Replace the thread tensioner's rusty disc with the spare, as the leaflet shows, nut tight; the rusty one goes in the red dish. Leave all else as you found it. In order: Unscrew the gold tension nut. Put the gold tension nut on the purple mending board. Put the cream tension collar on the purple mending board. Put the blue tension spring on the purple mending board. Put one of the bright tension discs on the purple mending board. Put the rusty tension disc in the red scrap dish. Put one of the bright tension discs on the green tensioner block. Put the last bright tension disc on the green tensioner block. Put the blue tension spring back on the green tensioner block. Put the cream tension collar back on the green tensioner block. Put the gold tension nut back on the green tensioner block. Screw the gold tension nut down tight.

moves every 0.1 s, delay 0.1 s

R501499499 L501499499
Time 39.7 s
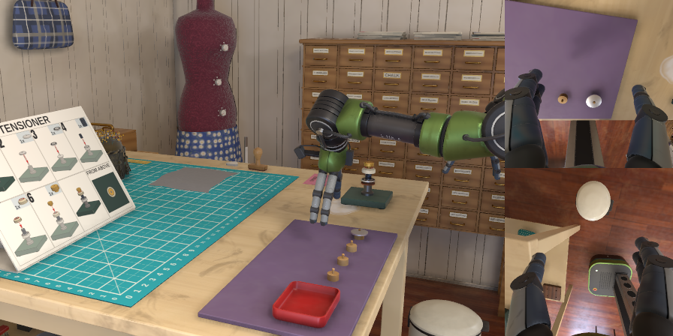C514 R672606654497599515599506484126t500425646i512574647m488574647e676546558 L547595541496599511540492591126t500575645i512426647m488426647e613538469

B500504500
B500513500
B500525500
B500537500
B500549500
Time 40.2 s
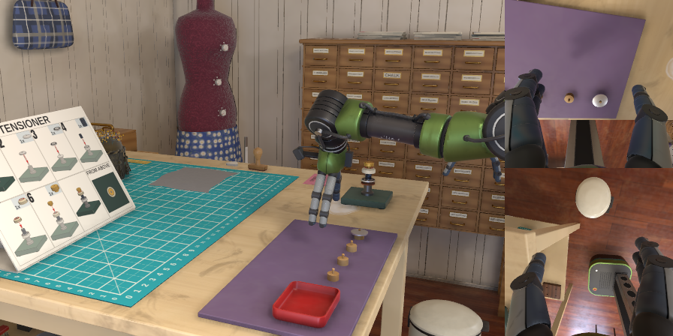C514 R671607649497599514599506484126t500425646i512574647m488574647e675546553 L546595536495599510540493591126t500575645i512426647m488426647e612538464

B500558500
B500563500
B500565500
B500566500
B500563500
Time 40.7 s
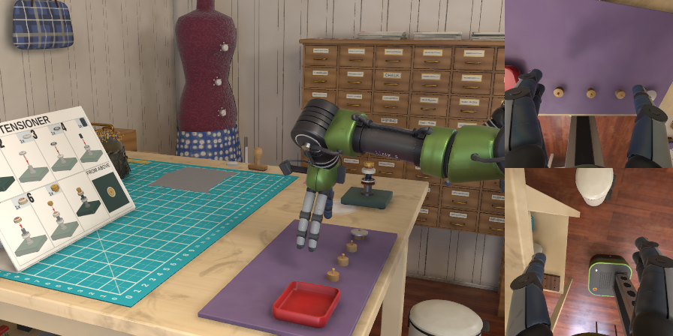C514 R661605614497599515599506484126t500425646i512574647m488574647e665546518 L536595501496599511540492591126t500575645i512426647m488426647e601538428

B500558500
B500551500
B500542500
B500530500
B500516500
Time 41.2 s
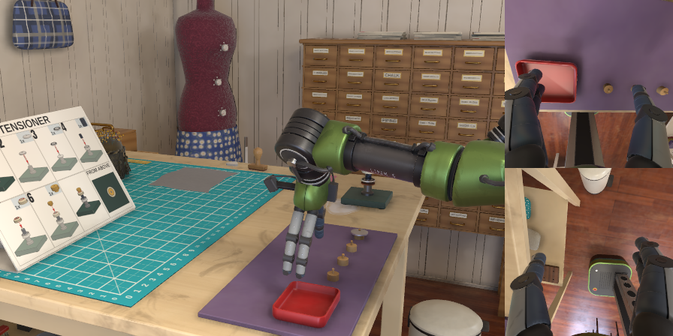C514 R653605589497599515599506484126t500425646i512574647m488574647e658546494 L528595476496599511540491591126t500575645i512426647m488426647e594538405

hold
hold
hold
hold
hold
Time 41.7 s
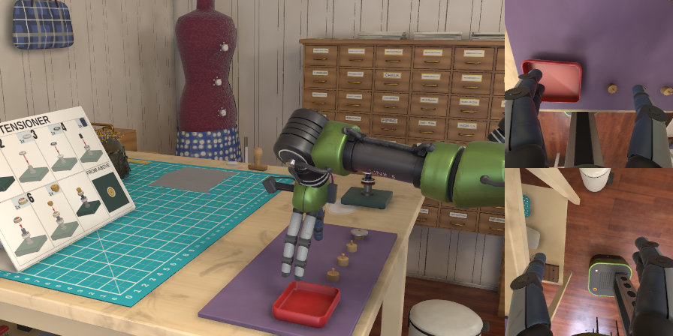C514 R654606590497599514599506484126t500425646i512574647m488574647e657546493 L529595477496599510540492591126t500575645i512426647m488426647e594538404

hold
R500492497501501500500t500507500i500493500m500493500 L498494495
R500487500503503500500t500512500i500488500m500488500 L496489495500499500500
R499478501505506501500t500511500i500489500m500489500 L492485491500497500500
R497470501508508501500t500511499i500490499m500490499 L488485485500495500500
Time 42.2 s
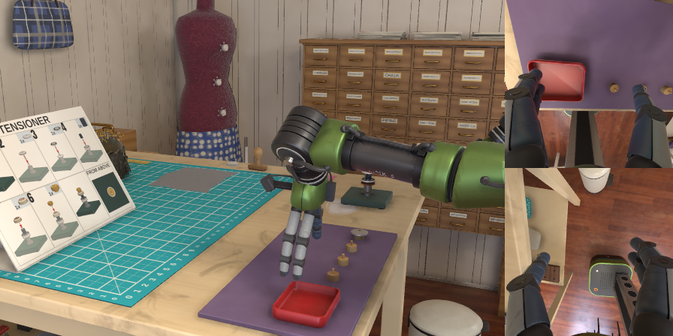C514 R653603589497599517598506483113t500434646i512564647m488564647e657546492 L527593475496599511539492592126t500575645i512426647m488426647e594538403

R492460501510509502500t500511500i500489500m500489500 L483486478500494500500
R486454502512510503500t500511500i500489500m500489500 L479487472500493500500
R478451504513511505500t500512500i500488500m500488500 L476488467500492500500
R471452508513511506500t500511500i500489500m500489500 L474490465500491500500
R464458511512510508500t500511500i500489500m500489500 L473491463500490500500
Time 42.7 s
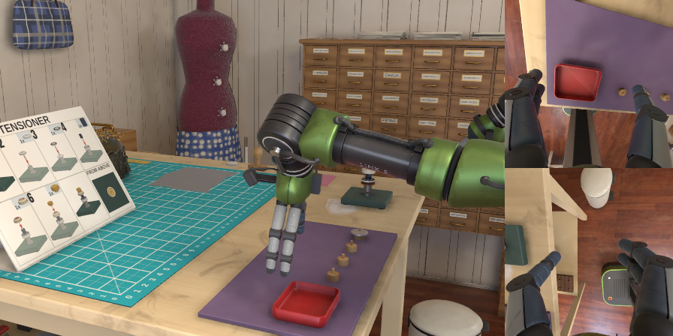C514 R648586591497595532594513470081t500451646i512548647m488548647e656546484 L519587465495599510530492595126t500575645i512426647m488426647e592538401

R459463514510510510500t500511500i500488500m500488500 L474492461500490500500
R454471515508510511500t500505500i500496500m500496500 L475492458500490500500
R451475517506510512500t500519496i500486498m500486498 L476493457500490501500
R448481518501509511500t500503499i500497499m500497499 L477494457499489501500
R447486519496509510500t500519495i500484497m500484497 L479496458499490501500
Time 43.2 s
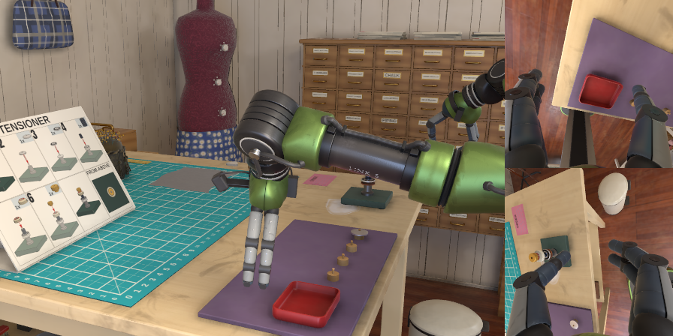C514 R629572598490589544586530459048t500468644i512533646m488533646e656546481 L508584449493599510516491598126t500575645i512426647m488426647e589538396

R446491520491509508500t500495502i500502501m500502501 L482496461499490500500
R445495520489510506500 L484497464500492500500
R445499520486510503500 L487497468500493500500
R445503520484510501500 L490498473500494500500
R449506519482511498500t500498500 L493499479500495500500
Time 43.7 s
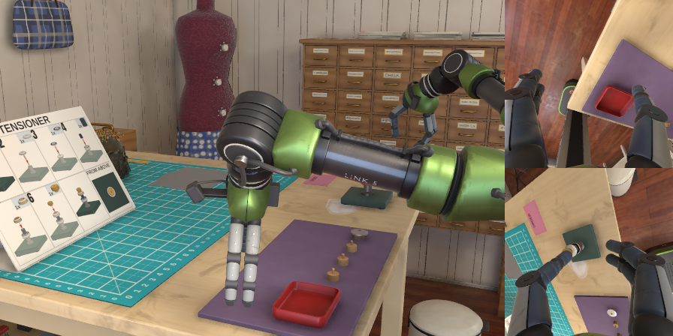C514 R606570607487594532576530443050t500466646i512533647m488533647e653545497 L500583433492599509503492600126t500575645i512426647m488426647e588538391

R454509518481511496500i500501500m500501500 L496499485
R462509515481510494500
R470509511483508494500 L500499496
R480507507486506494500
R488504504490505496500
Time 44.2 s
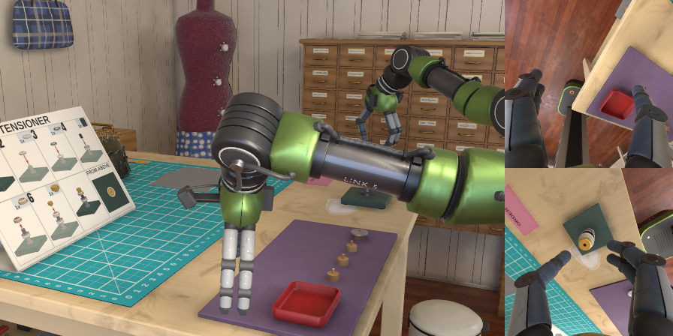C514 R587575614498600505568505426053t500464646i512534647m488534647e639538522 L498583429492599508500492600126t500575645i512426647m488426647e587538389

R495501501
R499499499498501499500
hold
hold
hold
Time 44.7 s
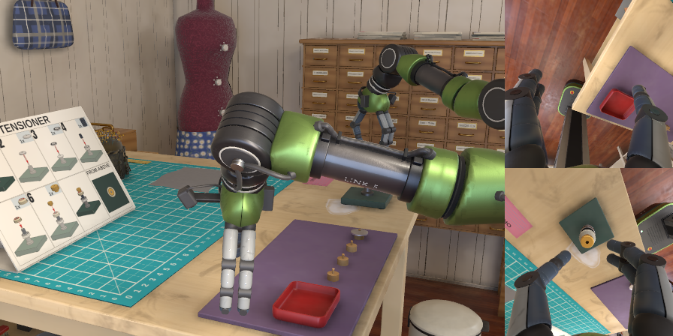C514 R586575614500600500566500425053t500464646i512534647m488534647e637536525 L498583429492599508500492600126t500575645i512426647m488426647e587538389

hold
hold
hold
R502499499
L502499498
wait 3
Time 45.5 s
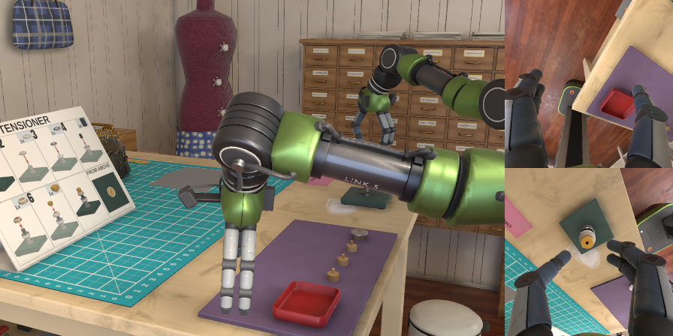C514 R586575614500600500566500425053t500464646i512534647m488534647e637536525 L498583429492599508500492600126t500575645i512426647m488426647e587538389

R500503499t500504500i500496500m500496500
R499509499500501500500t500508500i500493500m500493500
R498517499500502500500t500506499i500496499m500496499
R499523499t500503500i500497500m500497500
R499525500500502500500t500505500i500495500m500495500
R500523499500502500500
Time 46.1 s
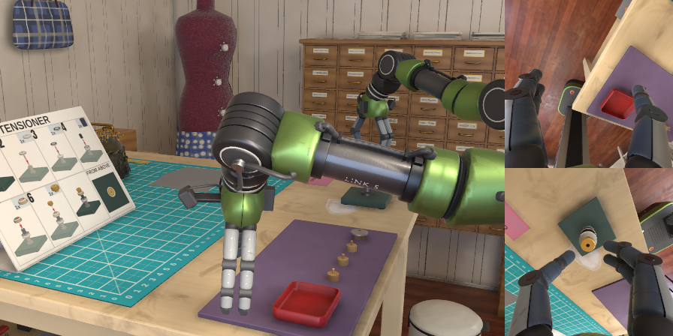C514 R585582614500600500565500424041t500471645i512529646m488529646e637536525 L498583429492599508500492600126t500575645i512426647m488426647e588538389

R500516499t500504500i500495500m500495500
R501509499t500506498i500496499m500496499
R501504499t500503500i500497500m500497500
Rt500504500i500495500m500495500
Rt500503501
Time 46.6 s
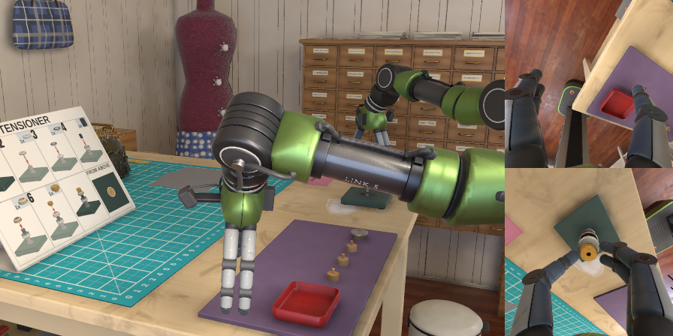C514 R585588614500600500563500423027t500478645i512522646m488522646e637536524 L498583429492599508500492600126t500575645i512426647m488426647e588538389

R501499499500496500500t500504500i500496500m500496500
R501499498500478500500t500499500i500495500m500495500
R501499498500458500500t500505498i500497499m500497499
R501499498500442501500t500512495i500493497m500493497
R500498498500436501500t500519492i500489495m500489495 L501499499
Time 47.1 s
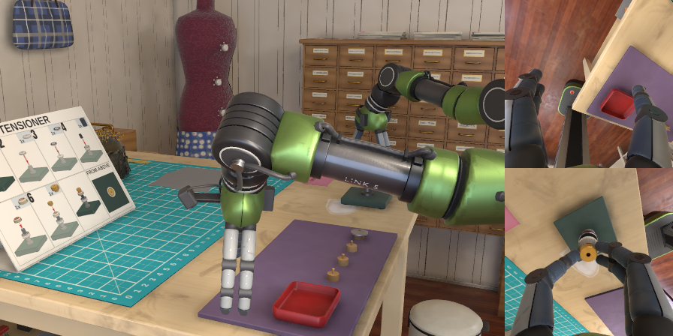C514 R585588614501600500578499437021t500479645i512517646m488517646e637536526 L498583429492599508500492600126t500575645i512426647m488426647e588538389

R500498498500434501500t500519492i500488495m500490496
R501498498500434501500t500518493i500488496
R501497498499434501500
R501497498499434501500t500516494m500490497
R501497498499434501500i500487495
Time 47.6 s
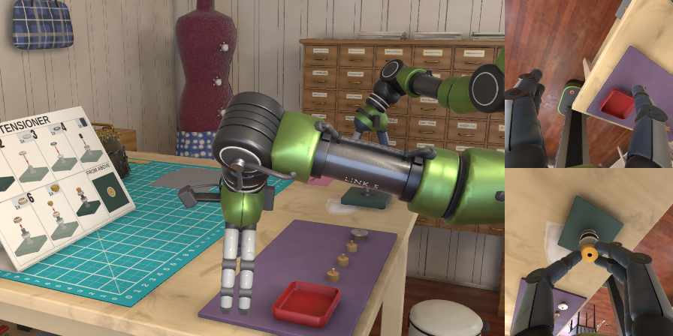C514 R585588614501600501594499535016t500483644i512517646m488514645e634526542 L498583429492599508500492600126t500575645i512426647m488426647e588538389

R501497498499437501500
R501497498499455500500
Rt500512495i500490496m500492497
Rt500504499i500496499m500497499
R500498498500503500500t500499500i500501500m500501500
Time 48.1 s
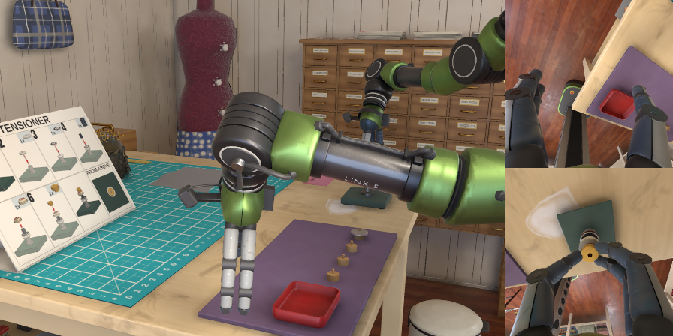C514 R586588614500600500551500586016t500482644i512517646m488515645e629516551 L498583429492599508500492600126t500575645i512426647m488426647e588538389

R500498498500522500500t500498500i500502500m500502500
R500498498500543500500t500498500i500502500m500502500
R500499498500558500500
R500499498500564501500
R501499499501565501500
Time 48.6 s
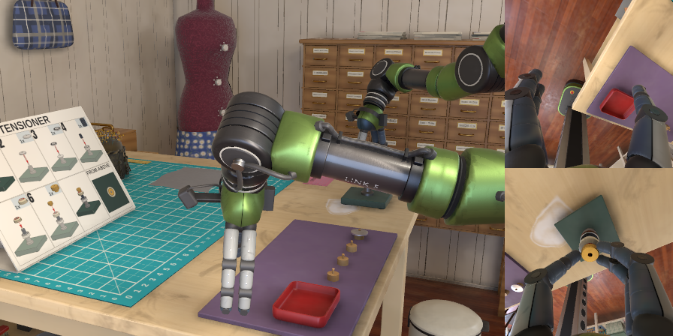C514 R585588614501600500585499553022t500480644i512520646m488518646e634525542 L498583429492599508500492600126t500575645i512426647m488426647e588538389

R501498499501566501500
R501498499501566501500
R500499499501566501500
R500499499501566500500
R500499499501562500500t500498501i500497501m500498501
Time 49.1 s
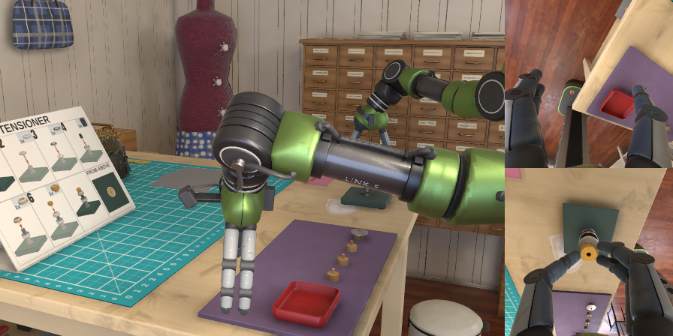C514 R585588614501600499592499461023t500479645i512520646m488518646e637535528 L498583429492599508500492600126t500575645i512426647m488426647e587538389

R500498499501544501500
Ri500496501m500497501
Rt500504499i500498499m500499499
R501499499501498500500t500510497i500494497m500495498
R501499498500478499500t500517494i500489495m500490496
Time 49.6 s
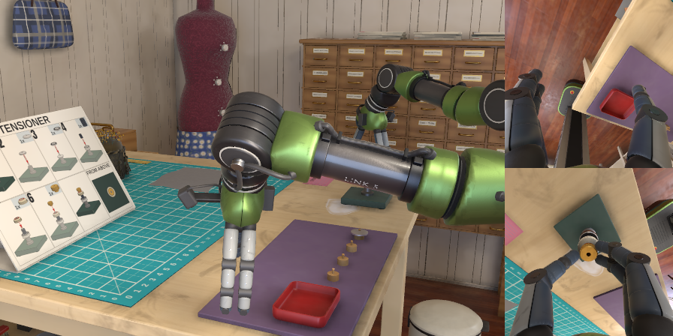C514 R585587614500600500563500423021t500478645i512517647m488516646e637536524 L498583429492599508500492600126t500575645i512426647m488426647e587538389

R501499498500457499500t500513495i500491496m500491497
R501499498500442500500t500513495i500491497
R501498498500436501500t500514495i500490497m500492497
R501498498500434501500t500516494i500488496m500490496
R500498498500433501500t500517493i500487495m500489496
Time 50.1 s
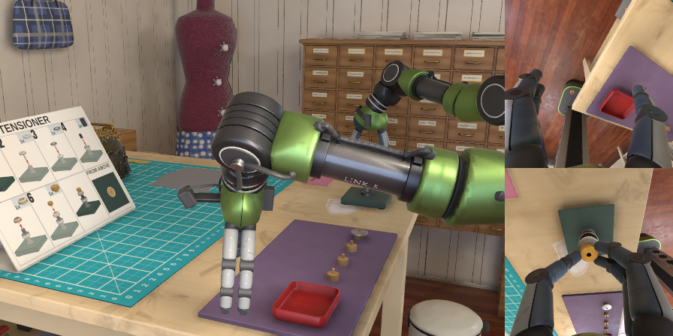C514 R585588614501600500595499469016t500481644i512516646m488514645e637534530 L498583429492599508500492600126t500575645i512426647m488426647e588538389

R500498498499433501500
R500498498499433501500
R501498498499434501500
R500498497499437501500
R500498497499455500500
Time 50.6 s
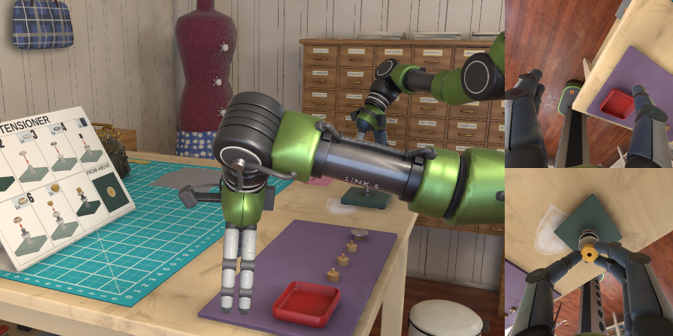C514 R586588614500600501573499568016t500482644i512516646m488514645e631520548 L499583429492599508500492600126t500575645i512426647m488426647e587538389

hold
hold
R500498497499498500500
Ri500486495m500487495
hold
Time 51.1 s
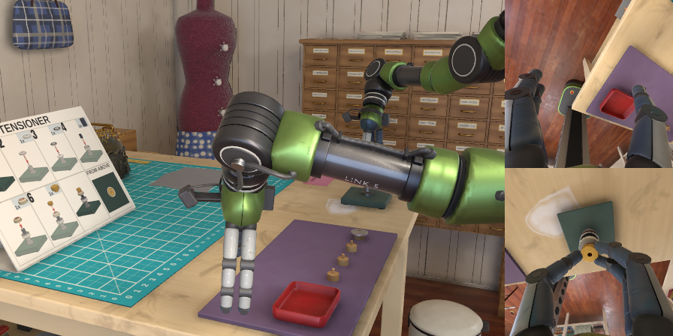C514 R586588614500600500550500587016t500483644i512517646m488514646e629516551 L499583429492599508500492600126t500575645i512426647m488426647e587538389

hold
R501498498
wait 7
Rt500511496i500489496m500491496
R500498498500505500500t500503499i500497499m500497499
R499499498501523500500t500499500i500501500m500501500
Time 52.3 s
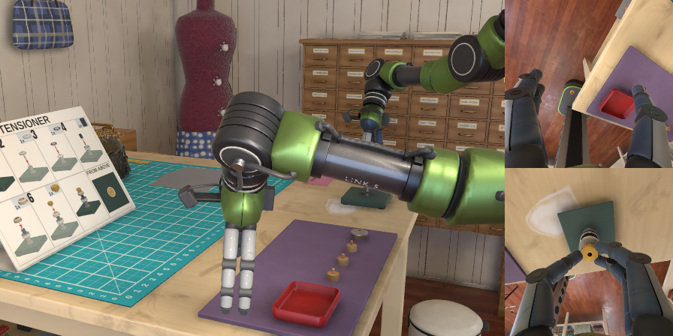C514 R586588614500600500550500587016t500482644i512517646m488514646e629515551 L498583429492599508500492600126t500575645i512426647m488426647e588538389

R500499499501543500500t500498500i500502500m500502500
R500499499500558500500t500498500i500503500m500502500
R500499498500564501500i500502500
R500498499500566501500
R501498498500566501500
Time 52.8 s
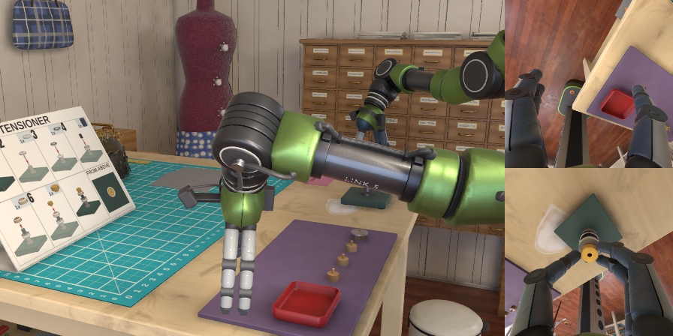C514 R585588614501600500589499545022t500479644i512520646m488518646e634525542 L498583429492599508500492600126t500575645i512426647m488426647e588538389

R501498499501566501500i500501500m500503500
R501499499501566500500
R500499499501566500500
R500499499501562501500t500498501i500497501m500497501
R500499499501544501500i500496501
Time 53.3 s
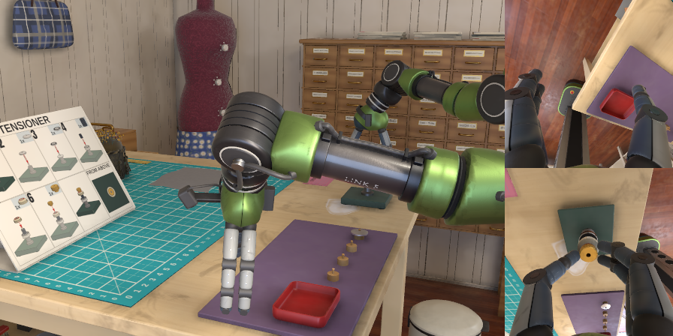C514 R586588615501600499588499452025t500479644i512521646m488520646e637535528 L498583429492599508500492600126t500575645i512426647m488426647e587538389

Ri500495500
R500498499501507500500t500502499i500498499m500499499
R501499499501497500500t500507498i500496498m500496498
R501499498500478500500t500511496i500493497m500493497
R501499498500458500500t500512496i500492497m500492497
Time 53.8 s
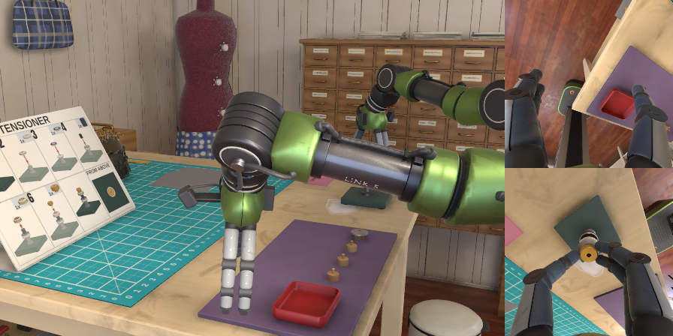C514 R585587615500600500564500423020t500479644i512517646m488516646e637536524 L498583429492599508500492600126t500575645i512426647m488426647e587538389

R501498498500442500500t500510497
R500498498500435500500m500495498
R500498498500433501500
R500498498500433501500
R501498497499434501500m500494498
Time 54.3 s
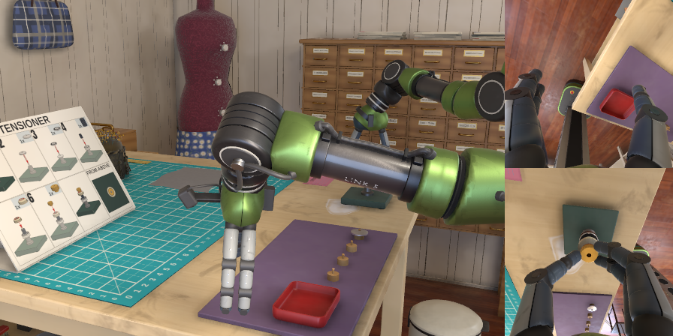C514 R585588615501600500599499488017t500481644i512516646m488515645e637532532 L498583429492599508500492600126t500575645i512426647m488426647e588538389

R501498497499434501500
R501498498499434500500
R501498497499438501500
R501498497499456500500
Rt500507498i500494498m500495499
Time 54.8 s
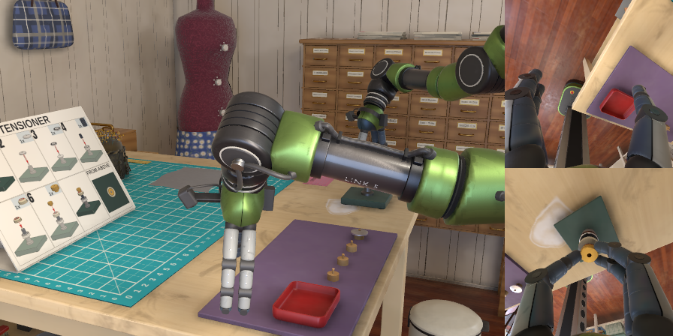C514 R585588614500600501567499575017t500481644i512516646m488515645e631519548 L498583429492599508500492600126t500575645i512426647m488426647e587538389

Rt500502499i500498499m500498499
R501498498500503500500t500499500i500501500m500500499
R500498498500522500500t500497500i500501500m500502500
R500499498500542500500i500501500
R500499499500558500500
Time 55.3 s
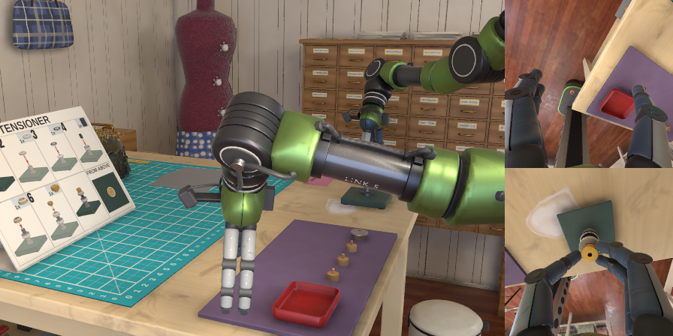C514 R586587614500600500556500583020t500480644i512518646m488517645e629517550 L498583429492599508500492600126t500575645i512426647m488426647e588538389

R501498499500564501500
R501498499501566501500t500501500
R500498499501566501500i500502500m500502500
R500498499501566501500
R500498499501566501500
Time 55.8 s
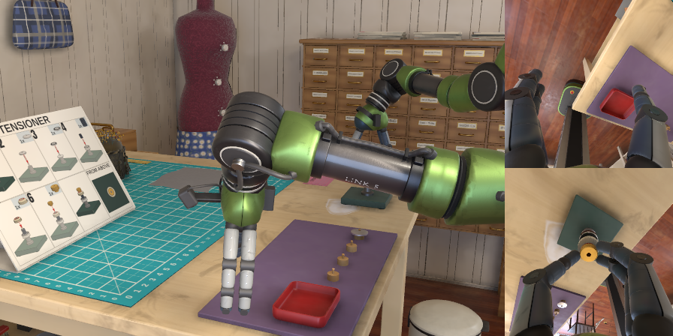C514 R586588614501600499600499508022t500479644i512519646m488518646e636530536 L499583429492599508500492600126t500575645i512426647m488426647e588538389

R500499499501566500500t500501500
R500499499501562500500t500497501i500497500m500498501
R500498499502544501500i500496500m500497501
Rm500496501
Rt500501500i500501500m500499500
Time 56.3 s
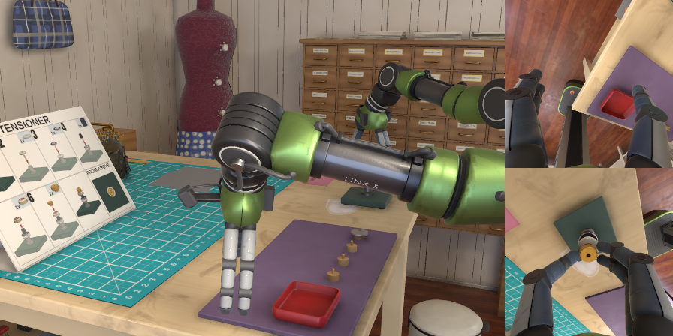C514 R585587615500600499568499427024t500477645i512519646m488518647e637536525 L498583429492599508500492600126t500575645i512426647m488426647e587538389

R501499499500498500500t500506499i500498499m500497499
R501500499500478499500t500510497i500494498m500494497
R501499499500457499500t500512497i500491498m500492497
R501499498500442500500t500510497
R500498498500436501500t500510497
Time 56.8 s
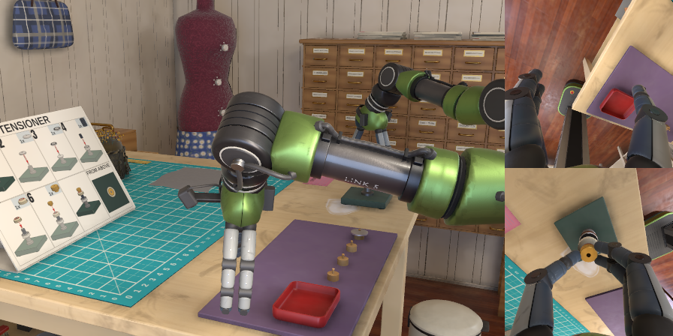C514 R585588615501600500578499437018t500480644i512516646m488515646e637536526 L498583429492599508500492600126t500575645i512426647m488426647e587538389

R501499498499434501500i500493498m500493498
R500499498499433501500
R500499498499433501500
R500498497499434501500
R501498497499434501500
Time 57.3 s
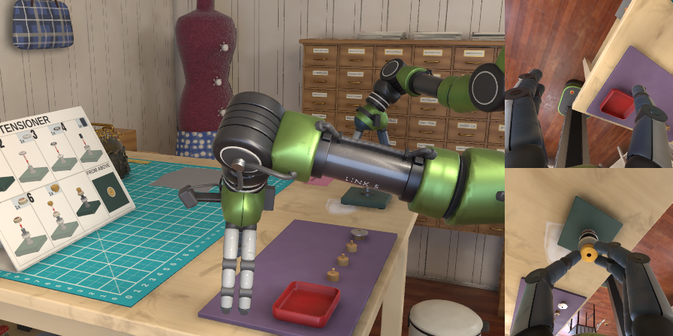C514 R585588614501600501596499527017t500481644i512516646m488515646e635528539 L499583429492599508500492600126t500575645i512426647m488426647e588538389

R501498497499438501500
R501498497499456500500
R500498497499476500500
hold
hold
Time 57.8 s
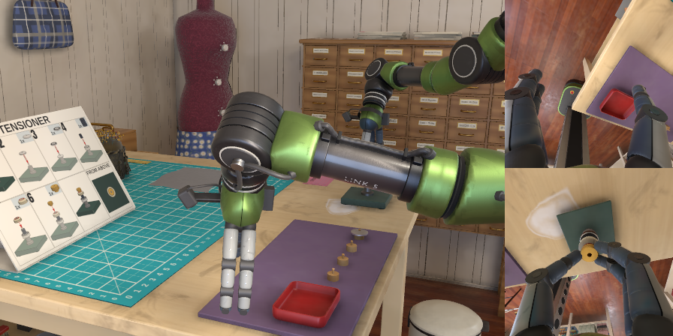C514 R586587614500600500551500586017t500482644i512516646m488515646e629516551 L498583429492599508500492600126t500575645i512426647m488426647e587538389

hold
Ri500491497
R501498498500500500500
hold
hold
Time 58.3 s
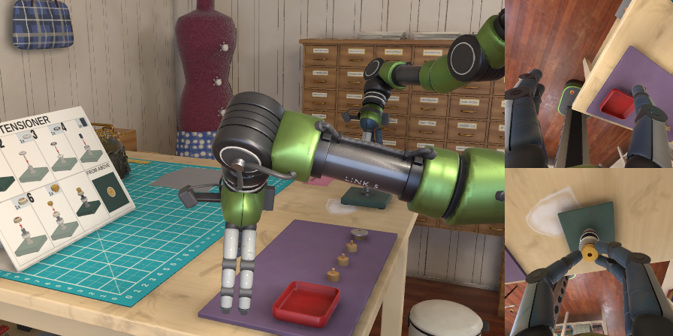C514 R586587614500600500549500587017t500482644i512516646m488515646e628515551 L498583429492599508500492600126t500575645i512426647m488426647e588538389

hold
R500499498501502500500t500505498i500494498m500495498
R500499498501506500500t500501500i500499500m500499500
R500499498501524500500t500499500i500501500m500501500
R500499498500544500500t500497500i500502500m500502500
R500499498500559500500t500497500i500503500m500502500
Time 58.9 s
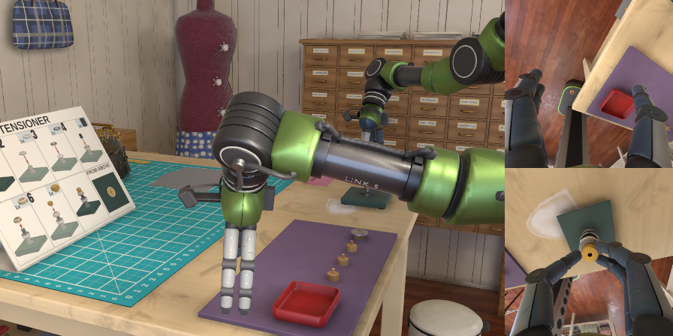C514 R585587614500600500560500580020t500481645i512518647m488517647e629517550 L498583429492599508500492600126t500575645i512426647m488426647e588538389

R500498499500565501500
R500498499501566501500t500501500
R500498499501567501500t500501500i500502500m500503500
R500498499501567501500t500499501m500503500
R500498499501567501500
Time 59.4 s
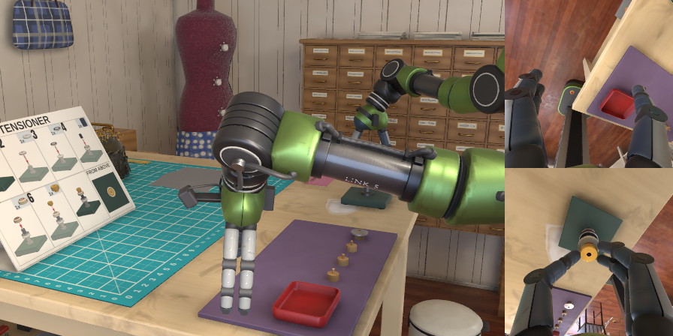C514 R585587614501600499600499499024t500479645i512521647m488520647e636530536 L498583429492599508500492600126t500575645i512426647m488426647e588538389

R500499500502566501500
R500498500502562501500t500503500i500495500m500495500
R500498500502544501500t500505500
Rt500505500i500495500m500495500
Rt500502499i500499499m500499499
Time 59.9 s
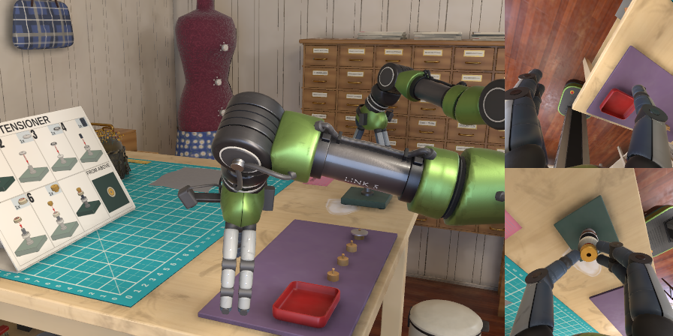C514 R585587615500600500566500425021t500480646i512518647m488517647e637536525 L498583429492599508500492600126t500575645i512426647m488426647e587538389

R501499499500497500500t500505497i500497498m500498498
R501499498500478500500t500509496i500494497m500494497
R501499498500458499500t500511496i500493498m500493498
R501498498500442500500i500493498
R501498498500435500500
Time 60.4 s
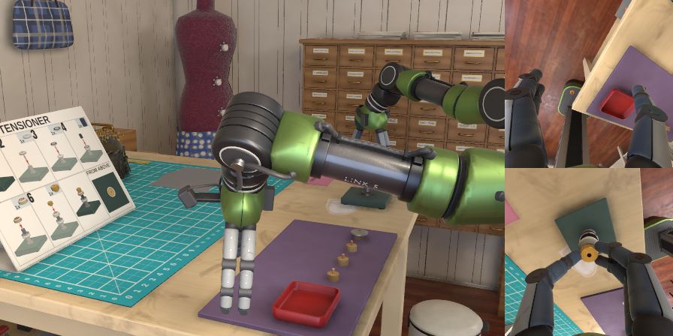C514 R585588615501600500582499443017t500481645i512516646m488515645e637536526 L498583429492599508500492600126t500575645i512426647m488426647e588538389

R501498498500433501500
R501498498500433501500
R501498498499433501500
R501498498499433501500
R501498498499433501500
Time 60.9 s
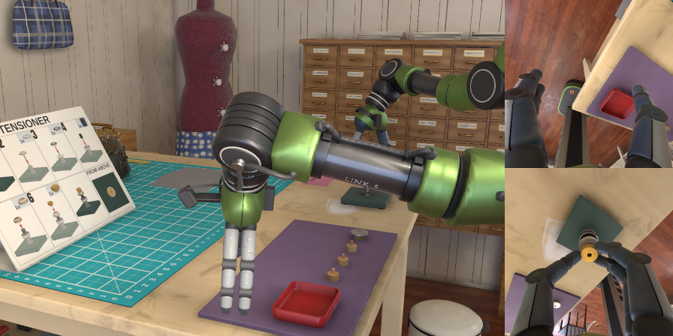C514 R585588614501600501590499544017t500481645i512516646m488515646e634525542 L498583429492599508500492600126t500575645i512426647m488426647e588538389

R501498497499437501500
R500498497499455501500
Rt500508498i500495499m500496499
Rt500502499i500498499m500498499
R501498498499502500500t500499500i500500499m500500499
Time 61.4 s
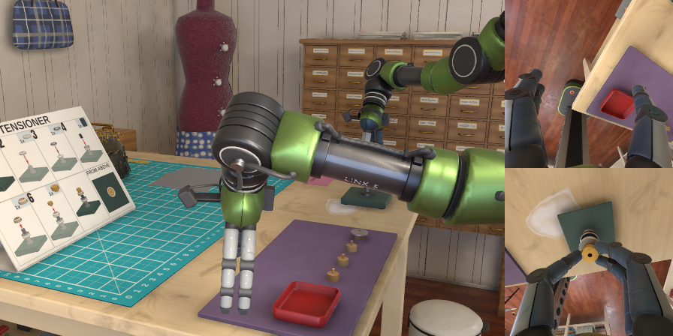C514 R585587614499600500550500586018t500482645i512517646m488516646e629516551 L498583429492599508500492600126t500575645i512426647m488426647e588538389

R501498498500522500500t500497500i500502500m500501500
R500499499500543500500t500497500i500502500m500502500
R500499498500558500500
R500498498500564500500
R501498498500565501500
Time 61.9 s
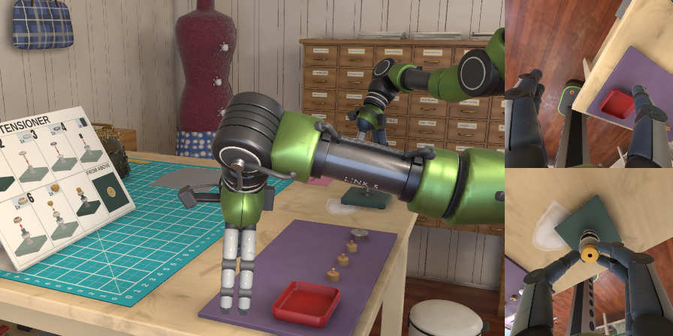C514 R585587614501600500589499545024t500478645i512520646m488518646e634525542 L498583429492599508500492600126t500575645i512426647m488426647e588538389

R501498499500566501500i500501500m500502500
R501499499501566501500i500502500m500503500
R500499499501566500500t500499501
R500499499501566500500m500502501
R500498499501562501500t500503501i500497501m500497501
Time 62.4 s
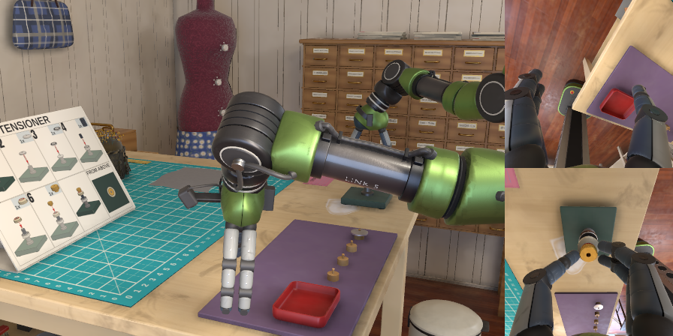C514 R585587614501600499592499461026t500478645i512521646m488521646e637533530 L498583429492599508500492600126t500575645i512426647m488426647e587538389

R500498499502544501500t500505500
Rt500505500i500496500m500495500
Rt500502499i500499499m500499499
R501499499500497500500t500505498i500498499m500498499
R501499498500478500500t500509496i500495498m500495498
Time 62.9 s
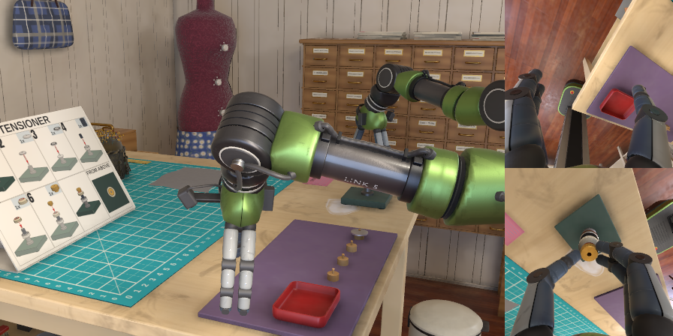C514 R585587615500600500563500423020t500480646i512518646m488517646e637536524 L498583429492599508500492600126t500575645i512426647m488426647e587538389

R502499498500458499500t500512495i500492497m500492497
R502499498500442500500t500511496
R501498498500435500500t500511496i500493498m500495498
R501498498500433501500
R501498498500433501500m500495499
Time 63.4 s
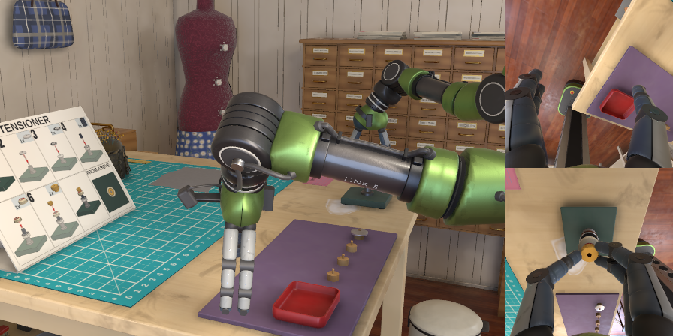C514 R585587614501600500598499478017t500482645i512517646m488515645e637534530 L498583429492599508500492600126t500575645i512426647m488426647e588538389

R501498498499433501500
R501498498499433501500
R501498498499433500500
R501498498499437500500
R501498498499455500500
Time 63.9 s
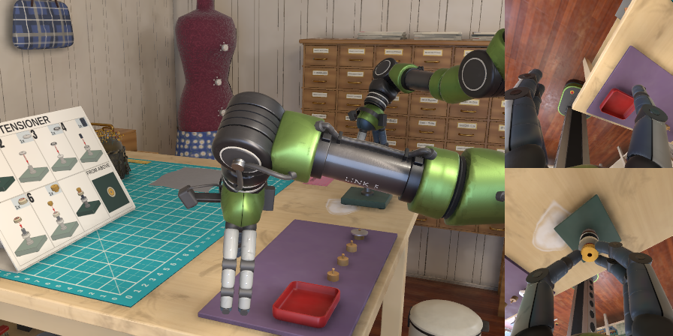C514 R585587614500600501574499568017t500482645i512517646m488515646e633523545 L498583429492599508500492600126t500575645i512426647m488426647e588538389

R500498498498475501500
R500498498
hold
hold
hold
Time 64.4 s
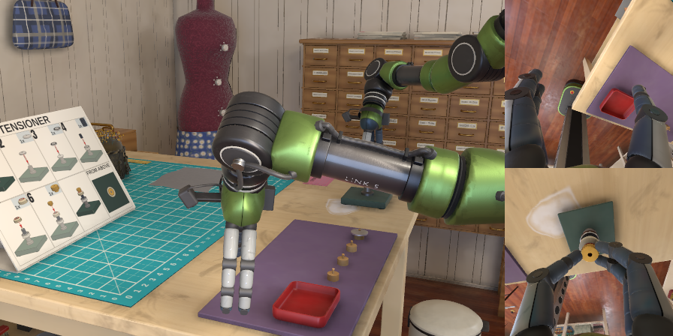C514 R586587614500600500550501587017t500483644i512517646m488515646e629515551 L499583429492599508500492600126t500575645i512426647m488426647e588538389

hold
R500498498500501500500t500507498i500494498m500495498
R500498498500505500500t500502499i500498499m500498499
R500498499501522500500t500499500i500501500m500501500
R500499499501542500500t500498500i500502500m500502500
R500499499500558500500t500497500i500503500m500502500
R501499498500564501500i500502500
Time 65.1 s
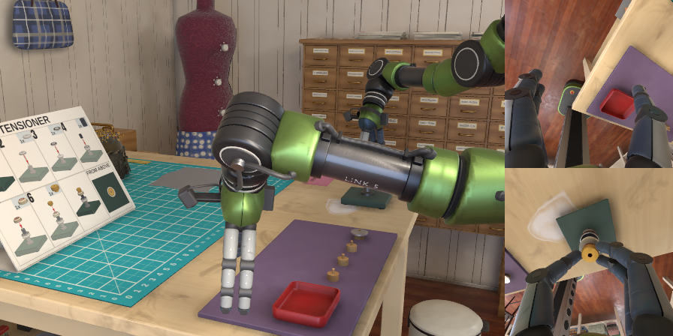C514 R585587614500600501567499575020t500481645i512519646m488518646e631519548 L498583429492599508500492600126t500575645i512426647m488426647e587538389

R501498498500566501500m500501500
R501499498500566501500
R501499498500566501500i500501500m500502500
R500499499501566501500t500499500m500502500
R500499499501566500500m500502500
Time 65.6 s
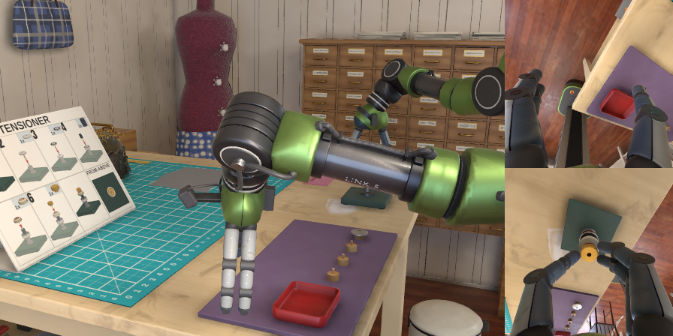C514 R585587614501600499599499489024t500479645i512521646m488519646e637532533 L499583429492599508500492600126t500575645i512426647m488426647e587538389

R500498499501562500500t500499501i500497501m500497501
R500498499501544500500t500499501i500496501
Ri500496500m500496500
R500499499501507500500t500502499i500499499m500499499
R501499499501497500500t500507498i500496498m500496498
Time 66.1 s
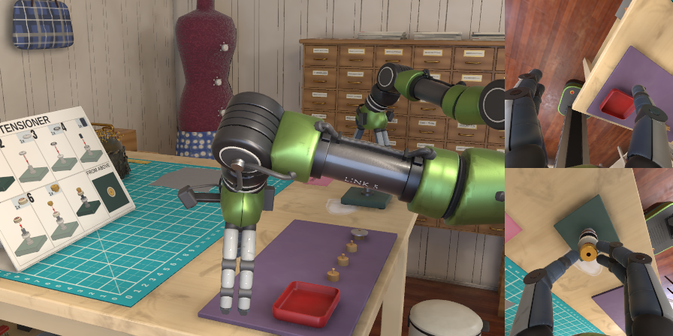C514 R585587614500600499564500423024t500477646i512518647m488518647e637536525 L498583429492599508500492600126t500575645i512426647m488426647e587538389

R501499499500478500500t500505500i500497500m500498500
R501499498500458500500i500501501
R501499498500442500500t500502500i500498500m500499500
R501499498500436500500t500507497i500495498m500496498
R501499499500434501500t500510495i500492497m500493497
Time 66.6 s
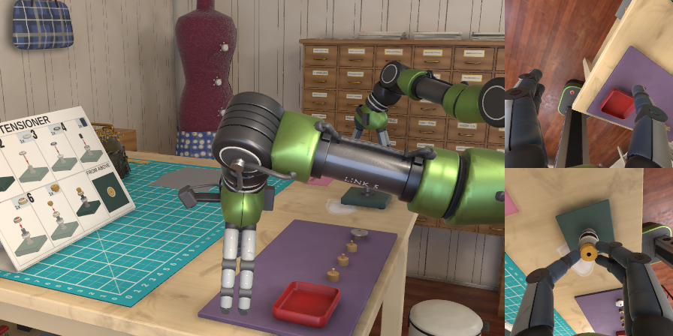C514 R585587614501600500588499452020t500480646i512518647m488516646e637535528 L498583429492599508500492600126t500575645i512426647m488426647e587538389

R501498498500434501500
R501498498500434501500t500511496i500491497m500493498
R500497498499434501500
R500497498499434501500t500510497
R500497498499437501500
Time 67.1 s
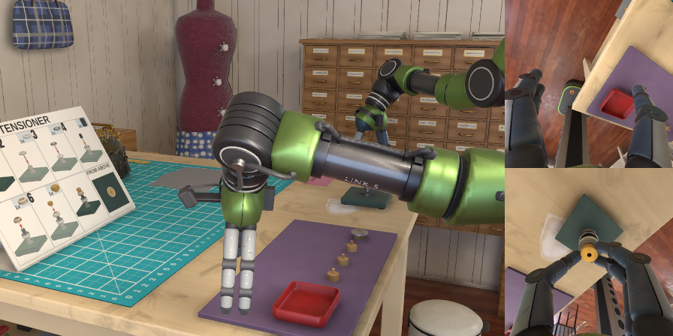C514 R585588614501600501590499544017t500482644i512517646m488514645e634526541 L498583429492599508500492600126t500575645i512426647m488426647e587538389

R500497498499455500500
Rt500507498i500493498m500494498
Rt500502499i500497499m500498499
R500498498500503500500t500499500i500501500m500501500
R500498498500522500500t500498500i500502500m500502500
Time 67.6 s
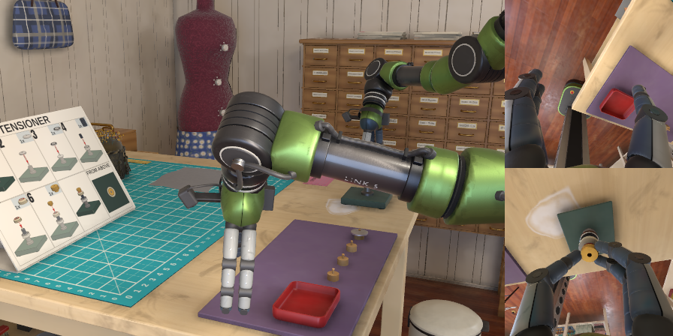C514 R586587614500600500550500586017t500481645i512517646m488515646e629516551 L498583429492599508500492600126t500575645i512426647m488426647e587538389

R500498498500543500500t500497500i500502500m500502500
R500499499500558500500
R501499498500564500500t500499500
R501499499500566500500t500501500
R501499499501566501500
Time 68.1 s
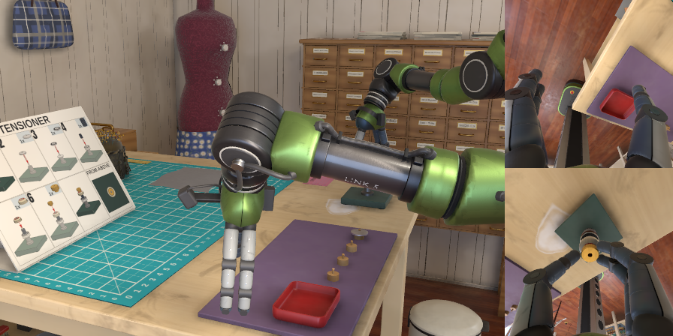C514 R585587614501600500593499536023t500478645i512520647m488518646e635528539 L498583429492599508500492600126t500575645i512426647m488426647e588538389

R500498499501566501500t500499500i500502500m500503500
R500499499501566501500
R500498499501566500500
R500499499501562500500t500503501i500496500m500497501
R500498499502544500500i500495500
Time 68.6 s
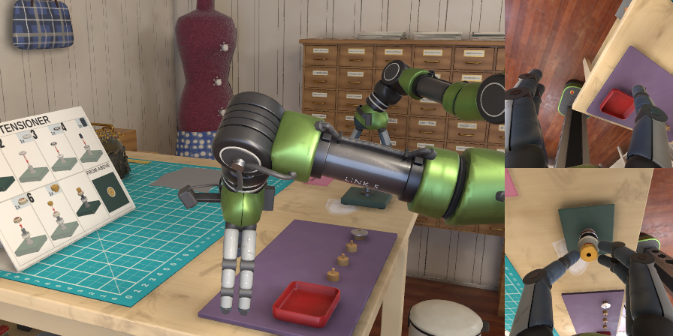C514 R585587614501600499588499452026t500478645i512521647m488520646e637535528 L498583429492599508500492600126t500575645i512426647m488426647e587538389

Ri500495500m500496500
R501499499501507500500t500501499i500499499m500499499
R501499499500497500500t500505498i500497499m500497499
R501499498500478500500i500497498m500497498
R501499498500458500500i500498499m500498499
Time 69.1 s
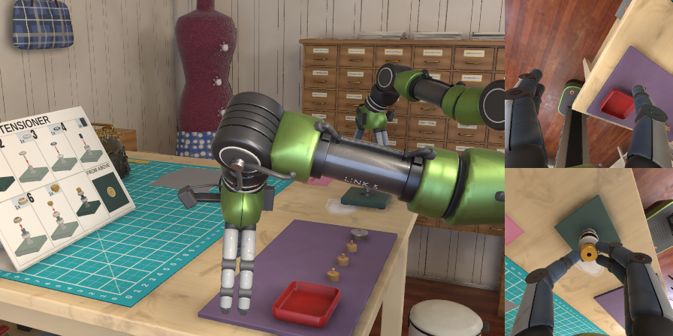C514 R585587615500600500564500423020t500480645i512518646m488517646e637536524 L498583429492599508500492600126t500575645i512426647m488426647e587538389

R501499498500442500500i500497499m500498499
R501499498500436500500t500506498i500496499m500498500
R501498498500434501500t500507498i500495499m500497500
R501498498500433501500t500509497i500495499m500496499
R501498498499433501500t500509497i500494498
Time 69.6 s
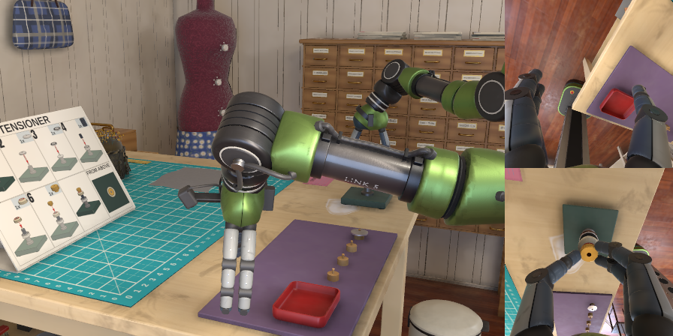C514 R585587614501600501599499487018t500481645i512517646m488515646e637532532 L498583429492599508500492600126t500575645i512426647m488426647e588538389

R500499498499433501500t500510497i500493498m500495498
R501498498499434501500i500492498m500494498
R501498498499438501500t500510497
R500498498499455500500i500491497
R500498497
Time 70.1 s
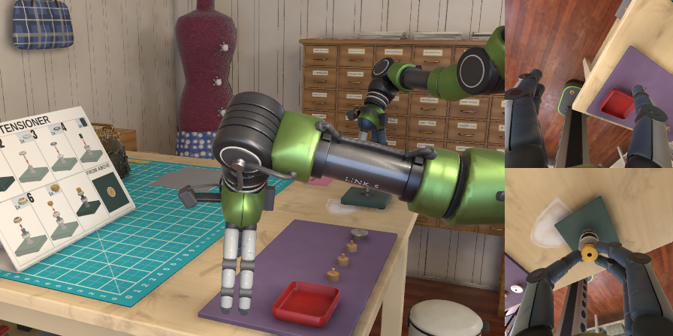C514 R586587614500600501567499574017t500482645i512517646m488515646e631520547 L498583429492599508500492600126t500575645i512426647m488426647e587538389

hold
hold
hold
Rt500507497i500493498m500495498
R500498498500504500500t500502499i500497499m500498499
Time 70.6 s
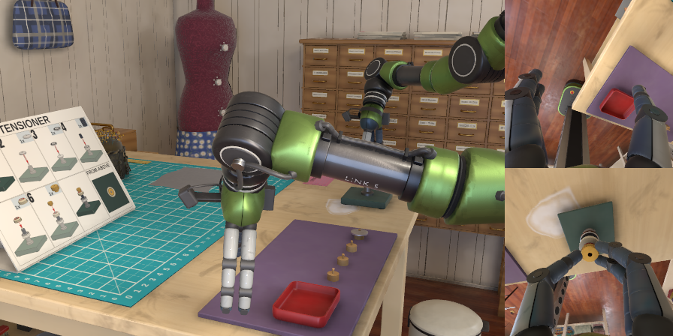C514 R586587614500600500550500587017t500482645i512517646m488515646e629516551 L498583429492599508500492600126t500575645i512426647m488426647e587538389

R500499499500522500500t500499500i500501500m500501500
R500499499500543500500t500498500i500502500m500502500
R500499499500559500500t500497500i500503500m500503500
R501499498500564500500t500497500i500503500
R501498498500566501500t500498500
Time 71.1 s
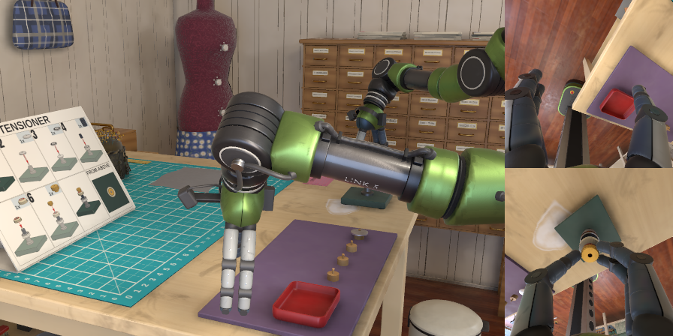C514 R585587614501600500585499553023t500479645i512520646m488519646e632522545 L498583429492599508500492600126t500575645i512426647m488426647e588538389

R501498498500566501500m500502500
R500499499501566501500t500499500i500501500m500502500
R500499499501566501500
R500499499501565500500m500502500
R500498499501562500500t500503500i500496500m500497500
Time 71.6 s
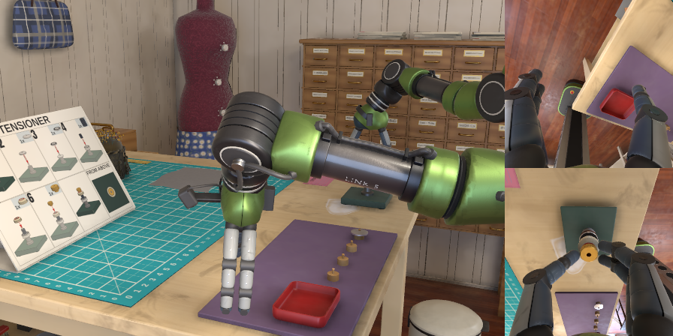C514 R585587614501600499592499461027t500477645i512522646m488521646e637533530 L498583429492599508500492600126t500575645i512426647m488426647e587538389

R500498499501544500500i500495500
Rt500504500
Rt500498500i500496500m500496500
R501499499501497500500t500502500i500499500m500499500
R501499499501478500500t500506498i500496498m500497499
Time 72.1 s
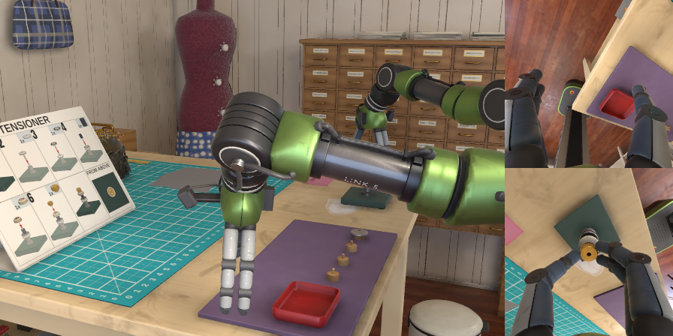C514 R585587614500600500563499423021t500479645i512517647m488517646e637536525 L498583429492599508500492600126t500575645i512426647m488426647e587538389

R501499498500458500500t500508498i500495498m500497499
R501499498500442500500t500504499i500497499m500499500
R500499498500436500500t500505498i500497499m500498499
R501499498500434501500t500507498i500496499m500497499
R501499498499433501500t500508498i500495499m500496499
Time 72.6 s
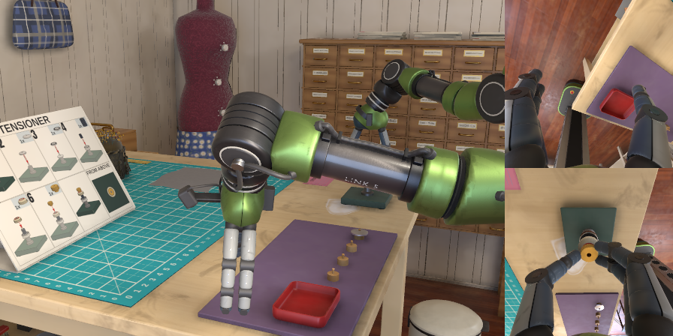C514 R585587614501600501598499478018t500481645i512516646m488516646e637534530 L498583429492599508500492600126t500575645i512426647m488426647e587538389

R501498498499434501500t500508498i500493498m500495499
R501498497499434501500t500509497
R501499498499434501500t500510496i500491497m500494498
R501498497499437501500t500509497i500492498
R501498497499456500500t500506498i500494498m500496498
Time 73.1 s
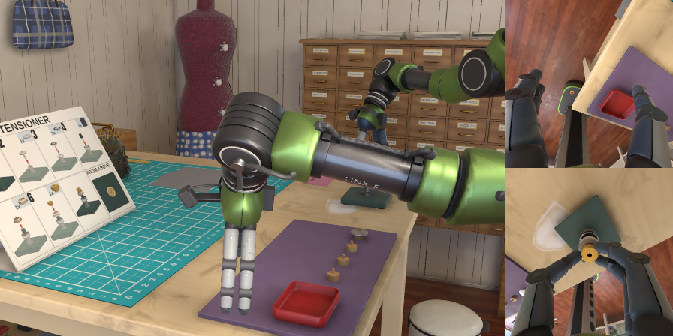C514 R585587614500600501567500575017t500482644i512516646m488516646e631519548 L498583429492599508500492600126t500575645i512426647m488426647e588538389

R500498497499477500500t500504499i500496499m500497499
Rt500501500i500498500m500499500
R501498498500502500500t500499500i500500499m500500501
R501499498500522500500t500498500i500501500m500501500
R500499499500543500500t500497500i500502500m500502500
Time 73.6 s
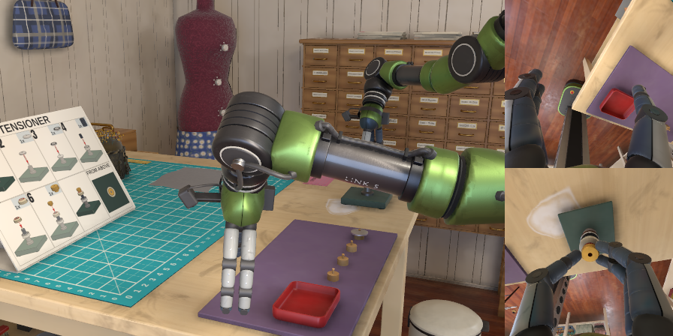C514 R585587614500600500552500585020t500481645i512518647m488517646e629516551 L499583429492599508500492600126t500575645i512426647m488426647e588538389

R500499499500558500500
R500498499501564500500t500499500i500501500
R501498499501566501500i500502500m500502500
R500498499501566501500m500502500
R500498499501566501500t500499500i500502500m500502500
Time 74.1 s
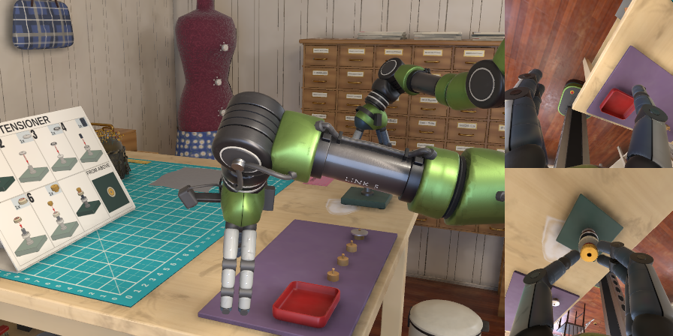C514 R585587614501600500598499518024t500478645i512520647m488520646e635528539 L498583429492599508500492600126t500575645i512426647m488426647e588538389

R500498499501566501500m500502500
R500499499501566501500
R500499499501562501500t500503501i500495500m500496500
R500498499502544501500
R500498499502523500500t500504500i500495500
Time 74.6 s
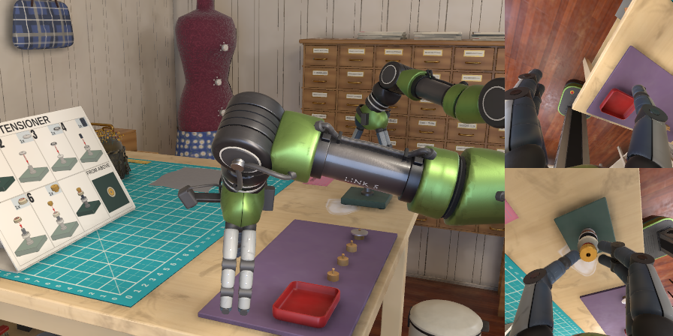C514 R585587614500600499568500427023t500479646i512519647m488519646e637536525 L498583429492599508500492600126t500575645i512426647m488426647e587538389

Rt500501499i500499499m500500499
R501499499500498499500t500505498i500497499m500498499
R501499499500478500500t500509496i500494497m500495498
R501499499500458500500t500511496i500492497m500493498
R501499498500442500500
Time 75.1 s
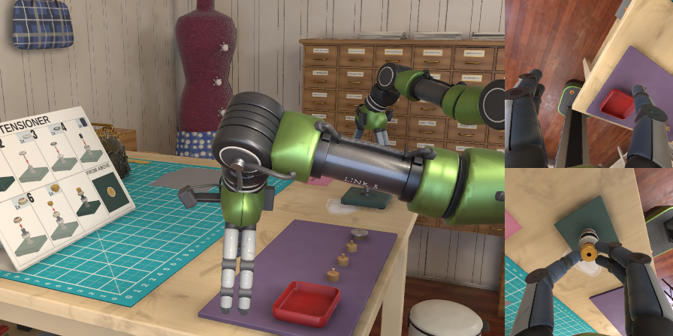C514 R585587615501600500573500431018t500481645i512517646m488515645e637536525 L498583429492599508500492600126t500575645i512426647m488426647e587538389

R501498498500436500500t500510497i500492498
R501498498500433501500
R501498498499433501500
R501498498499433501500
R501498498499433501500i500492497
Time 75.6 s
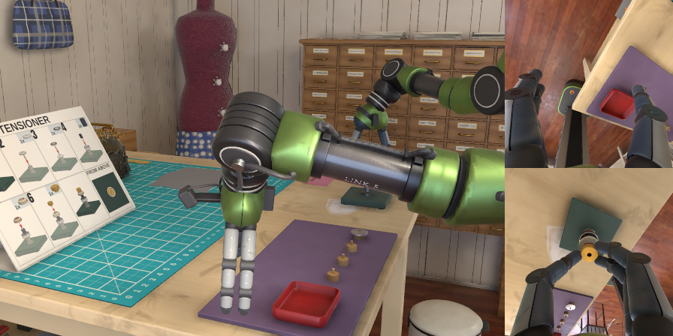C514 R585587614501600501599499516017t500482645i512516646m488515645e636530535 L498583429492599508500492600126t500575645i512426647m488426647e588538389

R501498498499433501500
R501498498499437501500
R500498497499455501500
hold
R500498497499491500500
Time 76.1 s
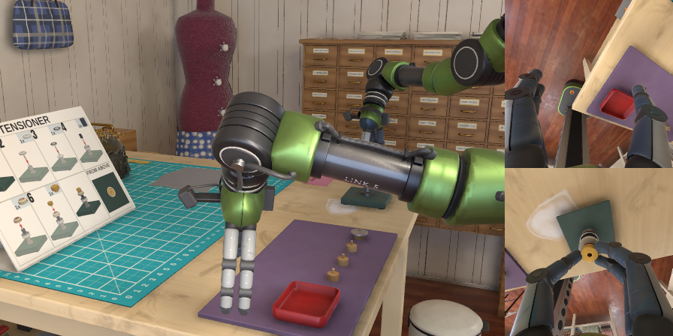C514 R586587614499600501553500585017t500482644i512517646m488515645e630517550 L498583429492599508500492600126t500575645i512426647m488426647e587538389

hold
Ri500491497m500494498
Rt500507498i500492497
R500498498500501500500t500503499i500496499m500497499
Rt500500499i500499500m500499500
R500498498500513500500t500499500i500501500m500501500
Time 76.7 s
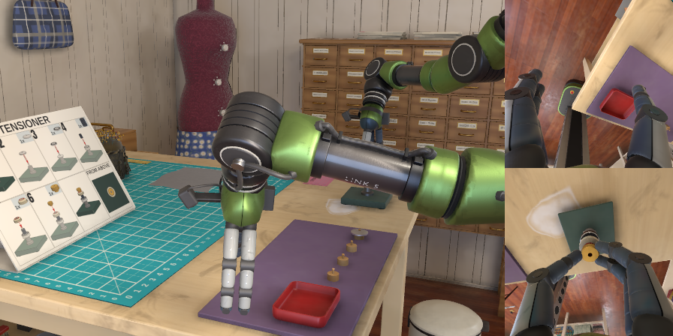C514 R585587614500600500550500587017t500482645i512517646m488516645e629516551 L498583429492599508500492600126t500575645i512426647m488426647e587538389

R500499499500533500500t500497500i500503500m500503500
R500499499500552500500
R501499499500562500500
R501498498500565501500
R501498498501565501500i500501500
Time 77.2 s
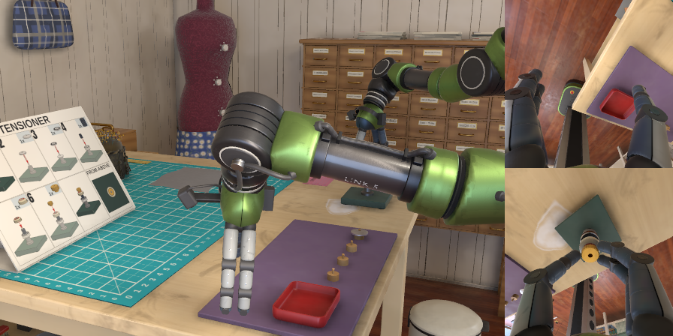C514 R585587614501600500585499553024t500479645i512520646m488519646e633523544 L498583429492599508500492600126t500575645i512426647m488426647e587538389

R501498498501566501500t500499500m500502500
R500499499501566500500t500499501i500501500m500502501
R500499499501566500500t500498501m500502501
R500499499501565500500
R500498499501554501500t500505500i500495500m500496500
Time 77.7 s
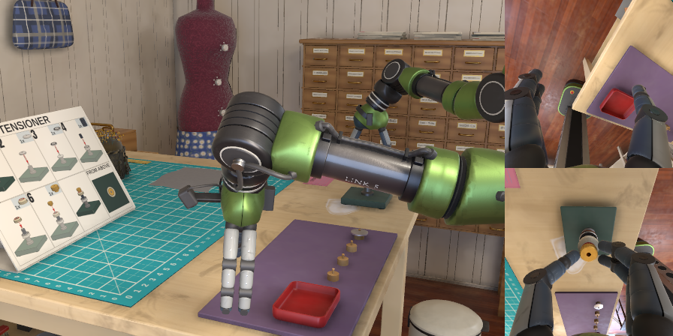C514 R585587614501600499588499452027t500477645i512522647m488521646e637535527 L498583429492599508500492600126t500575645i512426647m488426647e587538389

R500498500502533501500t500505500
Rt500505500i500495500m500495500
Rt500502499i500500499m500499500
R502499498500489500500t500505498i500497499m500498499
R501499498500468500500t500509496i500493497m500495498
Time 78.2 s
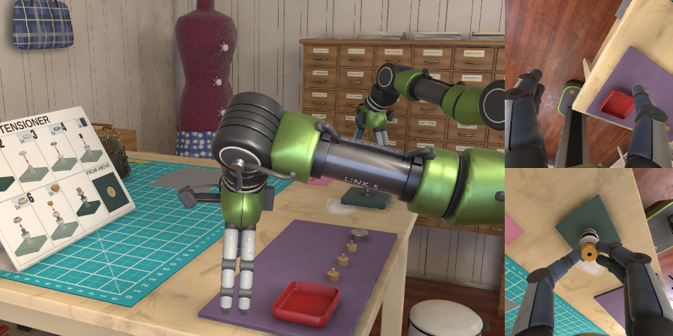C514 R585587615500600500564500423020t500481646i512518646m488517646e637536524 L498583429492599508500492600126t500575645i512426647m488426647e588538389

R501499498500448500500t500511495i500492497m500494497
R501499498500438500500t500512496i500492498m500494498
R501499498500434500500
R501498498500433501500
R501498498499433501500
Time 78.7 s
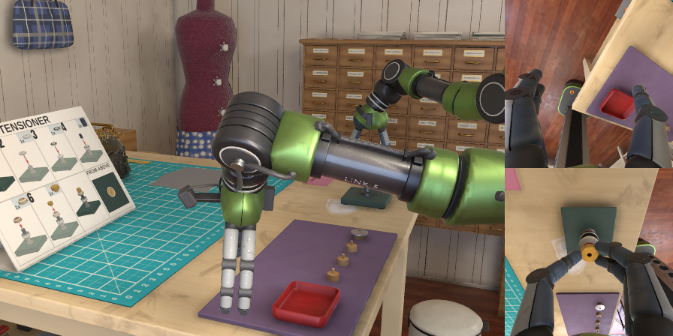C514 R585587614501600500597499478017t500482645i512517646m488515645e637533531 L498583429492599508500492600126t500575645i512426647m488426647e588538389

R501498498499433501500i500492497
R501498498499433501500
R501498498499433501500
R501498497499445500500
R501498497499466500500
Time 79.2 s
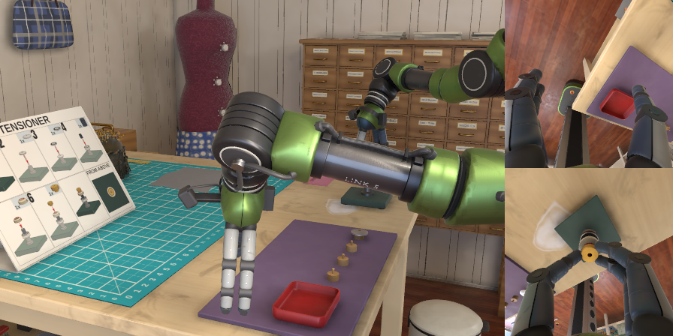C514 R585587614500600501574499568017t500482645i512517646m488515645e632521546 L498583429492599508500492600126t500575645i512426647m488426647e588538389

Rt500505498i500496499m500497499
Rt500499500i500499500m500499500
R501498498499511500500t500498500i500501500m500501500
R500499498500532500500t500497500i500502500m500503500
R500499499500551500500i500502500
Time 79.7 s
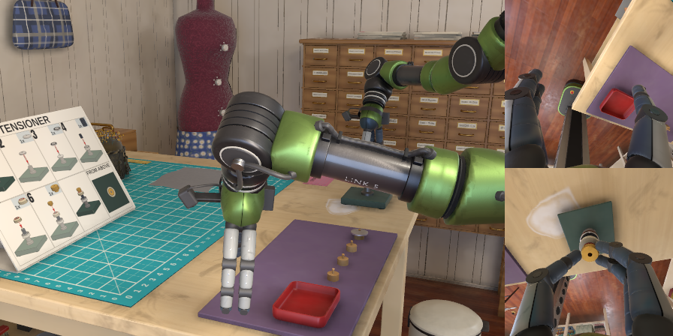C514 R585587614500600500553500585019t500481645i512518646m488517646e629516550 L498583429492599508500492600126t500575645i512426647m488426647e588538389

R500499499500562500500t500498500
R501498499500565501500i500502500m500501500
R501498498500566501500t500499500m500502500
R501498498501566501500i500502500m500503501
R500499499501566501500t500499501
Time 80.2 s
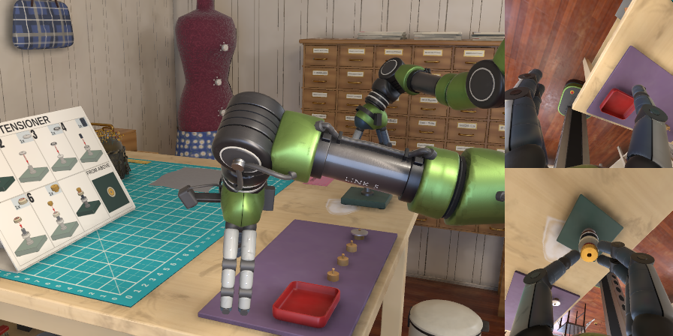C514 R585587614501600500598499518025t500478645i512521646m488519646e636529538 L498583429492599508500492600126t500575645i512426647m488426647e588538389

R500499499501565500500
R500499499501565500500t500499500
R500498499501554501500t500505500i500495500m500495500
R500498499502533501500
Rt500505500m500495500
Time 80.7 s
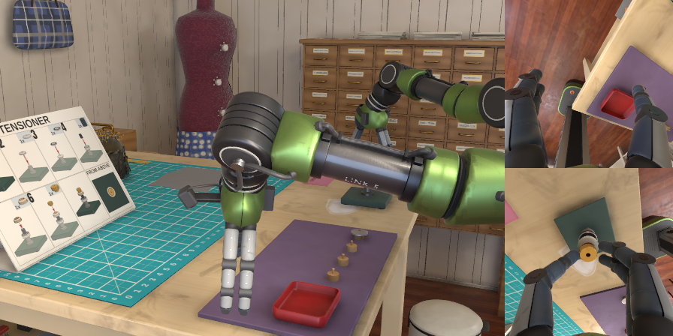C514 R585587614500600499572499431026t500478645i512521646m488521647e637536526 L498583429492599508500492600126t500575645i512426647m488426647e587538389

R501499499t500502499i500499500m500499500
R501499499500489499500t500505498i500497499m500498499
R501499498500468499500t500509496i500494498m500495498
R501499498500449500500t500512495i500492497m500493497
R501499498500438500500
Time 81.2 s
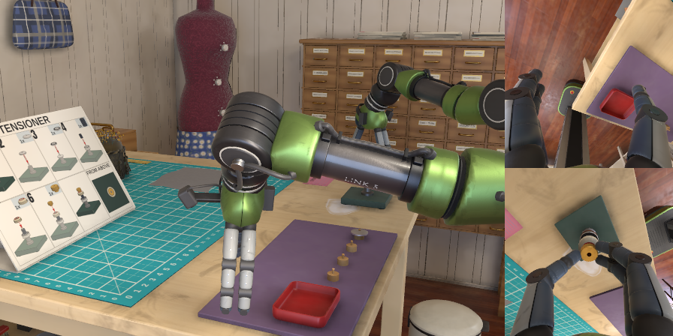C514 R585587615501600500577499437018t500481645i512517646m488516646e637535527 L498583429492599508500492600126t500575645i512426647m488426647e588538389

R501498498500434501500t500512496i500493498m500494498
R501498498500433501500
R501498498499433501500
R501498498499433501500i500492497m500494498
R501498498499433501500
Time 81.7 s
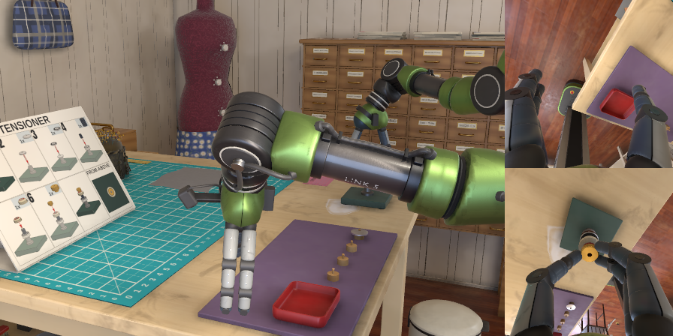C514 R585587614501600501599499516017t500482645i512517646m488515646e636529537 L498583429492599508500492600126t500575645i512426647m488426647e588538389

R501498498499433501500
R501498498499445500500
R501498497499465500500
hold
Rt500508497i500493498m500494498
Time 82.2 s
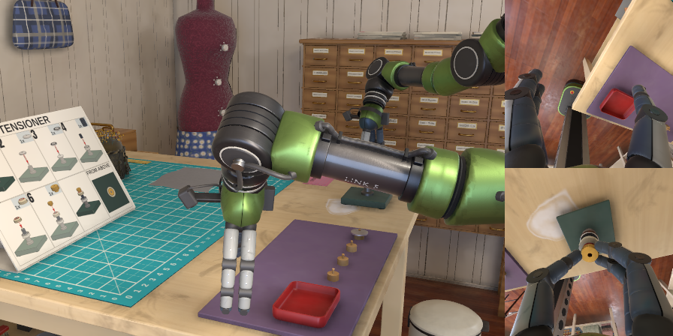C514 R585587614500600501554499584017t500482645i512517646m488515646e629517550 L498583429492599508500492600126t500575645i512426647m488426647e587538389

Rt500506498i500494498m500495498
R500498498
Rm500495499
hold
Rt500505499i500495499m500496499
Rt500502500i500498500m500498500
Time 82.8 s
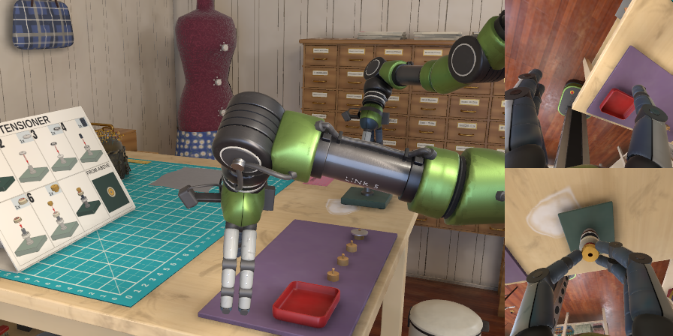C514 R585587614500600500550500587018t500482645i512518646m488516646e629516551 L499583429492599508500492600126t500575645i512426647m488426647e588538389

R501498498500504500500t500499500i500501500m500501500
R501499499500522500500t500498500i500502500m500502500
R501499499500543500500t500497499i500503499m500503499
R500499499500558501500
R500498498500564501500i500501500
R501498498500566501500t500499500i500501500m500502500
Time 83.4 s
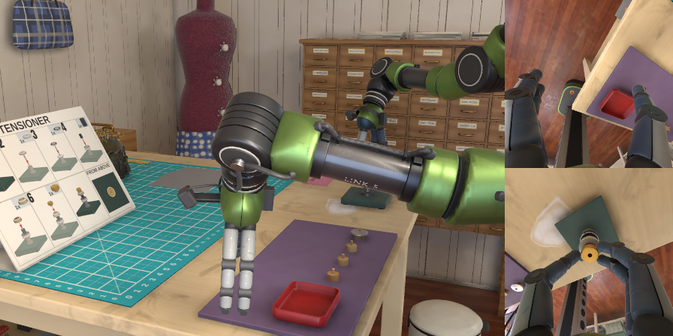C514 R585587614501600500584499554024t500479644i512521646m488519646e634525542 L498583429492599508500492600126t500575645i512426647m488426647e588538389

R501499498500566501500t500498501i500501501m500502501
R500499499501566501500
R500499499501566500500
R500499499501566500500
R500498499501562500500t500503500i500496500m500496500
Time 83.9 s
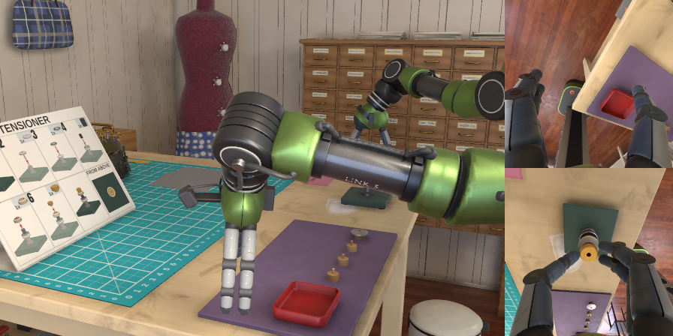C514 R585587614501600499592499461028t500477645i512522647m488522646e637535528 L498583429492599508500492600126t500575645i512426647m488426647e587538389

R500498499502544501500t500504500i500495500m500495500
Rt500504500i500495500
Rt500499500i500499500m500499500
R501499499500497499500t500503499i500498499m500499499
R501500499500478499500t500507497i500495498m500496498
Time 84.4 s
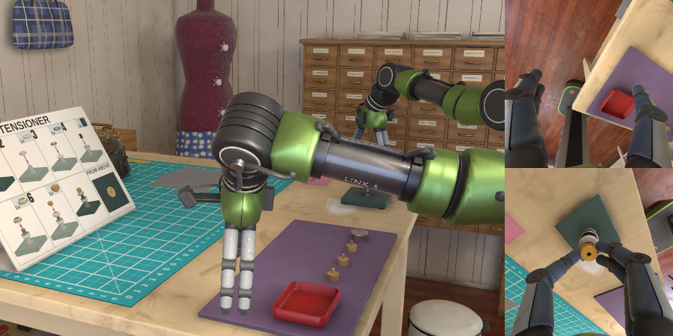C514 R585587615500600500563500423022t500479645i512518647m488517646e637536524 L498583429492599508500492600126t500575645i512426647m488426647e587538389

R501499499500458500500t500512496i500492497m500493498
R501499498500442500500m500494498
R501499498500436501500i500492497m500494498
R501498498500434501500
R501498498499433501500
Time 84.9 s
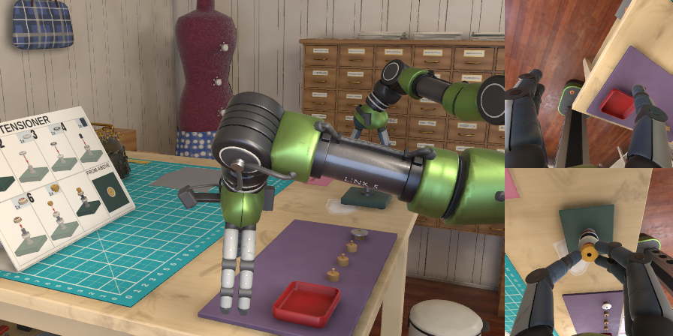C514 R585587614501600500595499469017t500482644i512517646m488515645e637534530 L498583429492599508500492600126t500575645i512426647m488426647e588538389

R501498498499433501500
R501498498499433501500
R501498498499434501500
R501498498499438500500
R500498497499456500500
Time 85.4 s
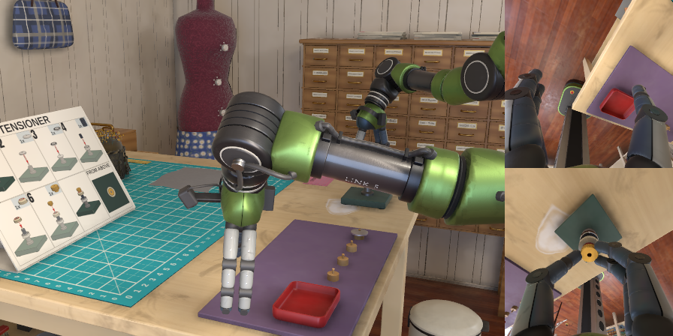C514 R586587614500600501573500568017t500482644i512516646m488515645e631520548 L498583429492599508500492600126t500575645i512426647m488426647e587538389

R500498497499476500500t500507498i500494498m500496499
Rt500502499i500498499m500498499
R500498498500502500500t500499500i500501500m500501500
R500498498500522499500t500497500i500502500m500502500
R500499498500543499500t500497500m500502500
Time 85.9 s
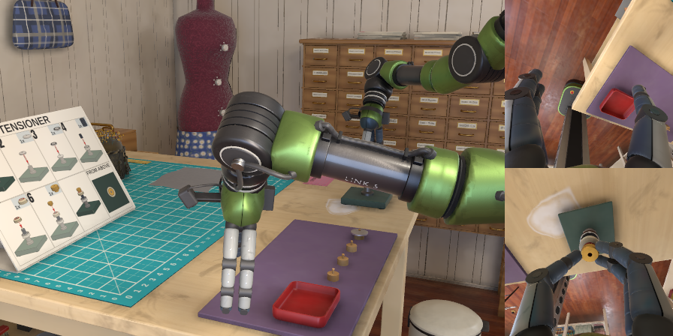C514 R585587614499600500551500586019t500481645i512518646m488516645e629516551 L498583429492599508500492600126t500575645i512426647m488426647e588538389

R501499499500558500500
R501499498500564501500t500499500
R501498499501565501500
R501498498501566501500i500502500m500502500
R500499499501566501500
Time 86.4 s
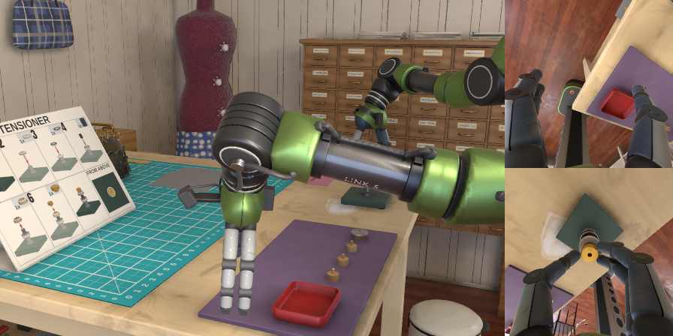C514 R585587614501600500596499527023t500478645i512519646m488518646e635528539 L498583429492599508500492600126t500575645i512426647m488426647e588538389

R500499499501566501500t500499501m500503501
R500499499501566500500
R500498499501562500500t500502501i500497501m500498501
R500498499501544501500t500504500i500496500m500496500
Rt500505500i500496500m500495500
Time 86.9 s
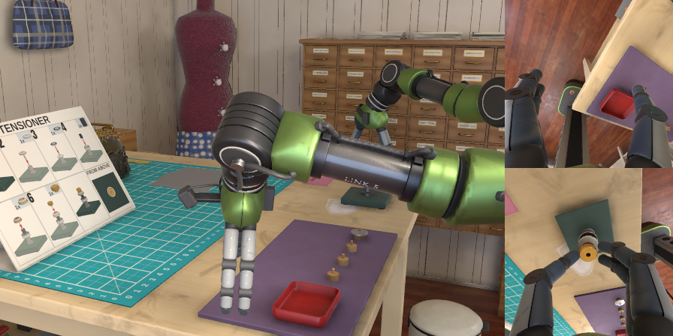C514 R585587614501600499572499431025t500478646i512520647m488520647e637536525 L498583429492599508500492600126t500575645i512426647m488426647e587538389

R501499499t500502500i500499500m500499500
R501499499501497499500t500505498i500497499m500498499
R501499499500478499500t500509496i500494498m500495498
R501499498500458499500t500511495i500492497m500493497
R501499498500442500500
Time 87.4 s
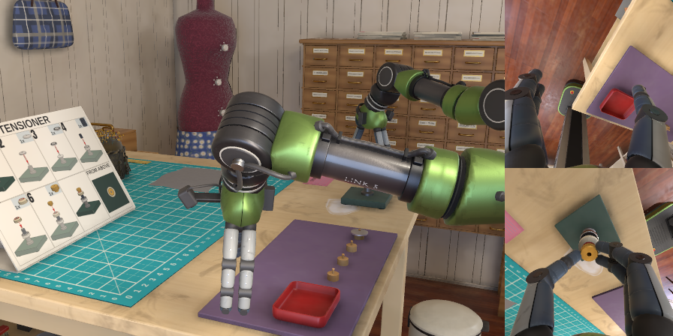C514 R585587615500600500568500427019t500481645i512518646m488516646e637536525 L498583429492599508500492600126t500575645i512426647m488426647e588538389

R501499498500436501500t500511496i500492497m500494498
R501498498500433501500
R501498498500433501500
R501498498499433501500
R501498498499433501500
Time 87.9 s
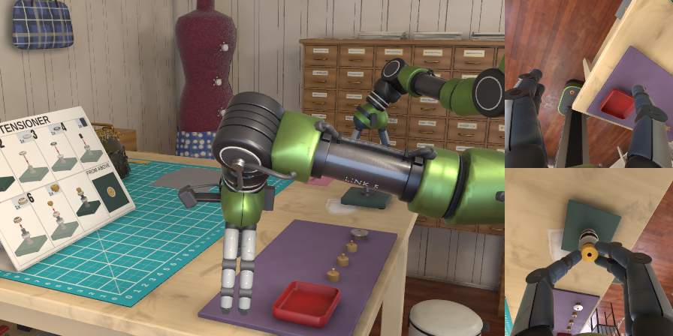C514 R585587614501600501600499507017t500482644i512517646m488515645e636530535 L498583429492599508500492600126t500575645i512426647m488426647e588538389

R501498498499433501500
R501498498499437501500
R500498498498455501500
R500497498498475500500
hold
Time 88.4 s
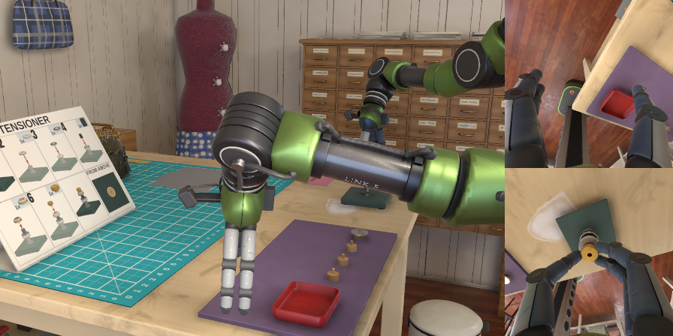C514 R586587614500600501557499582017t500482644i512517646m488515645e630517550 L498583429492599508500492600126t500575645i512426647m488426647e587538389

R500498498500497500500
hold
Rt500506498i500494498m500496499
Rt500507498i500493498
Rt500504499i500496499m500497499
R500498498500501500500t500501500i500499500m500499500
R500498498500513500500t500499500i500501500m500501500
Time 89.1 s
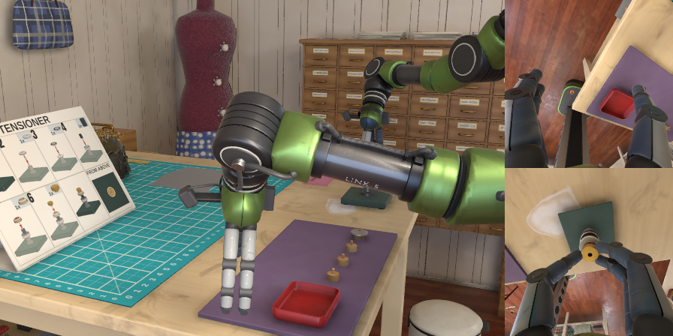C514 R586587614500600500550500587017t500482645i512518646m488516646e629515551 L499583429492599508500492600126t500575645i512426647m488426647e587538389

R500499498500533500500t500497500i500502500m500503500
R500499499500551500500
R501499499500561500500
R501498498500565501500
R501498498501566501500
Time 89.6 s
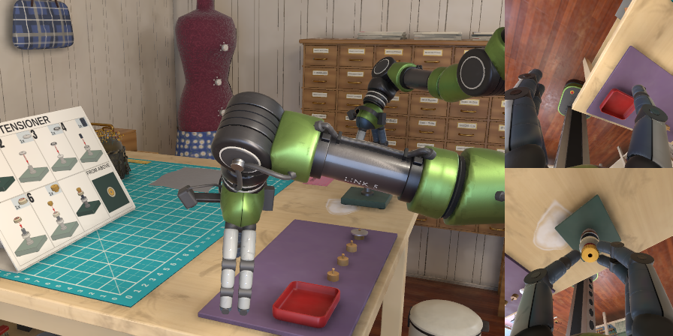C514 R585587614501600500589499545023t500479645i512520646m488519646e634526541 L498583429492599508500492600126t500575645i512426647m488426647e588538389

R501499498501566501500i500501500m500502500
R500499499501566501500t500499500i500502500
R500499499501566501500
R500499499501566500500
R500498499501554500500t500504501i500496501m500497501
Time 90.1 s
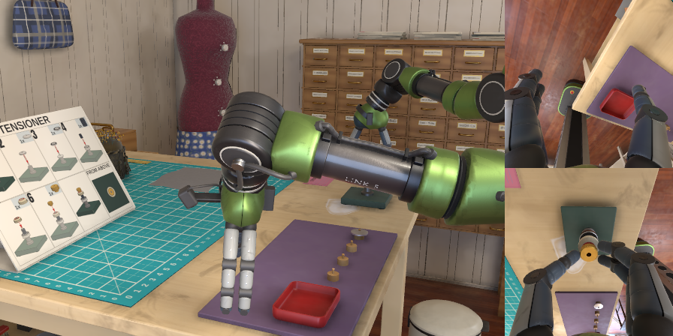C514 R585587614501600499592499461026t500478645i512521646m488521646e637534529 L498583429492599508500492600126t500575645i512426647m488426647e587538389

R500498499501533500500t500504501
Rt500501500i500495500m500496500
R501499499501503500500t500502499i500499499m500499500
R502499499501488500500t500506498i500496498m500497499
R501499499500467500500t500510497i500494498m500495498
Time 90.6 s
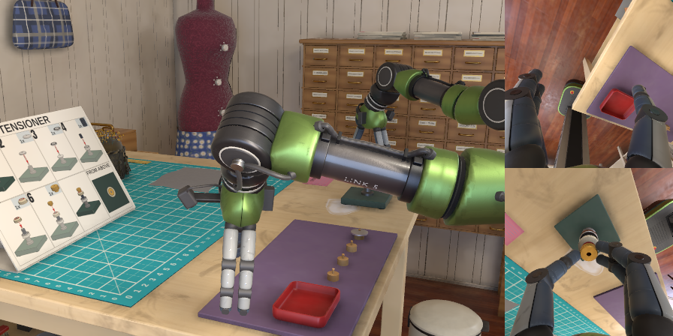C514 R585587614500600500564500423021t500480645i512518647m488518646e637536524 L498583429492599508500492600126t500575645i512426647m488426647e588538389

R501499498500449500500t500509497
R501499498500438500500t500509497
R501499498500434501500t500510496i500494498m500496498
R501498498500433501500t500511496i500493498m500495498
R501498498499433501500
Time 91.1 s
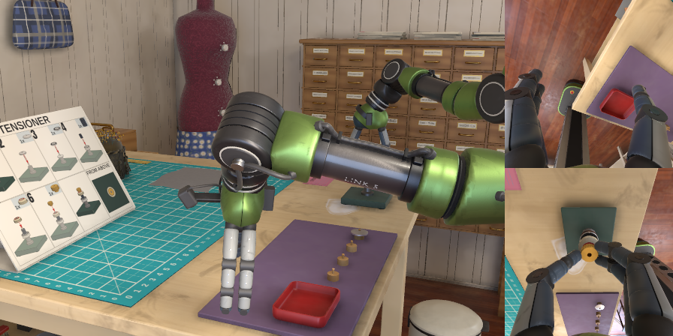C514 R585587614501600501599499488017t500482645i512517646m488516645e636531534 L498583429492599508500492600126t500575645i512426647m488426647e588538389

R501498498499433501500
R501498498499433501500
R501498498499434501500
R501498497499445500500
R500497497499466500500
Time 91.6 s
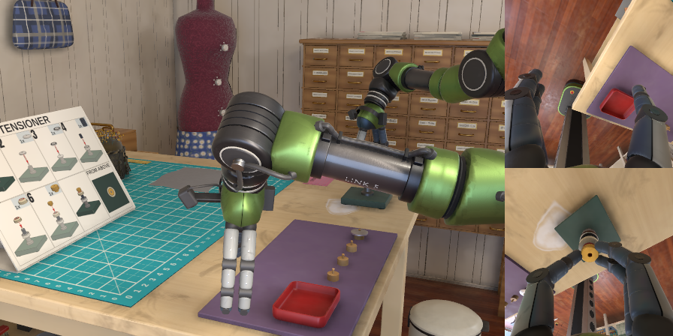C514 R585587614500600501573499568017t500482645i512517646m488516645e632521546 L498583429492599508500492600126t500575645i512426647m488426647e588538389

R500496497499484500500
R501495498t500507498i500493498m500495499
Rt500505498i500494498m500496499
R501497498
hold
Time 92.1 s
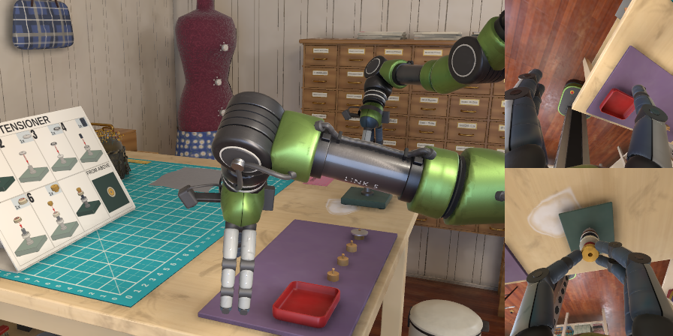C514 R585586614500600500549500587017t500482645i512517647m488516646e629516551 L498583429492599508500492600126t500575645i512426647m488426647e588538389

Ri500495498
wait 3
R501498498
R501497497
hold
R501498497
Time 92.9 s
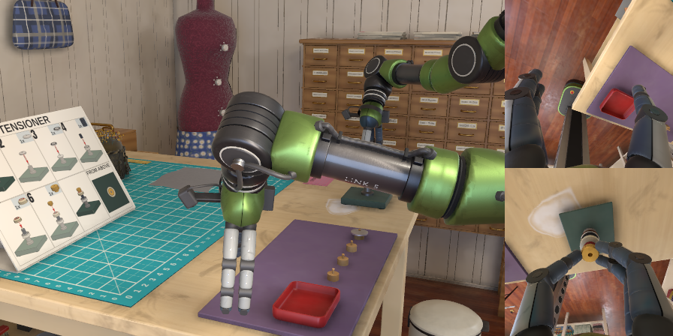C514 R585586614500600500550500587018t500482644i512517646m488516646e629516550 L498583429492599508500492600126t500575645i512426647m488426647e588538389

hold
hold
hold
R501495499
R501492498500501500500
R499487496501503501500
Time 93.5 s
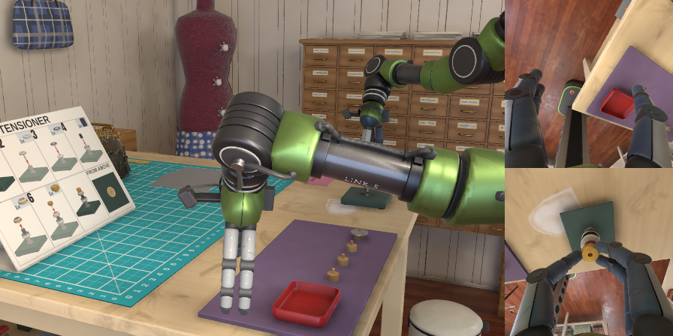C514 R585585614500600500550500587018t500482644i512517646m488516646e629517550 L498583429492599508500492600126t500575645i512426647m488426647e588538389

R497484491502506502500
R493482482505509503500
R488482472507513505500
R483485460508516507500
R478487452508519509500i500493498m500494498
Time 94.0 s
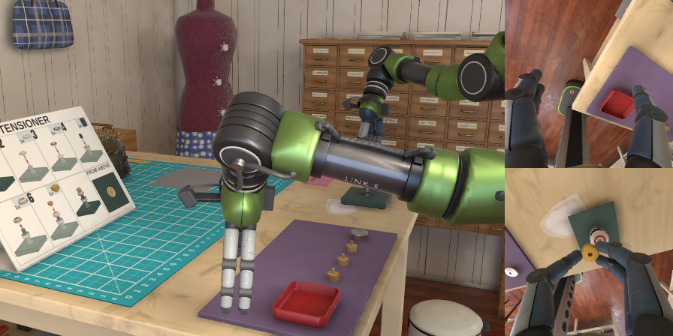C514 R582579608496600506560497580017t500482644i512518646m488516646e631524542 L498583429492599508500492600126t500575645i512426647m488426647e588538389

R476492446507520511500t500507498i500492497
R474495445506520512500t500508498i500491497m500493497
R474499445504520513500
R474501446503520513500t500509497m500493497
R474503446500520512500
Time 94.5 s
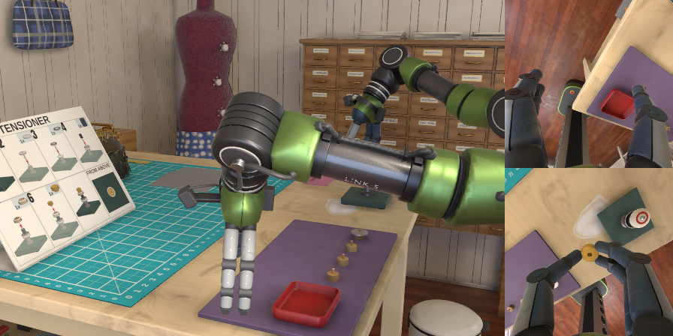C514 R571576587484597518580502559017t500482645i512517646m488515645e638539517 L498583429492599508500492600126t500575645i512426647m488426647e587538389

R475505447496519509500
R474508447492519505500t500508498i500493498m500495499
R474511448488519500500t500509497i500492497m500494498
R473514449487520497500m500493498
R474517452487520495500
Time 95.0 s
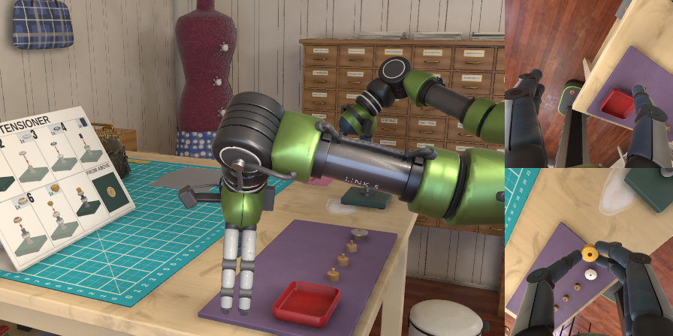C514 R559580564482597515594512533017t500482645i512517646m488516645e644544501 L498583429492599508500492600126t500575645i512426647m488426647e587538389

R477521456489520494500
R480523462490520493500
R485524471492518493500t500507498i500493498m500494498
R490523481494515493500t500506498i500494498m500495498
R495518490496511494500m500496498
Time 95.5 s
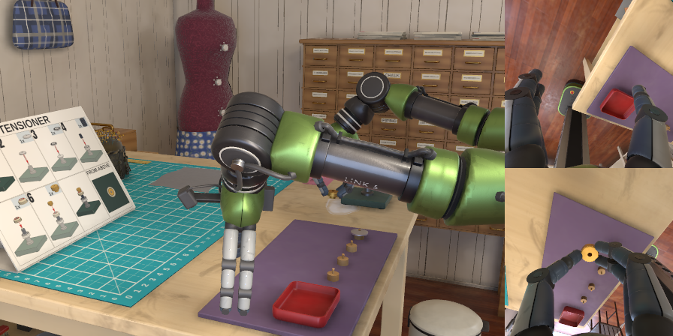C514 R550589548495600503600505504017t500482645i512517646m488515645e642544497 L498583429492599508500492600126t500575645i512426647m488426647e587538389

R498513495497508496500
hold
R501502499
hold
hold
hold
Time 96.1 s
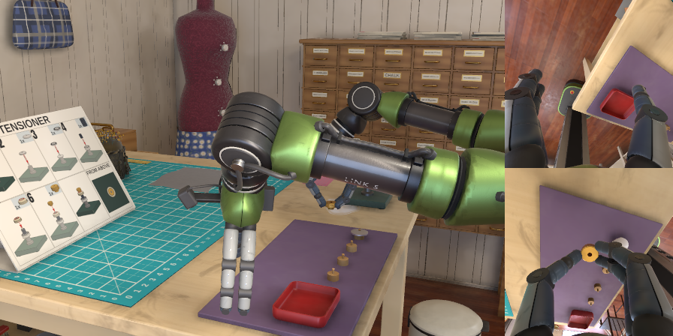C514 R549594546499600500600501495017t500482645i512517646m488516645e640544498 L498583429492599508500492600126t500575645i512426647m488426647e588538389

hold
R501500501
hold
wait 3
R501505499
R501512499500501499500
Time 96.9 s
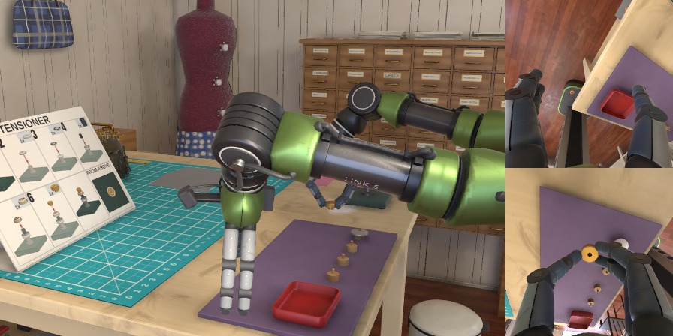C514 R549594547499600500600501495017t500482645i512517646m488516645e640544498 L498583429492599508500492600126t500575645i512426647m488426647e587538389

R502522499
R501529499
R501531499
R501528499
R501520499t500507498i500493498m500495499
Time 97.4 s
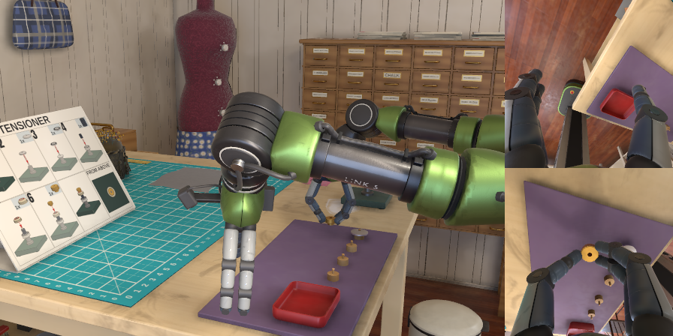C514 R550605546501600500600499494017t500482645i512517646m488516645e640544498 L498583429492599508500492600126t500575645i512426647m488426647e587538389

R501513499t500506498i500494498m500496499
hold
R501502499500499501500t500504499i500496499m500497499
Rt500501500i500498500m500499500
Rt500499500i500501500m500501500
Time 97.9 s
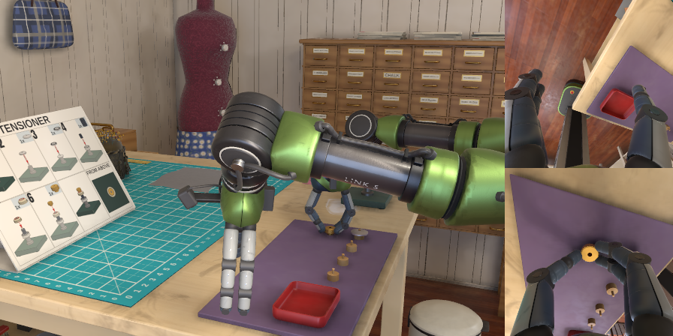C514 R550609546500600500600500494018t500482645i512517646m488516645e639544498 L498583429492599508500492600126t500575645i512426647m488426647e587538389

R501500500t500498500i500502500m500502500
Rt500497500i500503500m500504500
R501498500t500497500i500504500
R501494500i500503500
R501490500t500498500i500503500m500502500
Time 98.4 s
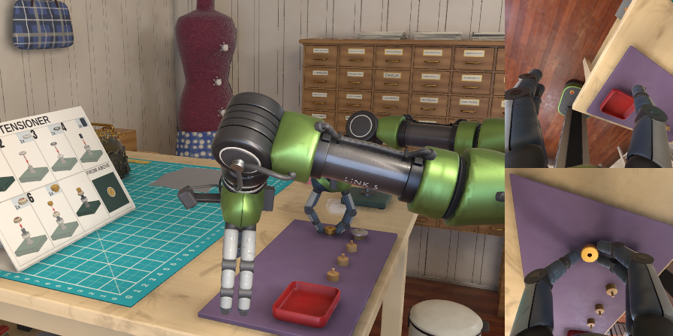C514 R550609546500600500600500495025t500478645i512521647m488520646e639544498 L498583429492599508500492600126t500575645i512426647m488426647e587538389

R502487500500501500500t500496500i500504500m500505501
R502480501501501501500t500491500i500508500m500510501
R504474503502502504500
R508465510505503507500
R513461519507504511500i500503500
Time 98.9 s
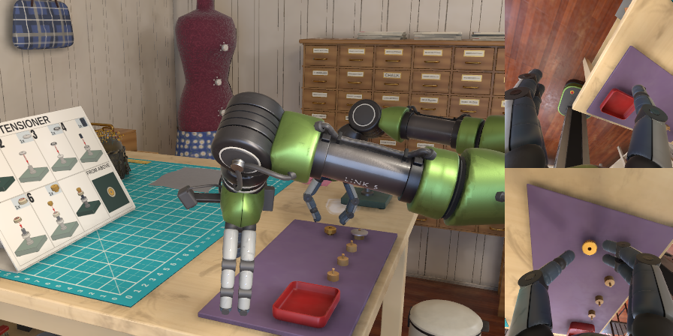C514 R550600548496600502600504493043t500469645i512529647m488529647e642544497 L498583429492599508500492600126t500575645i512426647m488426647e587538389

R519458531509505513500
R525460541511505515500
R529465549513506515500
R531471554514506514500
R532477557514506512500
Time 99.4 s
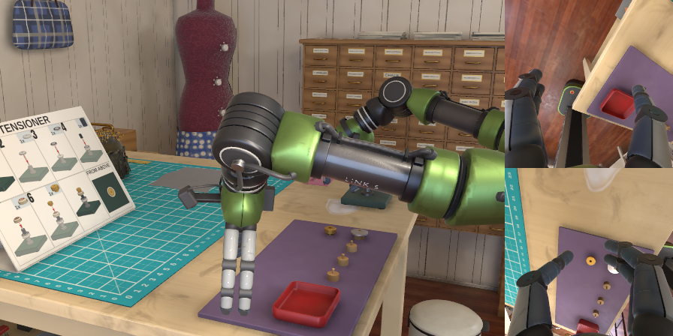C514 R560584565477595519596526488045t500468645i512531647m488530647e651546492 L498583429492599508500492600126t500575645i512426647m488426647e587538389

R533481559513506509500
R533486560507507502500
R532489561500507495500
R532493562494507490500
R531497563490507488500
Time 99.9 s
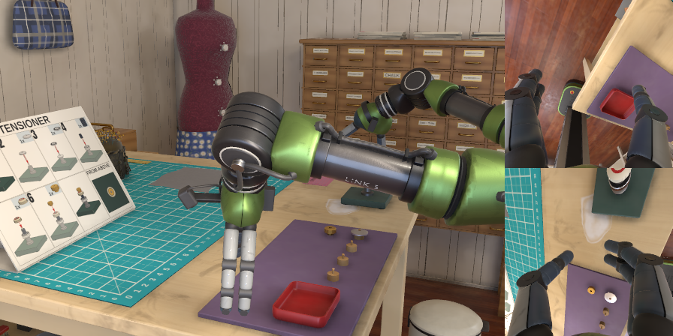C514 R573579591477593528594529481045t500468645i512531647m488530647e648545500 L498583429492599508500492600126t500575645i512426647m488426647e587538389

R530502559487506487500
R527506553484506487500
R522510543484505488500
R517512532485505490500
R511512519488503492500
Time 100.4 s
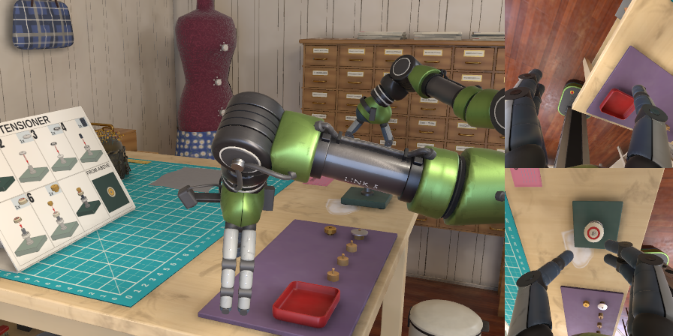C514 R584582612495600508595507470045t500468645i512531647m488530647e640537524 L498583429492599508500492600126t500575645i512426647m488426647e587538389

R505509509491502495500
R502505502495501497500
hold
hold
hold
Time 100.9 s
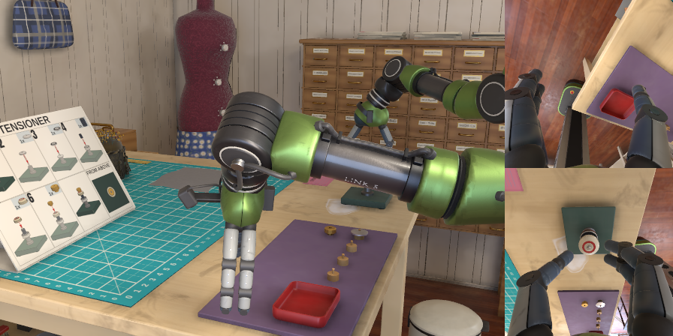C514 R585585614500600500595500467045t500468645i512531647m488530647e637534530 L498583429492599508500492600126t500575645i512426647m488426647e587538389

hold
R501499499
R501502499
R501506499
R500512499
R500516499
R500517498
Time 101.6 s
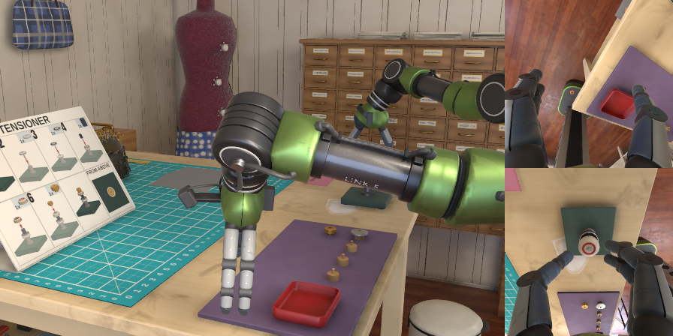C514 R585587615500600500594500467045t500468645i512531647m488530647e637534530 L498583429492599508500492600126t500575645i512426647m488426647e587538389

R501513498
R501508498t500508500i500492500m500495500
Rt500511500i500489500
Rt500505500i500495500m500495500
Rt500505500i500495500m500495500
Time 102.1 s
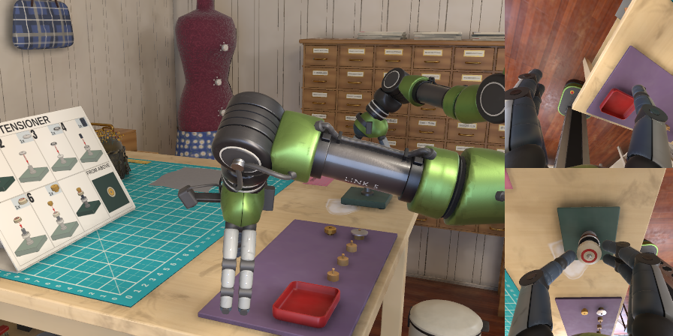C514 R585593615500600500595500467035t500474646i512525647m488527647e637534530 L498583429492599508500492600126t500575645i512426647m488426647e587538389

Rt500499500i500499500m500495500
R501499499500499500500t500501500m500499500
Rt500505498i500496498m500498499
Rt500509497i500494498m500497499
R501497499t500507498
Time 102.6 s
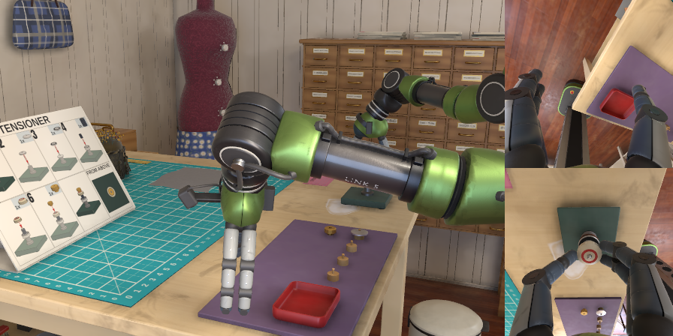C514 R585593615500600500595500468030t500476645i512523647m488523646e637534530 L498583429492599508500492600126t500575645i512426647m488426647e587538389

R501493499500501500500t500507498
R501487498
R501482498
R500478494502500501500
R498477488503499502500
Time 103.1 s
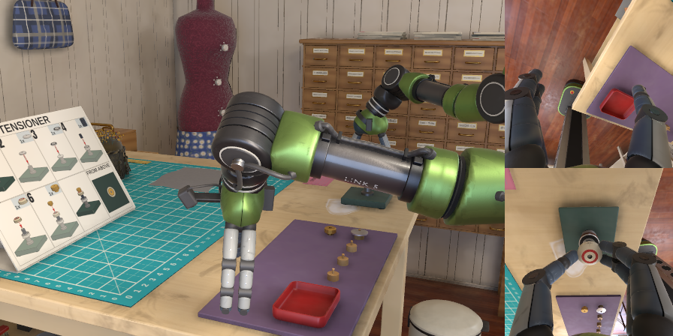C514 R585589614500600500595500467029t500477645i512523646m488523646e637534529 L498583429492599508500492600126t500575645i512426647m488426647e588538389

R494480476506497504500
R489482463510495506500
R486486450513493508500
R483488440515492510500t500507498i500493498m500495498
R481491433515492512500t500508498m500494498
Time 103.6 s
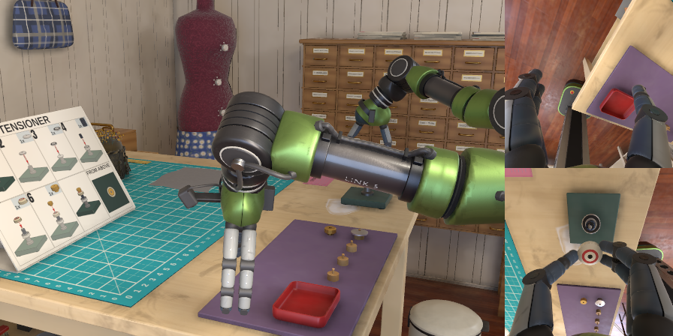C514 R581581602492599512596511474029t500477645i512523646m488523646e643542512 L498583429492599508500492600126t500575645i512426647m488426647e587538389

R480494430513491512500i500492498
R480497430512491512500t500509498
R480499431510490512500
R480500432508491512500
R480501432505490511500
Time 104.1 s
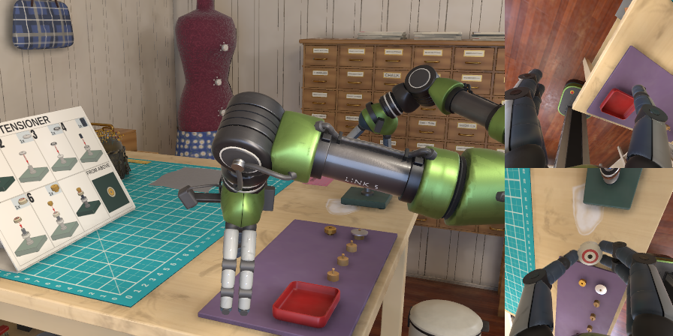C514 R573579577476593527595528488028t500477645i512523646m488522646e654546490 L498583429492599508500492600126t500575645i512426647m488426647e587538389

R480502432502490509500
R480503433500490507500
R480504433498490505500
R479506433496490503500
R479506434495490501500
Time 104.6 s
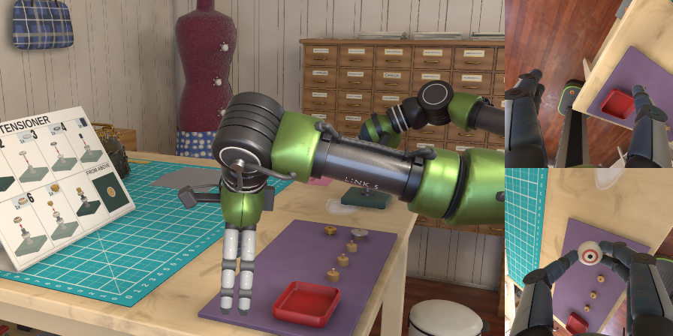C514 R563580548461588527592540503028t500477645i512523646m488522646e667545478 L498583429492599508500492600126t500575645i512426647m488426647e587538389

R479507434493490498500
R479509434492490495500
R478510434492490491500
R478512435492490488500
R477514435493490485500
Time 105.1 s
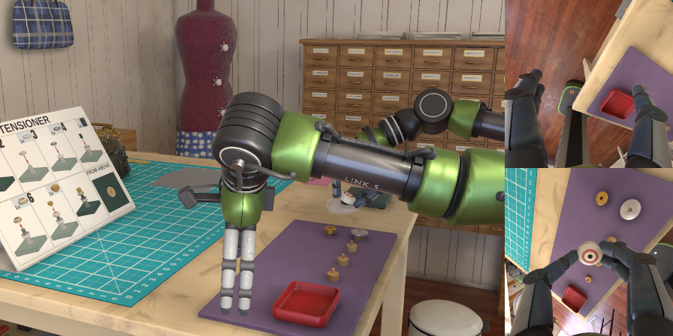C514 R554584520462591513592537512028t500477645i512523646m488522646e671545481 L498583429492599508500492600126t500575645i512426647m488426647e587538389

R478517438494490483500
R480520443495491482500
R484521453496492482500
R488523465498493482500
R492520477499494485500
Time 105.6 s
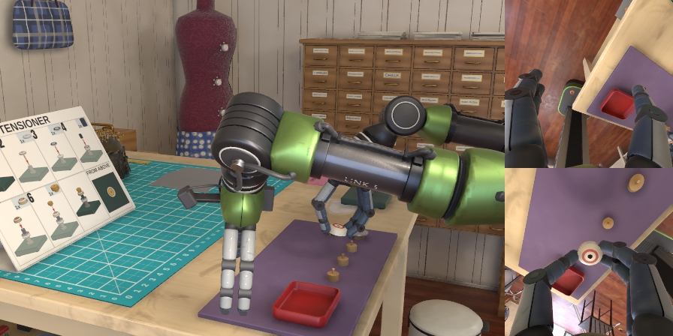C514 R545592495484599502596515523028t500477645i512523646m488522646e656546487 L498583429492599508500492600126t500575645i512426647m488426647e587538389

R496516487499495489500
R499509494499497493500
R500504498t500505499i500494499m500497500
R501501500
Rm500497499
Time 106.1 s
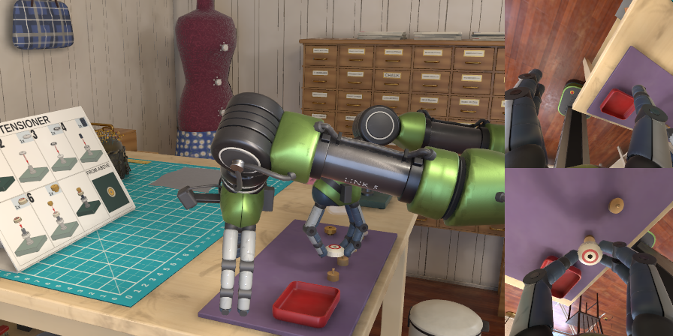C514 R543598488500600500596500529029t500477645i512523647m488523646e646545488 L498583429492599508500492600126t500575645i512426647m488426647e587538389

Rm500496499
hold
R501500500
R501503500
R501507499
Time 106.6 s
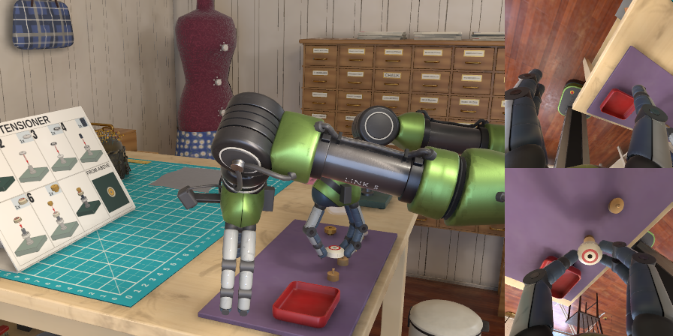C514 R543599488500600500596500529029t500477645i512523647m488523646e646545488 L498583429492599508500492600126t500575645i512426647m488426647e587538389

R501514499
R501518499
R501520500
R501517500
R501513500
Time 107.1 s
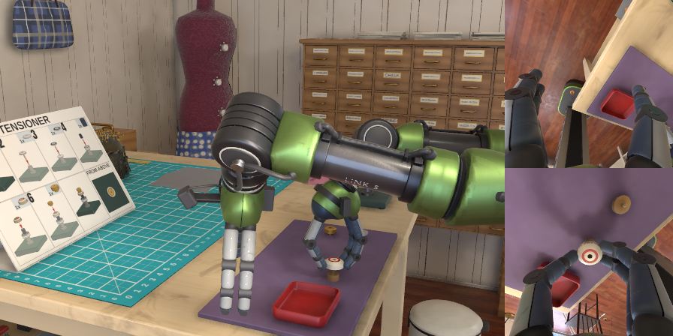C514 R543605488500600500596500529029t500477645i512523647m488523646e646545488 L498583429492599508500492600126t500575645i512426647m488426647e587538389

R501508500
R501504500
Rt500504499i500496499m500498500
R501500500500499500500t500501500i500498500m500499500
Rt500499500i500501500m500501500
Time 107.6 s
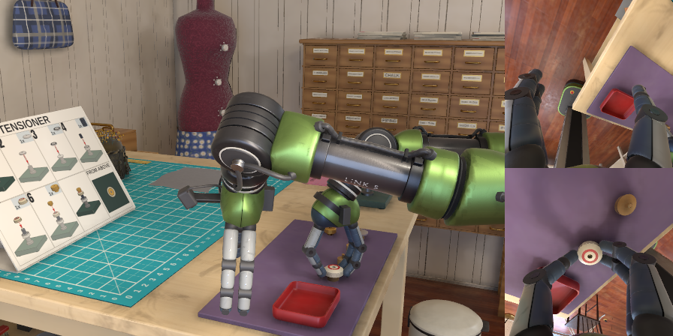C514 R543608488500600500596500529029t500477645i512523647m488523647e646545488 L498583429492599508500492600126t500575645i512426647m488426647e587538389

Rt500498500i500502500m500502500
Rt500497500i500504500m500504500
R501497500t500496500i500505500m500505500
R501493500500501500500t500495500
R501488499
R501484500500501501500t500505500i500494500m500495500
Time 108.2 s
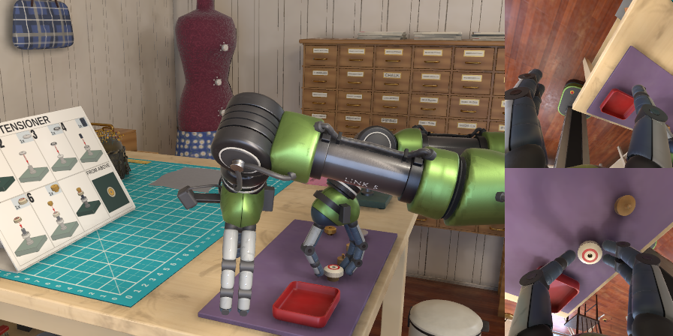C514 R543607488500600500596500529040t500471646i512528647m488528647e646545488 L498583429492599508500492600126t500575645i512426647m488426647e587538389

R502479502500501502500t500506500m500495500
R504475507500502505500m500495500
R508471517500504509500t500501500i500498500m500499500
R512468527501505512500t500505499i500496499m500497500
R516468540502506516500t500502500i500498500m500497500
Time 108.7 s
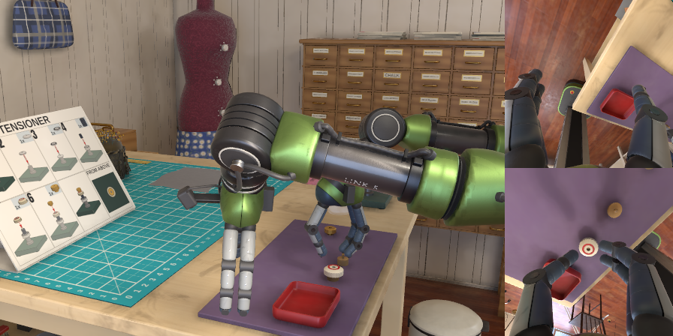C514 R544597491493600500596506526030t500476646i512523647m488523647e649546488 L498583429492599508500492600126t500575645i512426647m488426647e587538389

R519470549503507517500t500503499i500497499
R521475556505508518500t500500501i500499500
R522478559506509518500t500499500i500501500
R523482560507509516500t500499500i500501500
R523484560508509514500
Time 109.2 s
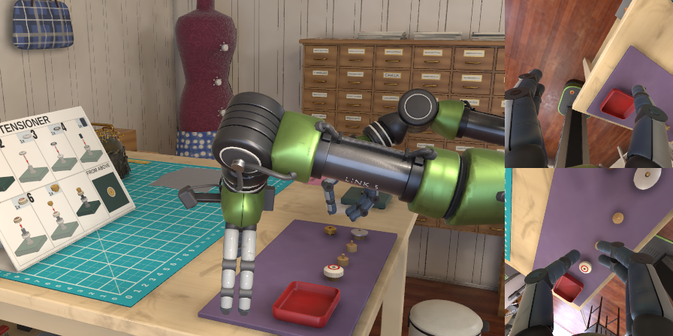C514 R552585516467594509594531516025t500478645i512521647m488521647e667545483 L498583429492599508500492600126t500575645i512426647m488426647e587538389

R522487560508509511500
R522489561508510508500
R522490562508510505500
R522491562507510502500
R521492562506509500500
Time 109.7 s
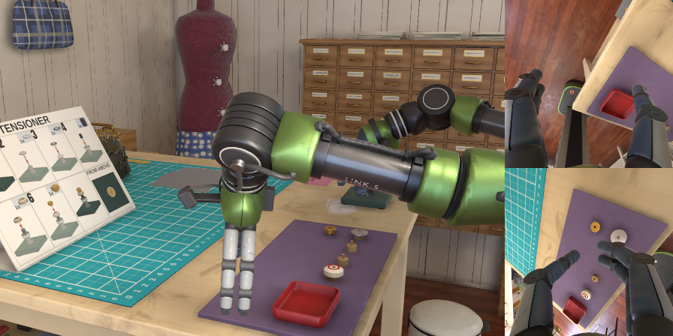C514 R560581539459588522591541508026t500478645i512521646m488521647e669545478 L498583429492599508500492600126t500575645i512426647m488426647e587538389

R521494562504509498500
R521495562503509497500
R522495563502510496500
R522497563500510495500
R522497563499509494500
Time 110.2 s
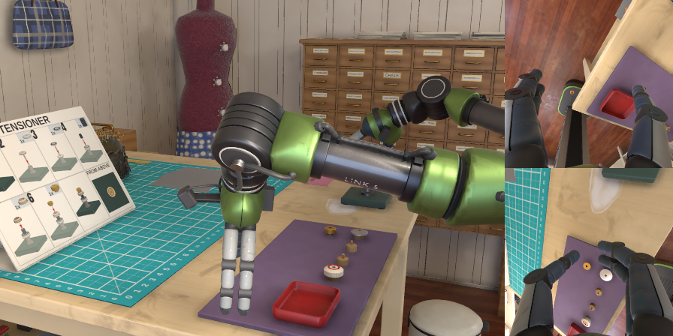C514 R570578569466588532593537496026t500478645i512521646m488521647e659546484 L498583429492599508500492600126t500575645i512426647m488426647e587538389

R521499563496509492500
R521500563494509491500
R520501564491509490500
R520503563488509489500
R519505560486508488500
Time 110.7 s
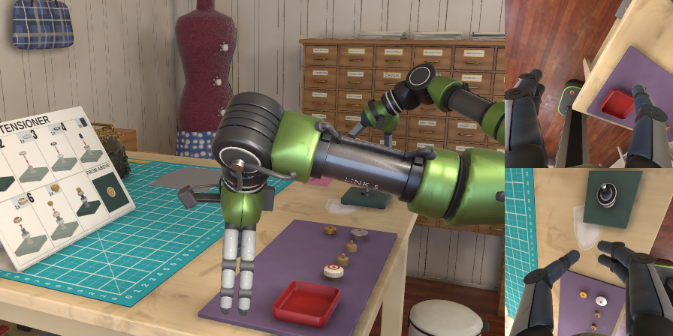C514 R578579593479594527595526483026t500478645i512521646m488521647e650545498 L498583429492599508500492600126t500575645i512426647m488426647e587538389

R517507554484508488500
R514509544484507489500
R511510533485507490500
R508509520488505493500
R505507510492503495500
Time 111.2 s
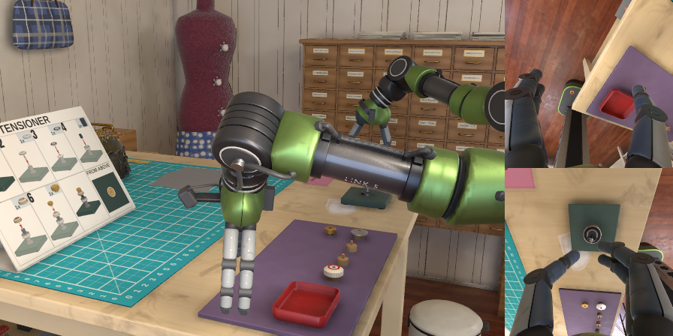C514 R584583613497600506595505469026t500478645i512521646m488521647e639537524 L498583429492599508500492600126t500575645i512426647m488426647e587538389

R502504503495502497500
R501501500
hold
hold
R501503499
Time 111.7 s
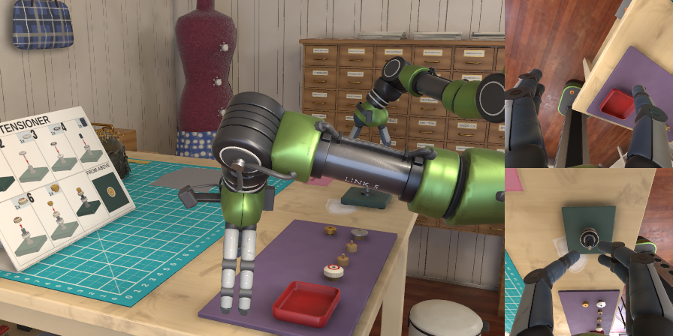C514 R585585615500600499594500467026t500478645i512521646m488521647e637534530 L498583429492599508500492600126t500575645i512426647m488426647e588538389

R501508500
R501514499
R501519499
R501520499
R501518499
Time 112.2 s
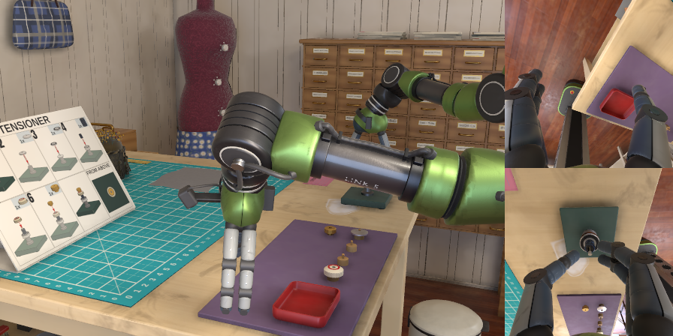C514 R585591615500600499594500467026t500478645i512521646m488521647e637534530 L498583429492599508500492600126t500575645i512426647m488426647e587538389

R500513499
R500508499t500504500i500496500m500496500
R500504498501499500500t500508500i500493500m500493500
Rt500503499i500497499m500497499
R501499498t500502500i500498500m500497500
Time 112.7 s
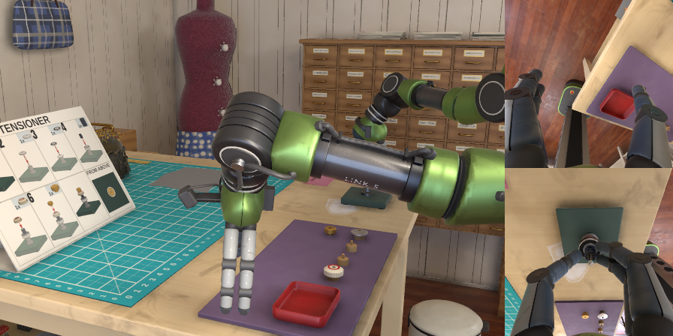C514 R585596615500600500595500467016t500483645i512516646m488516646e637534530 L498583429492599508500492600126t500575645i512426647m488426647e587538389

Rt500504500i500496500m500495500
Rt500503501m500496501
Rt500504500i500496500m500496500
R501499499500499500500t500501499i500500499m500499499
R501498499t500504498i500498499m500497498
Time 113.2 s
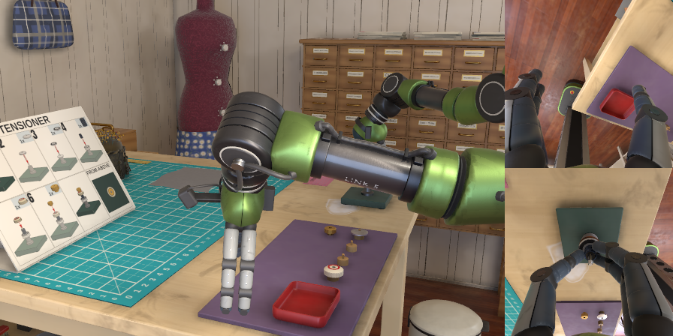C514 R585596615500600500595500468011t500485646i512514647m488513647e637534530 L498583429492599508500492600126t500575645i512426647m488426647e587538389

R501495499500500501500t500507497i500495498m500494498
R501490499500501501500t500508497i500494498m500494498
R501484499i500494498m500494498
R501479499
R501475499m500494498
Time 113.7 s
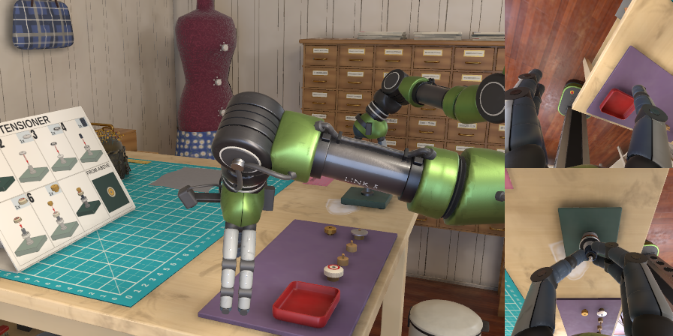C514 R585592615500600500595500468007t500488644i512512646m488511646e637534530 L498583429492599508500492600126t500575645i512426647m488426647e587538389

R500473497
R499473492502499501500
R496476484505498502500
R493480471508497505500
R489484458511496507500
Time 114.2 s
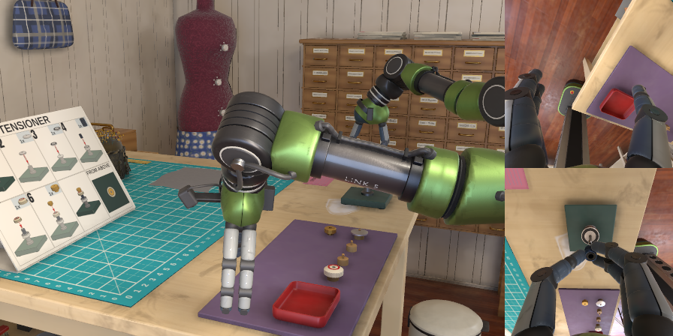C514 R584582612498600503595503469007t500488644i512512646m488511646e638535528 L498583429492599508500492600126t500575645i512426647m488426647e587538389

R486488445514494509500
R484491438515493511500
R482494433514493512500
R482496433513493513500
R481499433511493512500
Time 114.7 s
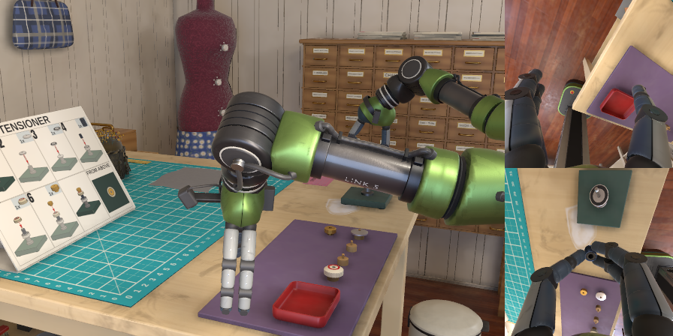C514 R577578589483596522595521479007t500488644i512512646m488511646e646544504 L498583429492599508500492600126t500575645i512426647m488426647e587538389

R481501434509492512500
R481503434506492511500
R482504434504492510500
R482505435501492507500
R482506435498491505500
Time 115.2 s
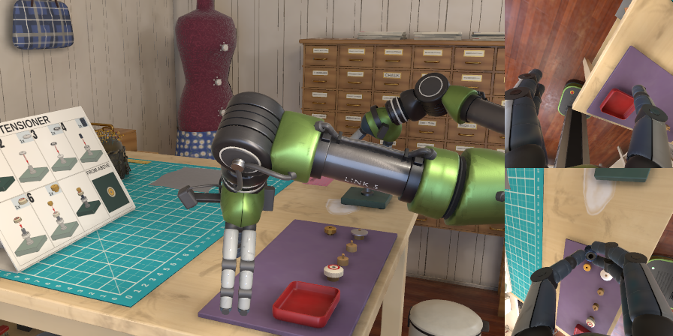C514 R567579559465589530592538494007t500488644i512512646m488511646e663545480 L498583429492599508500492600126t500575645i512426647m488426647e587538389

R481508436495491502500
R481510436493491498500
R480512437491492494500
R480513437490492491500
R480516438490492488500
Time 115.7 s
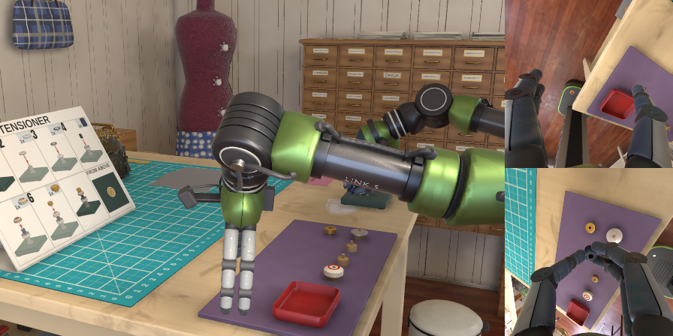C514 R559583535464592519593536501007t500488644i512512646m488511646e669545479 L498583429492599508500492600126t500575645i512426647m488426647e587538389

R480518440491492486500
R482522445492492484500
R484524452493493483500
R488525463494493483500
R491524474495495484500
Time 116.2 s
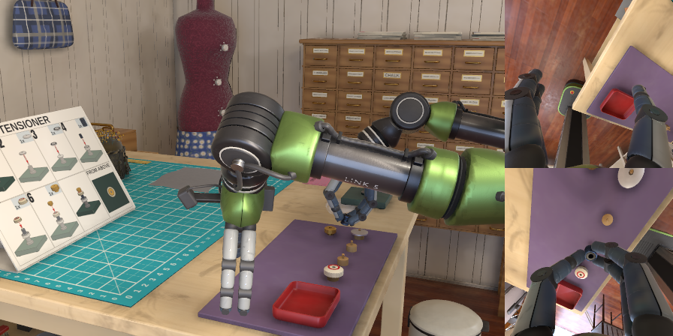C514 R551592511484599505598515509007t500488644i512512646m488511646e662546485 L498583429492599508500492600126t500575645i512426647m488426647e587538389

R495519485497496487500
R498513493498497491500
R500507498499498495500
hold
hold
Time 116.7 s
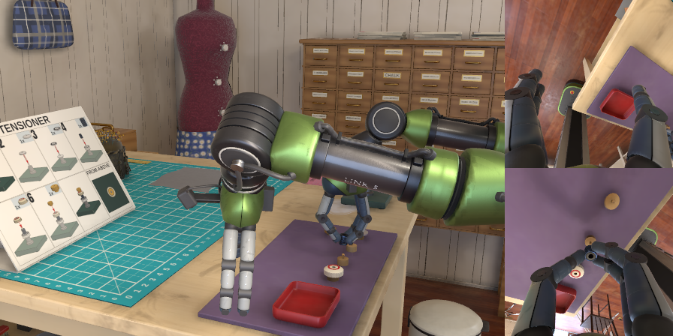C514 R550599506500600500599500513007t500488644i512512646m488511646e652546488 L498583429492599508500492600126t500575645i512426647m488426647e587538389

hold
R501504499501500498500
R501509499501500497500
R500515499501500497500
R500518500
R501516500
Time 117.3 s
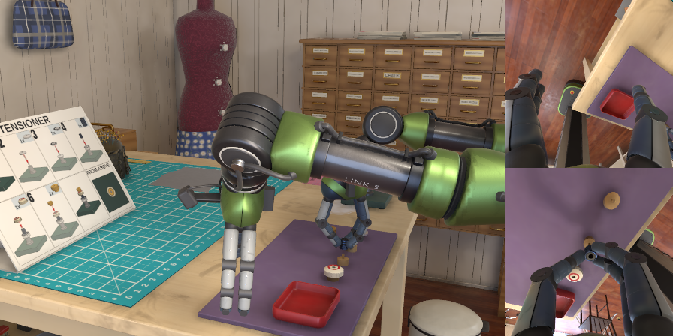C514 R550602505503600501599497514007t500488644i512512646m488511646e650546489 L498583429492599508500492600126t500575645i512426647m488426647e587538389

R502512500
hold
Rt500505498i500496499m500495498
Rt500502500i500499500m500498500
R501500500500499500500t500499500i500501500m500501500
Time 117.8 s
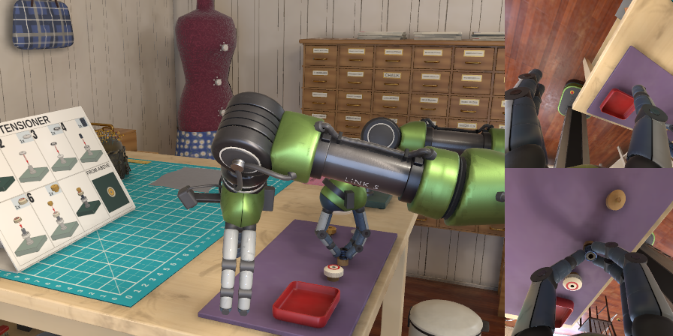C514 R550606506503600501599497514007t500488644i512512646m488511646e650546489 L498583429492599508500492600126t500575645i512426647m488426647e587538389

Rt500498500i500502500m500502500
Rt500497500i500503500m500504500
R501497500t500496500i500504500m500504500
R501493500500501501500
R501488499t500497500i500503500m500504500
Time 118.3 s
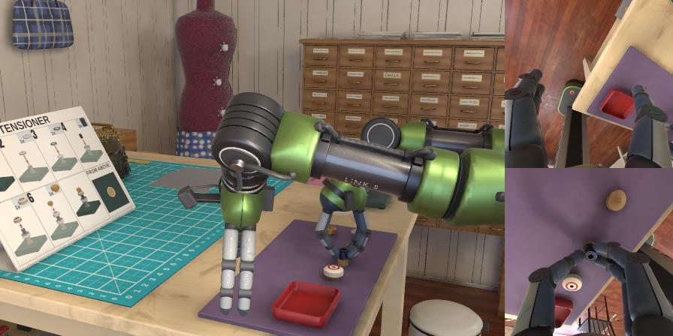C514 R550606506503600501599497514014t500484645i512515646m488515646e650546489 L498583429492599508500492600126t500575645i512426647m488426647e587538389

R501485500t500496500i500504500m500505500
R502479502501501502500t500488500i500512500m500513500
R503474507501502504500t500487500i500513500m500513500
R507469517502503509500
R512467528503504513500
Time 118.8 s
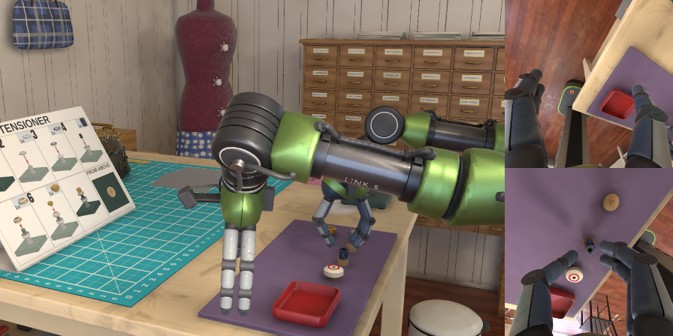C514 R550598507500600502599500512040t500471645i512528646m488528647e653546488 L498583429492599508500492600126t500575645i512426647m488426647e587538389

R517468541504506516500
R520470551506507518500
R522474558507507518500
R522478561509507517500
R522482562510508515500
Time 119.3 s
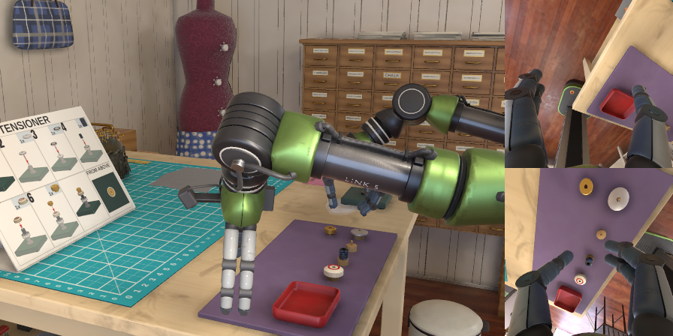C514 R556587523479597509598521505046t500468645i512531646m488531646e663546484 L499583429492599508500492600126t500575645i512426647m488426647e587538389

R522486562511508513500
R523488563510508510500
R523490564510508507500
R522491565508508503500
R521493565505509499500
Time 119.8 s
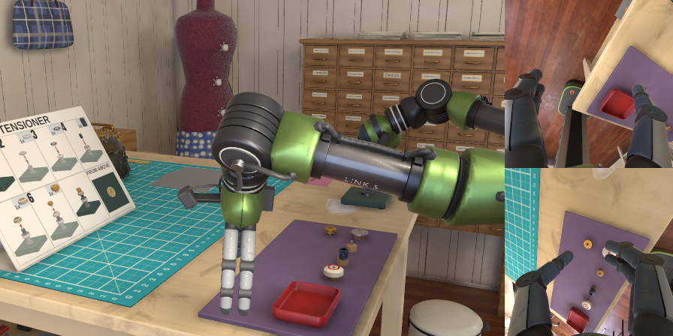C514 R566580553463589526592539498046t500468645i512531646m488531646e664545479 L498583429492599508500492600126t500575645i512426647m488426647e587538389

R521494565502509496500
R521496565500509494500
R521497565497508492500
R521498566495508491500
R521500566491508489500
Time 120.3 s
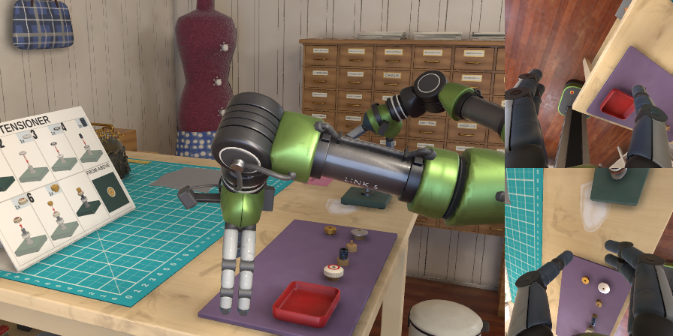C514 R573578578471590531593534489046t500468645i512531646m488531646e655546489 L498583429492599508500492600126t500575645i512426647m488426647e587538389

R521502566489508488500
R519505561486508488500
R518508556485507489500
R514510545484506489500
R511511535485505490500
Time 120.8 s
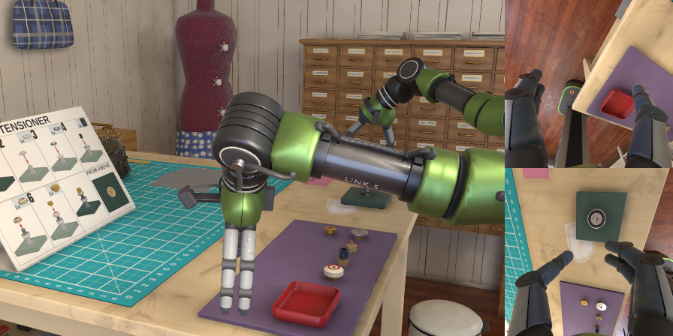C514 R582581605489598517595515474046t500468645i512531646m488531646e643541514 L498583429492599508500492600126t500575645i512426647m488426647e587538389

R507510521488504492500
R505508510492503495500
R502504503495502497500
R501501500498501499500
hold
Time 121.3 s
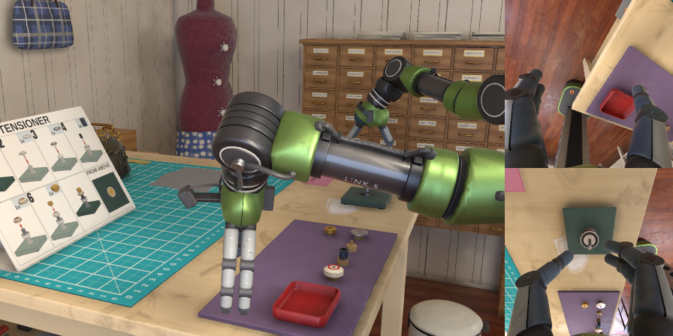C514 R585585615500600500595500468046t500468645i512531646m488531646e637534529 L498583429492599508500492600126t500575645i512426647m488426647e588538389

hold
R501499499
hold
R501502499
R501506499
R501514499
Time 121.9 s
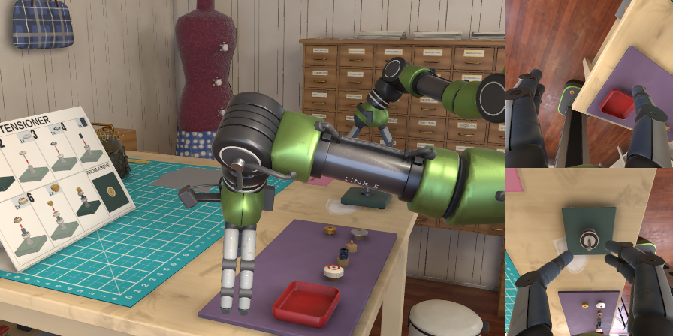C514 R585586615500600500594500467046t500468645i512531646m488531646e637534530 L498583429492599508500492600126t500575645i512426647m488426647e587538389

R501523499
R501527499
R500527498
R500521498
R500515498
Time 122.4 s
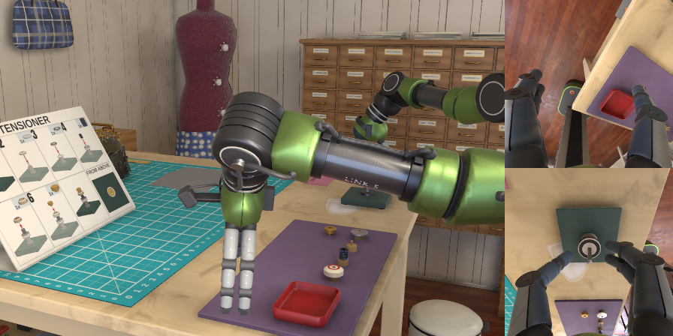C514 R585597615500600500594500467046t500468645i512531646m488531646e637533530 L498583429492599508500492600126t500575645i512426647m488426647e587538389

R501508499t500507500i500492500m500495500
Rt500510500i500490500
R501500499t500504500i500496500m500495500
Rt500504500i500496500m500495500
R501499499500499500500t500498500i500501500m500495500
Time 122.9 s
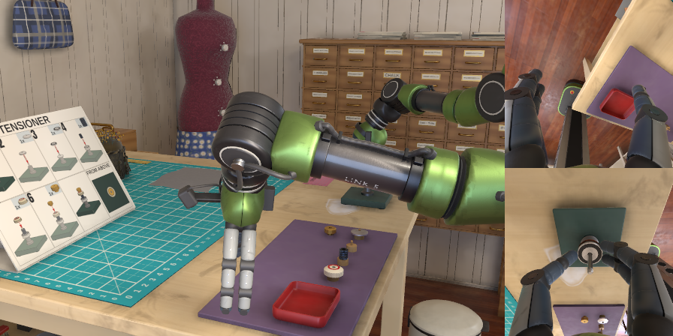C514 R585599615500600500594500467034t500474645i512525646m488526646e637533530 L498583429492599508500492600126t500575645i512426647m488426647e587538389

Rt500501500i500499500m500499500
Rt500504499i500497499m500498499
Rt500508498i500494499m500496499
R501497498t500505499i500497499m500498499
R501494498i500497499m500497499
R501490498500501500500t500505499i500496499m500496499
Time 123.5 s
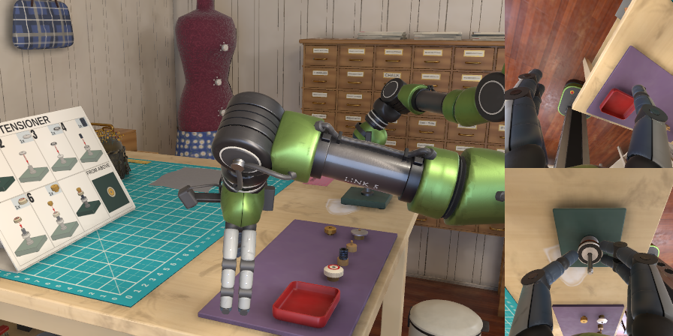C514 R585599615500600500595500468031t500476645i512524646m488524646e637533531 L498583429492599508500492600126t500575645i512426647m488426647e587538389

R500485499t500506499i500495499m500495499
R500481499
R501478499i500495499
R501477499t500506498
R501476499m500495499
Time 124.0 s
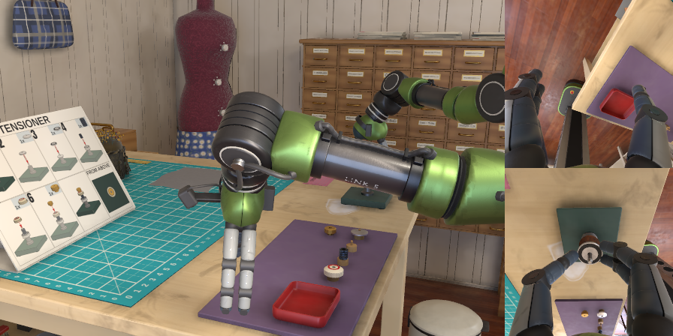C514 R585592615500600500594500467031t500476645i512523646m488524646e637534530 L498583429492599508500492600126t500575645i512426647m488426647e587538389

R500476495502500501500t500507498i500494499
R498475488503499502500m500494499
R495478477506497504500
R491481463510496506500t500507498
R488485450513495508500i500493498
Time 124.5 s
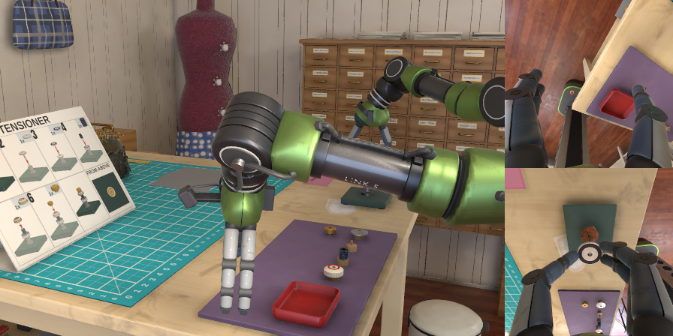C514 R584584612498600503595503468030t500476645i512523646m488524646e638536526 L498583429492599508500492600126t500575645i512426647m488426647e587538389

R485488438514494510500t500508498m500493498
R483492432514494512500
R483496430513493513500
R482499430512493513500
R483502430510493512500
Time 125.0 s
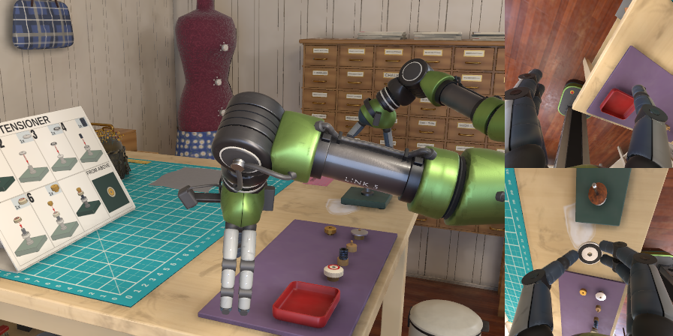C514 R577579585481595523595524480030t500476645i512523646m488524646e651546494 L498583429492599508500492600126t500575645i512426647m488426647e587538389

R482504431506493511500
R482506431502492508500
R481508432497492503500
R481510433493492498500
R481513435490493493500
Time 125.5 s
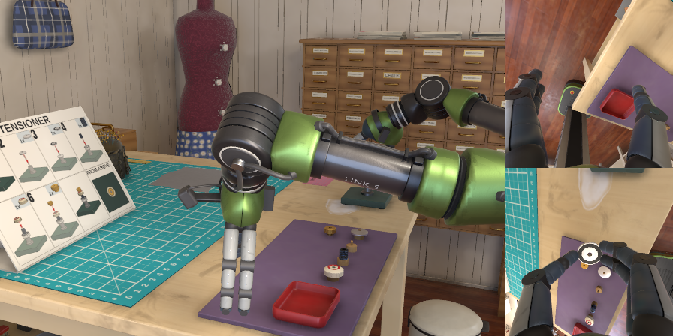C514 R568581556468591526593535492030t500476645i512523646m488524646e664545480 L498583429492599508500492600126t500575645i512426647m488426647e587538389

R481516435488493489500
R482520439488493486500
R483523445489493485500
R486525455490493484500
R490526467492494484500
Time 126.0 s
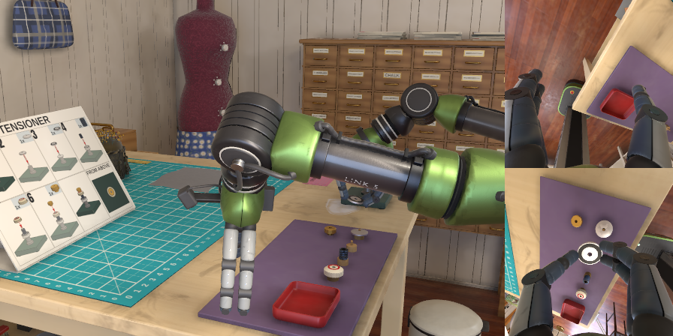C514 R560589533481598510598520497030t500476645i512523646m488524646e663546483 L498583429492599508500492600126t500575645i512426647m488426647e587538389

R493523479494495486500
R497517489496497490500
R499510495497498494500
R501504499498499497500
R501501500
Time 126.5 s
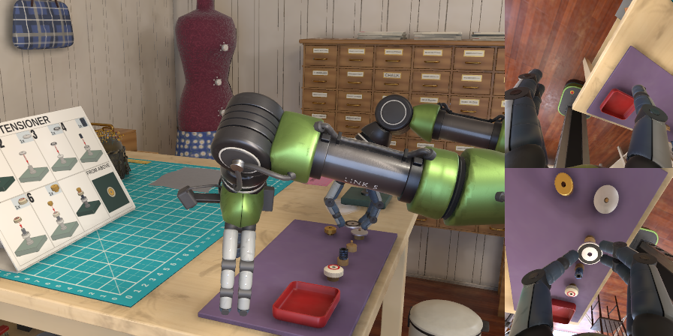C514 R558598523499600501600501502030t500476645i512523646m488524646e655546488 L498583429492599508500492600126t500575645i512426647m488426647e587538389

R501500500
hold
hold
hold
R501503500
R501507500
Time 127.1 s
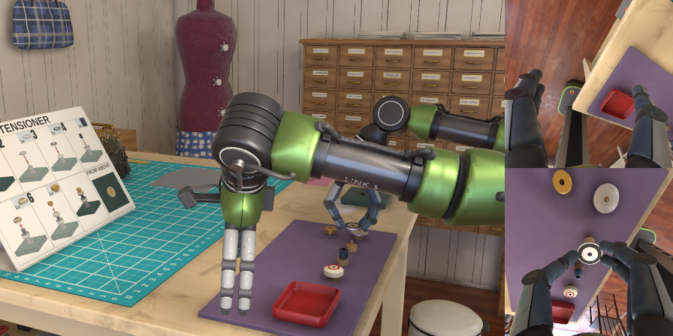C514 R557598523500600500600500502030t500476645i512523646m488524646e654546488 L498583429492599508500492600126t500575645i512426647m488426647e587538389

R501514500
R501518499
R501519499
R501517499
R501513500
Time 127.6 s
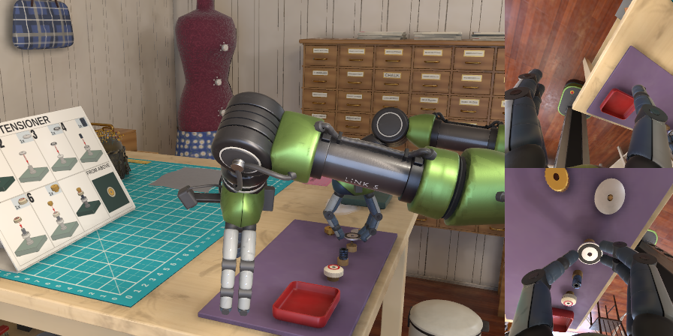C514 R558605523500600500600500502030t500476645i512523646m488524646e654546488 L498583429492599508500492600126t500575645i512426647m488426647e587538389

R501509500
hold
Rt500506498i500495499m500495499
Rt500502500i500498500m500498500
Rt500499500i500501500m500501500
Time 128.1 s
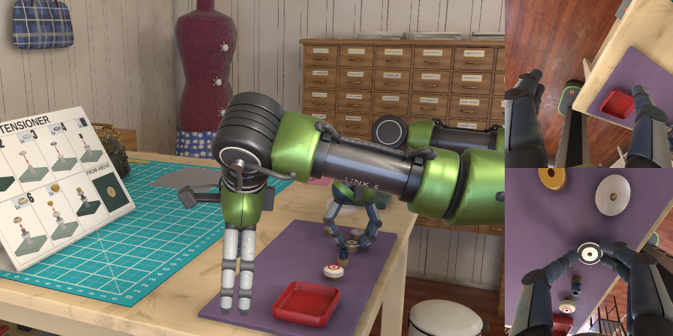C514 R558608523500600500600500502030t500476645i512523646m488524646e654546488 L498583429492599508500492600126t500575645i512426647m488426647e587538389

R501500500500499500500t500498500i500502500m500502500
Rt500497500i500503500m500503500
R501498500500500500500t500496500i500504500m500504500
R501495500
R501491499500501500500t500497500i500503500
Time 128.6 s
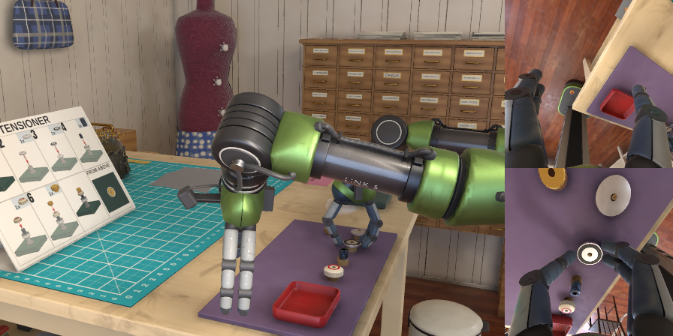C514 R558608523500600500600500503039t500471645i512528647m488528647e654546488 L498583429492599508500492600126t500575645i512426647m488426647e587538389

R501487500t500497500i500503500m500503500
R501481501501501502500
R503475505502502504500i500502500
R506469513503503508500t500499500
R509465522505504512500
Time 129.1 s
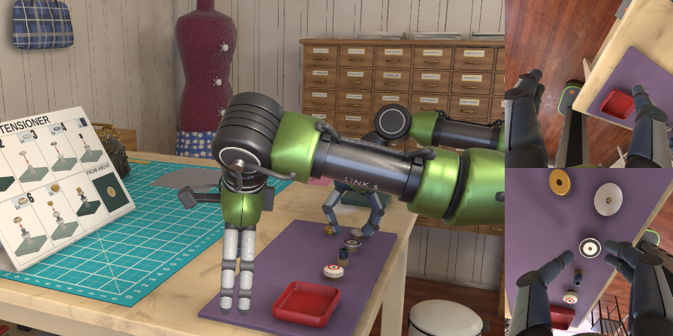C514 R558601524497600501600503501045t500469645i512530647m488531647e655546488 L498583429492599508500492600126t500575645i512426647m488426647e587538389

R513464535507505515500
R516466544509505516500
R519470552511506515500
R520475556512506514500
R520479558512507513500
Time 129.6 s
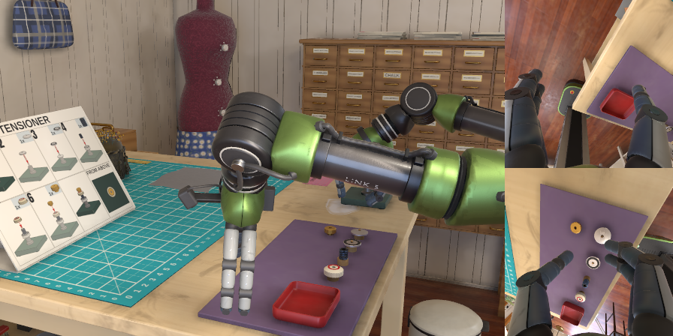C514 R564586543475596515596526495046t500468645i512531647m488531647e663546482 L498583429492599508500492600126t500575645i512426647m488426647e587538389

R520483559512507511500
R520485561511507508500
R520488561510507505500
R519490562506507500500
R519493562502507496500
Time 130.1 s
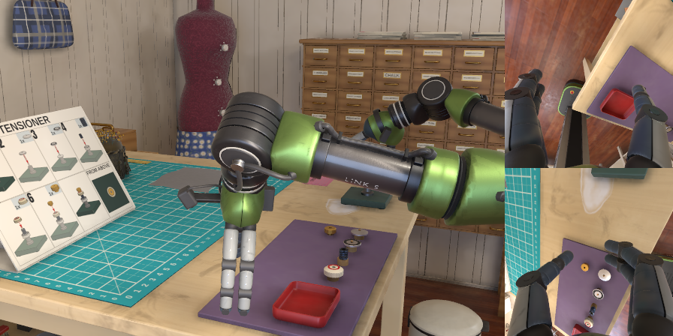C514 R571580567467589531592537491046t500468645i512531647m488531647e661546481 L498583429492599508500492600126t500575645i512426647m488426647e587538389

R518494563498507493500
R519496563494507491500
R519498564491507490500
R519501563488507489500
R517504559486506488500
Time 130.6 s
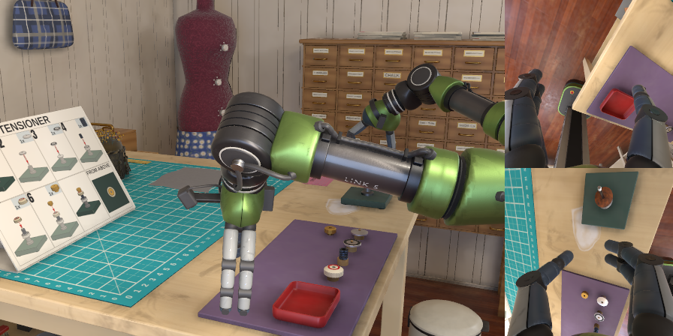C514 R580579596481595526595525479046t500468645i512531647m488531647e648544503 L498583429492599508500492600126t500575645i512426647m488426647e587538389

R515507553485506488500
R512510543484505489500
R510512533485505490500
R506511520488504492500
R504508510492503494500
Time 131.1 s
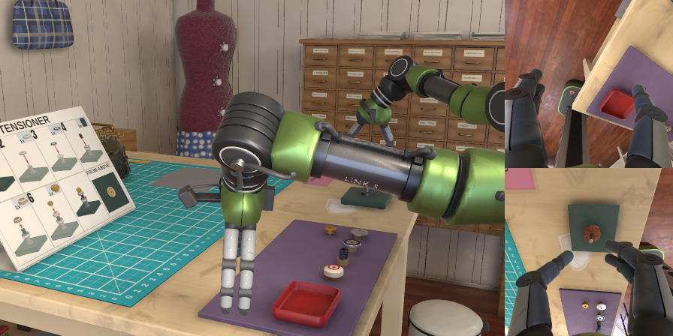C514 R585584614497600504595504468046t500468645i512531647m488531647e639535527 L498583429492599508500492600126t500575645i512426647m488426647e587538389

R502504502495501497500
hold
hold
hold
R501503499
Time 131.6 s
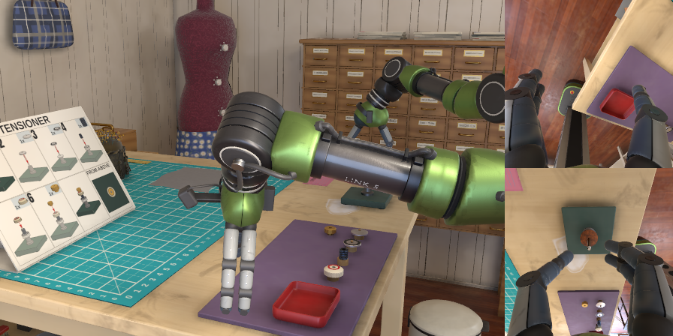C514 R585585615500600500595500467046t500468645i512531647m488531647e637534530 L498583429492599508500492600126t500575645i512426647m488426647e588538389

R501508499
R501516499
R501521499
R500525499
R500527499
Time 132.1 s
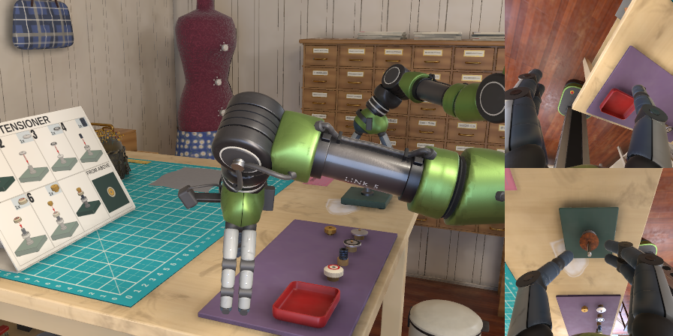C514 R585592615500600500595500467046t500468645i512531647m488531647e637534530 L498583429492599508500492600126t500575645i512426647m488426647e587538389

R500525499
R501521499
R501515499
R501509498t500504500i500496500m500496500
R501504498t500510500i500495500m500495500
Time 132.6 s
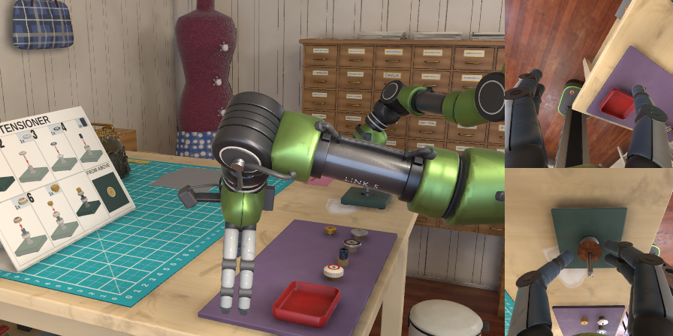C514 R585601615500600499595500467045t500468645i512531647m488531647e637533531 L498583429492599508500492600126t500575645i512426647m488426647e587538389

Rt500504500i500495500m500495500
Rt500504500i500495500m500495500
Rt500499500i500495500m500495500
Rt500501500i500499500m500499500
R501499499501499500500t500505499i500498499m500498499
Rt500509498i500496499m500496499
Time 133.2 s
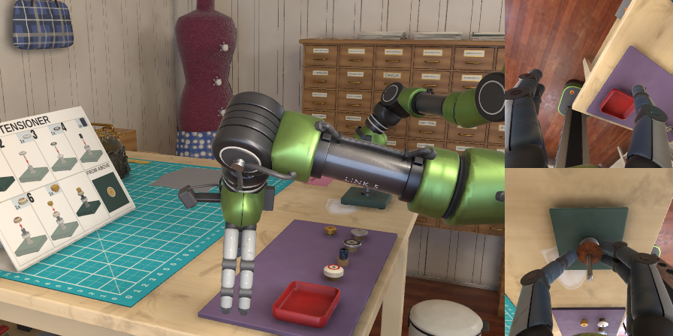C514 R585602615500600500595500467033t500474645i512524647m488524647e637533531 L498583429492599508500492600126t500575645i512426647m488426647e587538389

R500498499t500509497i500494498m500494498
R500495499500500500500t500509497i500493498m500493498
R501491499500501500500
R501485499t500508498
R501481499
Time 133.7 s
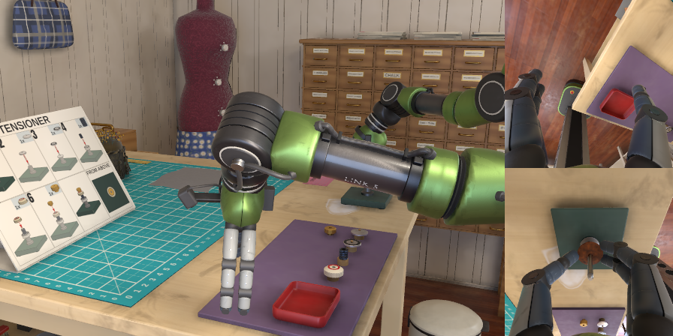C514 R585601615500600500595500468030t500477644i512524646m488524646e637533530 L498583429492599508500492600126t500575645i512426647m488426647e587538389

R501477499
R501474498
R501473498
R501473498
R499476493500498501500
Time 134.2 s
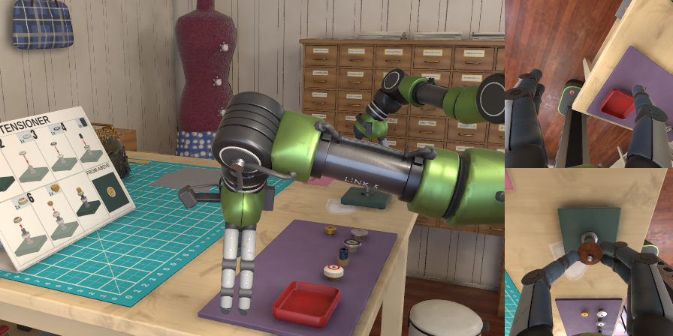C514 R585591615500600501595500467030t500476645i512524646m488524646e637534529 L498583429492599508500492600126t500575645i512426647m488426647e588538389

R496479485501495503500
R492483473504490505500
R488485463506486507500
R485488452507483508500
R483489446508481508500
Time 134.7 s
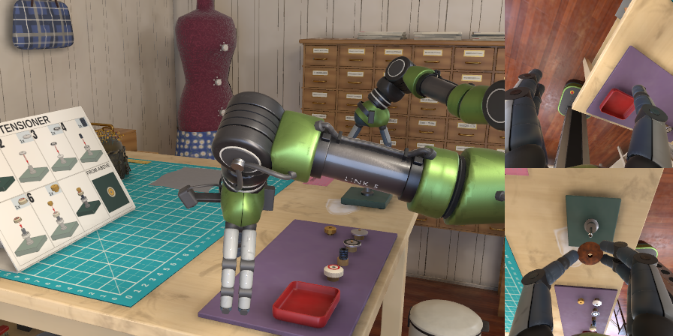C514 R583584608495600504597506476030t500477645i512524646m488524646e639537523 L498583429492599508500492600126t500575645i512426647m488426647e587538389

R482492442508480508500
R481493441509479508500
R481495441508479508500
R480496441508479507500
R480498441508479506500
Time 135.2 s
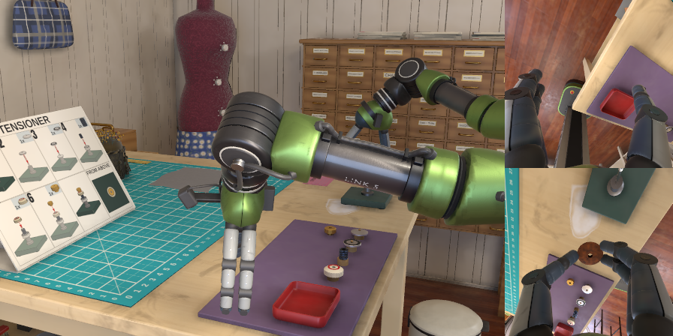C514 R573580582480597514598519510030t500477645i512524646m488524646e647544502 L498583429492599508500492600126t500575645i512426647m488426647e587538389

R481498441509480506500
R481499441509480506500
R481499441509480506500
R481500441508480505500
R481500442507480504500
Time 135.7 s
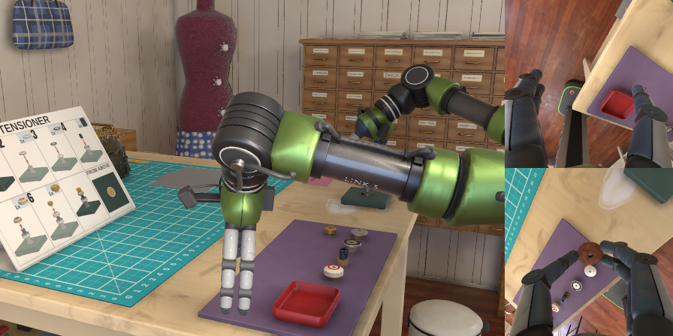C514 R565580560469593519590522538030t500477645i512524646m488524646e653546491 L498583429492599508500492600126t500575645i512426647m488426647e587538389

R481501442507480504500
R481502442506479503500
R480502442505479503500
R480502442503479502500
R480502443501479501500
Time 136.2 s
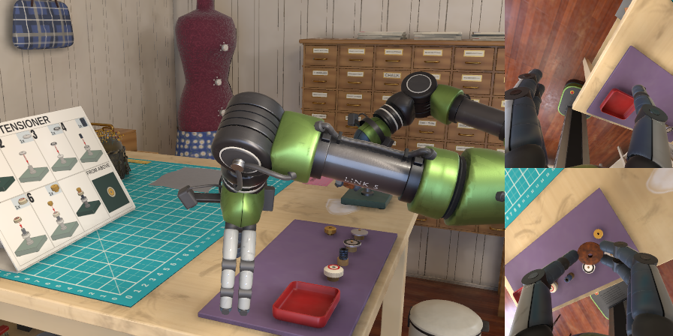C514 R555580533458589517571521567030t500477645i512524646m488524646e660546484 L498583429492599508500492600126t500575645i512426647m488426647e587538389

R481503443500479499500
R480504443500479499500
R480504443500479500500
R480505443500479500500
R481505443501479501500
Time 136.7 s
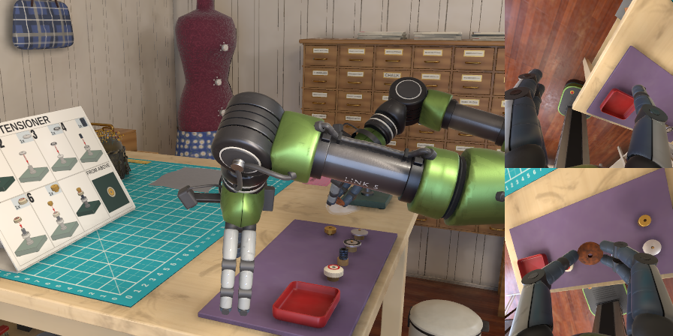C514 R547582511455589507551519584030t500477645i512524646m488524646e658546486 L498583429492599508500492600126t500575645i512426647m488426647e587538389

R480506443502479501500
R480507443502479502500
R480508443503479503500
R481509444503480504500
R481511444505480505500
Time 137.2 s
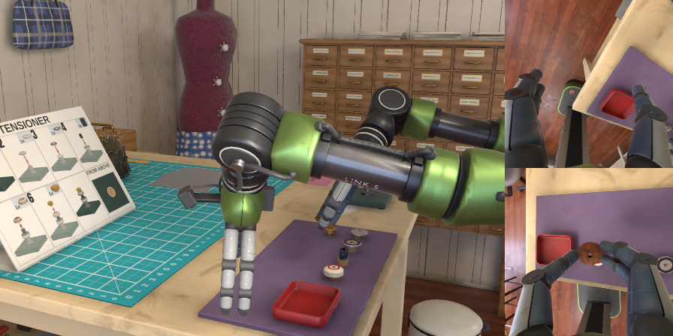C514 R538585487454589496523517596030t500477645i512524646m488524646e652546488 L498583429492599508500492600126t500575645i512426647m488426647e587538389

R482513445505481506500
R483515449506481507500
R486516455507482508500
R491511470505487506500
R496506485
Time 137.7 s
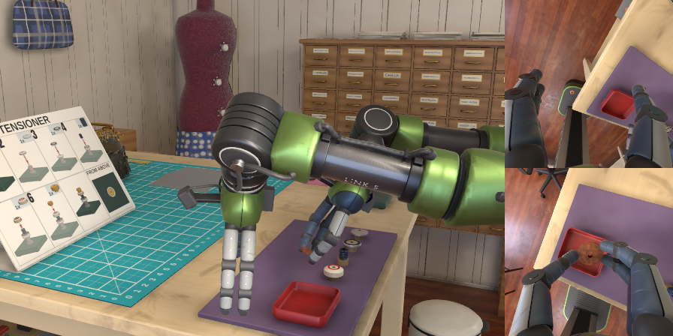C514 R529591465449585490494508599030t500477645i512524646m488524646e644545487 L498583429492599508500492600126t500575645i512426647m488426647e587538389

hold
hold
hold
hold
hold
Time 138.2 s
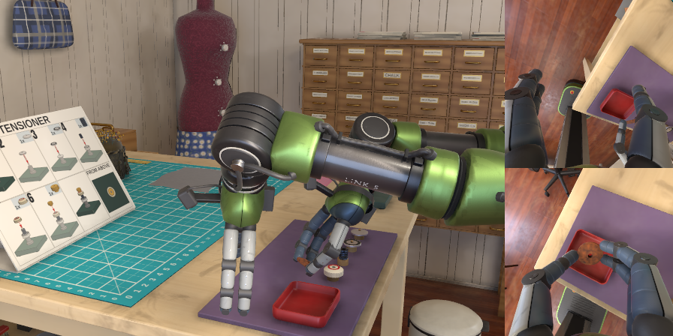C514 R528593461447584488488506599030t500477645i512524646m488524646e642545487 L498583429492599508500492600126t500575645i512426647m488426647e587538389

R499506493502496502500
R497512488504493504500
R497514488504492504500
R499511493504494504500
R500506497
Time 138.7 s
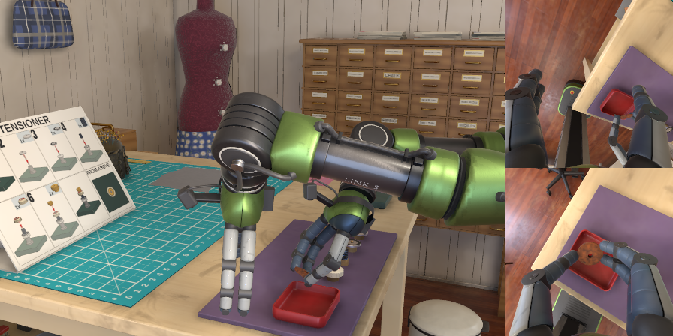C514 R527597457445582488480501598030t500477645i512524646m488524646e640545486 L498583429492599508500492600126t500575645i512426647m488426647e587538389

hold
hold
hold
R502502501
R502506502
R503513503
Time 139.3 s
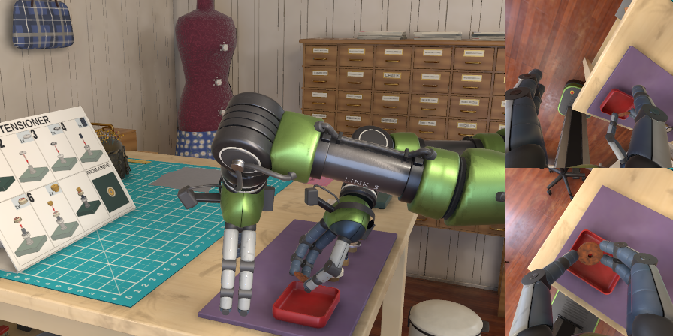C514 R527598457444582488479500598030t500477645i512524646m488524646e641545486 L498583429492599508500492600126t500575645i512426647m488426647e587538389

R503518503
R502520502
R502518501500501500500
R501513500
R501508500
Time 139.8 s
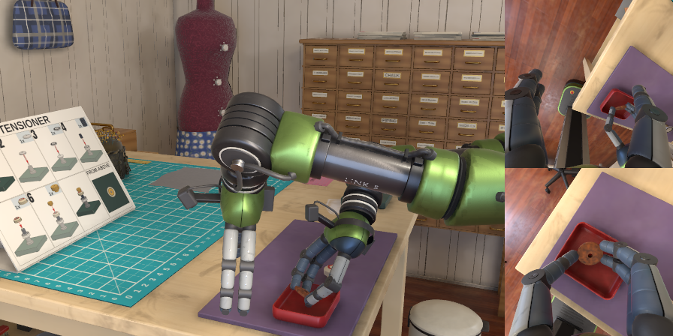C514 R527605458444582488479500598030t500477645i512524646m488524646e640545486 L498583429492599508500492600126t500575645i512426647m488426647e587538389

hold
Rt500506499i500494499m500495499
R501499500500499500500t500502500i500498500m500498500
Rt500499500i500501500m500501500
Rt500498500i500502500m500502500
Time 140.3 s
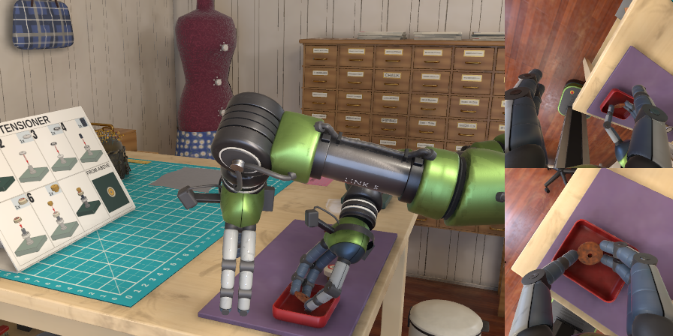C514 R527607458444582488479500598032t500475645i512524647m488525647e640545486 L498583429492599508500492600126t500575645i512426647m488426647e587538389

Rt500497500i500504500m500503500
R501497500t500497500i500504500m500504500
R501495500500501500500t500496500
R501491500i500502500
R502488500t500496500i500502500m500503500
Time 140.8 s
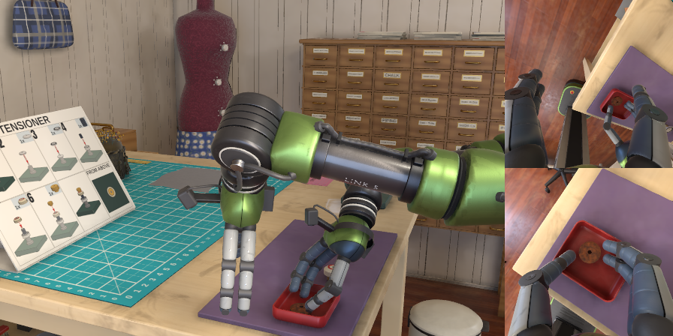C514 R527606458444582488479500598040t500471645i512529647m488529647e640545486 L498583429492599508500492600126t500575645i512426647m488426647e587538389

R502486502499502499500i500502500m500502500
R504484505497505498500
R506484512495508496500
R509484518494511494500
R512485525493514493500
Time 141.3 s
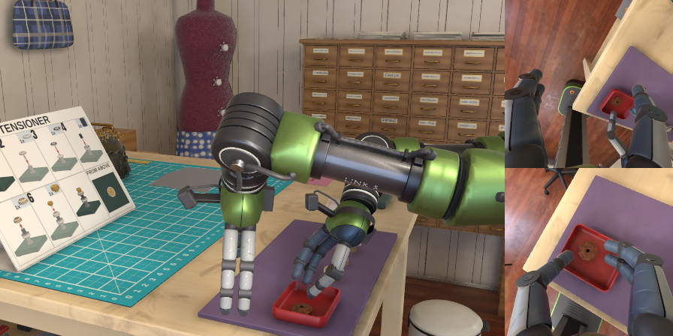C514 R529599461446584489487505599045t500468645i512531647m488531647e643545487 L498583428492599508500492600126t500575645i512426647m488426647e587538389

R514487530493516492500
R516490533492518492500
R516491534493518493500
R517493534493519494500
R516494534494519495500
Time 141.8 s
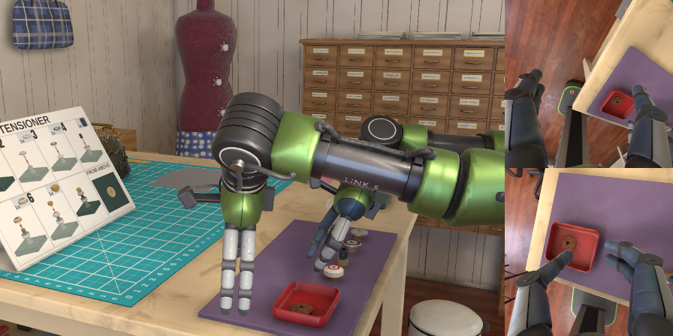C514 R534595473453588491511515598045t500468645i512531647m488531647e648546488 L498583429492599508500492600126t500575645i512426647m488426647e587538389

R517495534494520496500
R516495535495520497500
R517497535496520498500
R517497535496520499500
R518498534496520500500
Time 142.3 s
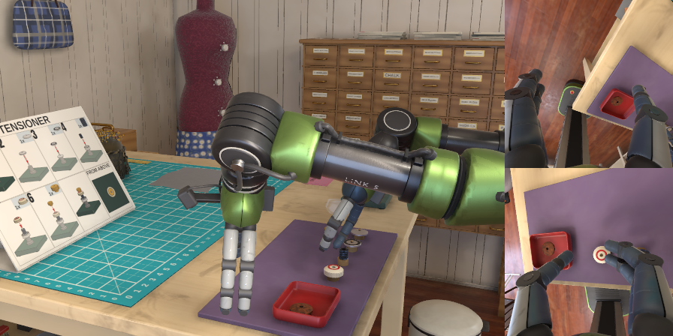C514 R542594490456590498542523588046t500468645i512531647m488531647e658546487 L498583429492599508500492600126t500575645i512426647m488426647e587538389

R517498534496520501500
R517499534496520500500
R517500535496520499500
R517500535495519498500
R517501535495519496500
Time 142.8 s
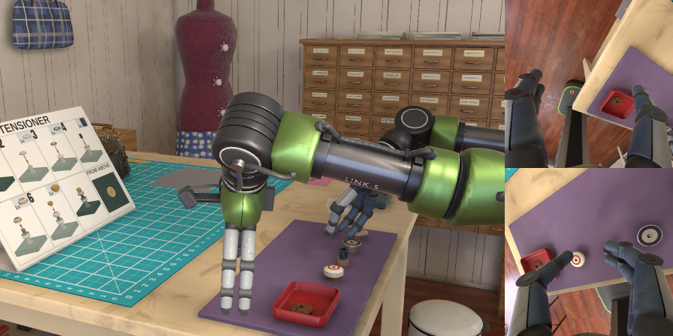C514 R548593503457590504563527573046t500468645i512531647m488531647e664546484 L498583429492599508500492600126t500575645i512426647m488426647e587538389

R516501535494520495500
R516502535494520494500
R516502534493520493500
R516503534493520492500
R516504534493520491500
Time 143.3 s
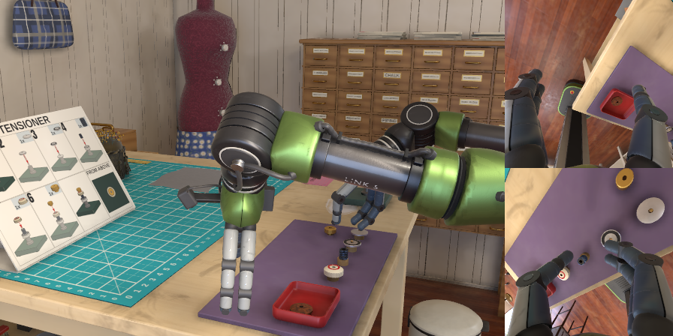C514 R556594519467594506584527546046t500468645i512531647m488531647e665545482 L498583429492599508500492600126t500575645i512426647m488426647e587538389

R516505535494520490500
R515506535494520489500
R515508534495521489500
R514510531495521488500
R512511527495520488500
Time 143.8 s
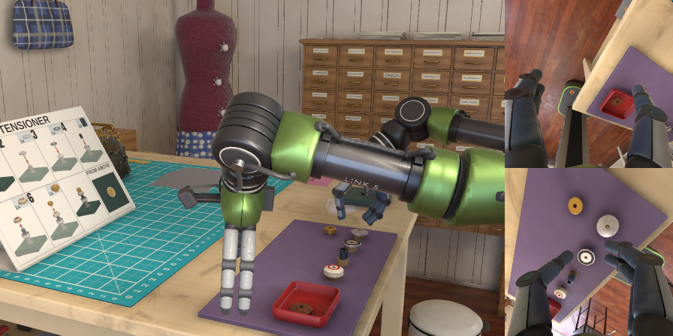C514 R562598534483598504597516517046t500468645i512531647m488531647e660546485 L498583429492599508500492600126t500575645i512426647m488426647e587538389

R510512521495518488500
R507511516496515489500
R504510509498512491500
R502507504499508493500
hold
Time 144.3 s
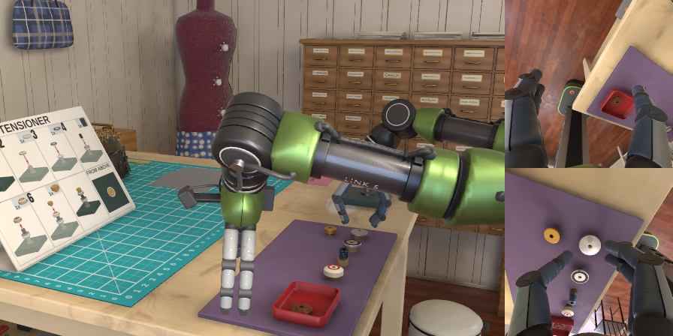C514 R565602540498600501600502496046t500468645i512531647m488531647e655546488 L498583429492599508500492600126t500575645i512426647m488426647e587538389

R501501500
hold
hold
R501503500
R500507499
R500511499
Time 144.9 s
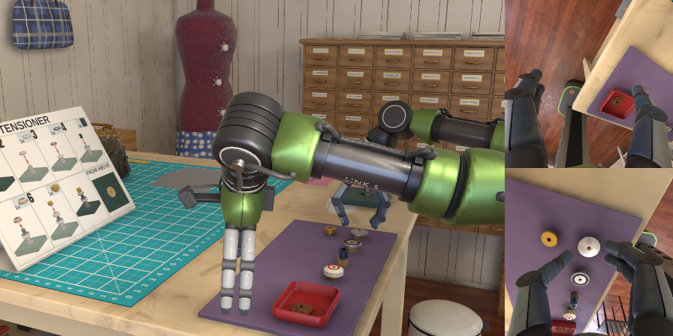C514 R565603540500600500600500494046t500468645i512531647m488531647e654546489 L498583429492599508500492600126t500575645i512426647m488426647e587538389

R500513499
R501512499
R501508500t500504500i500496500m500496500
Rt500510500i500495500m500495500
R501501500t500504500i500495500m500495500
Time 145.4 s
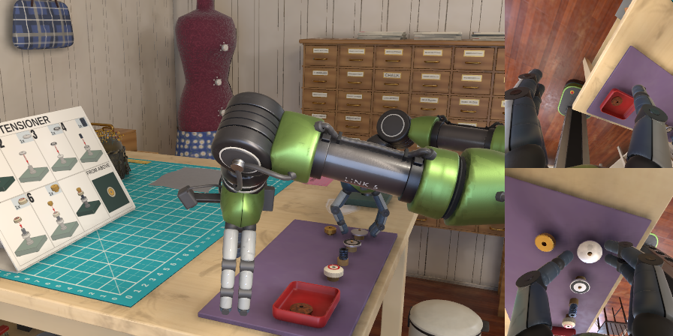C514 R565608540500600500600500494044t500469645i512530647m488530647e653546489 L498583429492599508500492600126t500575645i512426647m488426647e587538389

Rt500504500i500495500m500495500
Rt500503500i500495500m500495500
Rt500501500i500499500m500499500
R501500499500499500500t500505499i500497499m500498499
Rt500508497i500494498m500495498
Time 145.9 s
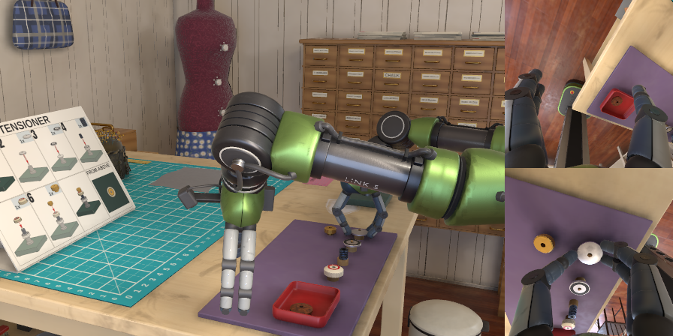C514 R565609540500600500600500494033t500475645i512525647m488525647e653546489 L498583429492599508500492600126t500575645i512426647m488426647e587538389

Rt500509497m500494498
R501497500t500509497i500493498m500493498
R501494500500501500500t500508498i500492498
R501490500
R501487500500501501500
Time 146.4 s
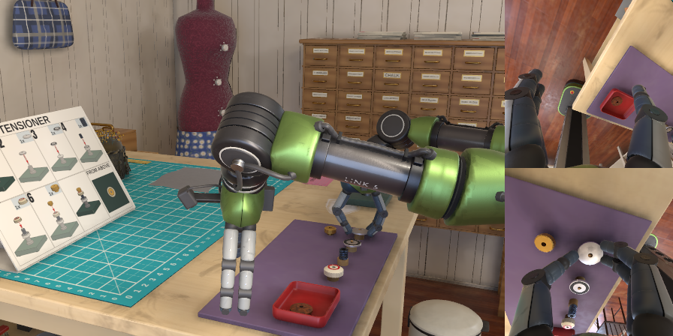C514 R565608540500600500600500494030t500477645i512524646m488524646e653546489 L498583429492599508500492600126t500575645i512426647m488426647e587538389

R502481501501501502500
R503474504502502504500
R506467513504503507500
R509462523507504510500
R512461536509504513500
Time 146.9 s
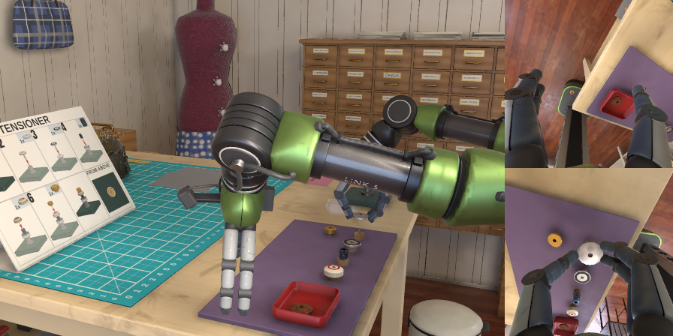C514 R566598543495600503599506491030t500476645i512524646m488524646e655546488 L498583429492599508500492600126t500575645i512426647m488426647e587538389

R515463546511505514500
R517468555513506514500
R519474560514506513500
R519480563514506511500
R519484564513506508500
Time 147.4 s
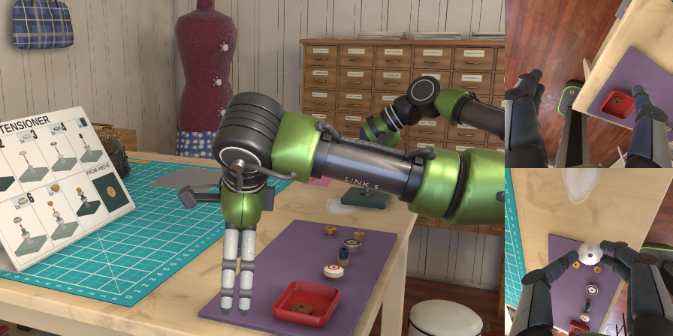C514 R572584567475594523595529487030t500476645i512524646m488524646e658546485 L498583429492599508500492600126t500575645i512426647m488426647e587538389

R519488565508507502500
R518490566501507496500
R518494567494506491500
R517498567489506489500
R516503563486506488500
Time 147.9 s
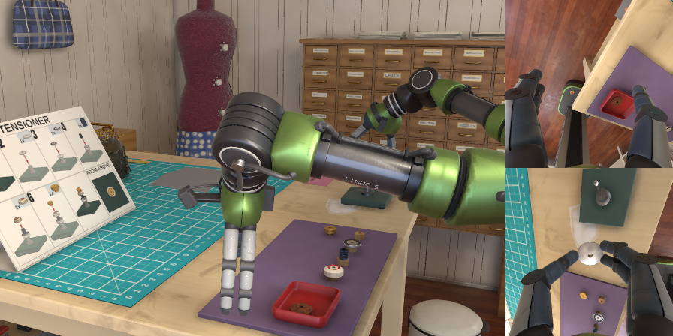C514 R579580592480594527594526480030t500476645i512524646m488524646e651545496 L498583429492599508500492600126t500575645i512426647m488426647e587538389

R515506557485506488500
R512510546485505489500
R510513534485504490500
R506512520488503493500
R504509510491502495500
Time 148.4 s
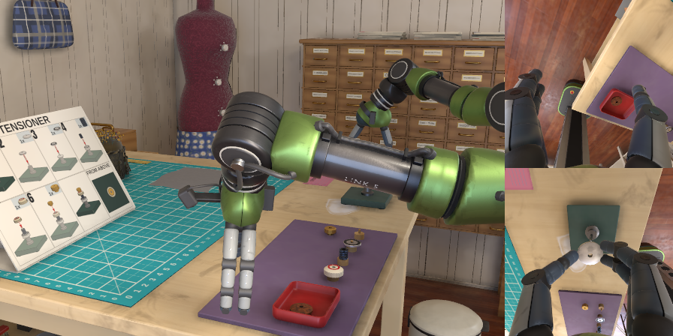C514 R585585613496600506595505469030t500476645i512524646m488524646e640537524 L498583429492599508500492600126t500575645i512426647m488426647e587538389

hold
R501501500498501498500
hold
hold
hold
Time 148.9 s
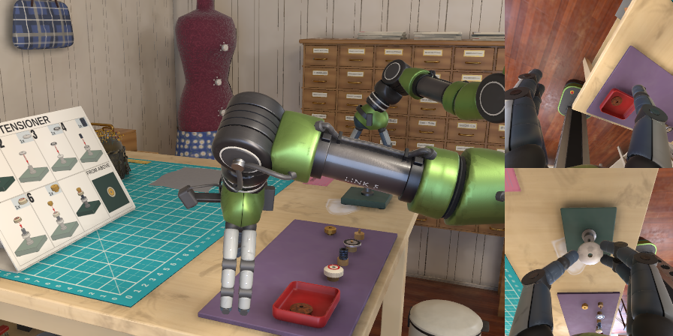C514 R585587615500600500594499467030t500476645i512524646m488524646e637534530 L498583429492599508500492600126t500575645i512426647m488426647e588538389

hold
R500500499
R500501499
R500502498
R500502499
R501503498
R501503499
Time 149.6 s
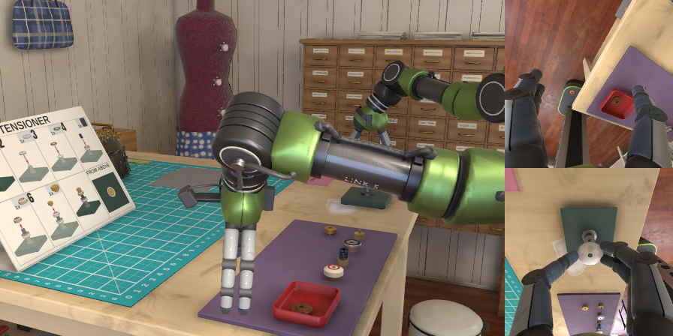C514 R585588615501600500594499467030t500476645i512524646m488524646e637534530 L498583429492599508500492600126t500575645i512426647m488426647e587538389

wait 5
R501499498
hold
hold
R500503498500500501500
R500508497
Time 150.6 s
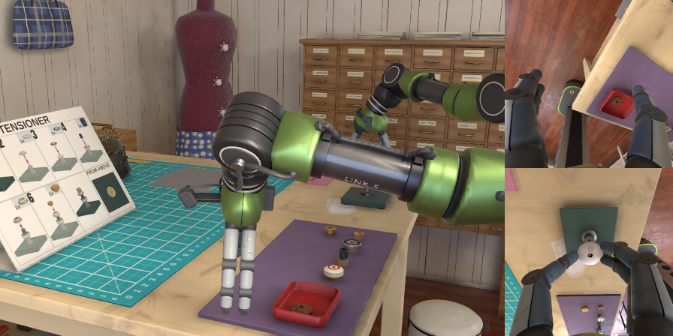C514 R585589615500600500594500467030t500476645i512524646m488524646e637534530 L498583429492599508500492600126t500575645i512426647m488426647e587538389

R500517497
R501523498
R501525498
R501522498
R501516498
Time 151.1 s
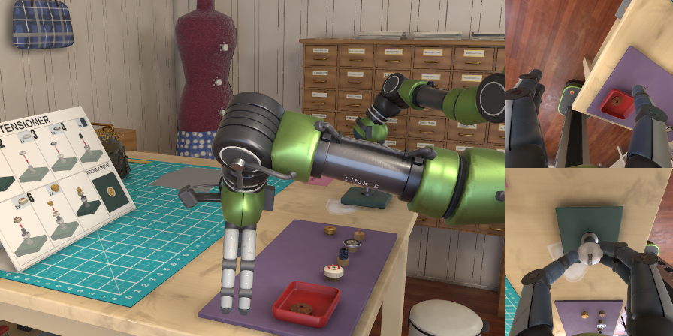C514 R585597615500600500594500467030t500476645i512524646m488524646e637534530 L498583429492599508500492600126t500575645i512426647m488426647e587538389

R501511498
hold
Rt500506498i500494498m500496499
Rt500502500i500498500m500499500
R500500499500499500500t500499500i500501500m500501500
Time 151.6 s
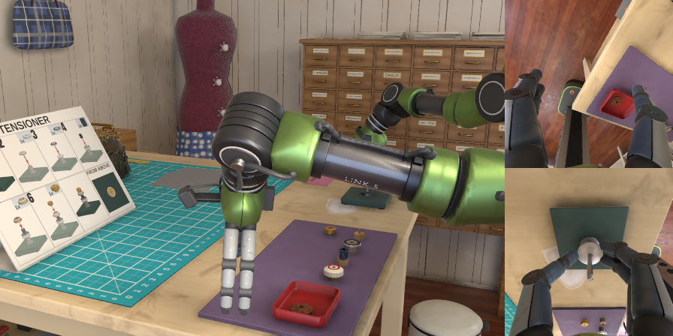C514 R585602615500600500594500467030t500476645i512524646m488523646e637533530 L498583429492599508500492600126t500575645i512426647m488426647e587538389

Rt500498500i500502500m500502500
R500499499t500497500i500504500m500504500
R501495499t500496500i500504500m500504500
R501491499501501500500t500497500m500503500
R501487499t500497500m500502500
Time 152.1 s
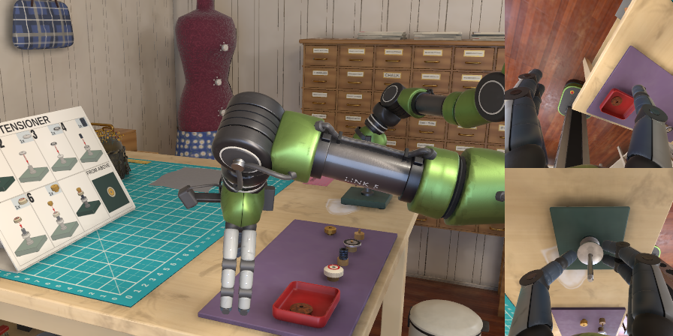C514 R585601614500600500595500468039t500472645i512528647m488528646e637533530 L498583429492599508500492600126t500575645i512426647m488426647e587538389

R501483499
R501477499m500501500
R501473498
R501470498
R500470497t500498500i500502500m500502500
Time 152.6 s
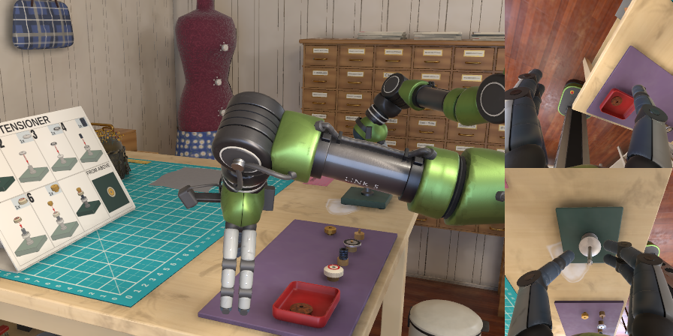C514 R585594615500600501594500467042t500470645i512529647m488529646e637534529 L498583429492599508500492600126t500575645i512426647m488426647e587538389

R499471492501499501500
R497474484504498503500
R493479469508497505500
R489483456511496507500
R485488442514495510500
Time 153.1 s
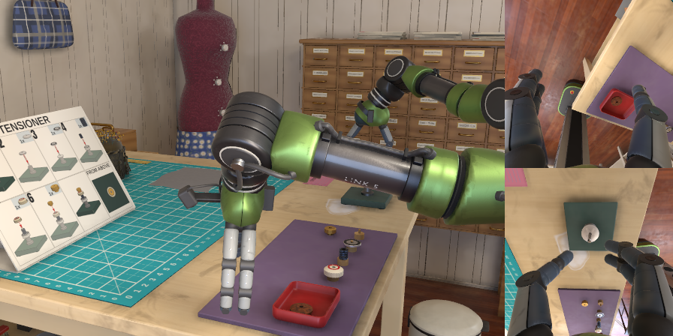C514 R584583610497600505595504469046t500468645i512531647m488531646e639537524 L498583429492599508500492600126t500575645i512426647m488426647e587538389

R484492434515494511500
R483497429514493512500
R482500428512493513500
R482503429510493513500
R482505430508492512500
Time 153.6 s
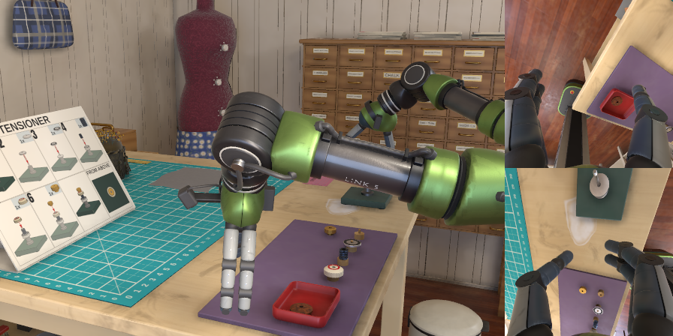C514 R576580585481595523595524480046t500468645i512531647m488531646e650545496 L498583429492599508500492600126t500575645i512426647m488426647e587538389

R482508430504492509500
R481510431500492506500
R481513432495493501500
R481515434492493496500
R480519435489492491500
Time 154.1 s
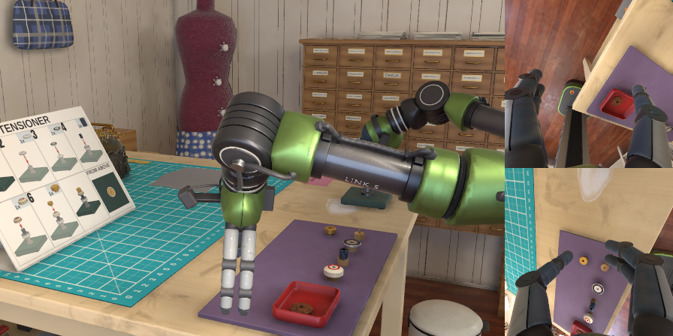C514 R567584552468592524593535492046t500468645i512531647m488531646e665545479 L498583429492599508500492600126t500575645i512426647m488426647e587538389

R481522437488492488500
R482526443488493485500
R485529450490493484500
R488529463491494484500
R492528475493495485500
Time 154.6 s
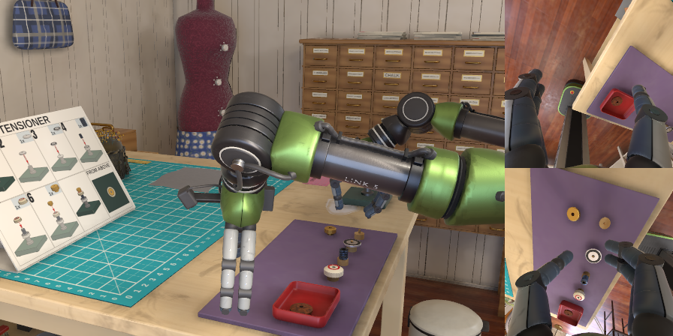C514 R559594530483598508598517497046t500468645i512531647m488531646e663546484 L498583429492599508500492600126t500575645i512426647m488426647e587538389

R496522486495496488500
R498515494496497491500
R500508498
hold
hold
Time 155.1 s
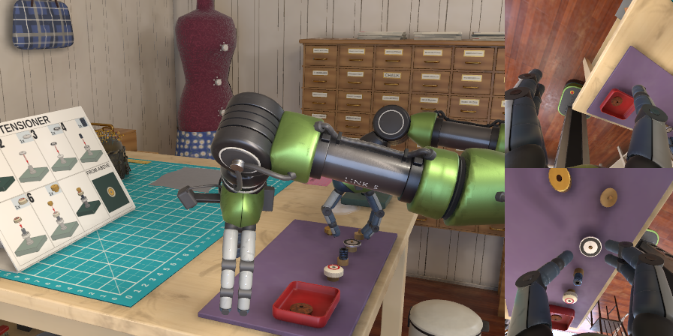C514 R557603523500600500600500502046t500468645i512531647m488531646e655546488 L498583429492599508500492600126t500575645i512426647m488426647e587538389

hold
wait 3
R500500501
hold
hold
hold
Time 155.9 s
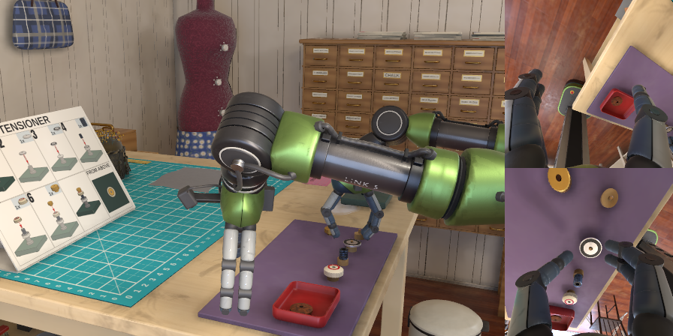C514 R557603523500600500600500502046t500468645i512531647m488531646e654546488 L498583429492599508500492600126t500575645i512426647m488426647e587538389

R502503499
R502506499
R502510499
R501511499
R501509499
R501507499t500503500i500496500m500496500
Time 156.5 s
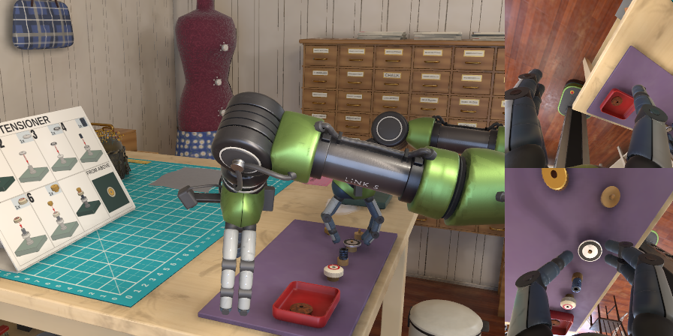C514 R557607523500600500600500502046t500468645i512531647m488531646e654546488 L498583429492599508500492600126t500575645i512426647m488426647e587538389

R501503500t500510500i500495500m500490500
Ri500495500m500496500
Rt500504500i500495500m500496500
Rt500499500i500495500m500501500
R501499500500499500500t500499500i500498500
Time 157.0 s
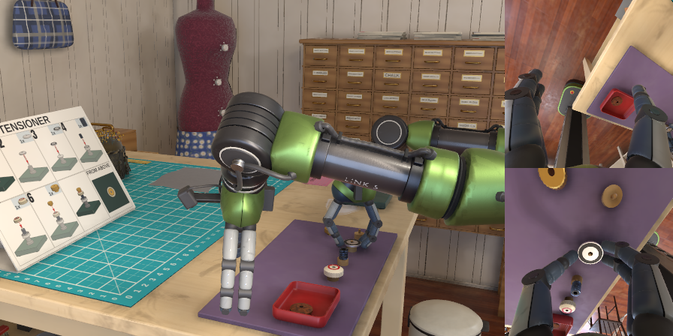C514 R557608523500600500600500502033t500475645i512526647m488525646e654546488 L498583429492599508500492600126t500575645i512426647m488426647e587538389

Rt500505499m500498499
Rt500509498i500497499m500495499
Rt500506498i500498499m500497499
R501497499t500505499i500496499m500496500
R501495499500501500500t500505499m500495499
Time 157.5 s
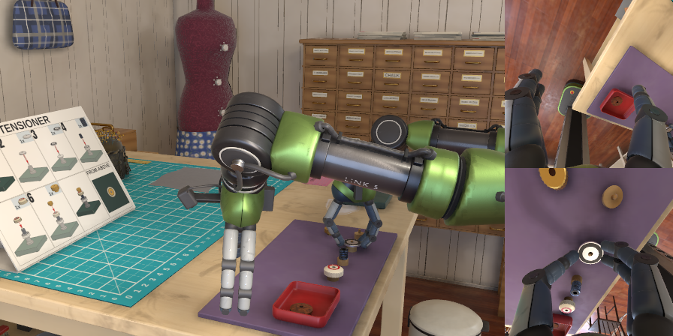C514 R557608523500600500600500503031t500477645i512525647m488525646e654546488 L498583429492599508500492600126t500575645i512426647m488426647e587538389

R501491499i500495499
R501487500t500506499
R502481502501501502500i500495499m500495499
R503475505502502504500t500507498m500494499
R506469513504503508500i500494499
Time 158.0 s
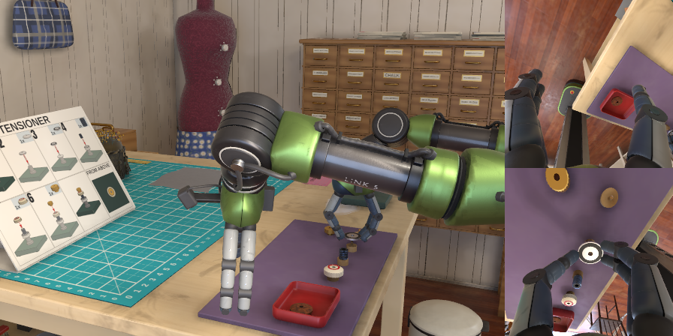C514 R557603523499600500600501502031t500477645i512525647m488525646e655546488 L498583429492599508500492600126t500575645i512426647m488426647e587538389

R510465523505504512500
R514465536507505515500t500507498i500494498
R517467545509506516500
R518471553511506515500t500508498i500493498m500493498
R519476556512506514500
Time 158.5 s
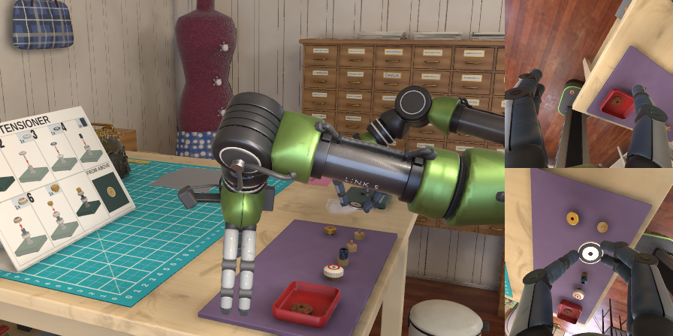C514 R562588539479597512597522496030t500477645i512525646m488525646e663546483 L498583429492599508500492600126t500575645i512426647m488426647e587538389

R519480559512506513500
R520484559512507511500
R520486560511507508500
R520489561510507505500
R519491562506507500500
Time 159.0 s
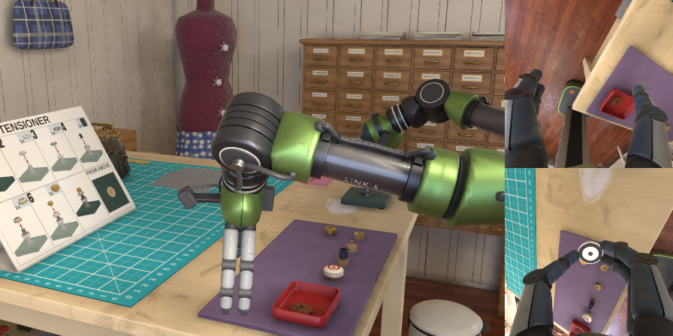C514 R569581562467590528593536492030t500477645i512525646m488524646e663546480 L498583429492599508500492600126t500575645i512426647m488426647e587538389

R519493562502507496500
R518494563497507493500
R519496563494507491500
R519499563491507490500
R519501563489507489500
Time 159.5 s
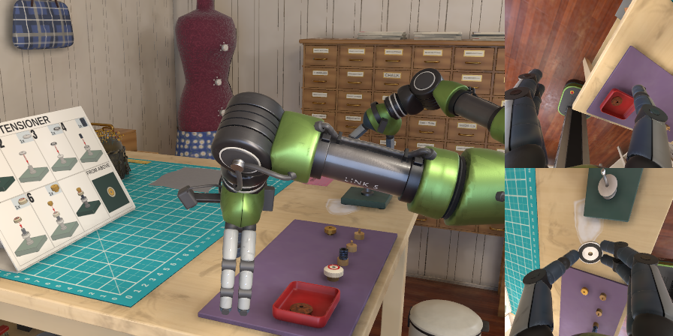C514 R577580588476592530594530483030t500477645i512525646m488524646e652546493 L498583429492599508500492600126t500575645i512426647m488426647e587538389

R517504559486507488500
R515507553485506488500
R512510543484505489500
R510512532485505490500
R506511519488504493500
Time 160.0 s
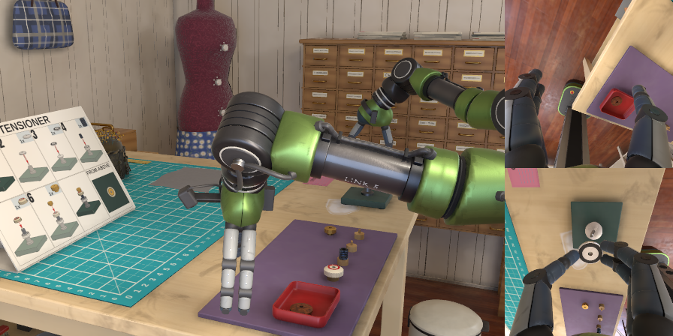C514 R584583611493599510595509471030t500477645i512525646m488524646e641539519 L498583429492599508500492600126t500575645i512426647m488426647e587538389

R504508509491502495500
R502504502495501497500
hold
hold
hold
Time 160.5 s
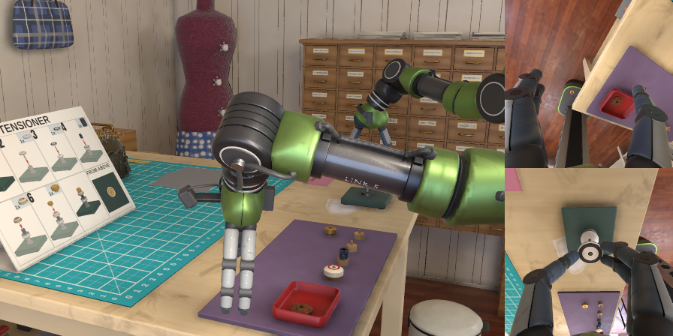C514 R585586615500600500595500467030t500477645i512525646m488524646e637534530 L498583429492599508500492600126t500575645i512426647m488426647e588538389

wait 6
R500500498
R500501498
R500503498
R500503499
R500503499
R500502499
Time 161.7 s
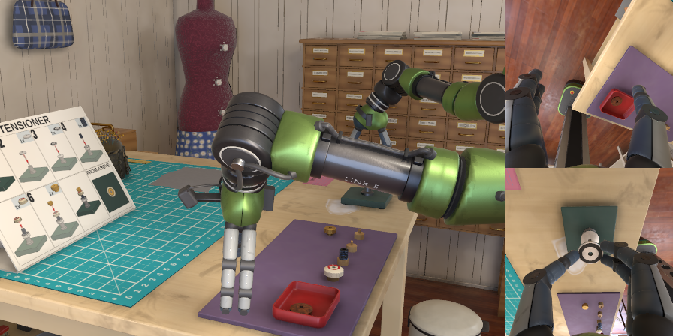C514 R585588614500600500595500467030t500477645i512525646m488524646e637534530 L498583429492599508500492600126t500575645i512426647m488426647e587538389

hold
hold
hold
R501503499
R501507499
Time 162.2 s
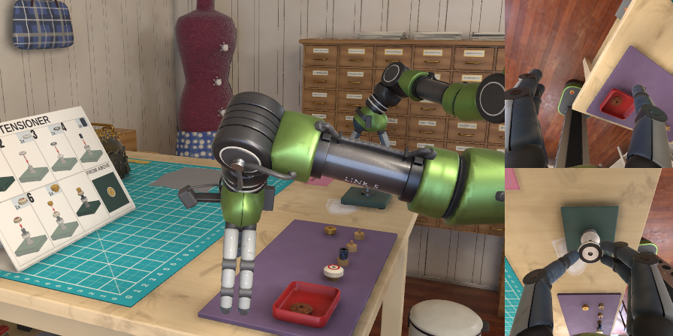C514 R585589615500600500595500467030t500477645i512525646m488524646e637534530 L498583429492599508500492600126t500575645i512426647m488426647e587538389

R501515499
R501519499
R501521499
R501519499
R501514498
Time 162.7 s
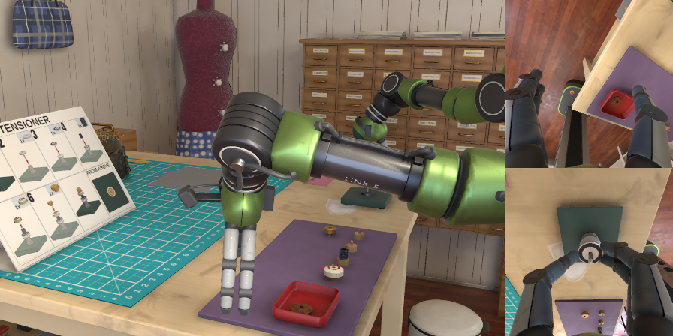C514 R585597615500600500595500467030t500477645i512525646m488524646e637533530 L498583429492599508500492600126t500575645i512426647m488426647e587538389

R501509498
hold
Rt500506498i500495499m500494499
Rt500502500i500498500m500498500
Rt500499500i500501500m500501500
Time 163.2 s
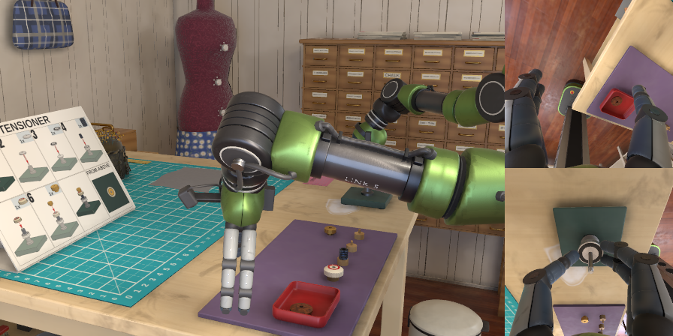C514 R585599615500600500595500467030t500477645i512525646m488524646e637533530 L498583429492599508500492600126t500575645i512426647m488426647e587538389

R501500499500499500500t500498500i500502500m500502500
R501499499t500497500i500503500m500504500
R501495499t500496500i500504500m500504500
R501490499501501500500t500494500
R501484499t500496500i500502500
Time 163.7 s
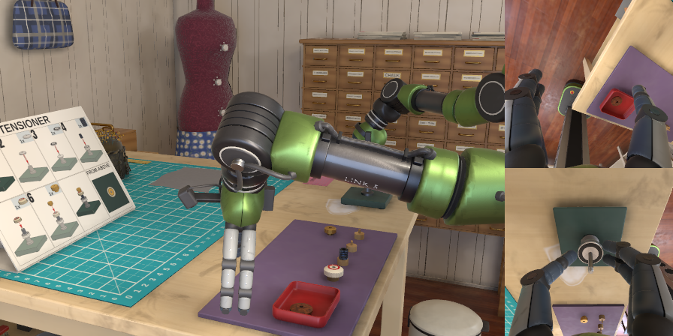C514 R585599615500600500595500468039t500473645i512528647m488528647e637533530 L498583429492599508500492600126t500575645i512426647m488426647e587538389

R500478499
R500472499t500499500
R500467497t500504500i500496500m500496500
R499469492502499501500t500505500i500495500m500495500
R497473484504498503500t500505500i500495500m500495500
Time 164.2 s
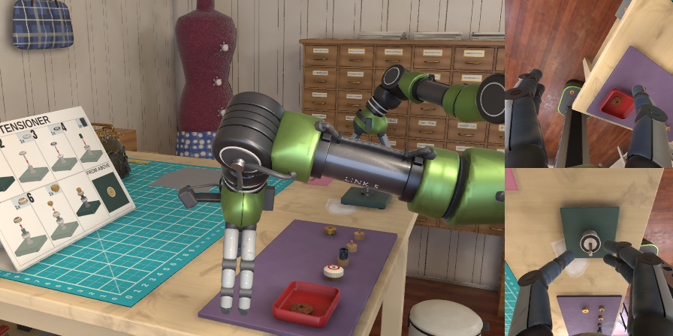C514 R585589615500600501594500467040t500471645i512528647m488528647e637534529 L498583429492599508500492600126t500575645i512426647m488426647e587538389

R493480471508497505500t500505500i500495500m500495500
R489483459511496508500t500504500i500495500m500495500
R486487446513494510500t500503499i500497499m500498499
R484490438515493511500t500502500i500498500m500498500
R482494433514492512500t500503499i500498499m500498499
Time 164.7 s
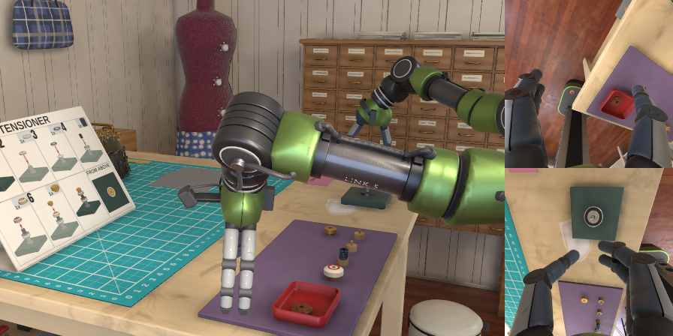C514 R580581600490598514596513474027t500478645i512521646m488522646e642541515 L498583429492599508500492600126t500575645i512426647m488426647e587538389

R482497432513493512500t500500501i500499501m500499501
R482499433511493512500t500502500i500498500m500498500
R482501433509492512500t500499500i500501500m500501500
R481502434506492511500i500501500m500500501
R481504435504492510500t500499500i500501500m500501500
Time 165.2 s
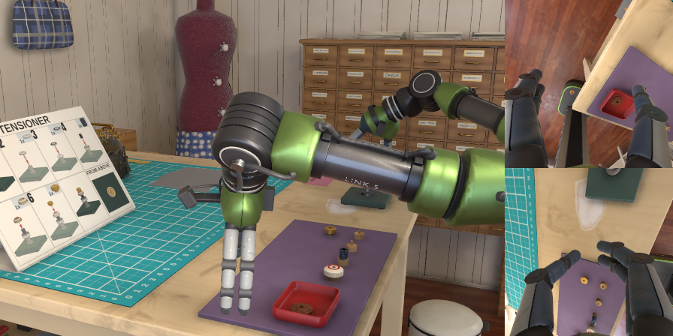C514 R572580573472591529594533488024t500479645i512520646m488520646e655546489 L498583429492599508500492600126t500575645i512426647m488426647e587538389

R481505435501492508500
R482507435498491505500
R481508436495491501500
R481509437493491498500
R480511437492492495500
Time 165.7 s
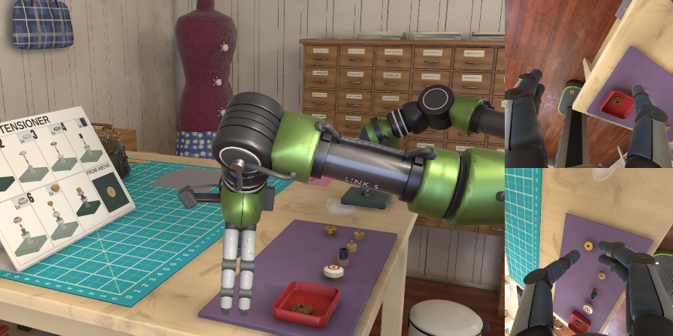C514 R563583545462589525592539499025t500478645i512521646m488521646e667545478 L498583429492599508500492600126t500575645i512426647m488426647e587538389

R480512438491492492500
R480515438490492488500
R480518440490492485500
R482522445491492483500
R484523452493493483500
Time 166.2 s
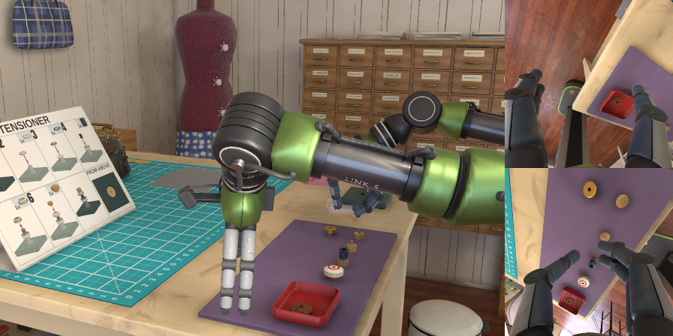C514 R553590517477597508597523506025t500478645i512521646m488521646e665546484 L498583429492599508500492600126t500575645i512426647m488426647e587538389

R488524463494494483500
R491524474496495484500
R495519485497496487500
R498514493498497491500
hold
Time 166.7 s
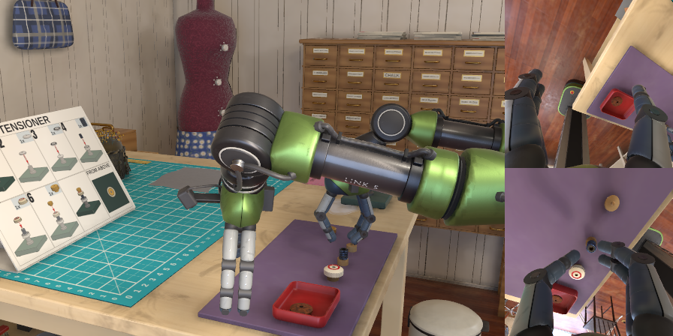C514 R550599506497600501599503512025t500478645i512521646m488521646e654546488 L498583429492599508500492600126t500575645i512426647m488426647e587538389

R501503499499499498500
hold
hold
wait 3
R501500501
hold
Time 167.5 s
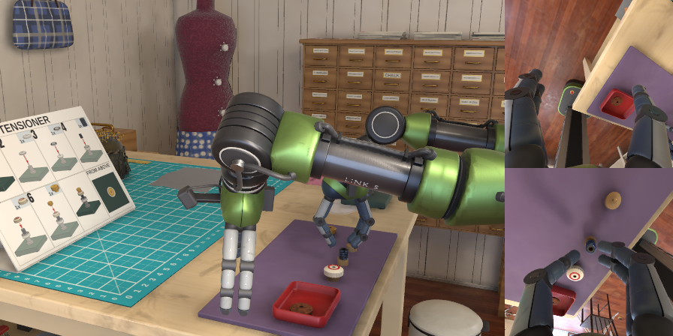C514 R550601506500600500599500513025t500478645i512521646m488521646e652546488 L498583429492599508500492600126t500575645i512426647m488426647e587538389

hold
hold
R501503499
R502506499
R502511499
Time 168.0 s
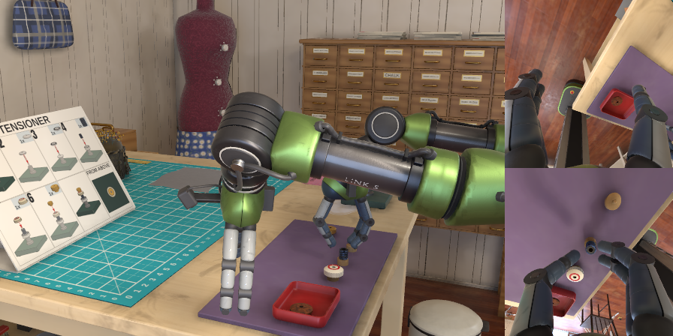C514 R550601506500600500599500513025t500478645i512521646m488521646e652546488 L498583429492599508500492600126t500575645i512426647m488426647e587538389

R502512499
R501511500
R501508500t500503500i500496500m500496500
Rt500508500i500493500m500493500
Rt500503499i500498499m500498499
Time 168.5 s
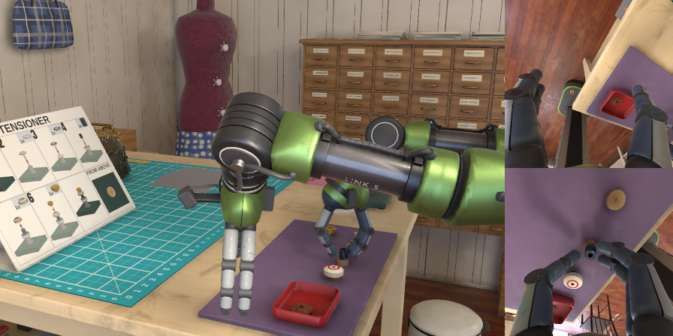C514 R550606506500600500599500513023t500480645i512519646m488519646e652546488 L498583429492599508500492600126t500575645i512426647m488426647e587538389

R501500500500499500500t500502500i500498500m500498500
Rt500504500i500496500m500496500
Rt500503501i500497501m500497501
Rt500504500i500496500m500496500
Rt500501500i500499500m500499500
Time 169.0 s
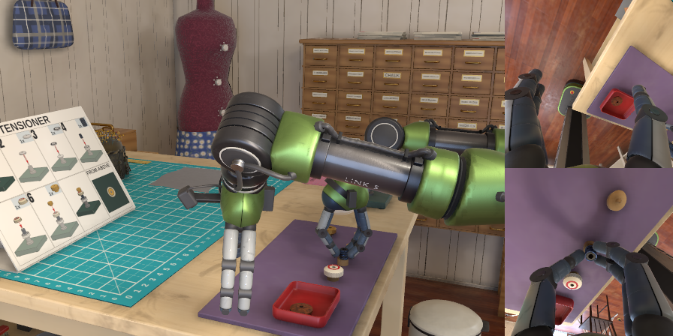C514 R550606506500600500599500514011t500486645i512514647m488514647e652546488 L498583429492599508500492600126t500575645i512426647m488426647e587538389

Rt500504499i500496499m500496499
R501497499t500508497i500494498m500494498
R501494499500501500500t500509496i500493497m500493497
R501491499i500493498m500493498
R501487500
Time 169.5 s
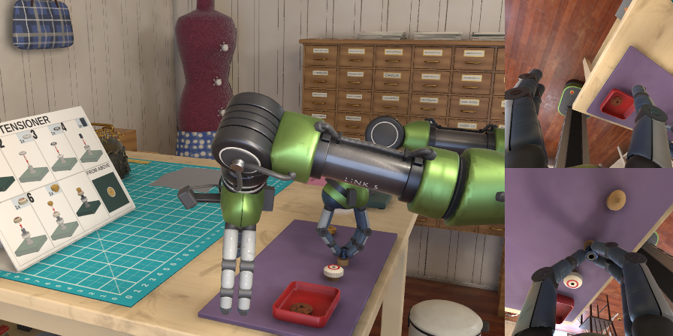C514 R550605506500600500599500513007t500488644i512512646m488512646e652546488 L498583429492599508500492600126t500575645i512426647m488426647e587538389

R502481503501501502500m500493498
R504475507501502505500i500493497
R508469516502503509500
R512466527503504512500
R515466541505506515500
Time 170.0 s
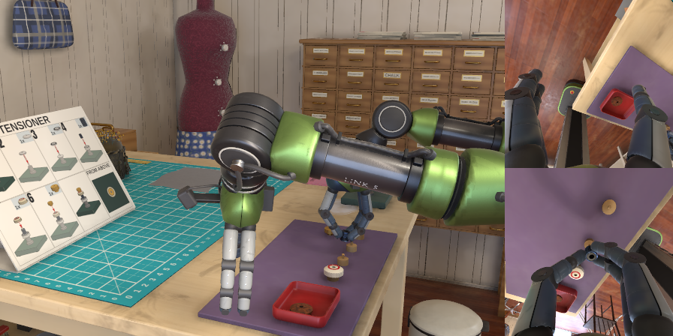C514 R551596509493600502599507511006t500488644i512512646m488512647e655546488 L498583429492599508500492600126t500575645i512426647m488426647e587538389

R519469551506507517500
R521473557508507517500
R522477560509507516500
R522481562510508514500
R522484563511508512500
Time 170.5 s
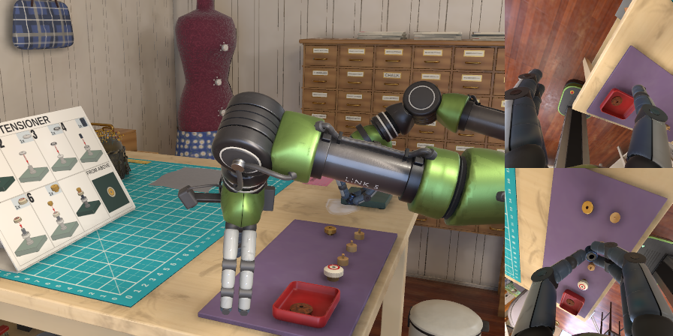C514 R558584531471595513596529504006t500488644i512512646m488512647e665545482 L498583429492599508500492600126t500575645i512426647m488426647e587538389

R522487564511509509500
R522489564510509506500
R522491564507509503500
R522492565505508500500
R521494565503508496500
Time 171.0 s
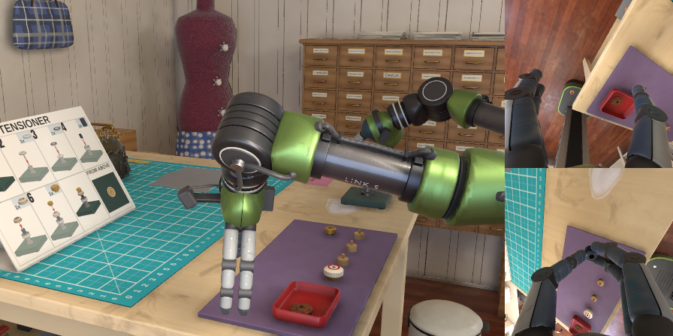C514 R567579559463589529592539496006t500488644i512512646m488512647e664545479 L498583429492599508500492600126t500575645i512426647m488426647e587538389

R521495566500508494500
R521497566497508492500
R521498566494508491500
R521500566491508489500
R520502566489508488500
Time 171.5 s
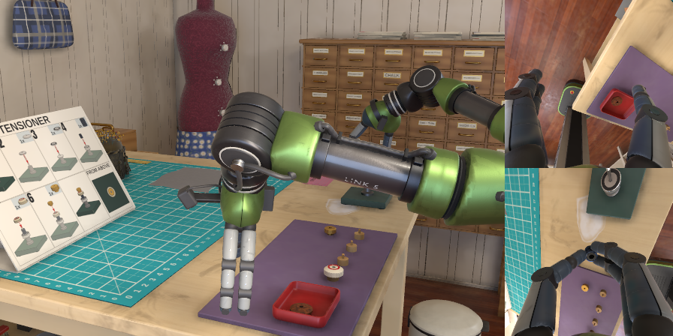C514 R576578587475592529594530485006t500488644i512512646m488512647e653546493 L498583429492599508500492600126t500575645i512426647m488426647e587538389

R519505562487508488500
R517507556485508488500
R514509545484507489500
R511511535485505490500
R508510521488504492500t500506498m500492497
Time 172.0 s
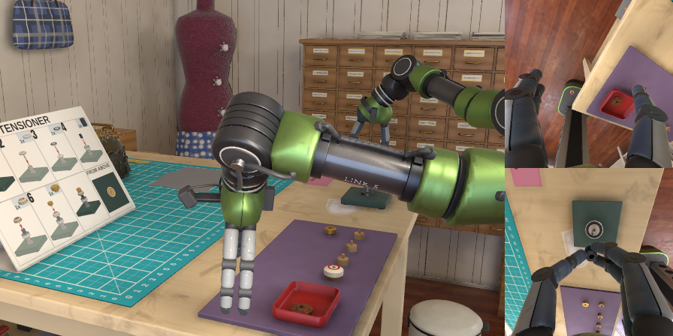C514 R583581611494599510595509471006t500488644i512512646m488512647e641539519 L498583429492599508500492600126t500575645i512426647m488426647e587538389

R504508511492503495500
R502504503495502497500
hold
hold
hold
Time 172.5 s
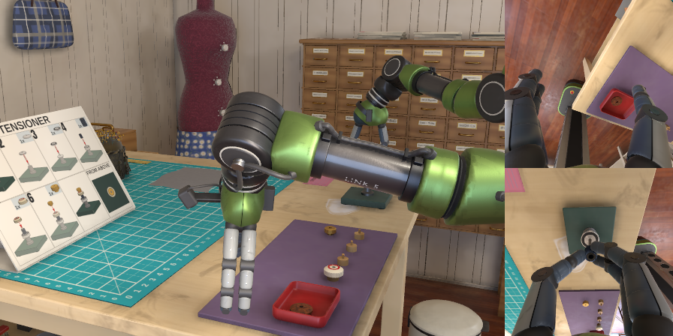C514 R585585615500600500594500467006t500488645i512511646m488512646e637534530 L498583429492599508500492600126t500575645i512426647m488426647e588538389

hold
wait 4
R501499498500500499500
R500500499500500497500
R500501499
R500502499500500498500
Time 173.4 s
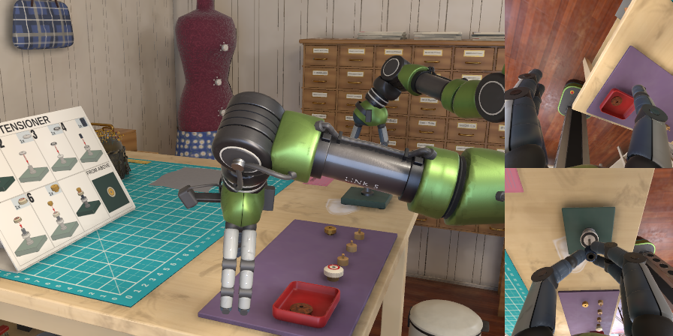C514 R585585615502600500594498467006t500488645i512511646m488512646e636533531 L498583429492599508500492600126t500575645i512426647m488426647e587538389

R500504499
R501504499
R501504498
R501504498
R501504498
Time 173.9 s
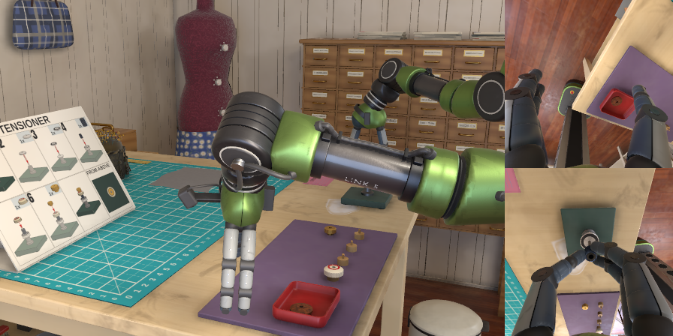C514 R585587615503600500594497467006t500488645i512511646m488512646e636533531 L498583429492599508500492600126t500575645i512426647m488426647e587538389

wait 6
R501498498
hold
hold
hold
R501504499
R501510499
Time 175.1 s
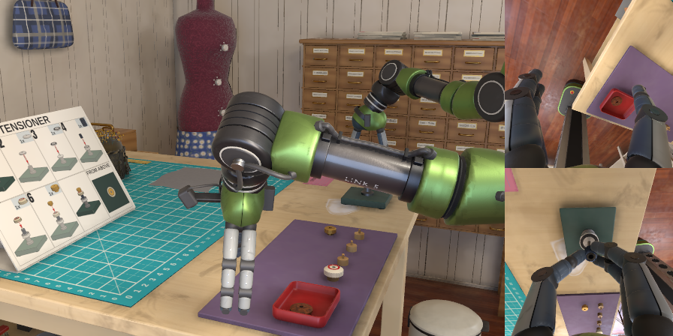C514 R585588615503600500594497467006t500488645i512511646m488512646e636533530 L498583429492599508500492600126t500575645i512426647m488426647e587538389

R500516499
R500519499
R500517499
R501512499
R501506498500499500500
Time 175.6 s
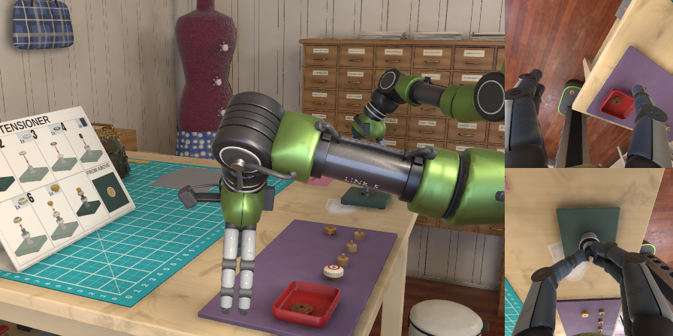C514 R585595615503600499594497467006t500488645i512511646m488512646e636533531 L498583429492599508500492600126t500575645i512426647m488426647e587538389

Rt500505498i500496498m500494497
Rt500502499i500499499m500498499
Rt500499500i500501500m500501500
Rt500498500i500502500m500502500
Rt500497500i500503500m500504500
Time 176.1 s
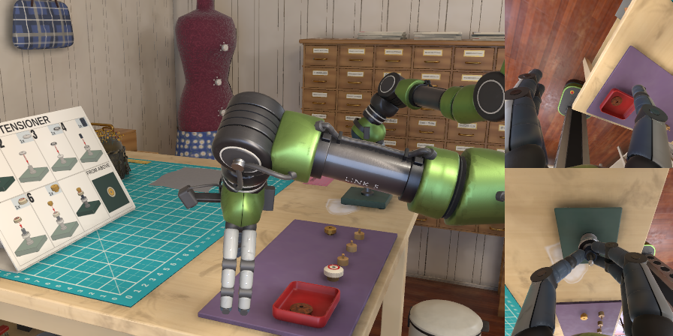C514 R585596615503600499595497468009t500486645i512512646m488512646e636533531 L498583429492599508500492600126t500575645i512426647m488426647e587538389

R501496499t500496500i500504500m500505500
R501493499t500495500i500505500m500506500
R501488499
R501484499
R500478499
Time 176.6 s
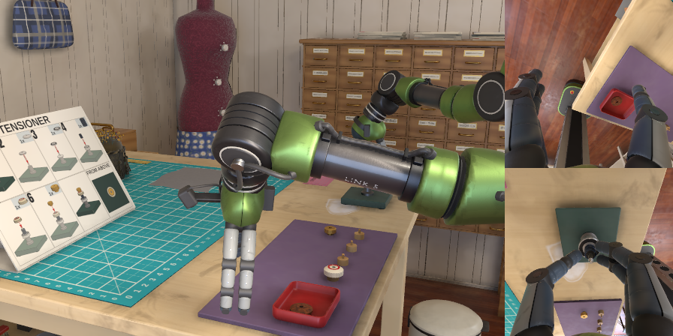C514 R585594615503600499595497468020t500481645i512518646m488519646e636533531 L498583429492599508500492600126t500575645i512426647m488426647e587538389

R500475497t500495500i500506500m500505500
R498474491502499501500t500488500i500512500m500511500
R496477483505498503500
R492480469508496506500
R489484456511495508500
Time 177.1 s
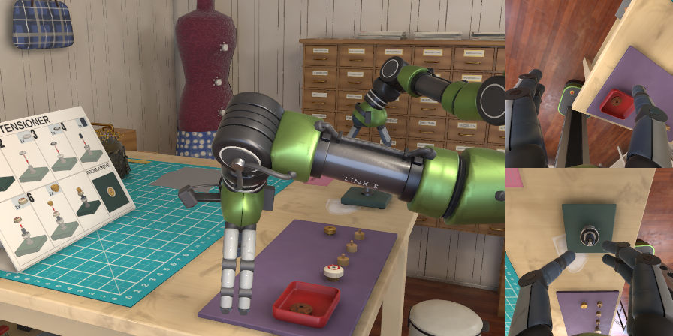C514 R583584611500600504595501470043t500469645i512529646m488529646e638536525 L498583429492599508500492600126t500575645i512426647m488426647e587538389

R485488443514493511500
R482491435515492512500
R481494430514491513500
R480496430513490514500
R480499430511490514500
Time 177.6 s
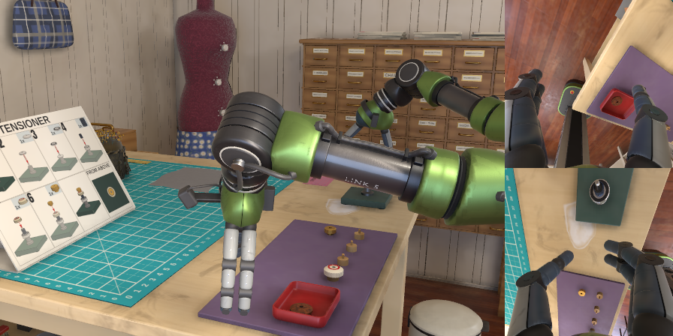C514 R576580588485596522596520481045t500468645i512530646m488530646e646544504 L498583429492599508500492600126t500575645i512426647m488426647e587538389

R480501430509490513500
R480503431506491512500
R480504431504490510500
R480504432501490509500
R480505432499490507500
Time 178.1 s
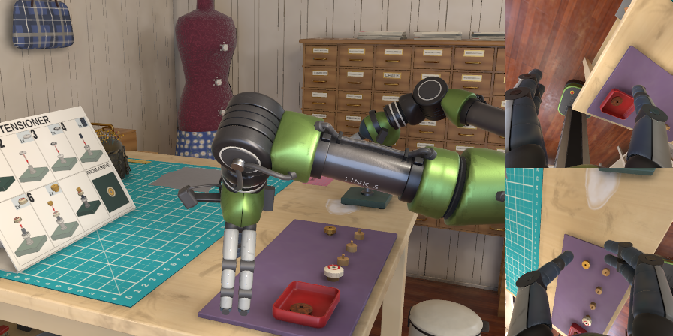C514 R566581559465589529593537498045t500468645i512530646m488530646e661546482 L498583429492599508500492600126t500575645i512426647m488426647e587538389

R480506432497490504500
R479508433496490502500
R479509433494490499500
R479510434493490496500
R479512434492490493500
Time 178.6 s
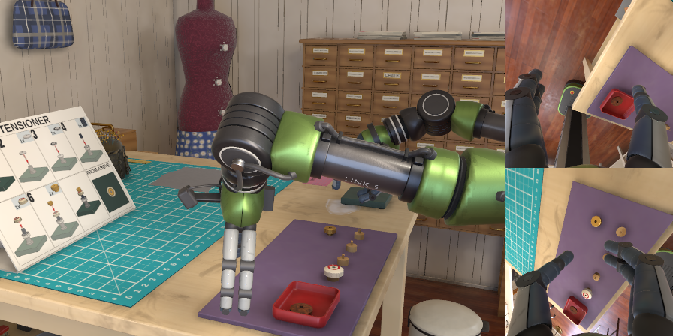C514 R557584531459589519591540509045t500468645i512530646m488530646e671544478 L498583429492599508500492600126t500575645i512426647m488426647e587538389

R478513434492490489500
R478516435492490486500
R478518436493490484500
R480522442495490483500
R482524448496491482500
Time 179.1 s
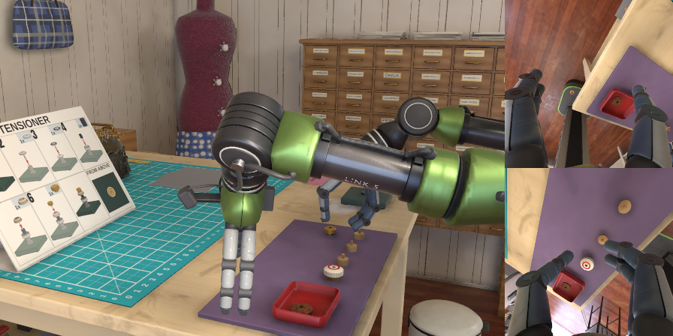C514 R548591503474596505595525519045t500468645i512530646m488530646e665546485 L498583429492599508500492600126t500575645i512426647m488426647e587538389

R486525460497492482500
R490524472498494483500
R495519484499495487500
R498513492500496491500
R500507497
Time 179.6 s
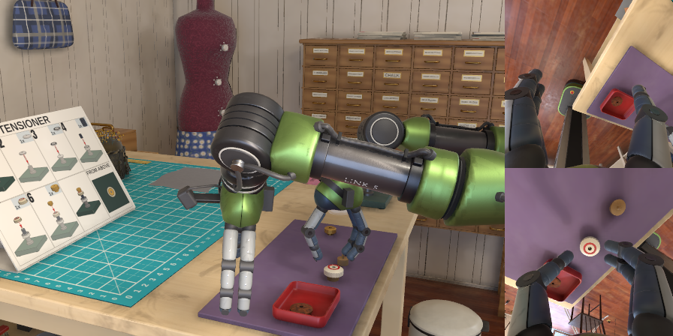C514 R543601489497600501596503528045t500468645i512530646m488530646e649546488 L498583429492599508500492600126t500575645i512426647m488426647e587538389

hold
hold
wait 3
R501500501
hold
R501500501
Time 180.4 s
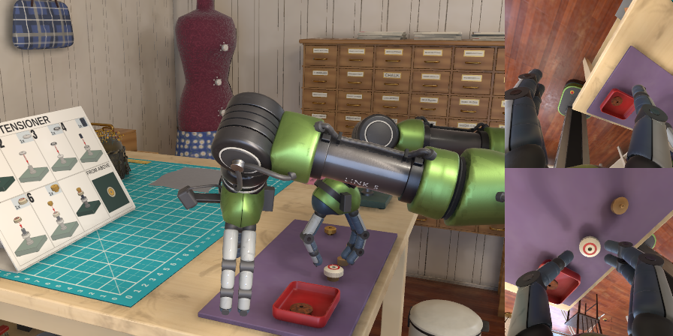C514 R542602488500600500596500530045t500468645i512530646m488530646e646545488 L498583429492599508500492600126t500575645i512426647m488426647e587538389

R501500501
hold
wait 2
R501503499
R501507498
R502512498
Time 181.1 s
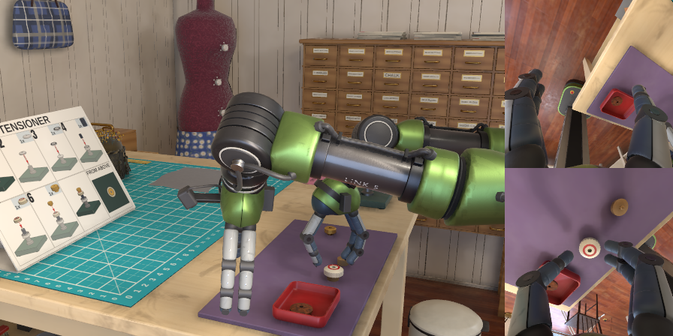C514 R542603489500600500596500530045t500468645i512530646m488530646e646545488 L498583429492599508500492600126t500575645i512426647m488426647e587538389

R502514499
R502512500
R501509500t500503500i500497500m500496500
Rt500511500i500490500m500490500
Rt500503500i500498500m500498500
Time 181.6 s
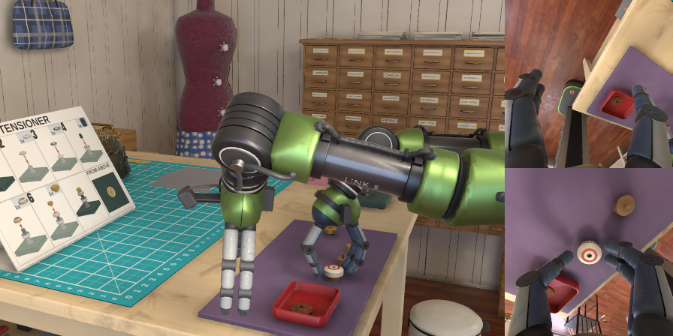C514 R543608488500600501595500530044t500469645i512530646m488530646e646545488 L498583429492599508500492600126t500575645i512426647m488426647e587538389

Rt500501500i500499500m500498500
Rt500504500i500496500m500496500
Rt500504500i500496500
R501499500499499500500
Rt500501500i500499500m500499500
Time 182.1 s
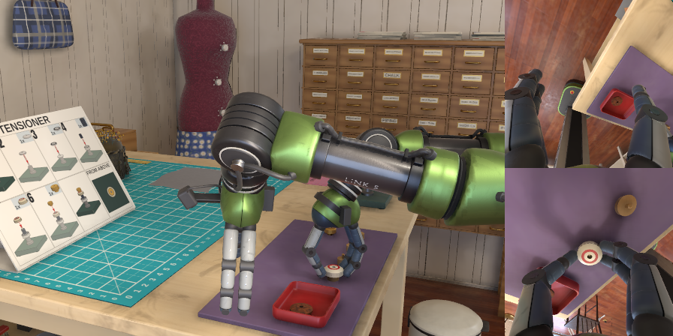C514 R543608488500600500595500530030t500476645i512524646m488523647e646545488 L498583429492599508500492600126t500575645i512426647m488426647e587538389

Rt500504499i500497499m500497499
R501498500500500500500t500508497i500495498m500495498
R501495500501501500500t500509497i500494498m500493498
R501491500t500509497i500494498
R501487500500501500500t500508498i500493499m500493498
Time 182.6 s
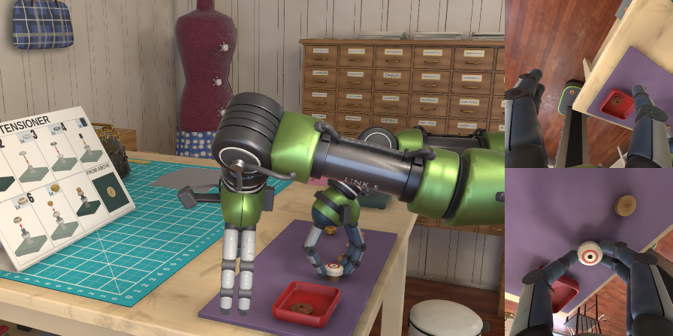C514 R543607488500600500595500530028t500477645i512523646m488522646e646545488 L498583429492599508500492600126t500575645i512426647m488426647e587538389

R502481503500502502500
R504476507500502504500
R508471517500504508500
R512468527501505512500
R516468540502507516500
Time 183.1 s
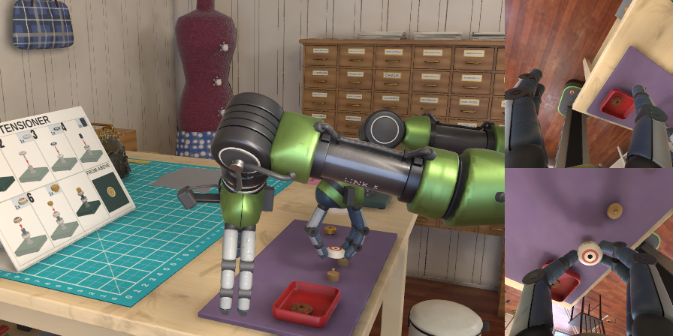C514 R544597493492600501596508526028t500477645i512523646m488522646e652546488 L498583429492599508500492600126t500575645i512426647m488426647e587538389

R520471549503507518500
R522475556505508518500
R522479559506508518500
R522482560507509516500
R522485560508509514500
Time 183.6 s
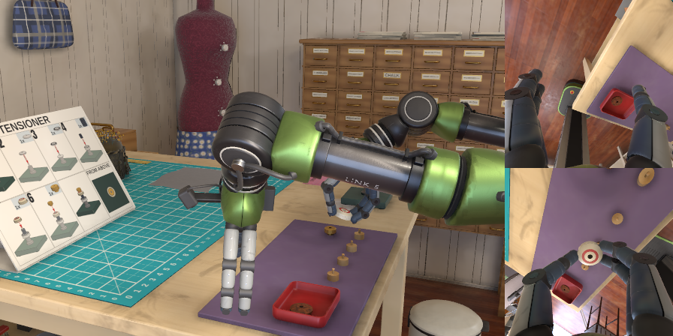C514 R552587516467594509594531516028t500477645i512523647m488522646e667545483 L498583429492599508500492600126t500575645i512426647m488426647e587538389

R522487560508509511500
R522489561508509508500
R522490562507510505500
R522491562507510502500
R522493562506510500500
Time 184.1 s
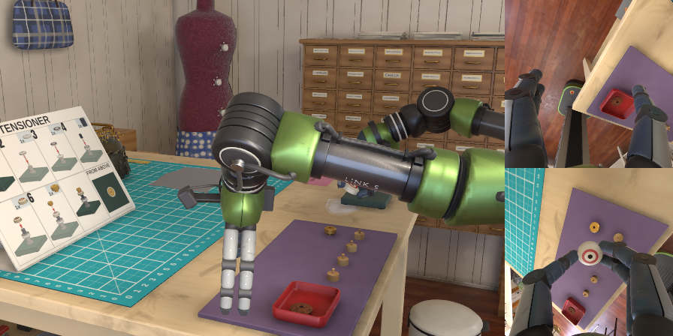C514 R560582540459588522591541509028t500477645i512523647m488522646e669545478 L498583429492599508500492600126t500575645i512426647m488426647e587538389

R522494562505509498500
R522495562503509497500
R521495562502509496500
R521496562500510495500
R521498563499510494500
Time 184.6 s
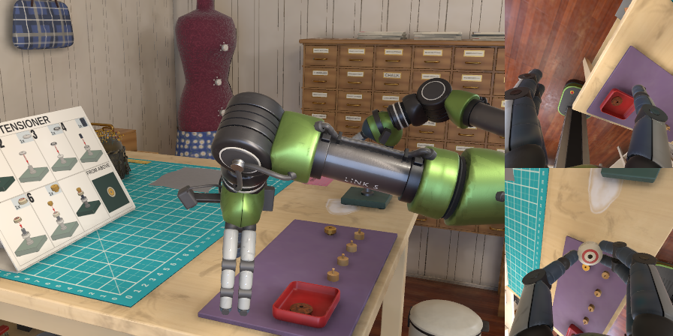C514 R570580569466588532593537497028t500477645i512523647m488522646e659546483 L498583429492599508500492600126t500575645i512426647m488426647e587538389

R521499563496509492500
R521500564494509491500
R521501564491509490500
R521503563488509489500
R519505559486509488500
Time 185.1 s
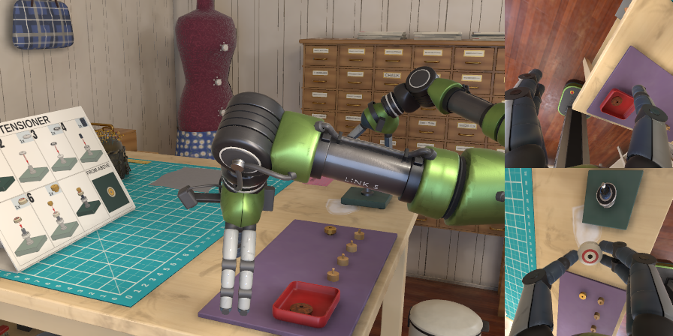C514 R579581596481595526595524482028t500477645i512523647m488522646e647544503 L498583429492599508500492600126t500575645i512426647m488426647e587538389

R517507554484508488500
R514509544484507489500
R511510533485506491500
R507509520488505493500
R505507510491503495500
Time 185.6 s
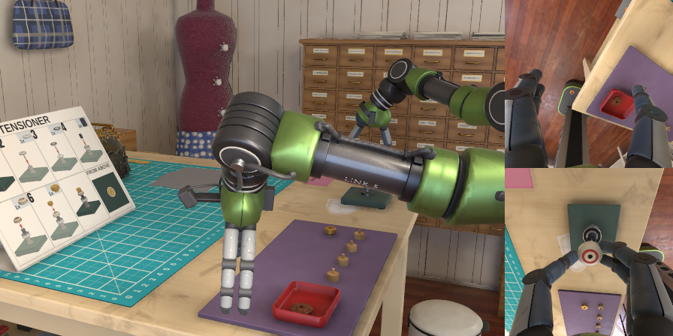C514 R584585613496600506595506470028t500477645i512523647m488522646e640537524 L498583429492599508500492600126t500575645i512426647m488426647e587538389

R503504503495502497500
R501501500
hold
hold
hold
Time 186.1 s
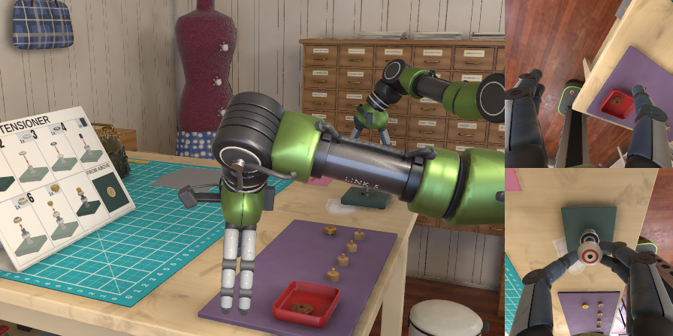C514 R585587615500600500594500467028t500477645i512523647m488522646e637534530 L498583429492599508500492600126t500575645i512426647m488426647e588538389

R501499499
hold
hold
R501498498
hold
R501499498t500507498i500492497
R501499498
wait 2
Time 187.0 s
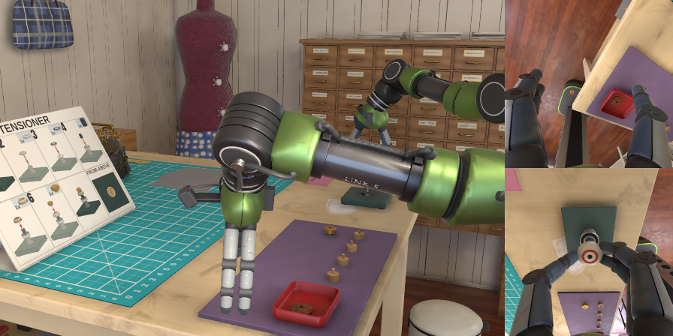C514 R585587615500600500594500467028t500477645i512522646m488522646e637534530 L498583429492599508500492600126t500575645i512426647m488426647e587538389

hold
R501500499
R501501499
R501502499
R500503499
R500503499
R500504498
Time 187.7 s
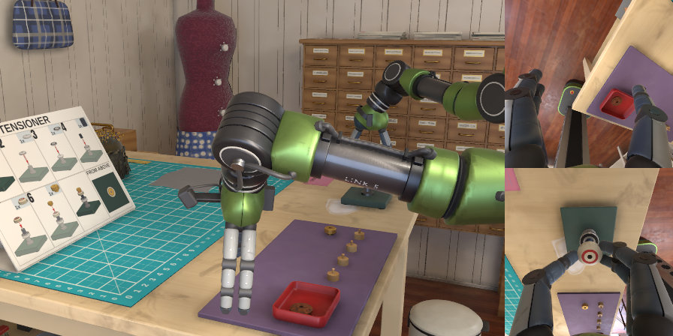C514 R585588615500600500594500467028t500477645i512522646m488522646e637534530 L498583429492599508500492600126t500575645i512426647m488426647e587538389

R501504498
R501504498
hold
hold
hold
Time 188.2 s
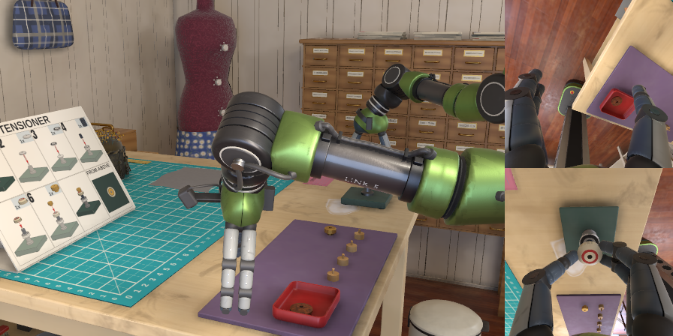C514 R585590615500600500594500467028t500477645i512522646m488522646e637534530 L498583429492599508500492600126t500575645i512426647m488426647e587538389

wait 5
R500503498
R500507498
R500508498
R501507499
hold
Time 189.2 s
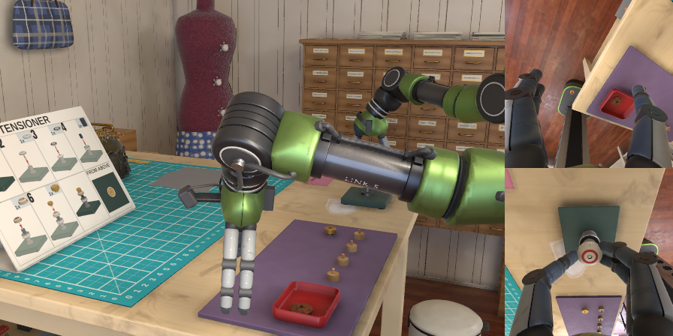C514 R585592614500600500594500467028t500477645i512522646m488522646e637534530 L498583429492599508500492600126t500575645i512426647m488426647e587538389

R501501499501499500500t500506499i500495499m500495499
Rt500502500i500498500m500498500
Rt500499500i500501500m500501500
Rt500498500i500502500m500502500
Rt500497500i500503500m500504500
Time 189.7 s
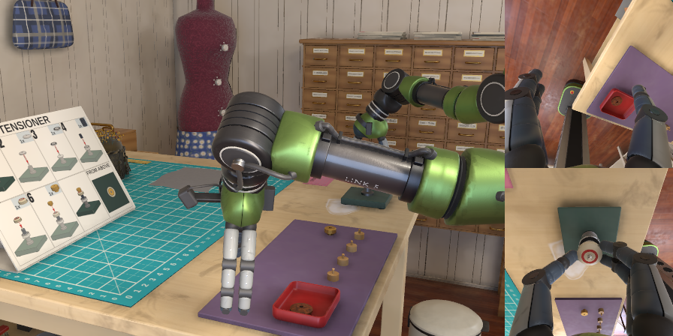C514 R585593614500600500595500468031t500475645i512524646m488523646e637534530 L498583429492599508500492600126t500575645i512426647m488426647e587538389

R501498499t500496500i500504500m500504500
R501495499m500504500
R501491498500501500500m500503500
R501488498t500498500i500502500
R500485498
R500482498t500503500i500497500m500496500
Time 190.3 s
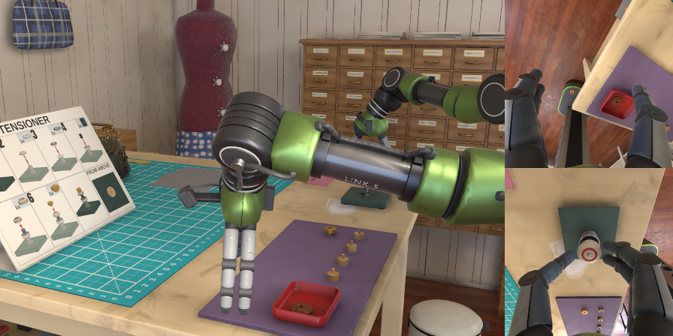C514 R585591614500600500595500467040t500471645i512528646m488528646e637534529 L498583429492599508500492600126t500575645i512426647m488426647e587538389

R498479493502499501500t500503500i500498500m500498500
R495478487504498502500m500497500
R489480474508497505500t500502500i500499500
R483483462511496508500t500505499i500496499m500496499
R478488449514495510500t500501500i500500501m500499500
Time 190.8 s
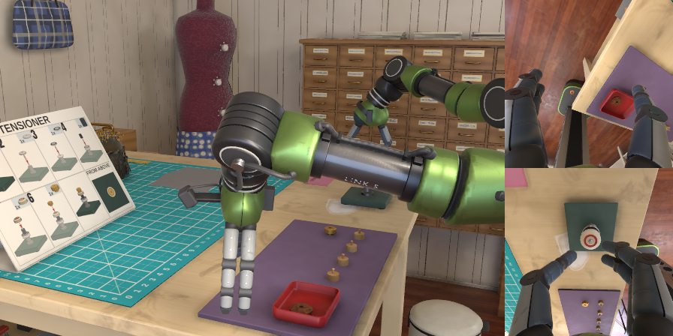C514 R582583610497600506595505469034t500474645i512526646m488525646e639538521 L498583429492599508500492600126t500575645i512426647m488426647e587538389

R474493442515495512500t500504499i500497500m500497499
R472498438515494513500t500498501i500500501m500501501
R471503438513494514500
R471507438511494514500
R471511439508494512500
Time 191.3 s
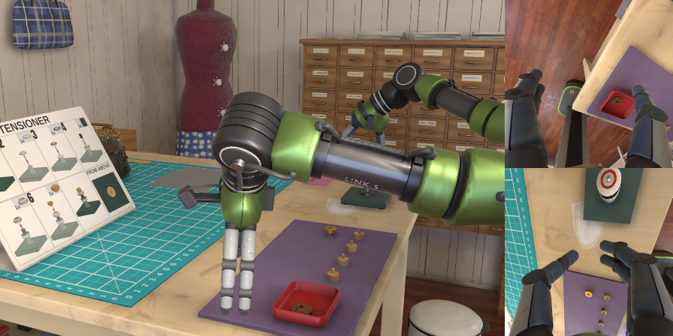C514 R572581589481595524595525479032t500475645i512524647m488524647e647545501 L498583429492599508500492600126t500575645i512426647m488426647e587538389

R471514440501494506500
R471517442494493499500
R471520444489493492500
R472526447487493488500
R474530453487494486500
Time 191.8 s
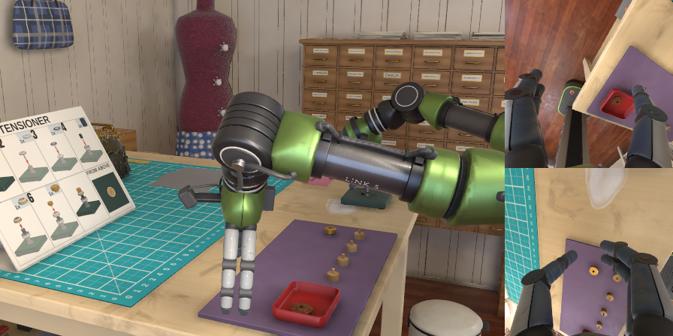C514 R559587564473594522595530488033t500474646i512525647m488525647e653546490 L498583429492599508500492600126t500575645i512426647m488426647e587538389

R478532461488494485500
R485532471490495485500
R490529481491496486500
R495522490493497489500
R498514496495498492500
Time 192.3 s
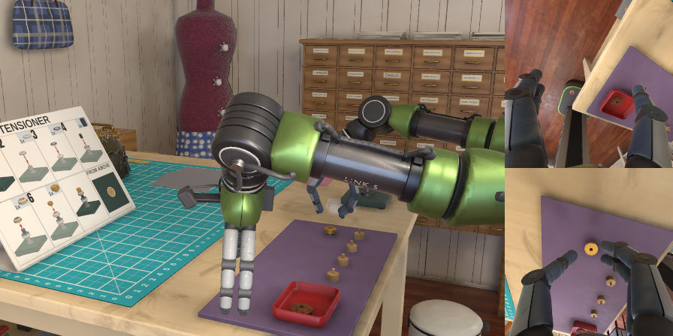C514 R550600548493600505599508492033t500474646i512525647m488525647e644545496 L498583429492599508500492600126t500575645i512426647m488426647e587538389

R500507499
R501503500499499498500
hold
hold
hold
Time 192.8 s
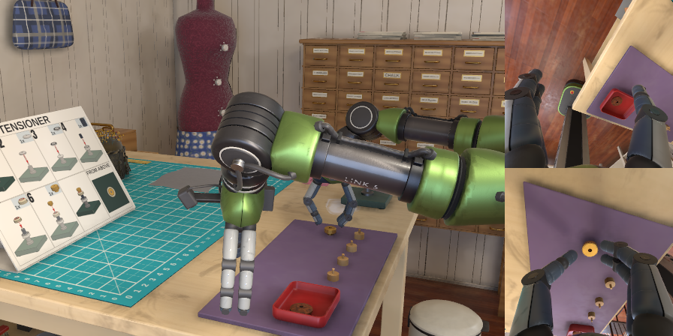C514 R550605547500600500600500494033t500474646i512525647m488525647e640544498 L498583429492599508500492600126t500575645i512426647m488426647e588538389

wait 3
R501500500
hold
hold
R500499500
hold
hold
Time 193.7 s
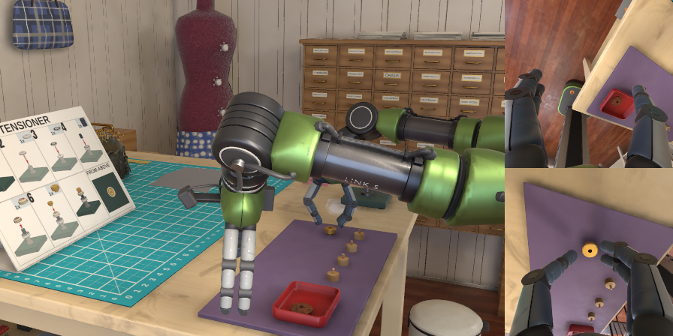C514 R549605547500600500600500494033t500474646i512525647m488525647e639544498 L498583429492599508500492600126t500575645i512426647m488426647e587538389

R501502498
R502506497
R502510497
R501511498
R501510499
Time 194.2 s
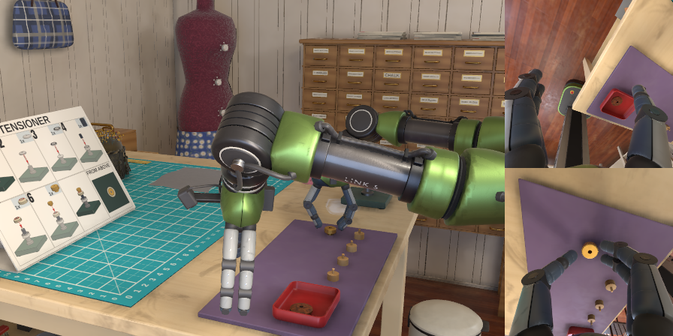C514 R550607547500600500600500494033t500474646i512525647m488525647e640544498 L498583429492599508500492600126t500575645i512426647m488426647e587538389

R501507500t500505500i500495500m500495500
Rm500494500
R501501500t500506500i500494500m500494500
Rt500506500i500494500m500494500
R501499499500499500500t500502499i500498499m500498499
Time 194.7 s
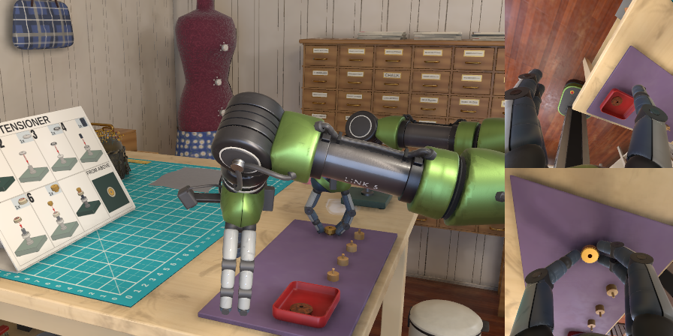C514 R550610547500600500600500494021t500481646i512518647m488519647e639544498 L498583429492599508500492600126t500575645i512426647m488426647e587538389

Rt500505498i500496498m500495498
Rt500508497i500494498m500493498
Rt500509497m500493498
hold
R501497500i500493498m500493498
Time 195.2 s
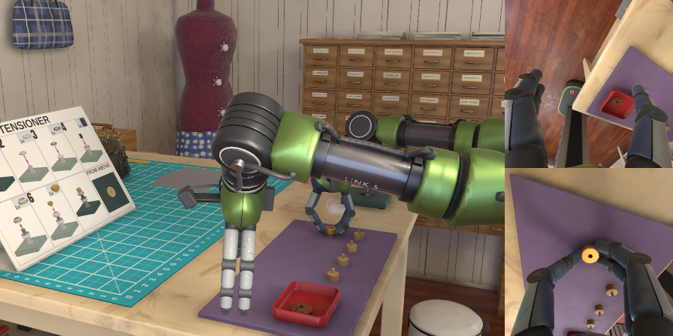C514 R550610546500600500600500495018t500482645i512517646m488517647e639544498 L498583429492599508500492600126t500575645i512426647m488426647e587538389

R501494500500501501500
R502485501501500502500
R503476503502497504500
R507465509505494507500
R512459518507492510500
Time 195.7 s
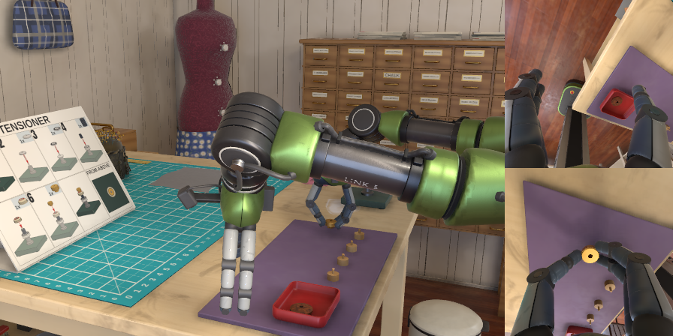C514 R550603548496600503600504498017t500482645i512517646m488517647e642544497 L498583429492599508500492600126t500575645i512426647m488426647e587538389

R519456529510490512500
R524456540513489513500
R529462548516488512500
R531467553517489511500
R532474557518489509500
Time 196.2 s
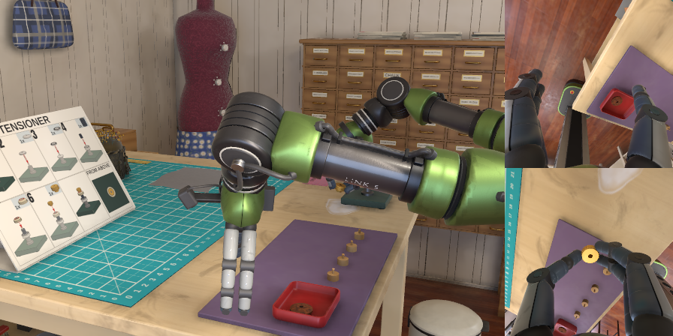C514 R558587562479596517597519514017t500482645i512517646m488517647e648545495 L498583429492599508500492600126t500575645i512426647m488426647e587538389

R533479559518489505500
R533483560512489498500
R532487562505489490500
R532491563498489485500
R532496564493489483500
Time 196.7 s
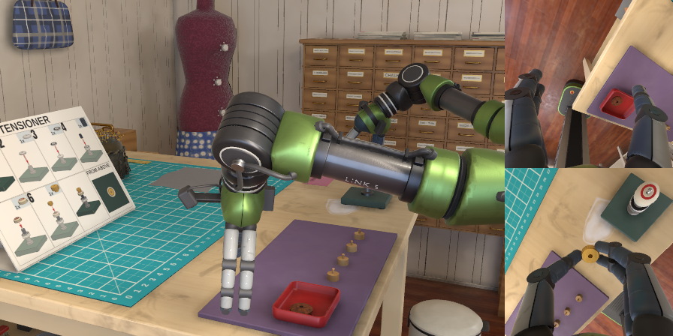C514 R571579588474592529593515533017t500482645i512517646m488517647e647544502 L498583429492599508500491600126t500575645i512426647m488426647e587538389

R530500560489489483500
R527504554487489483500
R522508543486490485500
R517512532486491488500
R511511519488493491500
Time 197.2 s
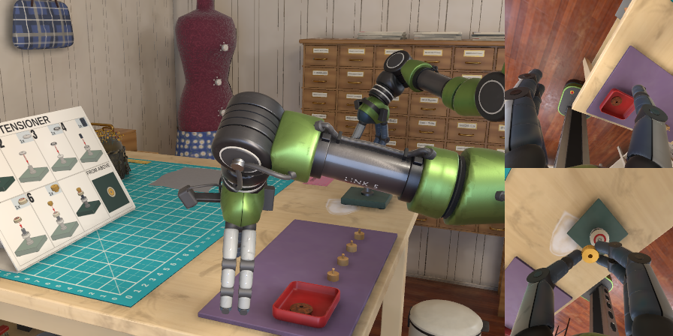C514 R583582611494599510589501546017t500482645i512517646m488517647e637533531 L498583429492599508500492600126t500575645i512426647m488426647e587538389

R506509509491495494500
R503505502
hold
hold
hold
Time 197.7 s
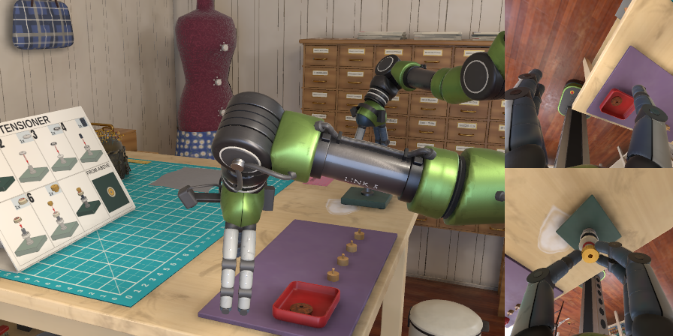C514 R585585615500600500586500551017t500482645i512517646m488517647e633524544 L498583429492599508500492600126t500575645i512426647m488426647e588538389

hold
hold
R501499498
R501498497
hold
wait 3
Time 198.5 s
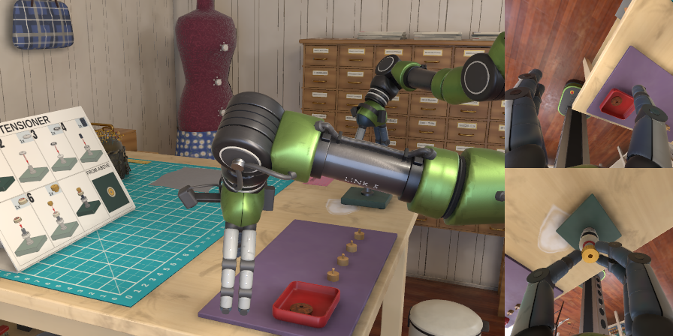C514 R585585614500600500586500551017t500482645i512517646m488517647e634524543 L498583429492599508500492600126t500575645i512426647m488426647e587538389

R500499499
R500500500
R499501500
R500503500
R500504499
R501504499
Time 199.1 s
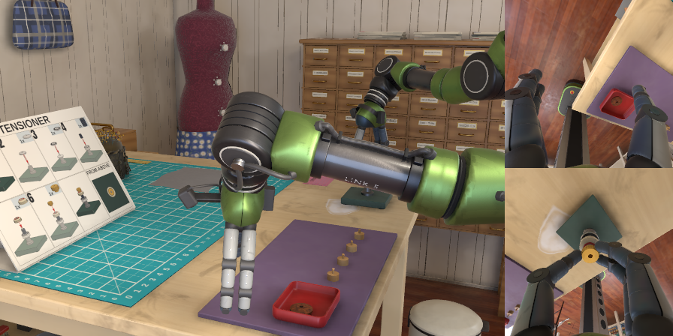C514 R585586615500600500586500551017t500482645i512517646m488517647e633524544 L498583429492599508500492600126t500575645i512426647m488426647e587538389

R501503498
hold
hold
R501500499500520500500t500509497i500493498m500491497
R501500499500540500500t500508498m500492497
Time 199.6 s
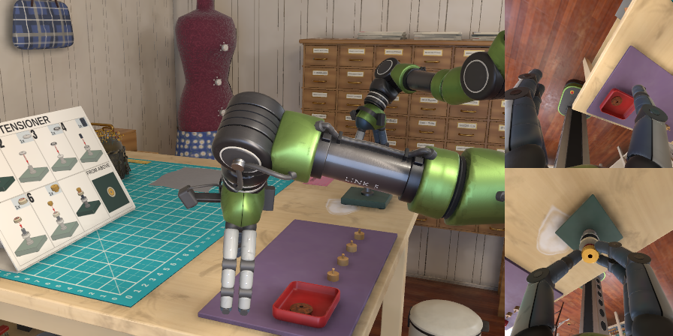C514 R585587614500600500586500551017t500482645i512517646m488517647e633524544 L498583429492599508500492600126t500575645i512426647m488426647e587538389

R501500499500555500500t500510497m500491497
R501500499500560501500i500492497
R501500499501561501500t500511496m500491497
R501500499501562501500
R501499499501562500500
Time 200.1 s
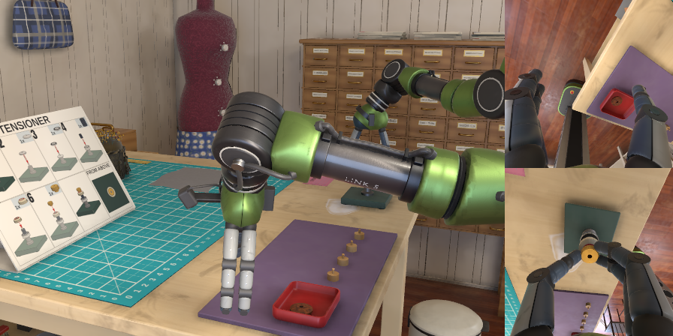C514 R585587615501600500597499475017t500482645i512516646m488516646e637532533 L498583429492599508500492600126t500575645i512426647m488426647e587538389

R501499499501558500500
R500498499501541500500
R500498498501522501500t500508497i500495498m500494498
Rt500503499i500498499m500498499
R500498498501498500500t500499500i500501500m500501500
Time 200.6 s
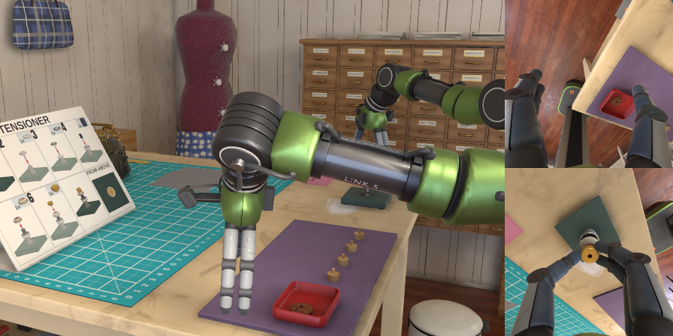C514 R585587615500600500564500423017t500482645i512516646m488516646e637536525 L498583429492599508500492600126t500575645i512426647m488426647e587538389

R500498498500478500500t500498500i500502500m500502500
R500498498500458500500t500497500i500503500m500503500
R501498499500442500500t500497500m500503500
R501499499500436500500i500502500
R501498500500434501500i500502500m500502500
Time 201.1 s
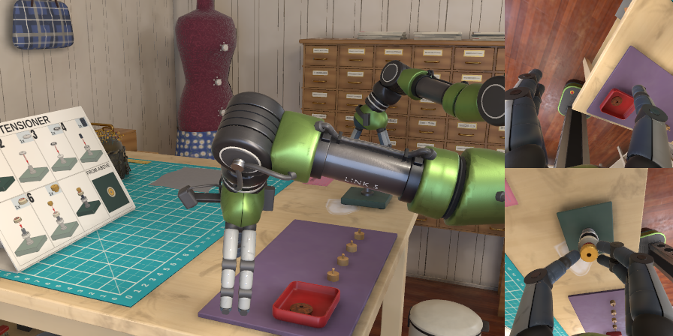C514 R585587614501600500592499460024t500478645i512520646m488520646e637535528 L498583429492599508500492600126t500575645i512426647m488426647e587538389

R500498499500434501500m500502500
R500498499500434501500
R500498498499434501500i500501500
R501498498499434501500m500501500
R501498498499438501500t500504500i500497500m500496500
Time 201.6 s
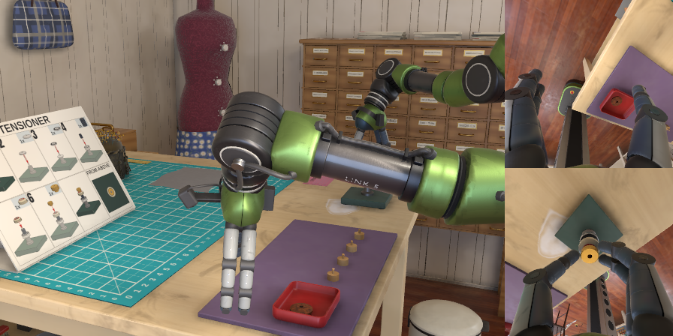C514 R585587615501600501585499553027t500477645i512521646m488522646e634525542 L498583429492599508500492600126t500575645i512426647m488426647e587538389

R501498498499456500500t500505500i500496500
R500497498499477500500m500495500
Rt500500501i500496500m500496500
R501498498500503500500t500503499i500499500m500498500
R501498499500522500500t500507497i500497499m500496498
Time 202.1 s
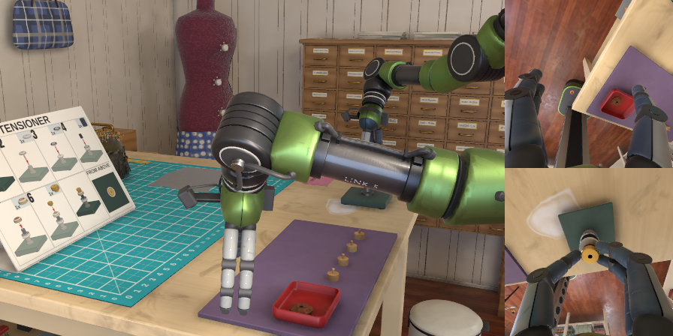C514 R585587614500600500551500586020t500480646i512518646m488518647e629515551 L498583429492599508500492600126t500575645i512426647m488426647e588538389

R501499499500542500500t500511496i500494498m500493497
R501499499500558500500t500507497i500496498m500494498
R501499499501564500500t500508497i500495498m500493498
R501498499501566500500t500509497i500494498m500492498
R501498499501566501500t500510496
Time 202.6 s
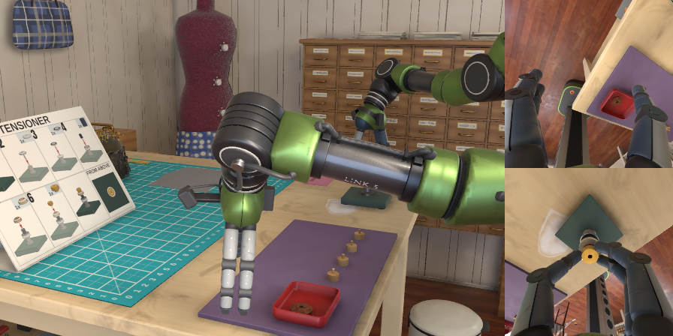C514 R585587615501600500593499537017t500482645i512516646m488517646e633525543 L498583429492599508500492600126t500575645i512426647m488426647e588538389

R501498499501566501500t500511496i500493498m500491497
R501498498501566501500
R501498498501566501500
R501498498501563501500
R500498498501545501500
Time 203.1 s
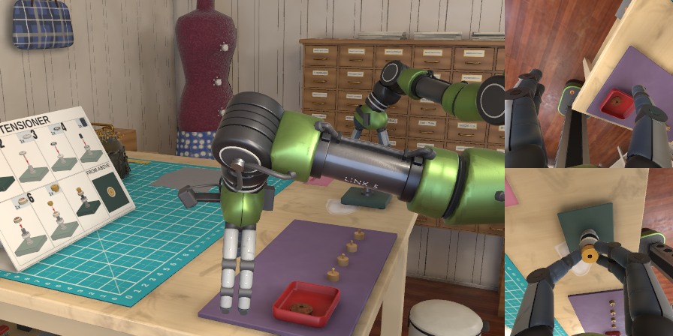C514 R585587615501600499583499444017t500482645i512516646m488517646e637534528 L498583429492599508500492600126t500575645i512426647m488426647e588538389

Rt500508498i500495499m500494498
R500498498t500503499i500498499m500498499
R500498498501498499500t500499500i500501500m500501500
R500499498501478499500t500498500i500502500m500502500
R500499498500457499500t500497500i500503500m500503500
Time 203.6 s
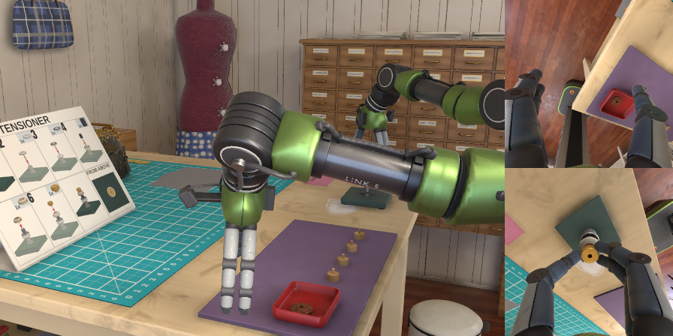C514 R585587615500600500568500427020t500480645i512518646m488518646e637536525 L499583429492599508500492600126t500575645i512426647m488426647e587538389

R501499498500442500500
R501499499500436501500
R501498500500434501500
R500498499500434501500i500502500m500501500
R500498499500434501500t500499500m500502500
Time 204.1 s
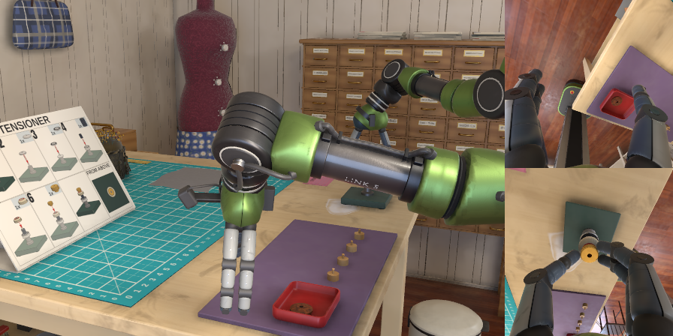C514 R585587615501600501600499507025t500478645i512520646m488521646e636530536 L498583429492599508500492600126t500575645i512426647m488426647e587538389

R500498498499434501500
R501498498499434500500t500499500i500501500
R501497498499437500500
R501497497499455500500
Ri500501500
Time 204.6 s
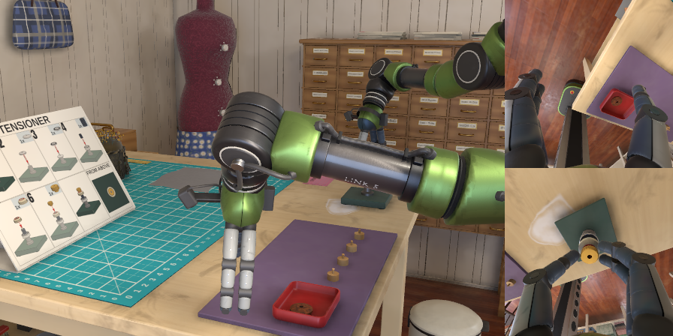C514 R585587615500600501560499580027t500477645i512521646m488522646e631519548 L498583429492599508500492600126t500575645i512426647m488426647e587538389

hold
hold
R501499499500500500500
R501499499
hold
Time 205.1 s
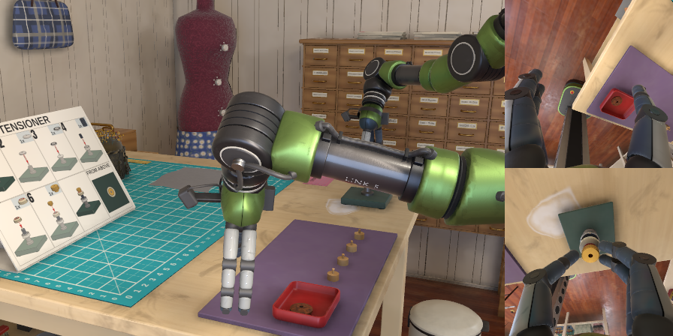C514 R585587614500600500550500587028t500477645i512522646m488522646e628515551 L499583429492599508500492600126t500575645i512426647m488426647e588538389

Rt500504500i500496500m500495500
hold
Rt500504500
R501498498500501500500t500504500i500496500m500496500
R501499499500513500500t500502499i500499500m500498499
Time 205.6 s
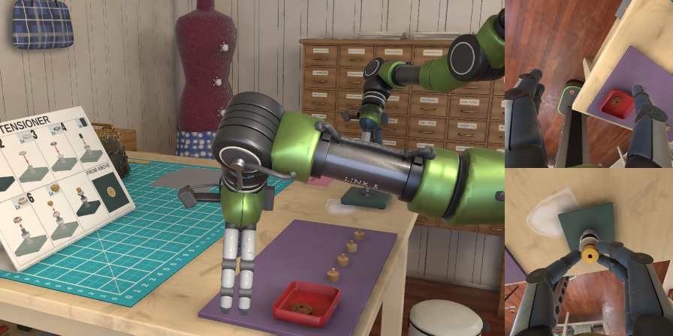C514 R585587614500600500550500586020t500481645i512518646m488518647e628515551 L498583429492599508500492600126t500575645i512426647m488426647e588538389

R501499499500533500500t500505498i500497499m500495498
R501499499501551500500t500508496i500495498m500492497
R501499499501561500500t500509497i500494498
R500498499501565501500t500510496i500494498
R501498499500566501500m500493498
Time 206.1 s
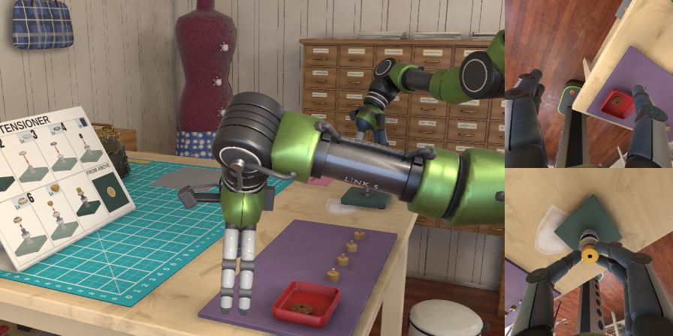C514 R585587615501600500589499545017t500482644i512517646m488517646e633523544 L498583429492599508500492600126t500575645i512426647m488426647e588538389

R501498499500566501500t500510497i500494498
R501498499501566501500
R501498499501566500500m500493498
R501498499501566500500
R501498499501554501500
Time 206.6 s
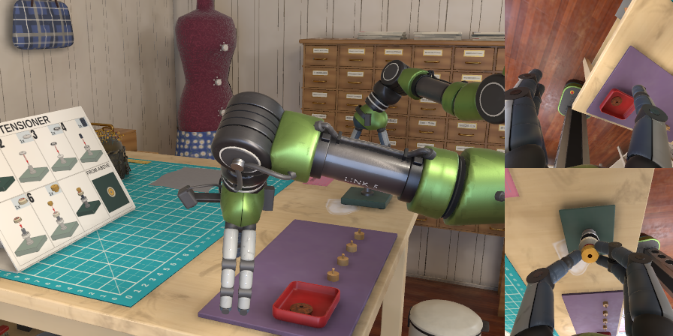C514 R585587615501600499588499452017t500482645i512517646m488516646e637534529 L498583429492599508500492600126t500575645i512426647m488426647e588538389

R500498499502533501500
Rt500505498i500497499m500496499
Rt500499500i500499500m500499500
R501498498500489499500t500498500i500501500m500501500
R501499498500468499500t500497500i500503500m500503500
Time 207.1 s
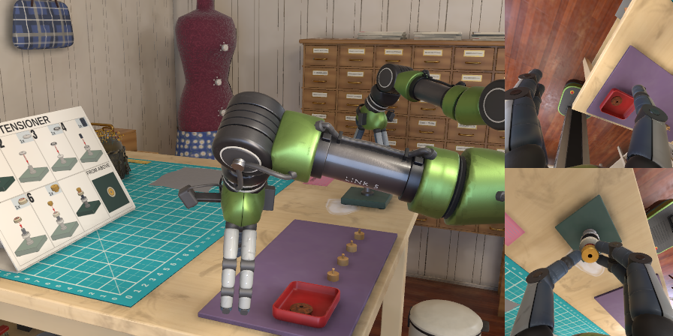C514 R585587615500600500564500423019t500481645i512517646m488517647e637536525 L499583429492599508500492600126t500575645i512426647m488426647e588538389

R501499498500449499500
R501499498500438500500t500498500
R500499499500434501500
R500498499500434501500
R500498499499434501500i500501500m500502500
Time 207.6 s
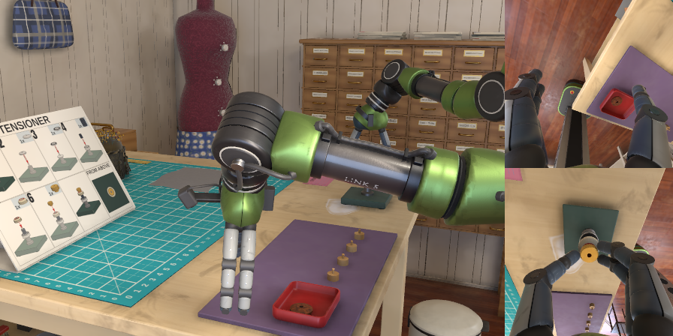C514 R585587614501600500599499488025t500478645i512520646m488520647e637533531 L498583429492599508500492600126t500575645i512426647m488426647e587538389

R500498498499434501500t500499500
R500498498499434501500i500502500
R501498498499434501500m500501500
R501497498499446500500t500504500i500496500m500495500
R501497498499466500500i500496500m500495500
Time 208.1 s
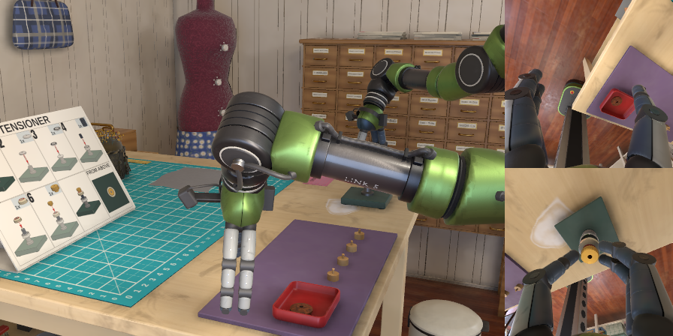C514 R585588615500600501567499575027t500477645i512522646m488522647e631521547 L498583429492599508500492600126t500575645i512426647m488426647e587538389

Rm500495500
R501498498500497500500t500504500i500496500m500497500
R501498498500512500500t500502499i500499500m500497499
R501499499500533500500t500504498i500498499m500496498
R501499499500551500500t500504498i500498499m500495498
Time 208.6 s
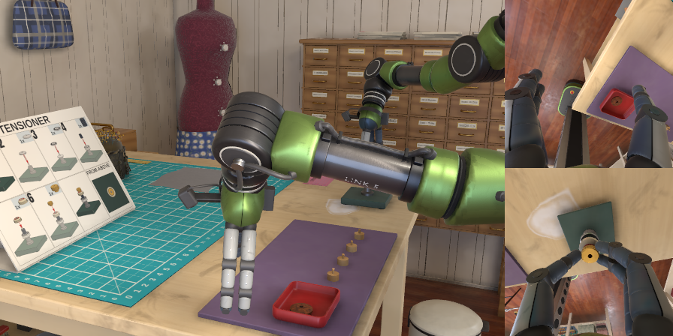C514 R585587614500600500561500579019t500481645i512517646m488518647e630517550 L498583429492599508500492600126t500575645i512426647m488426647e588538389

R501499499500562500500t500505498i500497499m500495498
R500498499500565501500t500506498i500497499m500495498
R500499498501566501500t500508498i500496499m500494498
R500499499501566501500t500508497i500495498m500493497
R501499498501566500500t500509497m500492497
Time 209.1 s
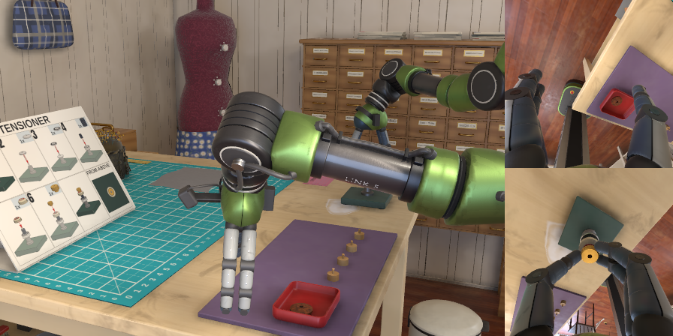C514 R585587615501600500600499508018t500482644i512516646m488517646e635528538 L498583429492599508500492600126t500575645i512426647m488426647e588538389

R501498499501566500500
R501498499501566500500t500510497i500494499m500492498
R500498499501554501500
R500498498501533501500
Rt500505499i500497499m500496499
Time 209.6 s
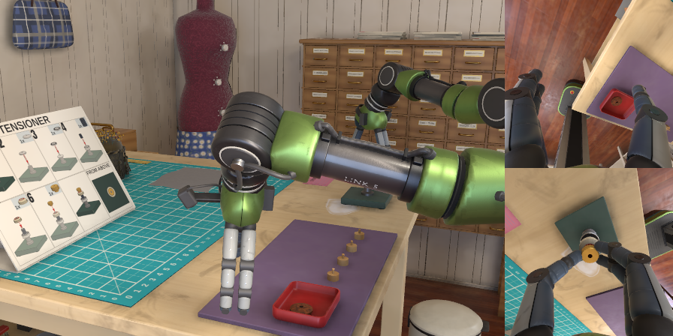C514 R585587615500600499568500427017t500483644i512516646m488517646e637536526 L498583429492599508500492600126t500575645i512426647m488426647e587538389

Rt500499500i500500499m500500499
R501499498501488499500t500498500i500501500m500501500
R501499498500467499500t500497499i500503499m500502499
R501499498500449499500m500502500
R500499499500438500500i500501500
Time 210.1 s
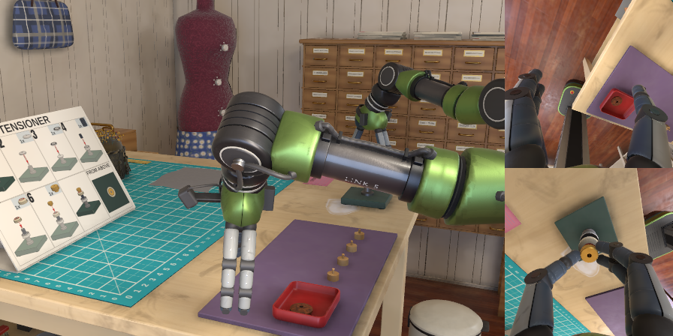C514 R585587615501600500578499437022t500479645i512518646m488518646e637536525 L498583429492599508500492600126t500575645i512426647m488426647e587538389

R500499499500435501500
R500498499500434501500
R501498499500434501500t500500501i500501500m500502500
R501498498499434501500t500499501i500502500
R501498498499434501500
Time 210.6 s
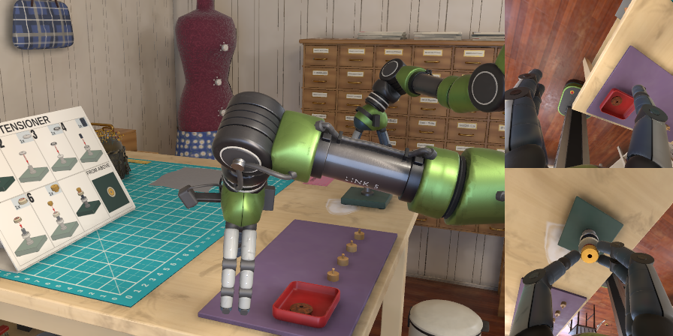C514 R585588615501600501596499526024t500479644i512520646m488520646e635529537 L498583429492599508500492600126t500575645i512426647m488426647e587538389

R501498498499434500500t500499501i500502501
R500497498499446500500m500501501
R500497498499466500500t500499500
Rm500501500
hold
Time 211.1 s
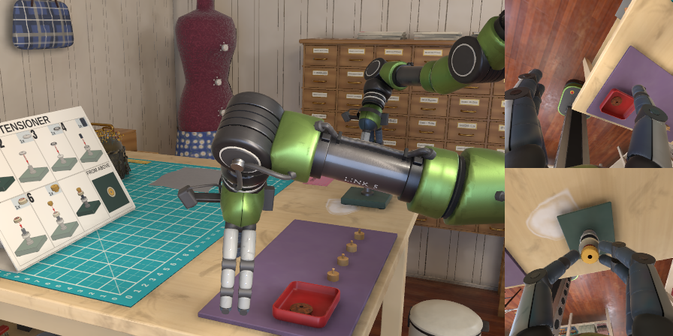C514 R585587614500600500551500586028t500477645i512522647m488522647e629516551 L498583429492599508500492600126t500575645i512426647m488426647e587538389

hold
R501498498500500500500
Rt500503500i500495500m500496500
Rt500504500
R501499499500501500500i500494499m500496500
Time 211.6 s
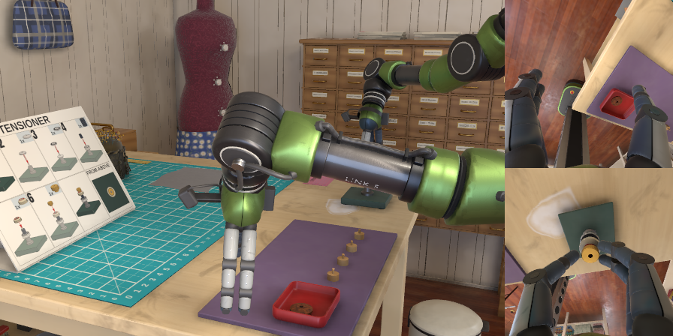C514 R585587614500600500550500587025t500478645i512520647m488521646e628515551 L498583429492599508500492600126t500575645i512426647m488426647e588538389

Rt500504500i500496499m500496500
R501499499500505500500t500501500i500498500m500499500
R501498499501522500500t500504499i500496499m500497499
R501499499501542500500t500507497i500494498m500495498
R501499498500558500500
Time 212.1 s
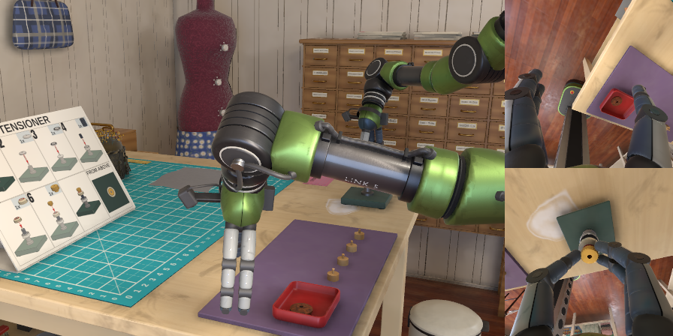C514 R585587615500600500561500579019t500481645i512516647m488518646e629516551 L498583429492599508500492600126t500575645i512426647m488426647e588538389

R501499498500564501500t500509497i500494498m500494498
R501498498500566501500t500510497i500493498m500493498
R501498498501566501500i500492498m500492498
R501498498501566501500t500511496i500492497
R501498498501566501500
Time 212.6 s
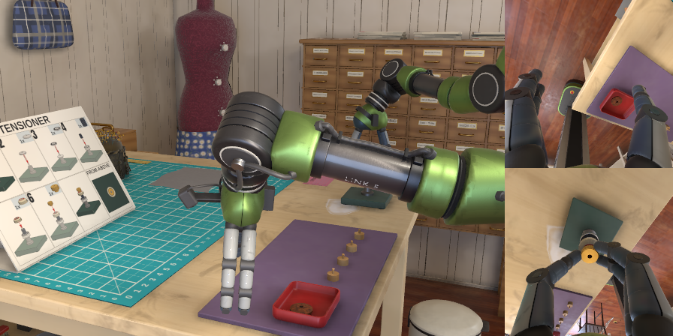C514 R585587615501600500600499499017t500482645i512515646m488517646e636530536 L498583429492599508500492600126t500575645i512426647m488426647e588538389

R501499498501566501500i500492497
R500498499501563501500
R500498499501544500500
R500498498501524500500t500508497i500494498m500495498
R500498498501508500500t500503499i500498499m500498499
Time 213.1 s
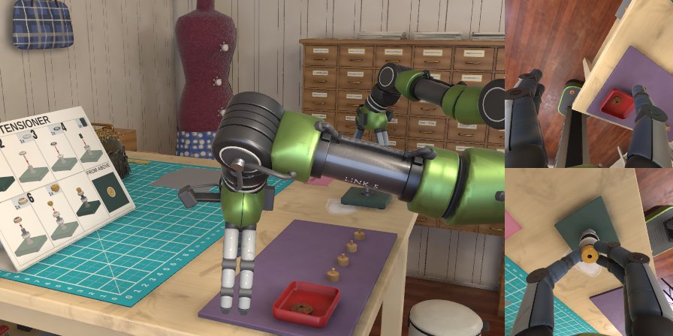C514 R585587615500600499565500424017t500482645i512515646m488516646e637536525 L498583429492599508500492600126t500575645i512426647m488426647e588538389

R500498498501498500500t500499500i500501500m500501500
R500499498500478500500t500498500i500502500m500502500
R500499498500457499500t500497500i500503500m500503500
R501499499500442500500t500497500
R500499499500436501500
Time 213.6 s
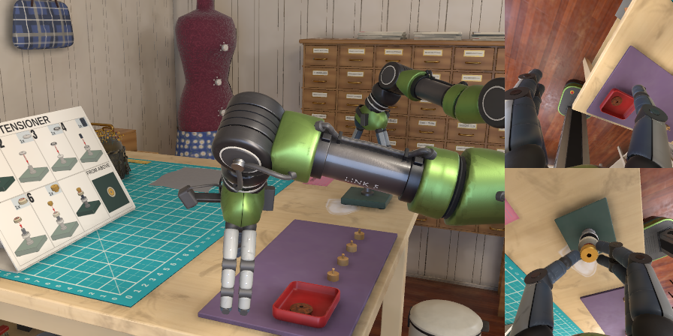C514 R585588614501600500588499452024t500478645i512519646m488519646e637535528 L498583429492599508500492600126t500575645i512426647m488426647e587538389

R501498499500434501500t500499500i500503500m500502500
R500498499500434501500
R501498499500434501500
R500498498499434501500m500501500
R501498498499434501500
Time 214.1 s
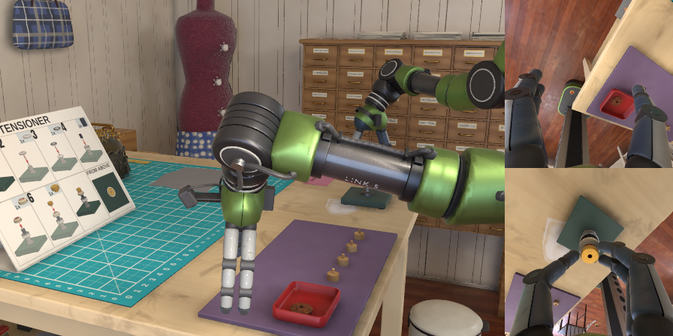C514 R585588615501600501593499536027t500477645i512522647m488521646e635528539 L498583429492599508500492600126t500575645i512426647m488426647e587538389

R501498498499438500500t500503500i500496500m500497500
R501497498499456500500t500504500i500495500m500496500
Ri500495500m500496500
Rt500504500i500496500m500496500
R501499498500502500500t500502499i500499499m500499499
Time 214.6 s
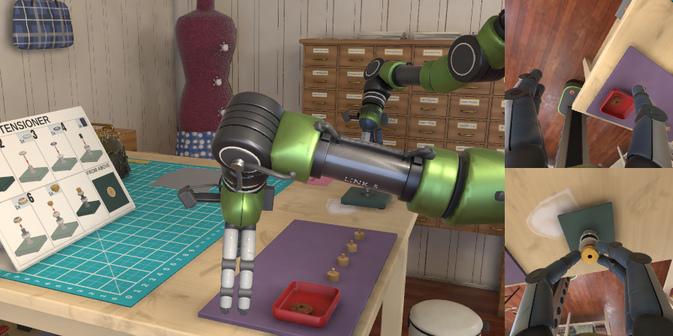C514 R585587614500600500551500586021t500480645i512518647m488519646e629515551 L498583429492599508500492600126t500575645i512426647m488426647e587538389

R501499499500522500500t500506498i500495498m500496498
R501499499501543500500t500510496i500492497m500492497
R501499499500558500500
R501498498500564500500t500510496m500492498
R501498498500566501500
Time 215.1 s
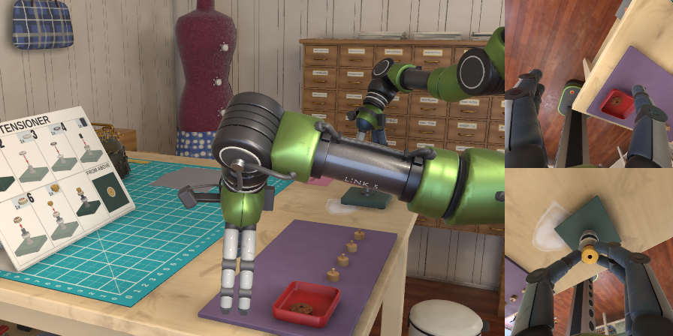C514 R585588615501600500584499554017t500482644i512515646m488517646e632522546 L498583429492599508500492600126t500575645i512426647m488426647e588538389

R501498498501566501500
R501498498501566501500
R501498498501566501500
R501498498501567501500
R500498498501563501500
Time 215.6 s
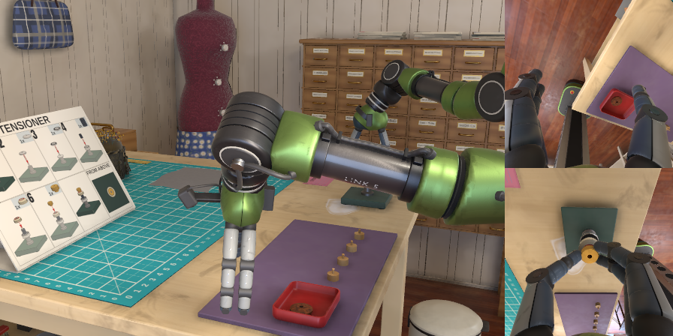C514 R585588615501600499592499462017t500482644i512515646m488517646e637533531 L498583429492599508500492600126t500575645i512426647m488426647e588538389

R500498498502545501500
Rt500508498i500495499m500495499
R500498498501508500500t500503499i500498499m500498499
R500498498500498499500t500499500i500501500m500501500
R500498498500478499500t500498500i500502500m500502500
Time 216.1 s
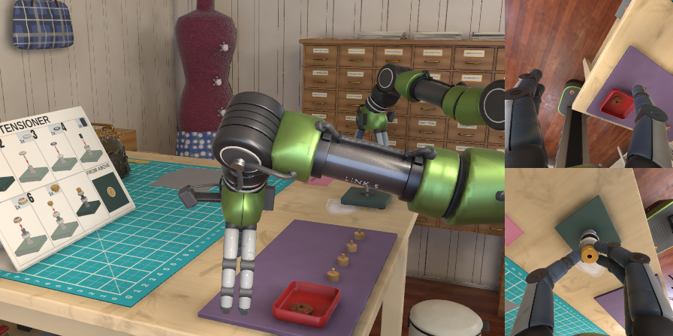C514 R585588615500600500564500423019t500481645i512516646m488517646e637536525 L499583429492599508500492600126t500575645i512426647m488426647e587538389

R500499498500457499500t500498500i500503500m500503500
R500499498500442500500m500502500
R500499499500436501500
R500498500500435502500
R501498500500434502500t500501500
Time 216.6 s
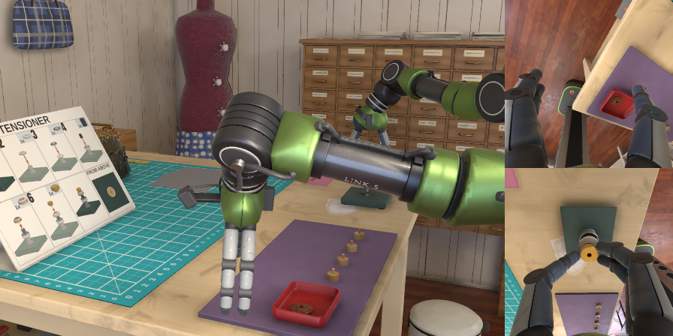C514 R585588614501600500598499479023t500479645i512519646m488520646e637534530 L498583429492599508500492600126t500575645i512426647m488426647e587538389

R501498499500434501500
R501498498500434500500t500499500i500502500m500501500
R500498498499434500500m500502500
R500497498499437500500
R501497498499455500500
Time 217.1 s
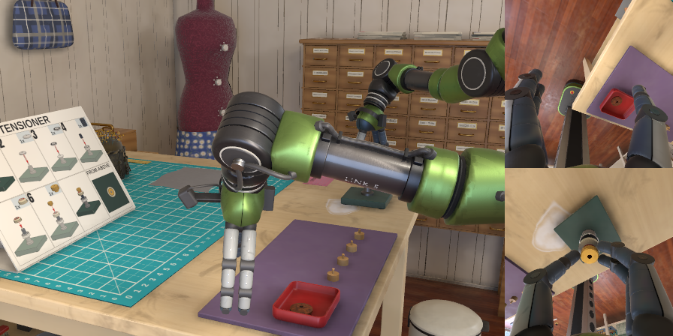C514 R585588615500600501567499574026t500478645i512521646m488521646e631519548 L498583429492599508500492600126t500575645i512426647m488426647e587538389

R501497497t500499500i500501500
R501498497499492500500
Rm500501500
hold
hold
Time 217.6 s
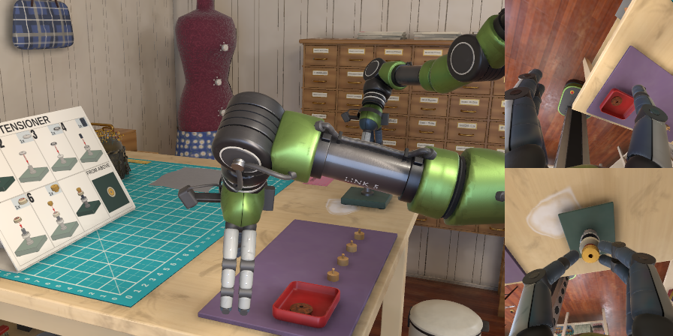C514 R585587614500600500549500587027t500477645i512522646m488522646e628515551 L498583429492599508500492600126t500575645i512426647m488426647e588538389

Rt500504500i500496500m500496500
R501499499500501500500
hold
R501499499501505500500t500504500i500496500m500496500
R501499499501522500500t500501500i500499500m500499500
R501499499501543500500t500505498i500496499m500496499
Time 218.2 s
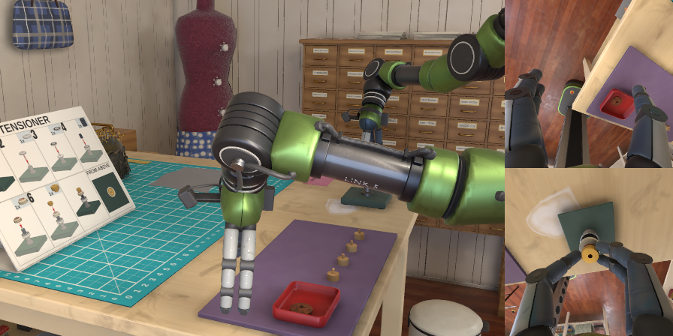C514 R585587614500600500551500586020t500481645i512518646m488519646e628515551 L498583429492599508500492600126t500575645i512426647m488426647e588538389

R501499499500558500500t500510496i500494497m500493497
R500498499500564501500
R500498499500565501500t500511496i500493498m500492498
R501498499501566501500
R501498499501566501500
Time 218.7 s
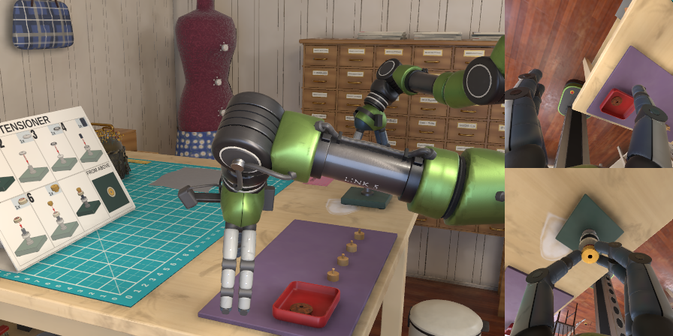C514 R585588615501600499598499518017t500482644i512516646m488517646e636530536 L498583429492599508500492600126t500575645i512426647m488426647e588538389

R501498498501566501500
R501498498501566501500
R501498499501563500500
R500498499502544500500
R500498498502523500500t500508497i500495498m500495498
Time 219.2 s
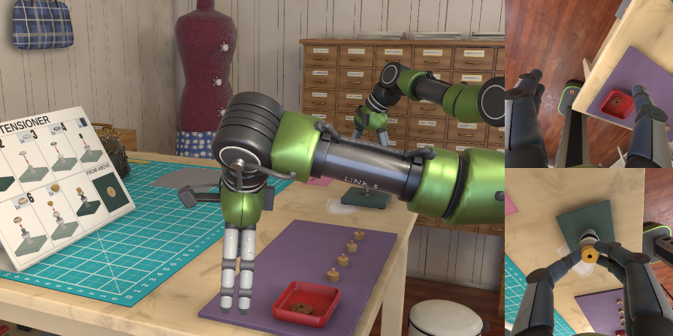C514 R585588615500600499578499437017t500482644i512516646m488516646e637535526 L498583429492599508500492600126t500575645i512426647m488426647e588538389

R500498498t500503499i500498499m500498499
R501498498500498500500t500499500i500501500m500501500
R501498498500478499500t500498500i500502500m500502500
R501498498500458499500t500497500i500503500m500503500
R500499498500442500500
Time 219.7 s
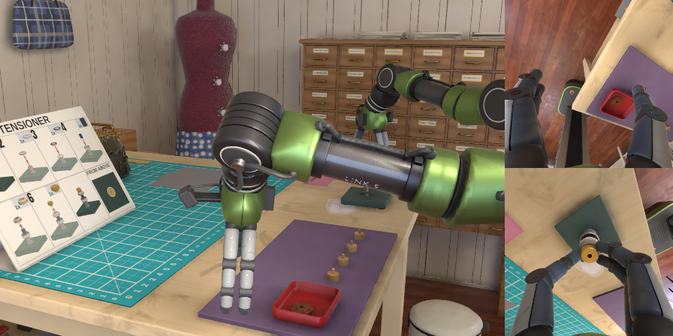C514 R585588615500600500568500427020t500480645i512518646m488518646e637536525 L498583429492599508500492600126t500575645i512426647m488426647e587538389

R500499499500436501500
R500499499500434501500
R500498499500434501500i500502500m500502500
R501498499500434501500t500499500
R501498499499434501500
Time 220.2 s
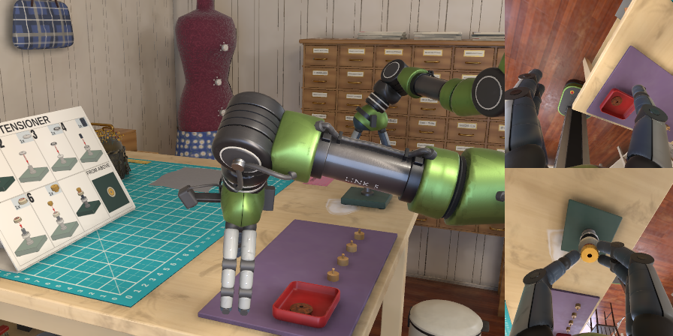C514 R585588614501600501600499507025t500478645i512520646m488521646e636530535 L498583429492599508500492600126t500575645i512426647m488426647e587538389

R501498498499434500500i500501500
R501497498499437500500t500503500i500497500m500496500
R501497497499456500500i500496500
R500497497499477500500m500495500
Rt500503500i500496500m500496500
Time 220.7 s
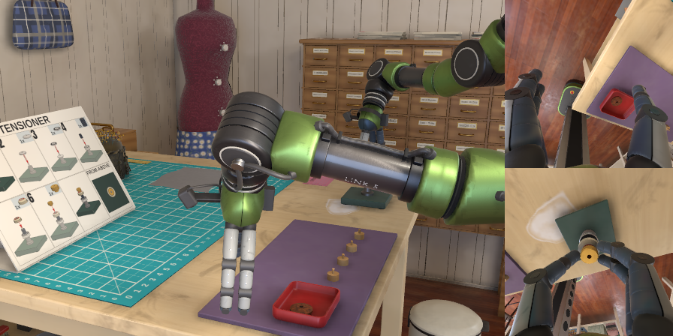C514 R585588614500600500553500585022t500480645i512519646m488519646e629516551 L498583429492599508500492600126t500575645i512426647m488426647e587538389

R501498498500502500500t500503501m500500501
R501499499500522500500t500501500i500499500m500498499
R501499499500543500500t500505498i500496499m500494498
R501499499500558500500t500506497i500495498m500492497
R501499499500564501500t500508497i500494498
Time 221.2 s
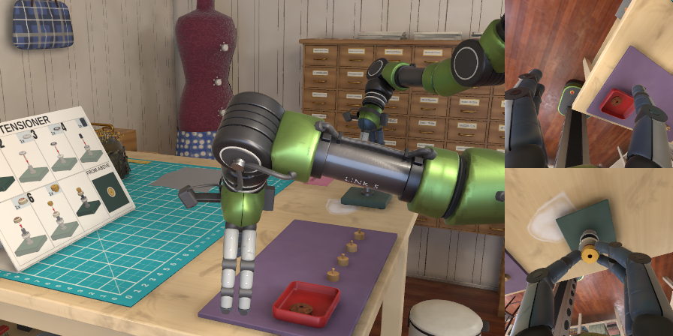C514 R585588615501600500567500574019t500481645i512517646m488518647e630519548 L498583429492599508500492600126t500575645i512426647m488426647e588538389

R501498499500565501500t500508497
R501498499501566501500t500510496i500494497m500493497
R500498499501566500500i500494498
R501498499501566500500i500493498m500492498
R501498498501566501500
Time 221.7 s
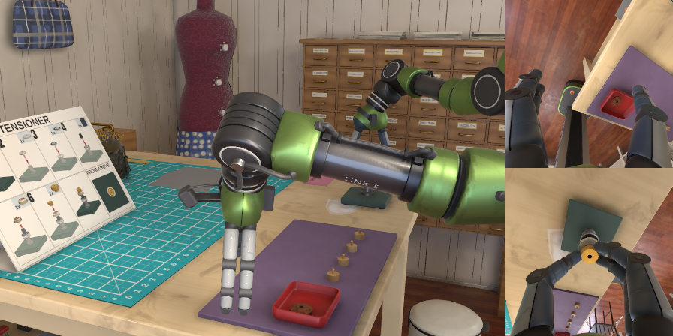C514 R585588615501600499599499489017t500482644i512516646m488516646e637532533 L498583429492599508500492600126t500575645i512426647m488426647e588538389

R501498499502562501500
R500498499502544501500
Rt500508497i500495498m500494498
Rt500503499i500498499m500498499
R500498499500498499500t500499500i500501500m500501500
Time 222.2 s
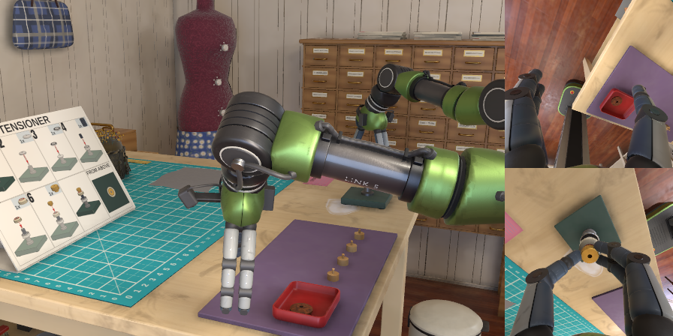C514 R585588615499600500565500424017t500482644i512516646m488516646e637536525 L498583429492599508500492600126t500575645i512426647m488426647e587538389

R500498498500479499500t500498500i500502500m500502500
R501499498500458499500t500497500i500503500m500503500
R501499498500442500500m500502500
R501499499500436501500
R500498499500434501500i500501500m500501500
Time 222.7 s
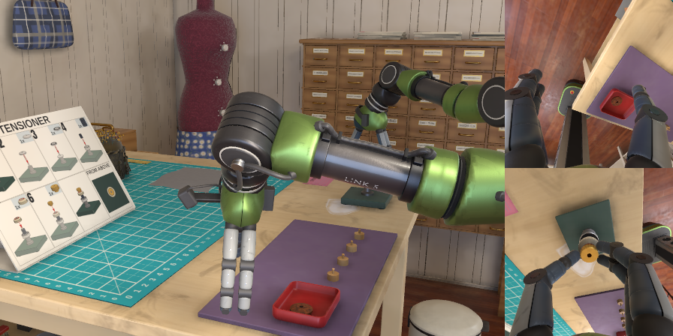C514 R585588614501600500588499452023t500479645i512519646m488519647e637535528 L498583429492599508500492600126t500575645i512426647m488426647e587538389

R500498499500434501500i500502500m500502500
R500498499500433501500t500499501
R501498498499434501500i500502500m500502500
R501498498499434501500
R501498497499438500500
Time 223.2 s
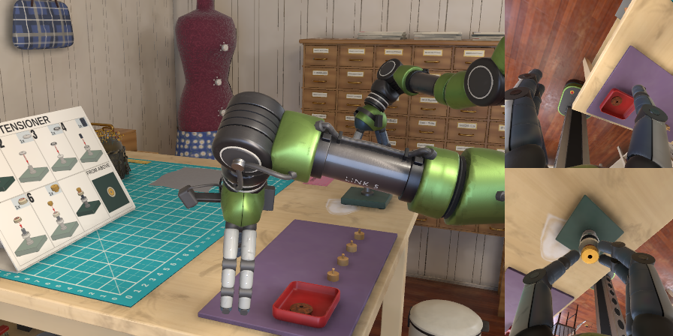C514 R585588615501600501590499545027t500477645i512521646m488521647e634525542 L498583429492599508500492600126t500575645i512426647m488426647e587538389

R501497497499455500500
hold
hold
hold
hold
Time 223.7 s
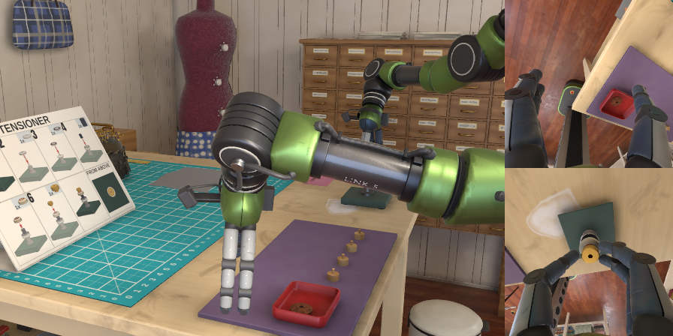C514 R585588614500600500550500587028t500477645i512522646m488522647e628515551 L498583429492599508500492600126t500575645i512426647m488426647e588538389

hold
Rt500505500i500496500m500495500
hold
Rt500505500i500496500m500495500
R501499499500504500500t500503500i500496500m500496500
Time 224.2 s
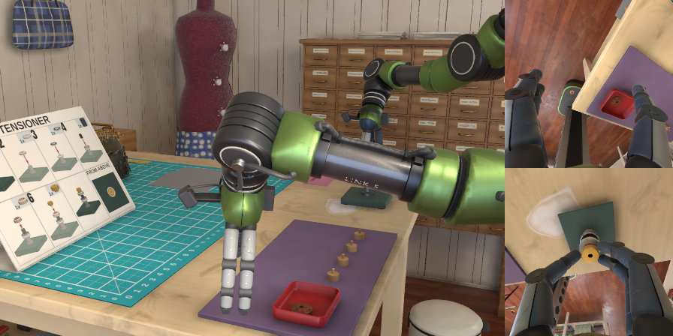C514 R585588614500600500550500587022t500480646i512520646m488519647e628515551 L498583429492599508500492600126t500575645i512426647m488426647e588538389

R501499499500522500500t500504498i500498499m500497498
R501499499501543500500t500508496i500495498m500494497
R501499499501558500500t500512495i500493498m500491497
R500498499501564501500i500494498
R501498499500566501500
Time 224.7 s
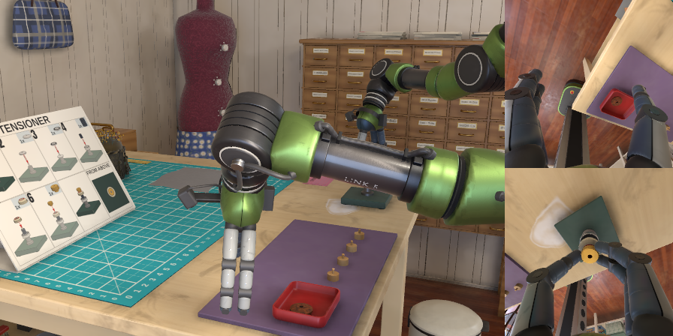C514 R585588614501600500579499561017t500482645i512516646m488517646e632522545 L498583429492599508500492600126t500575645i512426647m488426647e588538389

R501498499500566501500
R501498499500566501500m500492497
R501498499501566501500
R501498498501567501500
R501498498502563500500
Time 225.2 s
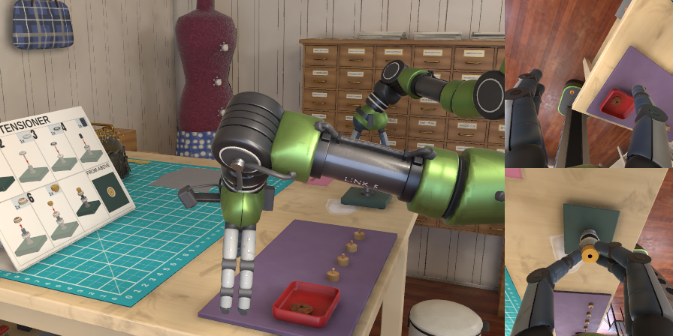C514 R585588615501600499592499461017t500482645i512516646m488517646e637534528 L498583429492599508500492600126t500575645i512426647m488426647e588538389

R500498499502544500500
R500498499502523500500t500508497i500496498m500495498
Rt500503499i500499499m500498499
R501498498501498500500t500499500i500501500m500501500
R501498498500479500500t500497500i500502500m500502500
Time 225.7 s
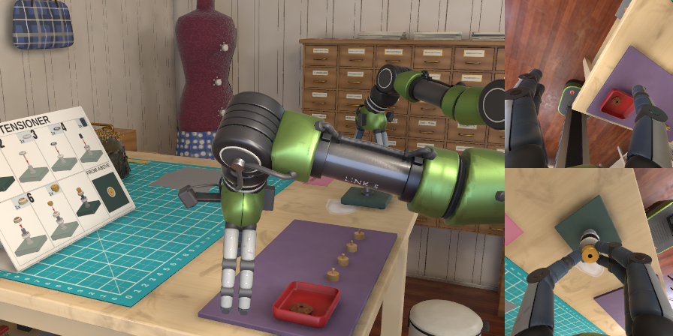C514 R585588615500600500564500423018t500482645i512517646m488517646e637536525 L498583429492599508500492600126t500575645i512426647m488426647e588538389

R501499498500458500500t500497500i500503500m500503500
R501499498500442500500t500498500i500502500
R500499498500436500500t500499500
R500498499500434501500
R500498499500434501500
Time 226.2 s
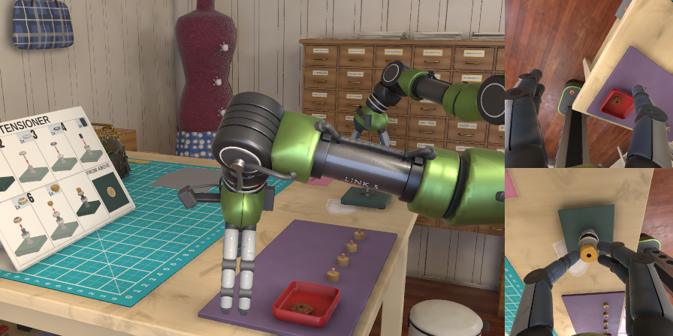C514 R585588614501600500595499469024t500479645i512520646m488520646e637534530 L498583429492599508500492600126t500575645i512426647m488426647e587538389

R501498499499434501500t500499500i500501500m500501500
R501498498499434501500i500502500
R501498498499434500500m500501500
R501498498499437500500t500503501i500497501m500496501
R500497498499456500500t500504501i500497501
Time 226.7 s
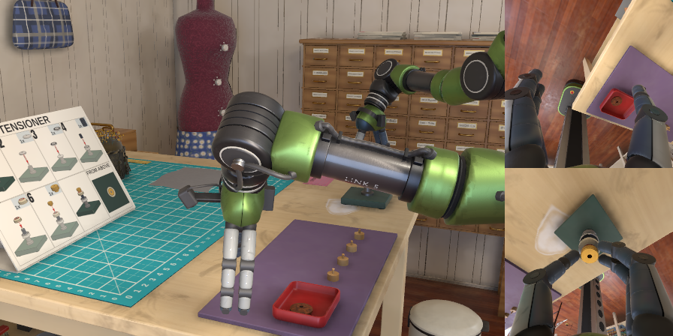C514 R585588615500600501573499568027t500478645i512521646m488521646e631519548 L498583429492599508500492600126t500575645i512426647m488426647e587538389

R500497498499477500500t500504500i500496500m500495500
R501498498t500501500i500499500m500499500
R501498498500502500500t500504498i500497499m500496498
R501498499500522500500t500506498i500496499m500494498
R501499499501543500500
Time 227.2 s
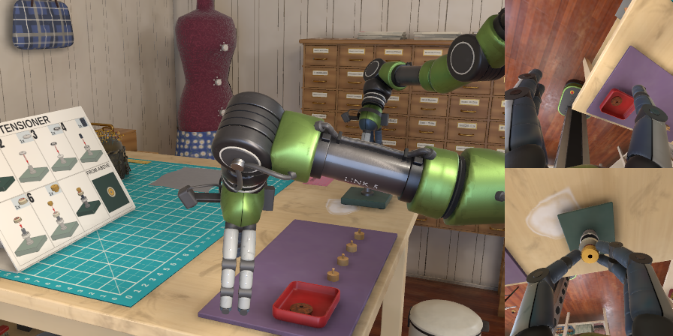C514 R585588614500600500551500586020t500481646i512518646m488518647e628515551 L498583429492599508500492600126t500575645i512426647m488426647e588538389

R501499499500558500500t500507498i500496499m500493498
R501499499500564501500t500508497i500495498
R501499499500565501500t500509497m500493498
R501499499501566501500t500510496i500494498m500492497
R500498499501566500500t500511496i500493498m500491497
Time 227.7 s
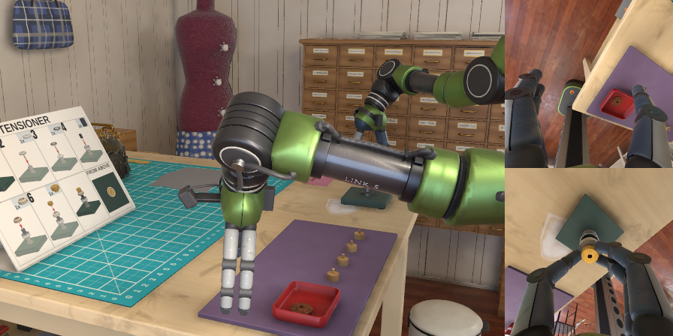C514 R585588615501600500598499518017t500482645i512516646m488517647e636530536 L498583429492599508500492600126t500575645i512426647m488426647e588538389

R501498499501566500500
R501498498501566500500
R501498499501562501500
R500498499502544501500
Rt500508497i500495498m500494498
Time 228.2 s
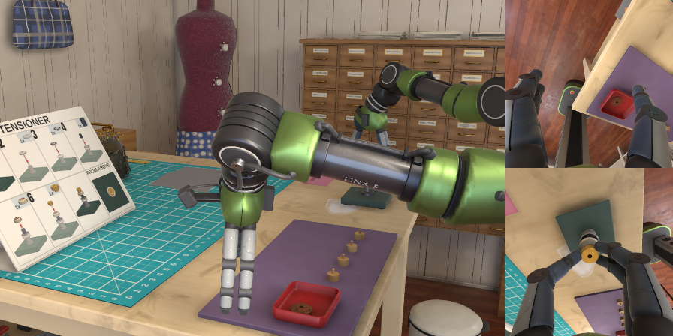C514 R585588615501600499578499437017t500482645i512516646m488516646e637535527 L498583429492599508500492600126t500575645i512426647m488426647e587538389

R500498498t500503499i500498499m500498499
R501498498500498499500t500499500i500501500m500501500
R501499498500479499500t500498500i500502500m500502500
R501499498500458499500t500497500i500503500m500503500
R501499498500442500500t500497500m500503500
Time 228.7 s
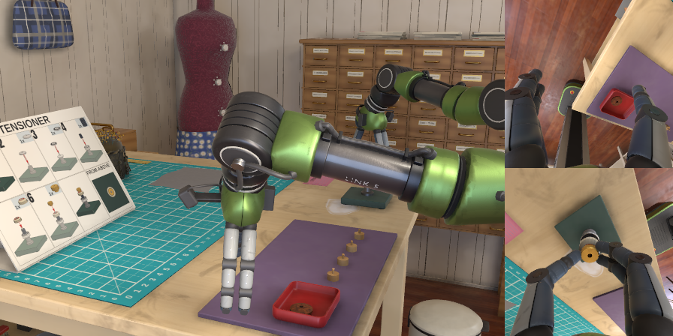C514 R585588615501600500572499431021t500480645i512518646m488518647e637536526 L498583429492599508500492600126t500575645i512426647m488426647e587538389

R500499498500436501500i500502500
R500498499500434501500m500502500
R500498499499434501500i500501500m500502500
R501498499499434501500i500501500
R501498498499434501500t500499500i500501500
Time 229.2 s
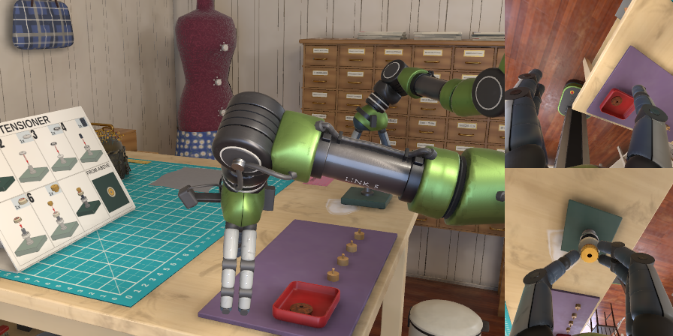C514 R585588614501600501600499507026t500478645i512521646m488521647e636530535 L499583429492599508500492600126t500575645i512426647m488426647e587538389

R501498498499434501500i500501500
R501498498499437500500
R501497497499455500500
R500497497499476500500
hold
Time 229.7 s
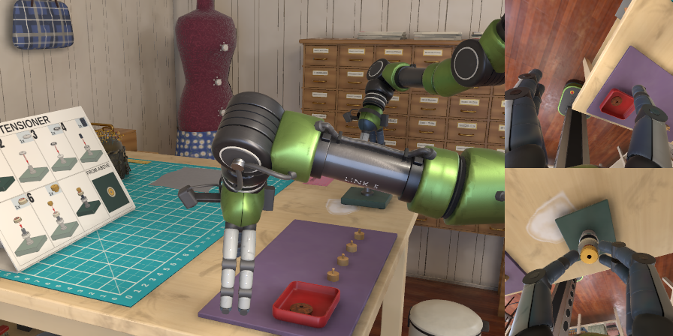C514 R585588614500600500553500585028t500477645i512522646m488522647e629515551 L498583429492599508500492600126t500575645i512426647m488426647e587538389

hold
hold
hold
R501499499t500504500i500496500m500495500
hold
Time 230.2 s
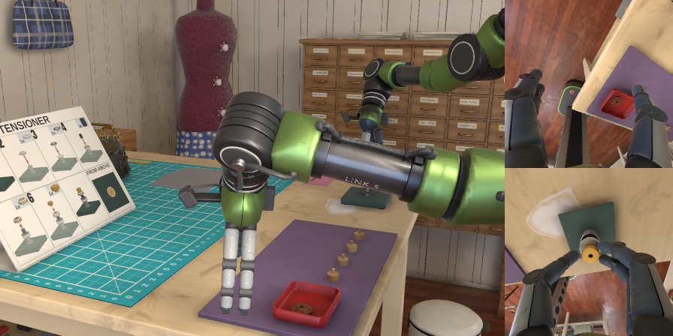C514 R585588614500600500550500587028t500477645i512522646m488522647e628515552 L499583429492599508500492600126t500575645i512426647m488426647e588538389

R501499499500501500500t500504500i500496500m500495500
R501499499500505500500t500504500i500496500m500499500
R501499499501522500500t500502499i500499499m500497499
R501499499501542500500t500505498i500497499m500495498
R501499498500558500500t500506498i500496499m500494498
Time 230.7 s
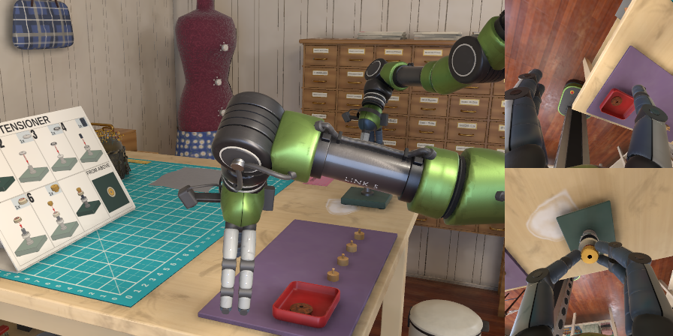C514 R585588615501600500567499574019t500481645i512517646m488518646e630519548 L498583429492599508500492600126t500575645i512426647m488426647e588538389

R501498498500564501500t500507497i500496499m500494498
R501498498500566501500t500508497i500496498m500493498
R500498499501566501500t500509497i500495498
R500498499501566501500t500509497i500494498m500493498
R501498498501566501500t500510496m500492497
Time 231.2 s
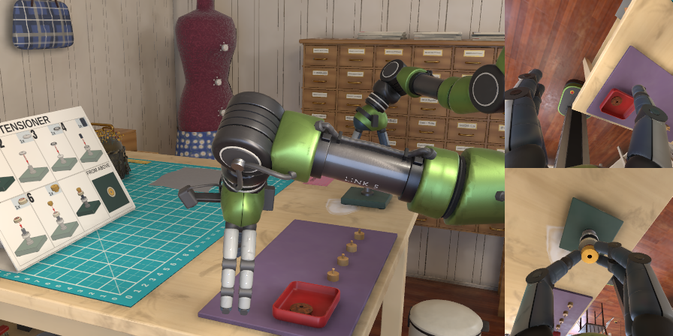C514 R585588615501600499600499498017t500482645i512516645m488517646e636530536 L498583429492599508500492600126t500575645i512426647m488426647e588538389

R501498498501566500500i500493498
R501498499501562500500
R500498499501544500500
Rt500508498i500495499m500494499
Rt500502499i500498499m500498499
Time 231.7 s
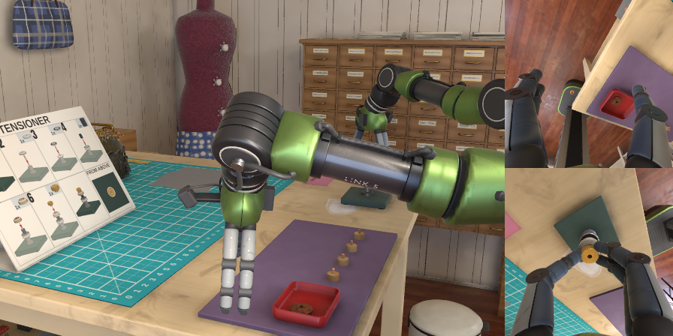C514 R585588615500600499564500423017t500482644i512516646m488516646e637536525 L498583429492599508500492600126t500575645i512426647m488426647e587538389

R500498498501497500500t500499500i500501500m500501500
R500499498501478500500t500498500i500502500m500502500
R500499498500458500500t500497500i500502500m500502500
R501499498500442500500
R501498499500436500500
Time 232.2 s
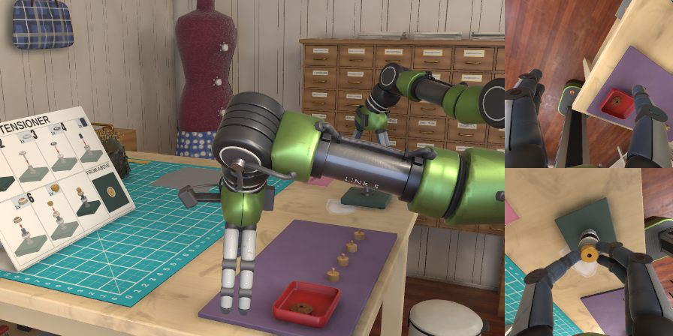C514 R585588614501600500588499452023t500479645i512519646m488519646e637535528 L498583429492599508500492600126t500575645i512426647m488426647e587538389

R501498499500434501500t500501500
R500498499500434501500t500501500
R500499499500434501500
R500498498500434501500i500502500m500502500
R501498498499434500500t500499500
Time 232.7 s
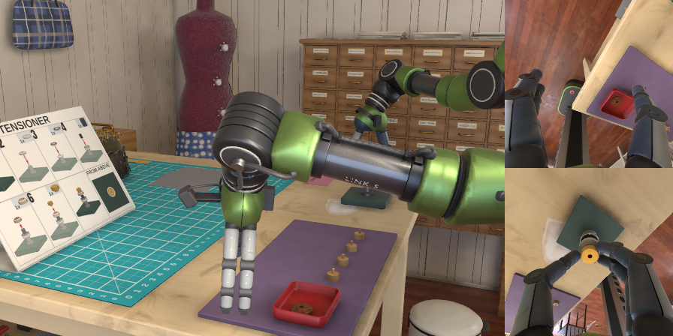C514 R585588615501600501593499536023t500479645i512519646m488519646e635528539 L498583429492599508500492600126t500575645i512426647m488426647e587538389

R501497498499438500500t500502501i500497501m500496500
R501497498499456500500t500503501
Ri500496500
Rt500501499i500499499m500499499
R501499498500502500500t500505497i500496498m500496498
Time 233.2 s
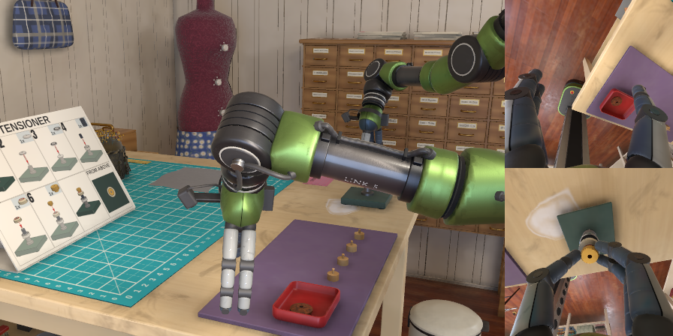C514 R585588614500600500551500586020t500481646i512517647m488518647e629516551 L498583429492599508500492600126t500575645i512426647m488426647e587538389

R501499498500521500500t500509496i500493497m500493497
R500499499500542500500t500506498i500495498m500495498
R500498499500558500500t500506498m500494498
R500498499500564500500t500507498i500495498
R501498499500566501500t500506499i500495499m500495499
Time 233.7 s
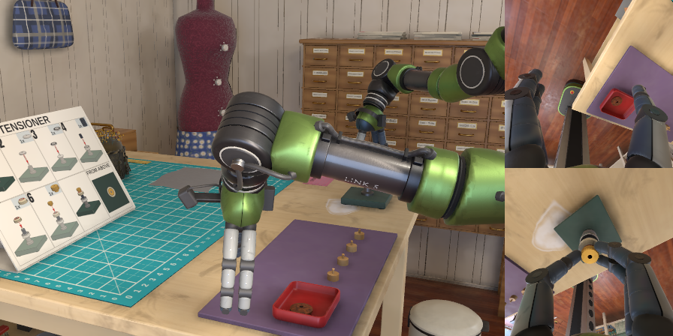C514 R585588615501600500589499545018t500482644i512516646m488517646e633525543 L498583429492599508500492600126t500575645i512426647m488426647e588538389

R501498499501566501500
R501498499501566501500t500506498
R501498498501566501500t500508497m500494498
R501499498501566501500t500507497
R500498499501562500500t500508497i500494498
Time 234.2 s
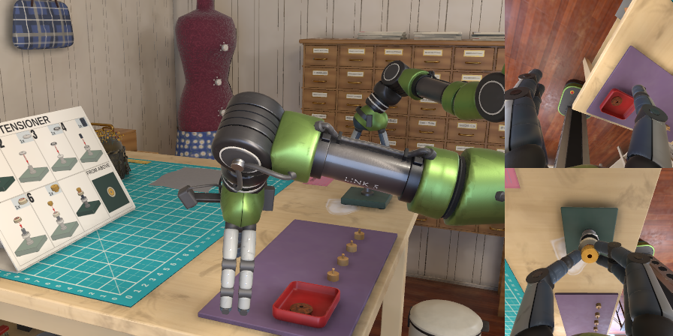C514 R585588615500600499588499452017t500482645i512516646m488516646e637535528 L498583429492599508500492600126t500575645i512426647m488426647e587538389

R500498499501544500500t500509497i500493498m500493498
Rt500507497i500495498m500495498
Rt500502499i500498499m500498499
R500498498500498500500t500499500i500501500m500501500
R501498498500478500500t500497500i500502500m500502500
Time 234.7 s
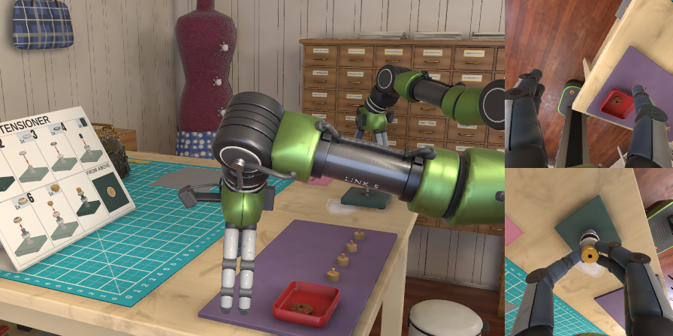C514 R585588615500600500563500423018t500481644i512517646m488517646e637536525 L498583429492599508500492600126t500575645i512426647m488426647e587538389

R501499498500458500500t500496500i500503500m500503500
R501499498500442500500t500497500
R500499498500436500500
R500499499500434501500i500502500m500502500
R500499499500434501500t500500501i500502500
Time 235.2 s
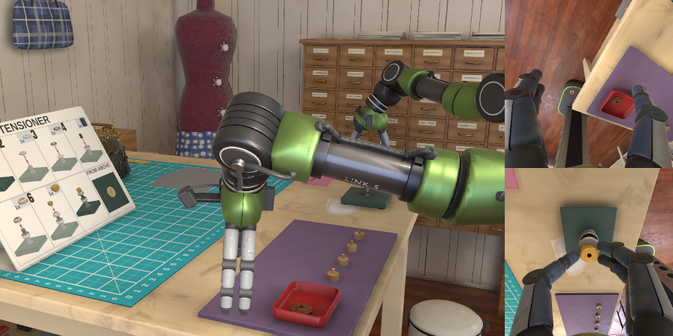C514 R585588614501600500599499488026t500478645i512520647m488520646e637532533 L498583429492599508500492600126t500575645i512426647m488426647e587538389

R501498499499434501500
R501498498499434501500t500499501
R501498498499434500500
R501498497499437500500m500501500
R500497497499455500500
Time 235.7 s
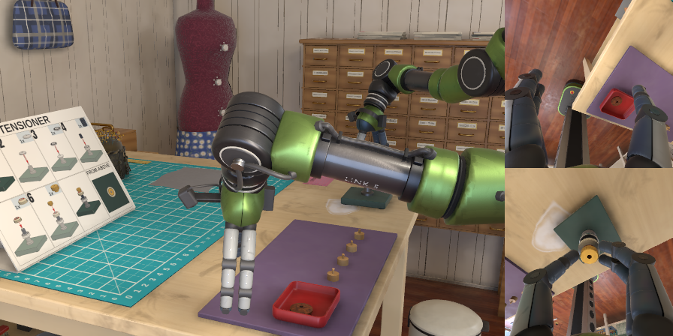C514 R585588615500600501573499568028t500477646i512522647m488521646e632522545 L498583429492599508500492600126t500575645i512426647m488426647e587538389

hold
hold
hold
R502498499500500500500
hold
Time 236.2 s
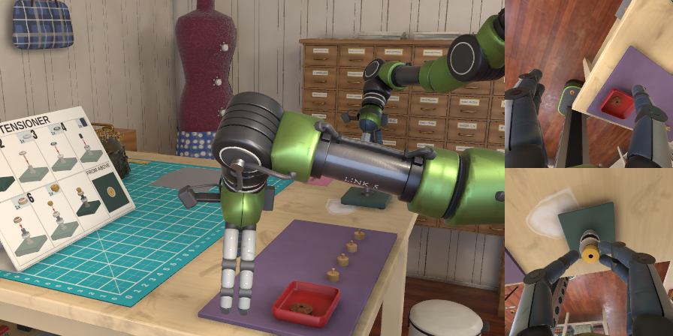C514 R585588614500600500550500587028t500477646i512522647m488522646e628515551 L498583429492599508500492600126t500575645i512426647m488426647e588538389

hold
Rt500506500i500495500m500496500
hold
R500499499500501500500t500506500i500495500m500496500
R501499498500505500500t500501500i500496500m500496500
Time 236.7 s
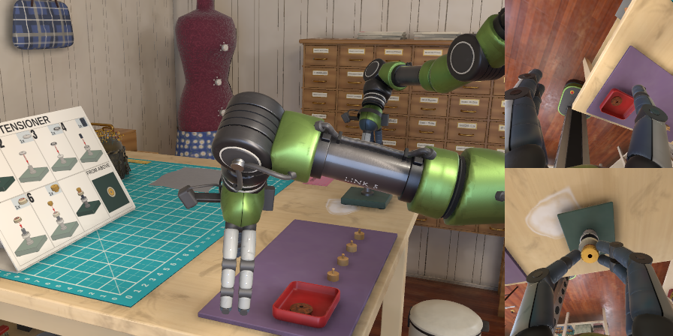C514 R585588614500600500550500587020t500481646i512518647m488519646e628515552 L498583429492599508500492600126t500575645i512426647m488426647e588538389

R501499499501522500500t500503499i500498499m500499500
R501499499501542500500t500508497i500495498m500496499
R500499499500558500500t500513495i500492497m500493498
R501498499500564501500m500493497
R501498499500566501500t500513495i500492497m500492497
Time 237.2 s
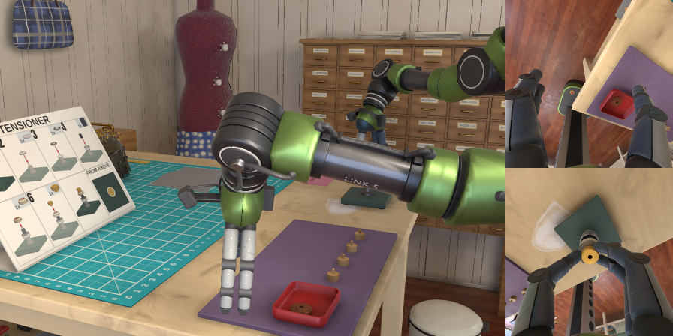C514 R585588615501600500584499554017t500483645i512516646m488518646e632522546 L498583429492599508500492600126t500575645i512426647m488426647e588538389

R501498499501566501500
R501498498501566501500
R501498498501566501500i500493498
R501498498501566501500
R501498498501563500500
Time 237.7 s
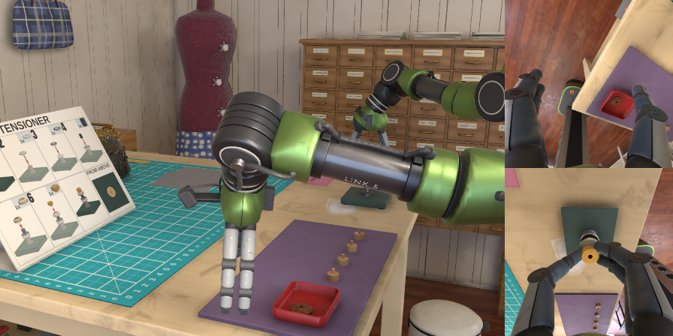C514 R585588615501600499592499461017t500483645i512516646m488517646e637533531 L498583429492599508500492600126t500575645i512426647m488426647e588538389

R501498498501545500500
Rt500509497i500494498m500494498
Rt500503499i500498499m500498499
R500498498501498500500t500499500i500501500m500501500
R500498498501478500500t500498500i500502500m500502500
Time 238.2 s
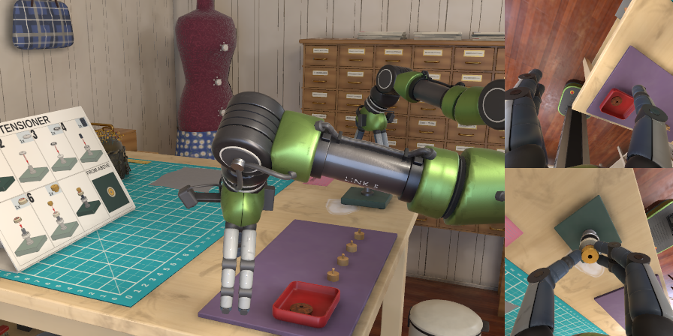C514 R585588615500600500563500423018t500482645i512516646m488518646e637536525 L498583429492599508500492600126t500575645i512426647m488426647e588538389

R500498497500457500500t500497500i500503500m500503500
R501499498500442500500t500497500i500503500m500504500
R500499499500436500500m500501500
R501498500500435501500
R500498499500434501500t500499500i500501500m500499500
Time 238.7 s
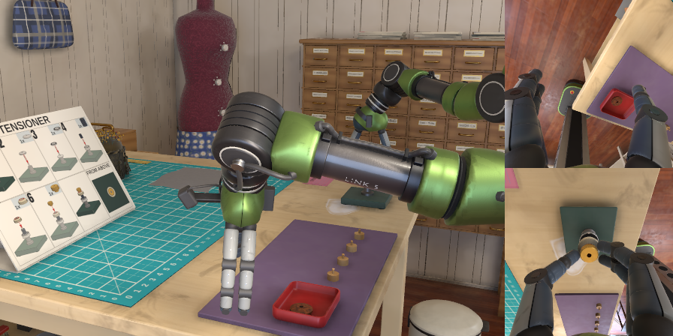C514 R585588614501600500598499479026t500478646i512520646m488521646e637534530 L498583429492599508500492600126t500575645i512426647m488426647e587538389

R501498499500434501500i500501500m500501500
R500498498499434501500i500502500
R501498498499434500500
R501497498499437500500t500505500i500496500m500497501
R501497498499456500500
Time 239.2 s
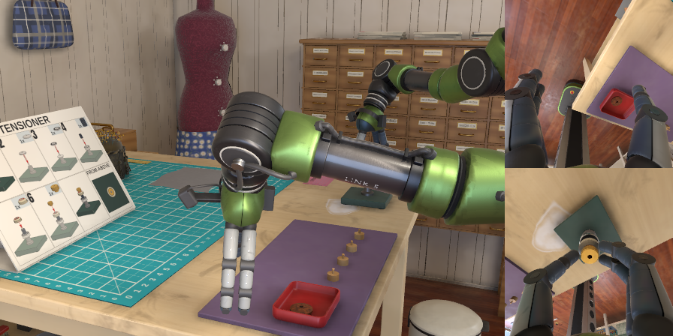C514 R585588615500600501573499568027t500477646i512522646m488522646e632522545 L498583429492599508500492600126t500575645i512426647m488426647e587538389

R500497498499477500500t500505500m500496500
R501498498t500501500i500499500m500499500
R501498498500502500500t500505498i500498499m500497499
R501499499500522500500t500509496i500495498m500493497
R501499499500543500500t500511495i500492497m500491496
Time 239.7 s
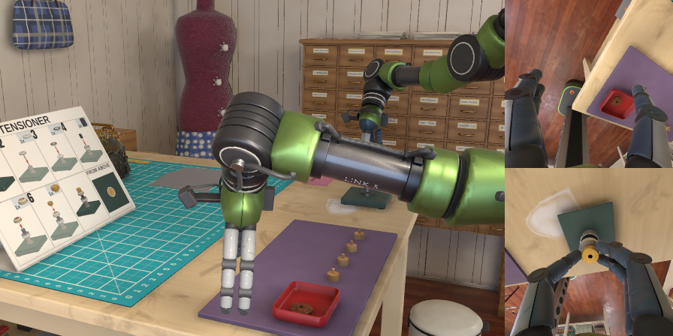C514 R585588614500600500552500585019t500482645i512518646m488519647e628515551 L498583429492599508500492600126t500575645i512426647m488426647e588538389

R501499499500558500500
R501498499501564501500t500511496m500492498
R501498499501566501500
R501498499501567501500
R501498499500567501500
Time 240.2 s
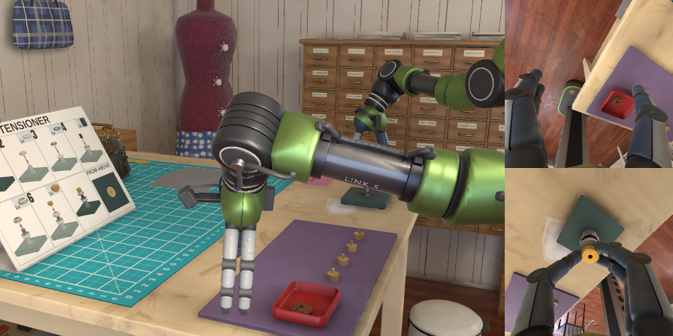C514 R585588615501600500598499518017t500483645i512516646m488517646e635527539 L498583429492599508500492600126t500575645i512426647m488426647e588538389

R501498498501567501500
R501498498501566501500
R501498498501563501500
R500498498501545501500
hold
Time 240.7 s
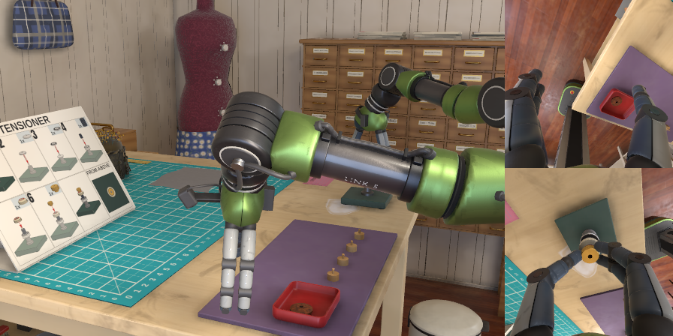C514 R585588615500600499572499431017t500483645i512516646m488517646e637535527 L498583429492599508500492600126t500575645i512426647m488426647e588538389

R500498498
hold
hold
R501498498t500508497i500495498m500494498
R501498498501496500500t500503499i500498499m500498499
R501498497500477500500t500499500i500501500m500501500
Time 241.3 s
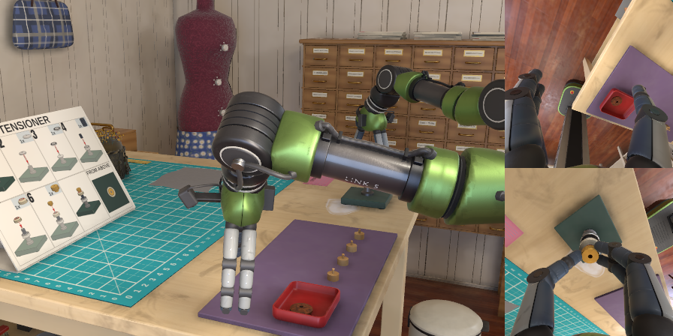C514 R585588615500600500563500423017t500483645i512516646m488517646e637536525 L498583429492599508500492600126t500575645i512426647m488426647e587538389

R501498497500456499500t500498500i500502500m500502500
R501498497500441500500t500497500i500503500m500504500
R501499498500434501500m500503500
R501499499500433501500
R500498499500432501500
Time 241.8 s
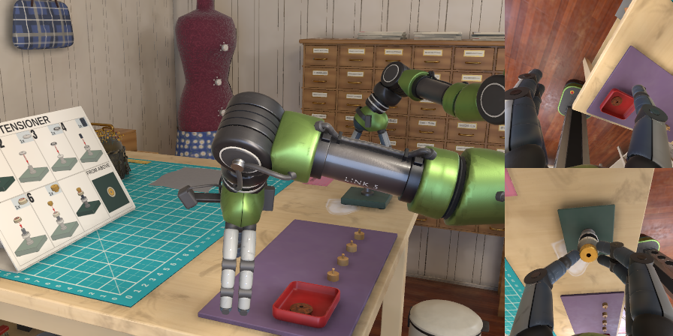C514 R585588614501600500598499480024t500478645i512519646m488520646e637532533 L498583429492599508500492600126t500575645i512426647m488426647e587538389

R500498499500432501500m500501500
R500498499499432501500
R501498498499432500500t500499500i500501500
R501497498499436500500t500503500i500498501m500496500
R501497497499455500500t500504500i500497501
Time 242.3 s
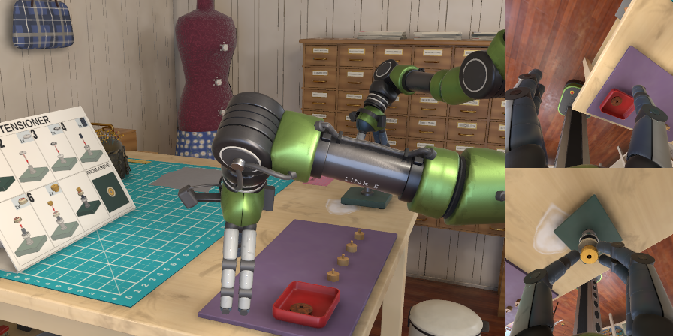C514 R585588615500600501577499564025t500478645i512520646m488521646e632522546 L498583429492599508500492600126t500575645i512426647m488426647e587538389

Rm500496500
Rt500499500i500500499m500501500
R501498498500501500500t500506498i500495498m500495498
R501498498500511500500t500513495i500489496m500490496
R501499499500522500500t500515494i500488496m500488496
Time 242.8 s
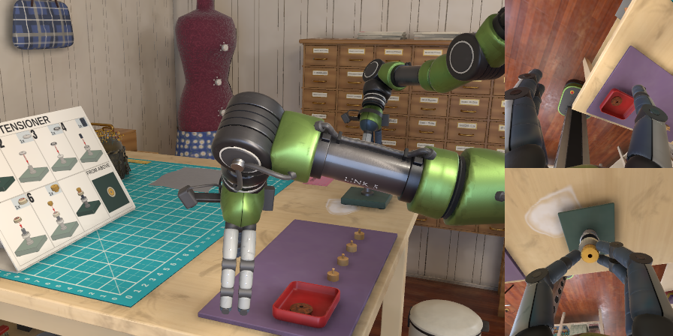C514 R585588614500600500547500588020t500481645i512518646m488518646e628514552 L498583429492599508500492600126t500575645i512426647m488426647e588538389

R501498499500530500500m500490497
R501498499500533500500t500514494i500488496m500489497
R501498499500534500500t500515494i500487496
R501498499500534501500t500516493i500486495m500488496
R501498499500534501500
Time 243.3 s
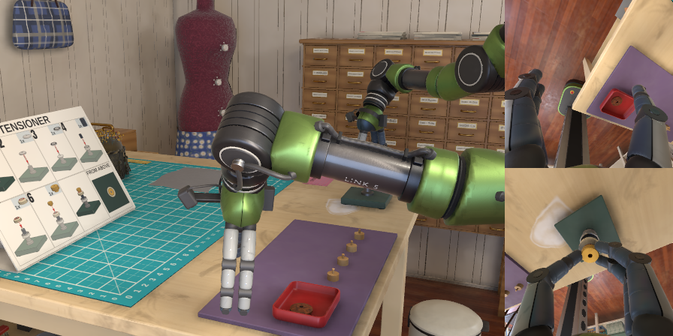C514 R585588614501600500580500560016t500483644i512517646m488516646e633523545 L498583429492599508500492600126t500575645i512426647m488426647e588538389

R501498499501533501500
R501498499501533500500
R501498499501533500500
R501498499500534500500
R501498499500534501500
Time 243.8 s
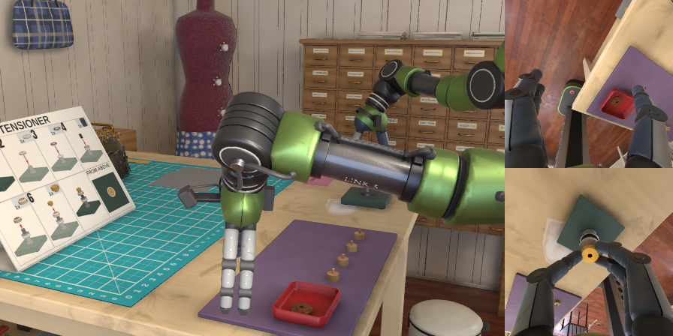C514 R585588614500600500598500520016t500483644i512516646m488516646e635529538 L498583429492599508500492600126t500575645i512426647m488426647e588538389

R501498499500534501500
R501498499501534500500
R501498499501533500500
R501498499501533500500
R501498499501534500500
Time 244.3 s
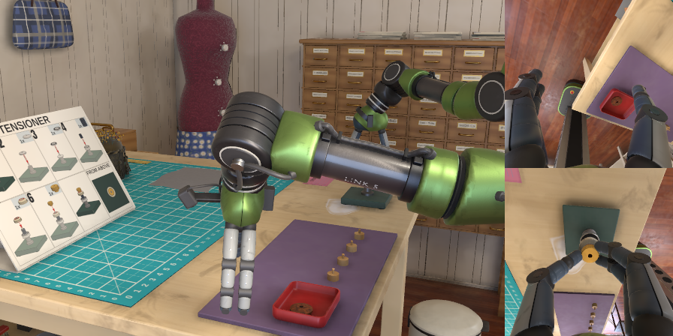C514 R585588615500600500596500471016t500483644i512516646m488516646e637533530 L498583429492599508500492600126t500575645i512426647m488426647e588538389

R502498499501534500500
R502498499501534500500
R502498499500532500500
R501498499500523500500
hold
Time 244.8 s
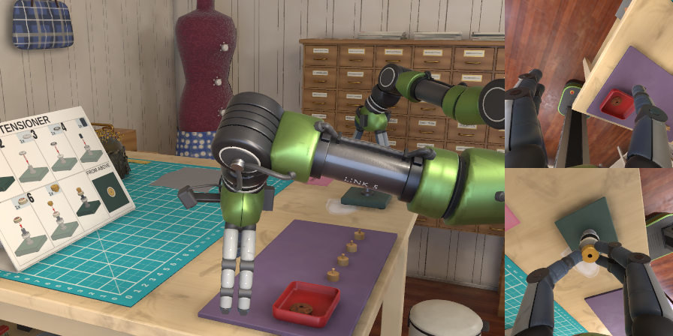C514 R585588615500600500568500426016t500483644i512516646m488516646e637536525 L498583429492599508500492600126t500575645i512426647m488426647e588538389

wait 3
R502498498t500512495i500490496m500491497
Rt500504499i500496499m500497499
Rt500499500i500501500m500501500
Rt500498500i500502500m500502500
R501495499t500497500i500504500m500503500
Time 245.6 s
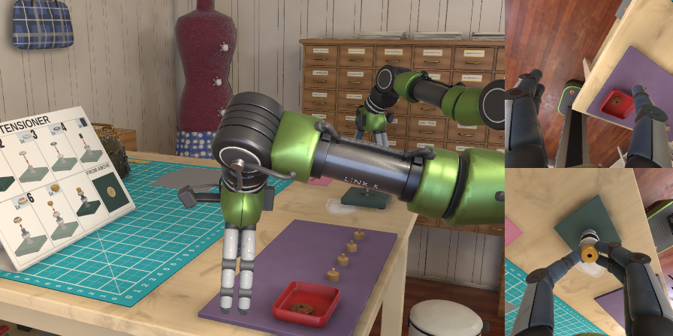C514 R585588615500600500563500422018t500481645i512517646m488516646e637536524 L498583429492599508500492600126t500575645i512426647m488426647e588538389

R501492499t500497500i500504500m500504500
R501486499t500487500i500513500m500513500
R501482498t500495500i500505500m500506500
R501479498502500501500t500489500i500511500m500512500
R501480497505500503500t500486500i500515500m500515500
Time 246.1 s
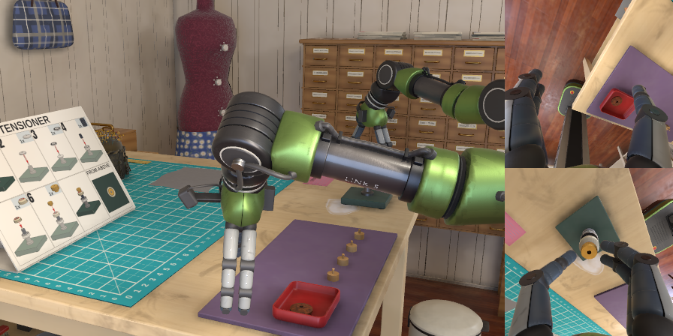C514 R585584615500600500563500422038t500471645i512526646m488526646e637536524 L498583429492599508500492600126t500575645i512426647m488426647e587538389

R503478495508500505500t500487500
R505475491511500506500
R508471486513500507500m500504500
R510470482515500508500
R512471478517500509500
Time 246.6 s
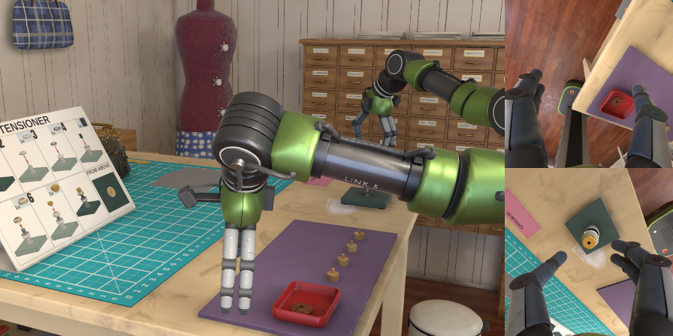C514 R586575613494599512562513423065t500458645i512541646m488540646e640540518 L498583429492599508500492600126t500575645i512426647m488426647e587538389

R514473475517500510500
R515477474517500510500
R514481475516500510500
R513485479515500508500
R510488482513500507500
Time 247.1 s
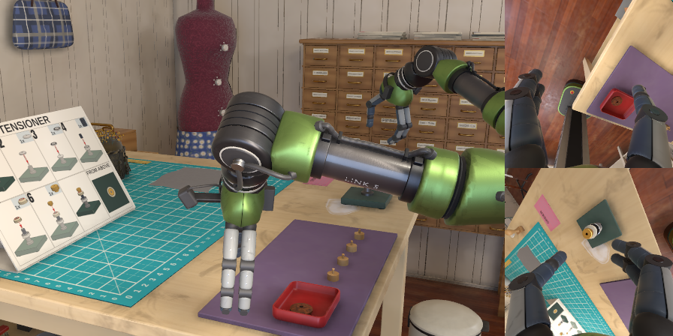C514 R591564604481592535559540429066t500458645i512541646m488541646e650545498 L498583429492599508500492600126t500575645i512426647m488426647e587538389

R508492487510500505500
R505495492506500504500
R503498496
R502499498502500501500
hold
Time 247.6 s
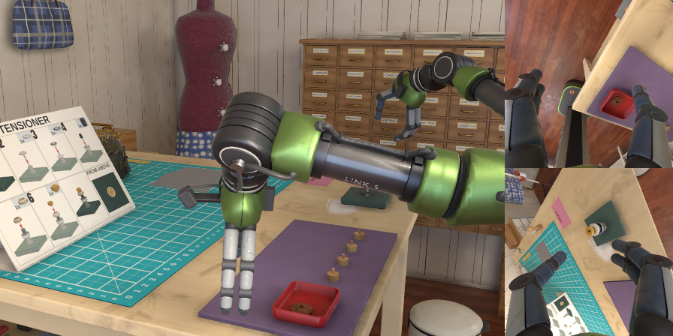C514 R594560599474584547555553436066t500458645i512541646m488541646e656546487 L498583429492599508500492600126t500575645i512426647m488426647e587538389

R501499499
hold
hold
hold
hold
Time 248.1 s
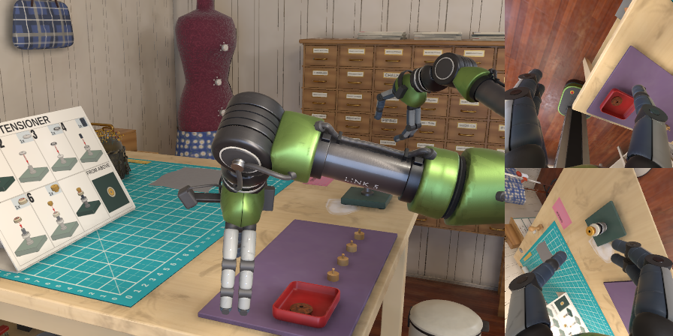C514 R594560599474584548555554436066t500458645i512541646m488541646e656546487 L498583429492599508500492600126t500575645i512426647m488426647e587538389

hold
hold
hold
hold
hold
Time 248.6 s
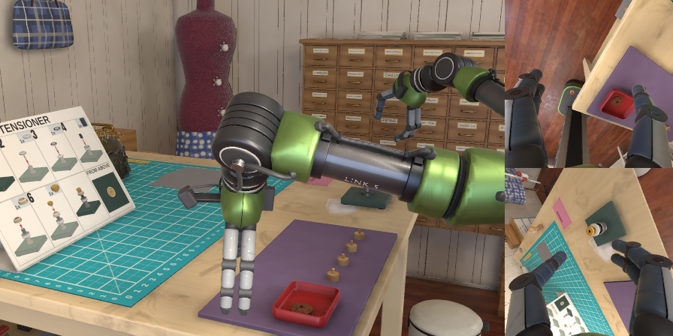C514 R594560599474584548555554436066t500458645i512541646m488541646e656546487 L498583429492599508500492600126t500575645i512426647m488426647e587538389

done
